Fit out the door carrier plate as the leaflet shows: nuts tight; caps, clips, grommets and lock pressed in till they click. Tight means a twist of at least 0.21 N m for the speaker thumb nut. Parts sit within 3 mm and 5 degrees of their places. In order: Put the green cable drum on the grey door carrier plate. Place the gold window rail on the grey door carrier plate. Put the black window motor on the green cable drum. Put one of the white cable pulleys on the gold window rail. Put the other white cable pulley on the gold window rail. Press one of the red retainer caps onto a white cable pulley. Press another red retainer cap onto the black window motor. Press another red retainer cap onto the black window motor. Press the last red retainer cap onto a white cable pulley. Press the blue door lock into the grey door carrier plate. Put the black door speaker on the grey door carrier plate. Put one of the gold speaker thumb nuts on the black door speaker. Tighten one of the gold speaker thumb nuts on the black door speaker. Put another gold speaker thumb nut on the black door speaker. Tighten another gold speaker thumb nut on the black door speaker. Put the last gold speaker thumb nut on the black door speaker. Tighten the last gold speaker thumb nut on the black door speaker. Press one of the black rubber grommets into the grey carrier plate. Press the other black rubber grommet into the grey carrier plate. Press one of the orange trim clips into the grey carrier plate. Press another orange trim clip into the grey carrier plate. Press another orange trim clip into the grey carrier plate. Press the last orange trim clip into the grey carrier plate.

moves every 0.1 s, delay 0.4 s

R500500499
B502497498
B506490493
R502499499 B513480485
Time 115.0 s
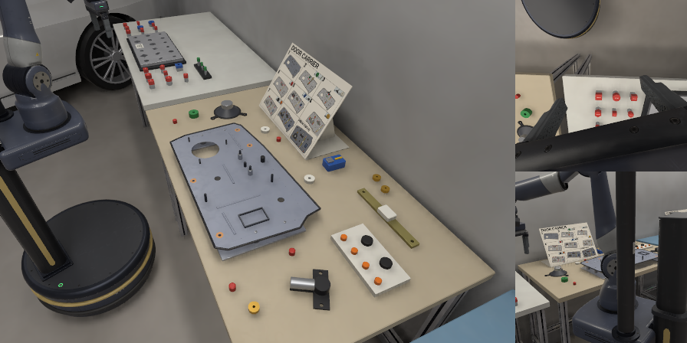C541 R340632623500600499433500574110e312548547

B519470478
B524462472
B528454467
B531449463
B533446460
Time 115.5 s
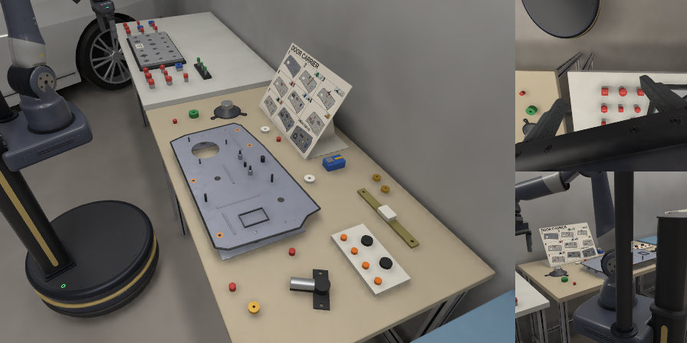C541 R350632619500600499435501576110e317548545

B534444459
B533445460
B531448462
B529451464
B526458469
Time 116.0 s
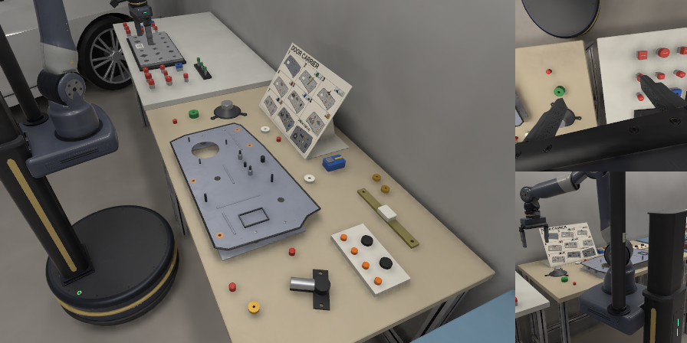C541 R393632601500600499446501584110e349548533

B521466475
B516475482
B510484488
hold
hold
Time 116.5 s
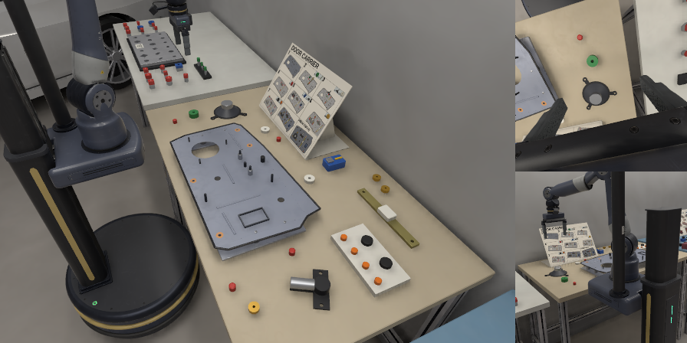C541 R433632578499600500457500590110e381548515

hold
hold
hold
hold
R498513499500496500460
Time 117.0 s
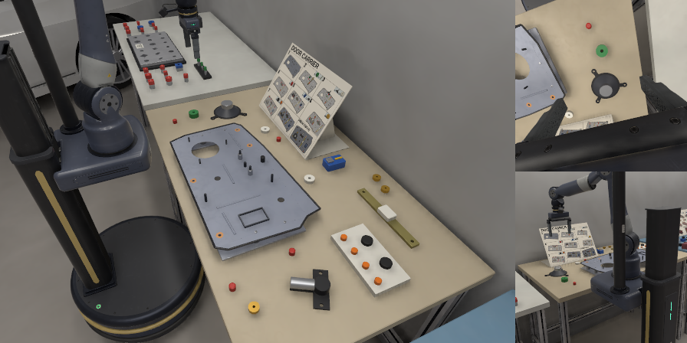C541 R440632572500600499460500592110e389548509

R496529499500492500460
R495541499500489500460
R494548498500487500462
R494551498500487500500
R494553499501487500500
R494552499501487499500
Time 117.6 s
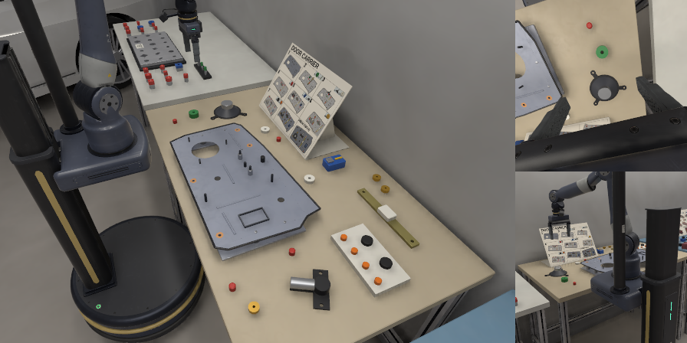C541 R439639572500600499455501589096e390548511

R494550499500487499500
R494551499500487500500
R495549499501488500500
R495542498501490500500
R496531498500493500500
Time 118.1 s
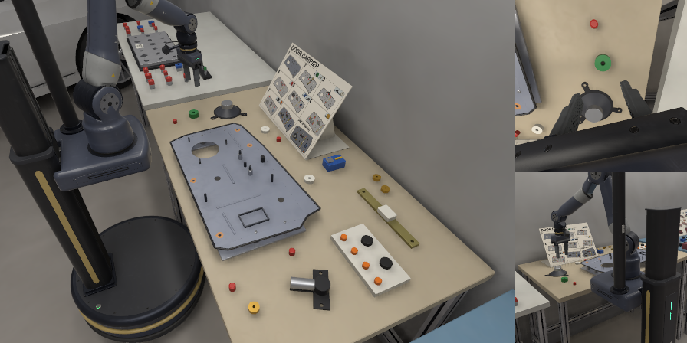C541 R436667572500600499434500575058e397552521

R498516499
hold
hold
hold
hold
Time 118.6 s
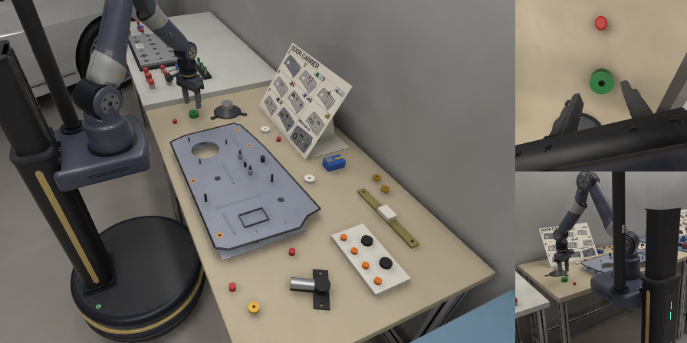C541 R433691571500600499420500561058e406561534

hold
R500499498
hold
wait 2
R500509499501499500500
R499518499
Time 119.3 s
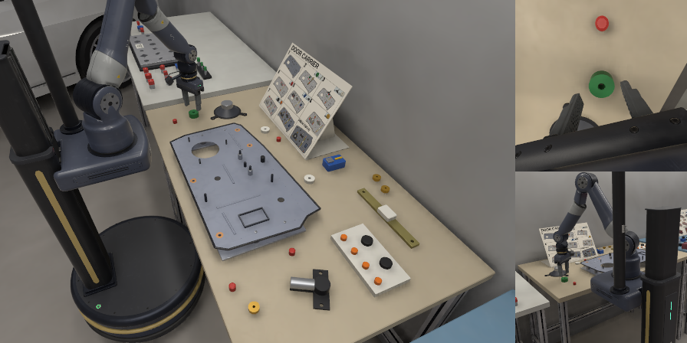C541 R433692571500600499420500560058e406561535

R499521500
R500519500
R500511499
R500503499
hold
R500499499500500500460
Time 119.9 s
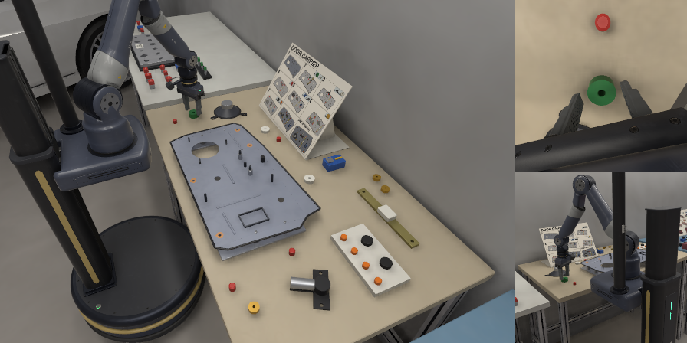C541 R433698571500600500420500560058e409565538

R500499499500500500460
R500499499500500500460
R500499499500500500460
R500500499500500500490
R500500499500500500490
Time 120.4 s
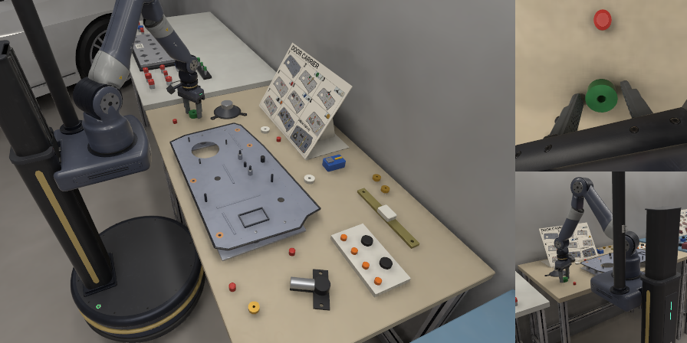C541 R433701571500600500420500560056e410567540

R500498499500500500490
R501489500500499500500
R502479501500498500500
R505469502500497500500
R507462504500495500500
R509461505500494500500
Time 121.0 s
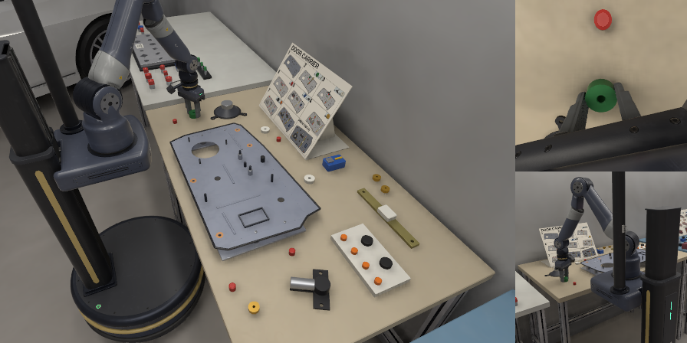C541 R433701571500600500420500560040e410566540

R509462505500494500500
R508470505500495500500
R506480503500496500500
R504489501
R501496500
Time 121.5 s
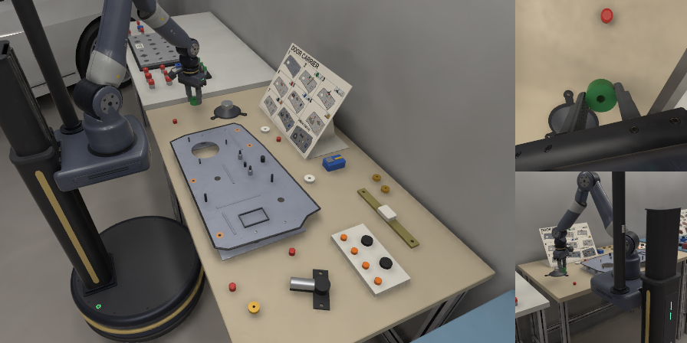C541 R436684573500600500415500553040e404559531

hold
hold
hold
B500495500
B500487500
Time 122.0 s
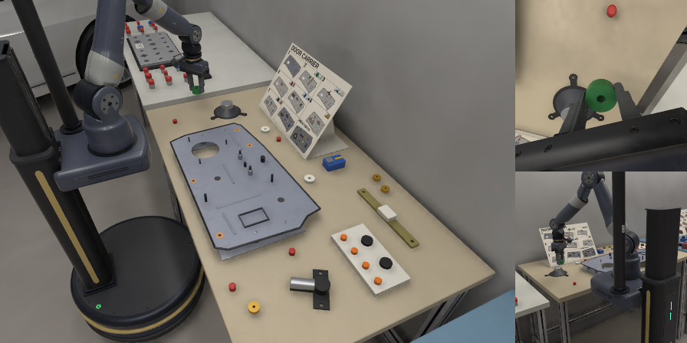C541 R439675575500600500412500548040e402556527

B500478500
B500470500
B499461500
B499454500
B499448500
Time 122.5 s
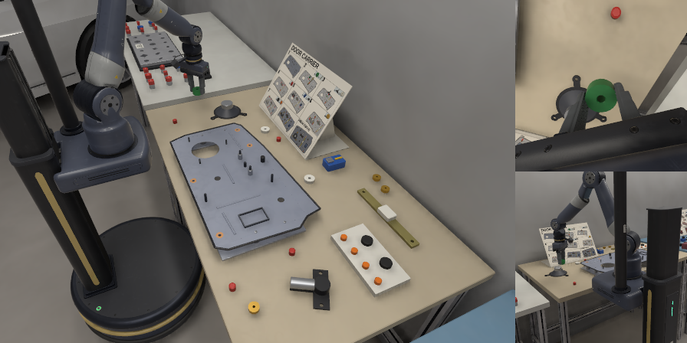C541 R440675572500600500412500548040e403556525

B500442500
B500437500
B499433500
B499432500
B499432500
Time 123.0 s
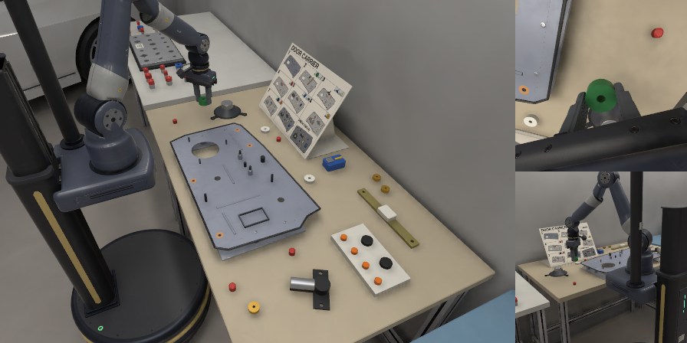C541 R450675550500600500413500548040e412556504

B499430500
B499433500
B500435500
B500439500
B499445500
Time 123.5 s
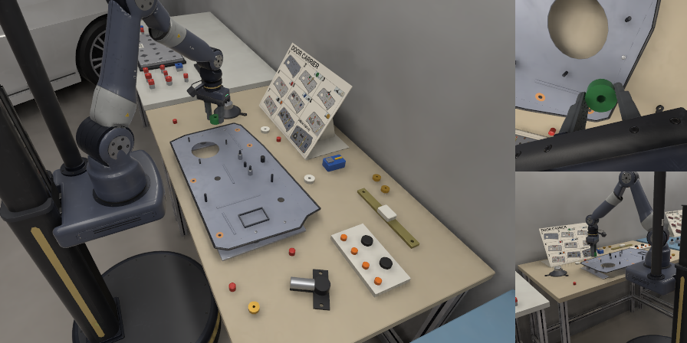C541 R464675516500600500412500548040e426556471

B499451500
B500458500
B500465500
B500473500
B499482500
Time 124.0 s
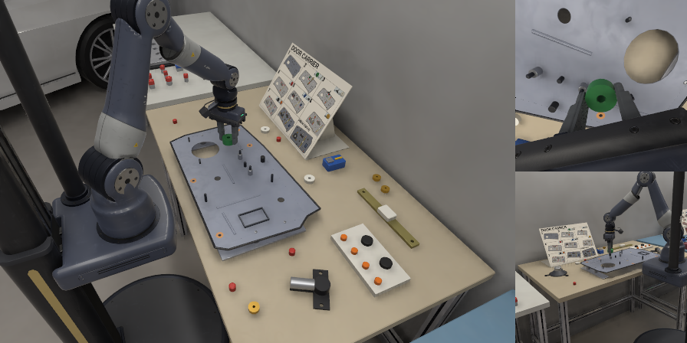C541 R478675485500600500412500548040e440556440

B500491500
hold
hold
hold
hold
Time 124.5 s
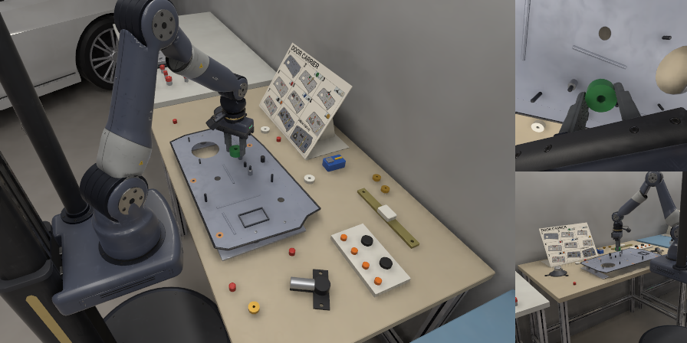C541 R484675471500600500412500548040e446556424

R507505501500496500500
R514511504500492500500
R516516505500491500500
R513518504500493500500
R507512501
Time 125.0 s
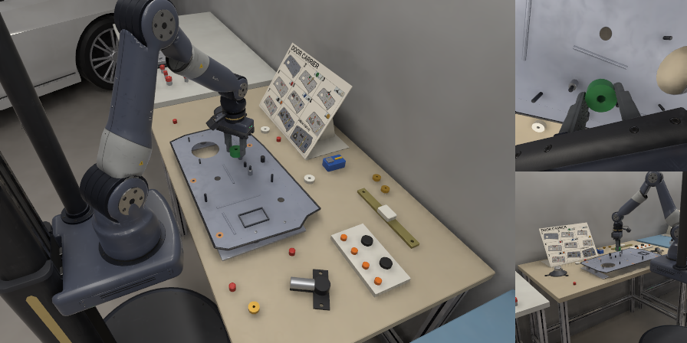C541 R484675471500600500412500548040e447556423

R502503500501499499500
hold
hold
R500503500
R501508500
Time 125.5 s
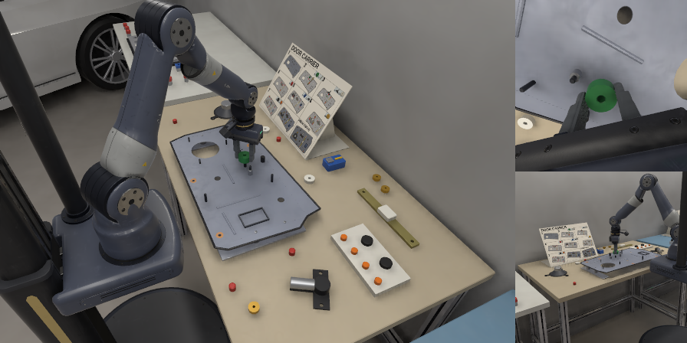C541 R490683473500600500407500537040e453561429

R501511500
R500513499
R499513499
R500510499
R500506499
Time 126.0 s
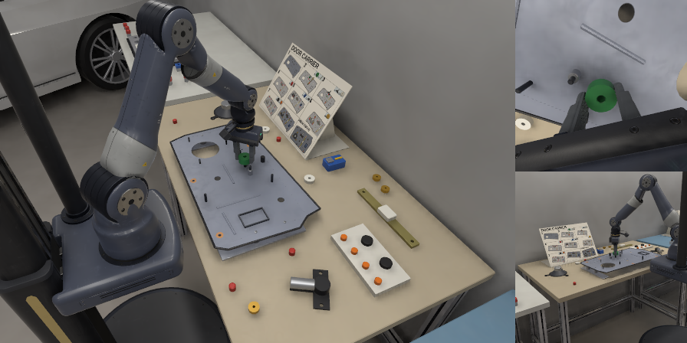C541 R490685473500600500407500537040e454562430

hold
hold
R500500499500500500514
R500500499500500500509
hold
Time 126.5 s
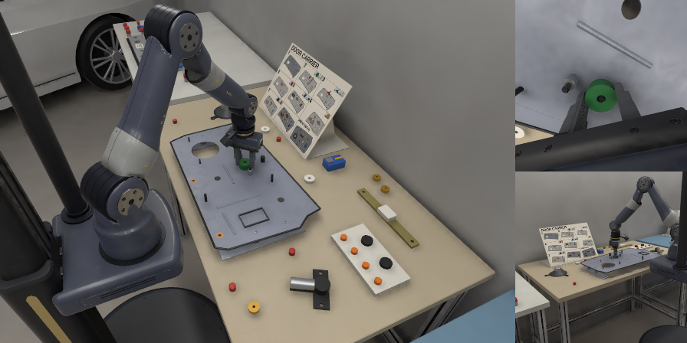C541 R490691474500600500407500537040e456565433

R499499499
R499497499
R500488499
R503479497
R517480491501504500500
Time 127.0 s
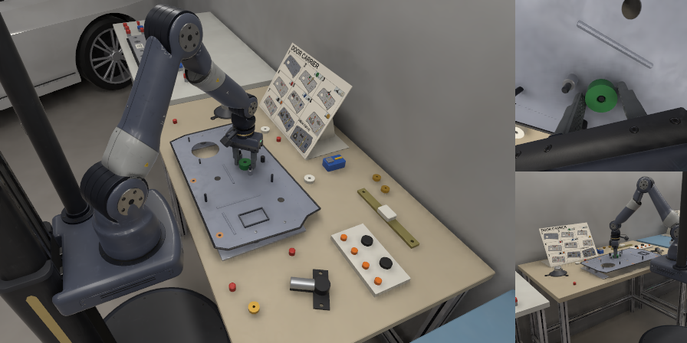C541 R490691473500600500407500537049e457565433

R532485485503507499518
R542491480503509499500
R545494478503509498500
R547497478503510498500
R548498478503510498500
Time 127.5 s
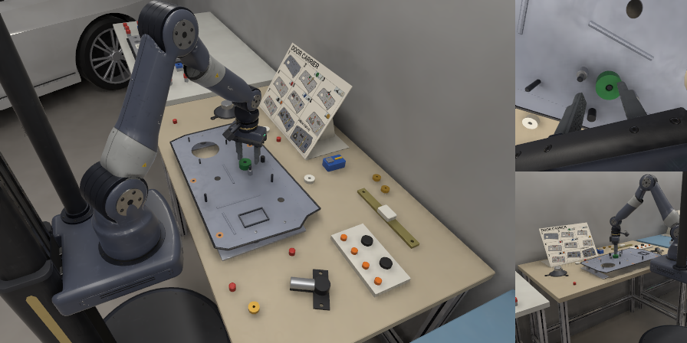C541 R495683471501600501409500541050e455562429

R547499478503510498500
R547499477503510497500
R547499478503510497500
R546500478503510497500
R547501478503510497500
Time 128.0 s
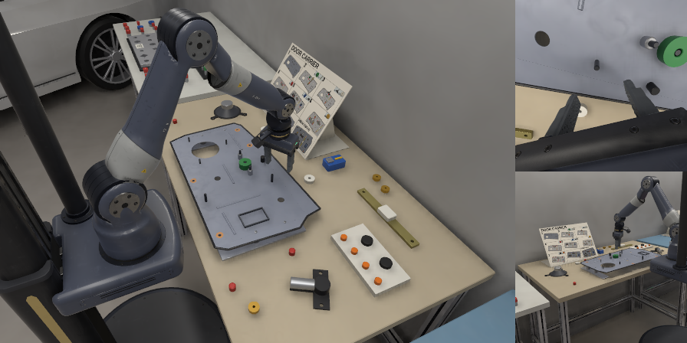C541 R520681460504600507417500556067e465564421

R546501479502509497500
R547501478502510497500
R546502478502510497500
R546502478502510497500
R546503478503510496500
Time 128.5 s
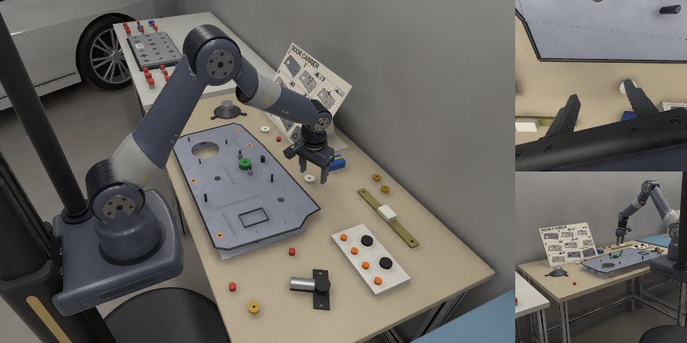C541 R546682448510599511429499571067e477570415

R547504478503510496500
R547505479502510496500
R545506479502509497500
R543508480502509497500
R535510483501508497500
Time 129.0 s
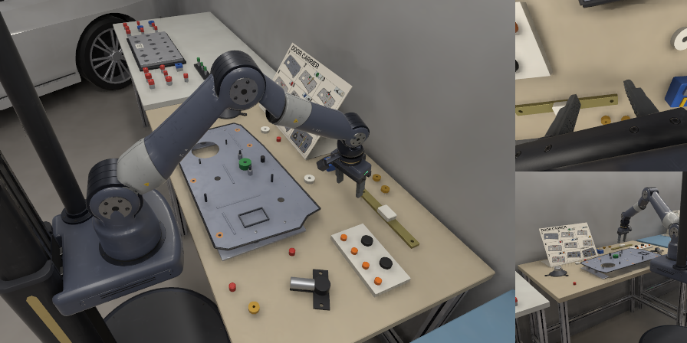C541 R572684436518598513444499583067e490581409

R524511489500505497500
R512507494
R503502498500501499500
hold
hold
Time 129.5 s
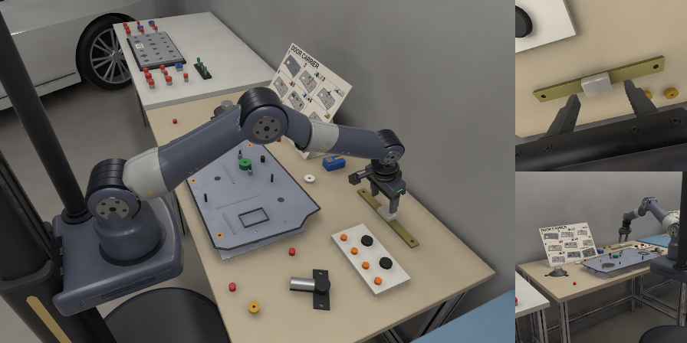C541 R594688425524596512458499591067e502598404

hold
hold
R499499500
R499499501
hold
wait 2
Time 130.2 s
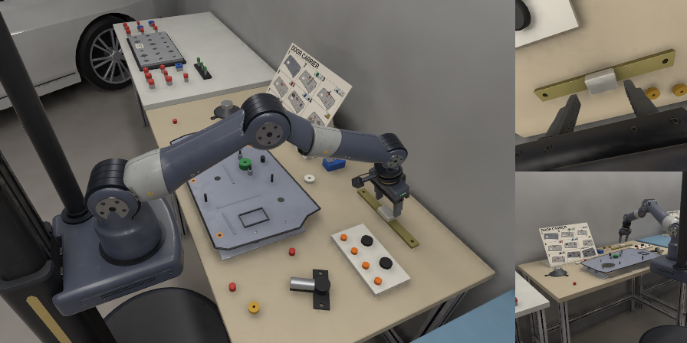C541 R596690424525596511459500591067e503602404

R501509500
R502518501
R503522502
R504518502500500500460
R502511501500500500460
R500503500500500500460
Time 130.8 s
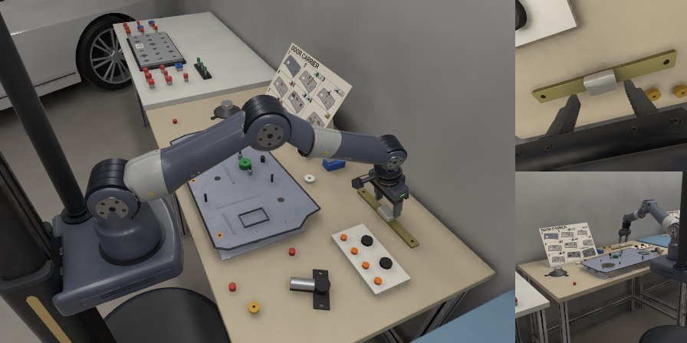C541 R597693425525596511459500591067e504603404

R499498500500500500460
R499496500500500500490
R495484500500498499490
R488472501500496499490
R474466503500490500500
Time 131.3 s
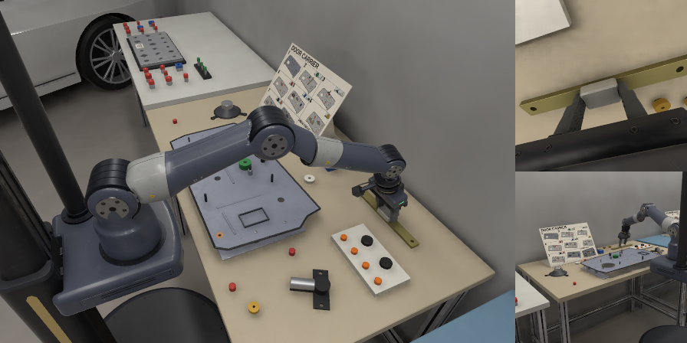C541 R598699426525596511459500591050e506609405

R461469506500485501500
R452474507500481500500
R449481507500480500500
R448485507500479501500
R448487507500479501500
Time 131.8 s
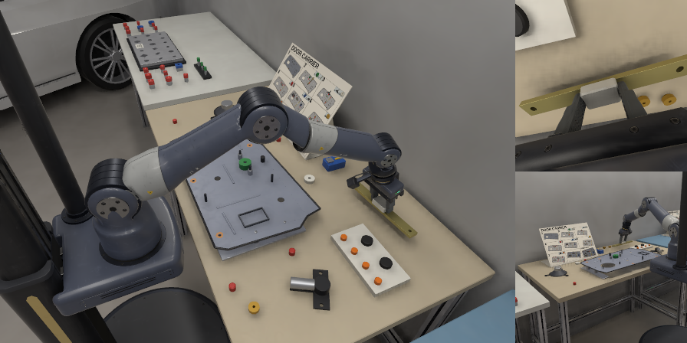C541 R590688427524596514449500586050e502598405

R446490507500479500500
R445491508500479500500
R446493508500478501500
R447494507500478501500
R446495508500479500500
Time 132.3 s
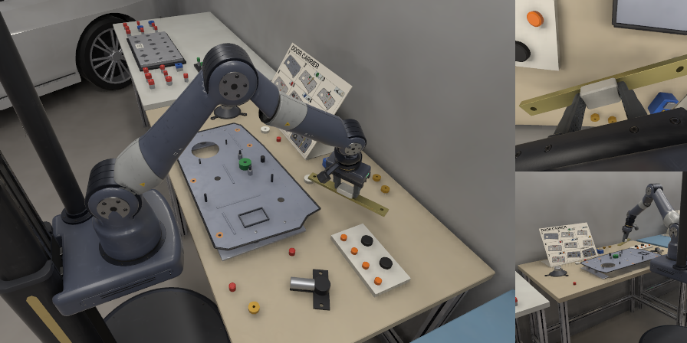C541 R563679431517596522421500561050e486575404

R445495508500479500500
R445497507500478501500
R446498507500478501500
R446498508500478500500
R446498508500478500500
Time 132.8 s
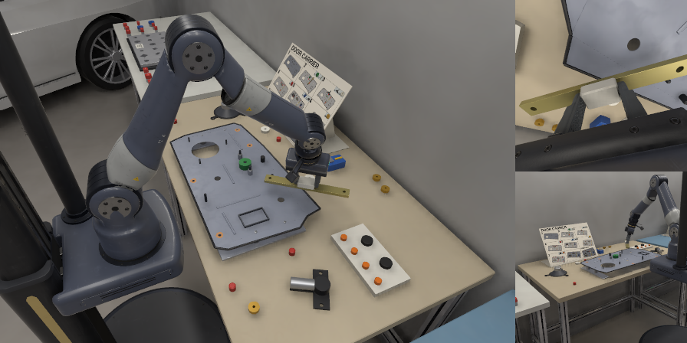C541 R533676436508596527403501525050e471562403

R447500508500479501500
R448501507500479501500
R456502506500482501500
R468503504500488500500
R482502502500493500500
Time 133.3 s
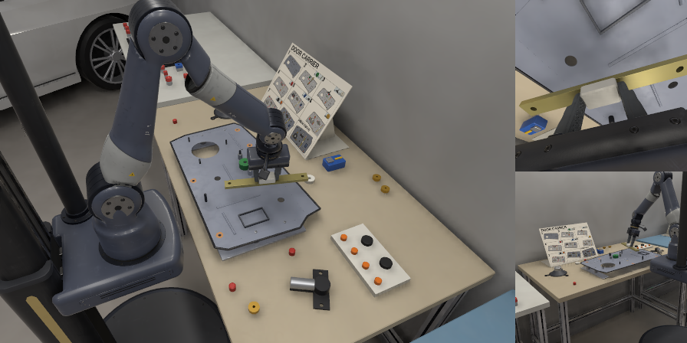C541 R504676441496596527401501484050e457554404

hold
hold
hold
hold
hold
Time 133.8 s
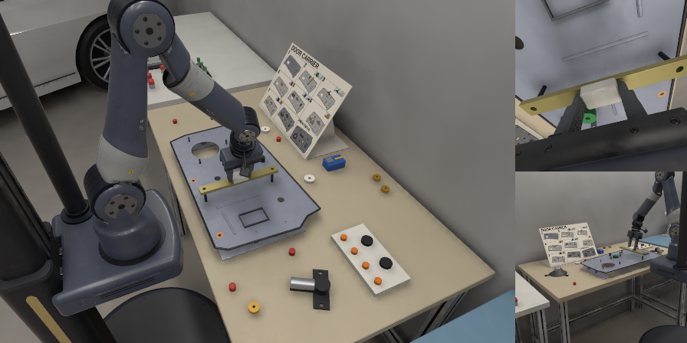C541 R486677444490596525408500460050e449551405

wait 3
R500503499501500501500
R500508499
R500511500
R500513500
R500514499
R500513499
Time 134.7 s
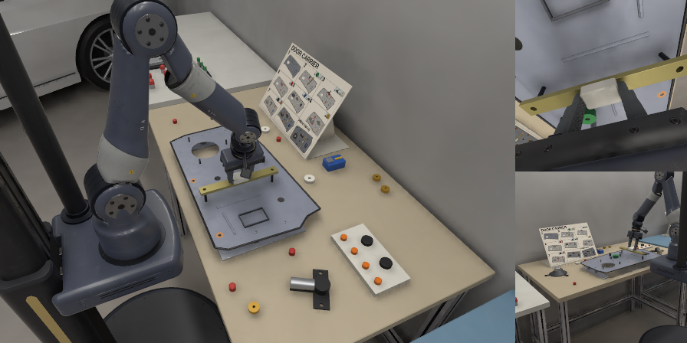C541 R487678444489596526408500460050e450552405

R499511499
R499509499
R500505499
R500501499
hold
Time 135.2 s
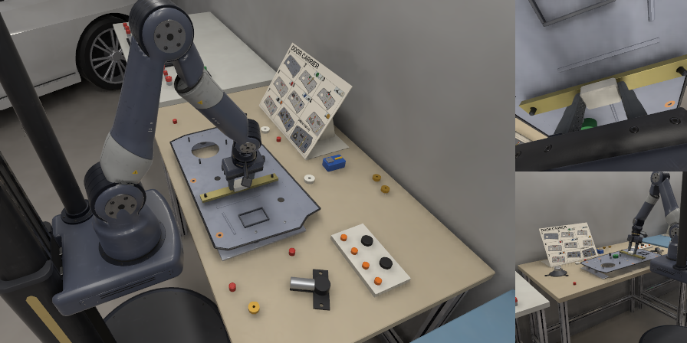C541 R487686444488596526408500460050e457555409

hold
R500500499500500500514
R500500499500500500509
hold
hold
R500494499
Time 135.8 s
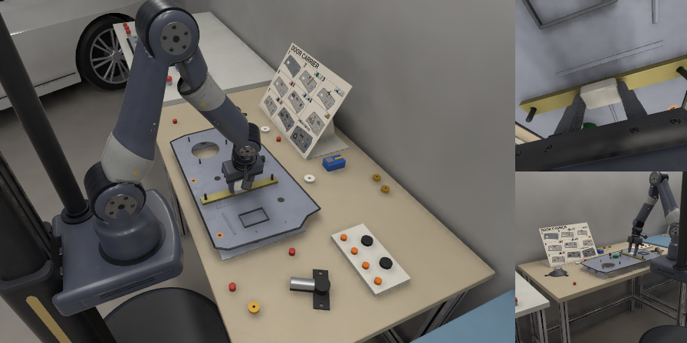C541 R487688444488596526408499461050e459556410

R501485498500501500500
R507484489499509500500
R517491474498520499500
R525498463497528499500
R528501458496531500500
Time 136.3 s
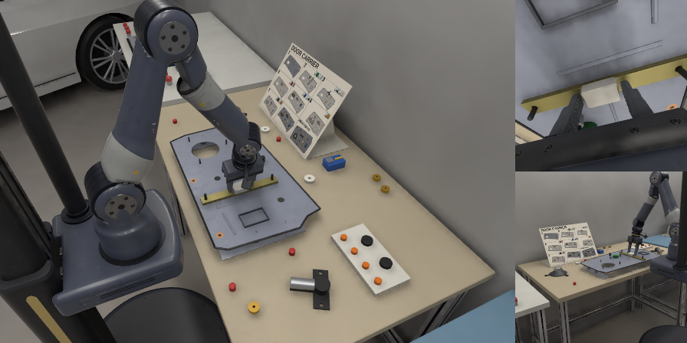C541 R487686444488596526408499461059e458556409

R529501458495532500500
R529502457495532500500
R529502457495533501500
R530503457495533502500
R530503457495533502500
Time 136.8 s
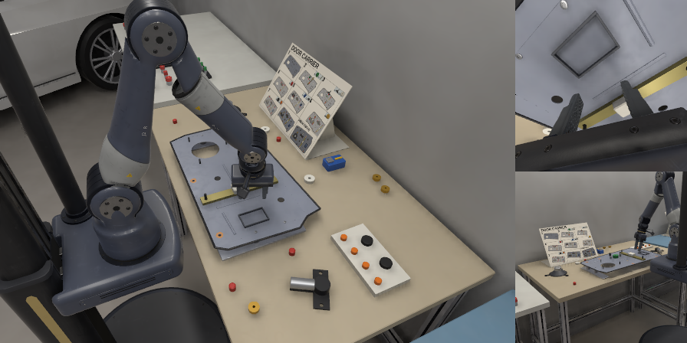C541 R498683427500597523400499503059e456553401

R530503457496533502500
R529503457496533503500
R529503457496532503500
R529503458496532503500
R530504457497533504500
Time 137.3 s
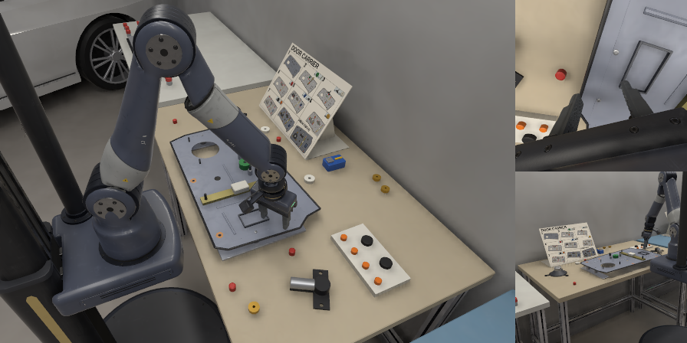C541 R514685404508599512420499561059e462555393

R530504457498533504500
R529505458499532504500
R525505462499529503500
R519505470499523503500
R513504481499515502500
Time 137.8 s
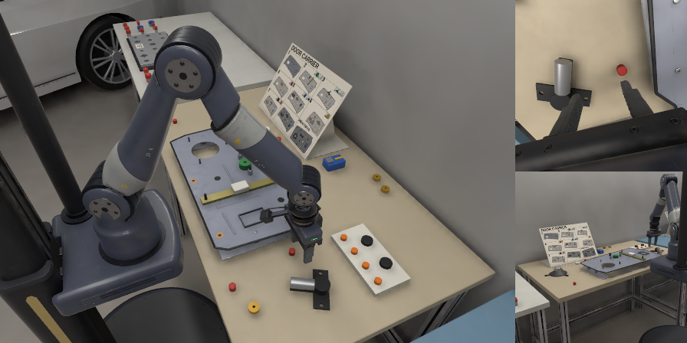C541 R529687381505600503470499596059e472561385

R505502492
R500500499
hold
hold
hold
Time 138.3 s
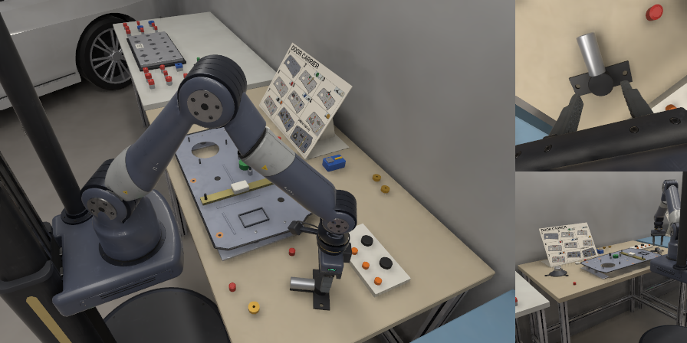C541 R540689365500600500512500599059e482570377

hold
R499499501
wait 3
R499510500
R498521500
R498525501
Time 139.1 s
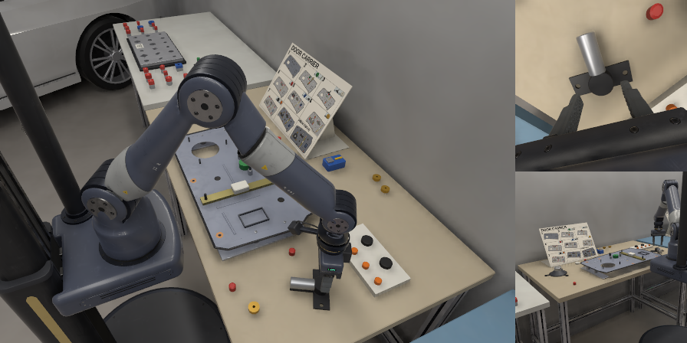C541 R540689365500600500512500599059e482570377

R499522500500500500460
R499513500500500500460
R499504500500500500460
R499499500500500499460
R499498501500501499490
R498490503500507500490
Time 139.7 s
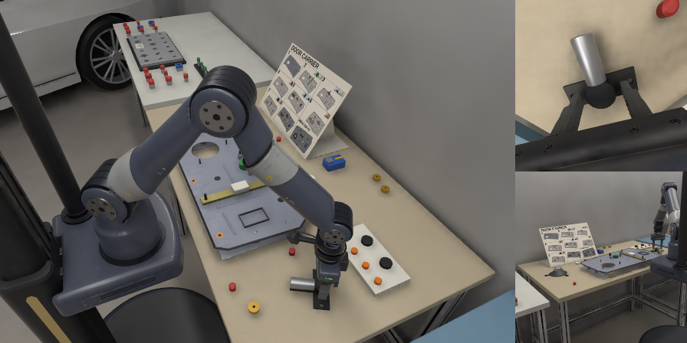C541 R540699365500600500512500599052e487575376

R497481505500514500490
R495475508500523500500
R493473511500531500500
R493472513500534500500
R492474513501534500500
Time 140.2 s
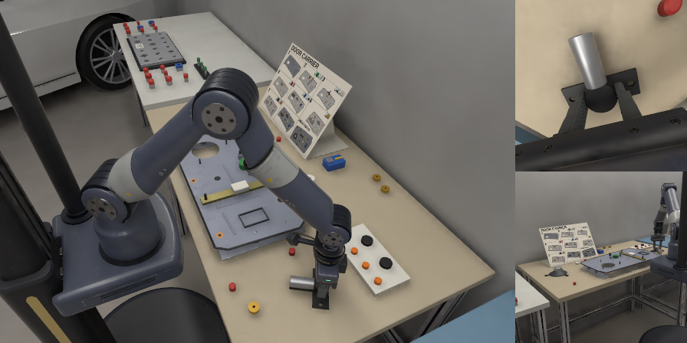C541 R539699366500600500516500599041e486574376

R493476512501534500500
R493477512500534500500
R493478512500534500500
R493479512501533500500
R494484509501527501500
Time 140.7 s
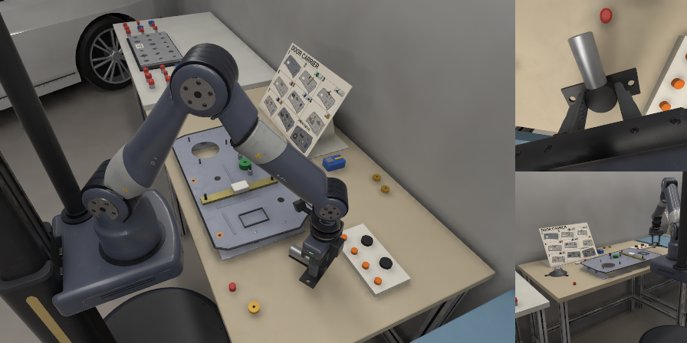C541 R536685372500600500566500575041e477566381

R496490507500520501500
R498495504500511500500
hold
hold
hold
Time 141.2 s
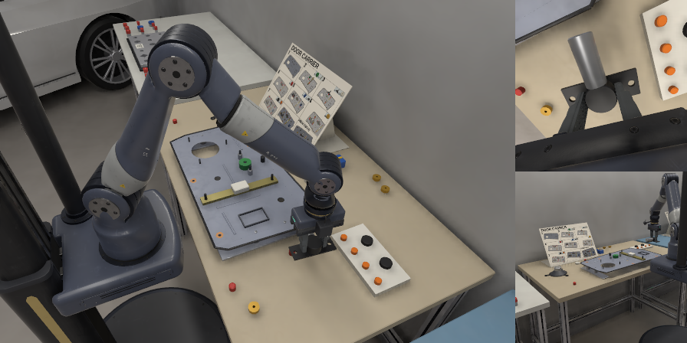C541 R533675378500600500597500524041e470560384

hold
hold
R499499499
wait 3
B500502500
B500510500
B500521500
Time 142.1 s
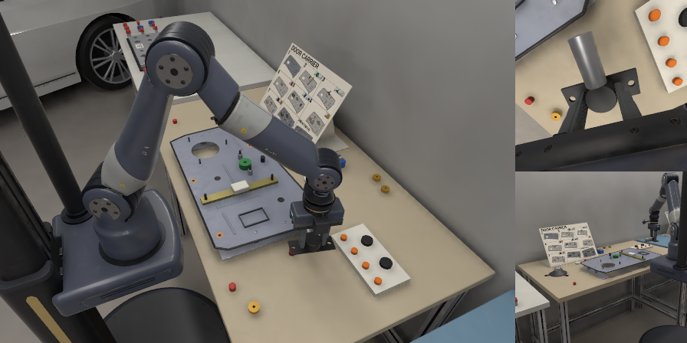C541 R533674379500600499599500515041e469559385

B500532500
B500540501
B500548501
B500556500
B500561500
B500566501
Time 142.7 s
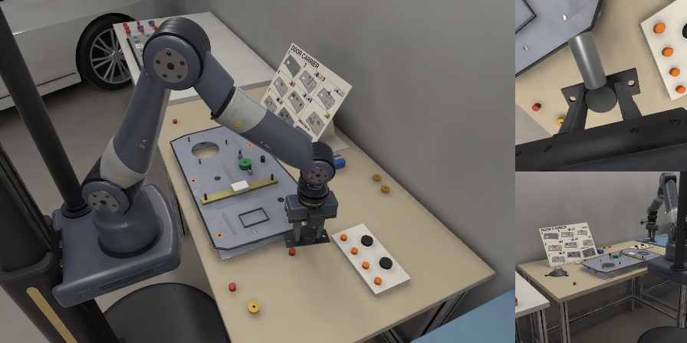C541 R529674386500600500599500515041e466559392

B499566501
B499566500
B500565500
B500561501
B500555501
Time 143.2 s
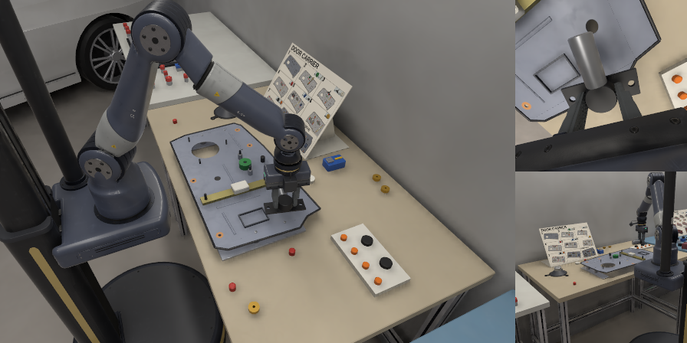C541 R517674415500600500599500515041e453559421

R500499498501500500500 B500549500
B500540500
B500530500
B500520500
B500509500
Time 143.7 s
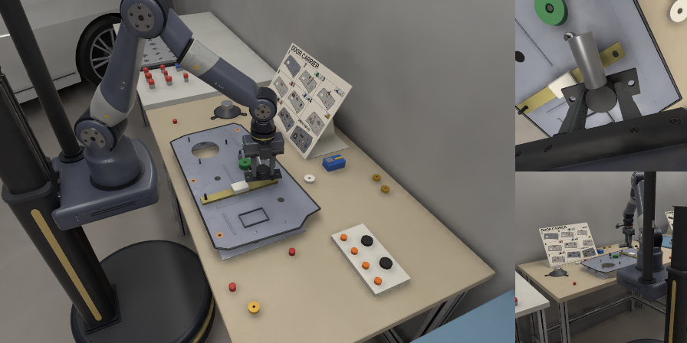C541 R503674446500600499599500515041e439559452

hold
hold
R499498500
hold
hold
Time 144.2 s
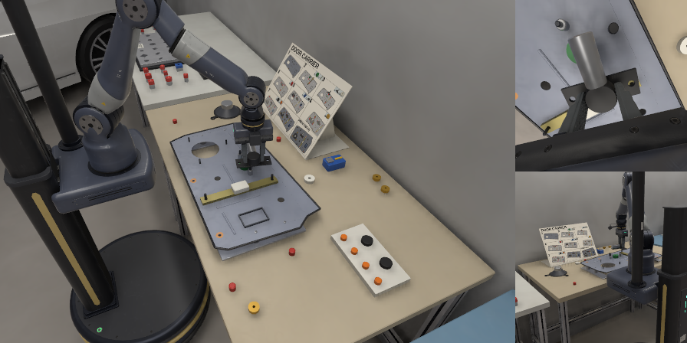C541 R497674460500600500599500515041e433559465

hold
R498497503500509500500
R496496507500518500500
R494497510500525500500
R493499511501531500500
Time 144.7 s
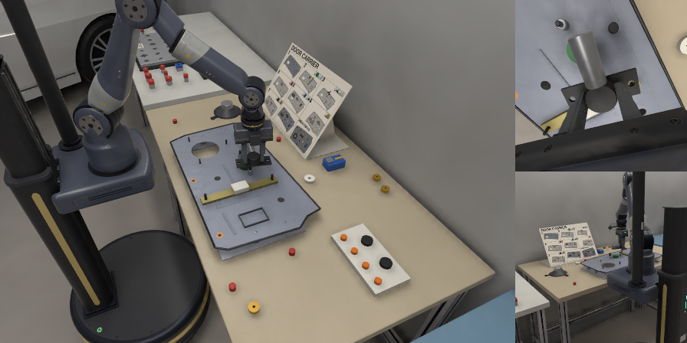C541 R497674460500600500599500515041e433559465

R493500512501534500500
R493501512500534500500
R493501512500533500500
R493502513501533500500
R493503512501534500500
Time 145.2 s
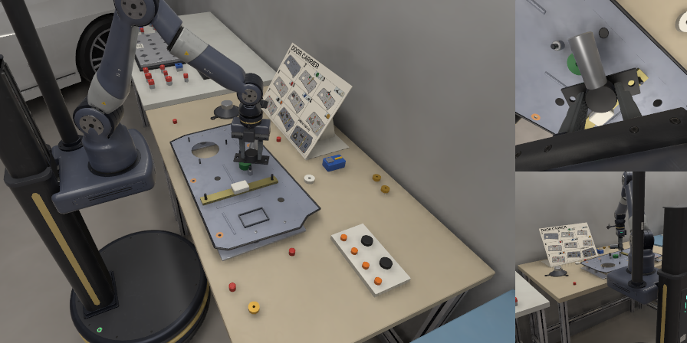C541 R495673463500600500598500479041e432558467

R493504512500533500500
R494504510500526500500
R496504507500519500500
R498502503501511500500
R499500501
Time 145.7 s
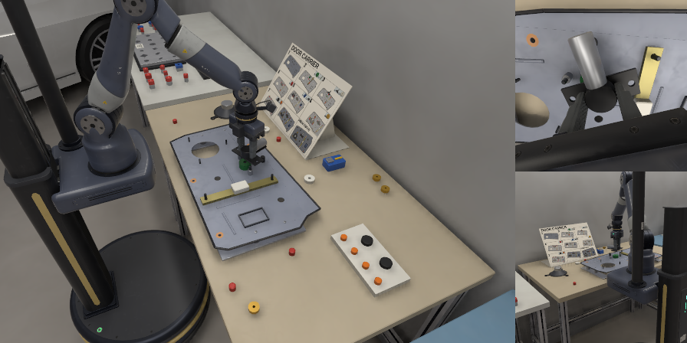C541 R492675470499600500565500424041e431557470

hold
hold
R498502499
R498506499
R499509499499500500500
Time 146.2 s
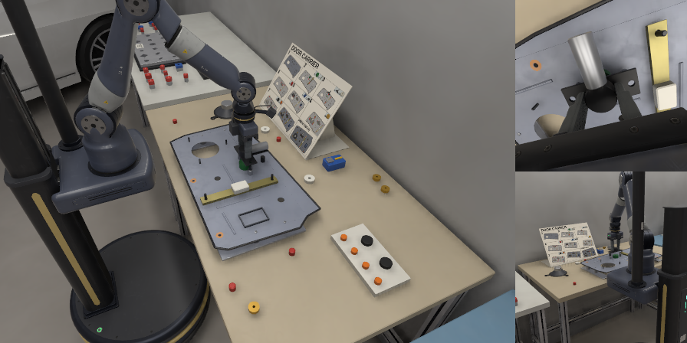C541 R490677474499600500539501408041e431558471

R500510500
R499510500
R499508500
R500503500
R499500500
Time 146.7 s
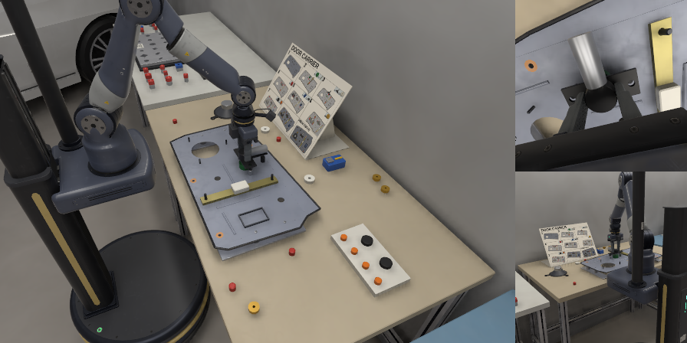C541 R490681473499600499539500408041e433559471

hold
hold
R500500499500500500514
R500500499500500500509
hold
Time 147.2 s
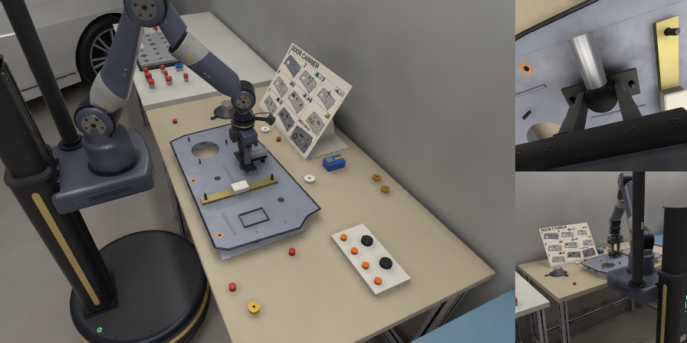C541 R490684474499600500539500408041e435560471

R499500500
R499498500
R499488500
R500478501500498500500
R502474509500491500500
R504477518500482500500
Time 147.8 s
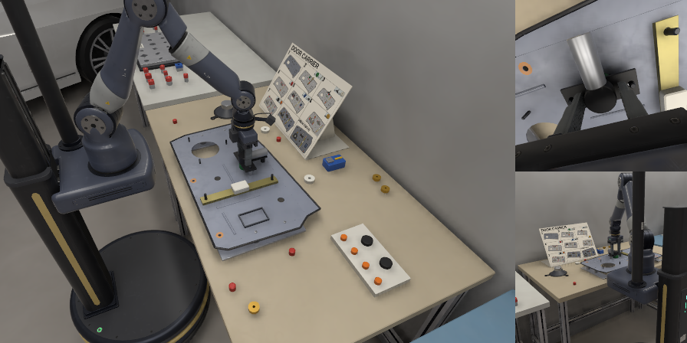C541 R490684473499600500539500408050e435560471

R507487528500473500500
R509497535500466500500
R510504538500462500500
R509508538501462500500
R509509538501462500500
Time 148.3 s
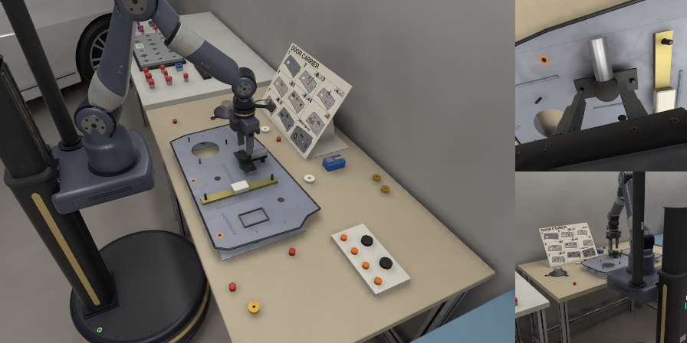C541 R491674478499600499552500415050e429557473

R510510538500462500500
R510511538500463500500
R509513538501462500500
R509514538501461500500
R510514538501462500500
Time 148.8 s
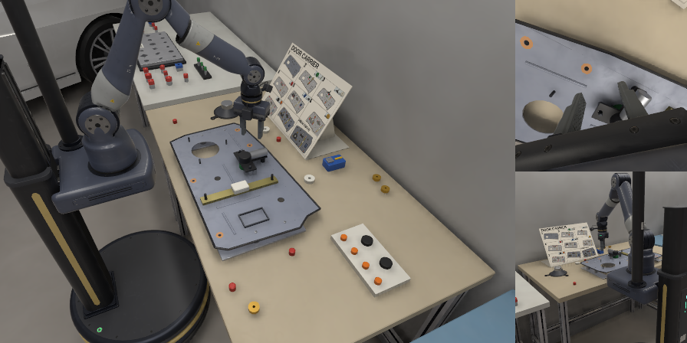C541 R496676498499600499595500468050e435561482

R510514539501462499500
R509515537500462499500
R509516538500462500500
R510516537500463500500
R508515530501469499500
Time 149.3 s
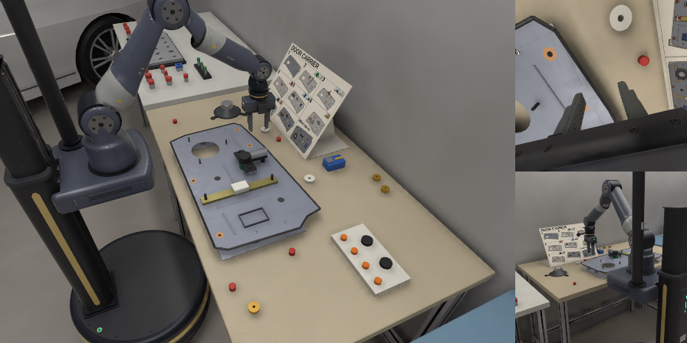C541 R502684519499600499592501539050e442570494

R505513523501477499500
R503507512500487500500
hold
hold
hold
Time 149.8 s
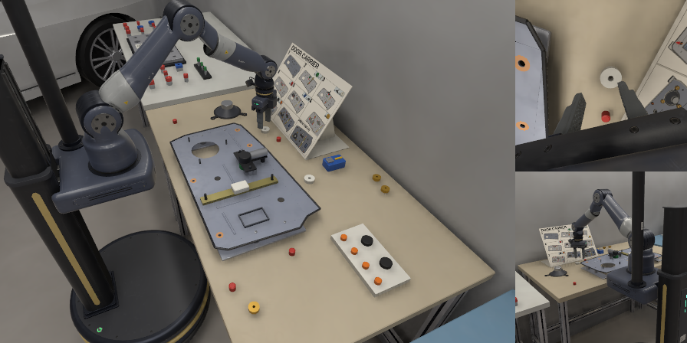C541 R508692539500600499547501588050e448582506

hold
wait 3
R499506499
R499514499
R499517499
R500514499
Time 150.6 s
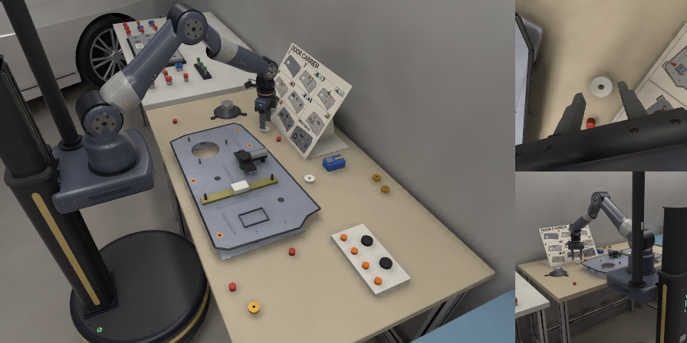C541 R509694542500600499537501593050e449585508

R500508499
hold
hold
R499499499500500500460
R499499499500500500460
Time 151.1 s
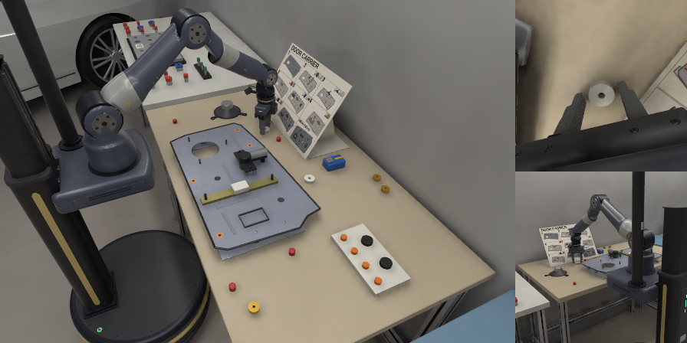C541 R509702542500600499537501593050e451589509

R499499499501500500460
R499499500501500500464
R500497499
R500486497
R500474492
R500467481
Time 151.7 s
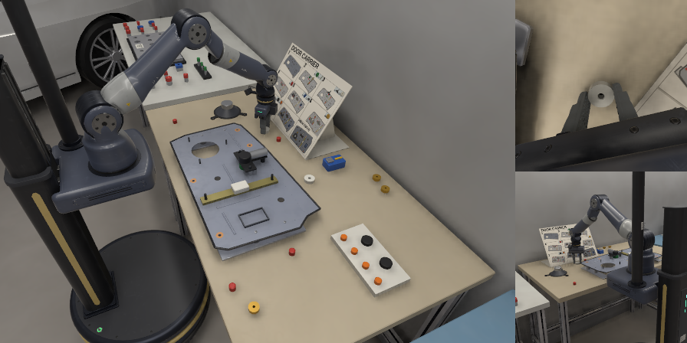C541 R509702542500600500537500593035e452589509

R500465469
R501468460
R501474455
R502479453
R502481451499500500500
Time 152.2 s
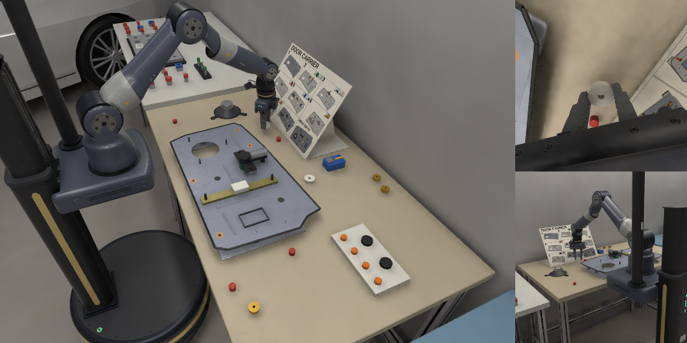C541 R509692538500600500537500593035e449583505

R502485451
R501487450
R501489450
R502490450
R502493449
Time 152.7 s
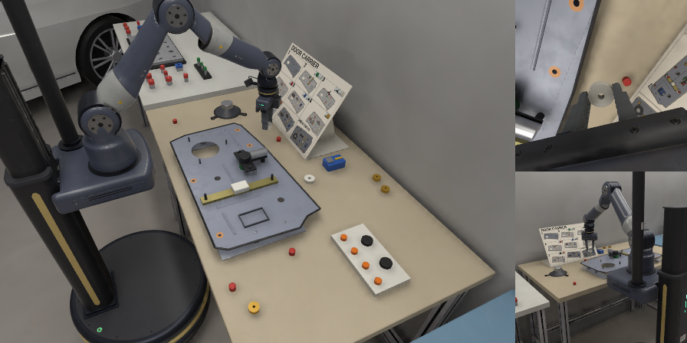C541 R510679514500600500537500593035e444571491

R502495450
R502498450
R502500449
R501505450
R501510454
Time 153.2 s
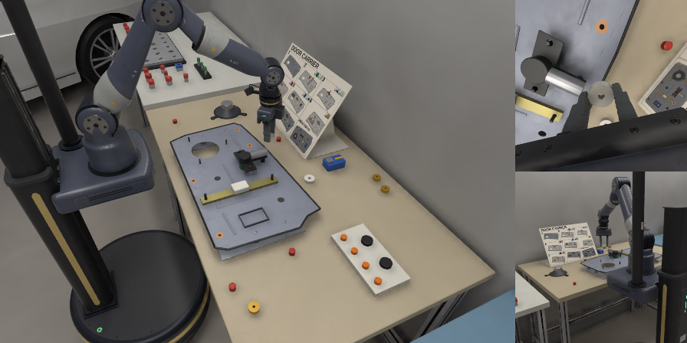C541 R511673487500600500537500593035e442565477

R501515465
R501517479
R500511491
hold
hold
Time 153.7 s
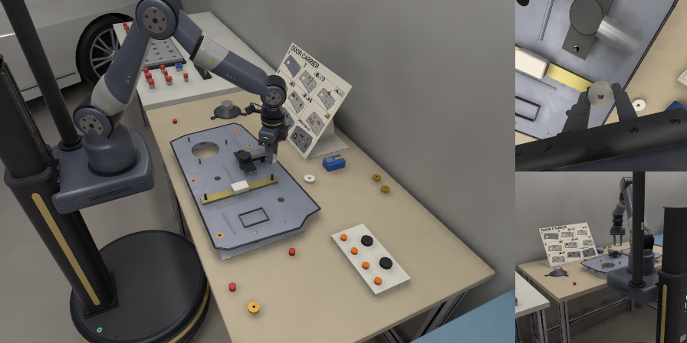C541 R511675460500600500537500593035e443566465

hold
hold
hold
R499500501
hold
hold
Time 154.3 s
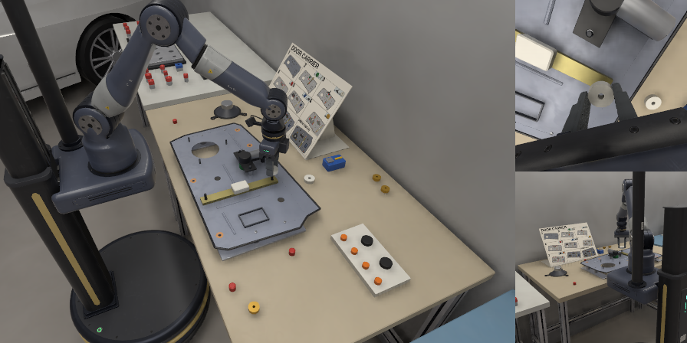C541 R512680454500600500537500593035e445568462

R500499500
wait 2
R499503500
R499507500
R500512500
R500514500
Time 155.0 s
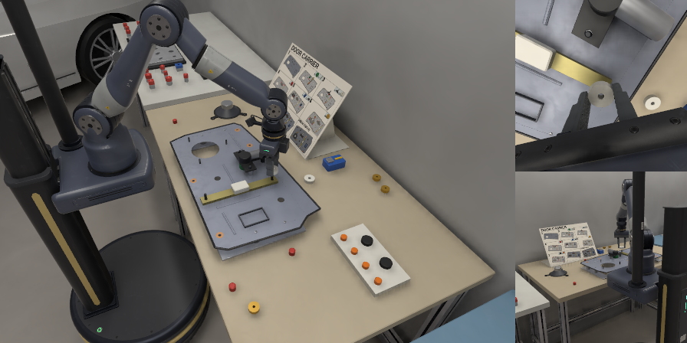C541 R512680455500600500537500593035e445569462

R499514500
R500512500
R500507500
hold
hold
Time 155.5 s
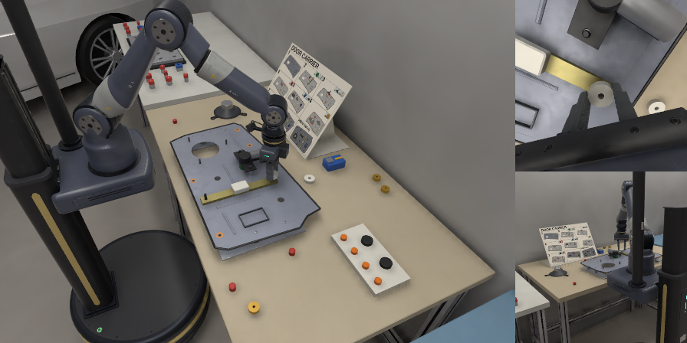C541 R512686455500600500537500593035e448571462

R499500500500500500514
R499500500500500500509
hold
hold
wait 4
R500493500
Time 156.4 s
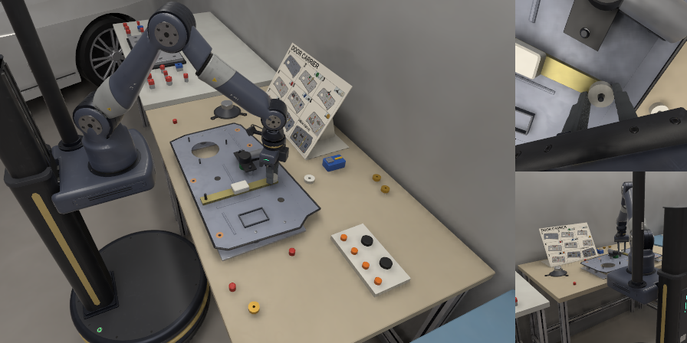C541 R512688455500600500537500593036e449572462

R501482500
R510478504
R525482511
R537495516500500500508
R543508518
R544518517
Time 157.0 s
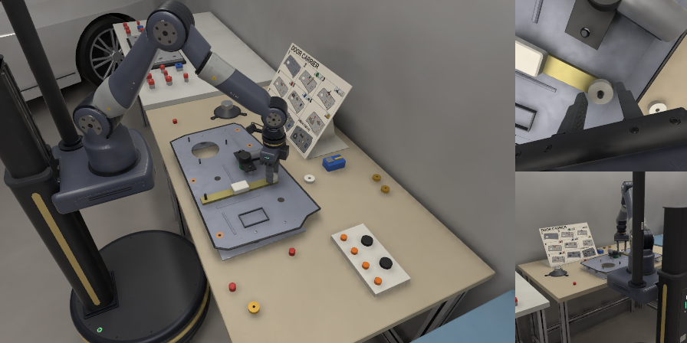C541 R512685455500600500537500593044e448571462

R542523517
R535523514
R526521511
R515515507
R506507503
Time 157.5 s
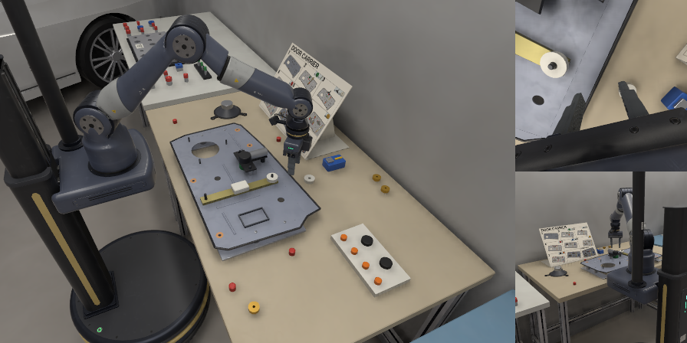C541 R532685462499600500537501593052e459583466

hold
hold
R499506500
R499514500
R499517500
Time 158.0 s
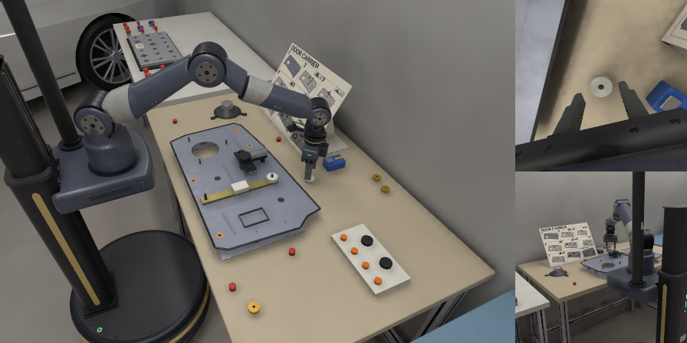C541 R544695467499600500537501593052e468598468

R499514499
R499508499
hold
hold
R499500500500500499460
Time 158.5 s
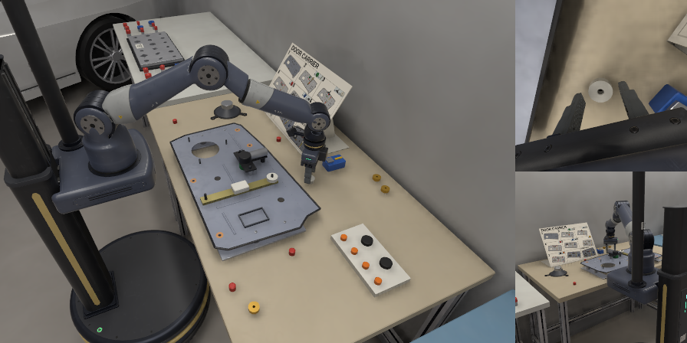C541 R544700467500600500537500593052e469601469

R499500500500500499460
R499499500500500500460
R500498500500500500463
R499497500
R498485499
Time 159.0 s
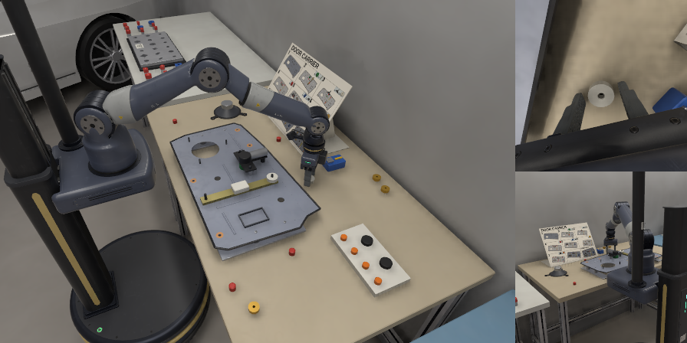C541 R544702467500600500537500593047e469602468

R495472498
R486462494
R476460490
R467464486
R461472484500500501500
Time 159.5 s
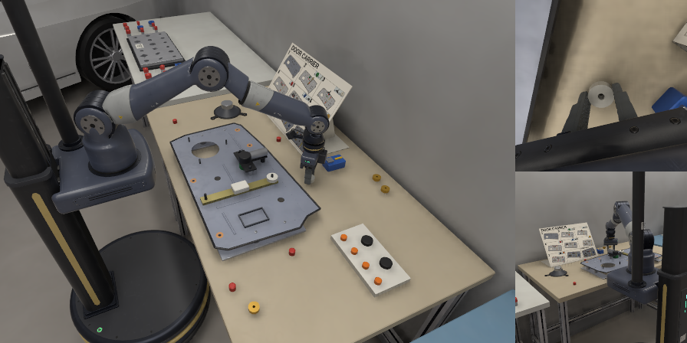C541 R544700467500600500537500593035e469600468

R456479482
R454485480
R453489480
R453492480
R452495480
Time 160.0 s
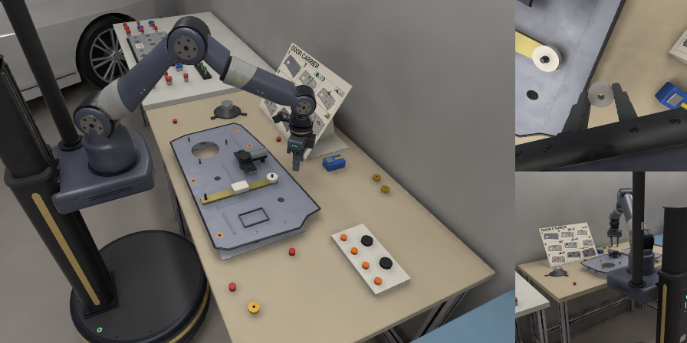C541 R530681461501600500537500593035e456579466

R452497479
R452499479
R452501480
R452502480
R452504480
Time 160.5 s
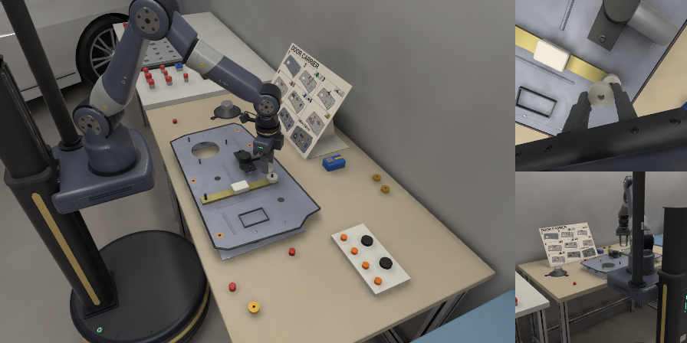C541 R505675451501600500537500593035e439563461

R453506480
R455507481
R463507484
R473507488
R486505494
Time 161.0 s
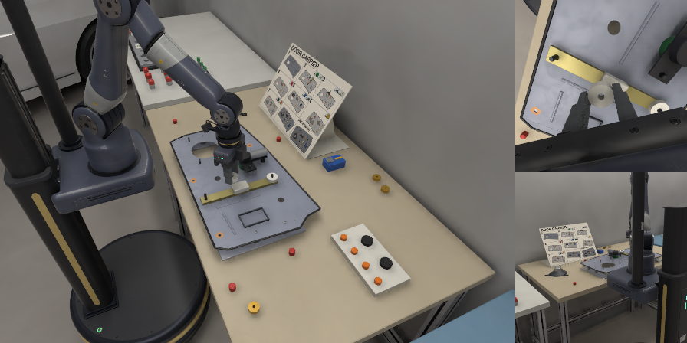C541 R478676440501600500537500593035e423555457

hold
hold
R500499500
R500500500
R500504500
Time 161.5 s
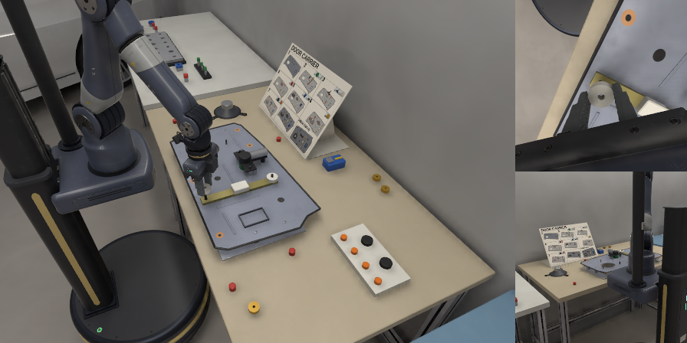C541 R461680433500600500537500593035e416552454

R500508500
R500512500
R500514500
R500514500
R500512500
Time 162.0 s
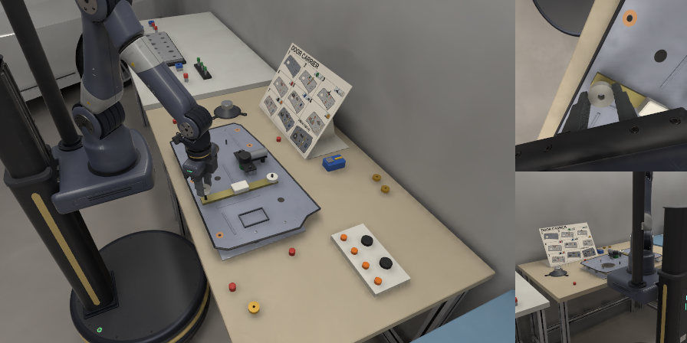C541 R461681433500600500537500593035e417552454

R500507500
hold
hold
R499500500500500500514
R499500500500500500509
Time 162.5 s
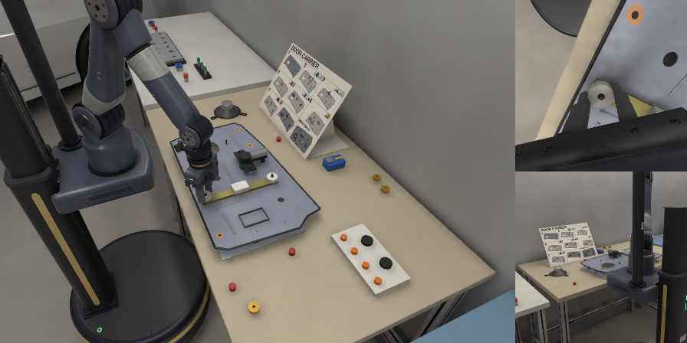C541 R461688433500600500537500593035e423555451

hold
hold
R500497500
R501488499
R502479495500501500500
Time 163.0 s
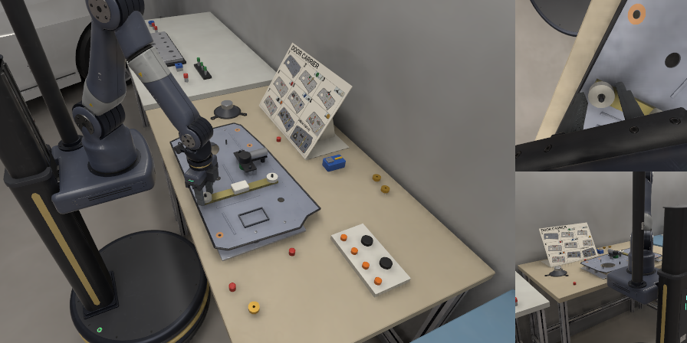C541 R461688433500600500537500593049e423556451

R506477480500504500500
R512481464500506500491
R516490455500508500500
R517497452500508500500
R517502450500508500500
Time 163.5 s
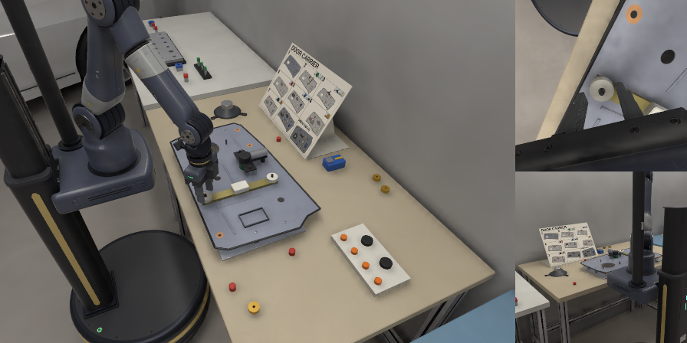C541 R462684432500600500537500593044e420554452

R516504452500508500500
R517506452499509500500
R517509451499509500500
R517511452500508500500
R517512453500508500500
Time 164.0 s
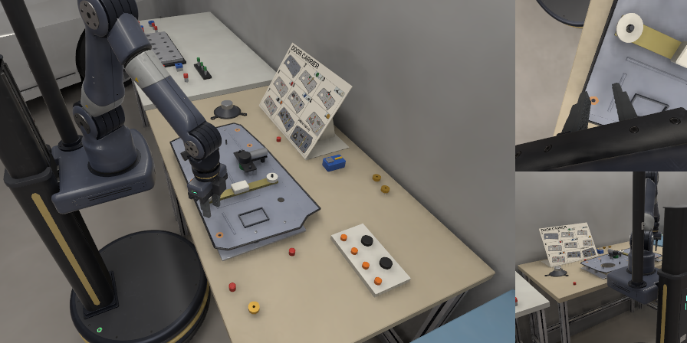C541 R469679408500600501550499587035e422558442

R516515453499508500500
R515517457499507499500
R512518466499506499500
R507517479499504500500
R503510490
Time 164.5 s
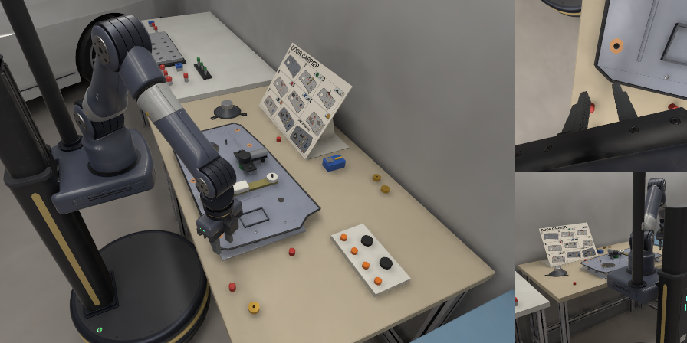C541 R479684382500600501563499578035e431570426

hold
R500499501
hold
hold
hold
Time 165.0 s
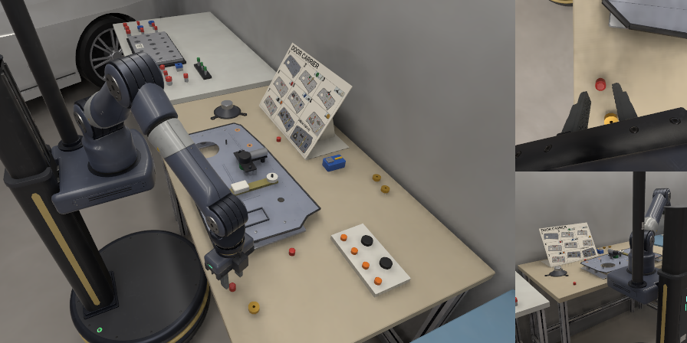C541 R484693366500600500570500571035e437583415

R499508500
R498517500
R498520501
R499517501
R500510501
hold
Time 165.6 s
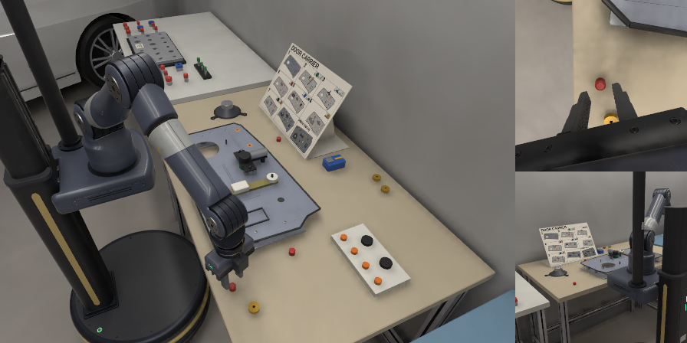C541 R484694366500600500570500572035e437584415

hold
R499499500500500500465
hold
hold
R500499501
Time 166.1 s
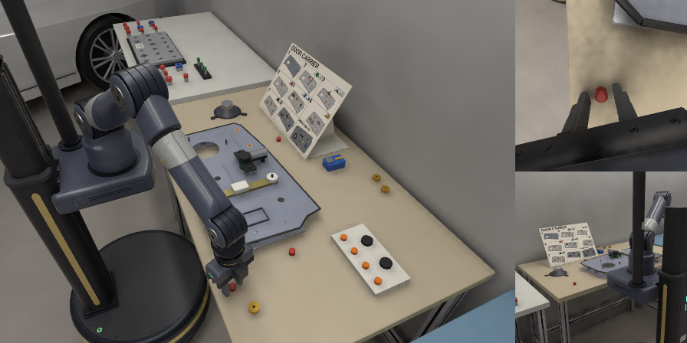C541 R483702366500600500570500572035e439588413

hold
hold
R499497501
R499486503
R497473507500501500500
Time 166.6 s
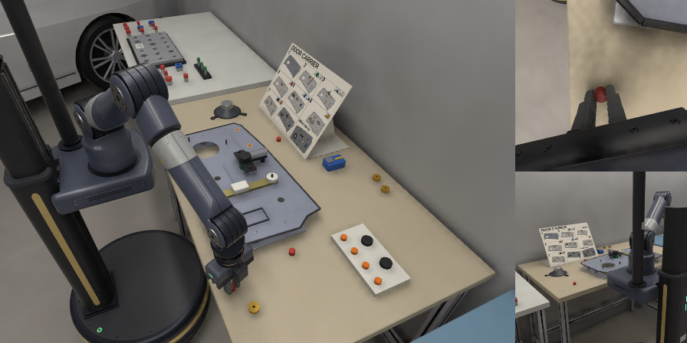C541 R483702366500600500570500572017e439588413

R493466519500503500500
R489467531500505500500
R486471539500507500500
R484478544501507500500
R483484547501508500500
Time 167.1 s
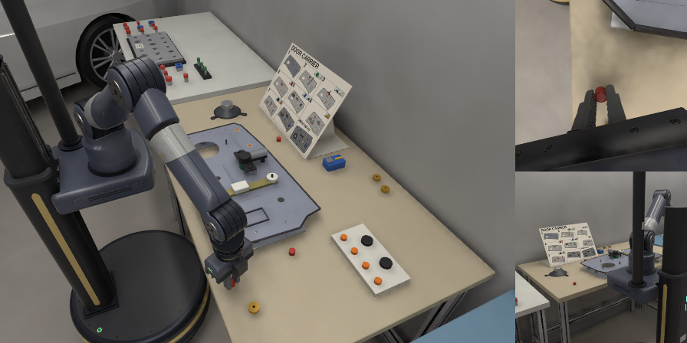C541 R483696367500600500570500571017e437584415

R483487548500508500500
R483490549500508501500
R483493549501508501500
R483495549501508500500
R483497548501508500500
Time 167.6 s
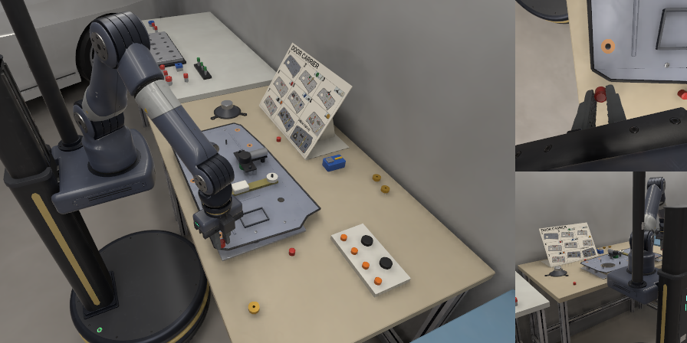C541 R476682388501600500579500562017e429566430

R483499548501508500500
R484501546500508500500
R486503539500507500500
R490504529501505500500
R495502514
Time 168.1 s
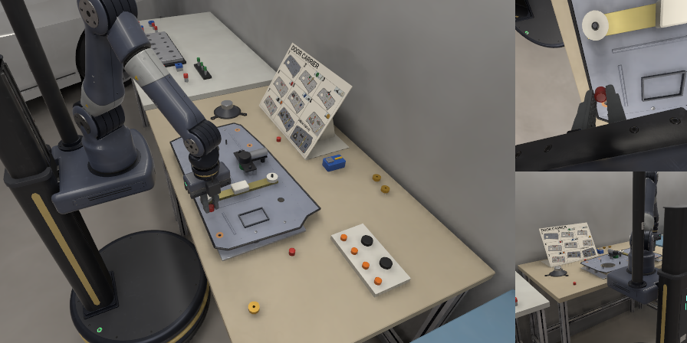C541 R467678415500600500587500549017e420555446

R498500504
hold
hold
hold
hold
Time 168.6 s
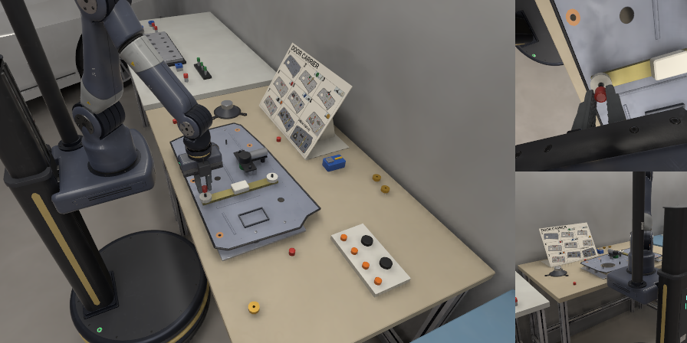C541 R461679433500600500592500539017e416552454

R500500500
R501501500
hold
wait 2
R499503500
R499508500
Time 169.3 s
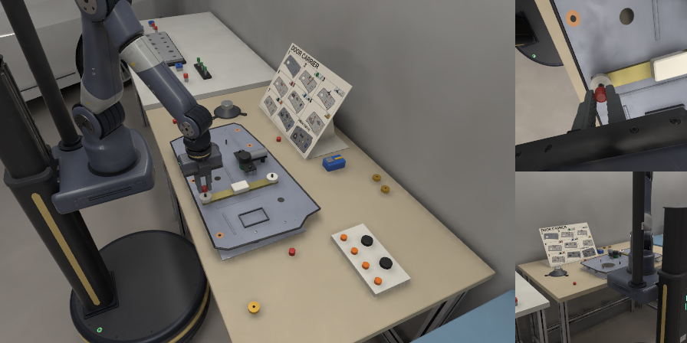C541 R461680433500600500592500539017e416552454

R500512500
R500512500
R500510500
R500507500
hold
R500504500
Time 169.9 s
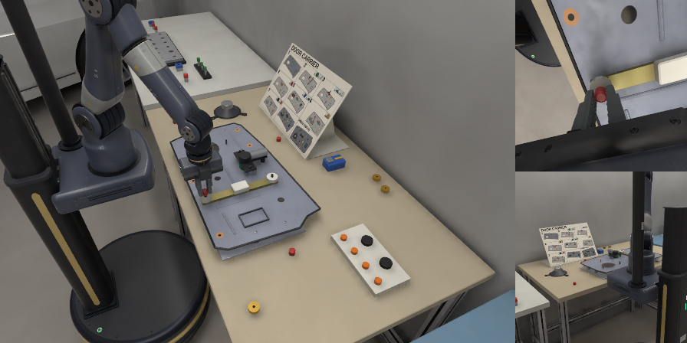C541 R461684433500600500592500539017e419553453

R500501500
R500499500
R500498500
hold
hold
R500498500500500500515
R500498500500500500509
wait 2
R499495501
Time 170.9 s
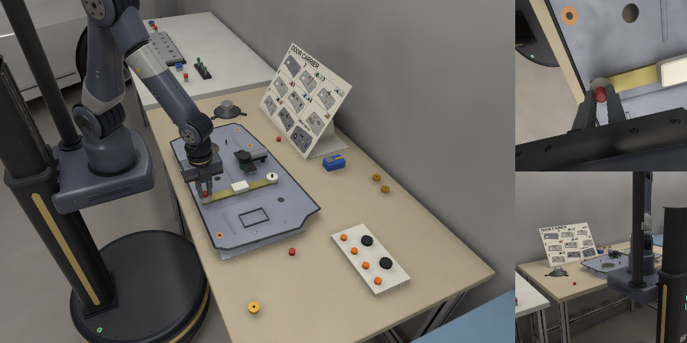C541 R461685433500600500592500539017e420554452

R498485504
R494481515500497500500
R488487532500493500500
R483495544500491500509
R481498549500490500500
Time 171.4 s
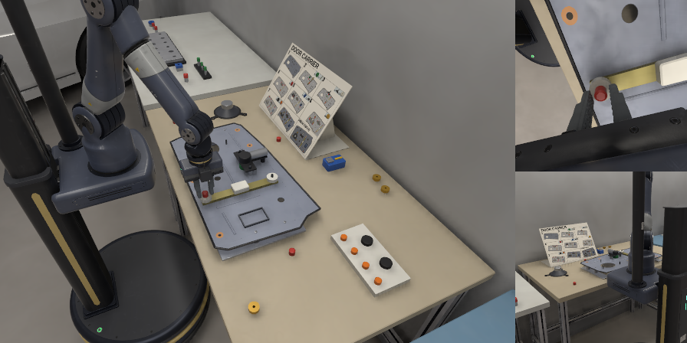C541 R461684433500600500592500539026e420554453

R480500550500489500500
R480501550501489500500
R481502550501489500500
R481503549501490500500
R480504551501490500500
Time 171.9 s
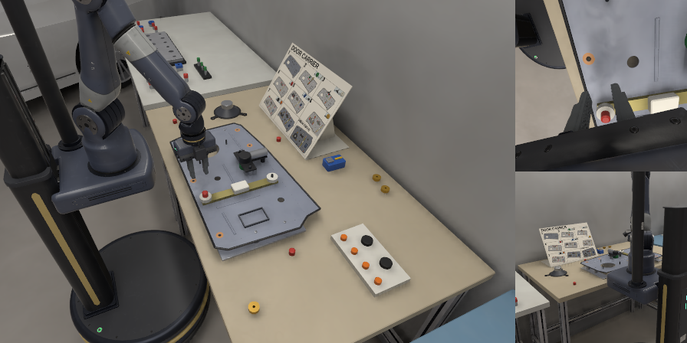C541 R455678451500600499586500550035e409549463

R481504550501489500500
R481504550501489500500
R481504550501490501500
R481505550501490501500
R481505551501489500500
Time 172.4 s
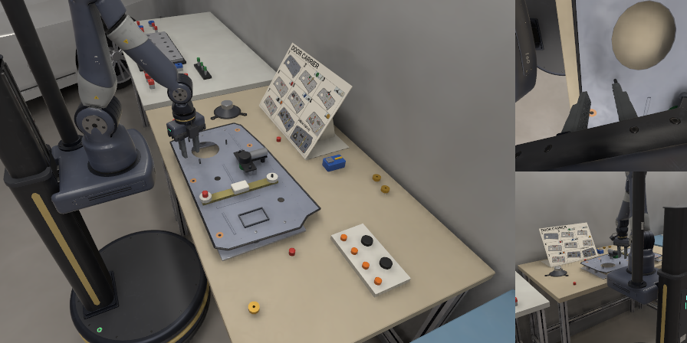C541 R444679478500600499575500567035e402547472

R481505550501489500500
R481506550502490501500
R481507550502490501500
R481507550501489500500
R481507551501489500500
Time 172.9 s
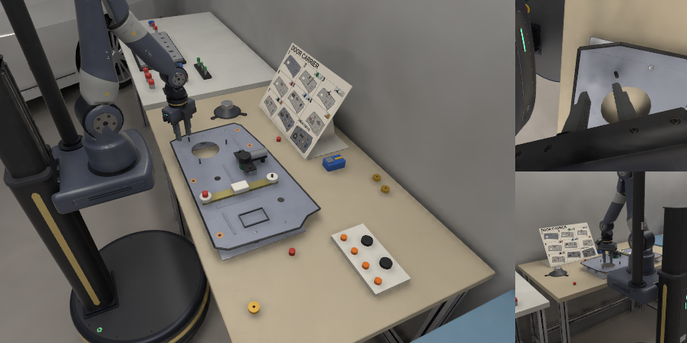C541 R434681505501600498559501580035e402548482

R481508551501489501500
R481510549501490501500
R481511549500490500500
R484512543500491500500
R488514533501493501500
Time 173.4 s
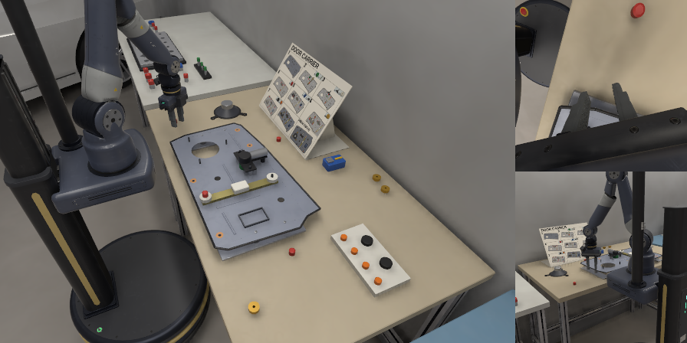C541 R424685533501600499542500591035e402552498

R493511519501496501500
R497505508
hold
R500500499501500500500
hold
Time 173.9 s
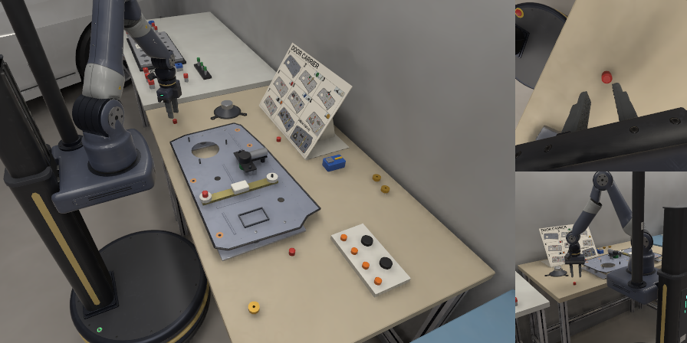C541 R415692556501600499526501596035e401560516

hold
hold
R501499499
R501499498
hold
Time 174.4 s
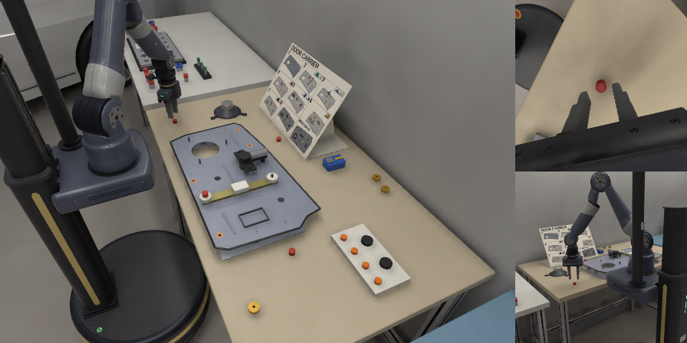C541 R415693559500600500525500597035e401561518

hold
R500499499
hold
R500501499
R501508499
R501515499
R501517499
R500516499
R500510499
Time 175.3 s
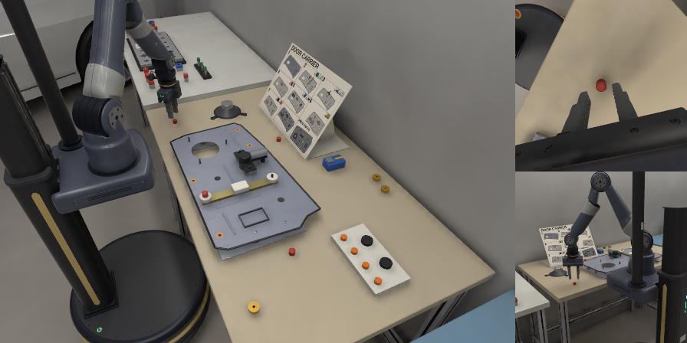C541 R415693558500600500525500597035e401561518

hold
hold
R500499499500500500465
hold
hold
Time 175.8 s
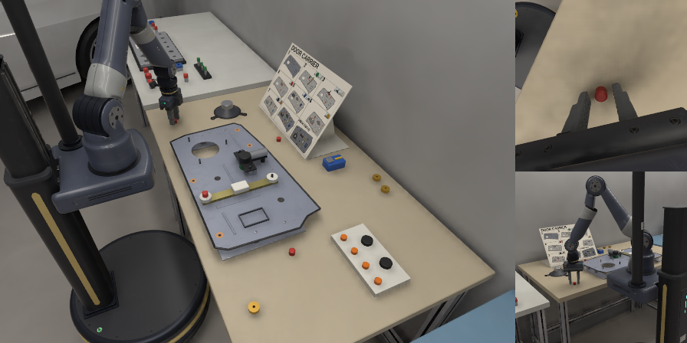C541 R415701558500600500525500597035e403566523

hold
hold
hold
R501497498
R503485496500501500500
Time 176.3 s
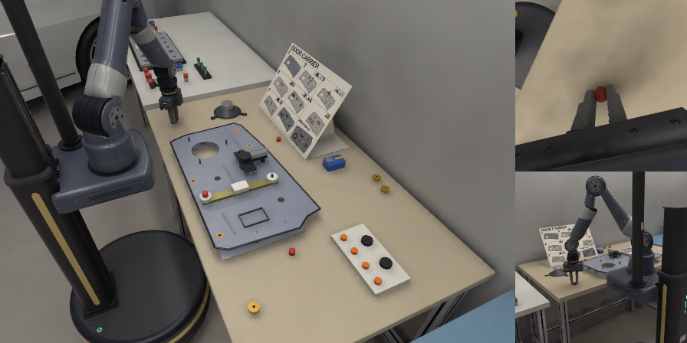C541 R415701558500600500525500597018e403566523

R507473491500503500500
R517468481500506500500
R527469471500510500500
R533474465500512500500
R536480462500513500500
R537485461499514500500
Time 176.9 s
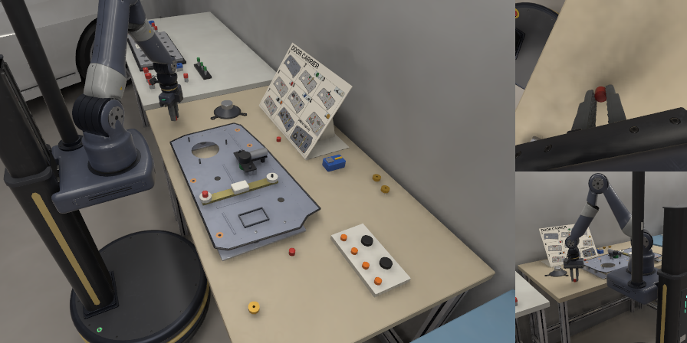C541 R417695557500600500527500596017e402562518

R538488460499514500500
R538491460499514499500
R539492459499514499500
R539493460500514499500
R539494459500514500500
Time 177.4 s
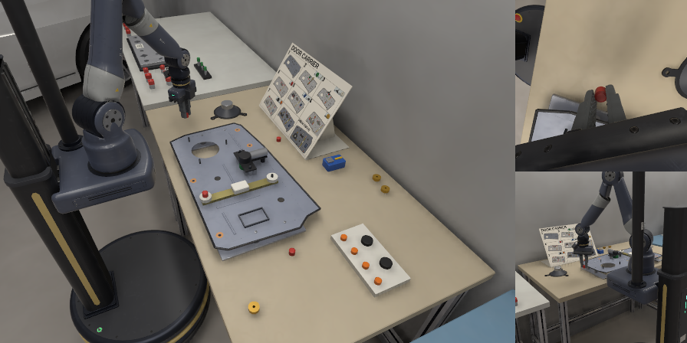C541 R434682538500600500548500588017e406553499

R538496460499514500500
R539498460499514499500
R539499459499514499500
R539499460499514500500
R540499459499515500500
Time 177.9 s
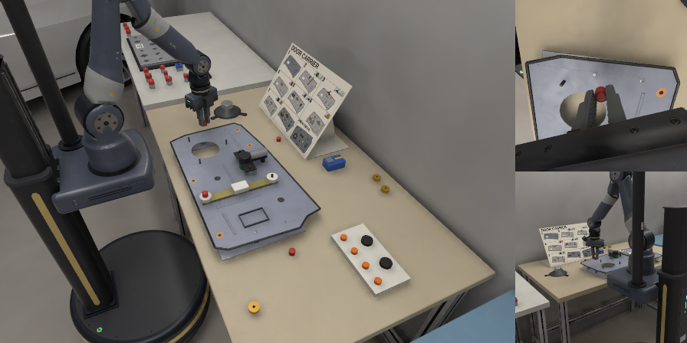C541 R454678517499600501569500572017e412551487

R537501461499514500500
R532503466500512500500
R524504476500508499500
R513503487499504499500
hold
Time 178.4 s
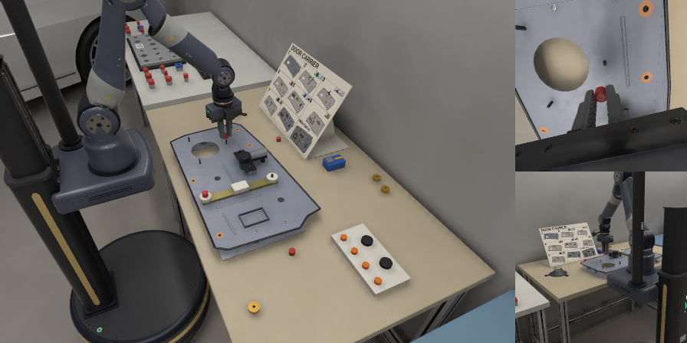C541 R475677495499600500586501551017e422554480

hold
hold
hold
hold
hold
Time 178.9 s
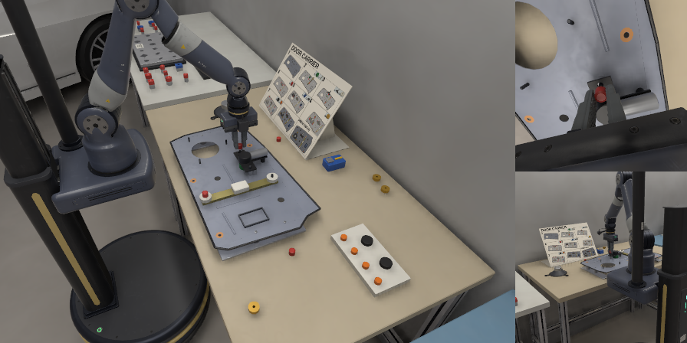C541 R486678484499600500592501540017e429557476

hold
R499499500
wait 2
R500500500
R500502500
R500506500500501500500
R500509499
R500512499
R499512500
R499509500
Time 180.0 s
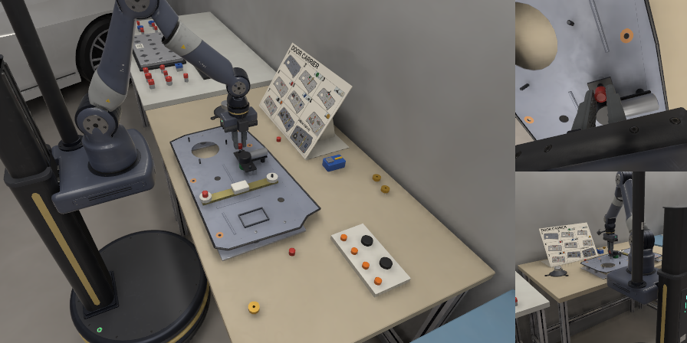C541 R486679484500600500592501540017e429557476

R500505500
R500505500
R500503500
R500500500
R500499500
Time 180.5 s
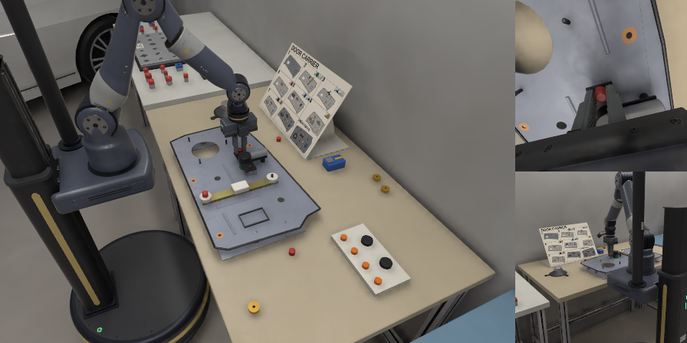C541 R485684484500600499592500539017e433559476

hold
R500498500
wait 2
R500498500500500500514
R500498500500500500509
hold
R499500499
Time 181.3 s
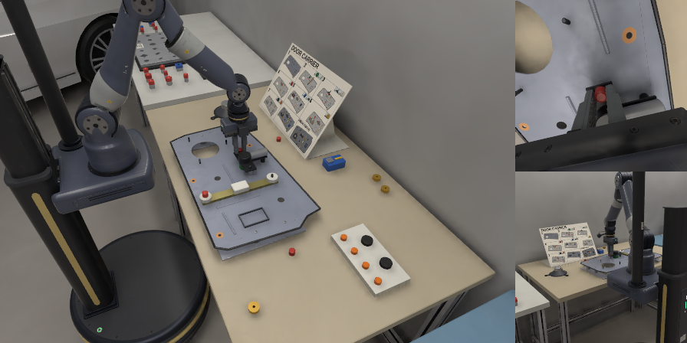C541 R485684484499600499592501539017e432559476

R500494500500499500500
R501484501500498500500
R507483509500490500500
R517492521500477500500
R525501531500467500509
R529507534500463500500
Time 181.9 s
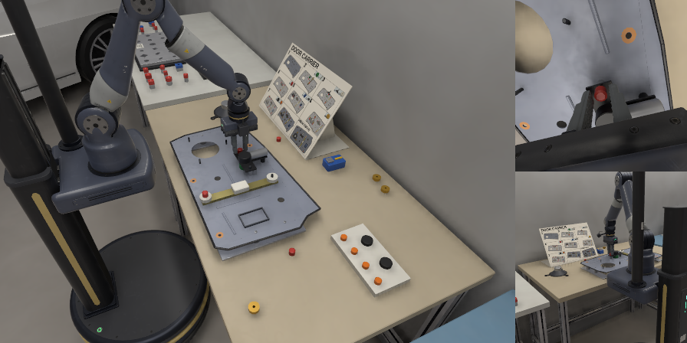C541 R486682484499600499592501539026e432558476

R528510533500463500500
R529512534500463500500
R528512533501464500500
R528514534501463500500
R528515534501463499500
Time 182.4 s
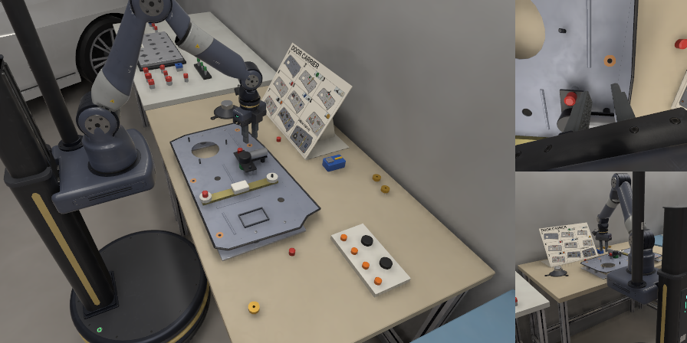C541 R496679496500600499566501575035e436562482

R528516534500463499500
R525515530500467500500
R520514524500473500500
R513510514501483499500
R505504506501493499500
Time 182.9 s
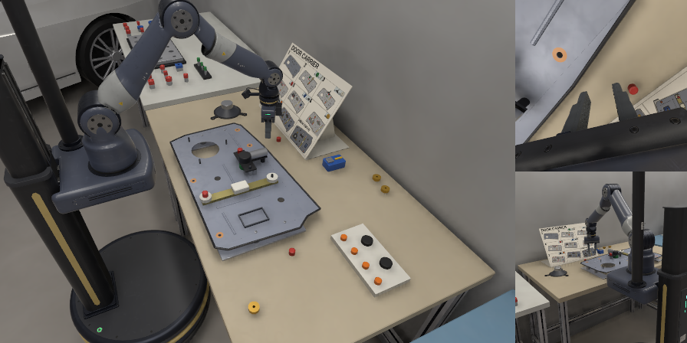C541 R512687515500600500501500600035e449576492

hold
R499499499500500500500
hold
hold
hold
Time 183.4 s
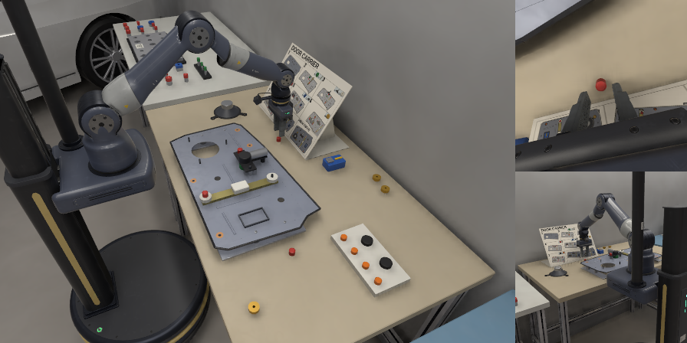C541 R521693525500600500461500592035e456588499

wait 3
R499507498
R499516498
R499519499
R499516500500500500465
R500509500
hold
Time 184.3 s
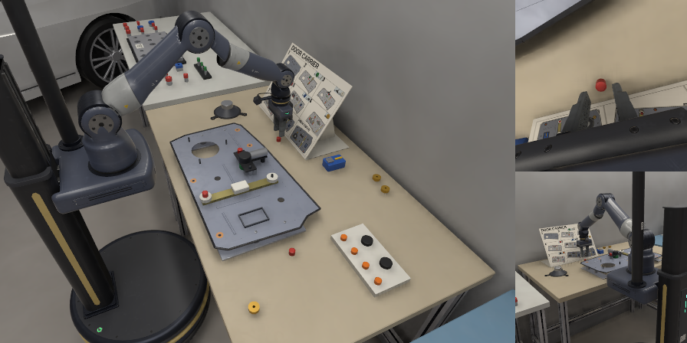C541 R521695525500600499461500592035e456588499

R499499499
hold
hold
R499497499
R498485497501502500500
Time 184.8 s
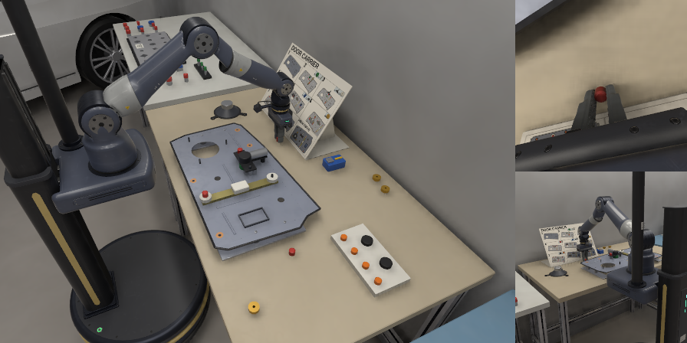C541 R521702525500600499461500592018e458592500

R497471493501505500500
R493462483500512500500
R488461472500519500500
R484464464500525500500
R482470459500529500500
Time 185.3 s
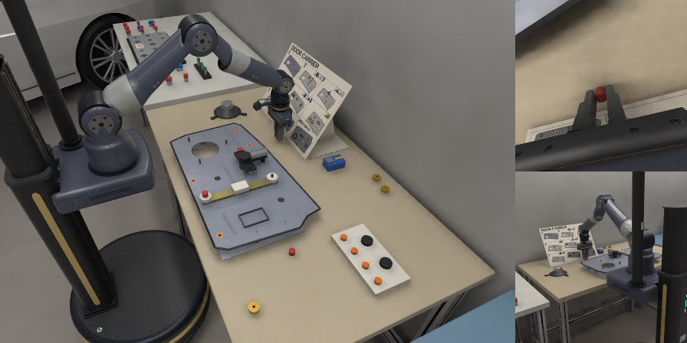C541 R521697524500600500463500593017e457590499

R481476456499531501500
R480480454499533501500
R480484453500534500500
R479486452500534500500
R478490450500535501500
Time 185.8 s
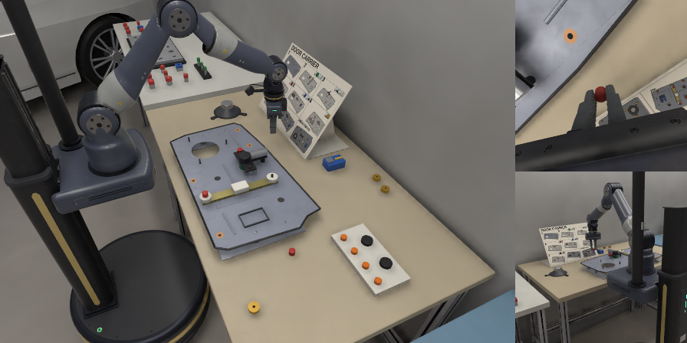C541 R513679507500600500505500600017e447573489

R479494451500535500500
R480501451499535500500
R480508454499533500500
R485515467499524500500
R491518479500515500500
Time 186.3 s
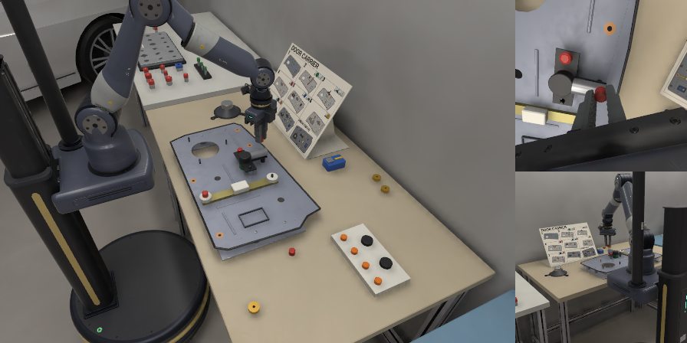C541 R502672481500600500565500576017e436561475

R496513491500507500500
hold
hold
hold
hold
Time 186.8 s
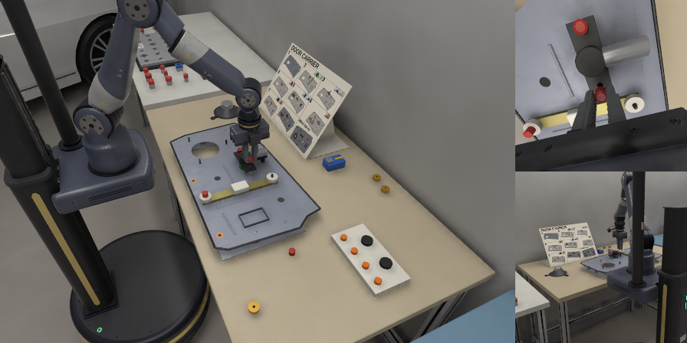C541 R494678463500600500592500540017e433559467

hold
R500500500
hold
R500500500
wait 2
R500503500
R500508500
R499512499
R499513499
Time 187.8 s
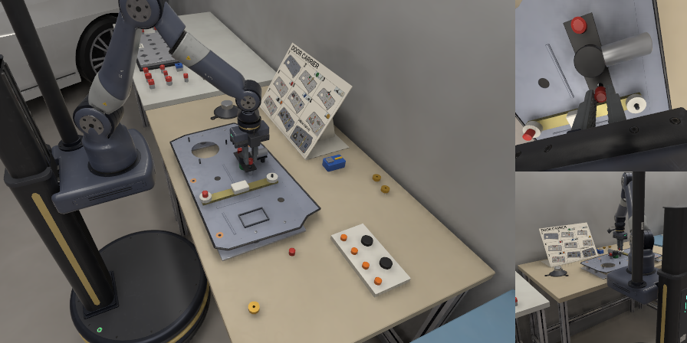C541 R494678463500600500592500539017e434560467

R499510500
R500506500
hold
hold
R500501500
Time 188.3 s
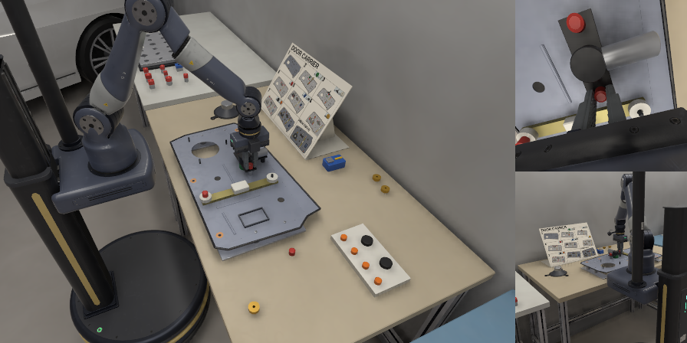C541 R494684463500600500592500539017e437562466

R500499500
R500498500
hold
hold
R500498500500500500514
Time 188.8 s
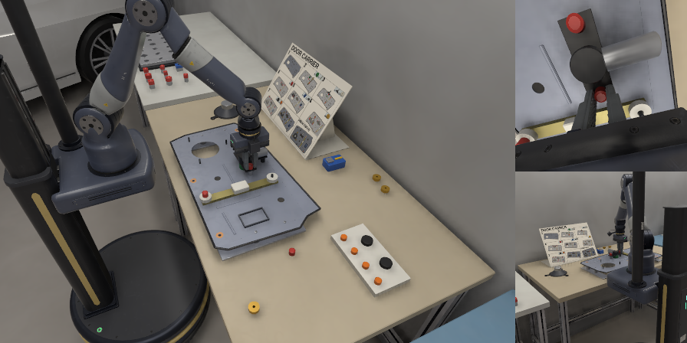C541 R494684463500600500592500539017e438562466

R500498500500500500509
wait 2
R500494498
R500483496
R505481485
R513488468
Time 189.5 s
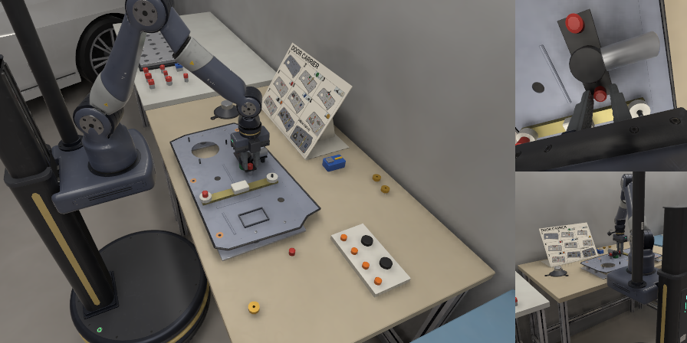C541 R495683463500600500592501539026e437562466

R519497455500500500509
R521502449
R521504449
R520506450
R520508450
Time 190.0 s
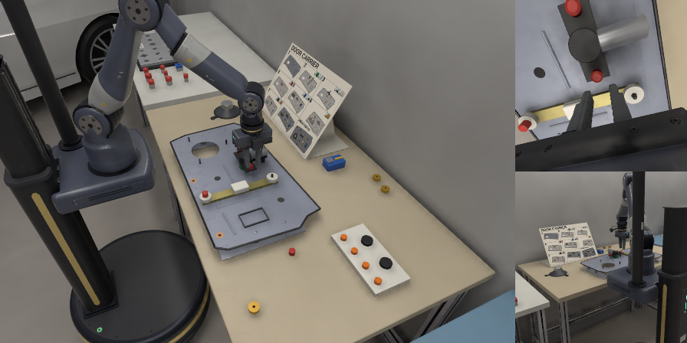C541 R497677456500600500592500539026e436561463

R520509450
R521510450
R520512452
R520514451
R520516452
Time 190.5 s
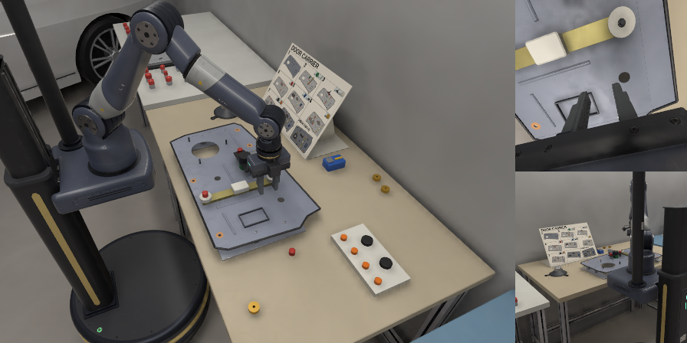C541 R509680429499600500592501539035e444570450

R517517458
R512518470
R507515482
hold
R500500500
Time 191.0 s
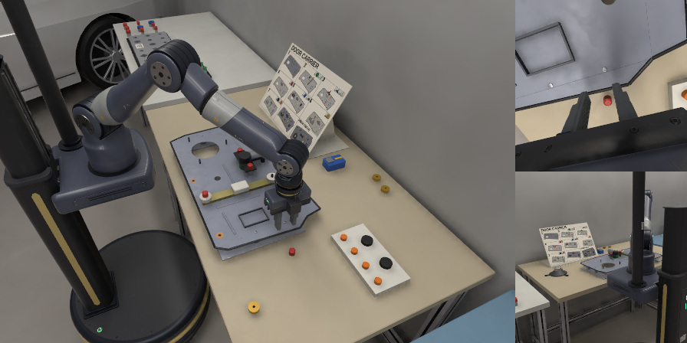C541 R520687401499600500592501539035e454587435

hold
hold
hold
hold
R499498501
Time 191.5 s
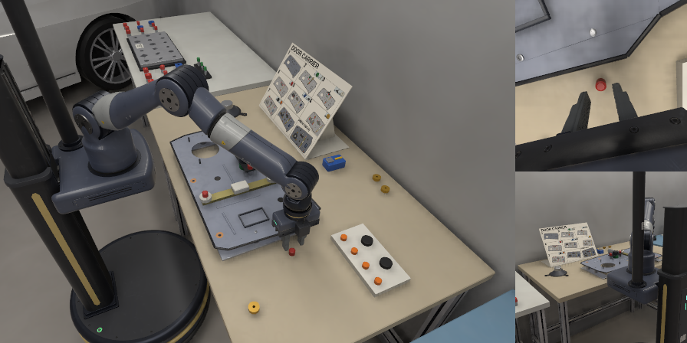C541 R523693392499600500592500539035e457597429

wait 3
R499508500
R499516500
R499519500
R499516500
R499509500
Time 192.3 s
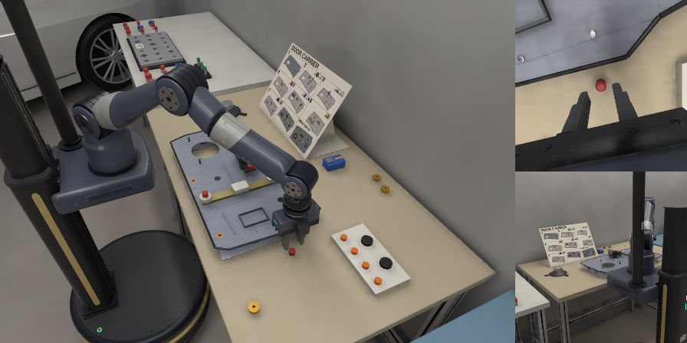C541 R523693393500600500592500539035e457596430

hold
hold
R500499501499499500465
hold
R499499501500500500500
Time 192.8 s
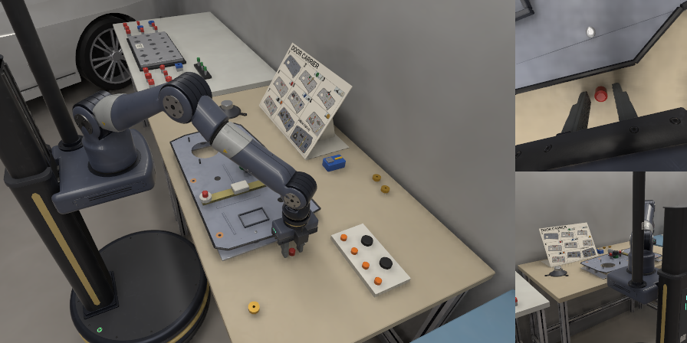C541 R523702393499600500592500539035e459601429

hold
R499499500
hold
R499497500
R499487501
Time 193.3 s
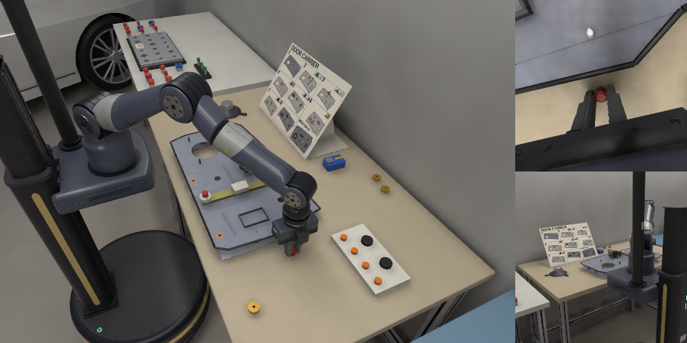C541 R523702393499600499592501540018e459601429

R499476503
R496469514
R494467527
R492471537
R491477542
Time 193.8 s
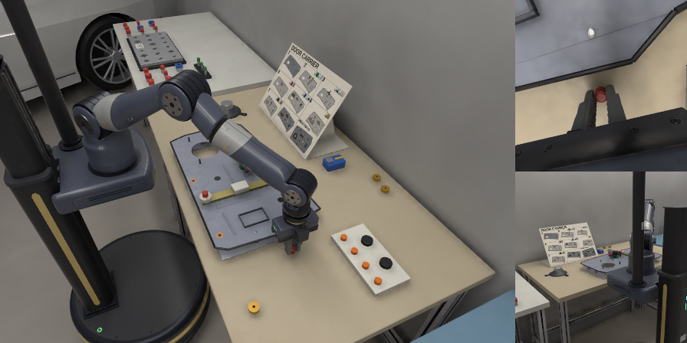C541 R523698393499600500592501540017e458599429

R490482544
R490485545
R490487546
R490489547
R490490548
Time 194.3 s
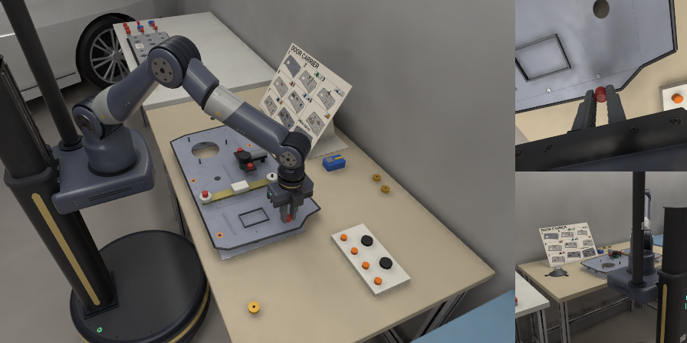C541 R520683410500600499592501539017e453584439

R489493547
R490496546
R491500544
R492505536
R495509523
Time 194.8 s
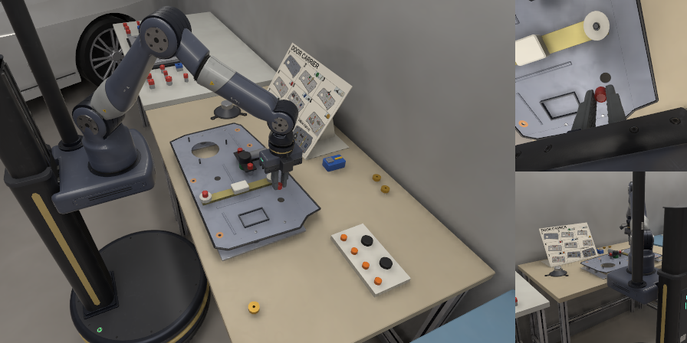C541 R515677436500600499592501539017e447572452

R497507511
hold
hold
hold
hold
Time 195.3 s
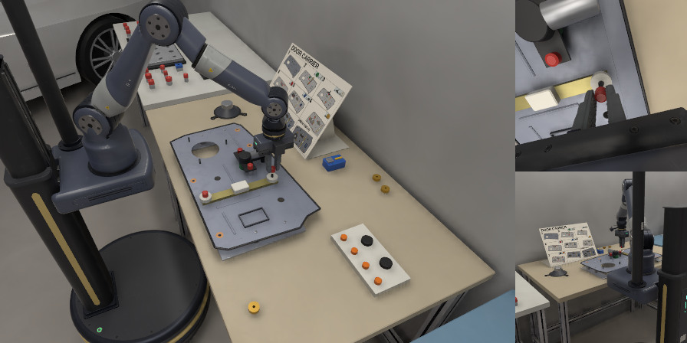C541 R512680455499600499592501540017e445568462

hold
hold
R499500499
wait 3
R500503500
R500508500
R499511500
R499512500
R499510500
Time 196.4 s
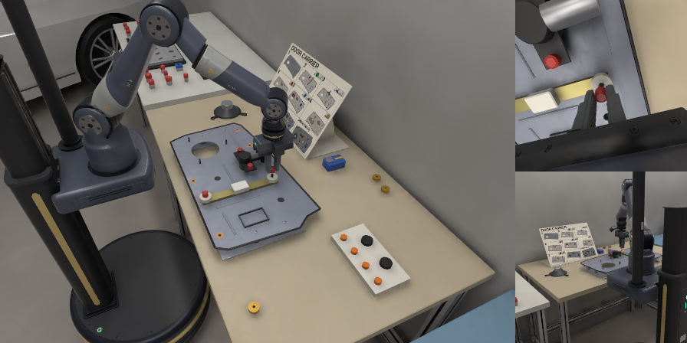C541 R512680454499600499592501540017e445568462

R499506500
R500504499
hold
R499501499
R499499499
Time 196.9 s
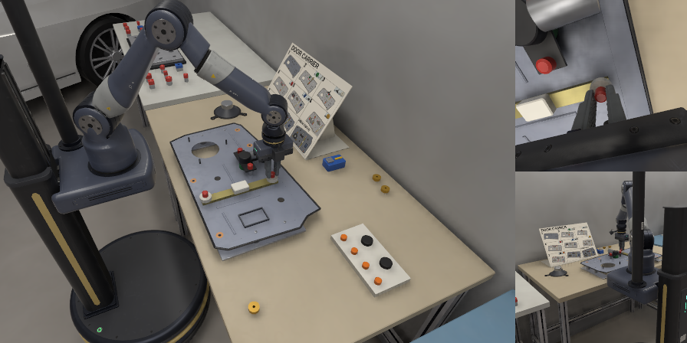C541 R512685454499600499592501540017e448571462

R499498499
hold
hold
R499498499500500500514
R499498499500500500509
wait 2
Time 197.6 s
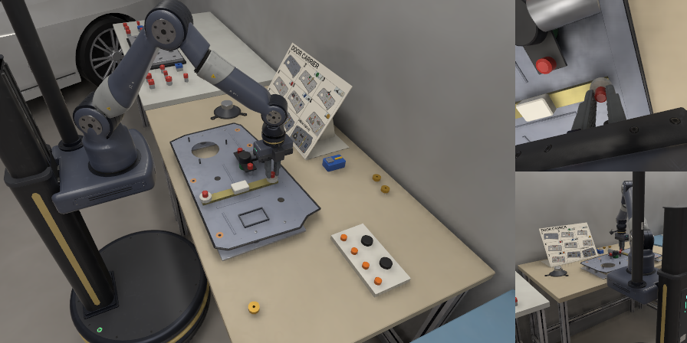C541 R512685454499600499592501540017e448571462

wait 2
R500499500
hold
R500494501500501500500
R500484501
R507480505503508501500
R520486512508519502500
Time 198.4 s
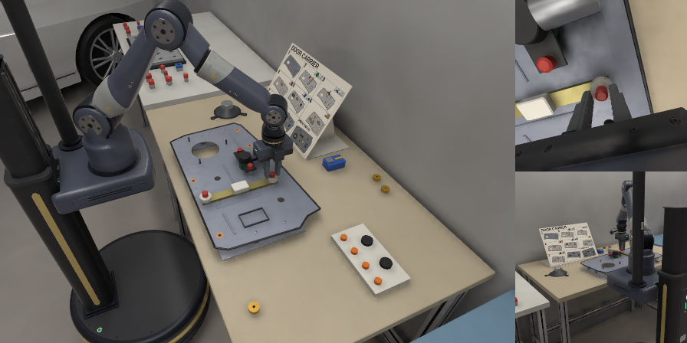C541 R512685454499600499592501540026e448571462

R529494517512528502535
R532499520513532502500
R533502520513532500500
R534504521514532498500
R533504521514532496500
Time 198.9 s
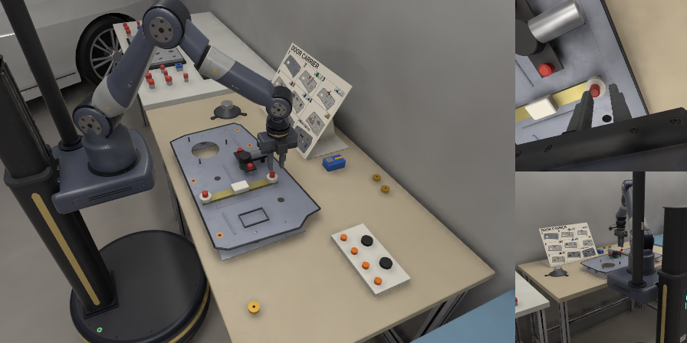C541 R516678457498600505597500526026e448571462

R534505521513533494500
R534506521512533493500
R533507521511532491500
R533507521510533490500
R533508521509533489500
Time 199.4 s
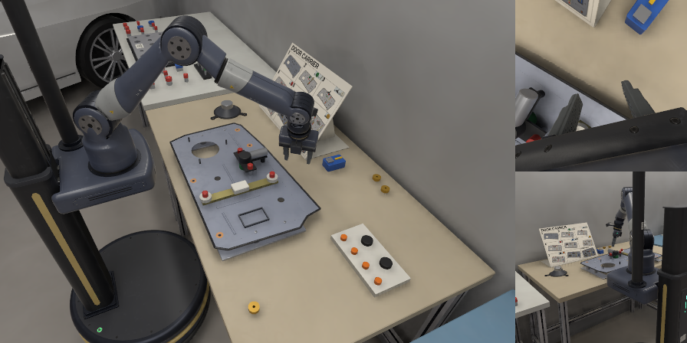C541 R535680468509596528594501466061e456580460

R529509518507529489500
R522508514504522491500
R514506509503515493500
R506502504
hold
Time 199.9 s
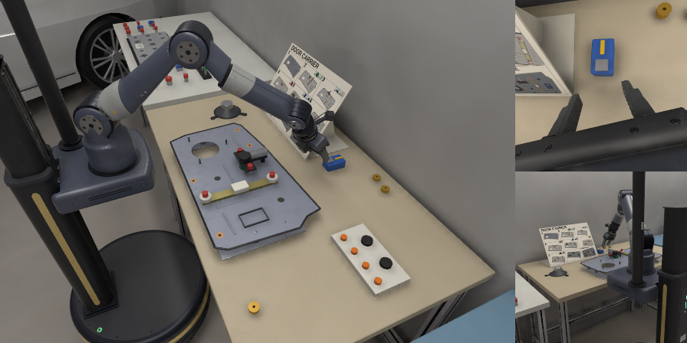C541 R554684479543585530556500417061e460584465

hold
hold
R504507502
R510514504500501500500
R512519505
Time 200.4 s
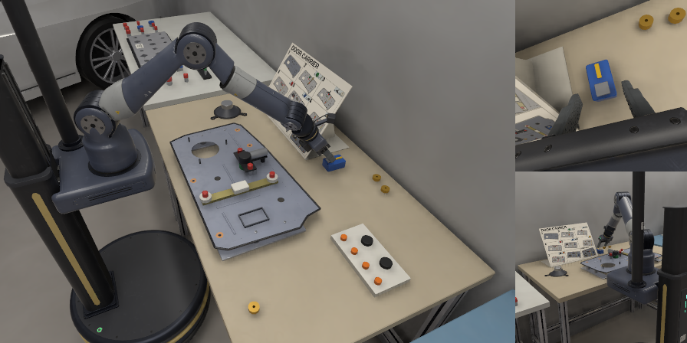C541 R561687483557579522536500407061e461586470

R513518505
R512517505
R510513504500500500460
R505507502500500500460
R501502501500500499460
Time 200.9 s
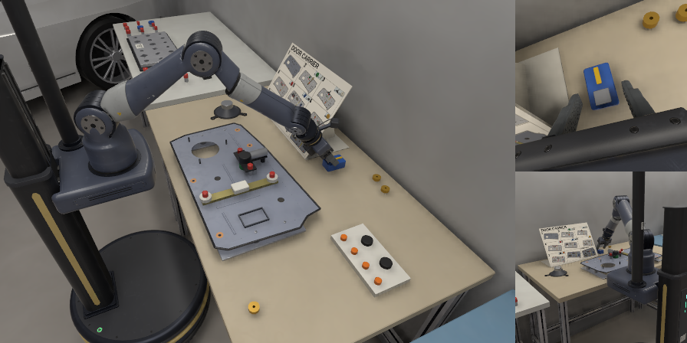C541 R565693485557579522535500406061e465592471

R499499500500500499460
R499499500500500500460
R499499500500500500490
R499497500500499500490
R497485499500498500490
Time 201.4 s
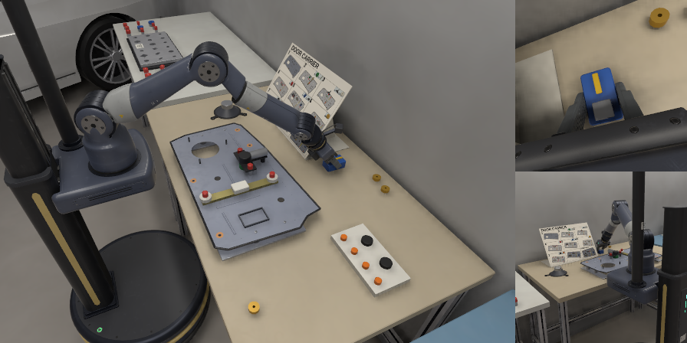C541 R569699486557579522535500406044e468600472

R493470496500496499500
R482462490500488500500
R471462484500479500500
R463467479500473500500
R458474477500469500500
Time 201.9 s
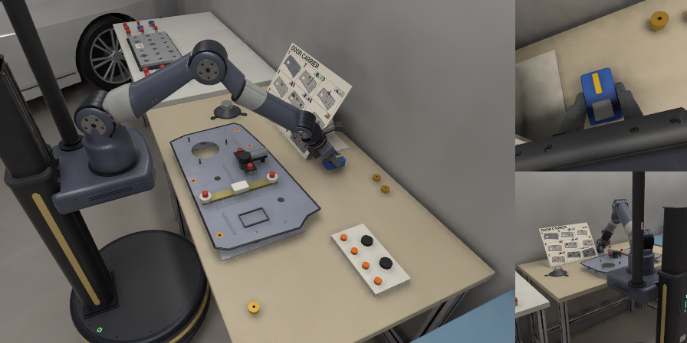C541 R568695486557579523537500407044e468598472

R455480474500465500500
R455484473501463500500
R456488471501461501500
R458491471500461501500
R459493470500461500500
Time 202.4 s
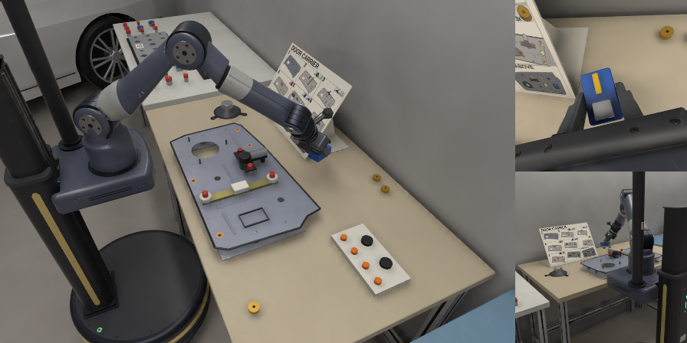C541 R551678477541579545574500433044e458583461

R462495471500462500500
R464497470500462501500
R466498470500462501500
R469500470500462501500
R471501470500462501500
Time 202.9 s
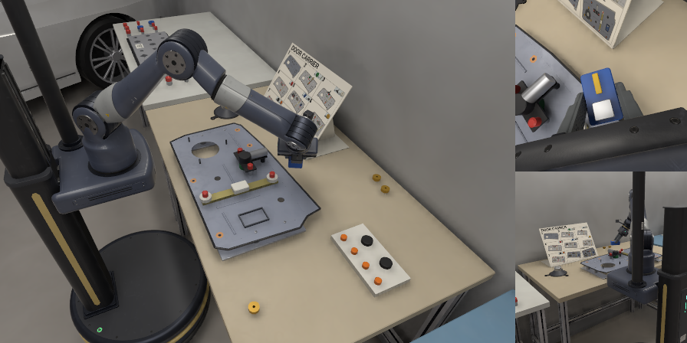C541 R528673461502579561600500498044e456583448

R472502469500461500500
R475502470500462500500
R477503469499461501500
R480504469499461501500
R482506468500461500500
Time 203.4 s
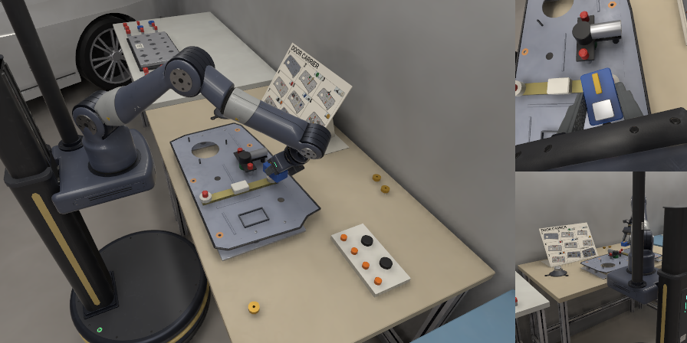C541 R511672446461579548577500564044e460592443

R484507469500462500500
R486508468499461500500
R489510468499462500500
R493513474499469501500
R495514481499477500500
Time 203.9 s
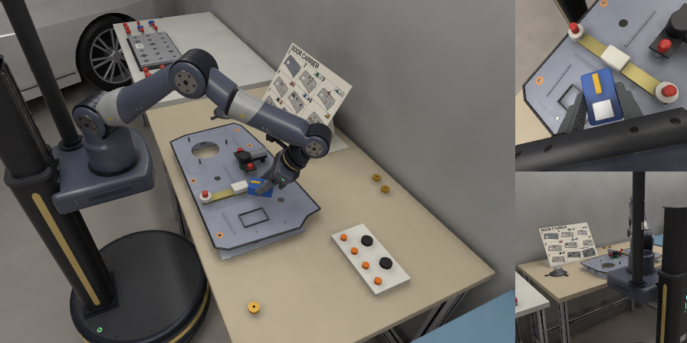C541 R500675429440579511516499599044e462594445

R497509490499488500500
R499502496500496500500
R500499499500499500500
R499499500
hold
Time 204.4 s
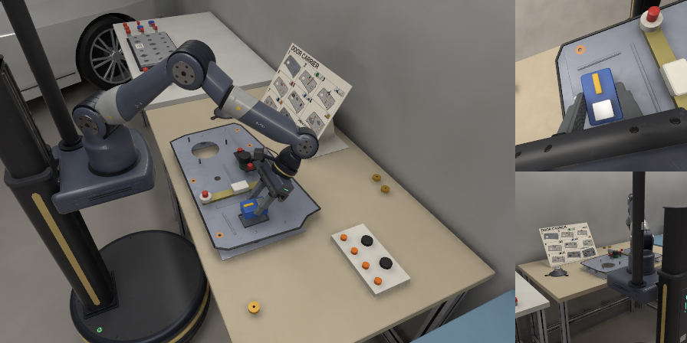C541 R496682416443579477462500592044e461590448

R499504500
R499508500
R499511500
R499510500
R499508500
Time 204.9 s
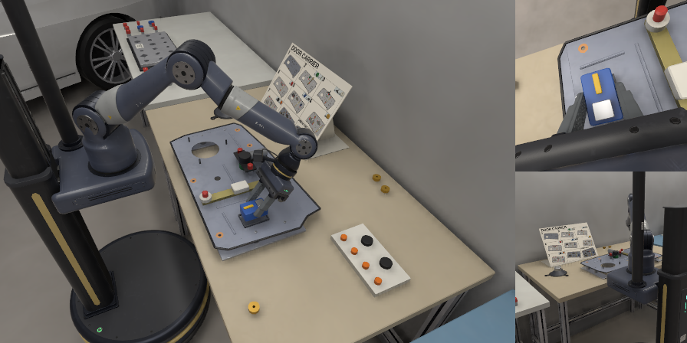C541 R496682415443579476460500592044e460590449

R498505500
hold
hold
R499500500
R500498500
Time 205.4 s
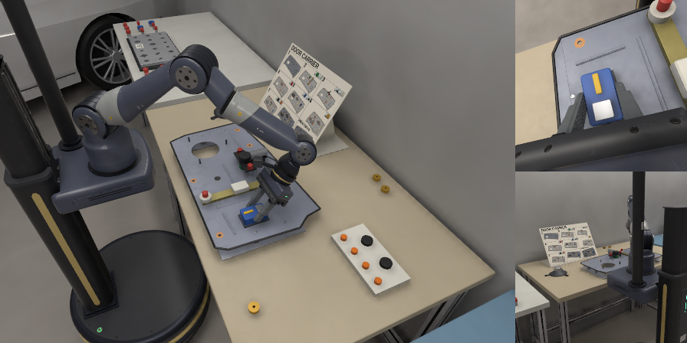C541 R496687415443579476460500592044e462592448

hold
hold
R500498500500500500515
R500498500500500500509
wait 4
R499494500
R499483500
R498476505500500499500
R496474514500500498500
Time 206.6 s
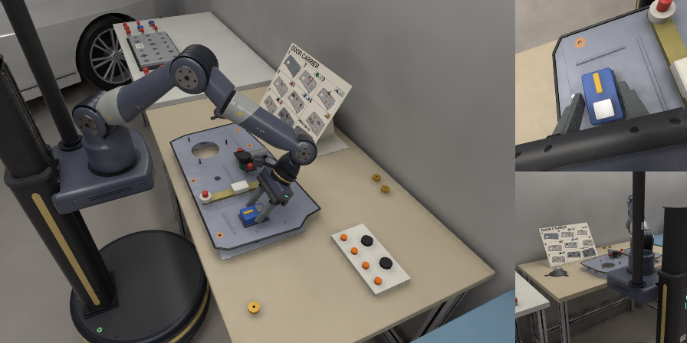C541 R496687415443579476460500592053e462592448

R494478526501500497514
R492484540502500496500
R490490548503501495500
R490493550503501495500
R490495551503500495500
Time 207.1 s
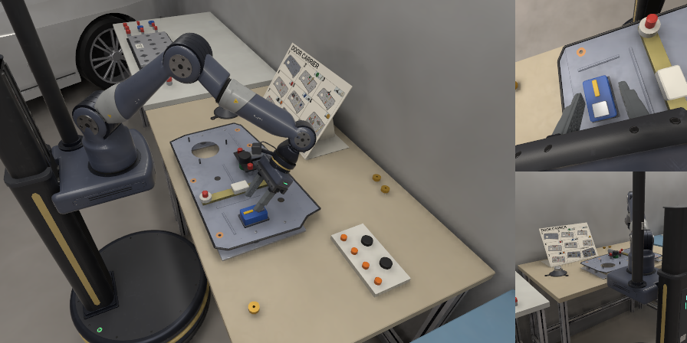C541 R495677419445580476460501592053e459586450

R490497551503500495500
R490498550503500494500
R490499551503500494500
R490500550503501495500
R491501550503501495500
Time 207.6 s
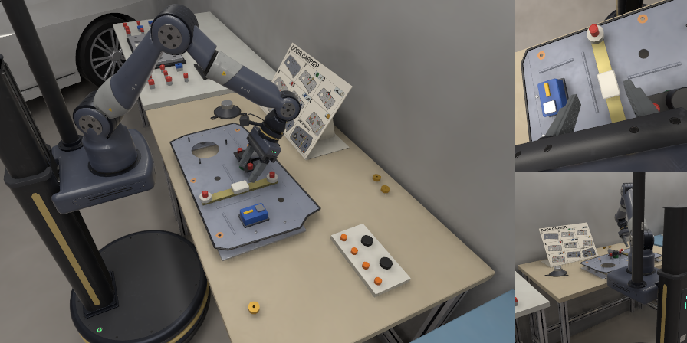C541 R491673445452585479460500592067e451574462

R490501551503500494500
R490501550503500494500
R490501550503500495500
R491501549503501495500
R490502550503501495500
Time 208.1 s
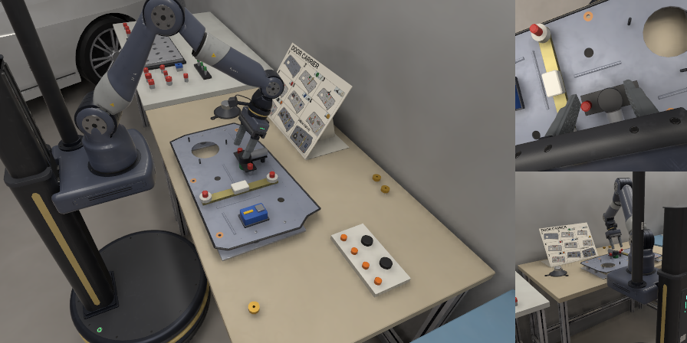C541 R486673473462591483461501592067e443567474

R490503550503500495500
R491503551503500494500
R491503549503500494500
R490503550503500495500
R490503550503500495500
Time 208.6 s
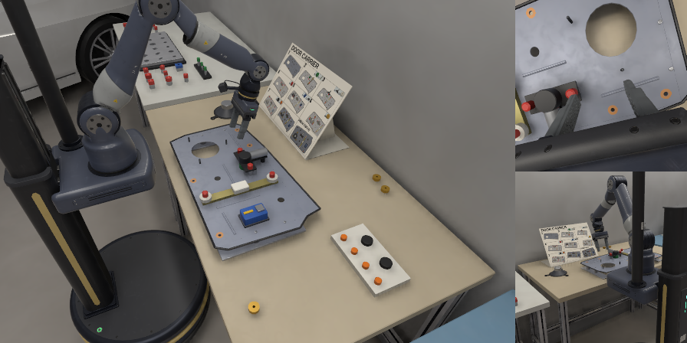C541 R481674501471595487462501592067e437564486

R491504550503500494500
R491504548503500494500
R491505548503500495500
R490505550503501495500
R490506550503501495500
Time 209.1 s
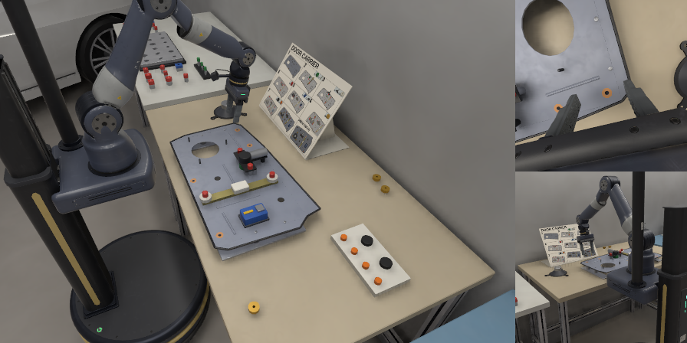C541 R477676529481598491461501592067e432564498

R491506548503500495500
R491508549503500494500
R491509548503500494500
R491510543503500495500
R494511531502500497500
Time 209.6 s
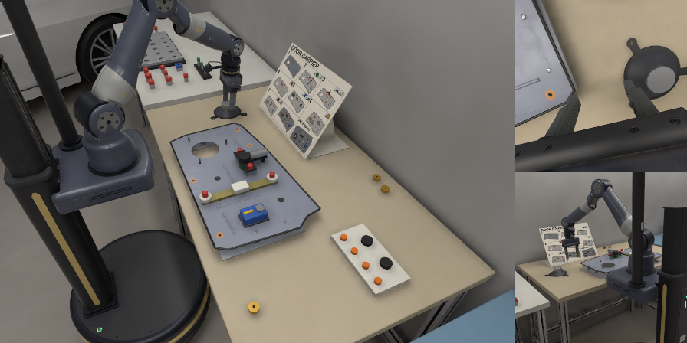C541 R472679556491600495462501593067e429568510

R496509518502500498500
R498504507
R500499501
hold
hold
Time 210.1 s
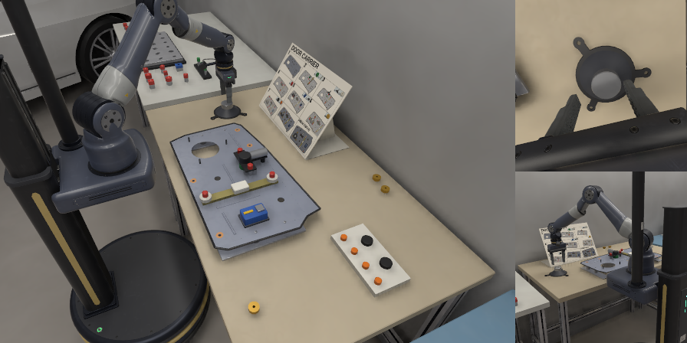C541 R468685579500600499462501593067e426576523

hold
hold
R500499497
hold
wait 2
R500508499
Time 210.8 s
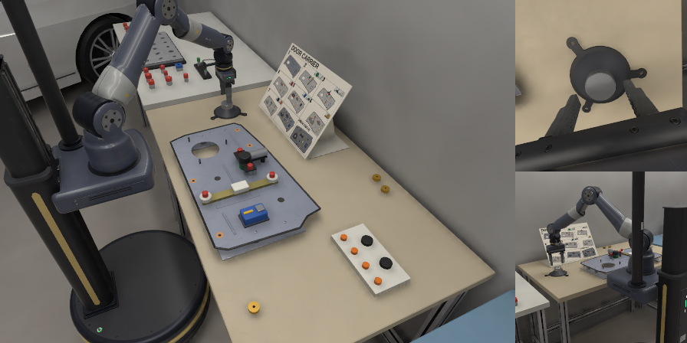C541 R468686580500600500462500593067e426577525

R501518500
R501522499
R500519499500500500500
R499511499
hold
hold
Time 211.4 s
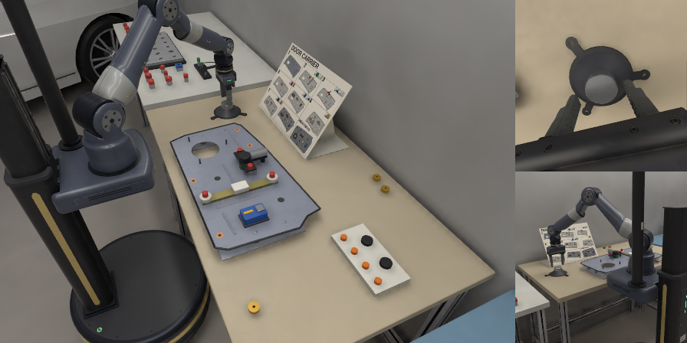C541 R469690580500600500462500593067e427579526

R500499498500500500460
R500499498500500500460
R500499499500500500460
R499499499500500500460
R499499499500500500460
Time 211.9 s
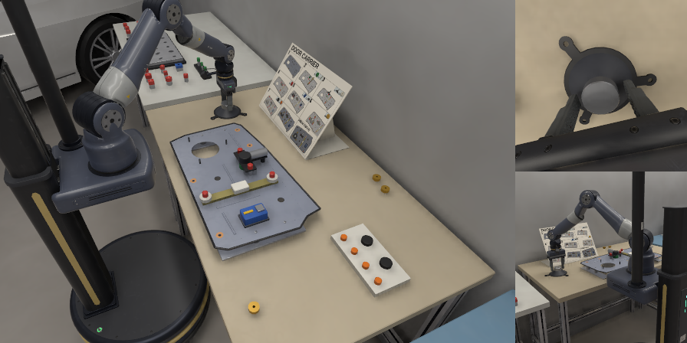C541 R469695580500600500462500593067e429582528

R499499499500500500490
R499497498500500500490
R499487493500499500490
R498476487500497500500
R496471474501493500500
R493472461500490500500
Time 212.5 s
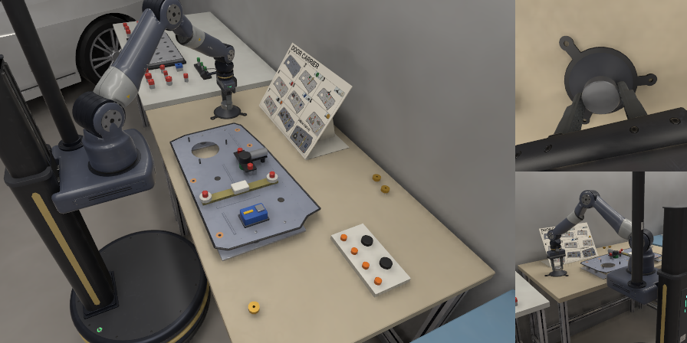C541 R469695580500600499462501593049e429582528

R492476454500489500500
R492481452500489500500
R492484451500488500500
R491485449500488500500
R491487449499488500500
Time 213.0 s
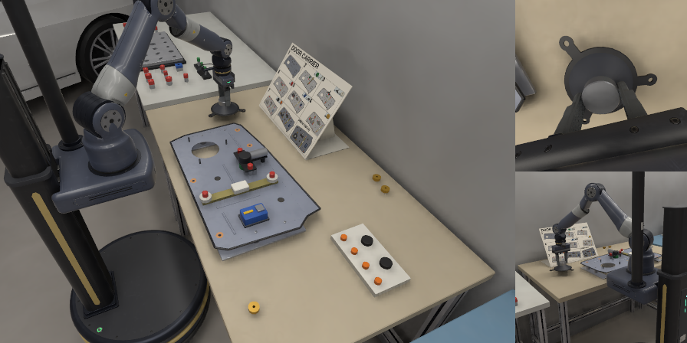C541 R467685569500600500453500588049e425571518

R492489449499488500500
R492491450500488500500
R491492449500487500500
R491493449499487500500
R492495450499488500500
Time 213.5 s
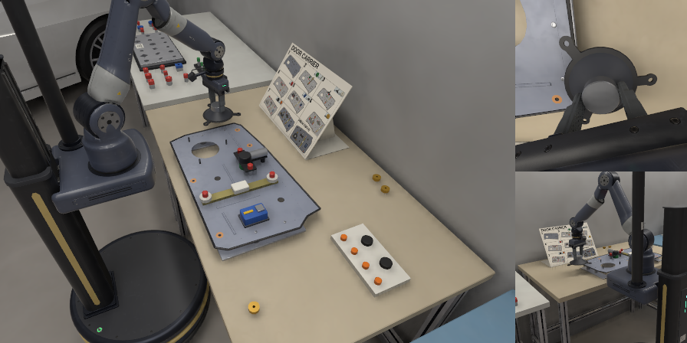C541 R462677542500600500435500576049e418558501

R492497450500488500500
R492500451500488500500
R493505460499490500500
R496508473499493500500
R498506486
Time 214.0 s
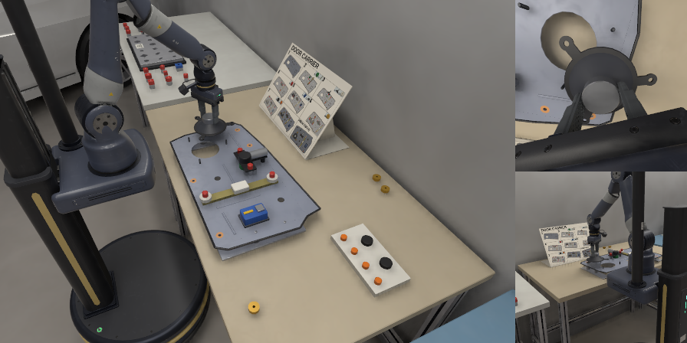C541 R457673515500600500419500558049e410550485

hold
hold
hold
hold
hold
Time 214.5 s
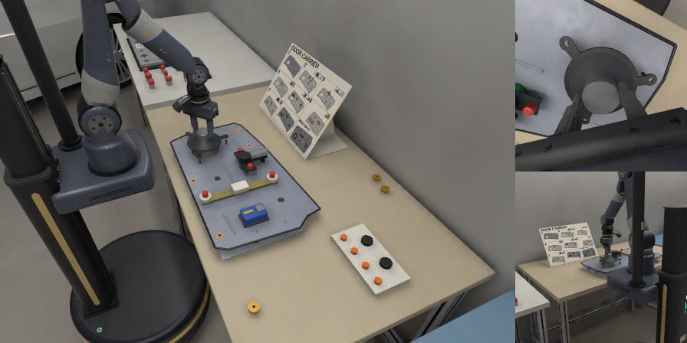C541 R454676497500600500411500545049e408549478

R501499500
hold
R500499500
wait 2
R500502500
R500506500
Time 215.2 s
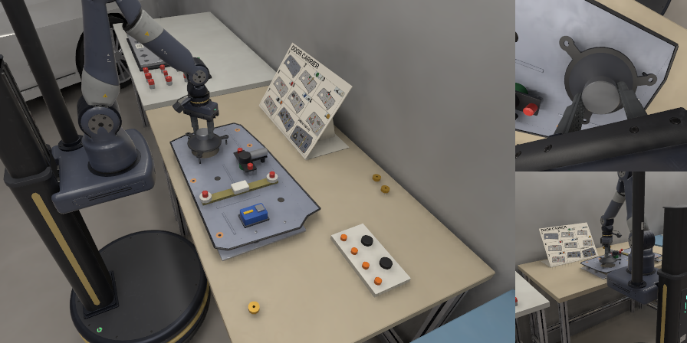C541 R454676498500600500411500545049e408549478

R500511500
R500513500
R500512500
R499510499
R499506499
hold
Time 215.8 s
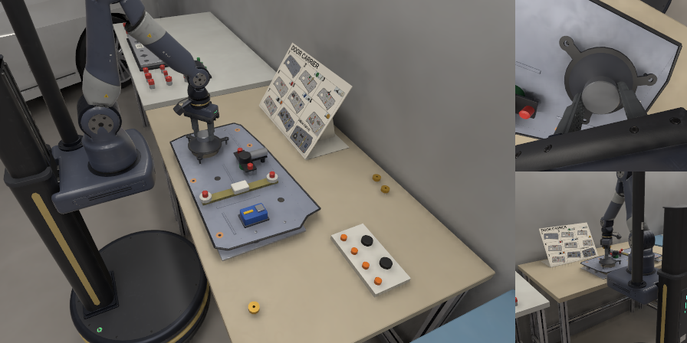C541 R454679498500600500411500545049e411550480

hold
hold
hold
R500500500500500500514
R500500500500500500509
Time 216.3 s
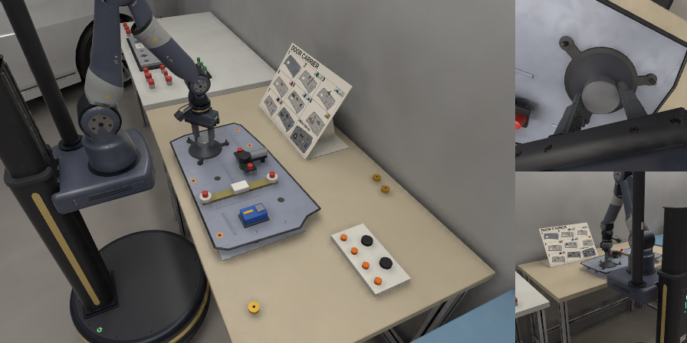C541 R454684498500600500411500545049e416551482

hold
R500500499
R500494499
R500483499
R501479489500498500500
R503483470500495500500
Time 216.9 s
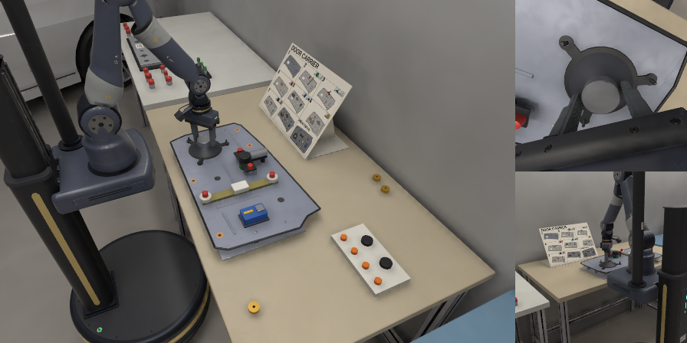C541 R454684498500600500411500545058e416552482

R504489455500493500485
R505492449500491500500
R505496451500491500500
R503501461499493500500
R502502474499495500500
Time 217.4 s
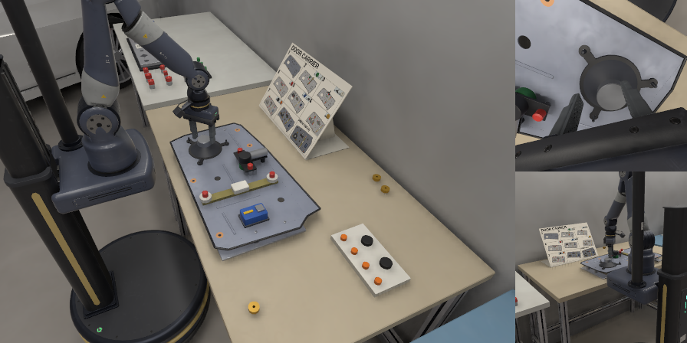C541 R455676490500600500409500541058e409549477

R501501488
hold
hold
hold
B500498500
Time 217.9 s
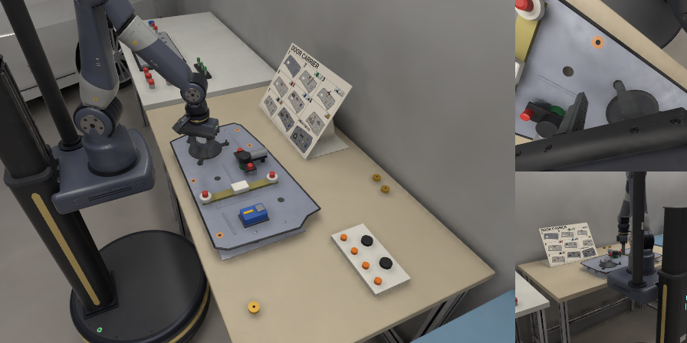C541 R457675469500600501404499529043e407548469

R500500500 B500491500
B500481499
B500470499
B500461499
B500452499
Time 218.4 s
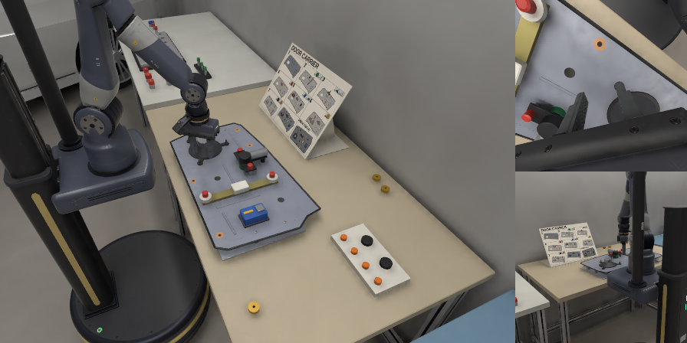C541 R457676469500600500404500529043e407548469

B500446499
B500440499
B500436498
B500433498
B500432498
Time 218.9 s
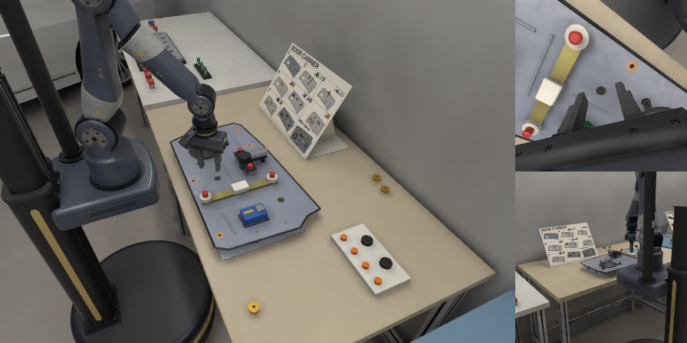C541 R465676450500600500404500529043e414548453

B500432498
B500436499
B500439499
B500444498
B500452498
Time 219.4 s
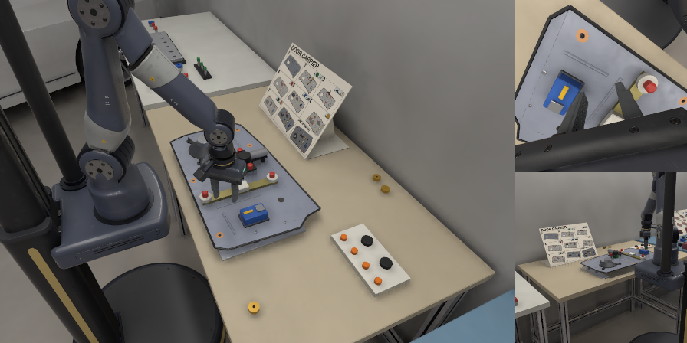C541 R479676416500600500405500530043e429548420

B500460499
B500468500
B500478500
B500489500
hold
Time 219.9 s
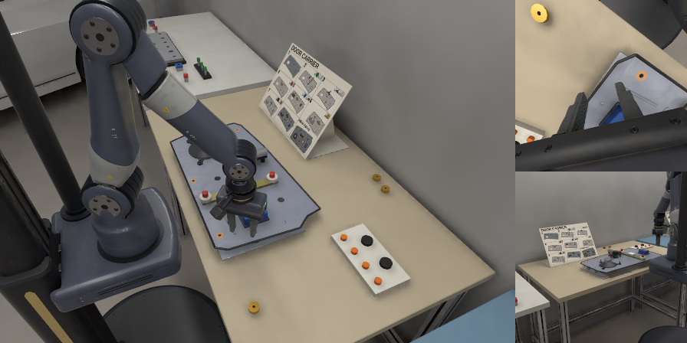C541 R492676388500600501405499530043e441548391

hold
hold
hold
R501504488500498500500
R503510475500496500500
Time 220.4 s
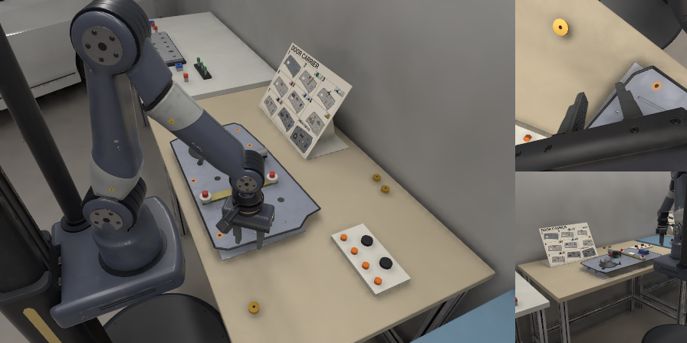C541 R495676381500600500405499530043e445548381

R504517464500494500500
R504522458500493500500
R504525456500492500500
R504525459500493499500
R504523467499494499500
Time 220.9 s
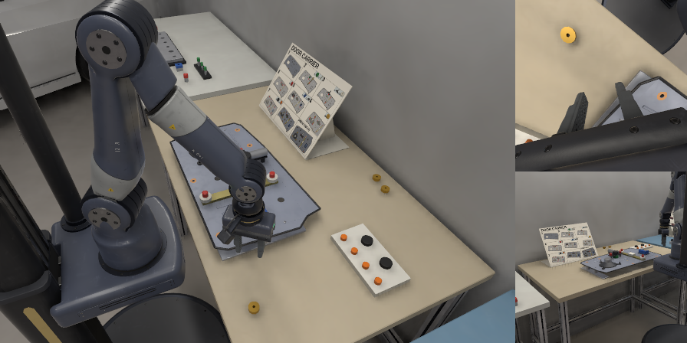C541 R495679374500600501404499526043e448549380

R502518477499496500500
R501510488
hold
hold
R499500500
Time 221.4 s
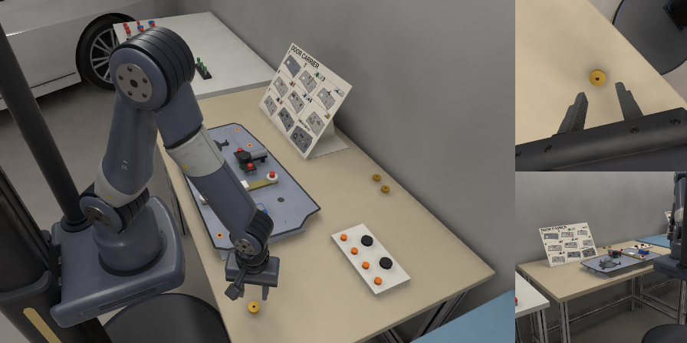C541 R497692354500600501401499514043e462555367

R499501500
R500508501
R500514501
R500517500
R500515500500500500460
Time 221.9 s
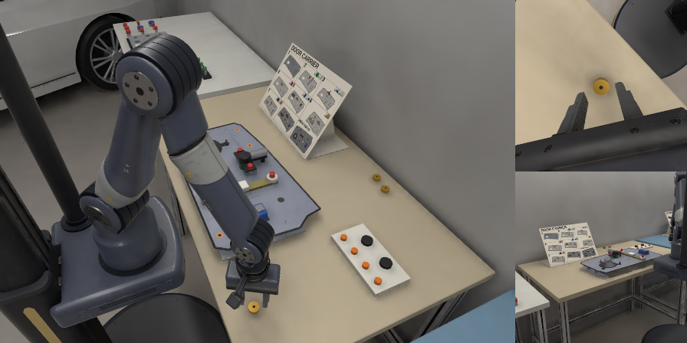C541 R497693352500600501401499513043e465557365

R500509500500500500460
R499503500500500499460
R499500500
hold
hold
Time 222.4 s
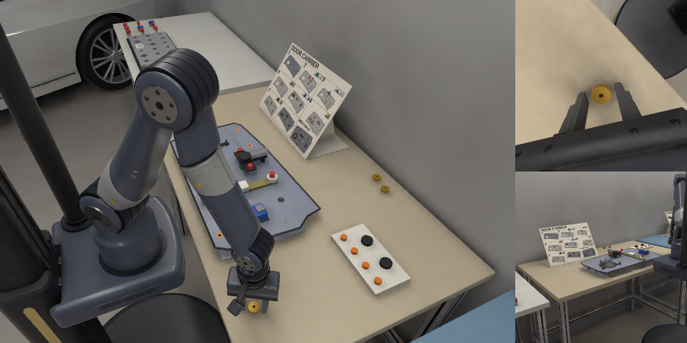C541 R497701352499600501401499513036e471561362

R500497501500499500500
R498486505500497500500
R495474511500493500500
R490469523500485500500
R486470536500477500500
R483475544500473500500
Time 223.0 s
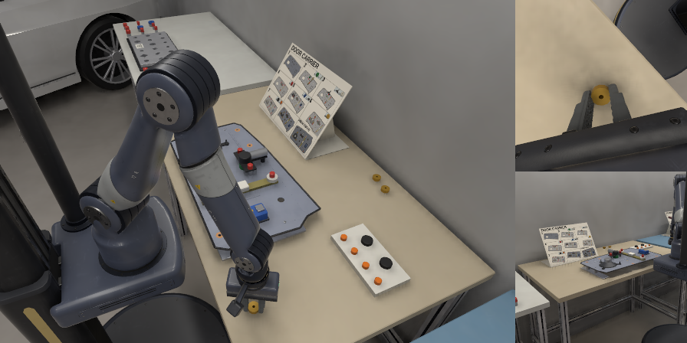C541 R497700352500600501401500513025e471562362

R482480547500471501500
R482483549500469500500
R481486550501468500500
R481488550501468501500
R481490550501469501500
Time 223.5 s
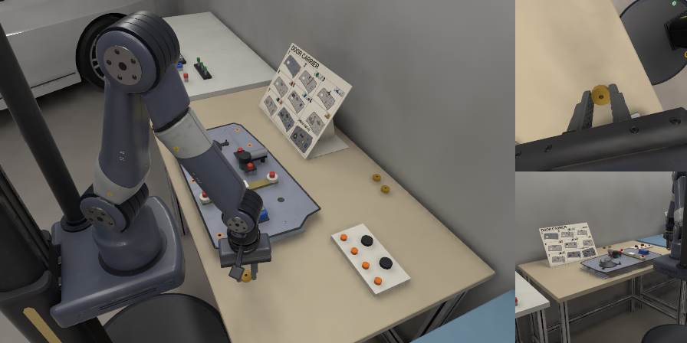C541 R492686367500600500402500481025e455551375

R481491551501468500500
R480492551501468500500
R480493551501468501500
R481494550501468501500
R482495550501468501500
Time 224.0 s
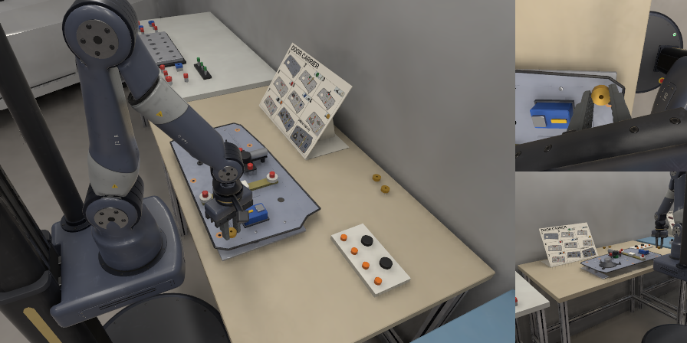C541 R482678394500600499429499429025e440547385

R481496551501468501500
R481498552501467501500
R481499551501468501500
R481499551501468501500
R481500551501468501500
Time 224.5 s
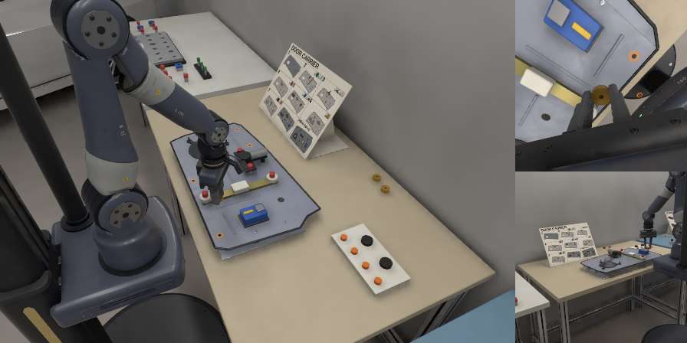C541 R472675421500600499482499402025e434546391

R481502552501467501500
R481505552501467500500
R481508551501468500500
R482511549501470501500
R486515537501477501500
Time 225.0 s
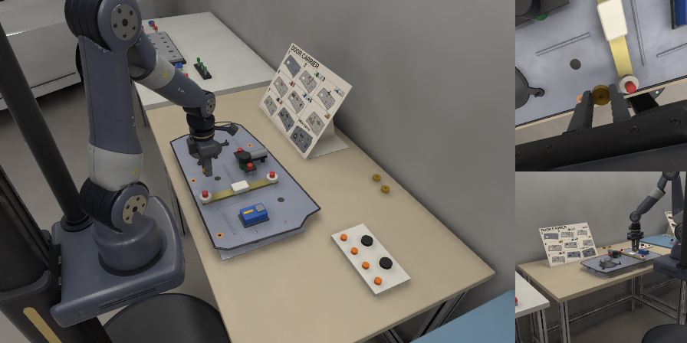C541 R462674449500600499542499409025e435549404

R491518524501484500500
R496512512501492500500
R499504503
hold
hold
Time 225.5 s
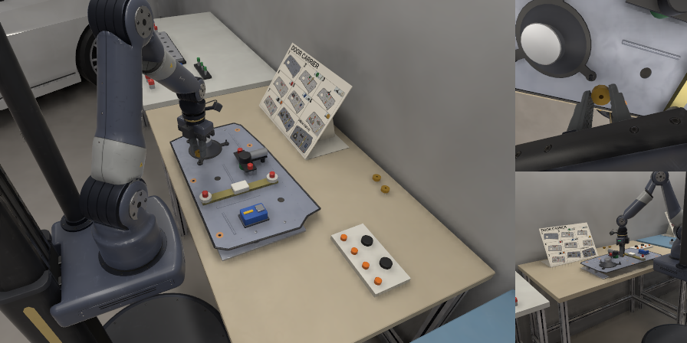C541 R453679475500600499584500445025e436556422

R501503500499500500500
R501507500
R501509500
R501509499
R500509499
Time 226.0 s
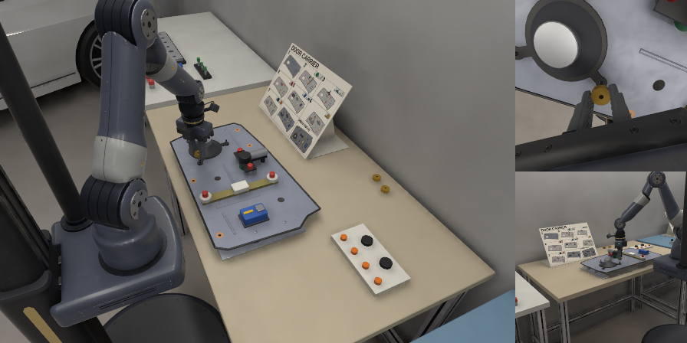C541 R452682478500600500587500451025e436558426

R500508499500504500500
R500505499500523500500
R500501500501544500500
R500500500500554500500
R500500500500555500500
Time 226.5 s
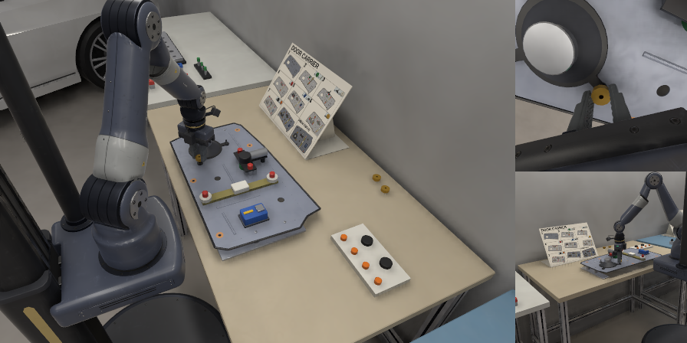C541 R452687478500600499587500451025e437560430

R500500500500555500500
R500500500500556500500
R500500500500555500500
R500500500500555500500
R500500500500556500500
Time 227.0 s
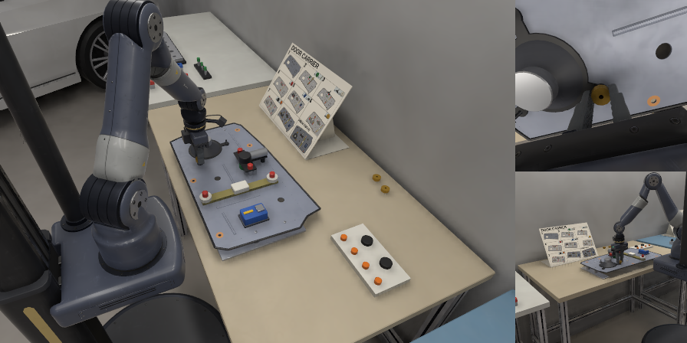C541 R452688478499600499530499405025e438561431

R500500500499555500500
R500500500499555500500
R500500500500555500500
R500500500500555500500
R500500500499555500500
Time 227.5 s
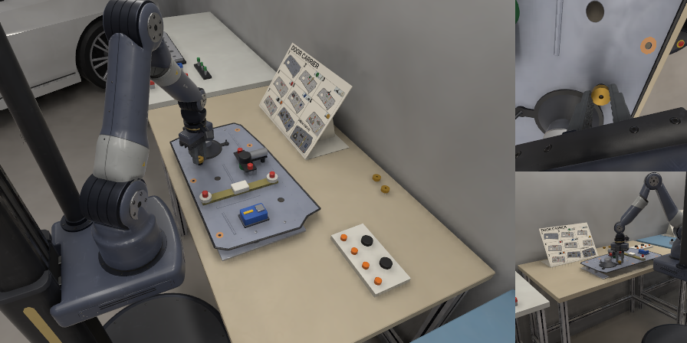C541 R452688478499600500432499426025e438561430

R500500500500555500500
R500500500500556500500
R500500500500556500500
R500500500500556500500
R500500500500556500500
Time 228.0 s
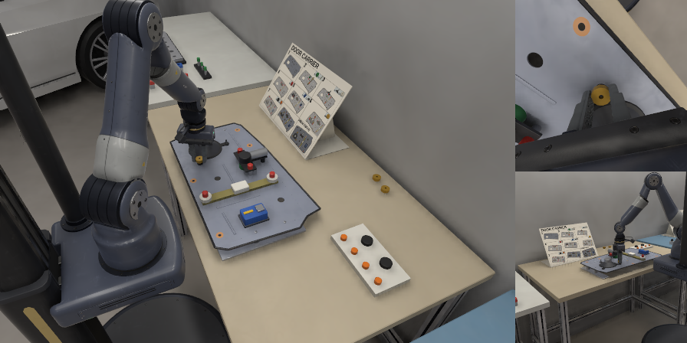C541 R452688478499600500402499521025e438561430

R500500500500555500500
R500500500499555500500
R500500500499556500500
R500500500500555500500
R500500500500555500500
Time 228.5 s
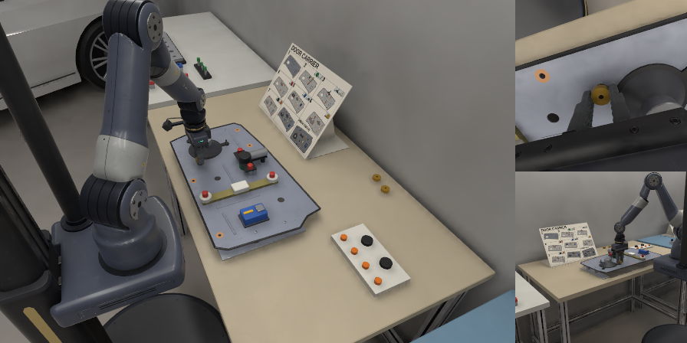C541 R452688478500600500469500595025e437561430

R500500500500555500500
R500500500500556500500
R500500500499556500500
R500500500499552500500
R500500500500532500500
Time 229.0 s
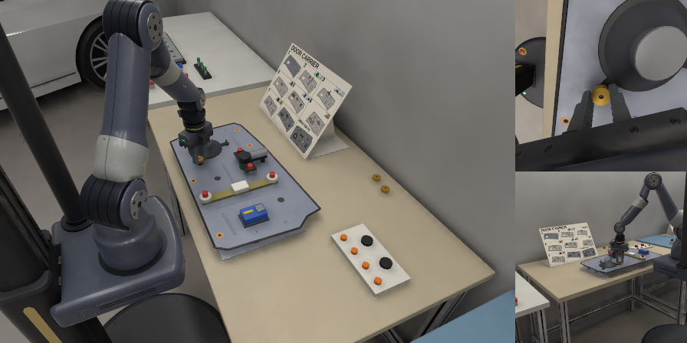C541 R452688478500600499567501575025e437561430

R500500500500512500500
hold
hold
R500500500500499500515
R500500500500499500510
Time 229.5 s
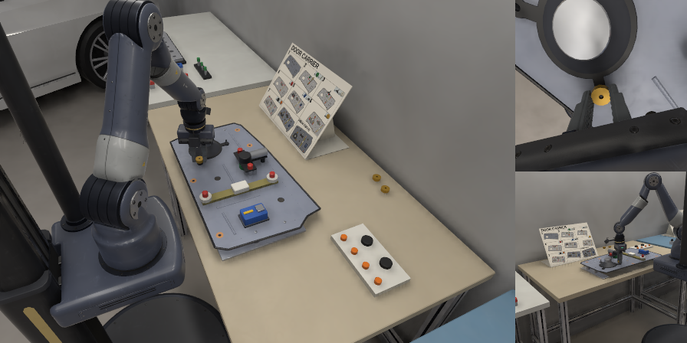C541 R452688478500600499600500494025e437561431

hold
hold
R500499498500496500500
R500499498501477500500
R500499499501455500500
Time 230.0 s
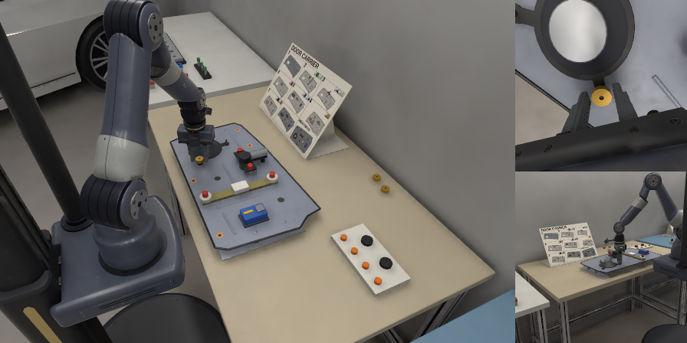C541 R452689478500600499600500492035e437561431

R500499499500446500500
R500500499500444500500
R500500499500443501500
R500500499500444501500
R500499499500444500500
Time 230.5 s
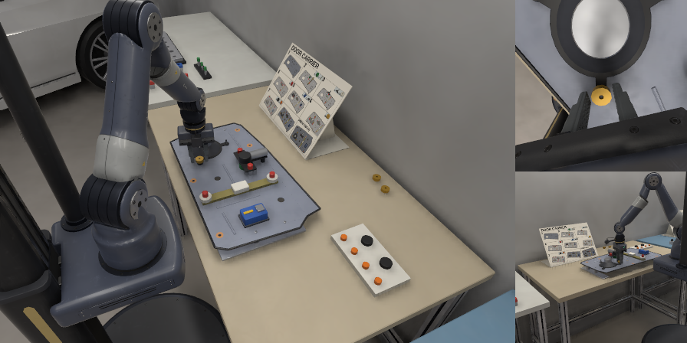C541 R452689478500600499596500527035e437561431

R500499499501444500500
R500499499501444500500
R500500499500444500500
R500500499500444500500
R500499499500444500500
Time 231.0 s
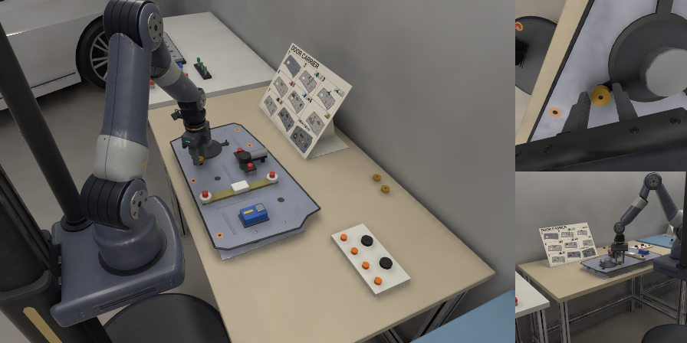C541 R452689478500600499523501597035e437561431

R500499499500443500500
R500499499500444500500
R500500499500443501500
R500500499500445501500
R500499499501445500500
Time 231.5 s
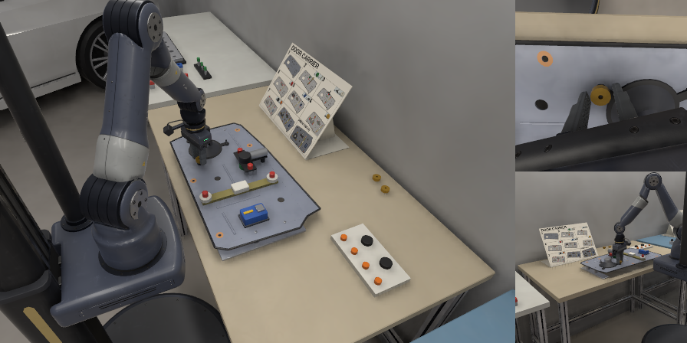C541 R452689478500600500426500567035e437561430

R500499499501443500500
R500499499500444500500
R501500499500444500500
R500500499501443500500
R500499499501444500500
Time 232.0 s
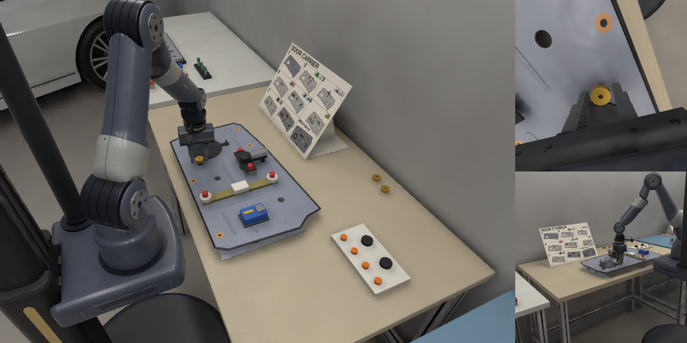C541 R452689478499600500405499469035e438561430

R500499499500445500500
R500499499500443500500
R500500499501444500500
R500500499501448500465
R500499499500468500500
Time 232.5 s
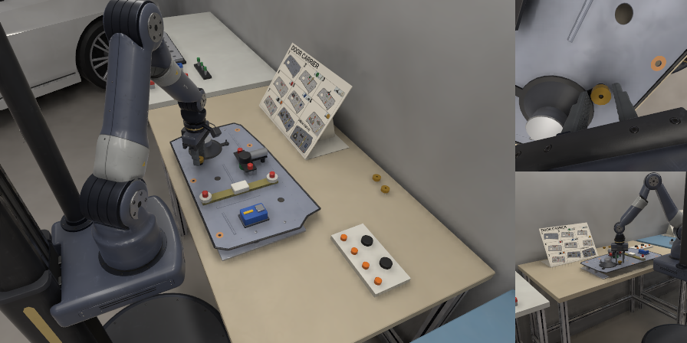C541 R452689478499600499481499402035e438561430

R500499500500488500500
R500499500
R500499500500504500500
R500499500500524500500
R500499500500545500500
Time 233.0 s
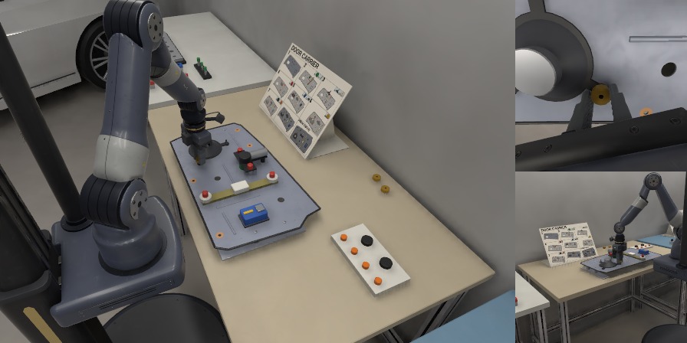C541 R452689478499600499566499425026e438561431

R500499500500555500500
R500499500500557500500
R500499500500557500500
R500499500500557500500
R500499500499557500500
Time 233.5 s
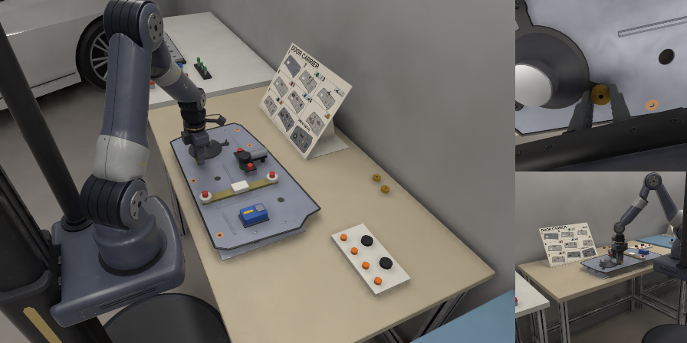C541 R452689478499600499539499408025e438561431

R500499499499557500500
R500499499499557500500
R500499499499557500500
R500499499500556500500
R500499499500557500500
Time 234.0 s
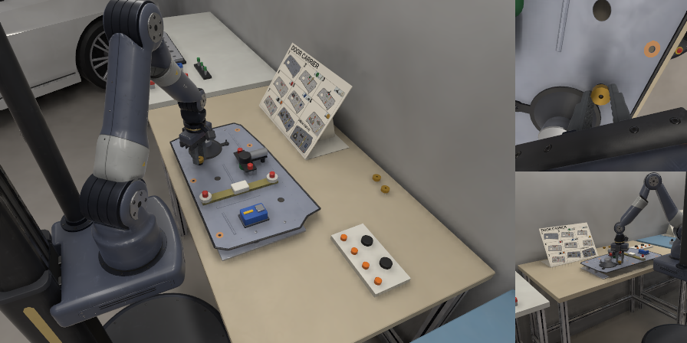C541 R452689478499600500439499421025e438561431

R500499499499556500500
R500499499500556500500
R500499499500555500500
R500499499500557500500
R499499499500556500500
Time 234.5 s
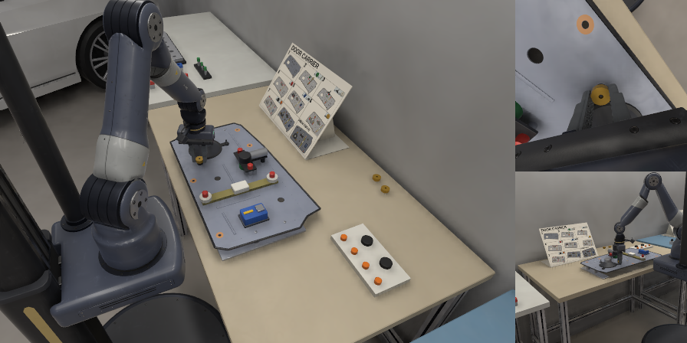C541 R452689478500600500401500515025e438561430

R499499499500556500500
R499499499500556500500
R499499500499556500500
R499499500499557500500
R499499500500556500500
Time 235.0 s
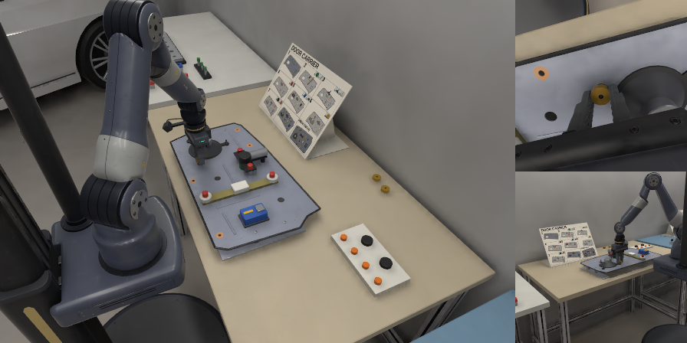C541 R452689478500600500465500594025e437561431

R499499500500556500500
R500499500500557500500
R500499500500556500500
R500499500500552500500
R500499500500532500500
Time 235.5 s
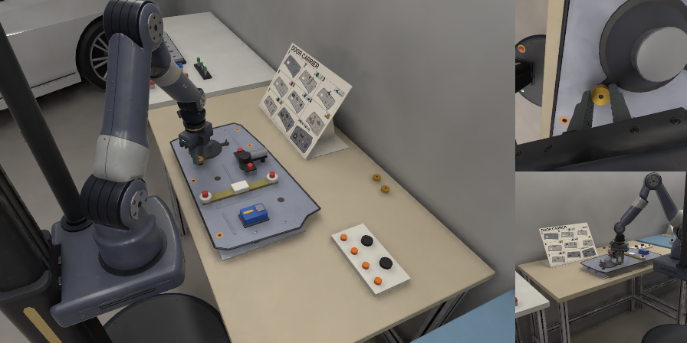C541 R452689478500600499565501576025e437561431

R500499500500512500500
hold
hold
R500499500500499500515
R500499500500499500510
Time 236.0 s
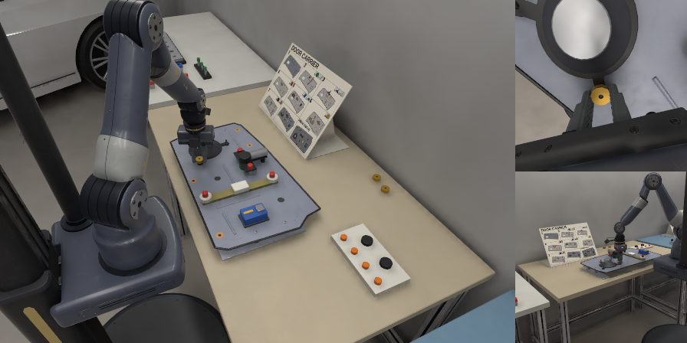C541 R452689478500600499600500495025e438561431

hold
hold
R500499499500496500500
R500499499500477500500
R500500499500456500500
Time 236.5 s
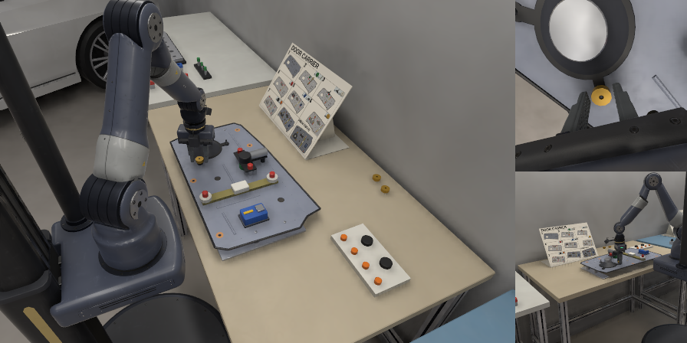C541 R452689478500600499600500493035e437561431

R500500499500446501500
R500499499501445501500
R500499499501443500500
R500500499500444500500
R500500499500444500500
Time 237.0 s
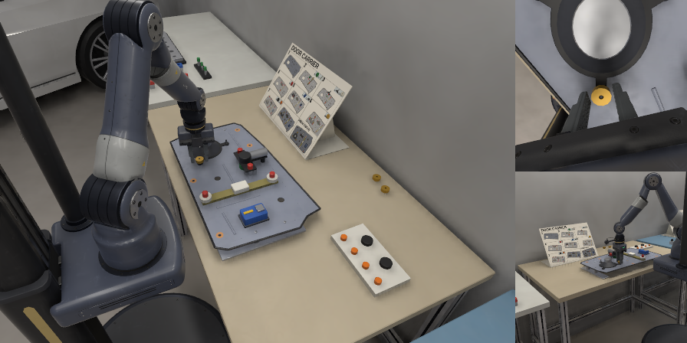C541 R452689478500600499596500528035e437561431

R500499499500445500500
R500499499500443500500
R500499499500444501500
R500500499500444501500
R500499499501444500500
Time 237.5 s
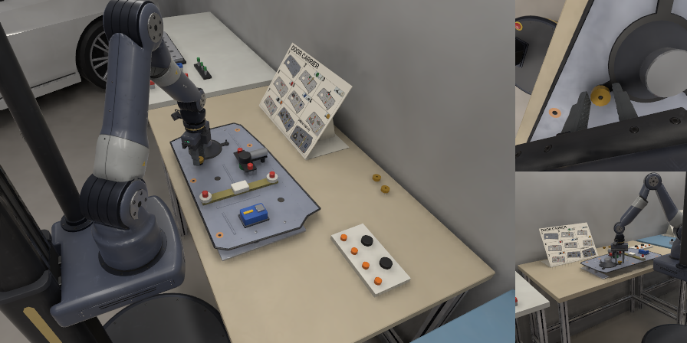C541 R452689478500600499523501597035e437561431

R500499499501444500500
R500499499500444500500
R500500499500443500500
R500500499500444500500
R500500499500444500500
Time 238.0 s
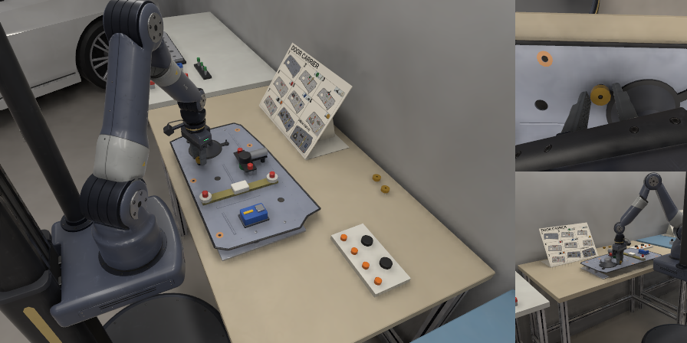C541 R452689478500600500426500568035e437561431

R500499499500443500500
R500499499500443501500
R500499499500444501500
R501500499501444500500
R500500499501443500500
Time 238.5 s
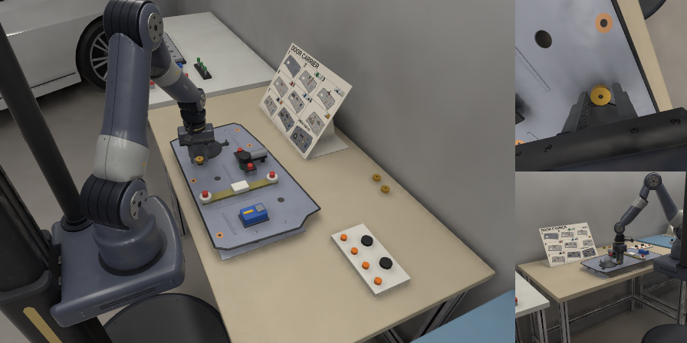C541 R452689478499600499405499469035e438561431

R500499499501443500500
R500499499500444500500
R500499499500444500500
R500500499501447500465
R500500499501467500500
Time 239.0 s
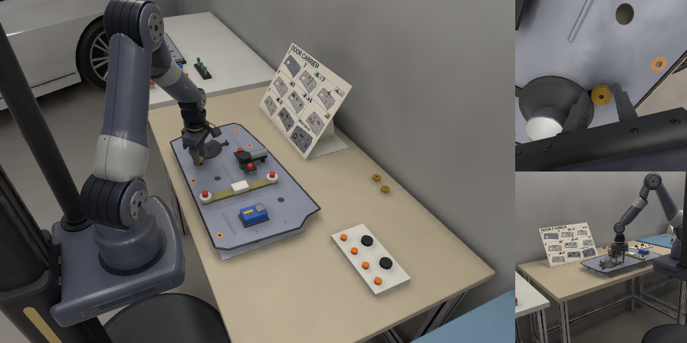C541 R452689478499600499481499402035e438561431

R500499499500489500500
R500499500
R500499500500504500500
R500499500500524500500
R500499500500545500500
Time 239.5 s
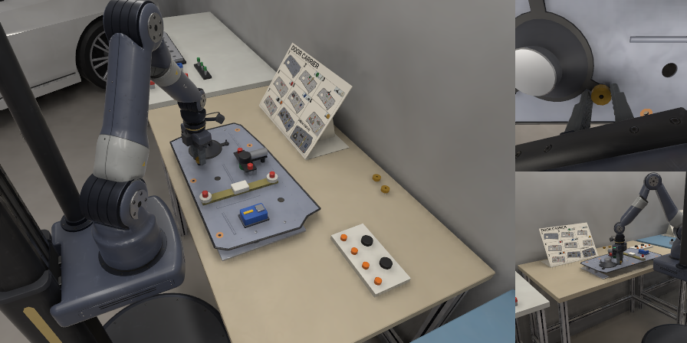C541 R452689478499600499566500425026e438561431

R500499500500555500500
R500499500500557500500
R500499500499557500500
R500499500499557500500
R500499500499557500500
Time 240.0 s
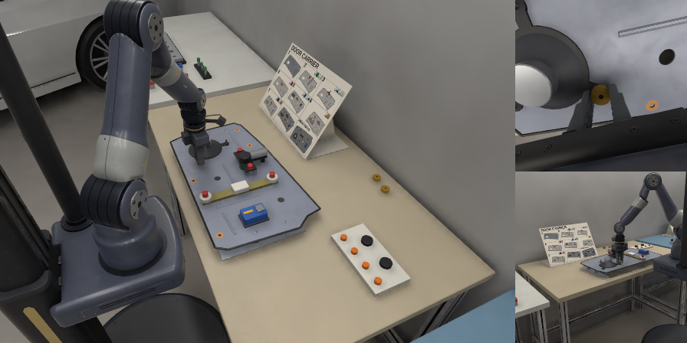C541 R452689478499600499539499408025e438561431

R500499499499557500500
R500499499499556500500
R500499499499558500500
R500499499499556500500
R500499499500557500500
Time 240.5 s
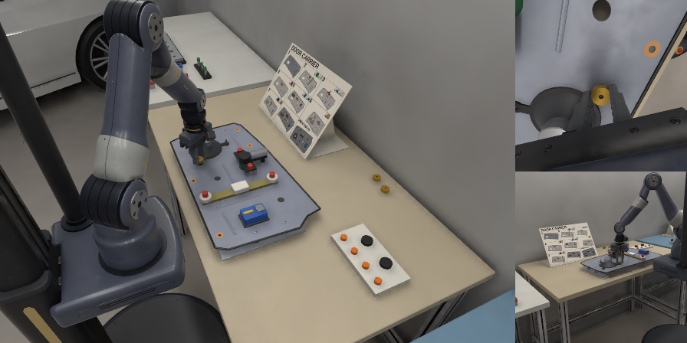C541 R452689478499600500438499421025e438561431

R500499499500556500500
R500499499500556500500
R500499499500556500500
R500499499500557500500
R500499499500556500500
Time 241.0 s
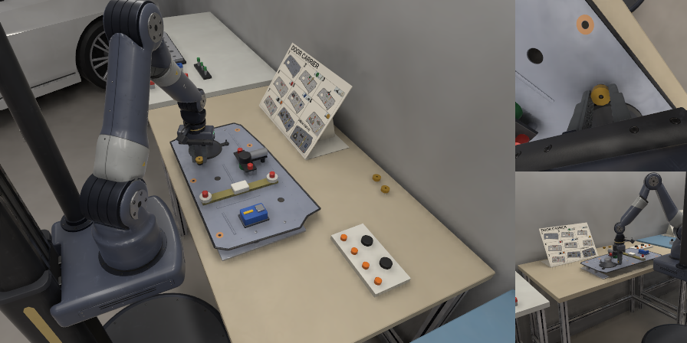C541 R452689478500600500401500516025e438561431

R500499500499557500500
R499499500499556500500
R499499500500556500500
R500499500500555500500
R500499500500556500500
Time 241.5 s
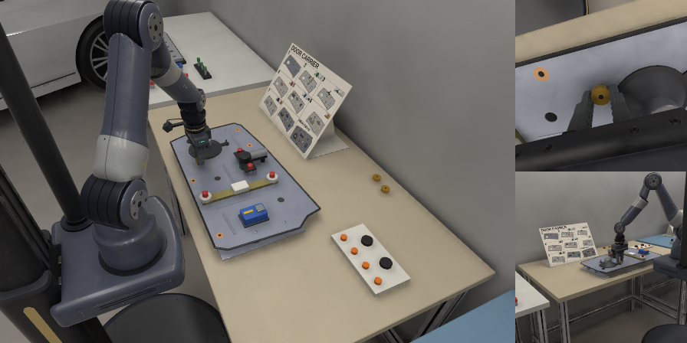C541 R452689478500600500466500594025e438561431

R500499500500556500500
R500499500500557500500
R500499500499556500500
R500499500499552500500
R500499500500532500500
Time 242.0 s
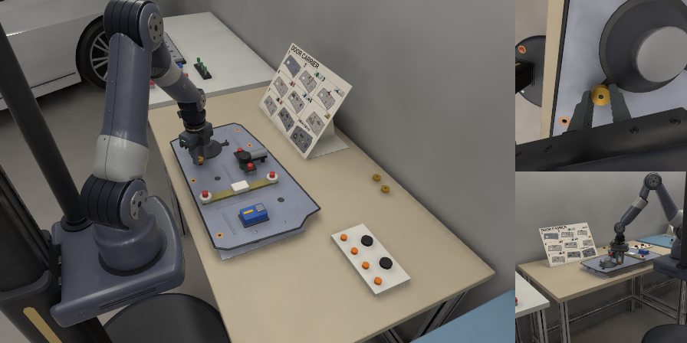C541 R452689478500600499565501576025e438561431

R500499500500512500500
hold
hold
R500499500500500500514
R500499500500500500510
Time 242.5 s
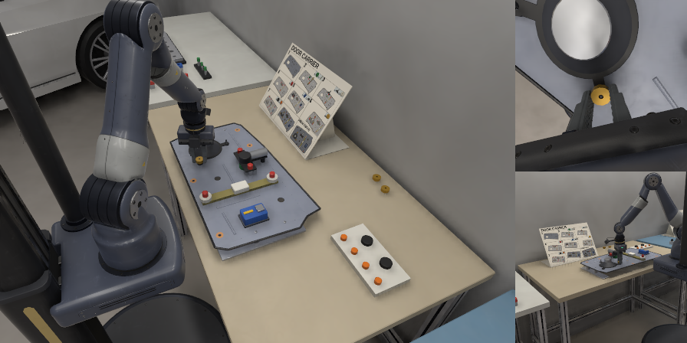C541 R452689478500600499600500495025e438561431

hold
R500499499500499500500
R500499499500495500500
R500500499500476500500
R500500499500456500500
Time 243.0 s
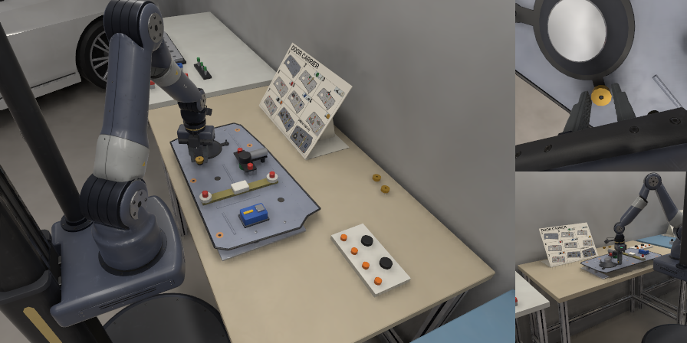C541 R452689478500600499600500492035e438561431

R500499499501446500500
R500499499501444501500
R500500498500443500500
R500500499500443500500
R500499499500444500500
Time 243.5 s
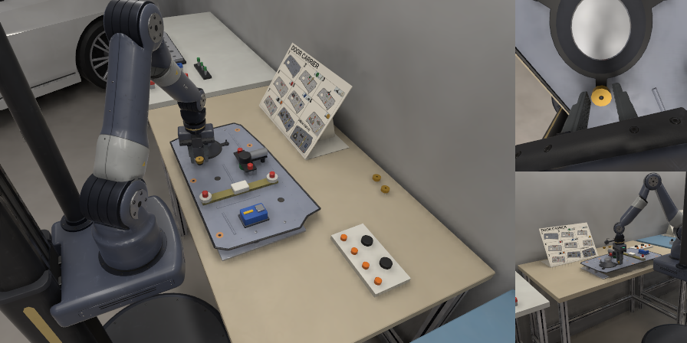C541 R452689478500600499596500527035e438561431

R501499499500445500500
R500499499500443501500
R500500499500444501500
R500500499501444500500
R500499499501443500500
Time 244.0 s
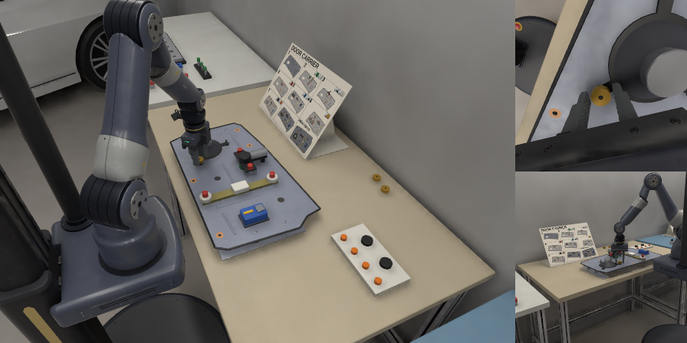C541 R452689478500600499524501597035e437561431

R500499499500445500500
R500500499500444500500
R500500499500443500500
R500499499500444500500
R500499499500444500500
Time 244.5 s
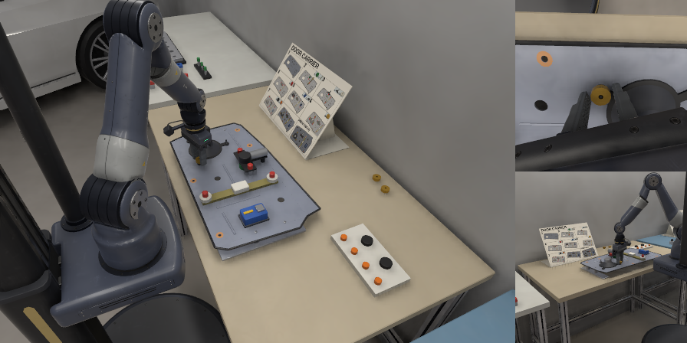C541 R452689478500600500427500568035e438561431

R500499499500445500500
R500499499500444501500
R500500499501443501500
R500500499501444500500
R500499499500444500500
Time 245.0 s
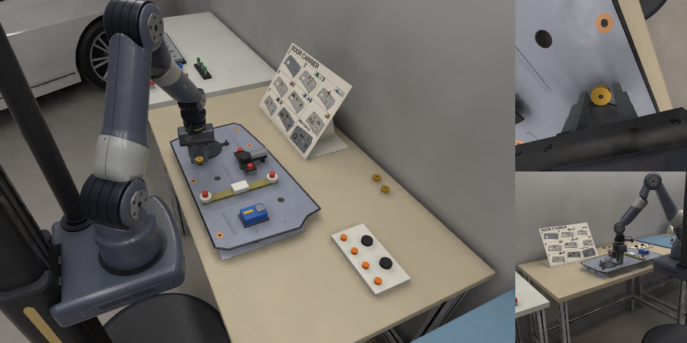C541 R452689478499600499405499469035e438561431

R500499499500444500500
R500500499501443500500
R500500499501444500500
R500499499500448500465
R500499499500468500500
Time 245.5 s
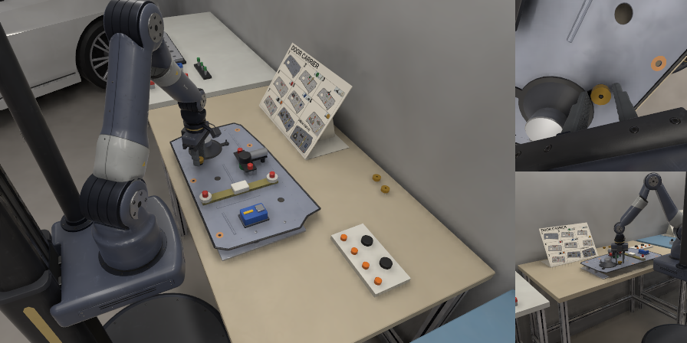C541 R452689478499600499480499402035e438561431

hold
hold
R500499500501504500500
R500499500500523500500
R500499500500545500500
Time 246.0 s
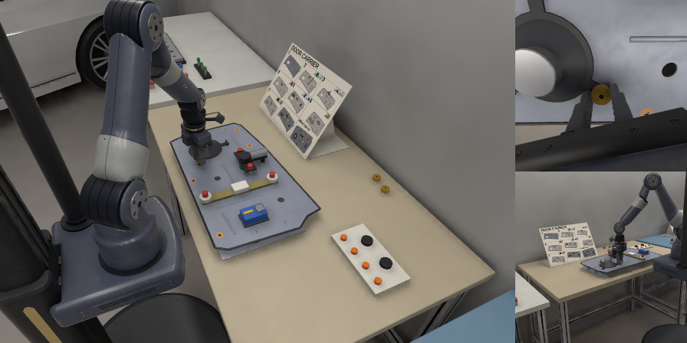C541 R452689478500600498566499425026e438561431

R500499500500555500500
R500499500500557500500
R500499500500557500500
R500499500500556500500
R500499500500557500500
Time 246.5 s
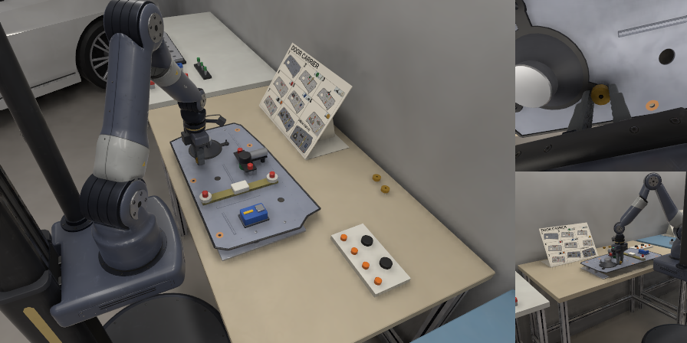C541 R452689478499600499538499408025e438561431

R500499500500557500500
R500499499499556500500
R500499499499557500500
R500499499499556500500
R500499499499557500500
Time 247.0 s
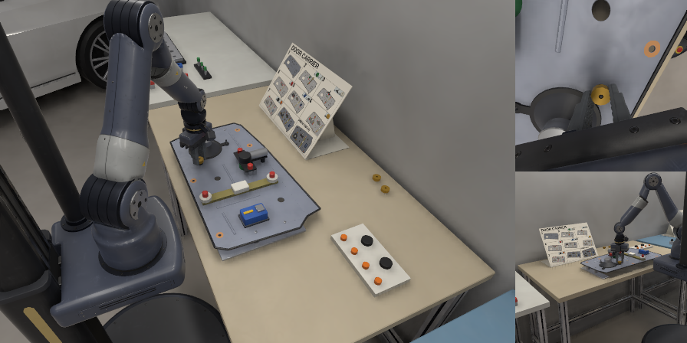C541 R452689478499600500438499422025e438561431

R500499499499556500500
R500499499499556500500
R500499499500556500500
R500499499500556500500
R500499499500557500500
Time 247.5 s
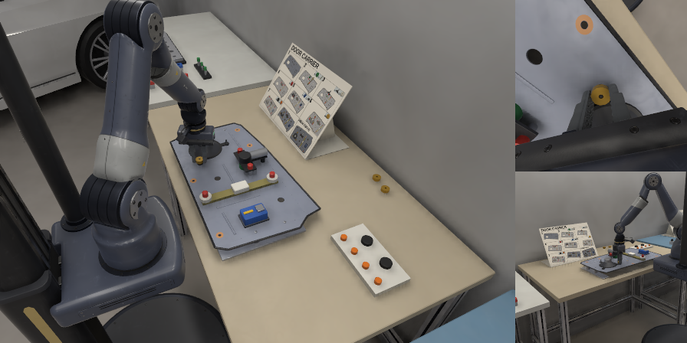C541 R452689478499600500401499517025e438561431

R500499500499556500500
R499499500499555500500
R499499500500556500500
R500499500500556500500
R500499500499556500500
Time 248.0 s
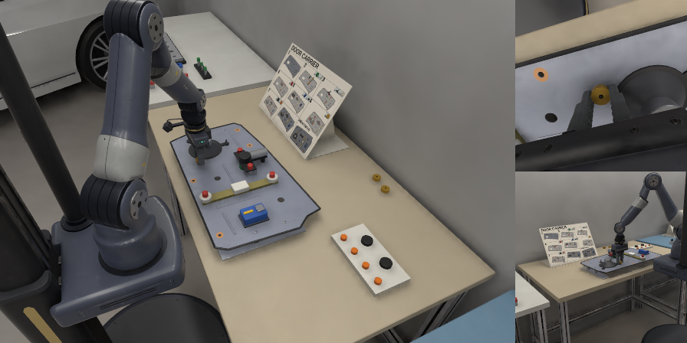C541 R452689478500600500467500594025e438561431

R500499500499556500500
R500499500500556500500
R500499500500556500500
R500499500500553500500
R500499500500533500500
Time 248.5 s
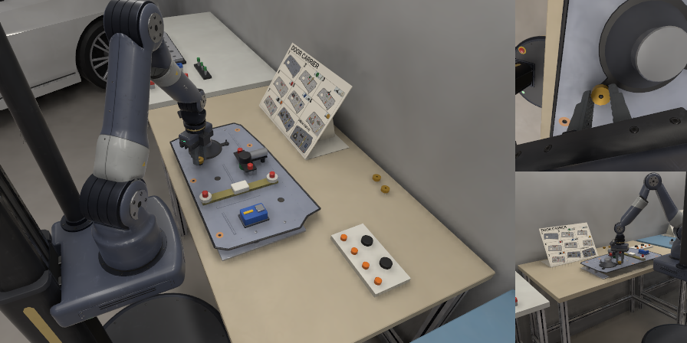C541 R452689478500600499565501576025e438561431

hold
R500499500500502500500
hold
hold
R500499500500499500514
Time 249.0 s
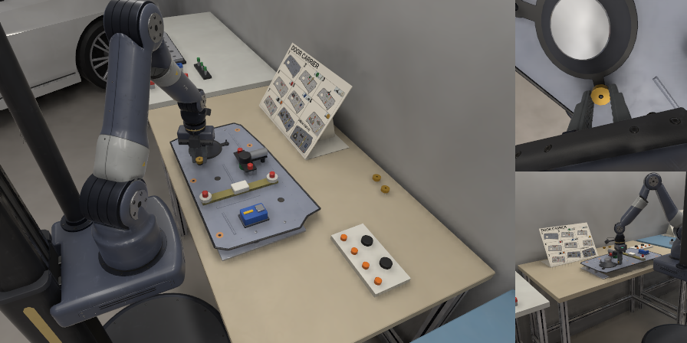C541 R452689478500600499600500494025e438561431

R500499500500499500510
hold
hold
R500500499500496500500
R500500499500475500500
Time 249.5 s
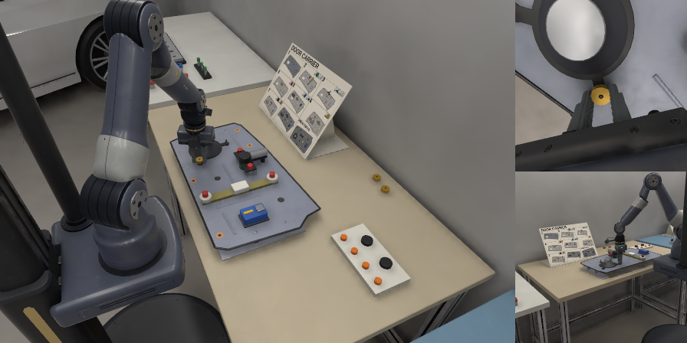C541 R452689478500600499600500492026e438561431

R500500499500453500500
R500499499500444500500
R500499499500443500500
R500499499500443500500
R500500499500441500500
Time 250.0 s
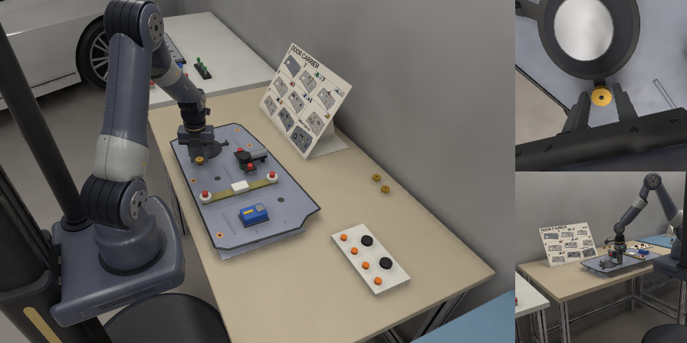C541 R452689478500600499600500508035e438561431

R500500499500442501500
R500499499500443501500
R500499499501442500500
R500499499501441500500
R500499499500442500500
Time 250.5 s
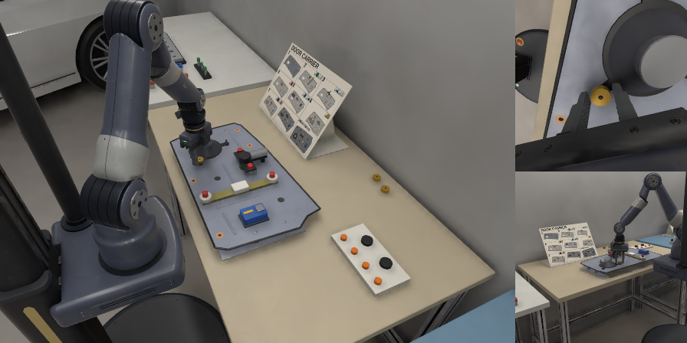C541 R452689478500600499539501592035e437561431

R500500499500442500500
R500500499500442500500
R500499499500441501500
R500499499500441501500
R500500499500442500500
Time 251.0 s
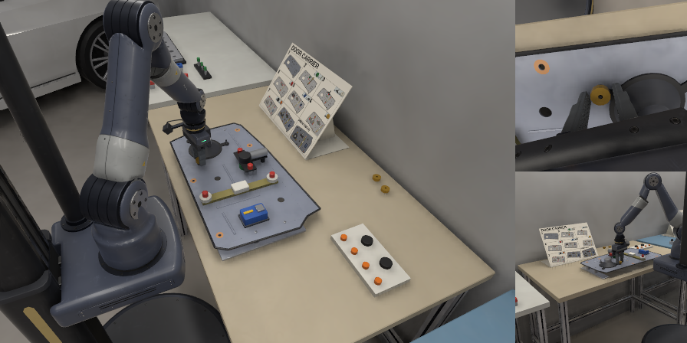C541 R452689478500600500436500577035e438561431

R500500499501442500500
R500499499501445500465
R501499499500466500500
hold
hold
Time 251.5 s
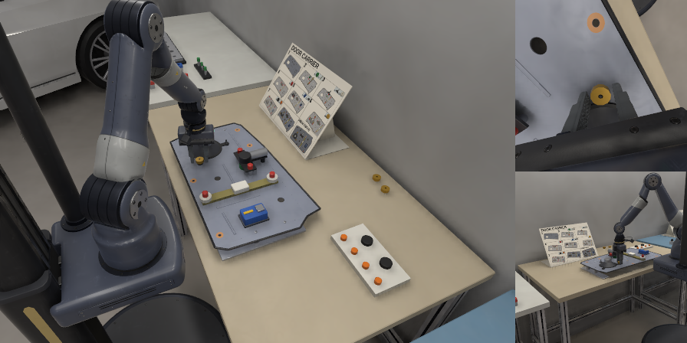C541 R452689478499600499402499479035e438561431

R500500499500504500500
R500500499500522500500
R500500499500542500500
R500500499500552500500
R500500499500553500500
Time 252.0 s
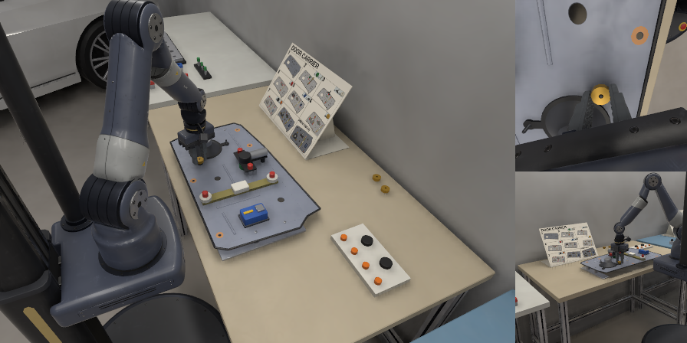C541 R452689478499600499426499433025e438561431

R500500499500553500500
R500500499499553500500
R500500499499553500500
R500500499500553500500
R500500499500554500500
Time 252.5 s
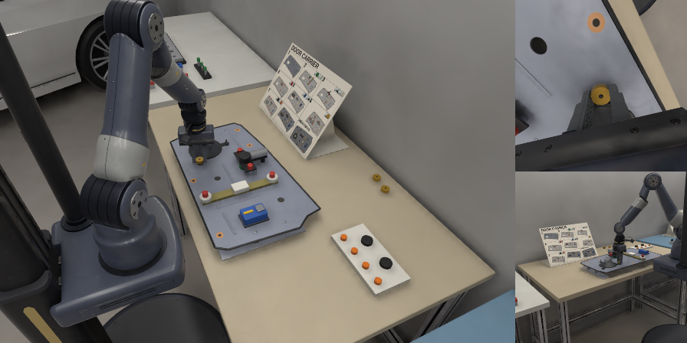C541 R452689478499600500400499500025e438561431

R499500499499553500500
R499500499499553500500
R499500499499553500500
R499500500499553500500
R499500500499553500500
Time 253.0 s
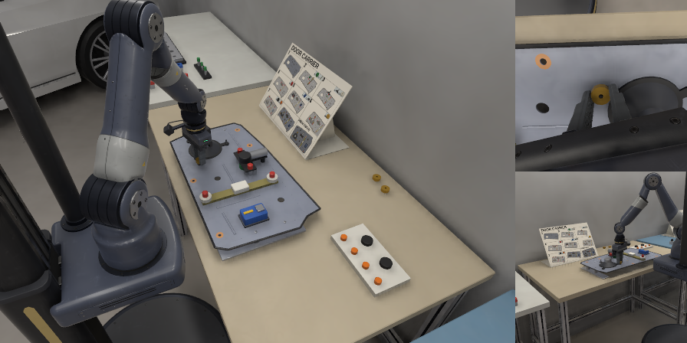C541 R452689478499600500446500584025e438561431

R499500500499553500500
R499500500500550500500
R499500500500531500500
R499500500500512500500
hold
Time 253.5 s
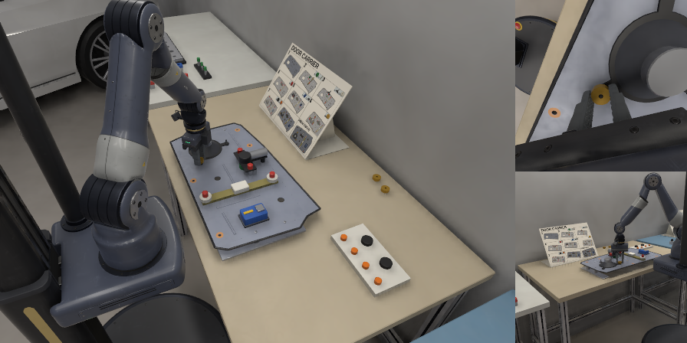C541 R452689478500600499542501591025e438561431

hold
R500500500500501500514
R500500500500501500509
hold
hold
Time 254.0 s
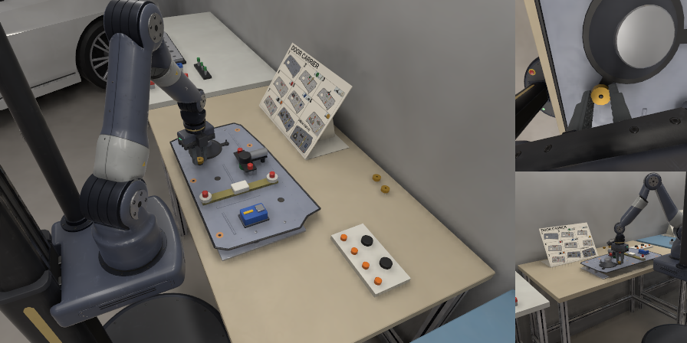C541 R452689478500600499579501561025e438561431

R500497499
R501487499
R505476498500499500500
R519471496499495499500
R535473493498492498509
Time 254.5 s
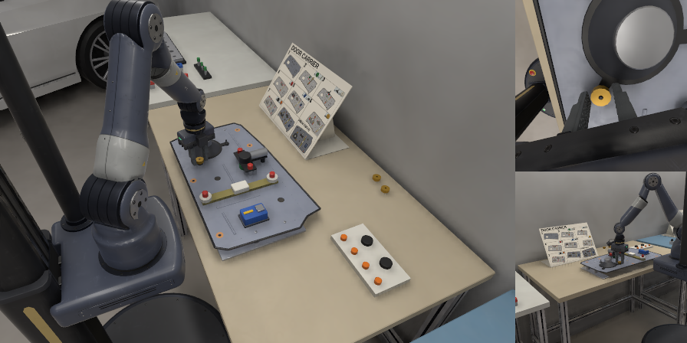C541 R452689478500600499579501561034e438561431

R545479492497490497500
R550485491496488496500
R552491491496488496500
R553494491497488496500
R553496491497488496500
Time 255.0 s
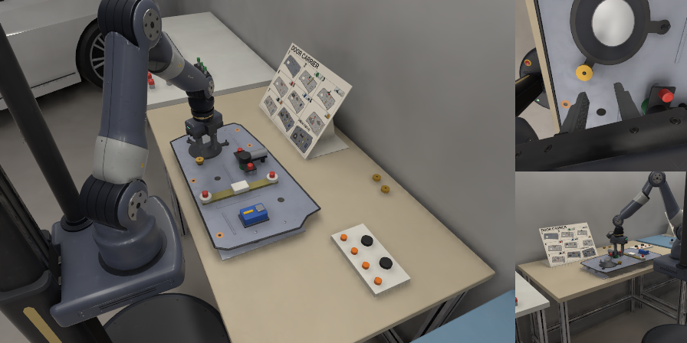C541 R463677476502600497574500567043e439557424

R553497491497488495500
R553498491497488495500
R553499490498488495500
R553501491498488495500
R552502491498488495500
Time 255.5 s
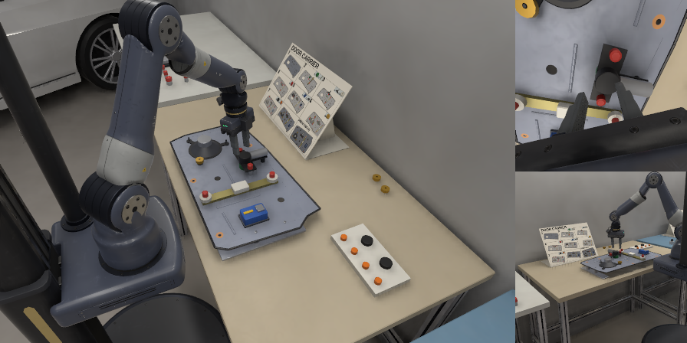C541 R491673472510599492557501582043e448559422

R551502491498488495500
R553502491499487494500
R552504492499488494500
R552505491499488494500
R552505491499488495500
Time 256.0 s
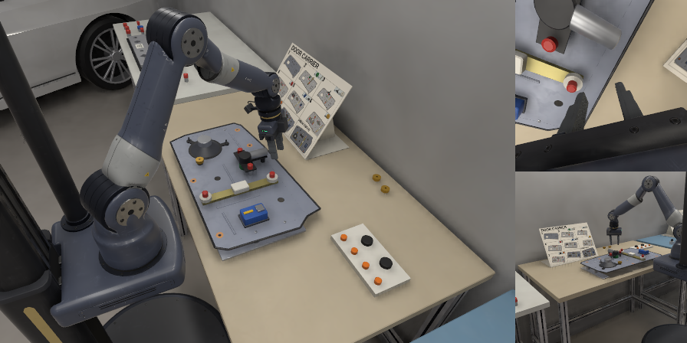C541 R520673467519598491537501593043e460564423

R552505491499488495500
R551506491500488494500
R551507491501488494500
R551508492501488494500
R551509492500488494500
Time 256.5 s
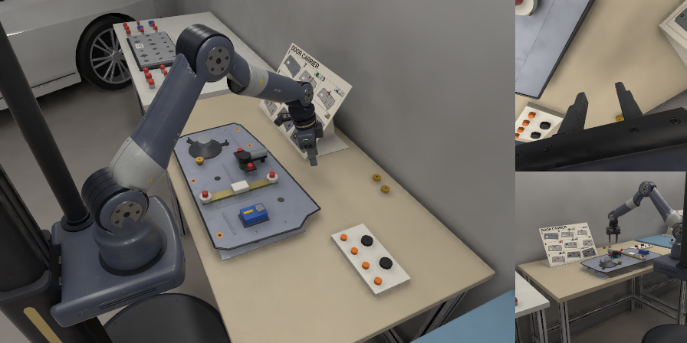C541 R549676462530595495514501599043e473572422

R551510491500488495500
R550512491501488495500
R549515492502489495500
R547518493502489495500
R536520495501491496500
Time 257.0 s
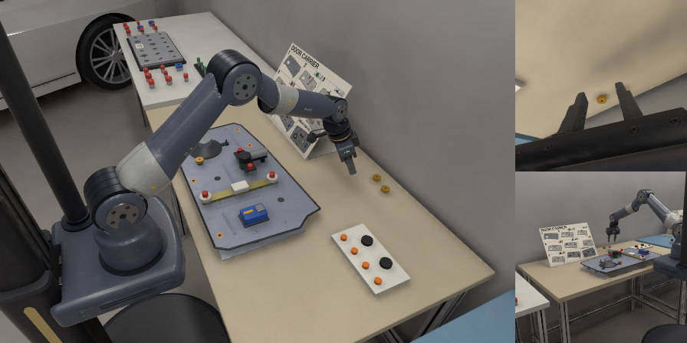C541 R577681457539592503491501600043e487584419

R523519497501495497500
R510512498501498498500
hold
hold
hold
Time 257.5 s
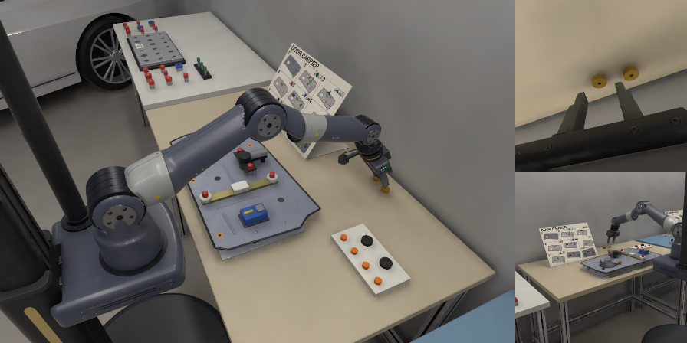C541 R601691453544589512473501596043e501604416

R500499500
R500499500
R502504501
R506511502
R509517503
R509518502
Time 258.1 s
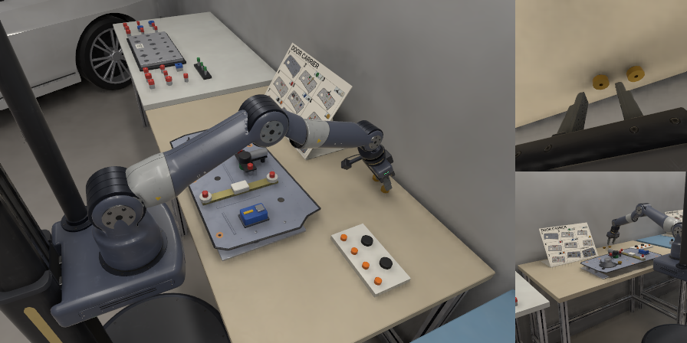C541 R602693453545588513472500596043e503608415

R506514501
hold
R500500500
R500498500500499500460
R499499500500499500460
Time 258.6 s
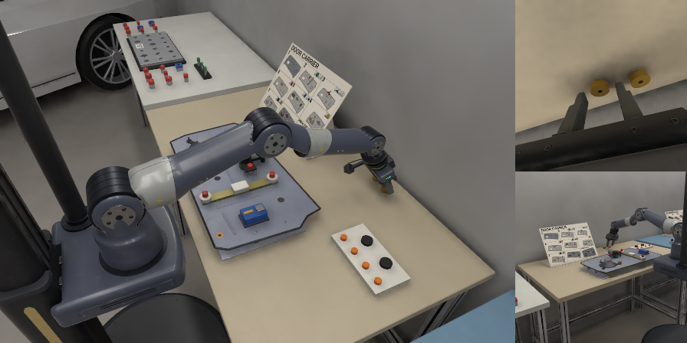C541 R606700454545588513472500596043e505618416

R499499499500500500462
hold
hold
hold
R499497499
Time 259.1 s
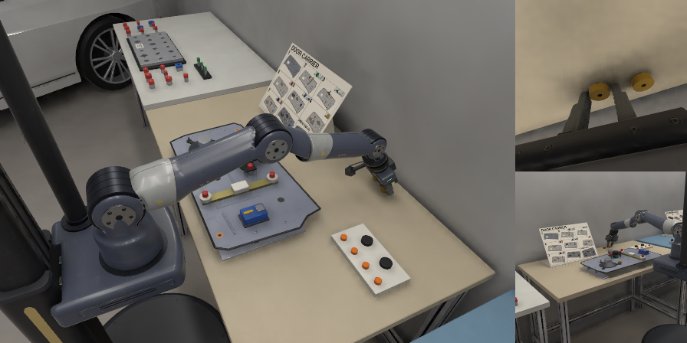C541 R607701454545588513471500596029e506621416

R495486501
R489473503
R476468508
R463470513
R456474515
R454479516
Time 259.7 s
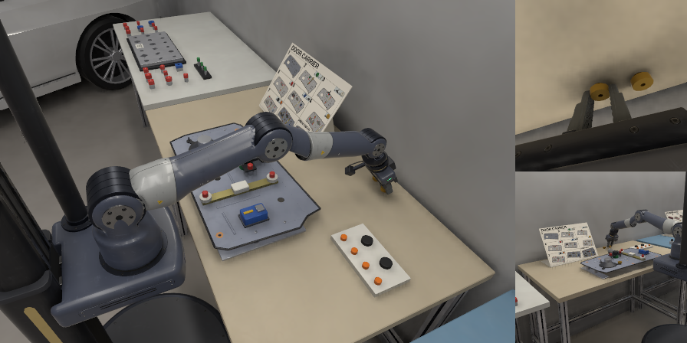C541 R606699454545588513471500596025e505619416

R453483517
R451485518
R451488517500501500500
R451489517
R451490518
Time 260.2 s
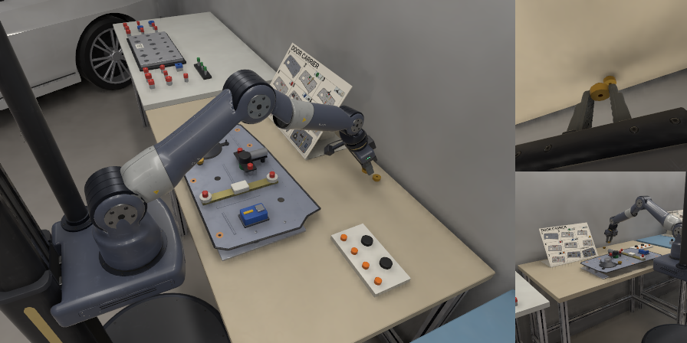C541 R587685462545588513471500596025e494593419

R450491518
R451493517
R450493518
R451494517
R450494517
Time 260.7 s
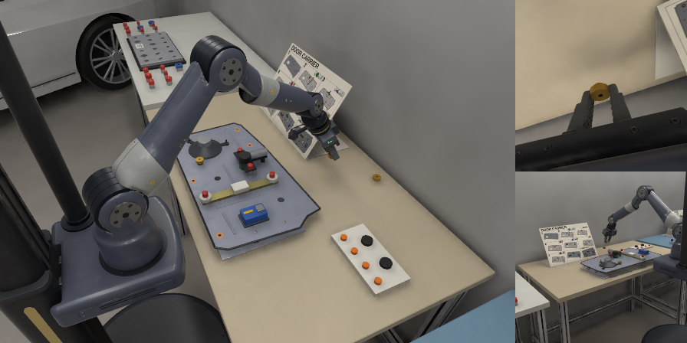C541 R561678472546588513472501596025e478577423

R450495517
R450496518
R450498518
R450498518
R450499518
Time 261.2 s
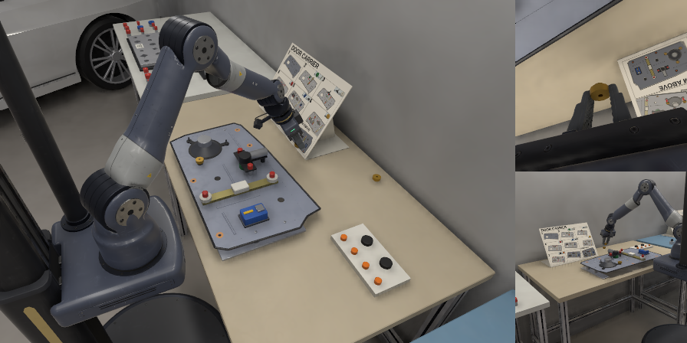C541 R534675483546588513472501596025e463568427

R451500518
R450502518
R450504517
R450508517
R455511516
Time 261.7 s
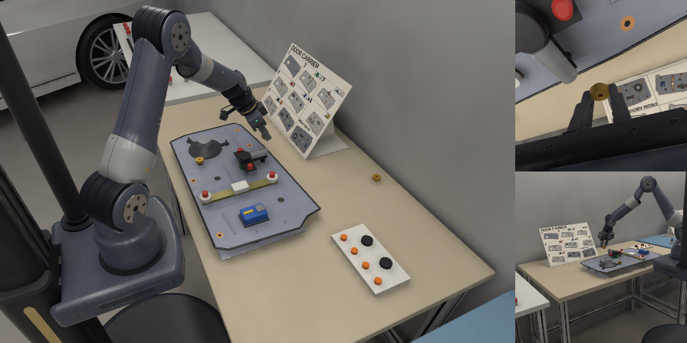C541 R507674493546588512472501596025e450564431

R466514512
R477516508
R489510503
R497503500
hold
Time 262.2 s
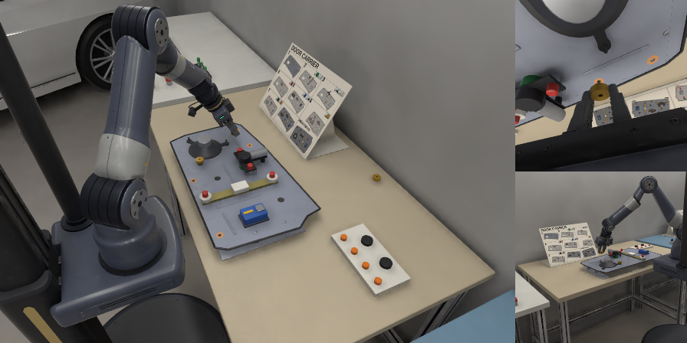C541 R480677504546588512472501596025e437566438

hold
hold
hold
R500498499
hold
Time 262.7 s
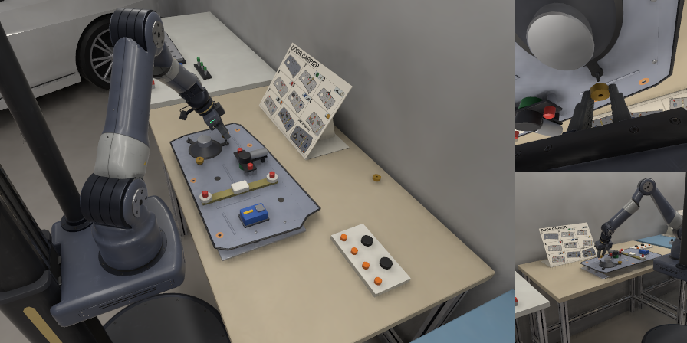C541 R474682506546588512472501596025e435568441

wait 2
R500503499500502500500
R501507499500504500500
R501509499
R500510499
R499509499
R499507499
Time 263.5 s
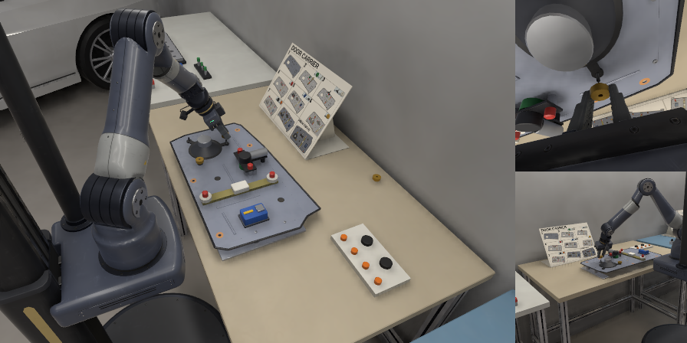C541 R474683506546588511474501597025e435569441

R500504499
hold
hold
hold
hold
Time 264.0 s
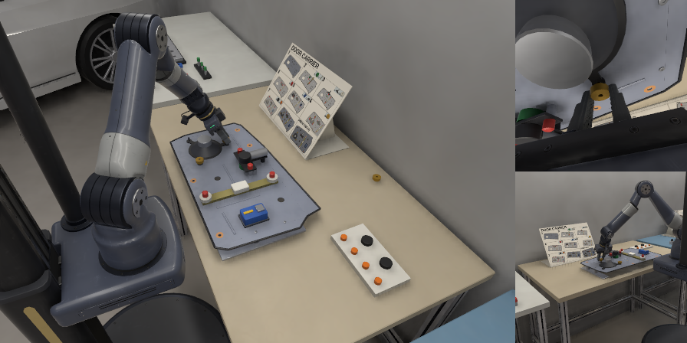C541 R474688506546588511476501597025e436572445

R499499499500500500514
R499499499500500500510
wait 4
R500500499498497506500
R499500498494491517500
R498500498492483522500
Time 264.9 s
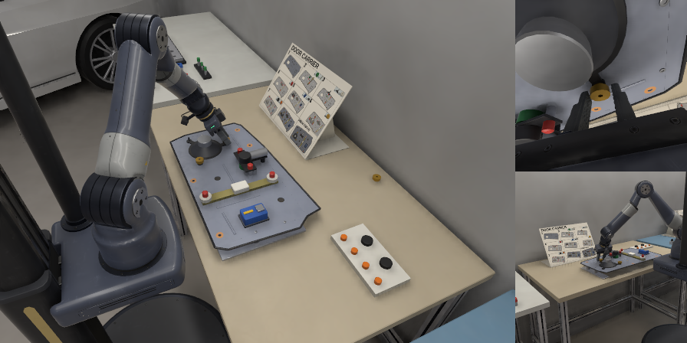C541 R474688506546588511476501597035e436572445

R498500499491475522500
R498500499490469518500
R498500499489462514500
R498499499491455509500
R499499499495451504500
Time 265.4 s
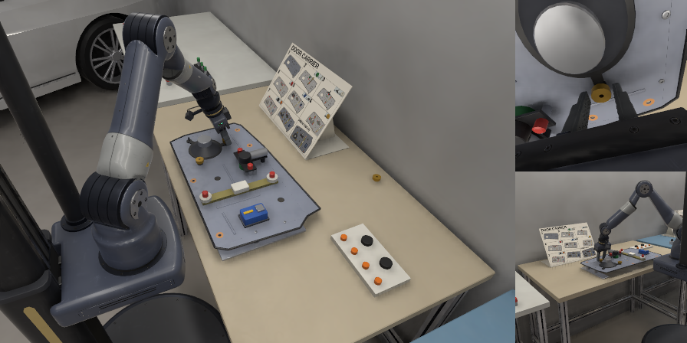C541 R474688506522597508458502591035e441571443

R500499498498447501500
R500499498500447500500
R500500499500447500500
R500499499500446500500
R500499499499446500500
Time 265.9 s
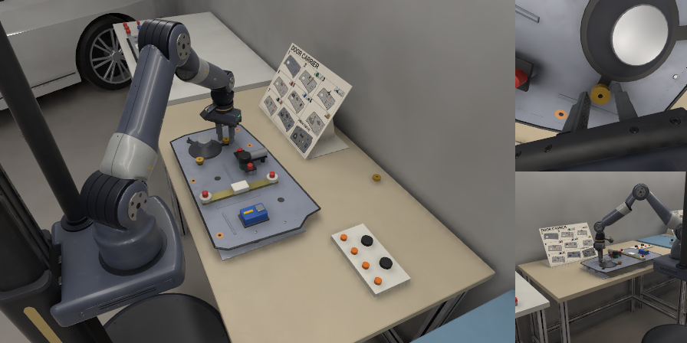C541 R473688506500600499405501532035e448575445

R500499499500447500500
R500500499500446500500
R500499498500447500500
R499499499500446500500
R499499499500446500500
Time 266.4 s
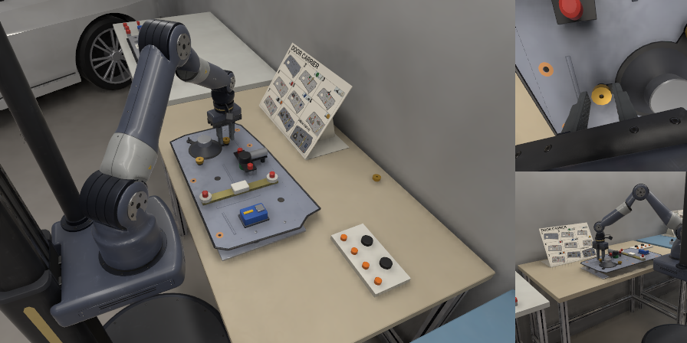C541 R473688506500600499423500437035e448576445

R500499499500456500465
R500499499500477500500
R500500499500492500500
hold
R500500499500509500500
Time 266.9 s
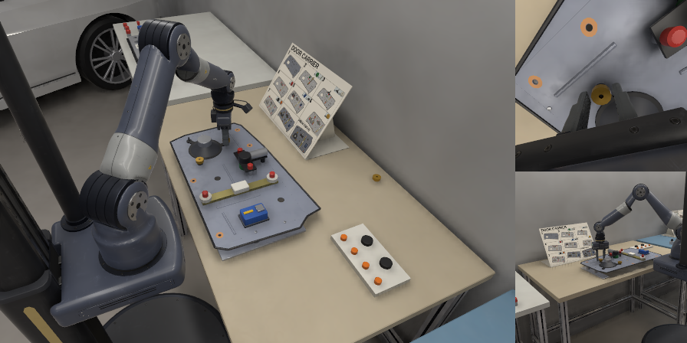C541 R473688506500600499511499401035e448576445

R500500499500531500500
R500500499500550500500
R500500499500555500500
R500500499501556499500
R500500499501557499500
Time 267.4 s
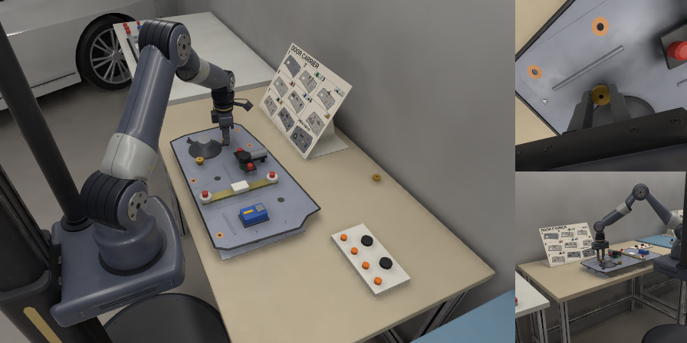C541 R473688506500600499513499401025e448576445

R500500500500556500500
R500500500500557500500
R500500500501557499500
R500500500501556499500
R500500500501557499500
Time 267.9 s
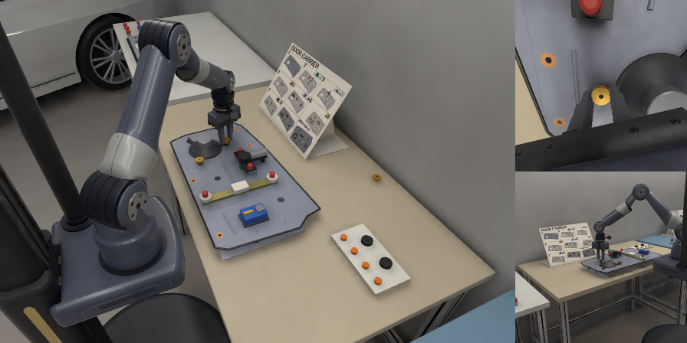C541 R473688505500600499421499439025e448576445

R500500500501556499500
R500500500501556499500
R500500500501557499500
R500500500500557499500
R500500499500556499500
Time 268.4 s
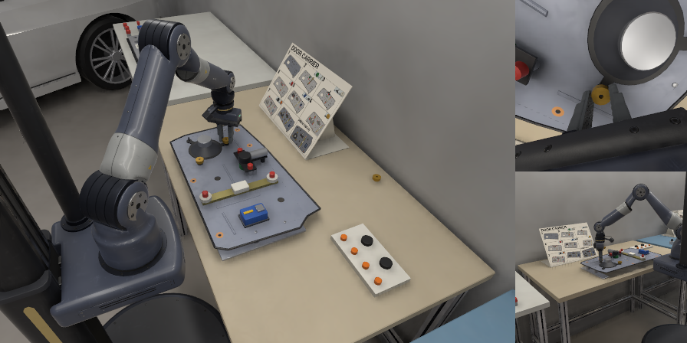C541 R473688505500600499408500540025e448576445

R500500499501557499500
R500500499501557499500
R500500499501557500500
R500500499501556500500
R500500499500557499500
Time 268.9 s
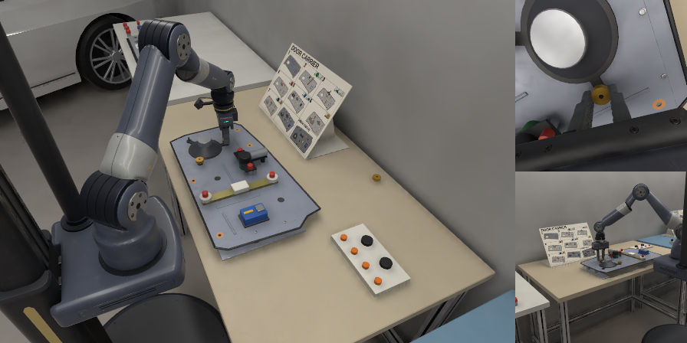C541 R473688506500600499491501600025e448576445

R500500499500557499500
R500500499501556499500
R500500499501555499500
R500500499501548499500
R500500499500526499500
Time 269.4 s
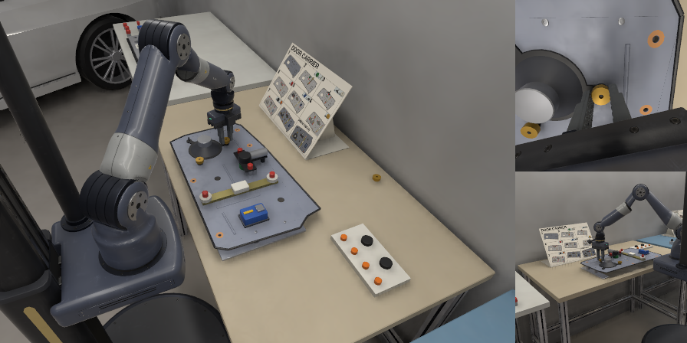C541 R473688506500600499584500555025e448576445

R500500499500508499500
hold
hold
R500500499500500499515
R500500499500500499510
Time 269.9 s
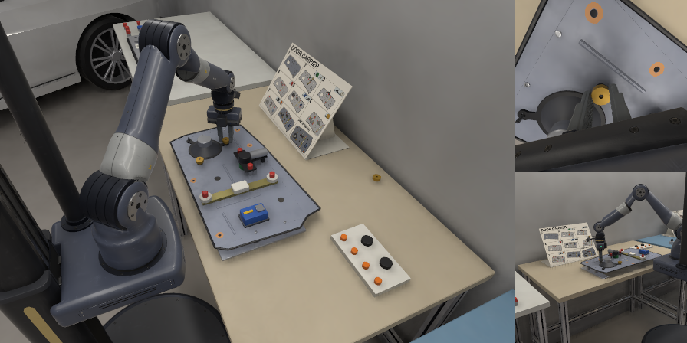C541 R473688506500600499598500482025e448576445

hold
hold
R500498499500491500500
R500499499500469500500
R500499499500451500500
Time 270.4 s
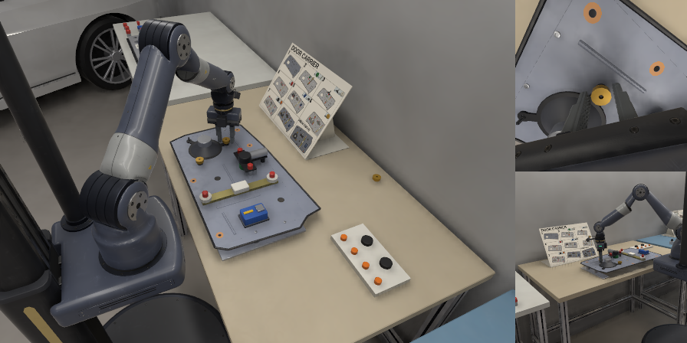C541 R473689506500600499598499482035e448576445

R500499499500445500500
R500499499500444500500
R500499499500443500500
R500499499500444500500
R500499499499445500500
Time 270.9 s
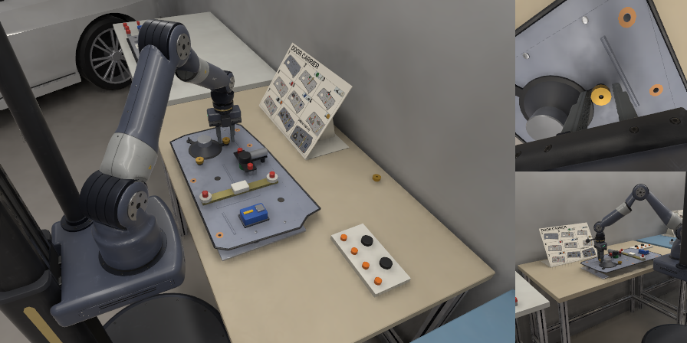C541 R473689506501600499595499532035e448576445

R500499499499445500500
R500499499500444501500
R500499499500444501500
R500499499500444500500
R499500499500444500500
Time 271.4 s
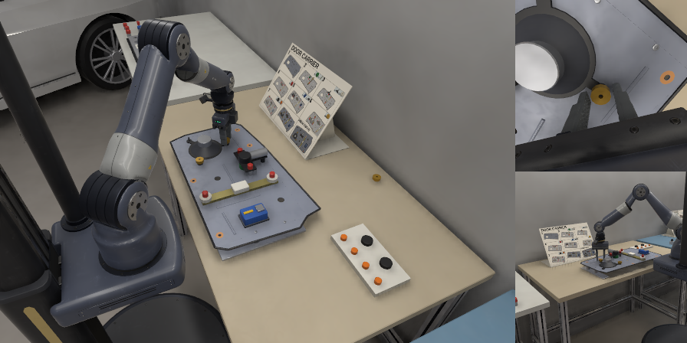C541 R473689506501600499517501598035e448576445

R499500499500444500500
R500499499499443500500
R500499499499444500500
R500499499500443500500
R500499499500445500500
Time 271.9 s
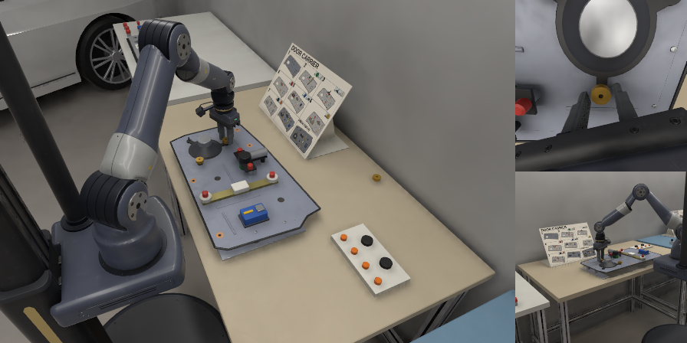C541 R473689506500600500422500563035e448575445

R500499499500444500500
R499500499500444500500
R499500499500444500500
R500499499500445500500
R500499499500444500500
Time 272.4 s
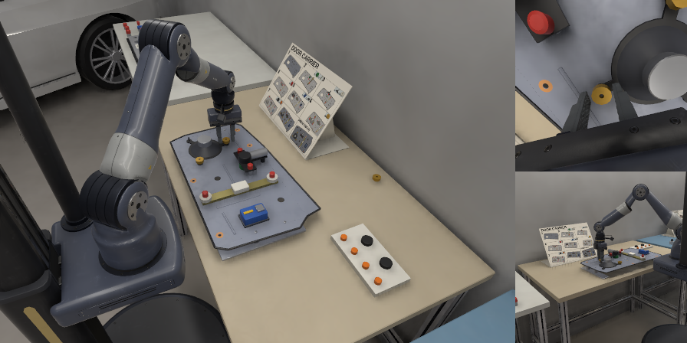C541 R473688506500600499407500464035e448576445

R500499498500444500500
R500499499500445500500
R500499499500444500500
R500499499500452500465
R500499499500474500500
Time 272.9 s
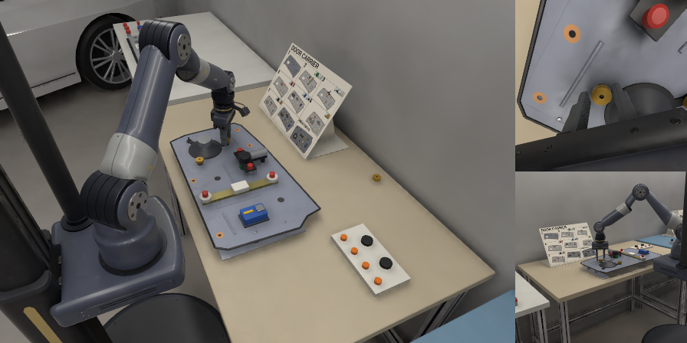C541 R473689506500600499487499401035e448576445

R500499499
hold
hold
hold
R500499499500509500500
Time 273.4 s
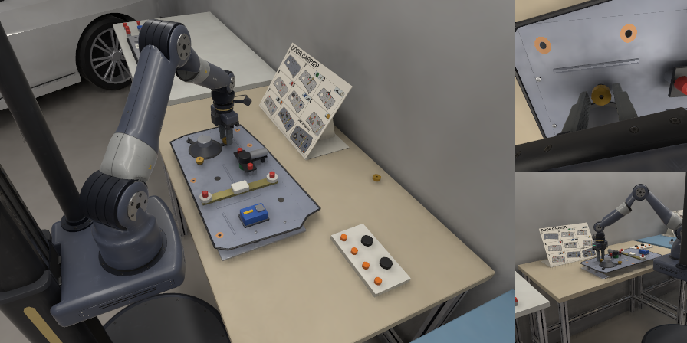C541 R473688506500600499559499419035e448576445

R500499499500530500500
R499499499500549500500
R499499499500555500500
R499499499500555500500
R499499499500555499500
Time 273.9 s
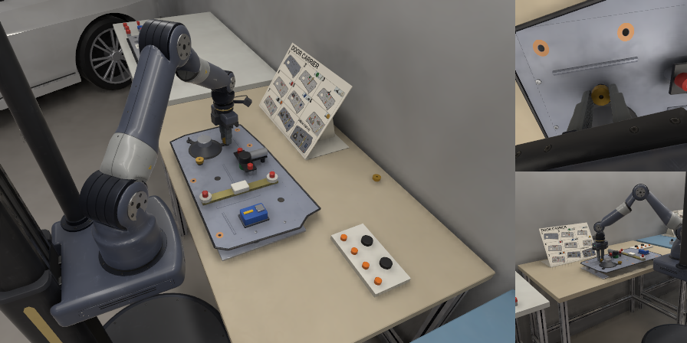C541 R473689506500600499549499413025e448576445

R500499499500556499500
R500499500501556500500
R500499500501556500500
R500499500501556500500
R500499500501556499500
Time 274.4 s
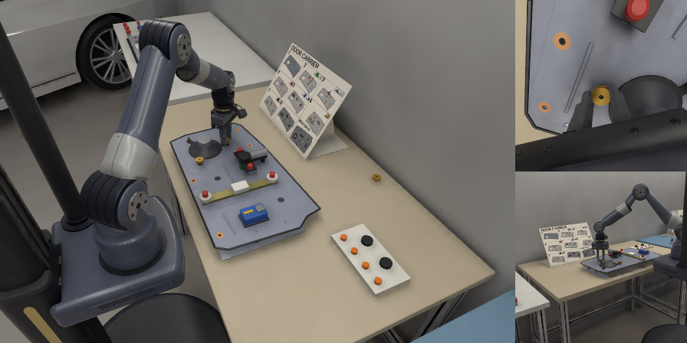C541 R473689505500600499451499413025e448576445

R500499500501556499500
R500499500501556499500
R500499500501556499500
R500499500501557499500
R500499500501556499500
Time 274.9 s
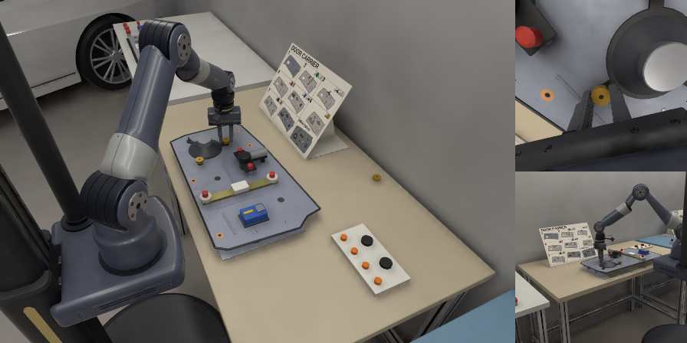C541 R473689505500600499400500500025e448576445

R501499500501556499500
R501499500500556499500
R501499500500555499500
R501499500500555499500
R501499499500555499500
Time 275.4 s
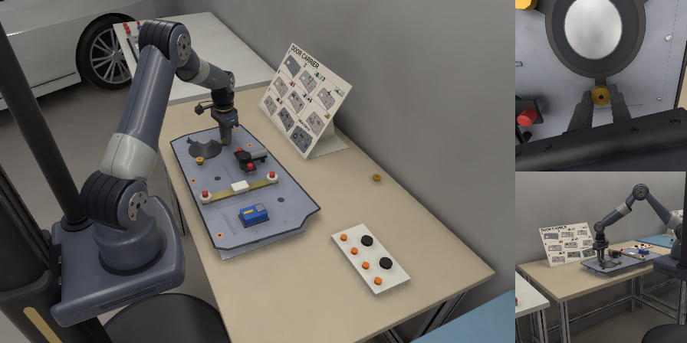C541 R473689505500600499452501588025e448576445

R501499499500556499500
R501499499500556499500
R501499499500556499500
R501499499500556499500
R500499499500556499500
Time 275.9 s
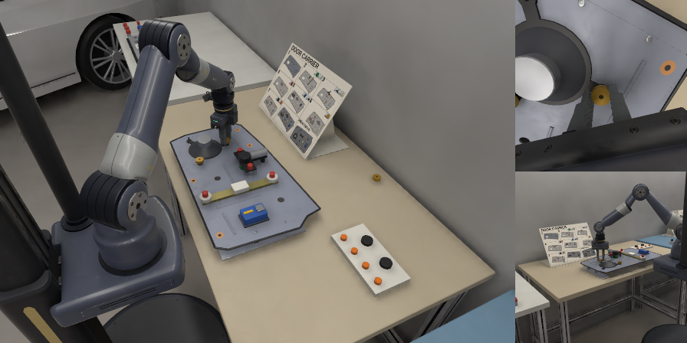C541 R473689506500600499552501585025e448576445

R500499499500547499500
R500499499500526499500
hold
hold
R500499499500500499515
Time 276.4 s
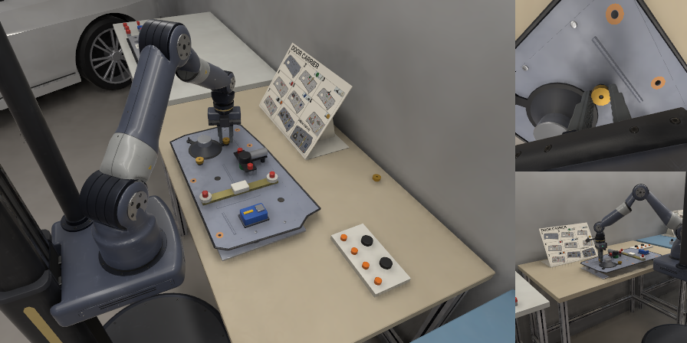C541 R473689506500600499600500498025e448576445

R500499499500500499510
hold
hold
R500500498500498500500
R500500498500481500500
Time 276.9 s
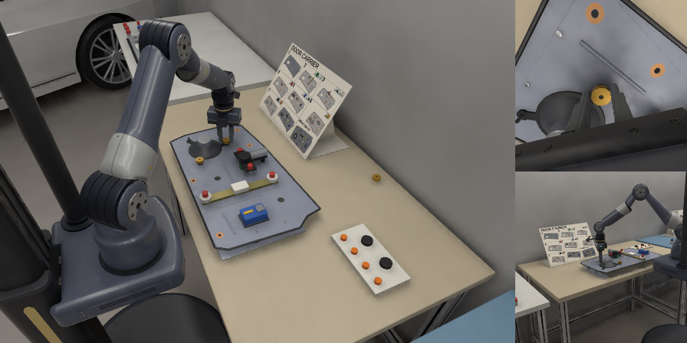C541 R473689506500600499599500484032e448576445

R500499499500459500500
R500499499500446500500
R500499499499444500500
R500499499499444500500
R500499499500443500500
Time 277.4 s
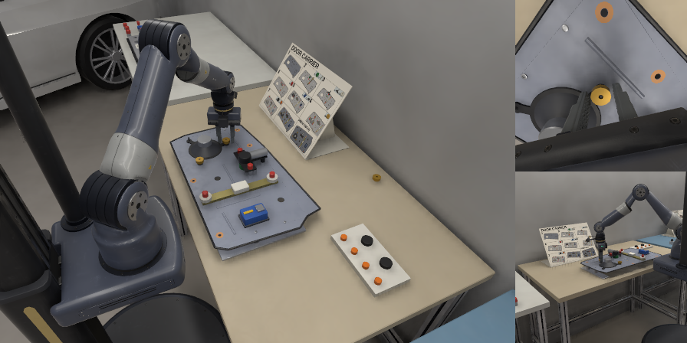C541 R473689506501600499600499504035e448576445

R500499499500444500500
R500499499500445500500
R499499499500445500500
R500499499500444500500
R500499499499443500500
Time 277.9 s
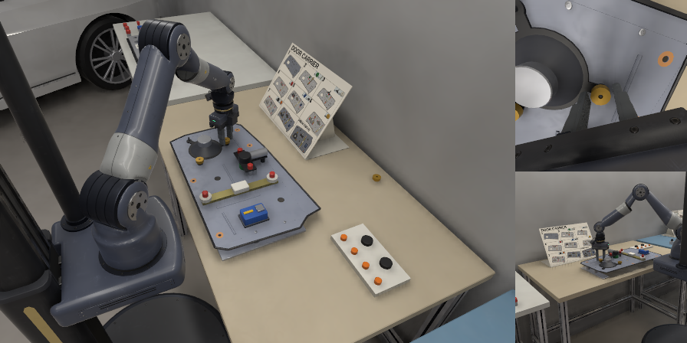C541 R473689506501600499544500590035e448576445

R500499499499444500500
R499500499500445501500
R500500499500445501500
R500499499500444500500
R500499499500445500500
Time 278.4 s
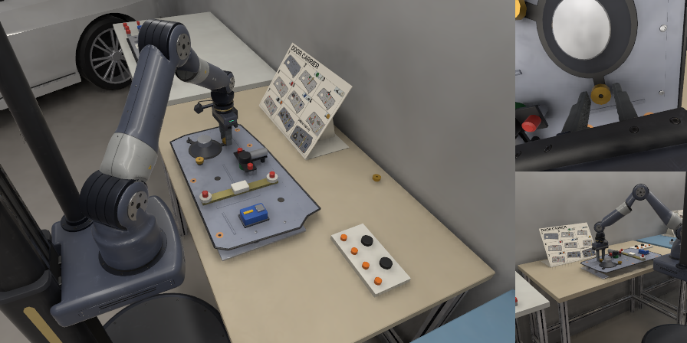C541 R473689506501600499444501583035e448576445

R499499499500444500500
R500499499500444500500
R500499499500444500500
R500499499500445500500
R499499499500444499500
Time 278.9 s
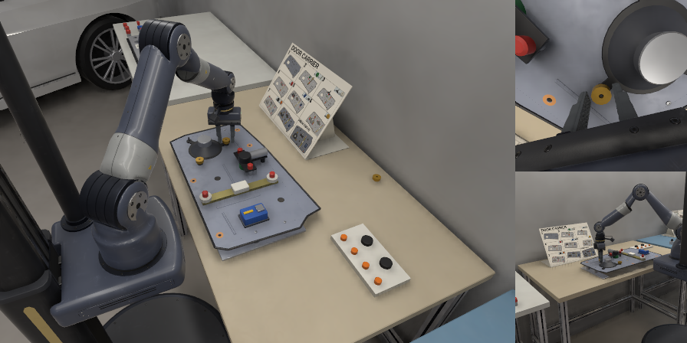C541 R473689506500600500400500492035e448576445

R499499499500445499500
R500499499500444500500
R500500499499443500500
R500500498499443500500
R500499499500445500465
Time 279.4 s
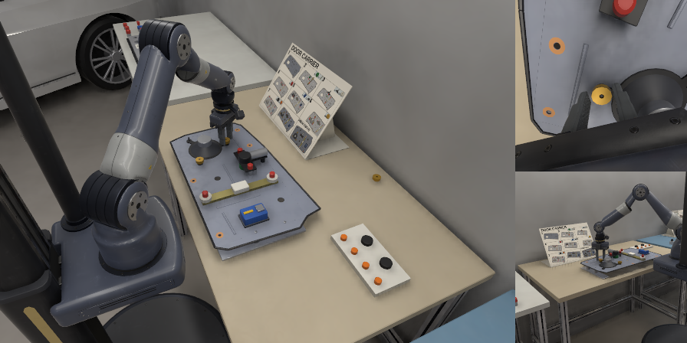C541 R473689506500600499458500409035e448576445

R500499499500463500500
R500499499500486500500
hold
R500499499500502500500
R500499499501519500500
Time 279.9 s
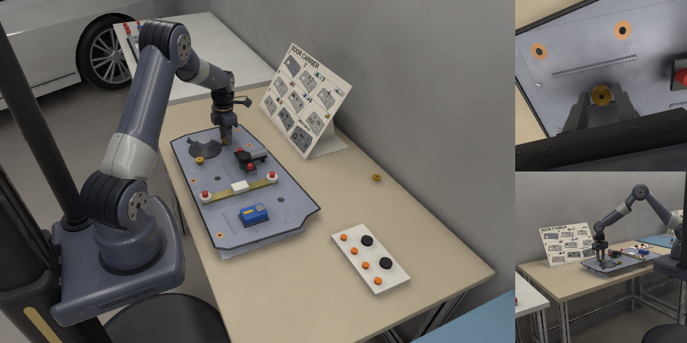C541 R473689506500600499555499417031e448576445

R500499499501541500500
R500499499501553500500
R500499499501555500500
R500499499501556500500
R500499499501556500500
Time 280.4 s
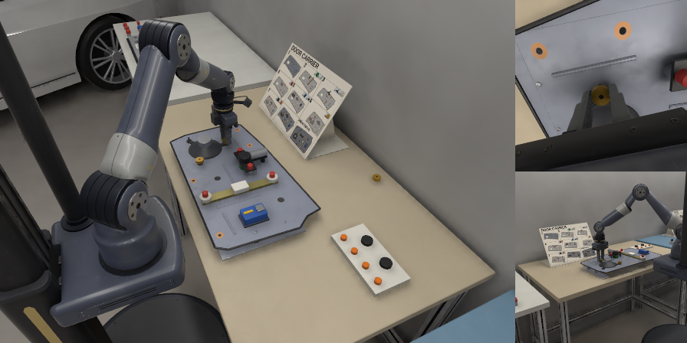C541 R473689506500600499542499409025e448576445

R500499500501557500500
R500499500501556499500
R500499500501556499500
R500499500501555499500
R500499500501556499500
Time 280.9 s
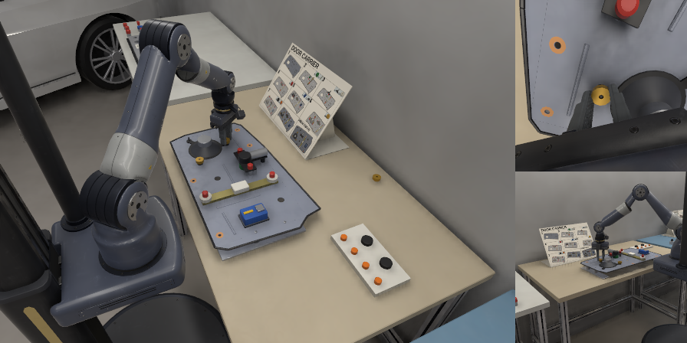C541 R473689505500600499443499418025e448576445

R500499500501556499500
R500499500501555499500
R500499500501555499500
R500499500501556499500
R500499500500556499500
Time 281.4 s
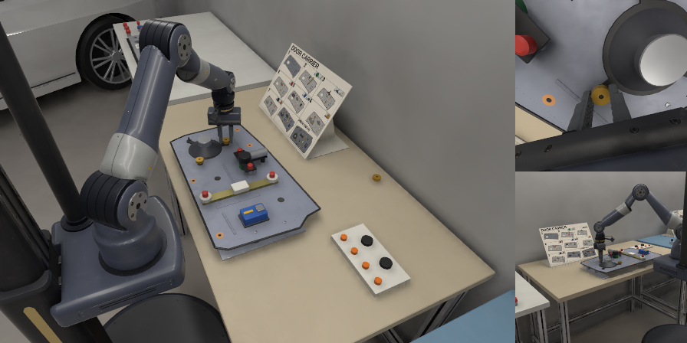C541 R473689505499600499401500511025e448576445

R501499500500556499500
R501499500500556499500
R501499499500556499500
R501499499500556499500
R501499499500556499500
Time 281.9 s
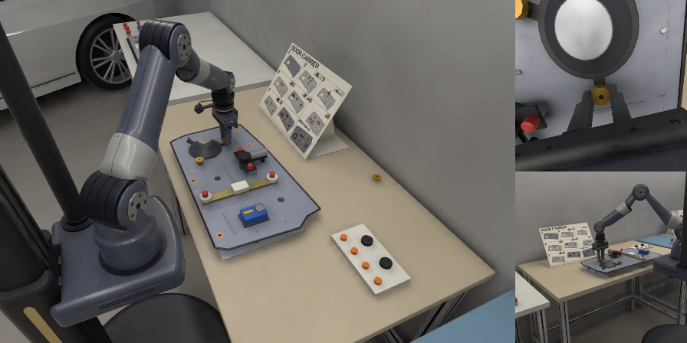C541 R473689505500600499461500592025e448576445

R500499499500556499500
R500499499500556499500
R500499499500556499500
R500499499500556499500
R500499499500554499500
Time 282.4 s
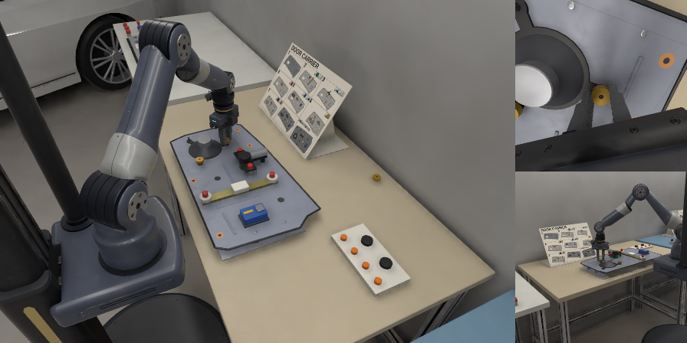C541 R473689506500600500561500579025e448576445

R500499499500537499500
hold
hold
hold
R500499499500500500514
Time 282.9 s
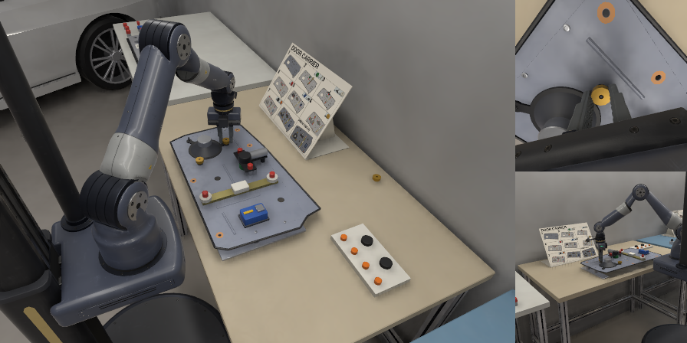C541 R473689506500600499600500490025e448576445

R500499499500500500510
hold
hold
R500500499500492499500
R500500499500470499500
R500499498499452500500
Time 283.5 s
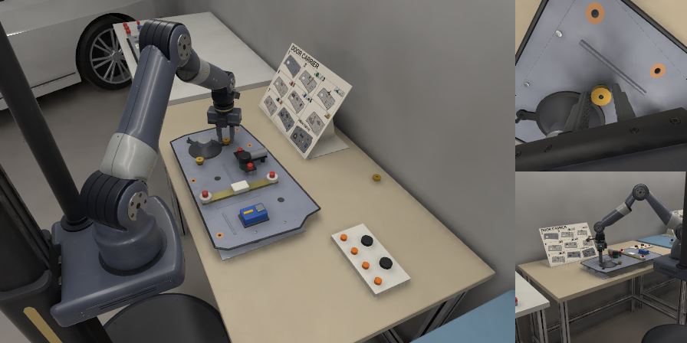C541 R473689506500600499599500484036e448576445

R500499498499444500500
R500499499500444500500
R500499499500444500500
R500499499500445500500
R500499499500444501500
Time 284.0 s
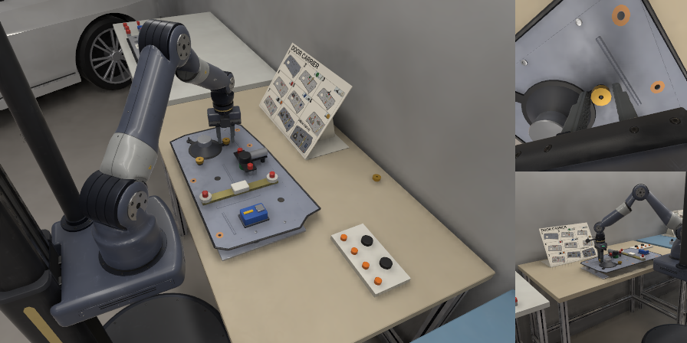C541 R473689506501600499597500525035e448576445

R500499499499444500500
R500499499500444500500
R499499499500444500500
R500499499500445500500
R500499499499444500500
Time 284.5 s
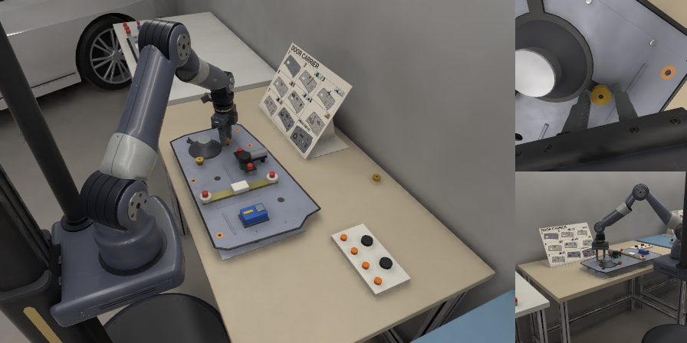C541 R473689506501600500525500597035e448576445

R500499499499444500500
R499500499500445500500
R499500499500445500500
R500499499500443500500
R500499499500444500500
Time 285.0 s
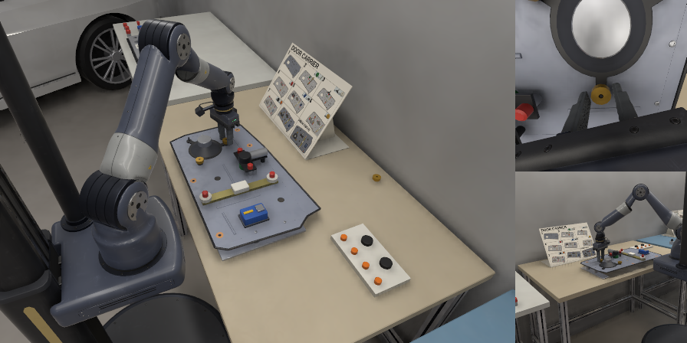C541 R473689506501600500428501569035e448576445

R500499499499445500500
R500499499499443500500
R500499499500444500500
R500499499500444500500
R500499499500444500500
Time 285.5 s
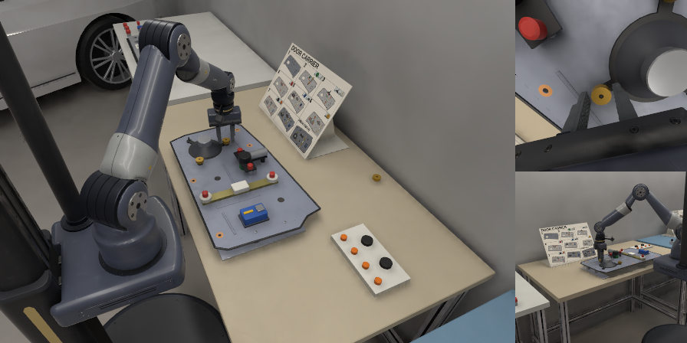C541 R473689506500600500404500471035e448576445

R499500499500443500500
R500500499500443500500
R500499499500444500500
R500499499500453500465
R500499498500475500500
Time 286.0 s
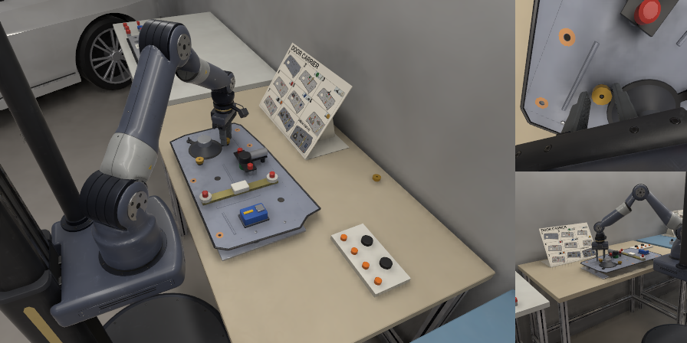C541 R473689506500600499478499402035e448576445

hold
hold
R499499499500509500500
R499499499500531500500
R499499499500549500500
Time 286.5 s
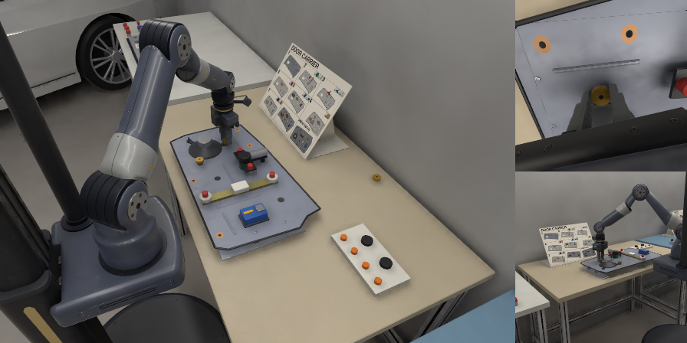C541 R473689506500600499560499420026e448576445

R499499499500555500500
R499499499500555500500
R499499499501556500500
R499499499501557500500
R500499500501557500500
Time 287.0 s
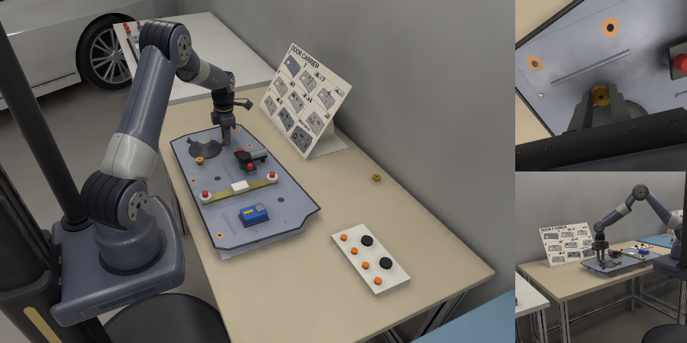C541 R473689506500600499523499403025e448576445

R500499500501557499500
R500499500501555499500
R500499500501556499500
R500499500501556499500
R500499500501557499500
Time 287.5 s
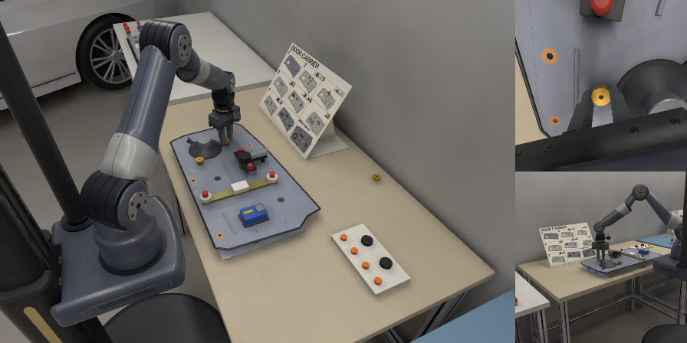C541 R473689505500600499426499432025e448576445

R500499500501557499500
R500499500501556499500
R500499500500556499500
R501499500500555499500
R501499500500556499500
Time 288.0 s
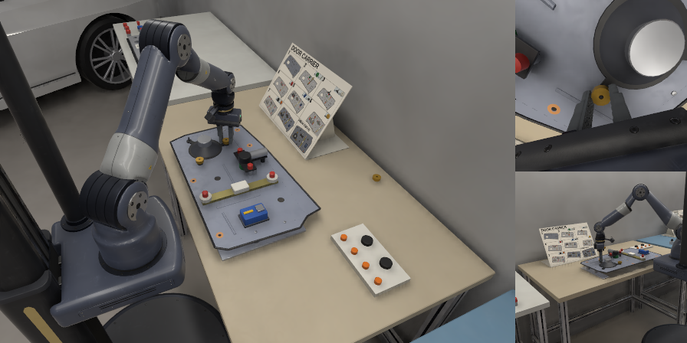C541 R473689505500600499405500531025e448576445

R501499500500557499500
R501499500500556499500
R501499499500556499500
R501499499500556499500
R501499499500556499500
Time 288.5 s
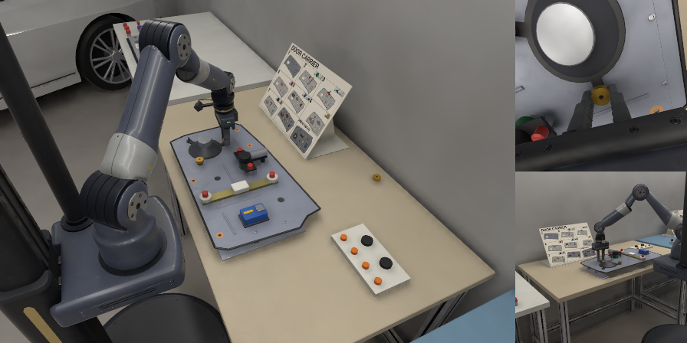C541 R473689505500600499481500598025e448576445

R501499499500556499500
R501499499500556499500
R500499499500556499500
R500499499500548499500
R500499499500525499500
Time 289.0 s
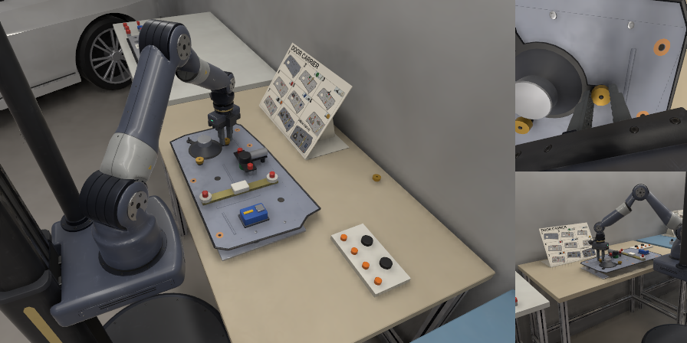C541 R473689506500600499576500565025e448576445

R500499499500507499500
hold
hold
R500499499500500499515
R500499499500500499510
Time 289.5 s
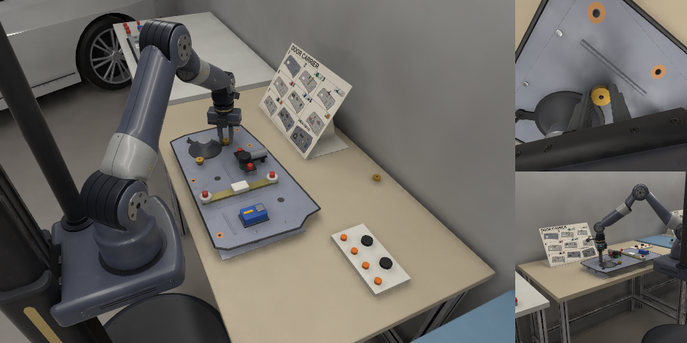C541 R473689506500600499599500485025e448576445

hold
hold
R500499498500491500500
R500499498500469500500
R500499499499451500500
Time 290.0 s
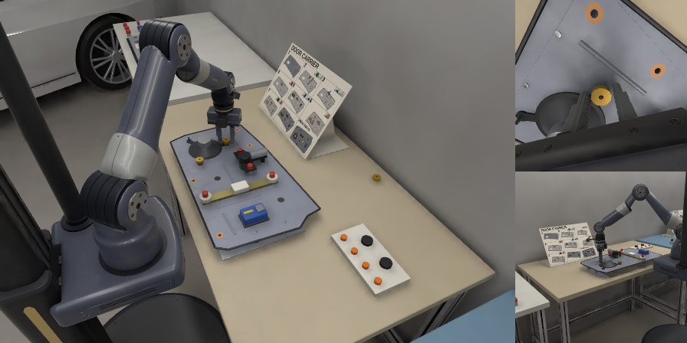C541 R473689506500600499599500484035e448576445

R500499499499444500500
R500500499500444500500
R500500499500444500500
R500499499500443500500
R500499499500442500500
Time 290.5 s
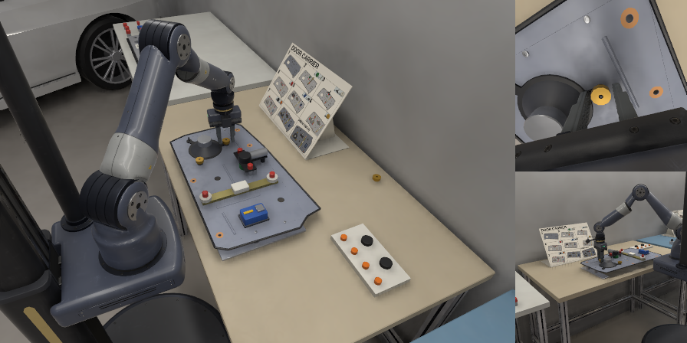C541 R473689506501600499593500536035e448576445

R500499499500443500500
R500499499499443500500
R500499499499443500500
R499499499500443501500
R499499499500443501500
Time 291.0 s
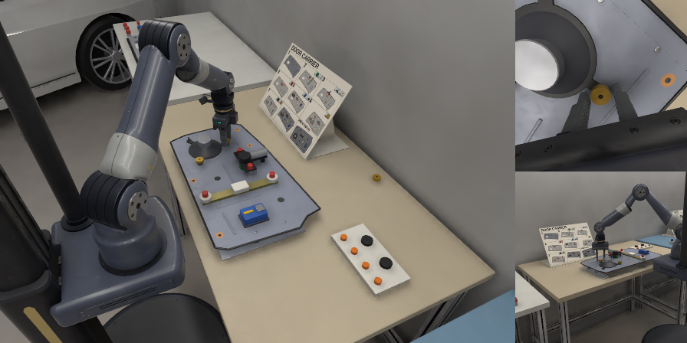C541 R473689506501600500514500599035e448576445

R500499499500443500500
R500500499500443500500
R500500499500443500500
R500499499500443500500
R500499499500444500500
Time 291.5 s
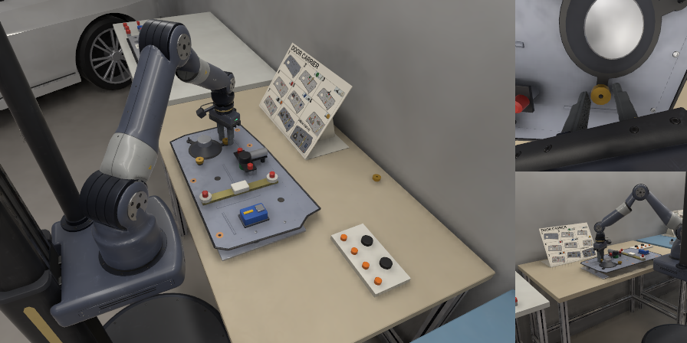C541 R473689506500600500419500559035e448576445

R500499499500443500500
R499499499499443500500
R499499499500443499500
R500499499500443500500
R500499498500452500465
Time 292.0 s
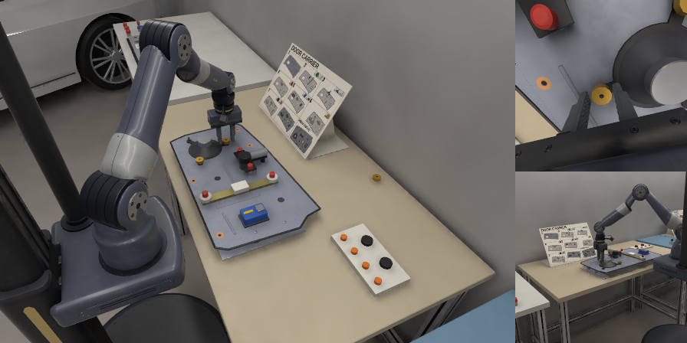C541 R473689506500600500410500457035e448576445

R500500499500474500500
hold
R500499499
hold
hold
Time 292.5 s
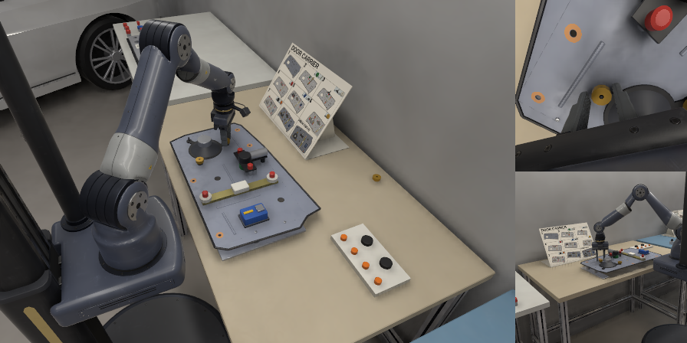C541 R473689506500600499484499401031e448576445

R500499499500509500500
R500499499500531500500
R500499499501550500500
R500499499501558500500
R500499500501558499500
R500499500501558499500
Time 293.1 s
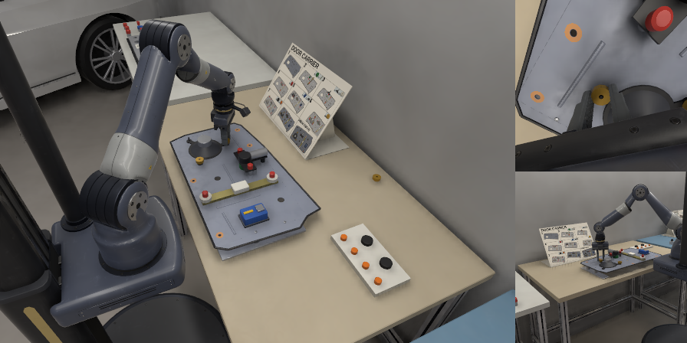C541 R473689505500600499475499403025e448576445

R500499500501558499500
R500499500501558499500
R500499500501557499500
R500499500501557499500
R500499500501558499500
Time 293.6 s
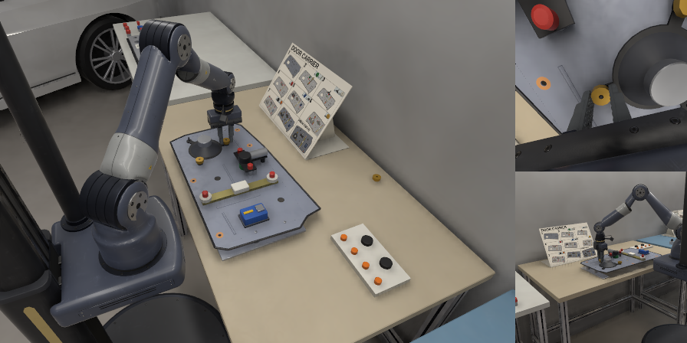C541 R473689505500600499403500477025e448576445

R500499500501559499500
R500499500500558499500
R500499499500557499500
R500499499500558499500
R500499499500558499500
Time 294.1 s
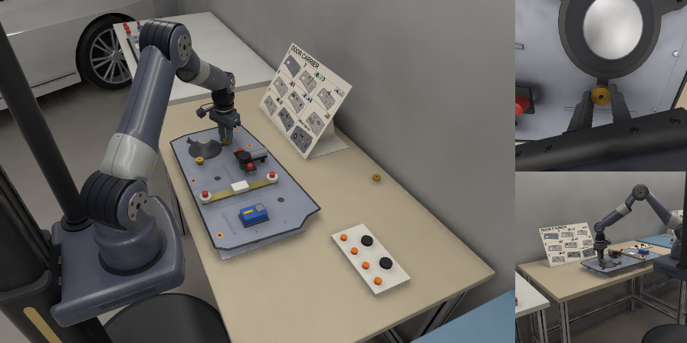C541 R473689505500600499435500576025e448576445

R500499499500559499500
R500499499500557499500
R500499499500550499500
R500499499500527499500
R500499499500509500500
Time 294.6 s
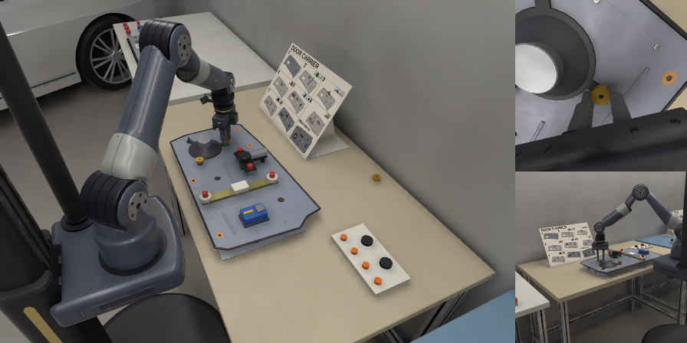C541 R473689506500600499538501593025e448576445

hold
hold
R500499499501501500514
R500499499501501500509
hold
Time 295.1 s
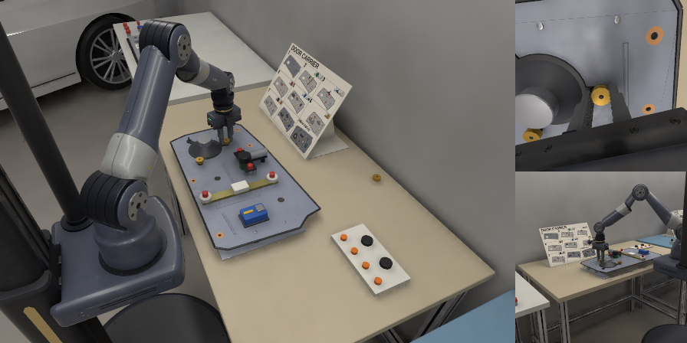C541 R473689506501600499581500559025e448576445

hold
R500495499
R502483498
R509473496499497499500
R524471492497492498500
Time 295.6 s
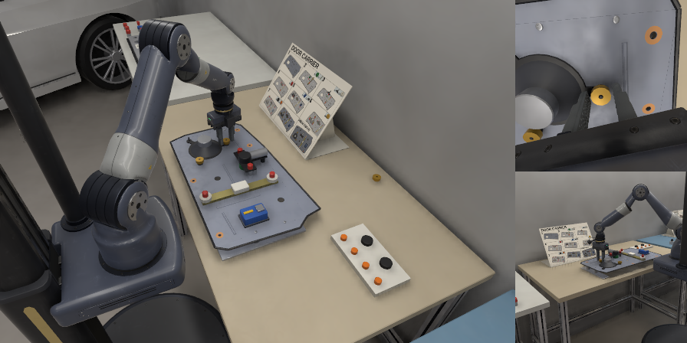C541 R473689506501600499581500558034e448576445

R538476488496487497509
R546484485496485496500
R550491483495484495500
R550497483495483494500
R550499484496483494500
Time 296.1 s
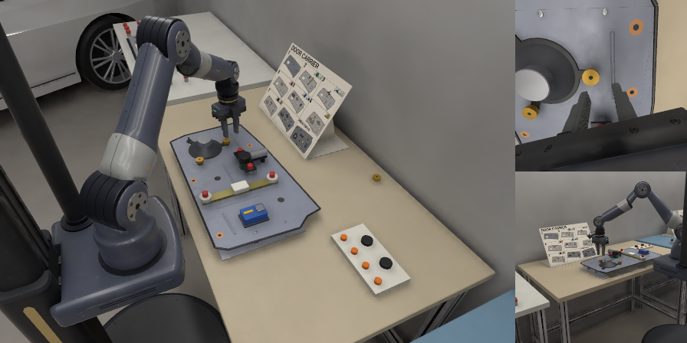C541 R480679503503600497577500564034e449573441

R550501484497483494500
R550503484497483494500
R551503484497483493500
R549504484497484493500
R551505484498483493500
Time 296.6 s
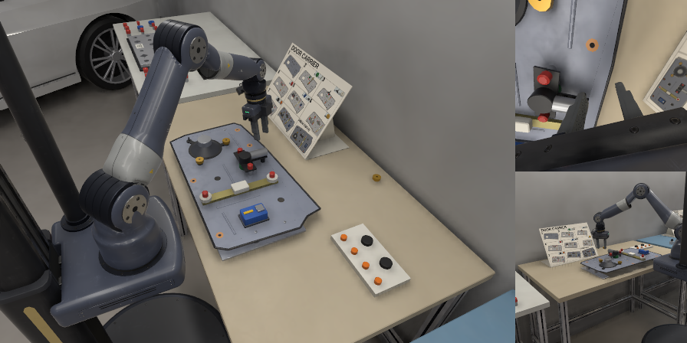C541 R507676495513599491553500585043e458574438

R550506484499483494500
R549506484499484493500
R550507483499484493500
R550508484500483493500
R550508483501483493500
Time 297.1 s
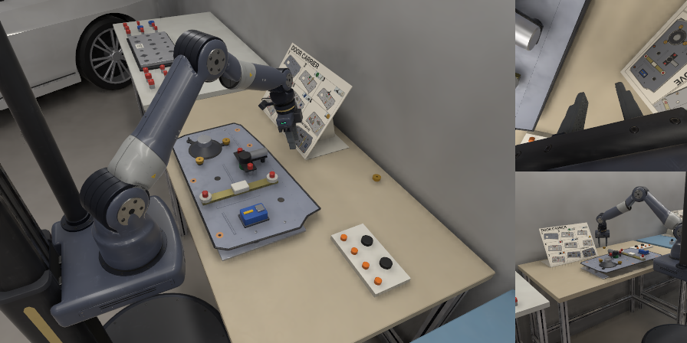C541 R535679486527596493523501597043e469579436

R548508484501484493500
R549509484501483493500
R549509485502483493500
R549509484502484493500
R549511484503484493500
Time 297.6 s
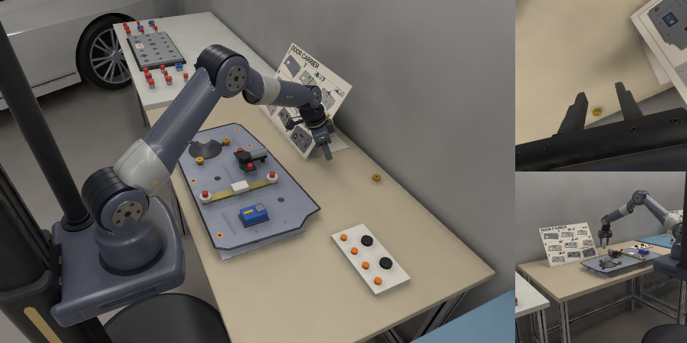C541 R563684477539592503491500600043e481586430

R545511486503485494500
R536510488502487495500
R524507492502491496500
R511503496
hold
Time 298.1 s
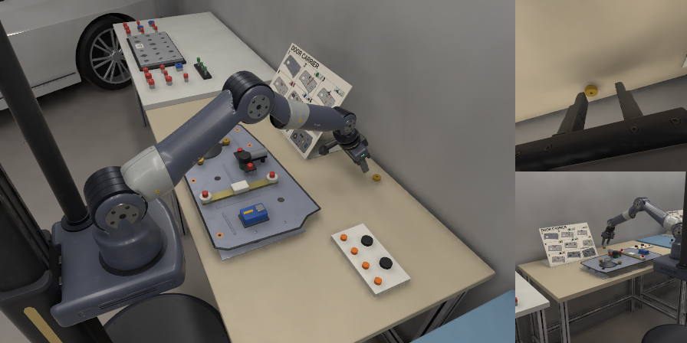C541 R590690469547586519461500592043e495598423

hold
hold
hold
hold
hold
R499499500
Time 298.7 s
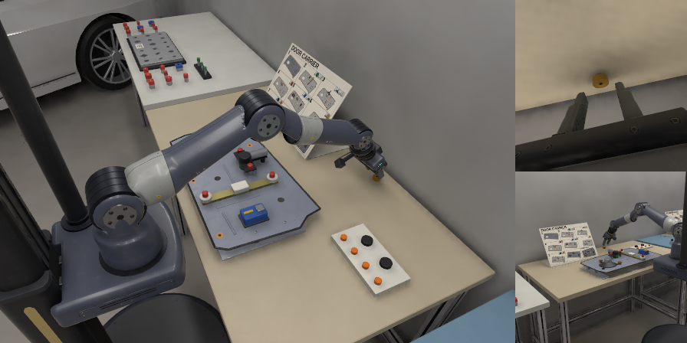C541 R599693466548584526452500588043e501606418

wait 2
R499499499
R501502500
R506509502
R509516504
R510519505
R508514504
R503507502
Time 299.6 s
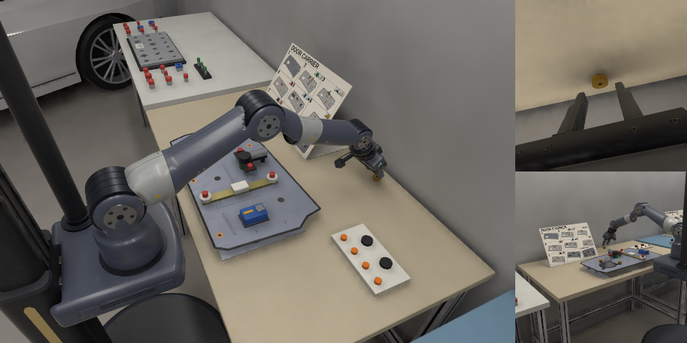C541 R599694466548584526452500588043e501607419

hold
hold
R500499499500500500460
R500499499500500500460
R499499499500500500461
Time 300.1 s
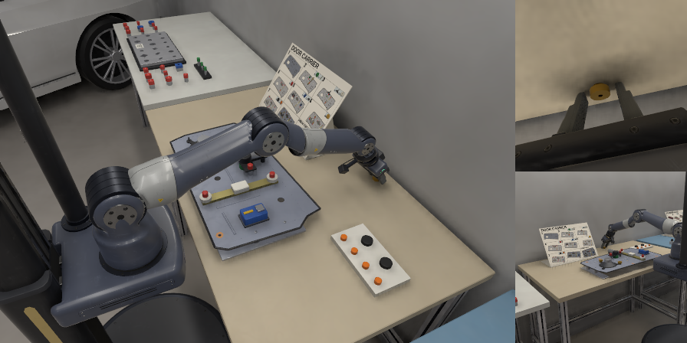C541 R603701469548584526452500588043e504619420

hold
hold
hold
R498493499
R493481500
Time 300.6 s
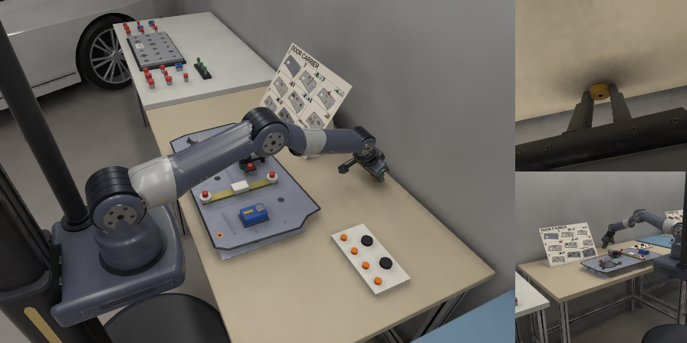C541 R603701469548584526452500588025e504619420

R484471503500501500500
R469468507
R457471510500502500500
R451475511
R450480511500502501500
R450483511500502501500
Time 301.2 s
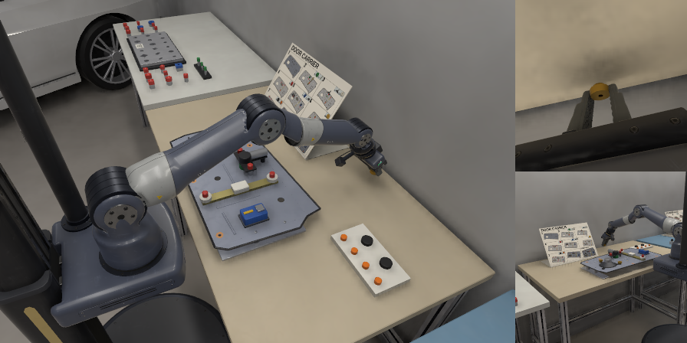C541 R598692470548584525453500588025e501611420

R449484511500502500500
R449486512500502500500
R448487512500502500500
R448489511500502501500
R448489512500502501500
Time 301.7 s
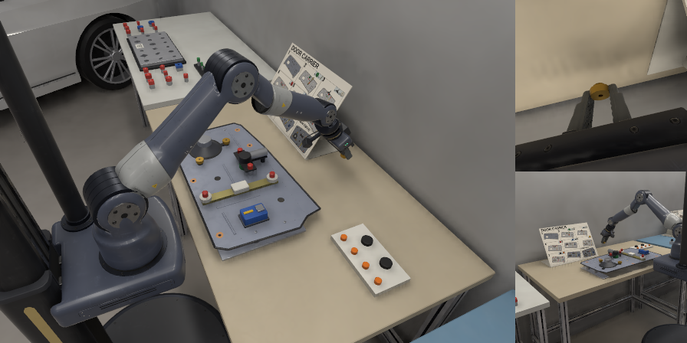C541 R572681476549584524456500590025e486585423

R448490512500502500500
R446491512500502500500
R446492512500502500500
R447493512500502500500
R447493511500502501500
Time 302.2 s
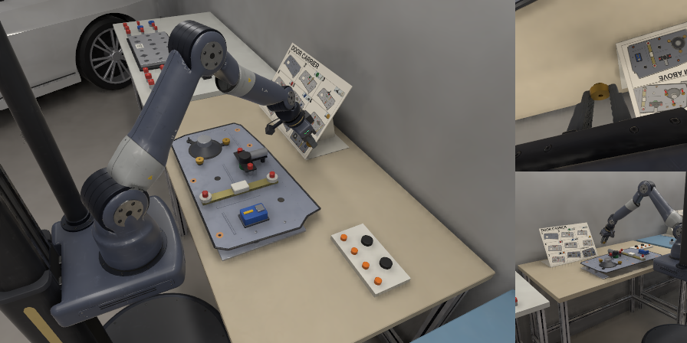C541 R544674484550584522459500591025e469571425

R447494511500502501500
R448495512500503500500
R447496512
R447497512500502501500
R448498511500502501500
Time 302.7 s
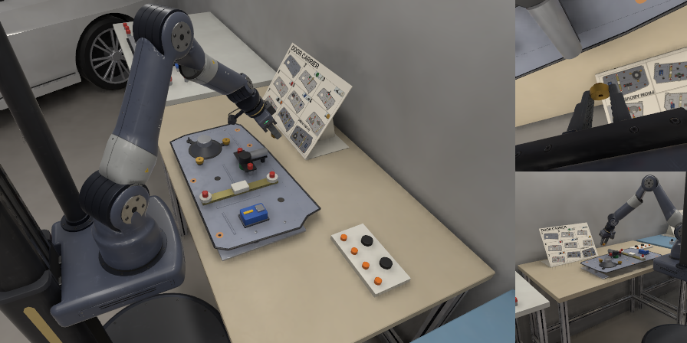C541 R515670491551584520463501593025e453563427

R446499512500502500500
R446500512500502500500
R448501511500502501500
R447503512500502501500
R447506512500502500500
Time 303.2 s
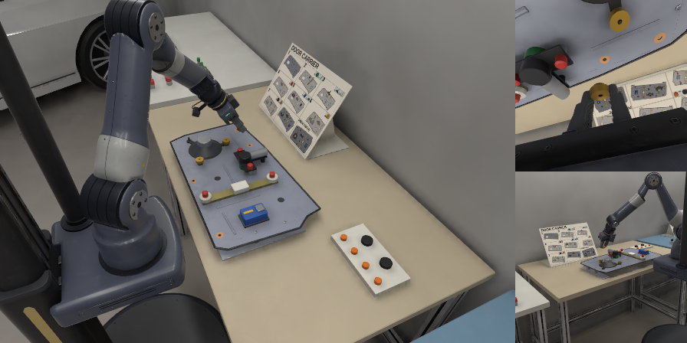C541 R486669498552584518467501594025e439560429

R448509512500502500500
R451514511500502501500
R458519510
R470523507500501500500
R483520503
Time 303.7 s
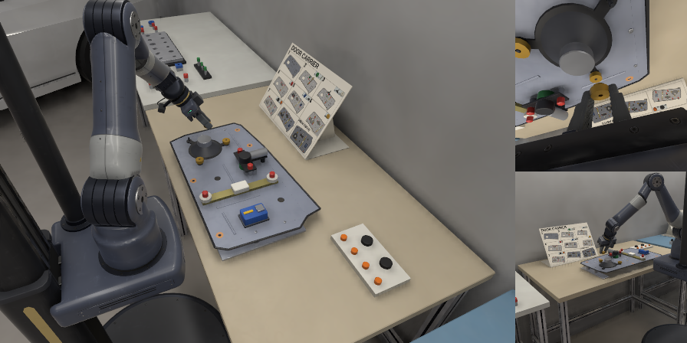C541 R456671506553583515471501596025e425562435

R494510501
hold
hold
hold
hold
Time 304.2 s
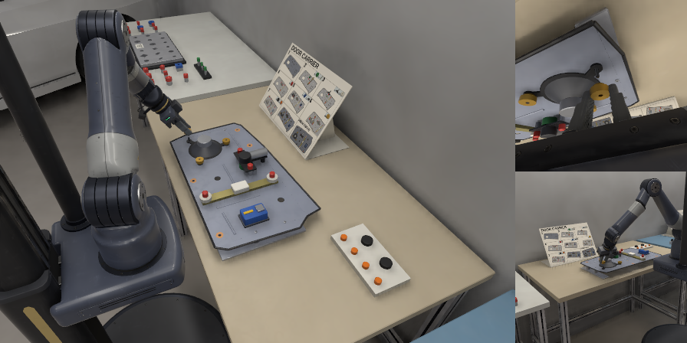C541 R440681510553583514473501596025e415570443

R501500499
hold
R501499498
R501499498
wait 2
R500503500
R500507500
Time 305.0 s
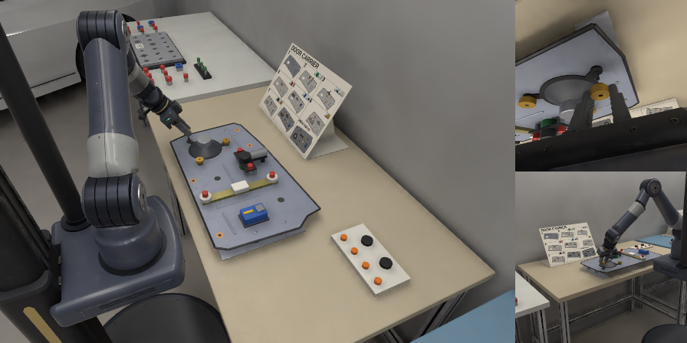C541 R440681510553584514473501596025e415570444

R500510500
R500510499501500500500
R500509499
R500508499
hold
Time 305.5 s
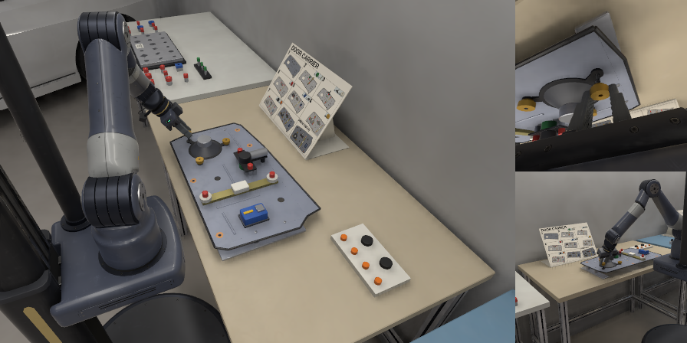C541 R440684510553584514473501596025e415571445

hold
hold
R500500499500500500515
R500500499500500500510
R500499499
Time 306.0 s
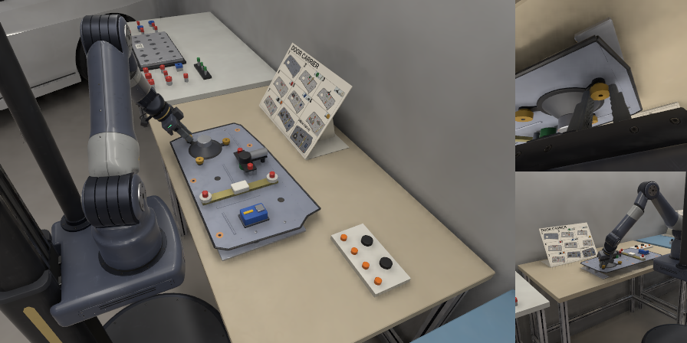C541 R440688510553583515473501596025e415573447

hold
R500500499497498507500
R499501498493493518500
R498500499491486524500
R498499500490478524500
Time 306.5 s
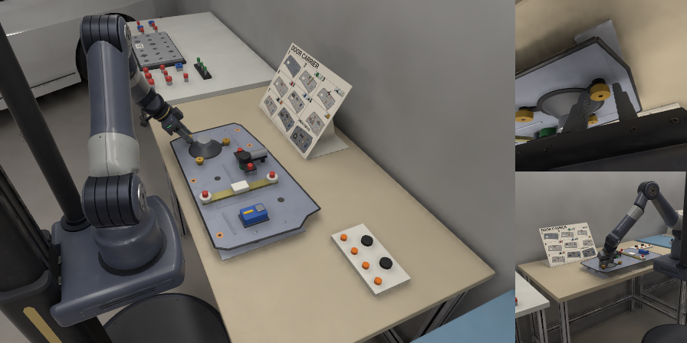C541 R440688510553583514473501596035e415573447

R498499499488472521500
R498499499486466519500
R498500499488459514500
R499500499493451507500
R500500498498446502500
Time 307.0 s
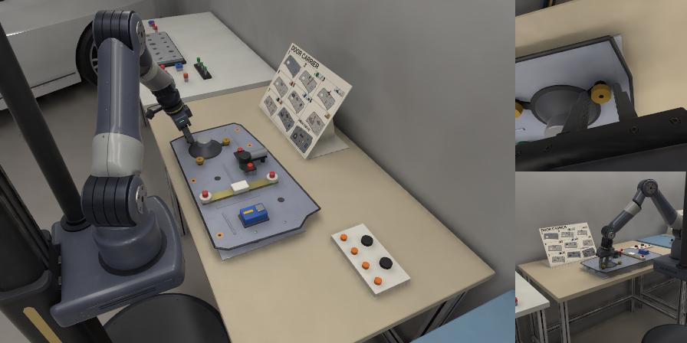C541 R439688510519598509449502586035e424570444

R500499498499445500500
R500499499500444500500
R500499499500445500500
R501499499500444500500
R500499499500446500500
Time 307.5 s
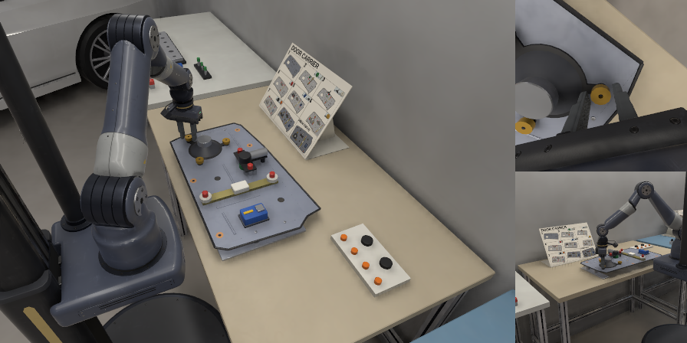C541 R439688510500600500401500517035e431573447

R500500499500445500500
R500500499500445500500
R500499499500445500500
R500499499500445500500
R500499499500444500500
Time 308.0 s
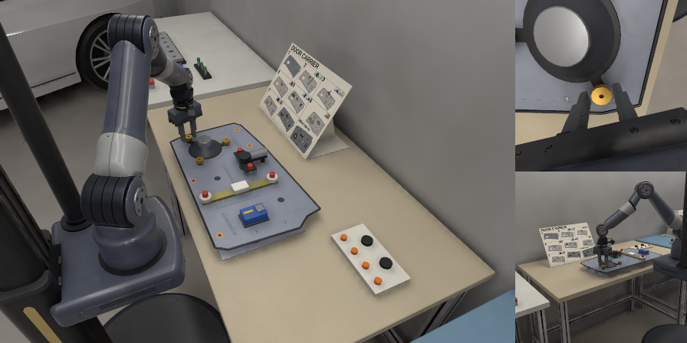C541 R439688510500600499435499424035e431573447

R500499499500444500500
R500499499500445500500
R500500499500446500500
R500500499500457500465
R500499499500478500500
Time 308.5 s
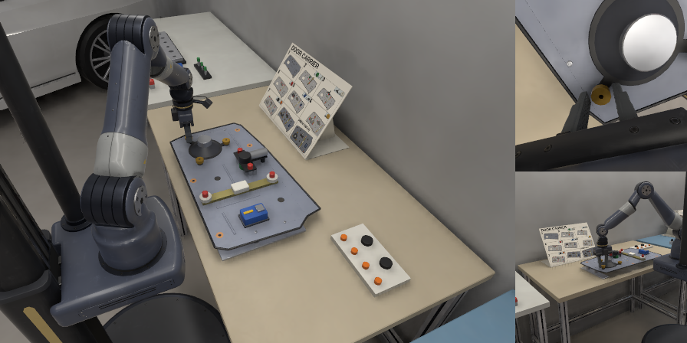C541 R439688510500600499534499406035e430573447

hold
hold
hold
hold
hold
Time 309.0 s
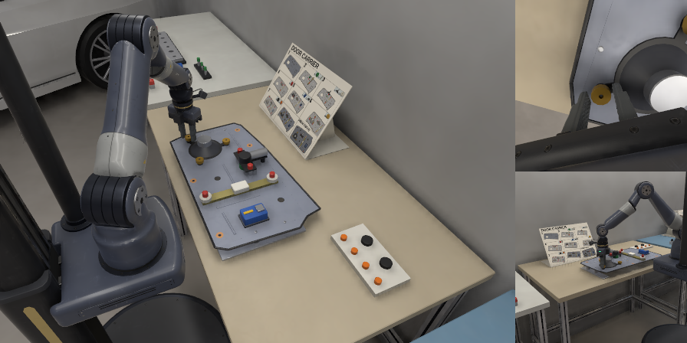C541 R439688510501600499587499451035e430573447

hold
R500500499500511500500
R500500499500533500500
R500500499500551500500
R500500499501558500500
R500500499501558500500
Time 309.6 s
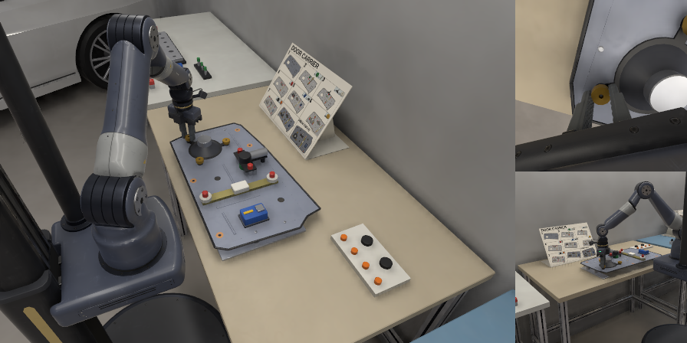C541 R439688510501600499587499451025e430573447

R500500499500557500500
R500500499500557500500
R500500499501557500500
R500500499500558499500
R500500499500558499500
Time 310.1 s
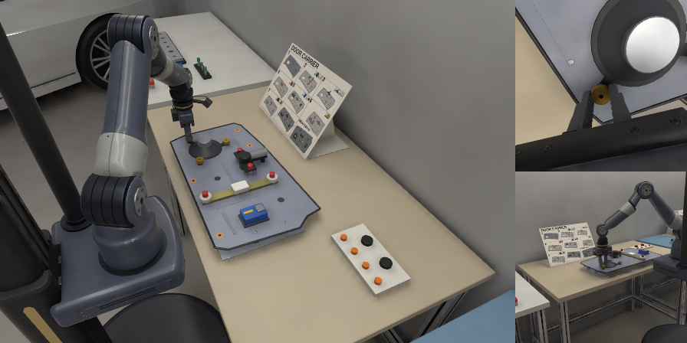C541 R439688510500600499517499401025e430573447

R500500499501559500500
R500500499501557500500
R500500499500558499500
R500500499500559499500
R500500499501558499500
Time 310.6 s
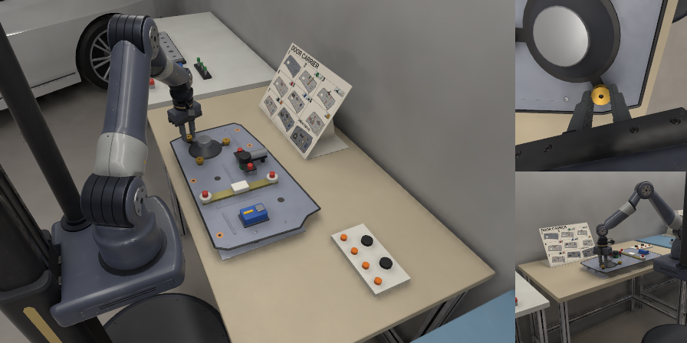C541 R439688510500600499421499439025e430573447

R500500499501558499500
R500500499500558499500
R500500499500558500500
R500500499500558500500
R500500499500559499500
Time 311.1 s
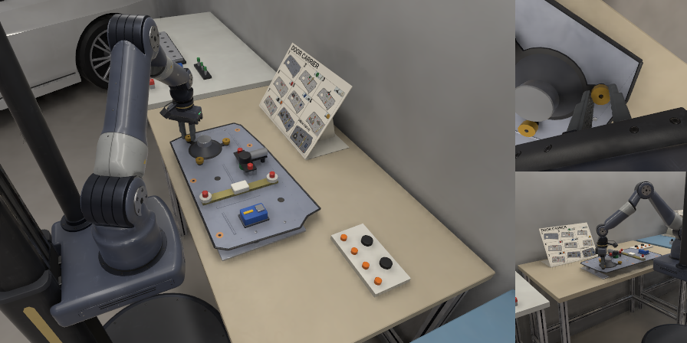C541 R439688510500600499409500542025e430573447

R500500499500559499500
R500500499500557500500
R500500499501557500500
R500500499500558499500
R500500499500558499500
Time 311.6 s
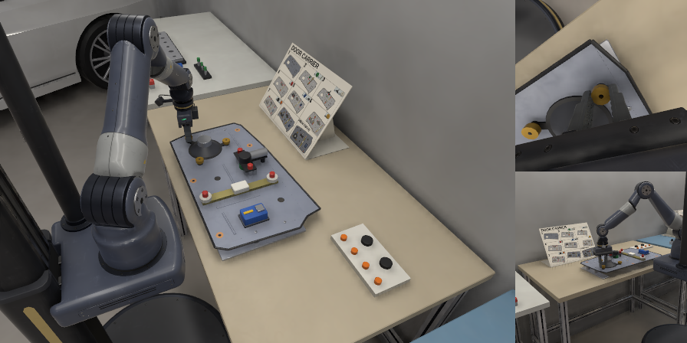C541 R439688510500600499497501600025e430573447

R500500499501558499500
R500500499501548499500
R501500499500524499500
hold
hold
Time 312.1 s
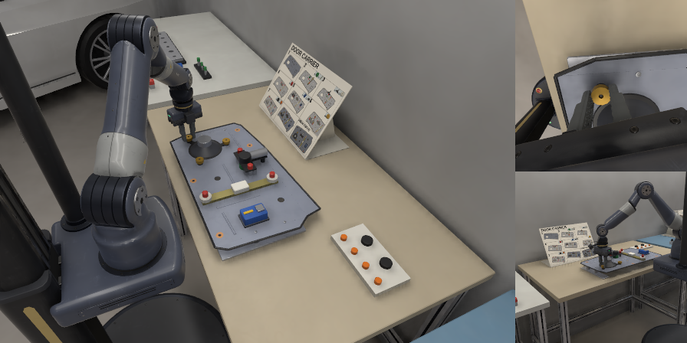C541 R439688510500600499586500550025e430573447

R500499499500500499514
R500499499500500499510
hold
hold
R500500500501498500500
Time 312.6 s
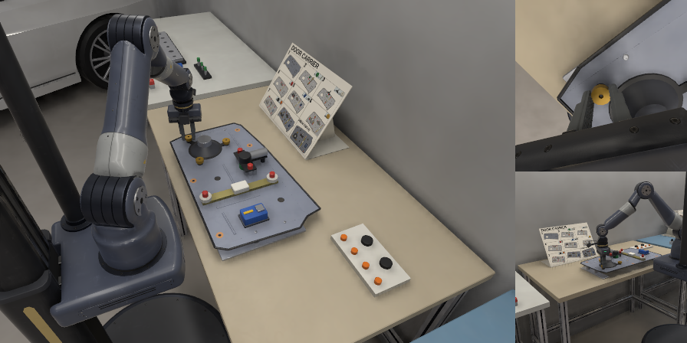C541 R439689510500600499600500509025e430573447

R500500500500479500500
R501499499500457500500
R500499499500446500500
R500499499500444500500
R500499499499444500500
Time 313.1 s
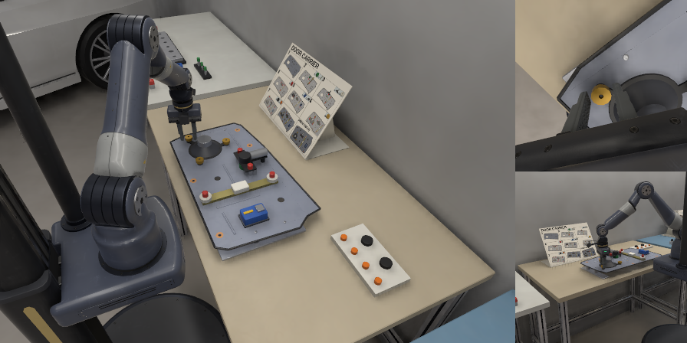C541 R439689510501600499599499510035e430573447

R500499499499444501500
R500500499500444501500
R501500499500444500500
R500499499500444500500
R500499499500444500500
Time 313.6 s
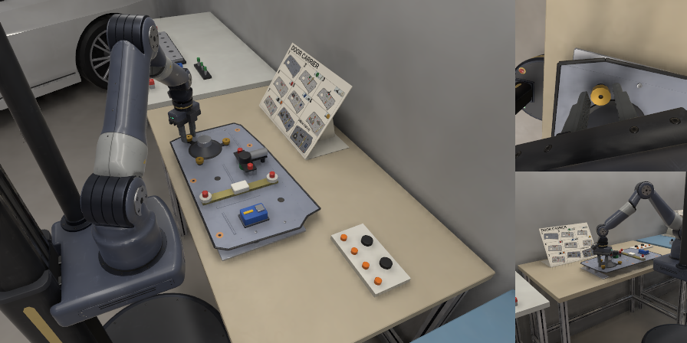C541 R439688510501600499550500587035e430573447

R500499499500443500500
R500499499499445500500
R500499499499445500500
R500500499500445501500
R500500499500444501500
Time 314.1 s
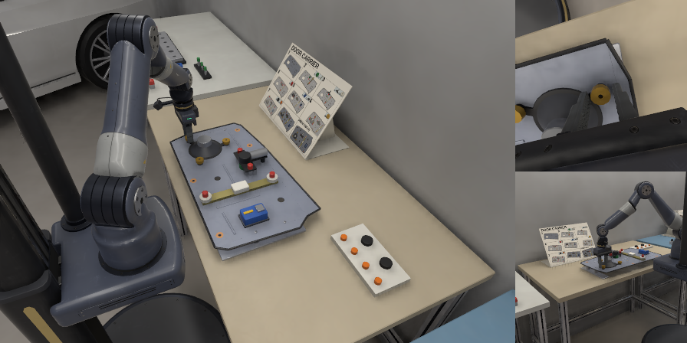C541 R439689510501600500448501586035e430573447

R500499499500444500500
R500499499500444500500
R500499499500443500500
R500499499500443500500
R500499499500443500500
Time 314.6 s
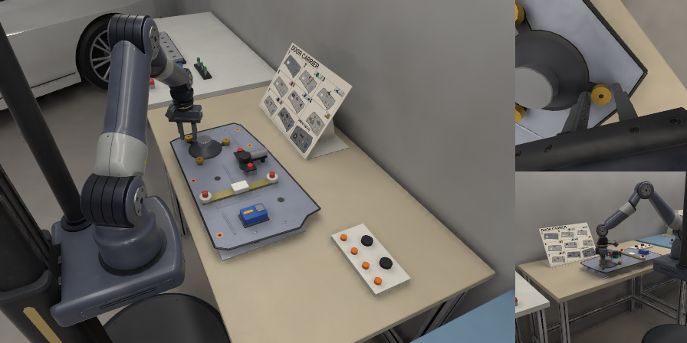C541 R439689510500600499400500497035e431573447

R500499499500445500500
R500500499500445500500
R500500499500443500500
R500499499500444500500
R500499499500445500500
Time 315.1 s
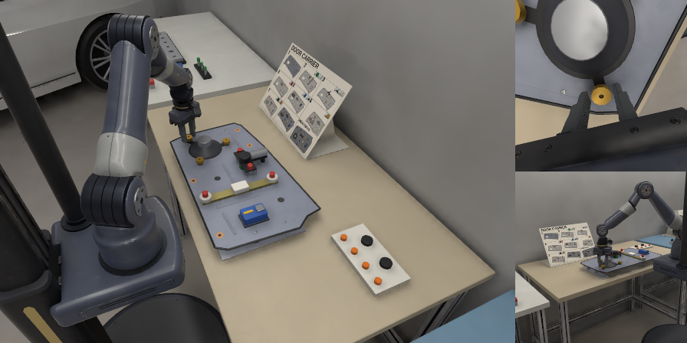C541 R439688510500600499454499411035e431573447

R500499499500446500465
R500499499500465500500
R500499499500487500500
hold
R500499499500503500500
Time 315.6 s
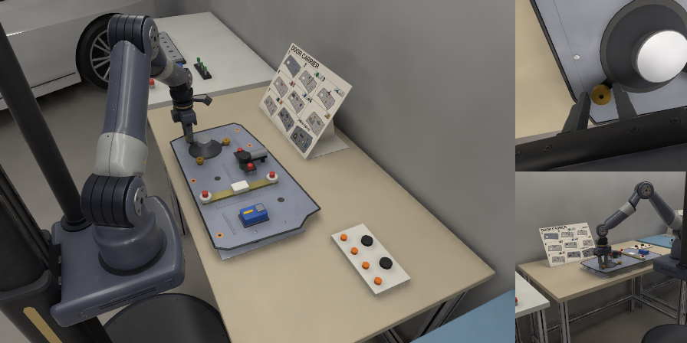C541 R439689510500600499554499416035e430573447

R500500499500521500500
R500500499500543500500
R500500499500553500500
R500500499500556500500
R500500499500556500500
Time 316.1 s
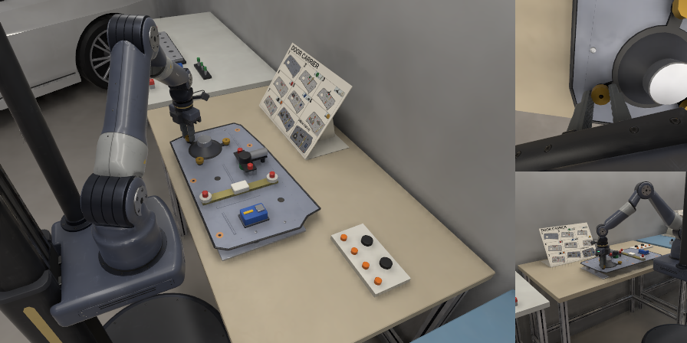C541 R439689510501600499577499436025e430573447

R500500499500557499500
R500500499501557499500
R500500499501555500500
R500500499500555500500
R500499499500556500500
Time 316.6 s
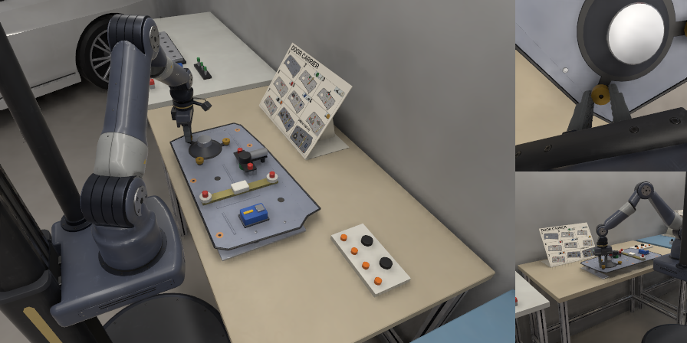C541 R439689510500600499494499400025e431573447

R500499499501556499500
R500500499500556499500
R500500499500555500500
R500500499501555499500
R500499499500557499500
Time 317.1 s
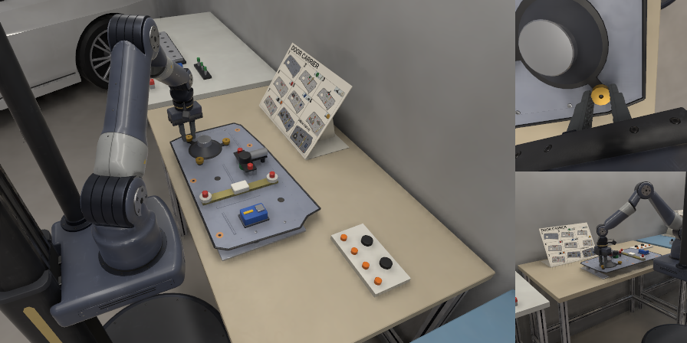C541 R439689510500600499410499457025e431573447

R500499499500555500500
R500499499500556500500
R501499499500557500500
R501499499500557499500
R501500499500555499500
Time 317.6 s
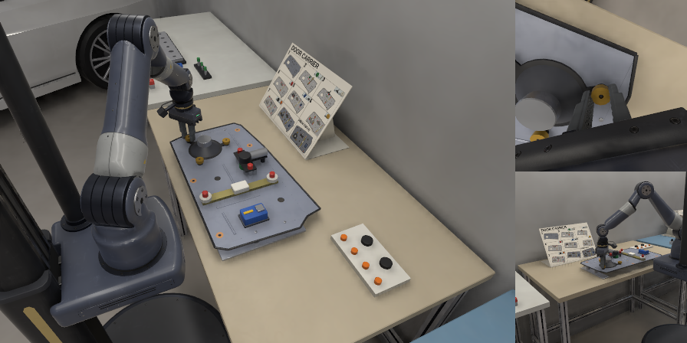C541 R439689510500600499418501558025e430573447

R500499499500556499500
R500499499500557499500
R500499499501557499500
R501499499501555499500
R501499499500556499500
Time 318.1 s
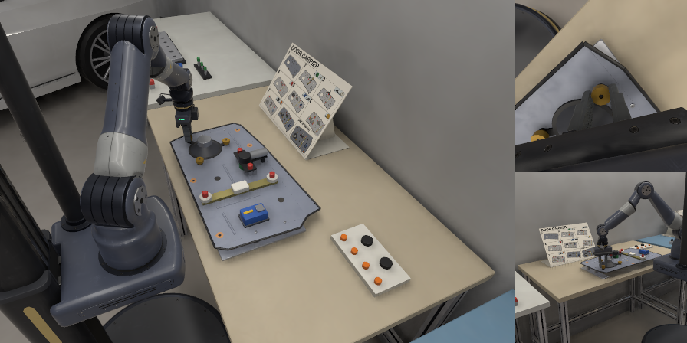C541 R439689510500600499510501600025e430573447

R501500499500554499500
R501499499500535499500
R500499499500512499500
hold
hold
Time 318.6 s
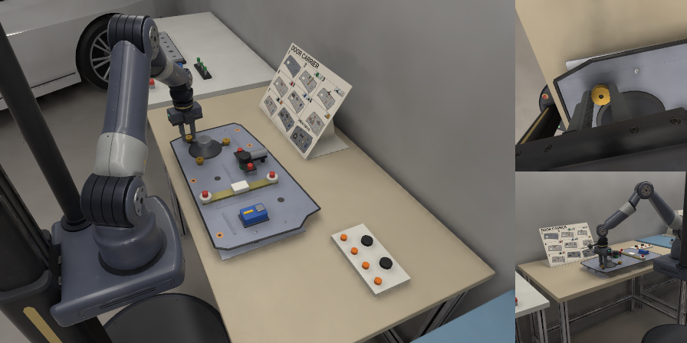C541 R439689510500600499592500540025e430573447

R501499499500500499515
R501499499500500499510
hold
hold
R500500499500498500500
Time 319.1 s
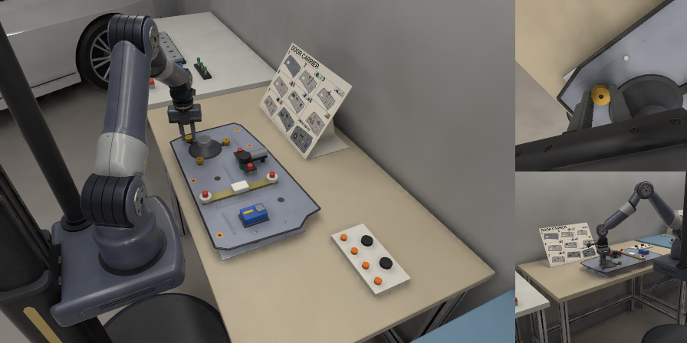C541 R439689510500600499599500510025e430573447

R500500499500479500500
R500499499500457500500
R500499499500447500500
R500499499500444500500
R500499499500444501500
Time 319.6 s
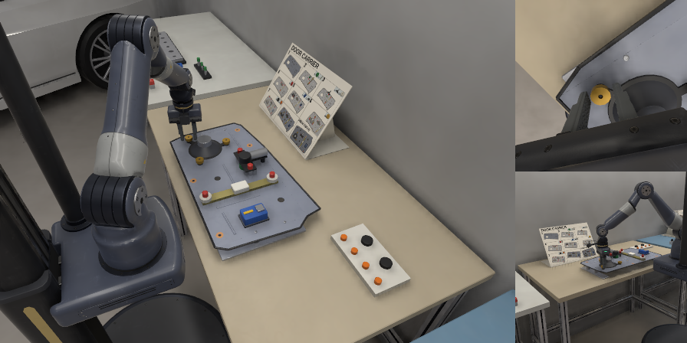C541 R439689510501600499599499516035e430573447

R500499499500444501500
R500500499500444500500
R500500499500444500500
R500499499500445500500
R500499499500444500500
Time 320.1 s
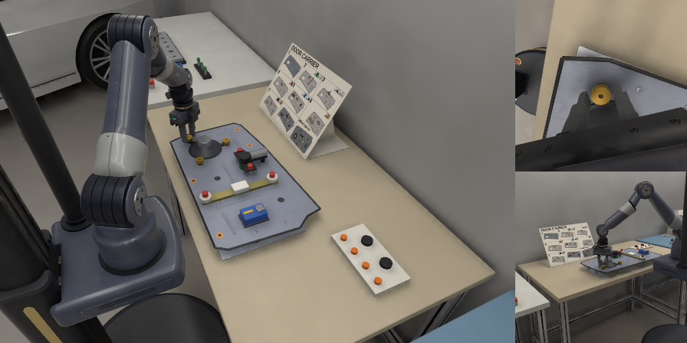C541 R439689510500600499539500592035e430573447

R500499499499443500500
R500500499499443500500
R500500499500445500500
R500499499500444500500
R500499499500444500500
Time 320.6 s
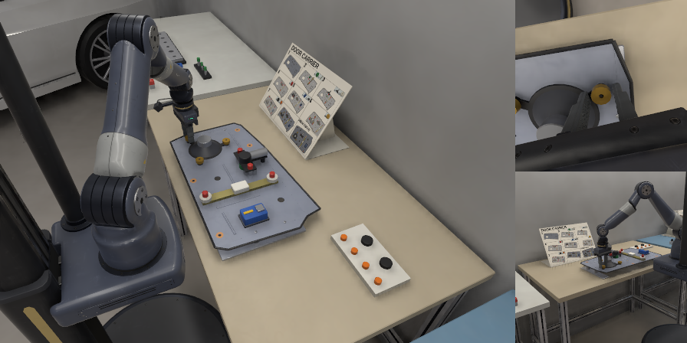C541 R439689510500600500439500579035e430573447

R500499499500443500500
R500499499500444500500
R500499499499445500500
R500499499499444500500
R500500499500444500500
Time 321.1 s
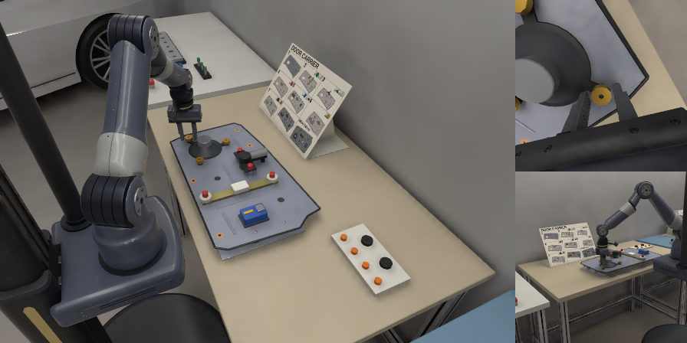C541 R439689510500600500401500485035e430573447

R500500499500443500500
R500499499500444500500
R500499499500445501500
R500499499500444501500
R500499499500444500500
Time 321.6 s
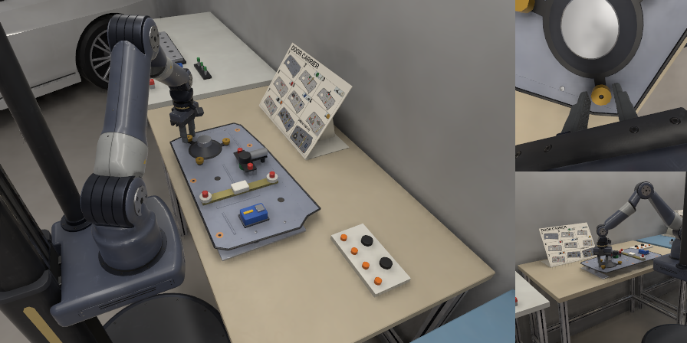C541 R439689510500600499465499406035e430573447

R500499499500447500465
R500499499500466500500
R501500500500487500500
hold
R500500499500503500500
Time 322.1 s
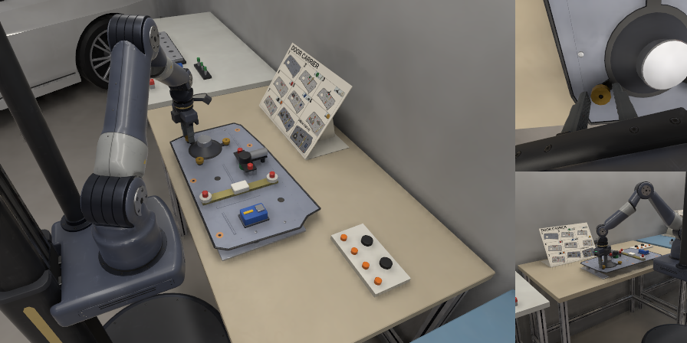C541 R439689510500600499564499423035e430573447

R500500499500521500500
R500500499501543500500
R500500499500554499500
R500500499500557500500
R500500499501556500500
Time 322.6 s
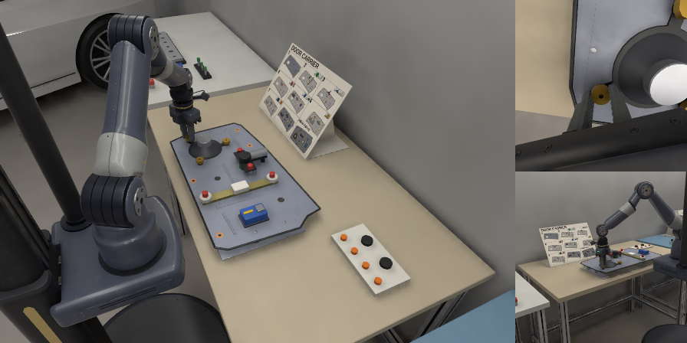C541 R439689510500600499575499434025e430573447

R501500499500557499500
R501500499500557499500
R500500499500556499500
R500500499501555499500
R500500499501556499500
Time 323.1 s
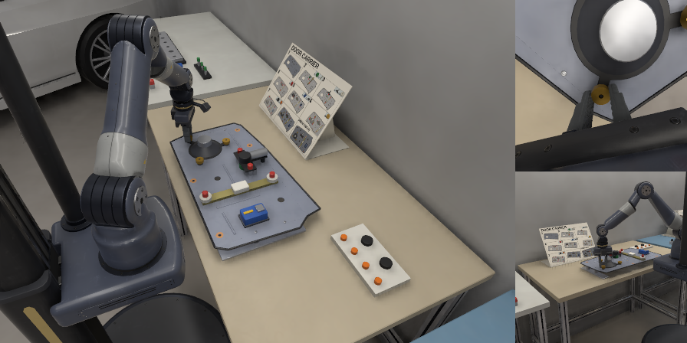C541 R439689510500600499484499401025e431573447

R500500499500555500500
R500500499500556500500
R500500499500556499500
R500500499500557499500
R500500499501556499500
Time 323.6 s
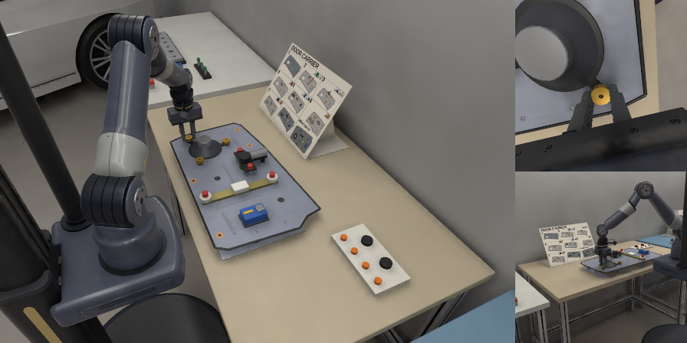C541 R439689510500600499406500466025e431573447

R500500499501555499500
R500500499500556500500
R500500499500557500500
R500500499500557500500
R500500499500557500500
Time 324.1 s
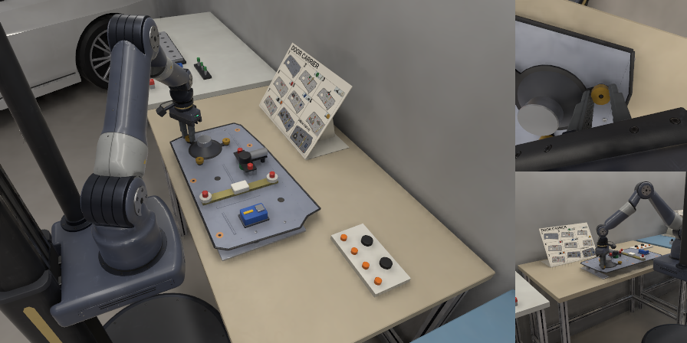C541 R439689510500600500424501565025e431573447

R500500499500555499500
R500500499500555499500
R500500499501556500500
R500500499501556500500
R500500499500556499500
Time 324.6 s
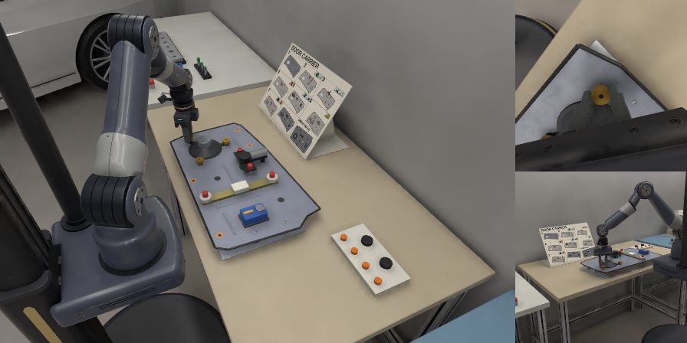C541 R439689510500600499521501598025e430573447

R500500499500553499500
R500500499500535499500
hold
hold
hold
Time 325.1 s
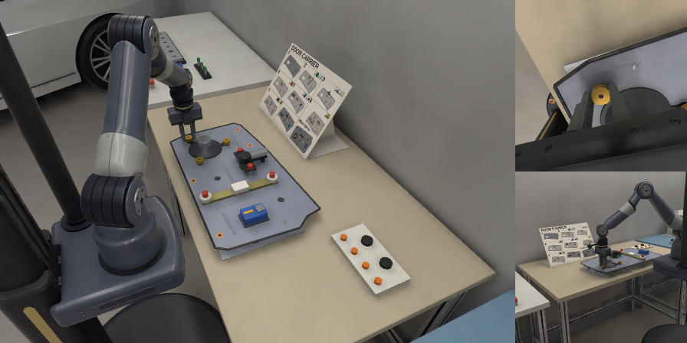C541 R439689510500600499595500531025e430573447

R501500499500500499515
R501500499500500499510
hold
hold
R500499499501489500500
R500499500500467500500
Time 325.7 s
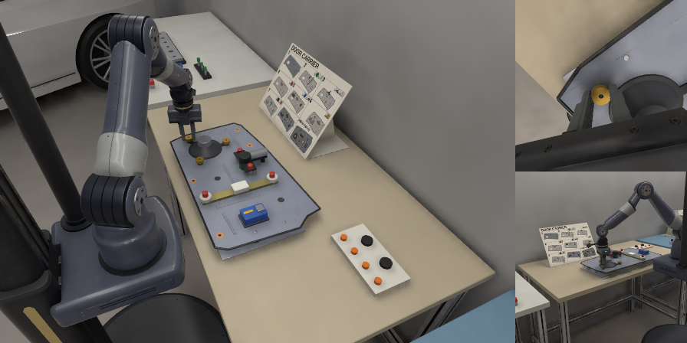C541 R439689510500600499600500510026e430573447

R500499499500451500500
R500499499500445500500
R500499499500445500500
R500499499500444500500
R500499499499443500500
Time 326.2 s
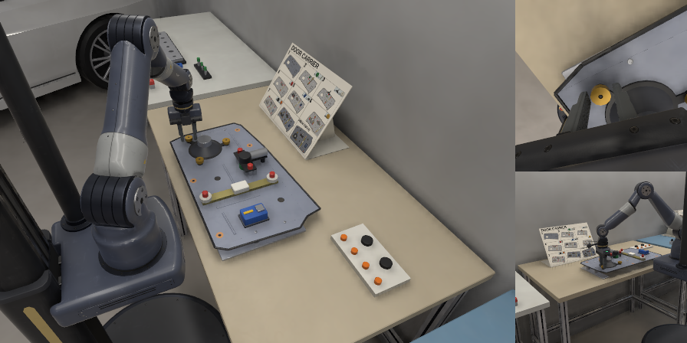C541 R439689510501600499595499532035e430573447

R500499499499443500500
R500500499500443501500
R500500499500445501500
R500499499500444500500
R500499499500443500500
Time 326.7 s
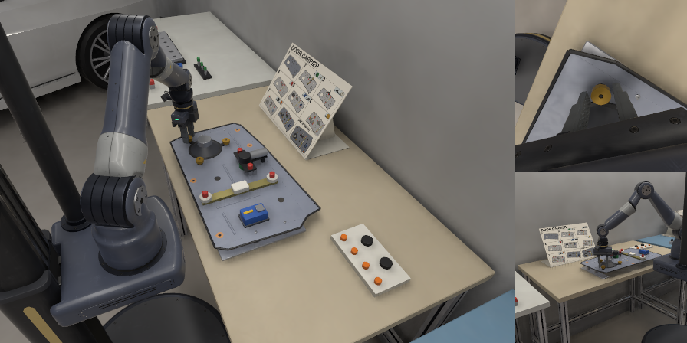C541 R439689510501600499520500598035e430573447

R500499499500444500500
R500499499500444500500
R500499499499444500500
R500499499499444500500
R500500499500444500500
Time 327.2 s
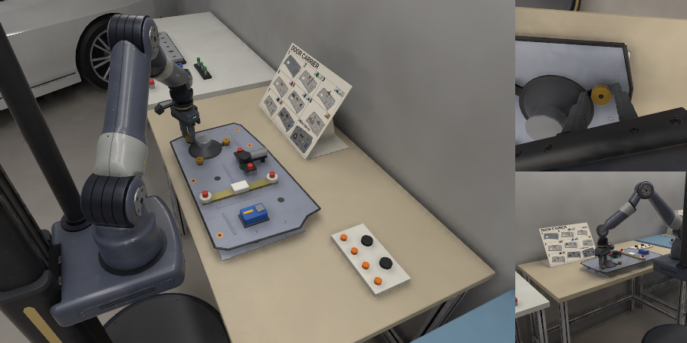C541 R439689510500600500424500565035e430573447

R500500499500444500500
R500499499500444500500
R500499499500444500500
R500499499500445500500
R500499499500444500500
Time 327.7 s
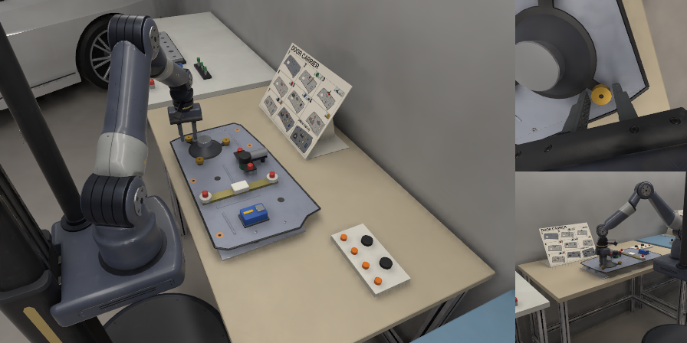C541 R439689510500600499407500464035e431573447

R500499499500444500500
R500500499500444500500
R500500499499443500500
R500499499499445500500
R500499499500454500465
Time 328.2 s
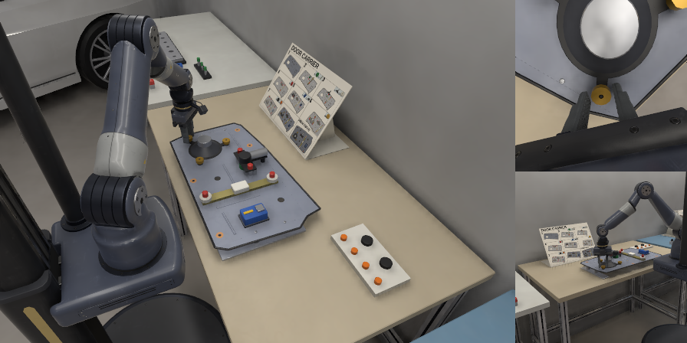C541 R439689510500600499485499401035e430573447

R500499499501477500500
R500499499500494500500
hold
R501499499500511500500
R501499499500533500500
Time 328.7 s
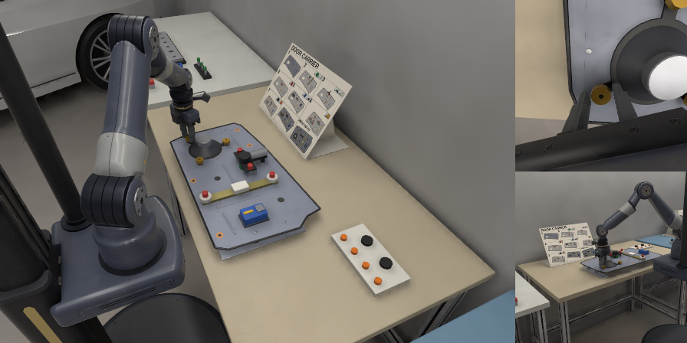C541 R439689510501600499575499434031e430573447

R500499499500550500500
R500499499501556500500
R500499499501556500500
R500499499501557500500
R501499499501557500500
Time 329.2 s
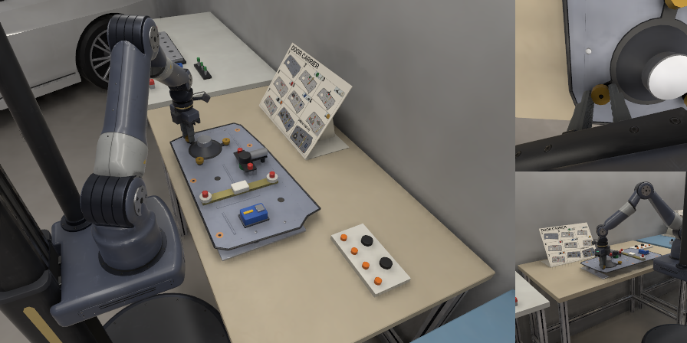C541 R439689510501600499564499423025e430573447

R501499499501556500500
R501499499500556499500
R500499499500555499500
R500499499501556499500
R500499499501556499500
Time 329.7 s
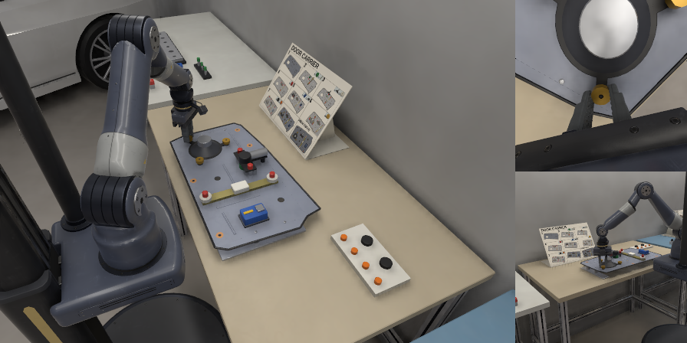C541 R438689510500600499464499407025e431573447

R500499499500556499500
R501499499500556499500
R501499499500556499500
R500499499500556499500
R500499499500557499500
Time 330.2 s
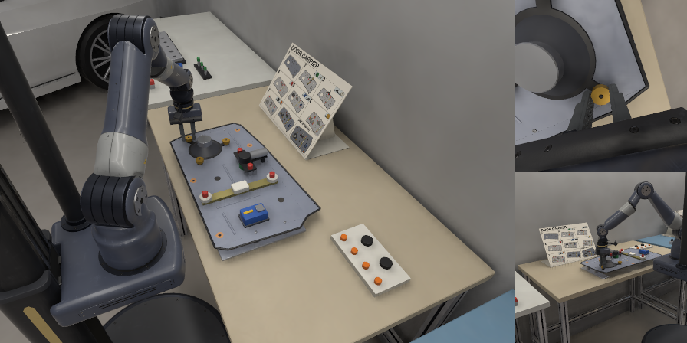C541 R439689510500600499401500486025e431573447

R500499499500556499500
R500499499500556499500
R500499499500557499500
R500499499500557499500
R500499499500555499500
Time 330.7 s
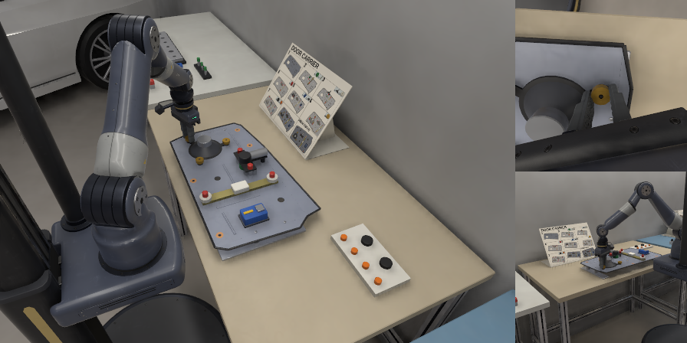C541 R439689510500600500440500580025e431573447

R500499499500556499500
R500499499500555500500
R500499499500556500500
R500499499500556499500
R500499499500546499500
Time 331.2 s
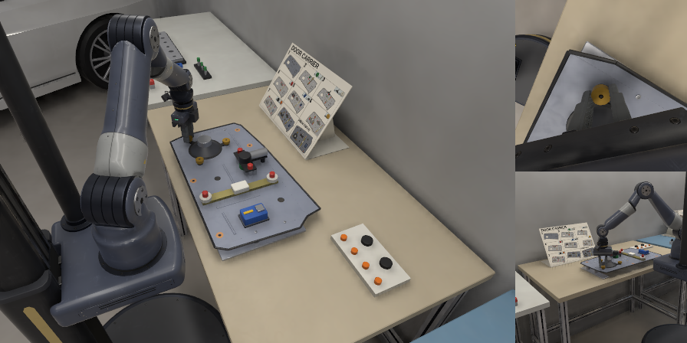C541 R439689510500600499541500591025e430573447

R500499499500523499500
R500499499500506499500
hold
hold
R501499499500500499515
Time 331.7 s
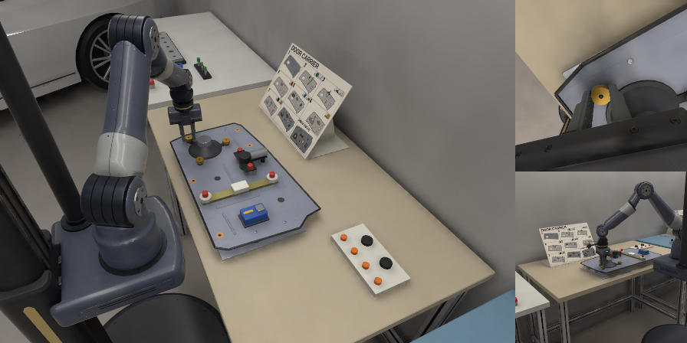C541 R439689510500600499599500516025e430573447

R501499499500500499510
hold
hold
R500500499500489500500
R500500499500466500500
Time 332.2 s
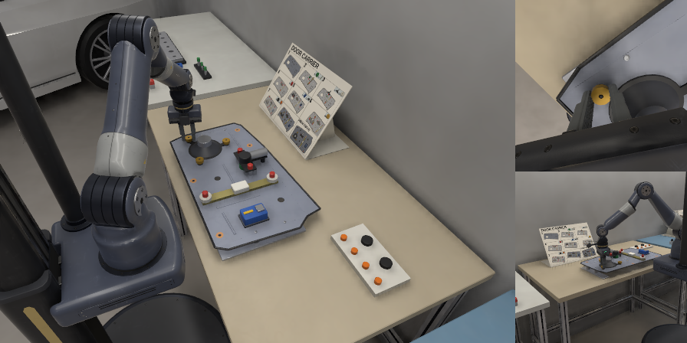C541 R439689510500600499599500510030e430573447

R500499499500449500500
R500499499500444500500
R500499499500443501500
R500499499500441501500
R500499499500441500500
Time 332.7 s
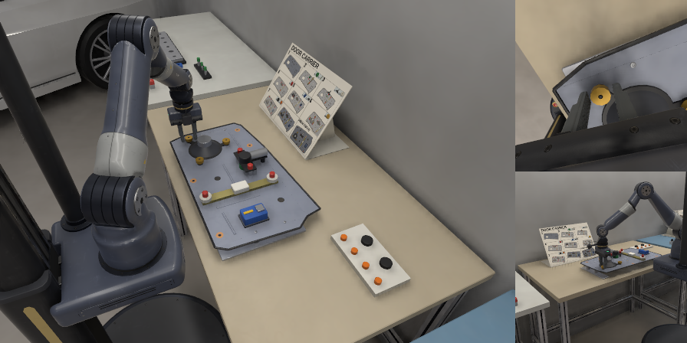C541 R439689510501600499590499543035e430574447

R500500499500442500500
R500500500500443500500
R500499499500442500500
R500499499500442500500
R500499499499442500500
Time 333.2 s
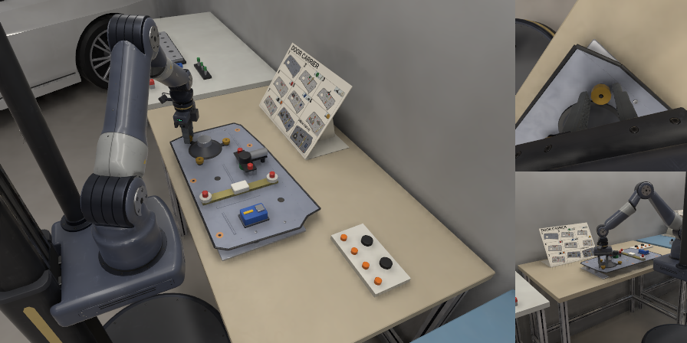C541 R439689510501600500504500600035e430573447

R500499499499442500500
R500499499500443500500
R500500499500442500500
R500500499500443500500
R500499499500442500500
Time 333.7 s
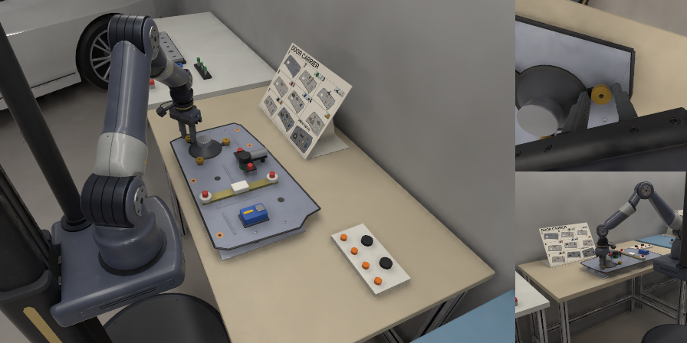C541 R439689510500600499413501549035e431573447

R500499499500442500500
R500499499499453500465
R500499499499476500500
R500499499500493500500
hold
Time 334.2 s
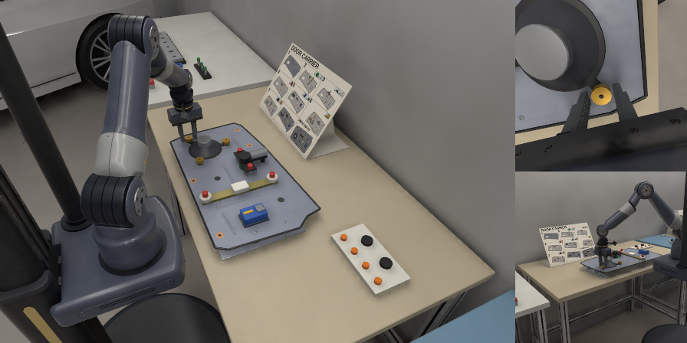C541 R439689510500600500417500445035e431573447

hold
hold
R500500499501511500500
R500500499501533500500
R500500499501550500500
R500500499501555500500
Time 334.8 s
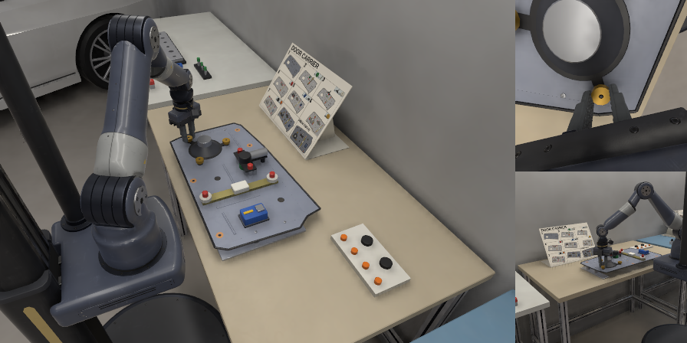C541 R439689510500600499439499421025e430574447

R500500499501556499500
R500500499500557499500
R500500499500556499500
R500500499500555499500
R501500499500556499500
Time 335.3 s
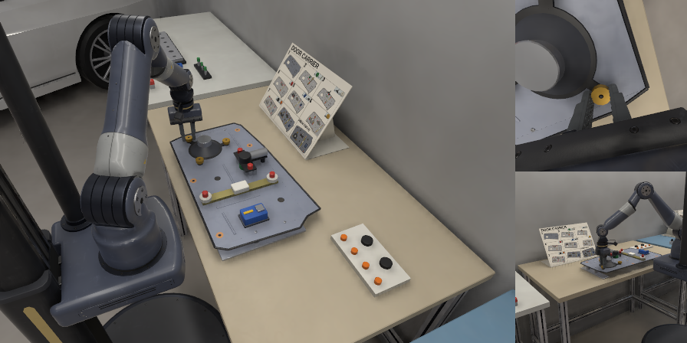C541 R439689510500600499401500484025e431573447

R501500499500557499500
R501500499500556499500
R500500499500557499500
R500500499500556499500
R500500499500557499500
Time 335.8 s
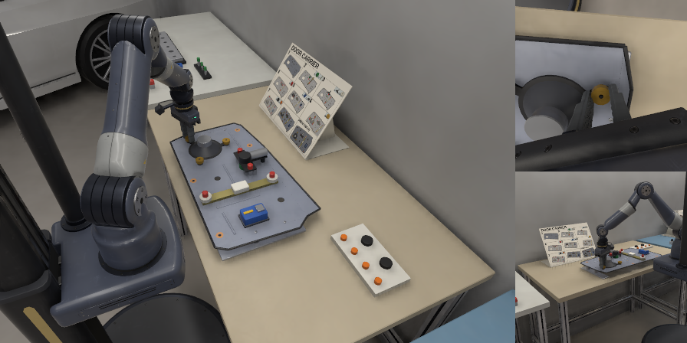C541 R439689510500600499438500578025e431573447

R501500499500556499500
R501500499500557499500
R501500499500546499500
R500500499500524499500
hold
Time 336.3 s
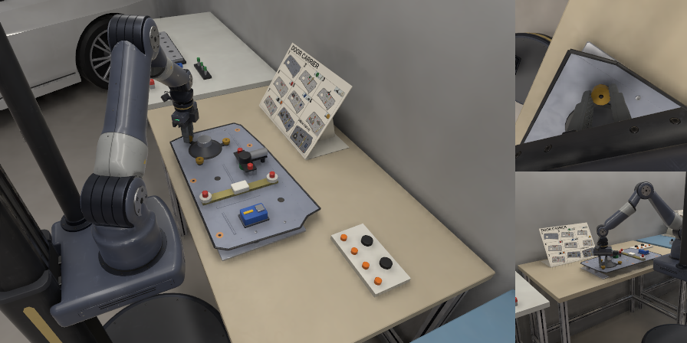C541 R439689510500600499539501592025e431573447

hold
R500500499500501500515
R501500499500501500509
hold
hold
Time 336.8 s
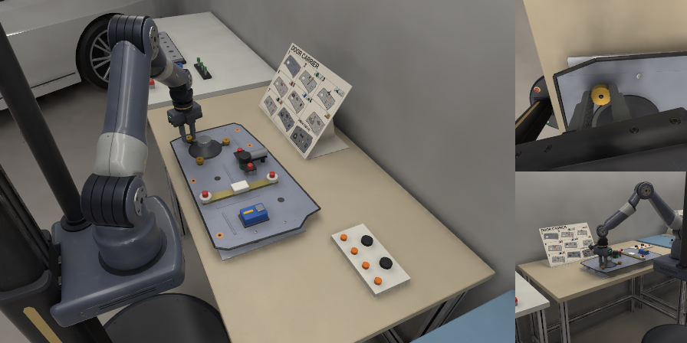C541 R439689510501600499579500561025e430574447

R500497499
R500488499
R502476498
R511468491501498500500
R522465482500496500514
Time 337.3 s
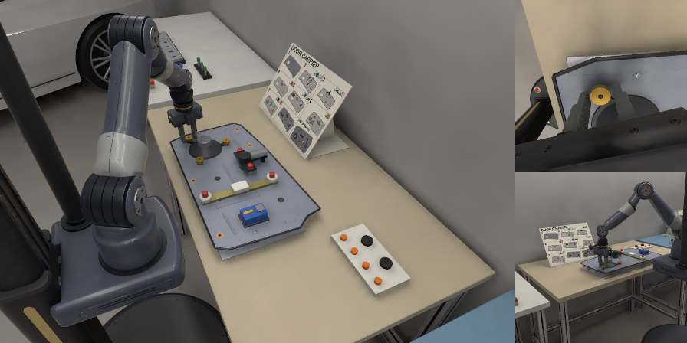C541 R439689510501600499580500560034e430574447

R532470473500495500500
R537480470500494500500
R540487468500493500500
R541492467500493500500
R541495466500493500500
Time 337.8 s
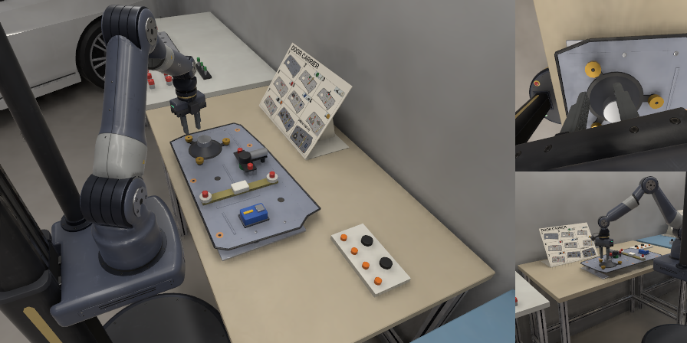C541 R445675504501600499577500563042e432566439

R541497466499493500500
R542499466499493499500
R542501466500493499500
R542502466500493500500
R543502466500493500500
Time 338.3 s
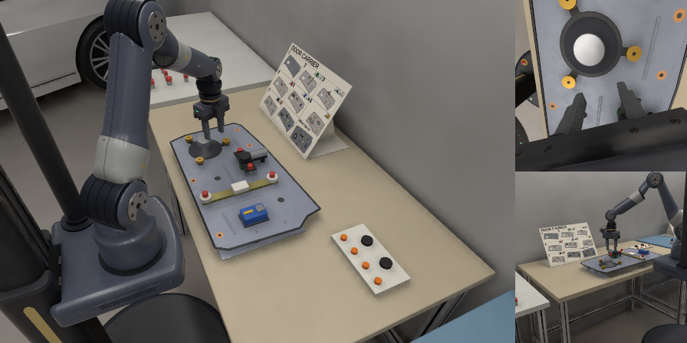C541 R467670487500600500568500573048e440559426

R542503466500493499500
R542504466499494499500
R542505466499494499500
R542506466500493500500
R541506466500493500500
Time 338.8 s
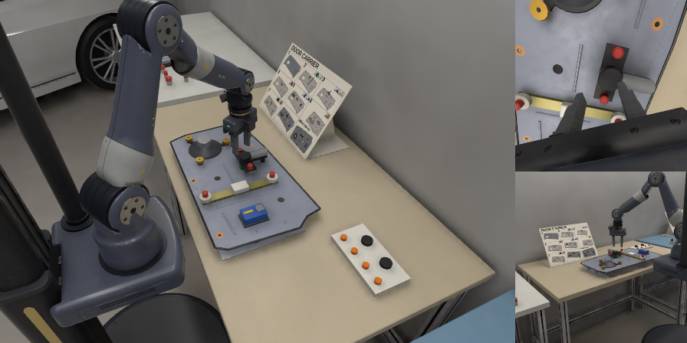C541 R490671468500600500558500581048e449557418

R542506466500493499500
R542507466500493499500
R541508467499493500500
R541508467499493500500
R541508467500493499500
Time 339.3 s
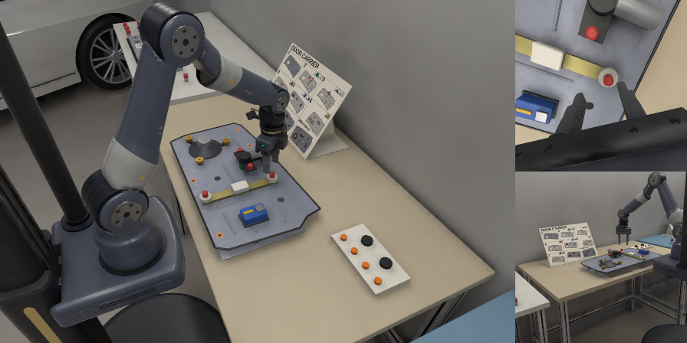C541 R513674450500600500547500588048e460559412

R541508466500493499500
R541508467500493499500
R541509467500493499500
R541510467500494500500
R541510467499494500500
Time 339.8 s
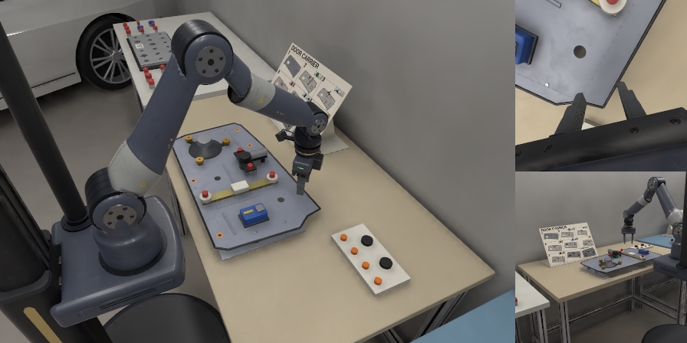C541 R536679431500600500535500594048e474565406

R541510467499493499500
R540511467500493499500
R538512468500494499500
R533511472500494499500
R525509479500495500500
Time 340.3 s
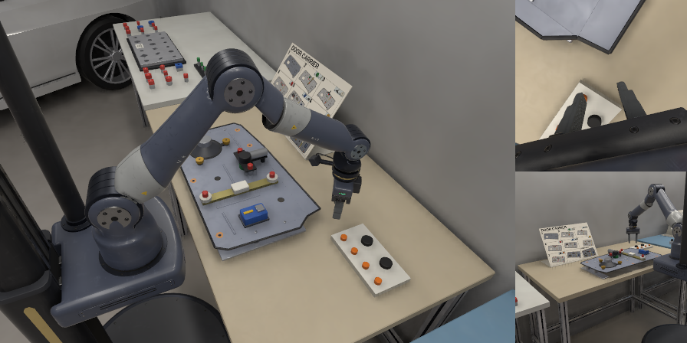C541 R558684413500600500522500597048e489576399

R514505489
R504501496
hold
hold
hold
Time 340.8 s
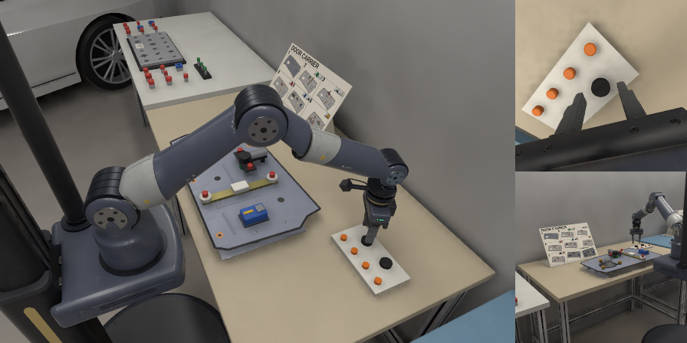C541 R576690399499600500512500599048e501590391

hold
R499499501
R498499501
hold
R499499500
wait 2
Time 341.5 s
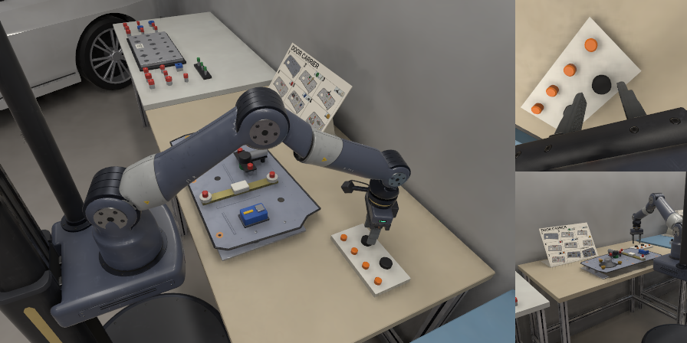C541 R576690399500600500512500599048e502591391

R499507500
R499515500
R499517500
R500514500500500499500
R500508499
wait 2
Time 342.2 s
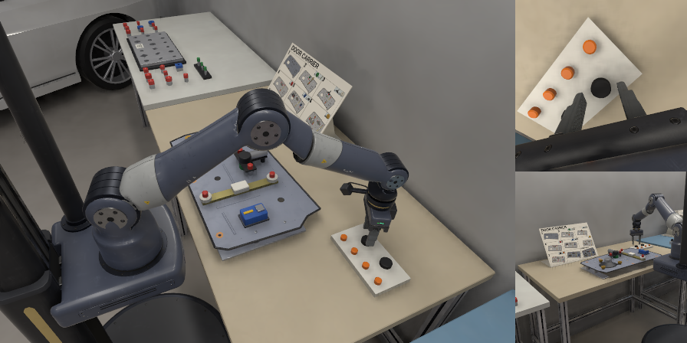C541 R576694399500600500512500599048e502593391

R499499500500500500460
R499499500500500500460
R499499500500500500460
R499499500500500500465
hold
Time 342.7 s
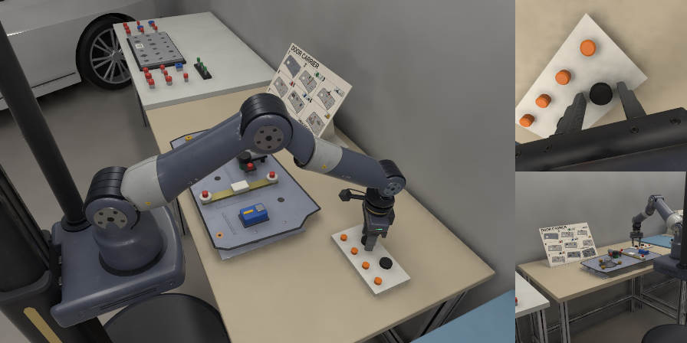C541 R576698399501600500512500599048e503595391

hold
R499498500
R498489500
R495479502
R484473509
R471475516
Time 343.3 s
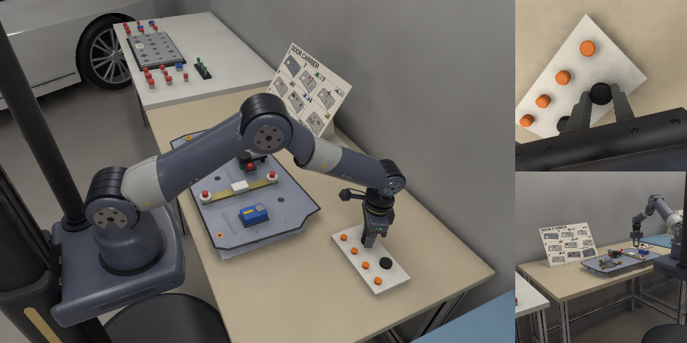C541 R576698399500600500512500599031e503595391

R463481521
R460487523
R458491524
R458494523
R457496524
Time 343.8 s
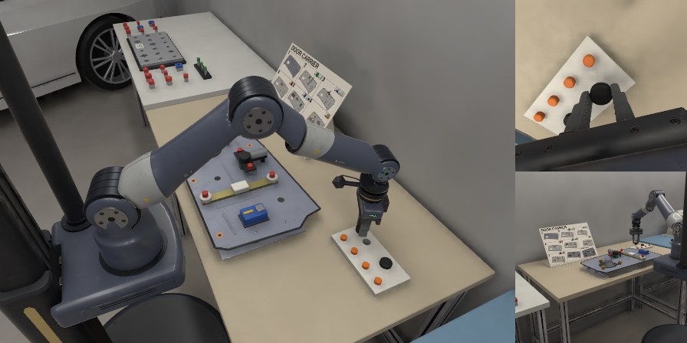C541 R569688403501600500512500599030e497584393

R457497524
R457498524
R457499525
R457501525
R459502523
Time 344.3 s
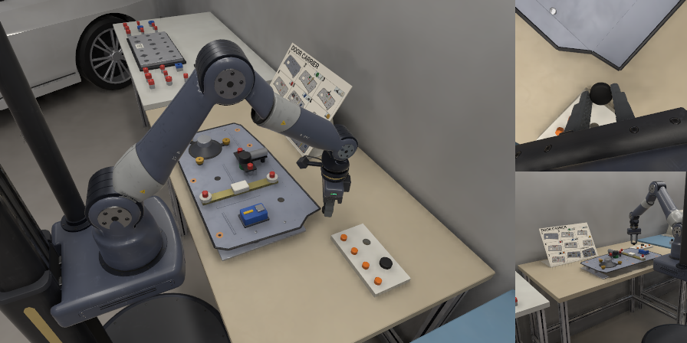C541 R547683417501600500512500599030e483570399

R466504518
R476504513
R488503507
hold
R499500499
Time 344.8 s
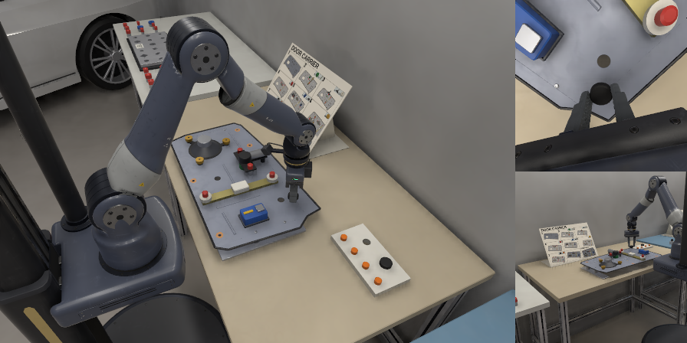C541 R524684430501600499512501599030e471563405

hold
R500500499
R500504499
R500509499
R500512499
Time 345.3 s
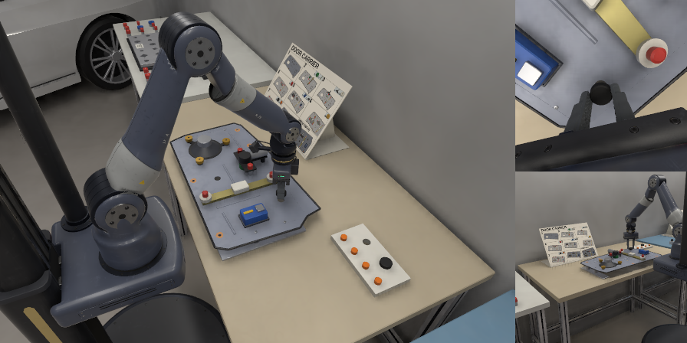C541 R518685434500600500512500599030e469562407

R499512499
R499509499
R499507500
hold
hold
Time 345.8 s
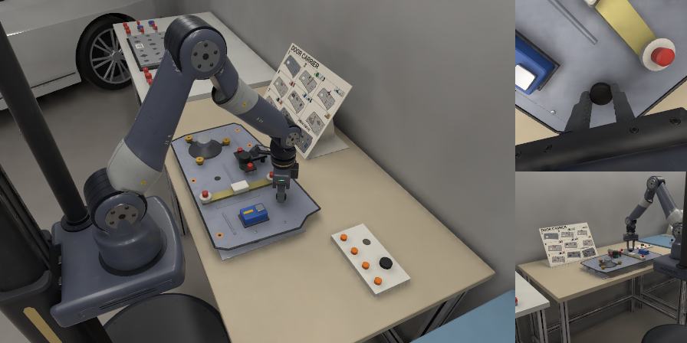C541 R518689434500600500512500599030e471564409

R499501500
R499498500
hold
hold
R499498500500500500514
R499498500500500500509
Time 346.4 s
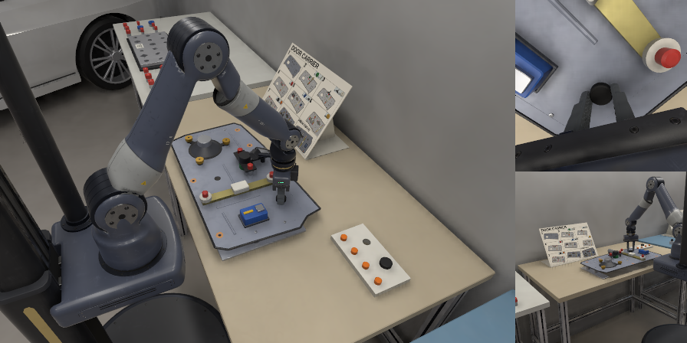C541 R518691434501600499512500599030e472565409

hold
hold
R500497499
R502489497
R506482493
R519484484500499500500
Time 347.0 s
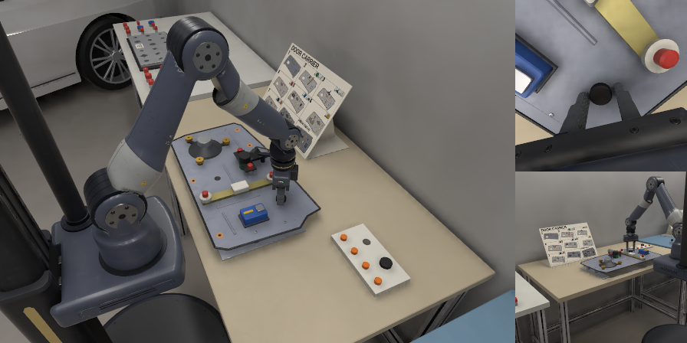C541 R518690434501600499512501599039e472565409

R532490475500498500509
R538496469500498500500
R539499467500498500500
R539501468500498500500
R540501468500497500500
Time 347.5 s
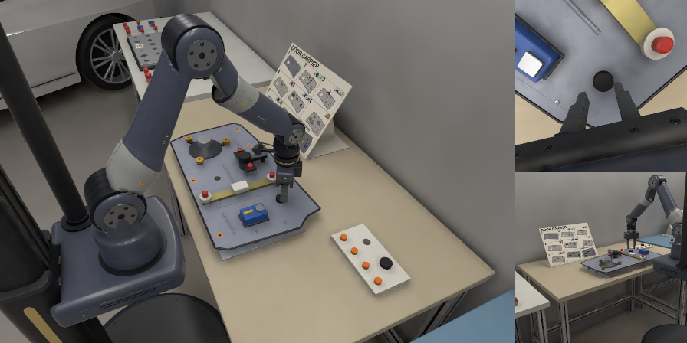C541 R522685431501600499511500599039e471563406

R539502467
R538502468500498499500
R539503469500498499500
R539504469499498500500
R538504468499498500500
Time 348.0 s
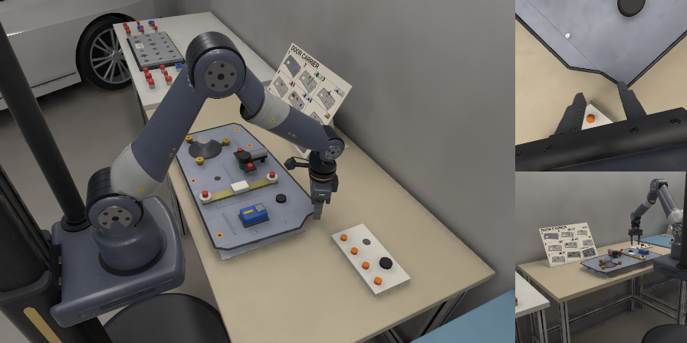C541 R544684414500600500507500600048e482569397

R538504468500498499500
R539505468500497499500
R537506470
R531507475500498499500
R521506482
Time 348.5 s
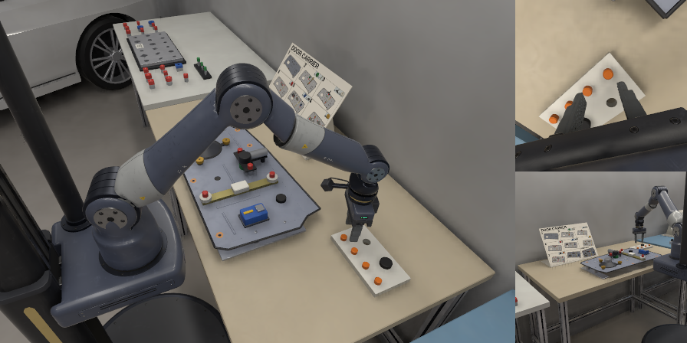C541 R565686396499600500503500600048e495581389

R510503491
hold
R500499500
R499499500
R499501500
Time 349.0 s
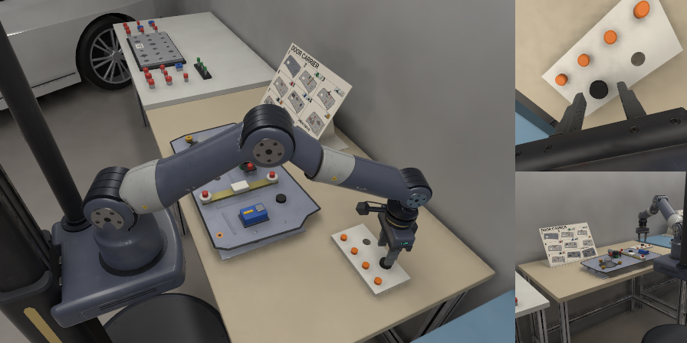C541 R583690381500600500499500600048e505596382

R499507500
R500514500
R500516500
R499514500
R499508500
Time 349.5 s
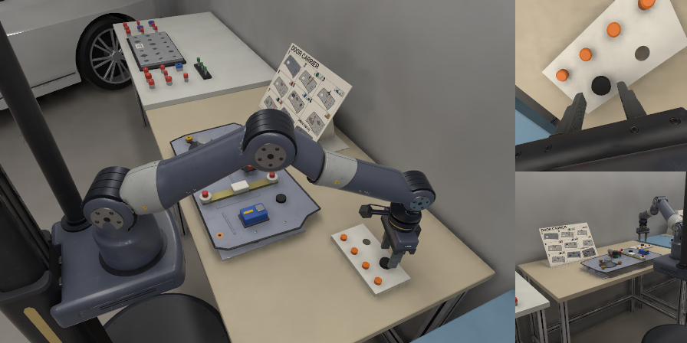C541 R584691381500600500499500600048e505598381

hold
hold
R499499499500500500460
R499499499500500500460
R499499500500500500460
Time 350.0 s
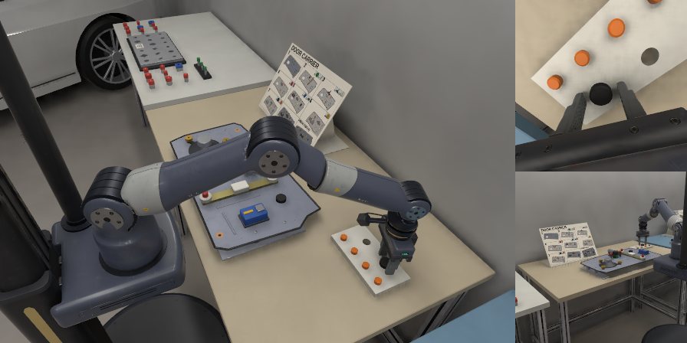C541 R584698381500600500499500600048e507602381

R499499500500500500462
R499499500
hold
R499497500
R498487501
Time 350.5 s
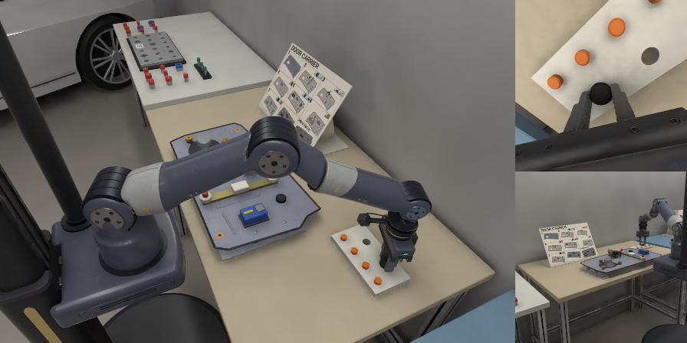C541 R584698381500600500499500600031e507602381

R494476503
R483469510500499500500
R471468518500498500500
R463472524500497500500
R458479527500497501500
R457485527500498501500
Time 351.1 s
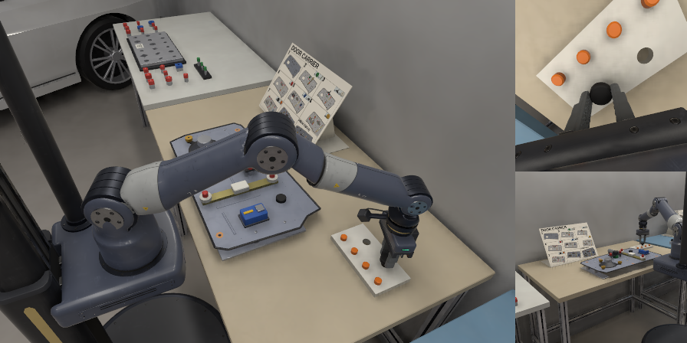C541 R583693381500600500499500600031e506598382

R457487528500498500500
R456489528500497500500
R455491529500497501500
R455493529500497501500
R456494528501497500500
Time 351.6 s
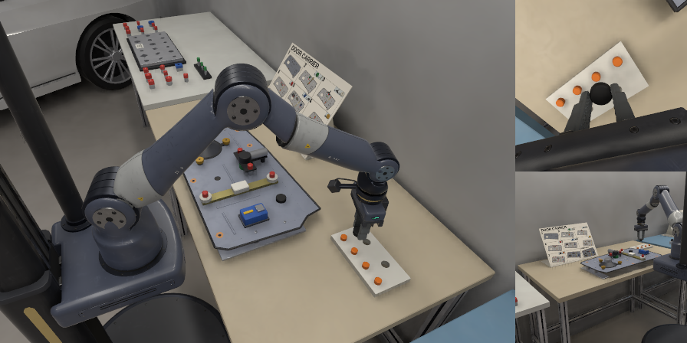C541 R564680394500600500495500600031e491576388

R455495528501497500500
R455496529500497501500
R456497529500497501500
R455497529500497500500
R455498528501497500500
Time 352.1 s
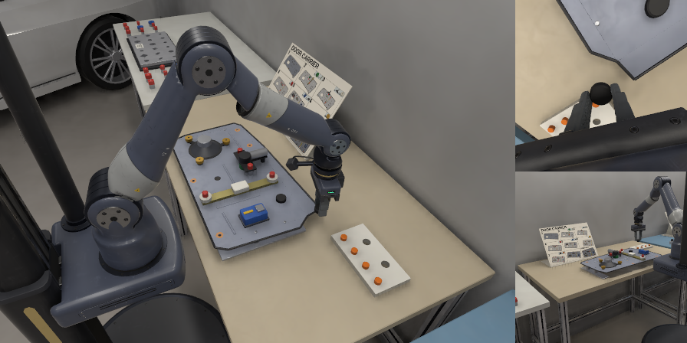C541 R540675410501600500489501599031e475563395

R456500528501497501500
R456501528500497501500
R456501529500497500500
R456502529501497500500
R456504528501497501500
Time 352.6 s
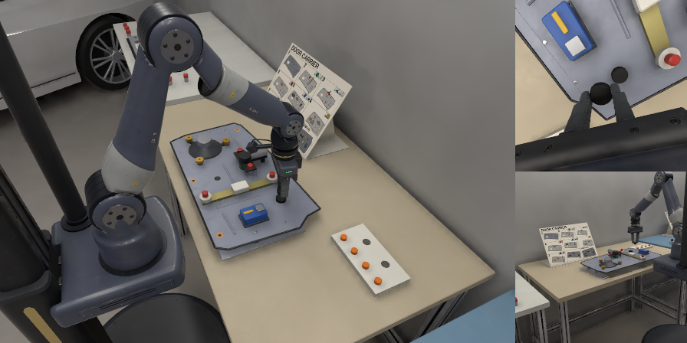C541 R516674427501600499483501599031e461556400

R456505528
R456507529500497501500
R458510528
R459514526501497500500
R468517520
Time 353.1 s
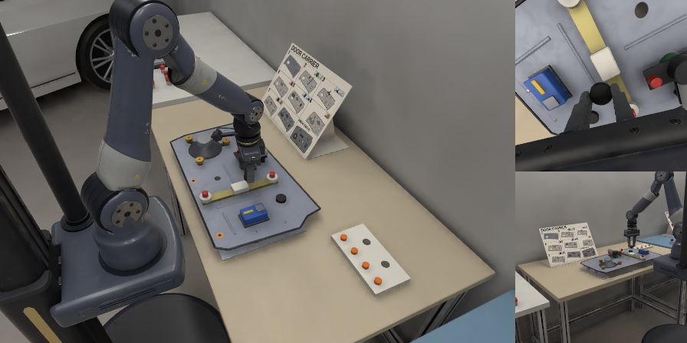C541 R492675443501600499478501598031e450553406

R481517512501499501500
R492511506
R498504502
hold
R500499499
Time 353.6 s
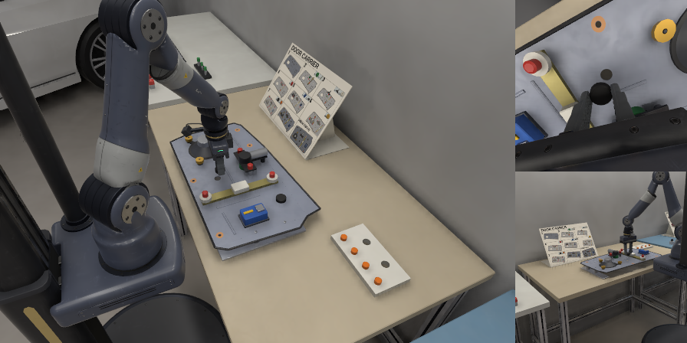C541 R470682457501600499473501596031e443554415

hold
hold
R501500498
hold
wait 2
R501504499
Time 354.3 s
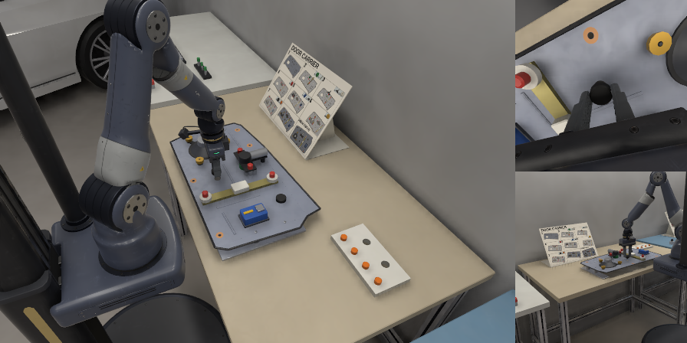C541 R468685459500600500473500596031e444555418

R501510499
R501513499
R500512499
R500509499
R500506499
R500504499
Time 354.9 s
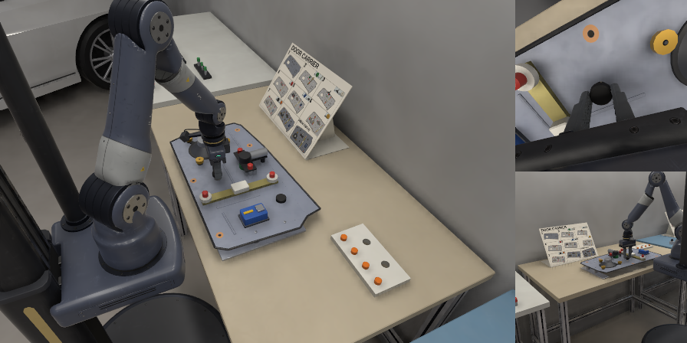C541 R468688459500600500473500596031e445557420

hold
R500501499
R500498499
hold
hold
R500498499500500500514
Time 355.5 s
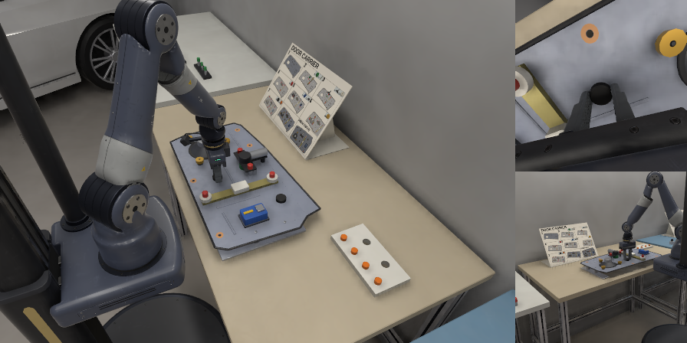C541 R468691459500600500473500596031e447558422

R500498499500500500509
hold
hold
R500497499
R501487498
R504477496
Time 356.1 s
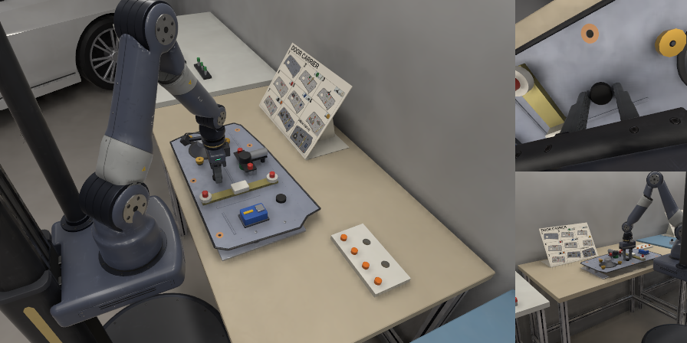C541 R468690459500600500473500596040e446558422

R515473488500499500500
R527474478500498500495
R536480471
R540488468500499500500
R541495467499499500500
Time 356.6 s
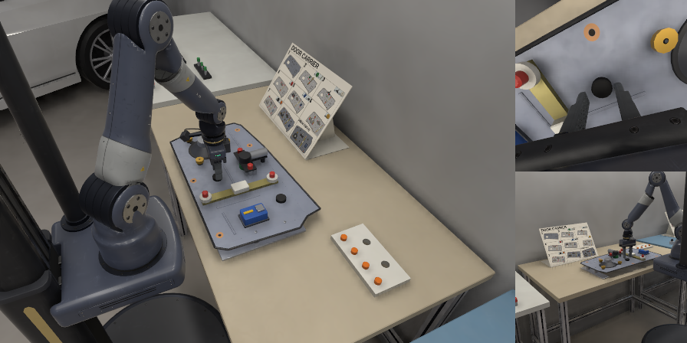C541 R469685458500600500473500596040e444555418

R541498467499498500500
R542500467
R542501467500498499500
R542503468
R542504467499499499500
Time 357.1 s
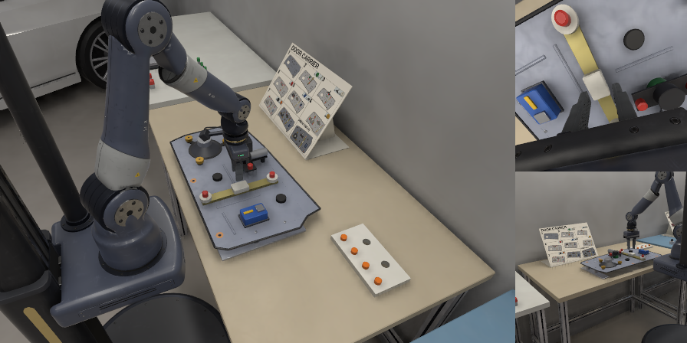C541 R488676444500600500471500596035e448552406

R542505467499498500500
R541505468
R542506468499499499500
R542507467499498499500
R540507468
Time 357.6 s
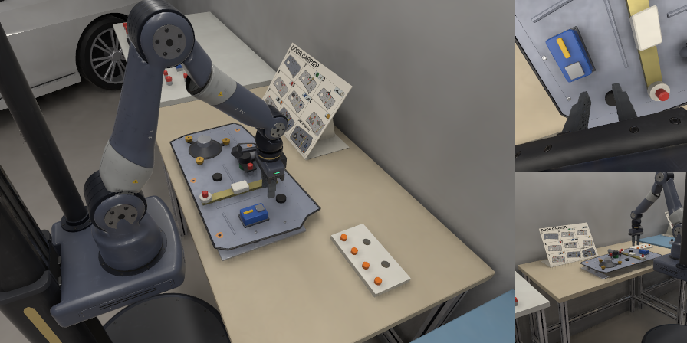C541 R510677426500600500468500595035e460555400

R541507468500499499500
R542508467500499499500
R540509468500498500500
R540509468
R540509469499499499500
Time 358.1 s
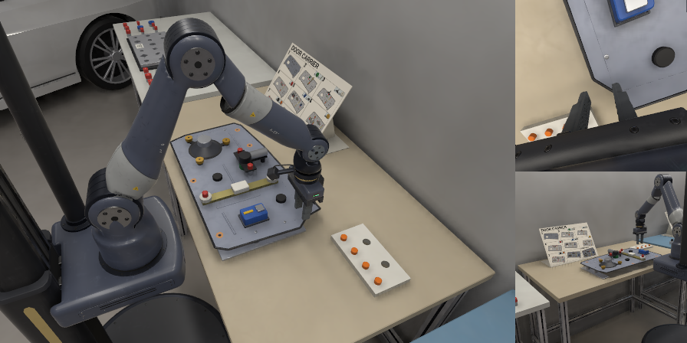C541 R533680408500600500465500594035e474562394

R540510469499498499500
R538510470
R531509475500499499500
R523508482
R513505490
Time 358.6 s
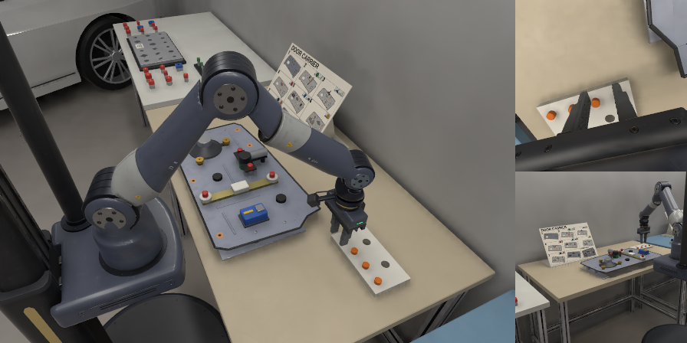C541 R555685390500600500463500593035e489574386

hold
hold
hold
hold
hold
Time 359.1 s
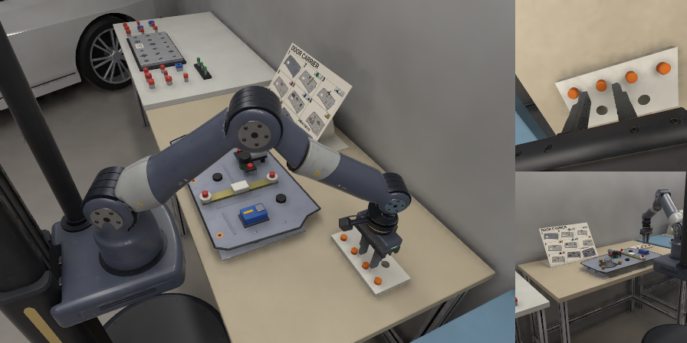C541 R570691379500600500461500592035e499586380

R498499500
hold
hold
R499499500
hold
hold
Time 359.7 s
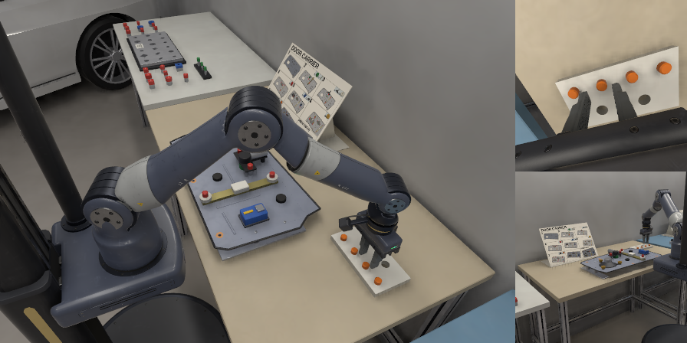C541 R570690379500600500461500592035e499585380

R499507500
R499514500
R499517500
R499514500
R499509500
R500502500
hold
R499499500500500500466
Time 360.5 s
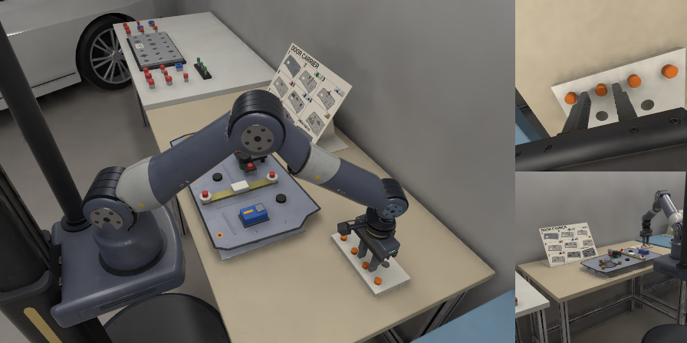C541 R570695379500600500461500592035e500588381

hold
hold
hold
hold
hold
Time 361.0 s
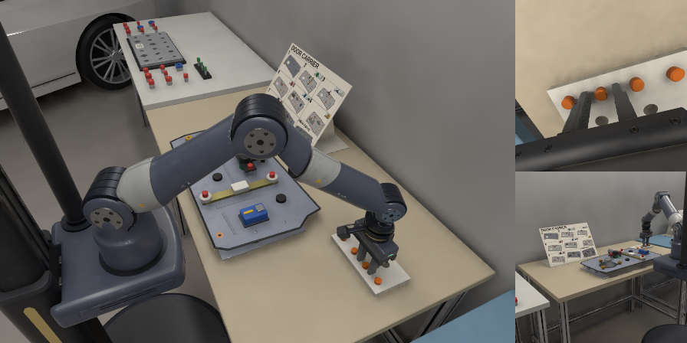C541 R570698379500600500461500592030e501589381

R499497500
R498487500
R494477501
R480474504
R464476507
R453481509
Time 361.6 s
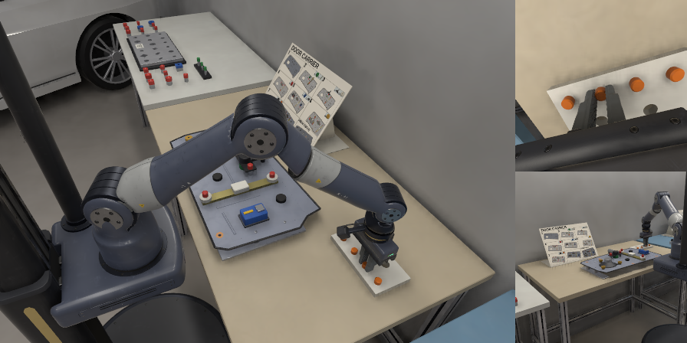C541 R570698379500600500461500592016e501589381

R448486510
R448491511
R447493511
R448495511
R447496511
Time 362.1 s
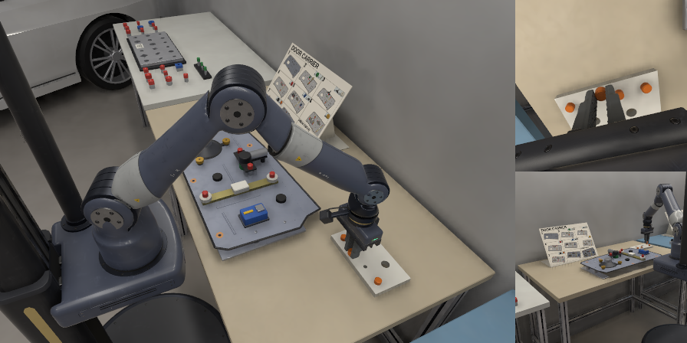C541 R557686382501600500461501592016e489574382

R447497511
R447498510
R448499510
R447500511501500501500
R448500511
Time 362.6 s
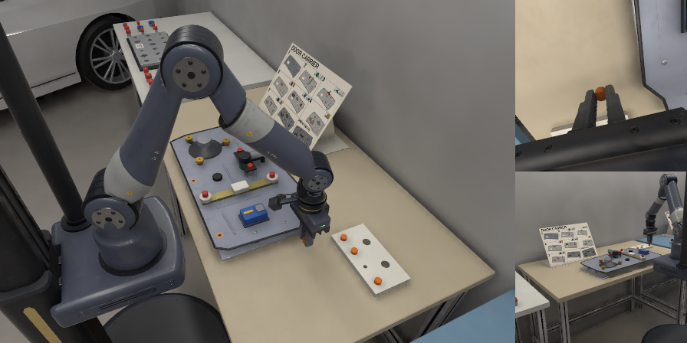C541 R528682388501600500461501592016e472560385

R447501511
R447502511
R450503510
R458504508
R470504506
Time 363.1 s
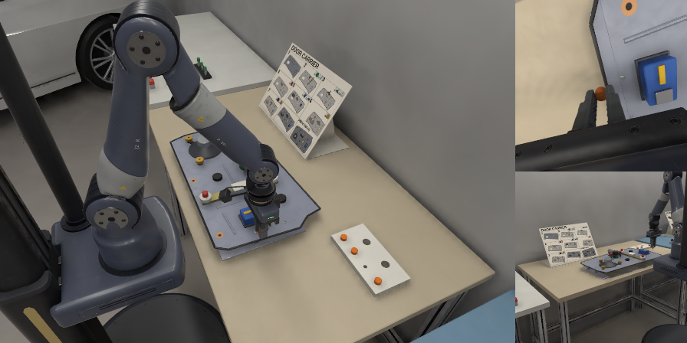C541 R499682395500600500461500592016e455551387

R484502504
hold
hold
R500500499
R500501499
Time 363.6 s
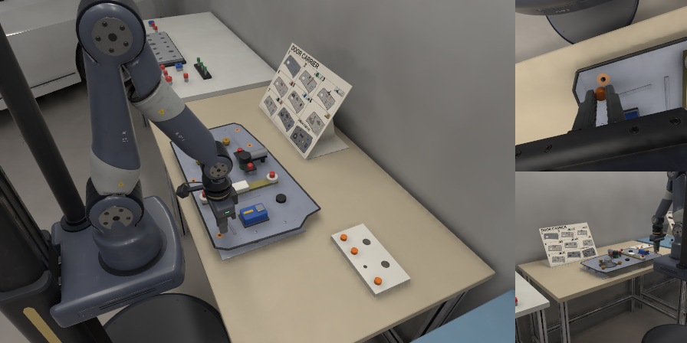C541 R475684400500600500461500592016e442548388

R500505499
R500509499
R500511500
R500510500
R500509500
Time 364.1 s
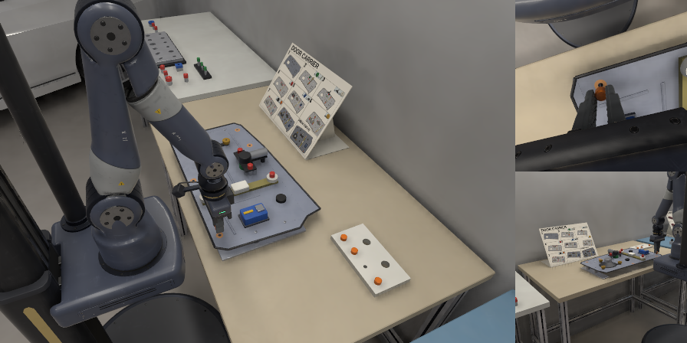C541 R474684400500600500461500592016e442547389

R500508499
R500507500
R500504500
R499503500
hold
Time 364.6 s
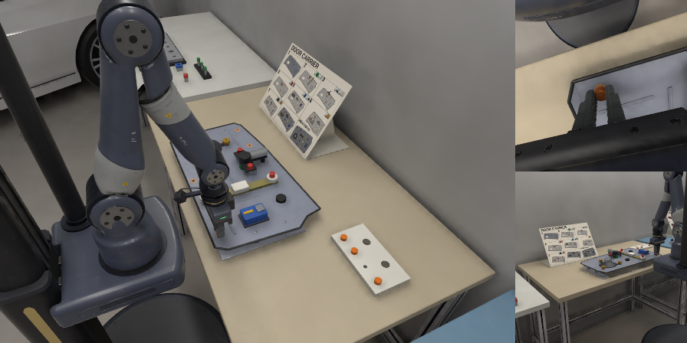C541 R474689400500600500461500592016e449550391

R499500500
R499498500
hold
hold
R499497499500499500515
R499497499500499500509
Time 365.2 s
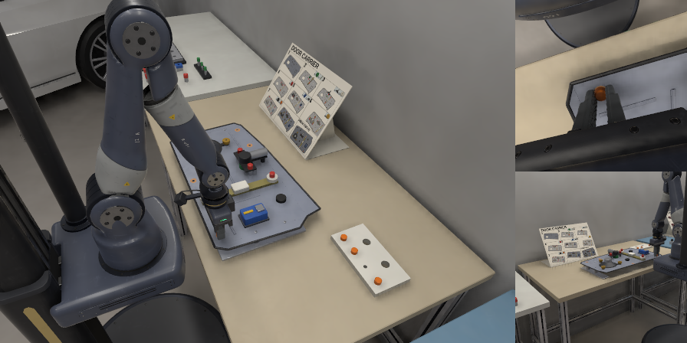C541 R474691400500600500461500592016e451550392

R500498500500500500500
hold
R501498500
R503490498
R508483497
R523485492
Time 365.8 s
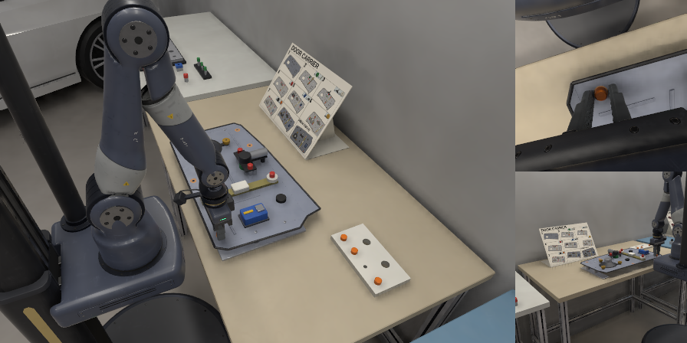C541 R474690400500600500460500592025e451550392

R538491488500500500509
R545496485
R548498484
R549500484
R549501485
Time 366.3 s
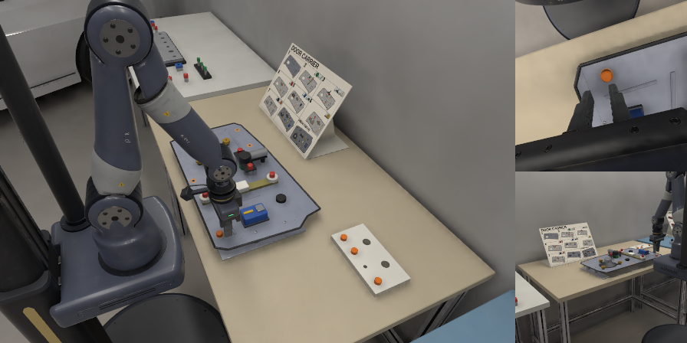C541 R481684398500600500460500592025e446548389

R549501484
R547501484
R547502485
R547502485
R548502485
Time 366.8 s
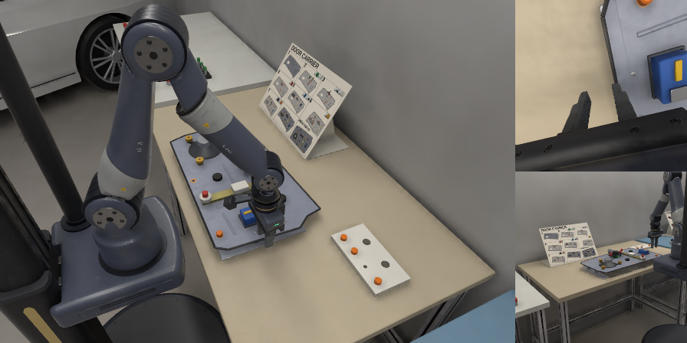C541 R508684390500600500460499592034e460553386

R548503485
R548503485
R548503484
R547504484
R547504485
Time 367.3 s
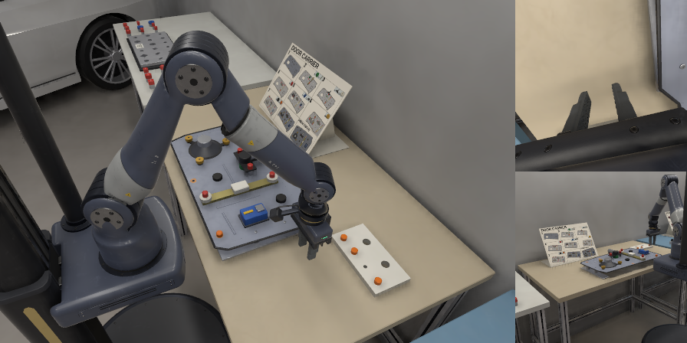C541 R534685381500600500460500592034e475562382

R547505486
R545505485
R537505488
R527505491
R514503495
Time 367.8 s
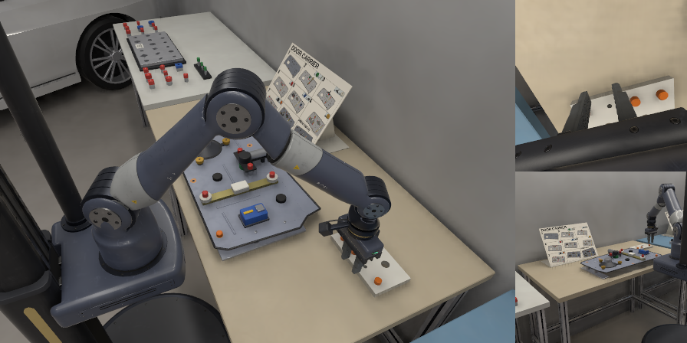C541 R560688372500600500460500592034e491576377

hold
hold
hold
R499507501
R499514500
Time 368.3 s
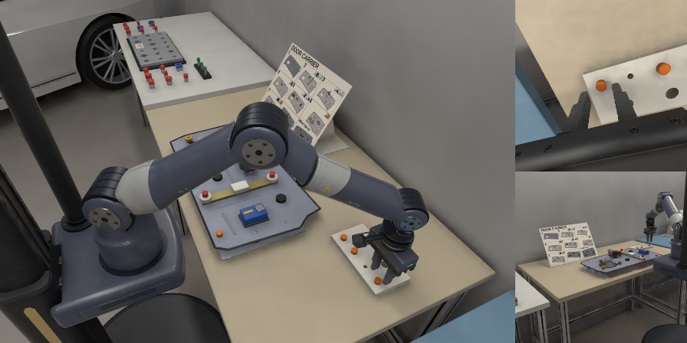C541 R575691367500600500460500592034e501590374

R499516500
R499514500
R499509500
hold
hold
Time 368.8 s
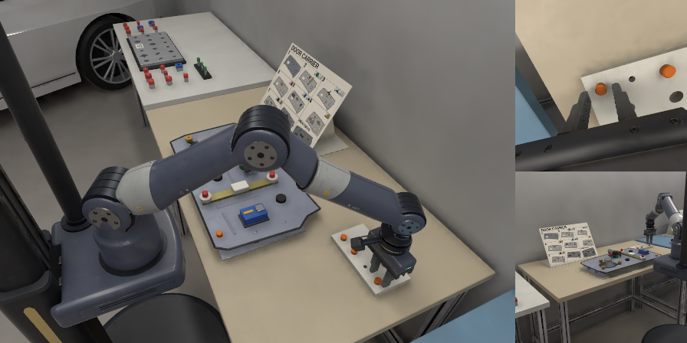C541 R575695367500600500460500592034e502592374

R499498500500500500466
hold
hold
hold
hold
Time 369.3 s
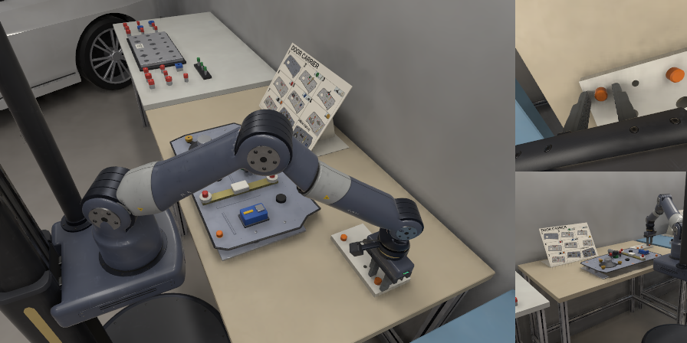C541 R575698367500600500460500592034e503594374

hold
R499497500
R499487500
R496476502
R485469509
R472468518
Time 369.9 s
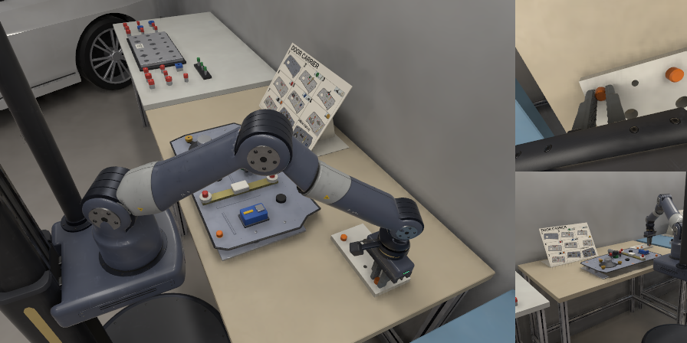C541 R575698367500600500460500592016e503594374

R463472525
R459479528
R457485529
R455487530
R454489530
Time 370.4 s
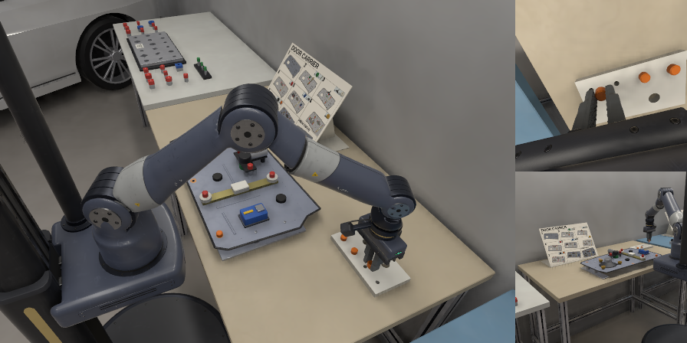C541 R567684373501600500460500592016e496582377

R454490530
R455492530
R455494530
R455495530
R455496531
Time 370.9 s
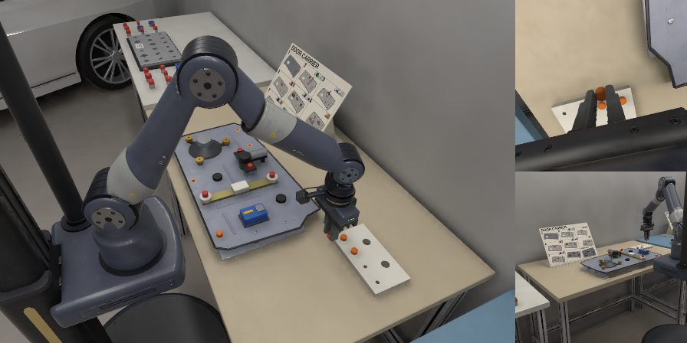C541 R544677389501600500460500592016e479565385

R455496531
R455497530
R455498530
R456499530
R455500531
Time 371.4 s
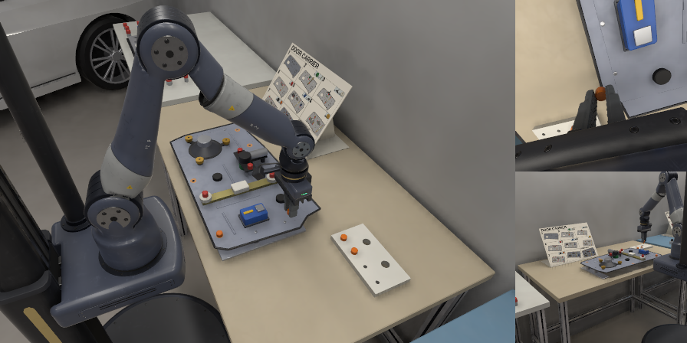C541 R520674406501600500460501592016e463555391

R455500531
R455501531
R454502531
R455503530
R456504530
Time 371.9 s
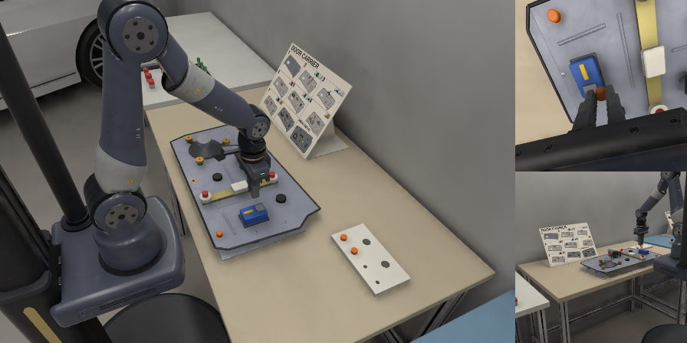C541 R495673423501600499460501592016e448550396

R456505531
R457507530
R457511530
R458514529
R468516523
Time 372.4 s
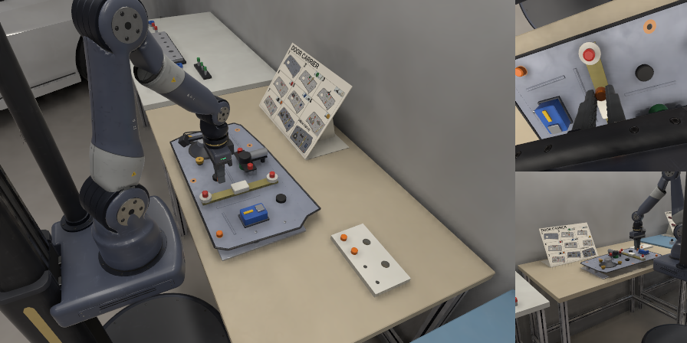C541 R471675441501600499460501592016e439548400

R479517515
R490512508
hold
hold
hold
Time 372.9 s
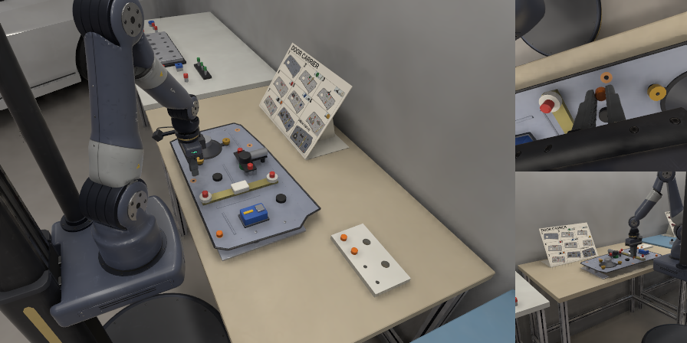C541 R450682455501600499460501592016e434551411

hold
hold
R501500499
hold
R501500499
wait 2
R500504498
R500509498
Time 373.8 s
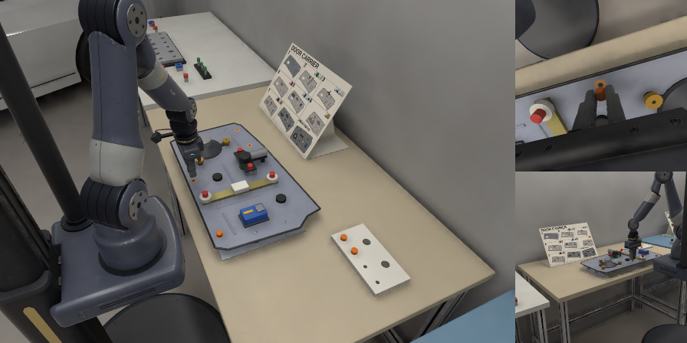C541 R449684456500600500460500592016e434552415

R501511499
R501510500
R500509499
R500507499
R500506499
R500504499
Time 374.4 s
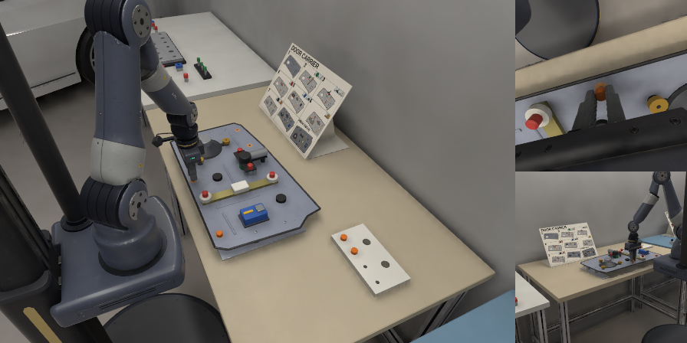C541 R449688456500600500460501592016e435554418

R501504499
hold
R501501499
R501499499
R501498499
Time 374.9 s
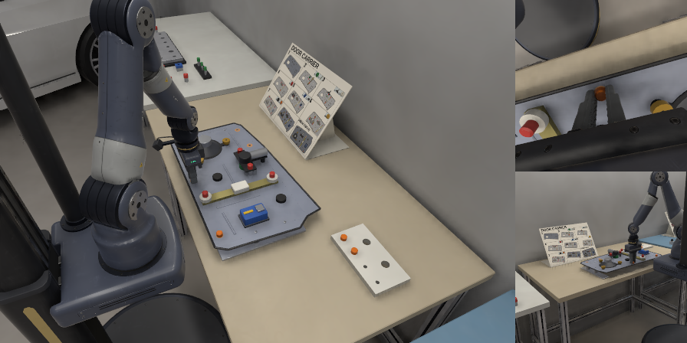C541 R449691456500600500460500592016e436555421

hold
hold
R501498499500500500515
R501498499500500500509
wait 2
R500493499
R501482498
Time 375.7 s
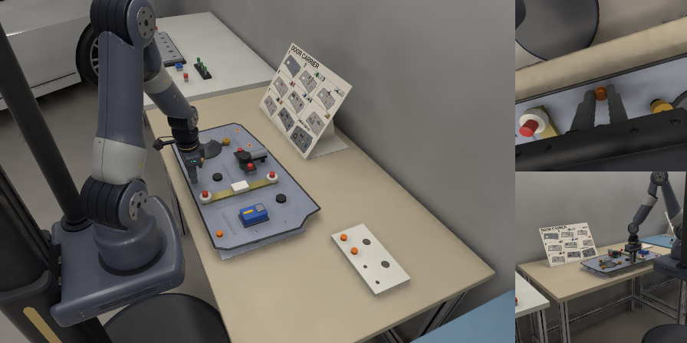C541 R449690456500600500460500592024e437555421

R510474493
R526472485
R538477479500501500509
R543486476
R546492474
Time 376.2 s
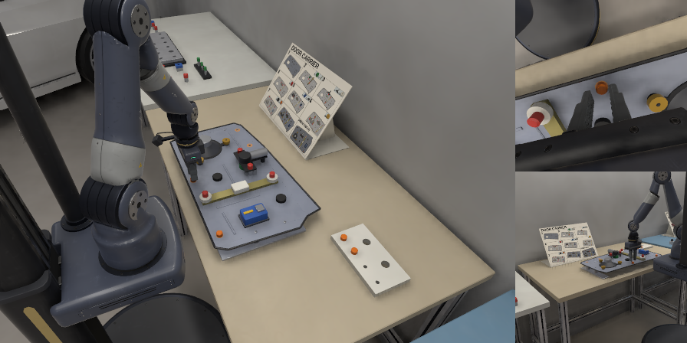C541 R450685455500600500460500592025e435553417

R548496472
R548499472
R548501473
R548502474
R548504473
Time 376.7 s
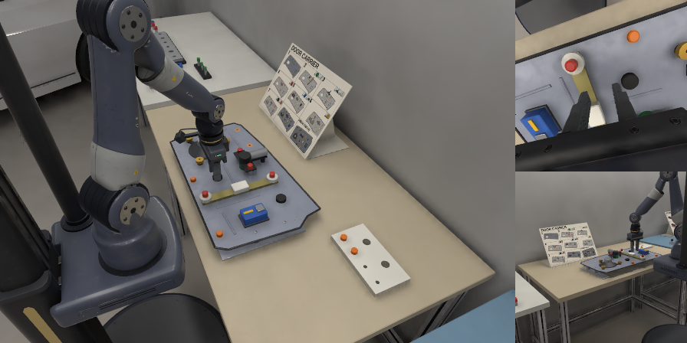C541 R471676444500600500461500592034e439549404

R548505472
R547505473
R548506473
R548507473
R547507474
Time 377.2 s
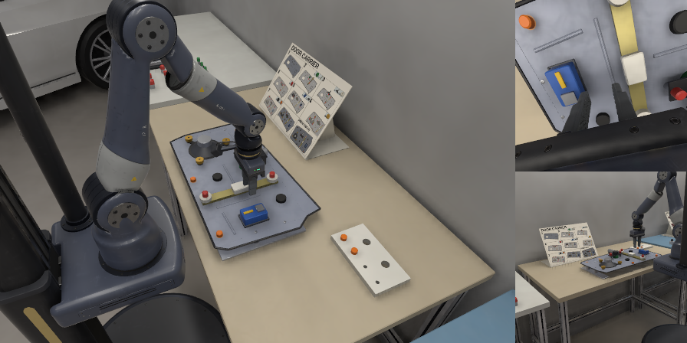C541 R497677429499600500461499592034e451552400

R547508473
R548508473
R547508474
R547509474
R546510474
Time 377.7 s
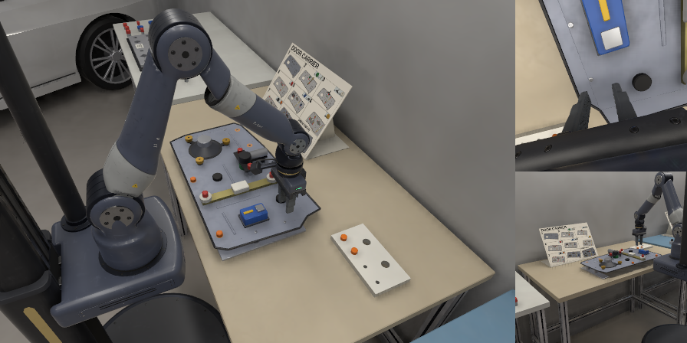C541 R523680414499600500461499592034e467558397

R546510474
R546510474
R541510477
R532510482
R520507488
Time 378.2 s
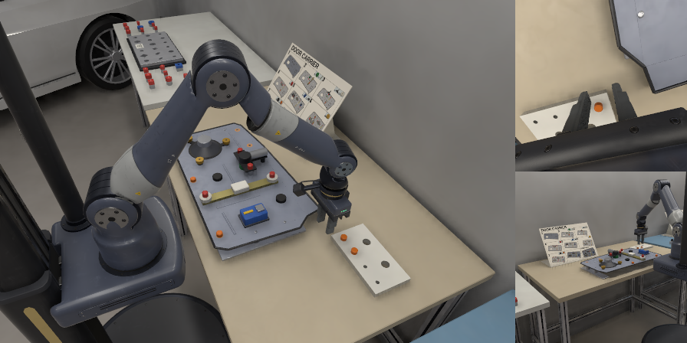C541 R548685400499600500461499592034e484569392

R508503495
R501499499
hold
hold
hold
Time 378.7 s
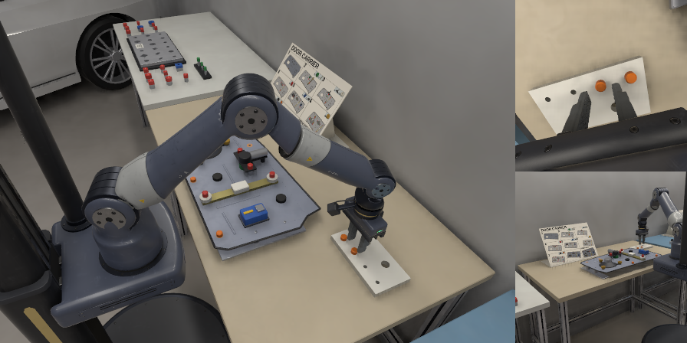C541 R566691390499600500461499592034e496582386

hold
R498499500
hold
R498499500
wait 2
R499507500
R499515499
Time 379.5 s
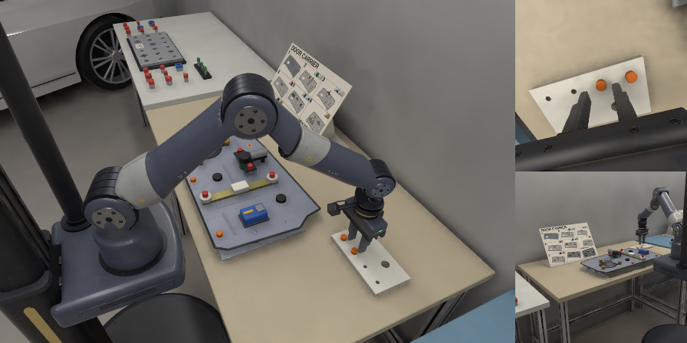C541 R565690390500600500461500592034e496582386

R499517499
R500514500
R499508500
R499502500
hold
R499499500500500500466
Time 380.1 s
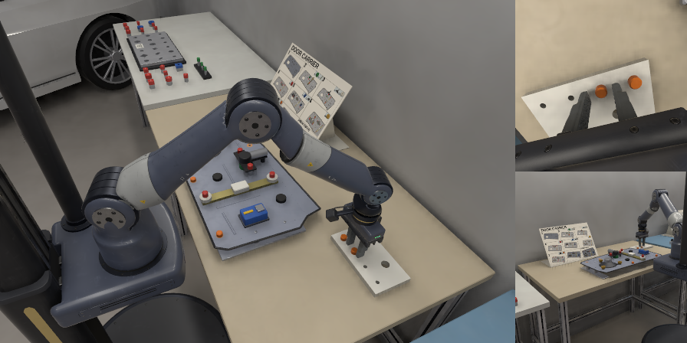C541 R565696390500600500461500592034e498585386

hold
hold
hold
R499497499
R499488500
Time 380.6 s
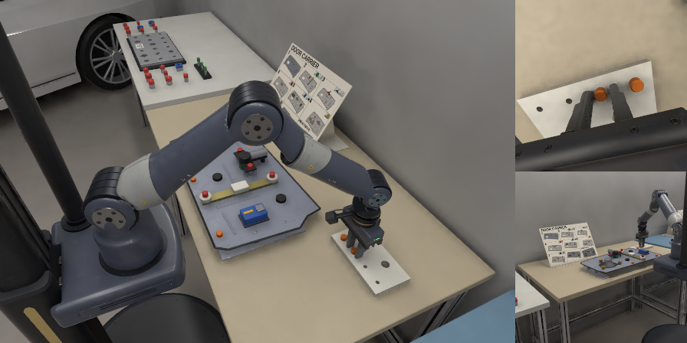C541 R565698390500600500461500592023e499586387

R497477503
R489471515
R481471528
R475474537
R473477540
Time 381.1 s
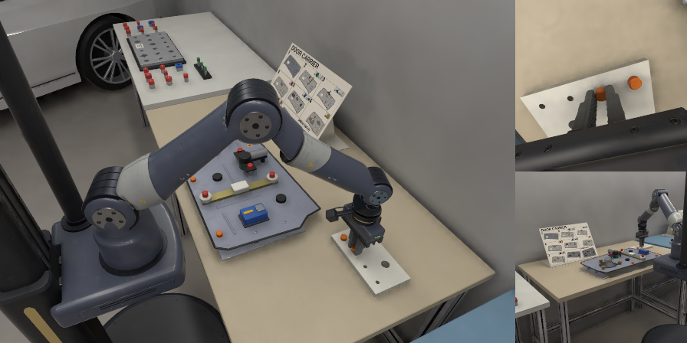C541 R565694391500600500461500592016e498585387

R472480541
R472482541
R471484543
R471485543
R471486543
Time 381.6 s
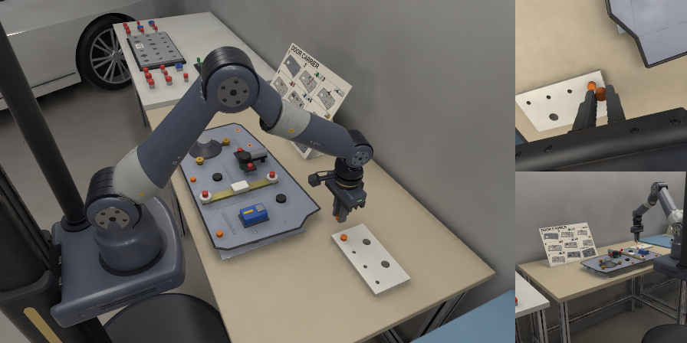C541 R554680408500600500461500592016e487573394

R471487544
R470489544
R471489543
R471490543
R471492543
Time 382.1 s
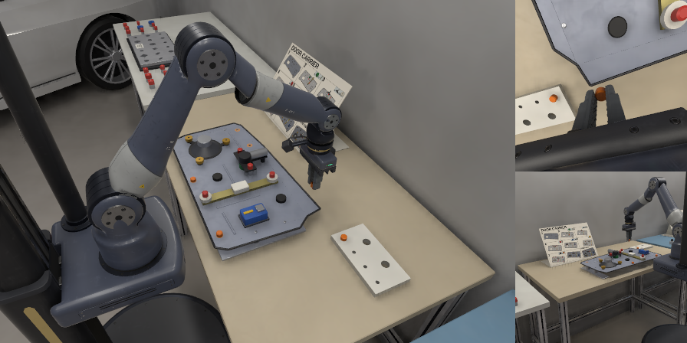C541 R539672432500600500461500592016e476565404

R470493544
R471495544
R470497545
R471498544
R471500543
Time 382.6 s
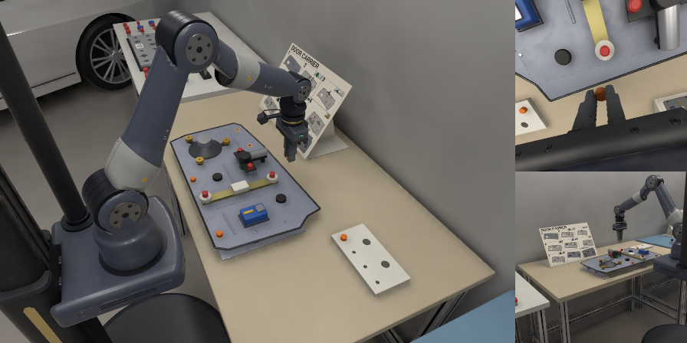C541 R523667457500600499461501592016e466563413

R471504543
R471509544
R472513542
R475521537
R478529532
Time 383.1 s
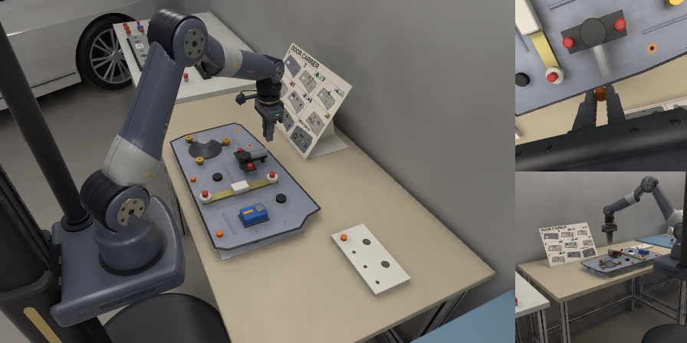C541 R508667481500600499461501592016e460565424

R486531520
R493527509
R498515502
hold
R500500499
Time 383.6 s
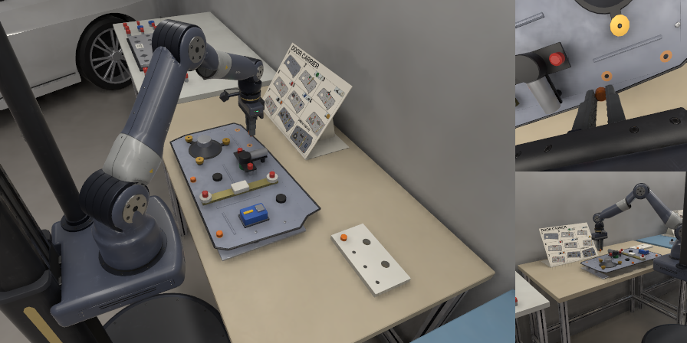C541 R495679503500600499461501592016e457574439

hold
R500500499
R500503498
R500508498
R500510499
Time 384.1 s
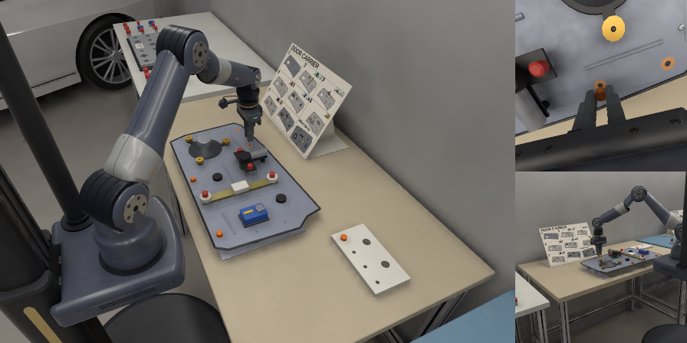C541 R494685504500600500461500592016e458578443

R500509499
R500508499
R499508499
R499506499
R499504499
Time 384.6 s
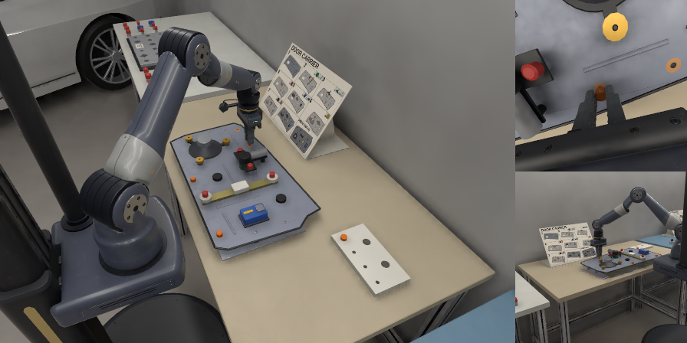C541 R494688504500600500461500592016e459580444

hold
hold
R499500500
R499498500
hold
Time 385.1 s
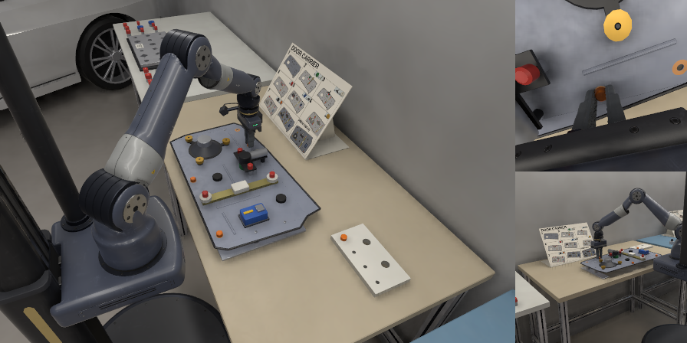C541 R494691504500600500461501592016e459582445

R499497500
hold
hold
R499497500500499500514
R499497500500499500509
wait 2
R500493498
R500482498
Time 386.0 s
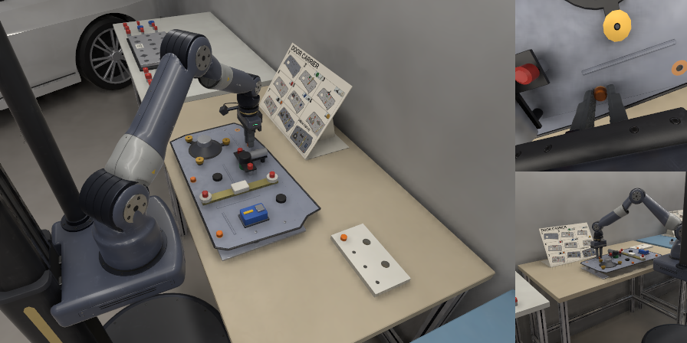C541 R494691504500600499460501592024e459582445

R504471493
R509464484
R516464474500500500509
R522473465
R526483460
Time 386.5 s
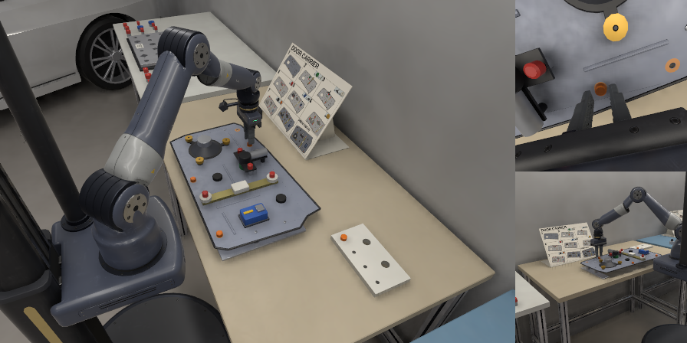C541 R494686504500600499460501592025e458580444

R528490457
R528495456
R528498457
R529501456
R528504456
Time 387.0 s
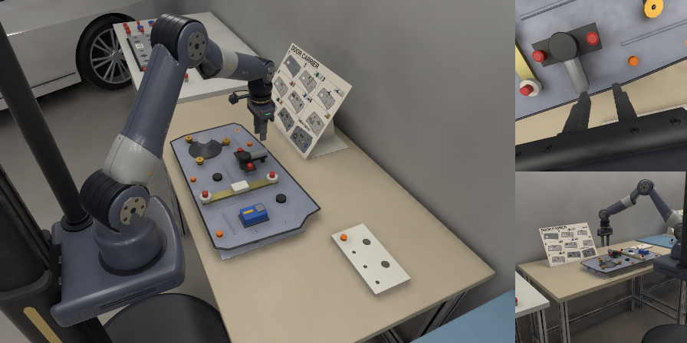C541 R505671487500600500460500592034e459569431

R528505456
R528506457
R528507456
R528508457
R528509458
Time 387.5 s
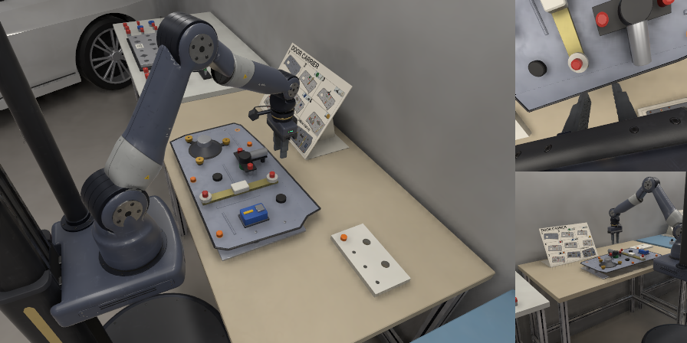C541 R520672463500600500460500592034e466565419

R527510458
R527511457
R527511458
R528512458
R527512459
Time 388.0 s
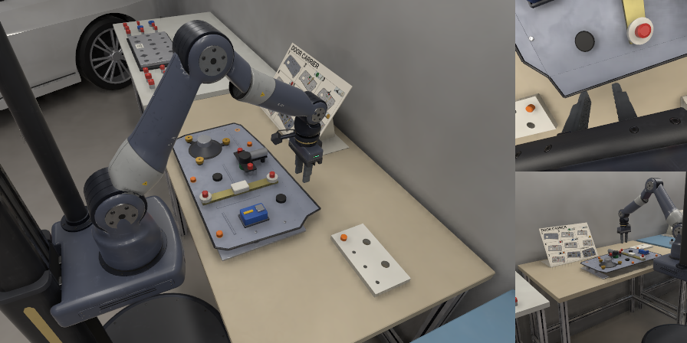C541 R536677440500600500460500592034e474566410

R527514458
R526515459
R524514463
R518512472
R511508482
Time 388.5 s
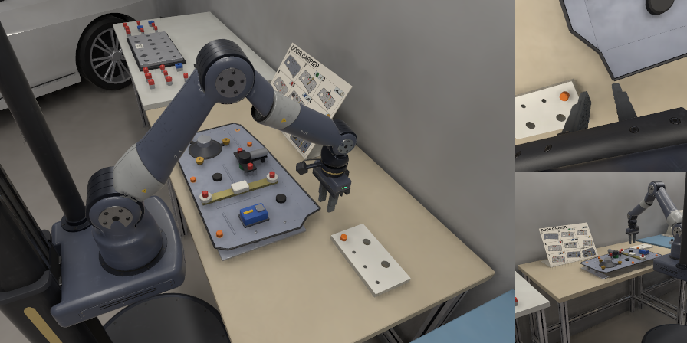C541 R550684417499600500460500592034e485572400

R504503492
hold
hold
R499507500
R499515500
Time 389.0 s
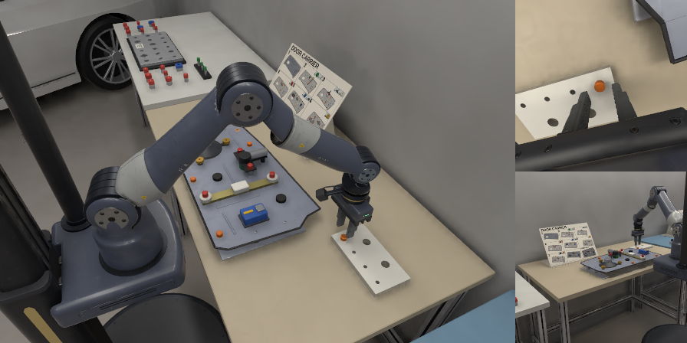C541 R560690402499600500460500592034e493580393

R499517500
R499514500
R499508500
hold
hold
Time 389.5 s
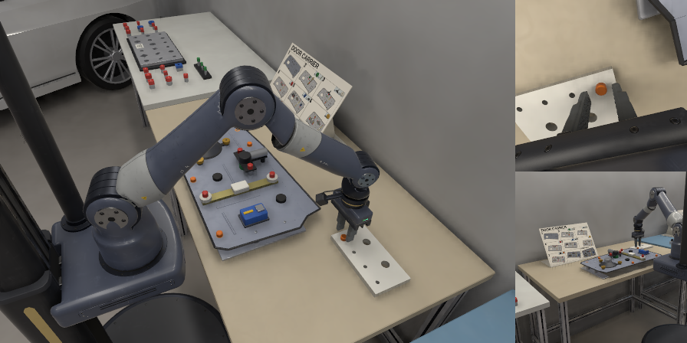C541 R560695402500600499460500592034e495581393

R500499499500501499466
hold
R499499500500500500500
R499499500
hold
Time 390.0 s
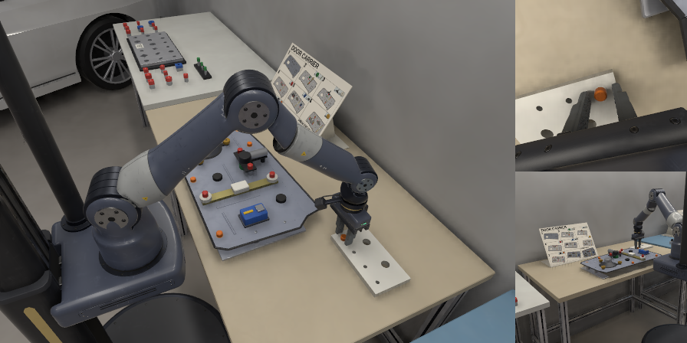C541 R560698402500600499460500592033e496584393

hold
R499497499
R499487500
R497476503
R490469513
R483467524500499500500
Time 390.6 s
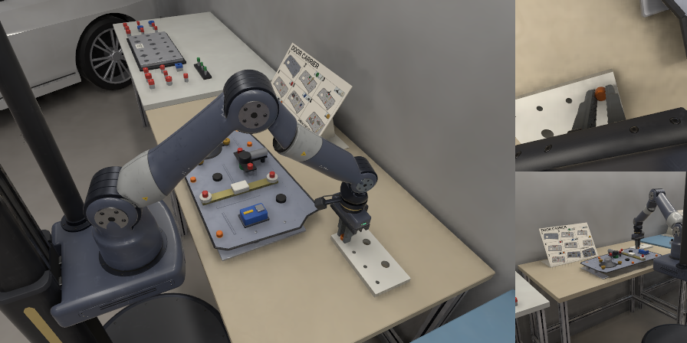C541 R560698402500600499461501592016e496584393

R477471534
R474476539500499500500
R472481542501498501500
R471484543
R471486543500499500500
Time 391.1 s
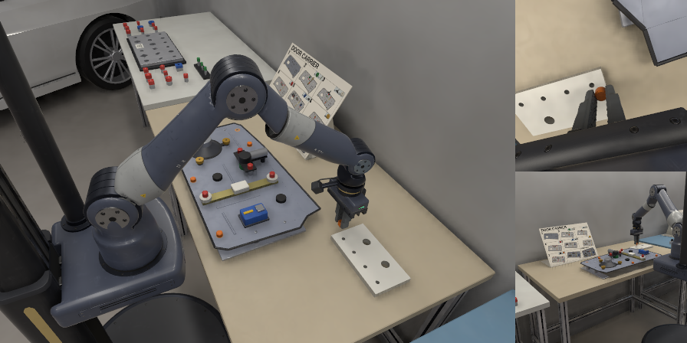C541 R557685408500600499460501592016e489576395

R471488544500499500500
R471490543501498500500
R472491544
R471492544500499500500
R470493545500499501500
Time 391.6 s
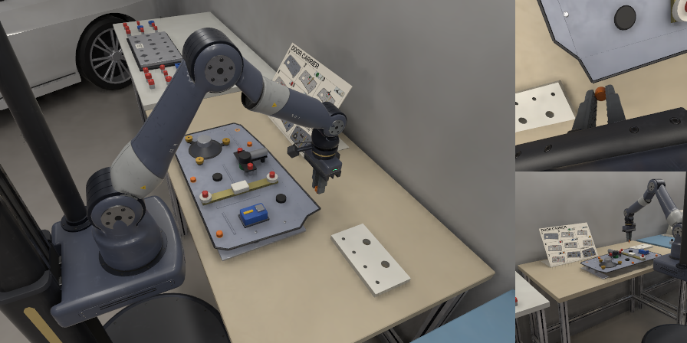C541 R542675431500600499458501591016e478567405

R470494545501498500500
R471495544501498500500
R471495544
R472497543500499500500
R471498545
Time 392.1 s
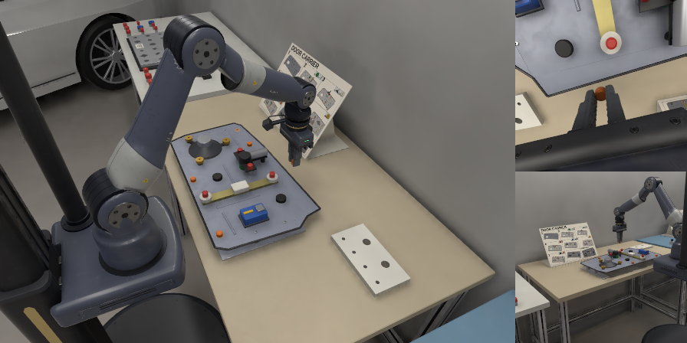C541 R527671456500600499456501590016e469565415

R471499544501498500500
R471500544
R471502544500499501500
R471503544500499501500
R471505543501498500500
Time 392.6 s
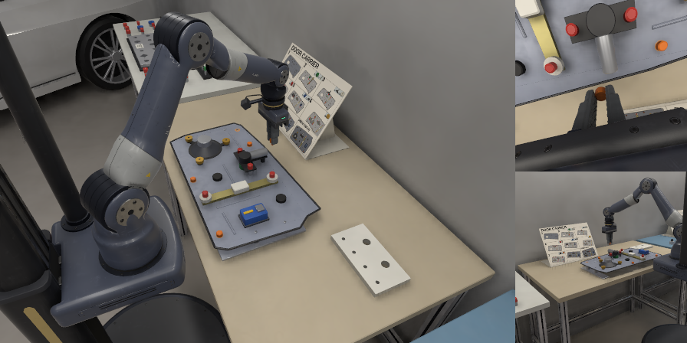C541 R512669481501600499454501589016e462567426

R471507543
R471510543501499500500
R473516541501499500500
R475521537500498500500
R483523527
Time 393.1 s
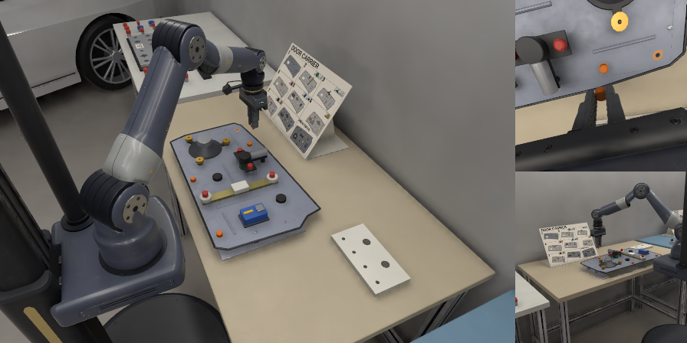C541 R496671506501600499451501587016e457575440

R490523515
R496513505
R498504501
hold
hold
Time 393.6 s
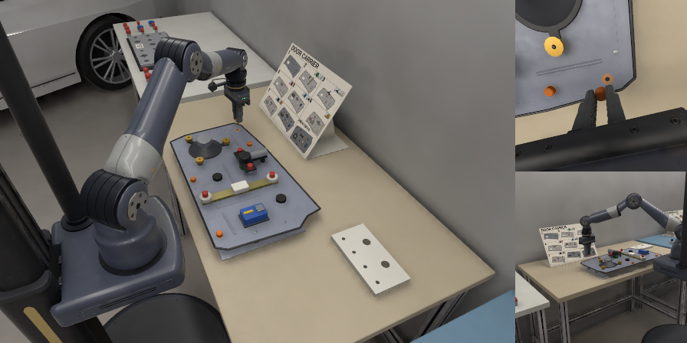C541 R483681527501600498449502586016e452590455

hold
hold
R501499498
R501498497
hold
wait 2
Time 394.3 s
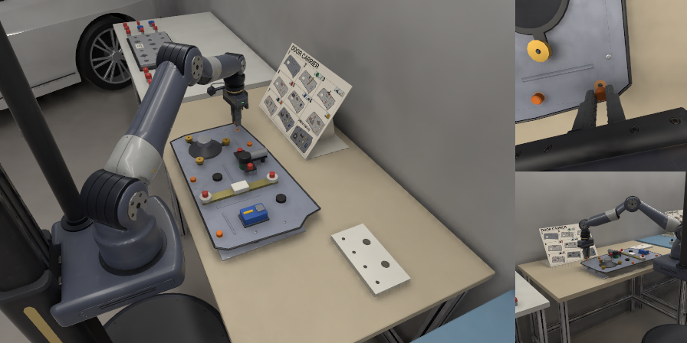C541 R482685529501600499449501586016e452593456

R500505499
R500510499
R500511499
R500509499
R500508499
R500507499
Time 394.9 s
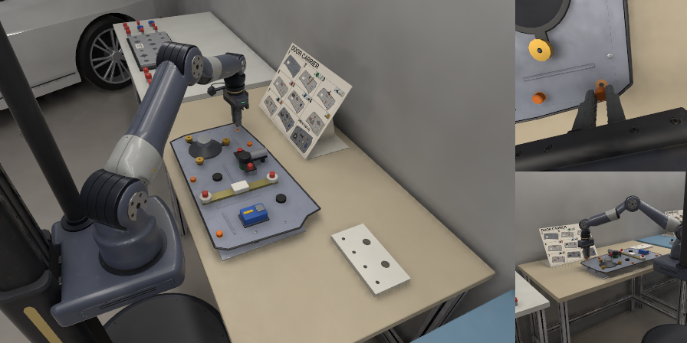C541 R482685528501600499449501586016e452593456

R500505499
R500504499
hold
hold
R500500499
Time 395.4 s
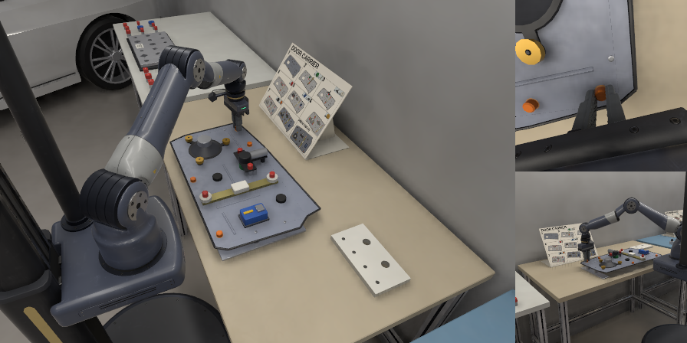C541 R482691528501600499449501586016e453596457

R500498499
R500497499
hold
hold
R500497499501500500515
R500497499501500500509
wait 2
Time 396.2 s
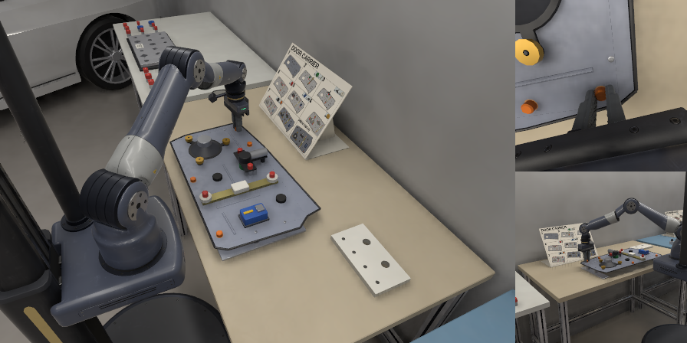C541 R482691528501600499449501586016e453596458

R499494498
R498483496
R496470491
R492460484
R490456479499500500535
R489454476
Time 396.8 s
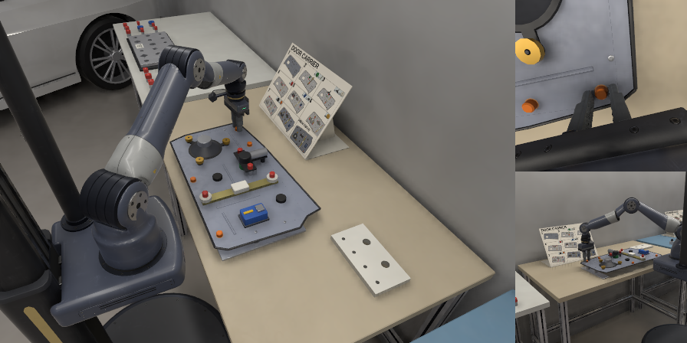C541 R482690528501600500449500586025e453595457

R490460478
R491469481
R494481486
R497492493
hold
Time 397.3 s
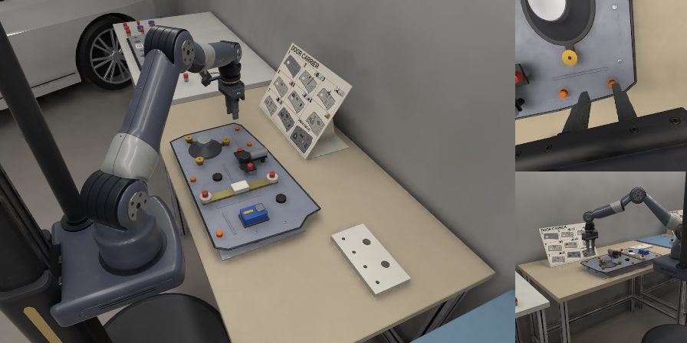C541 R478669520501600499449501586039e448578447

hold
hold
hold
hold
hold
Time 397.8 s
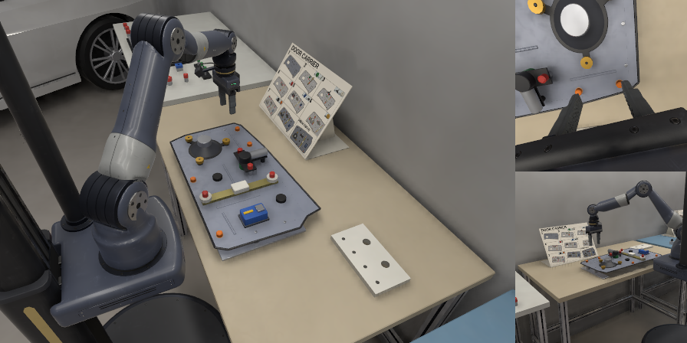C541 R475661515501600499449501586060e446571441

hold
hold
hold
hold
hold
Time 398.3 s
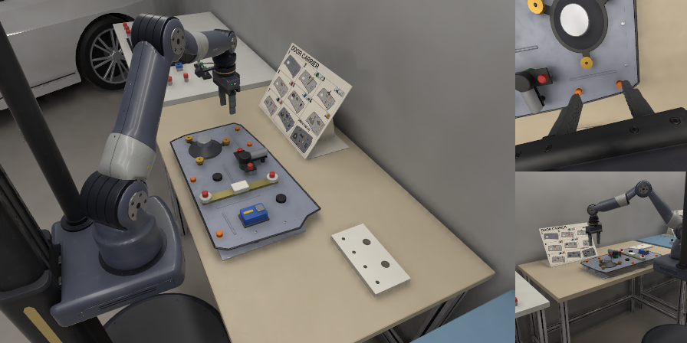C541 R476661515501600499449501586060e446571441

hold
hold
hold
hold
hold
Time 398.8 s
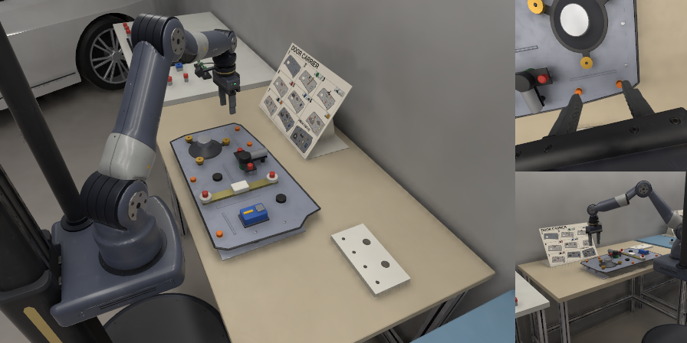C541 R476661515501600499449501586060e446571441

done
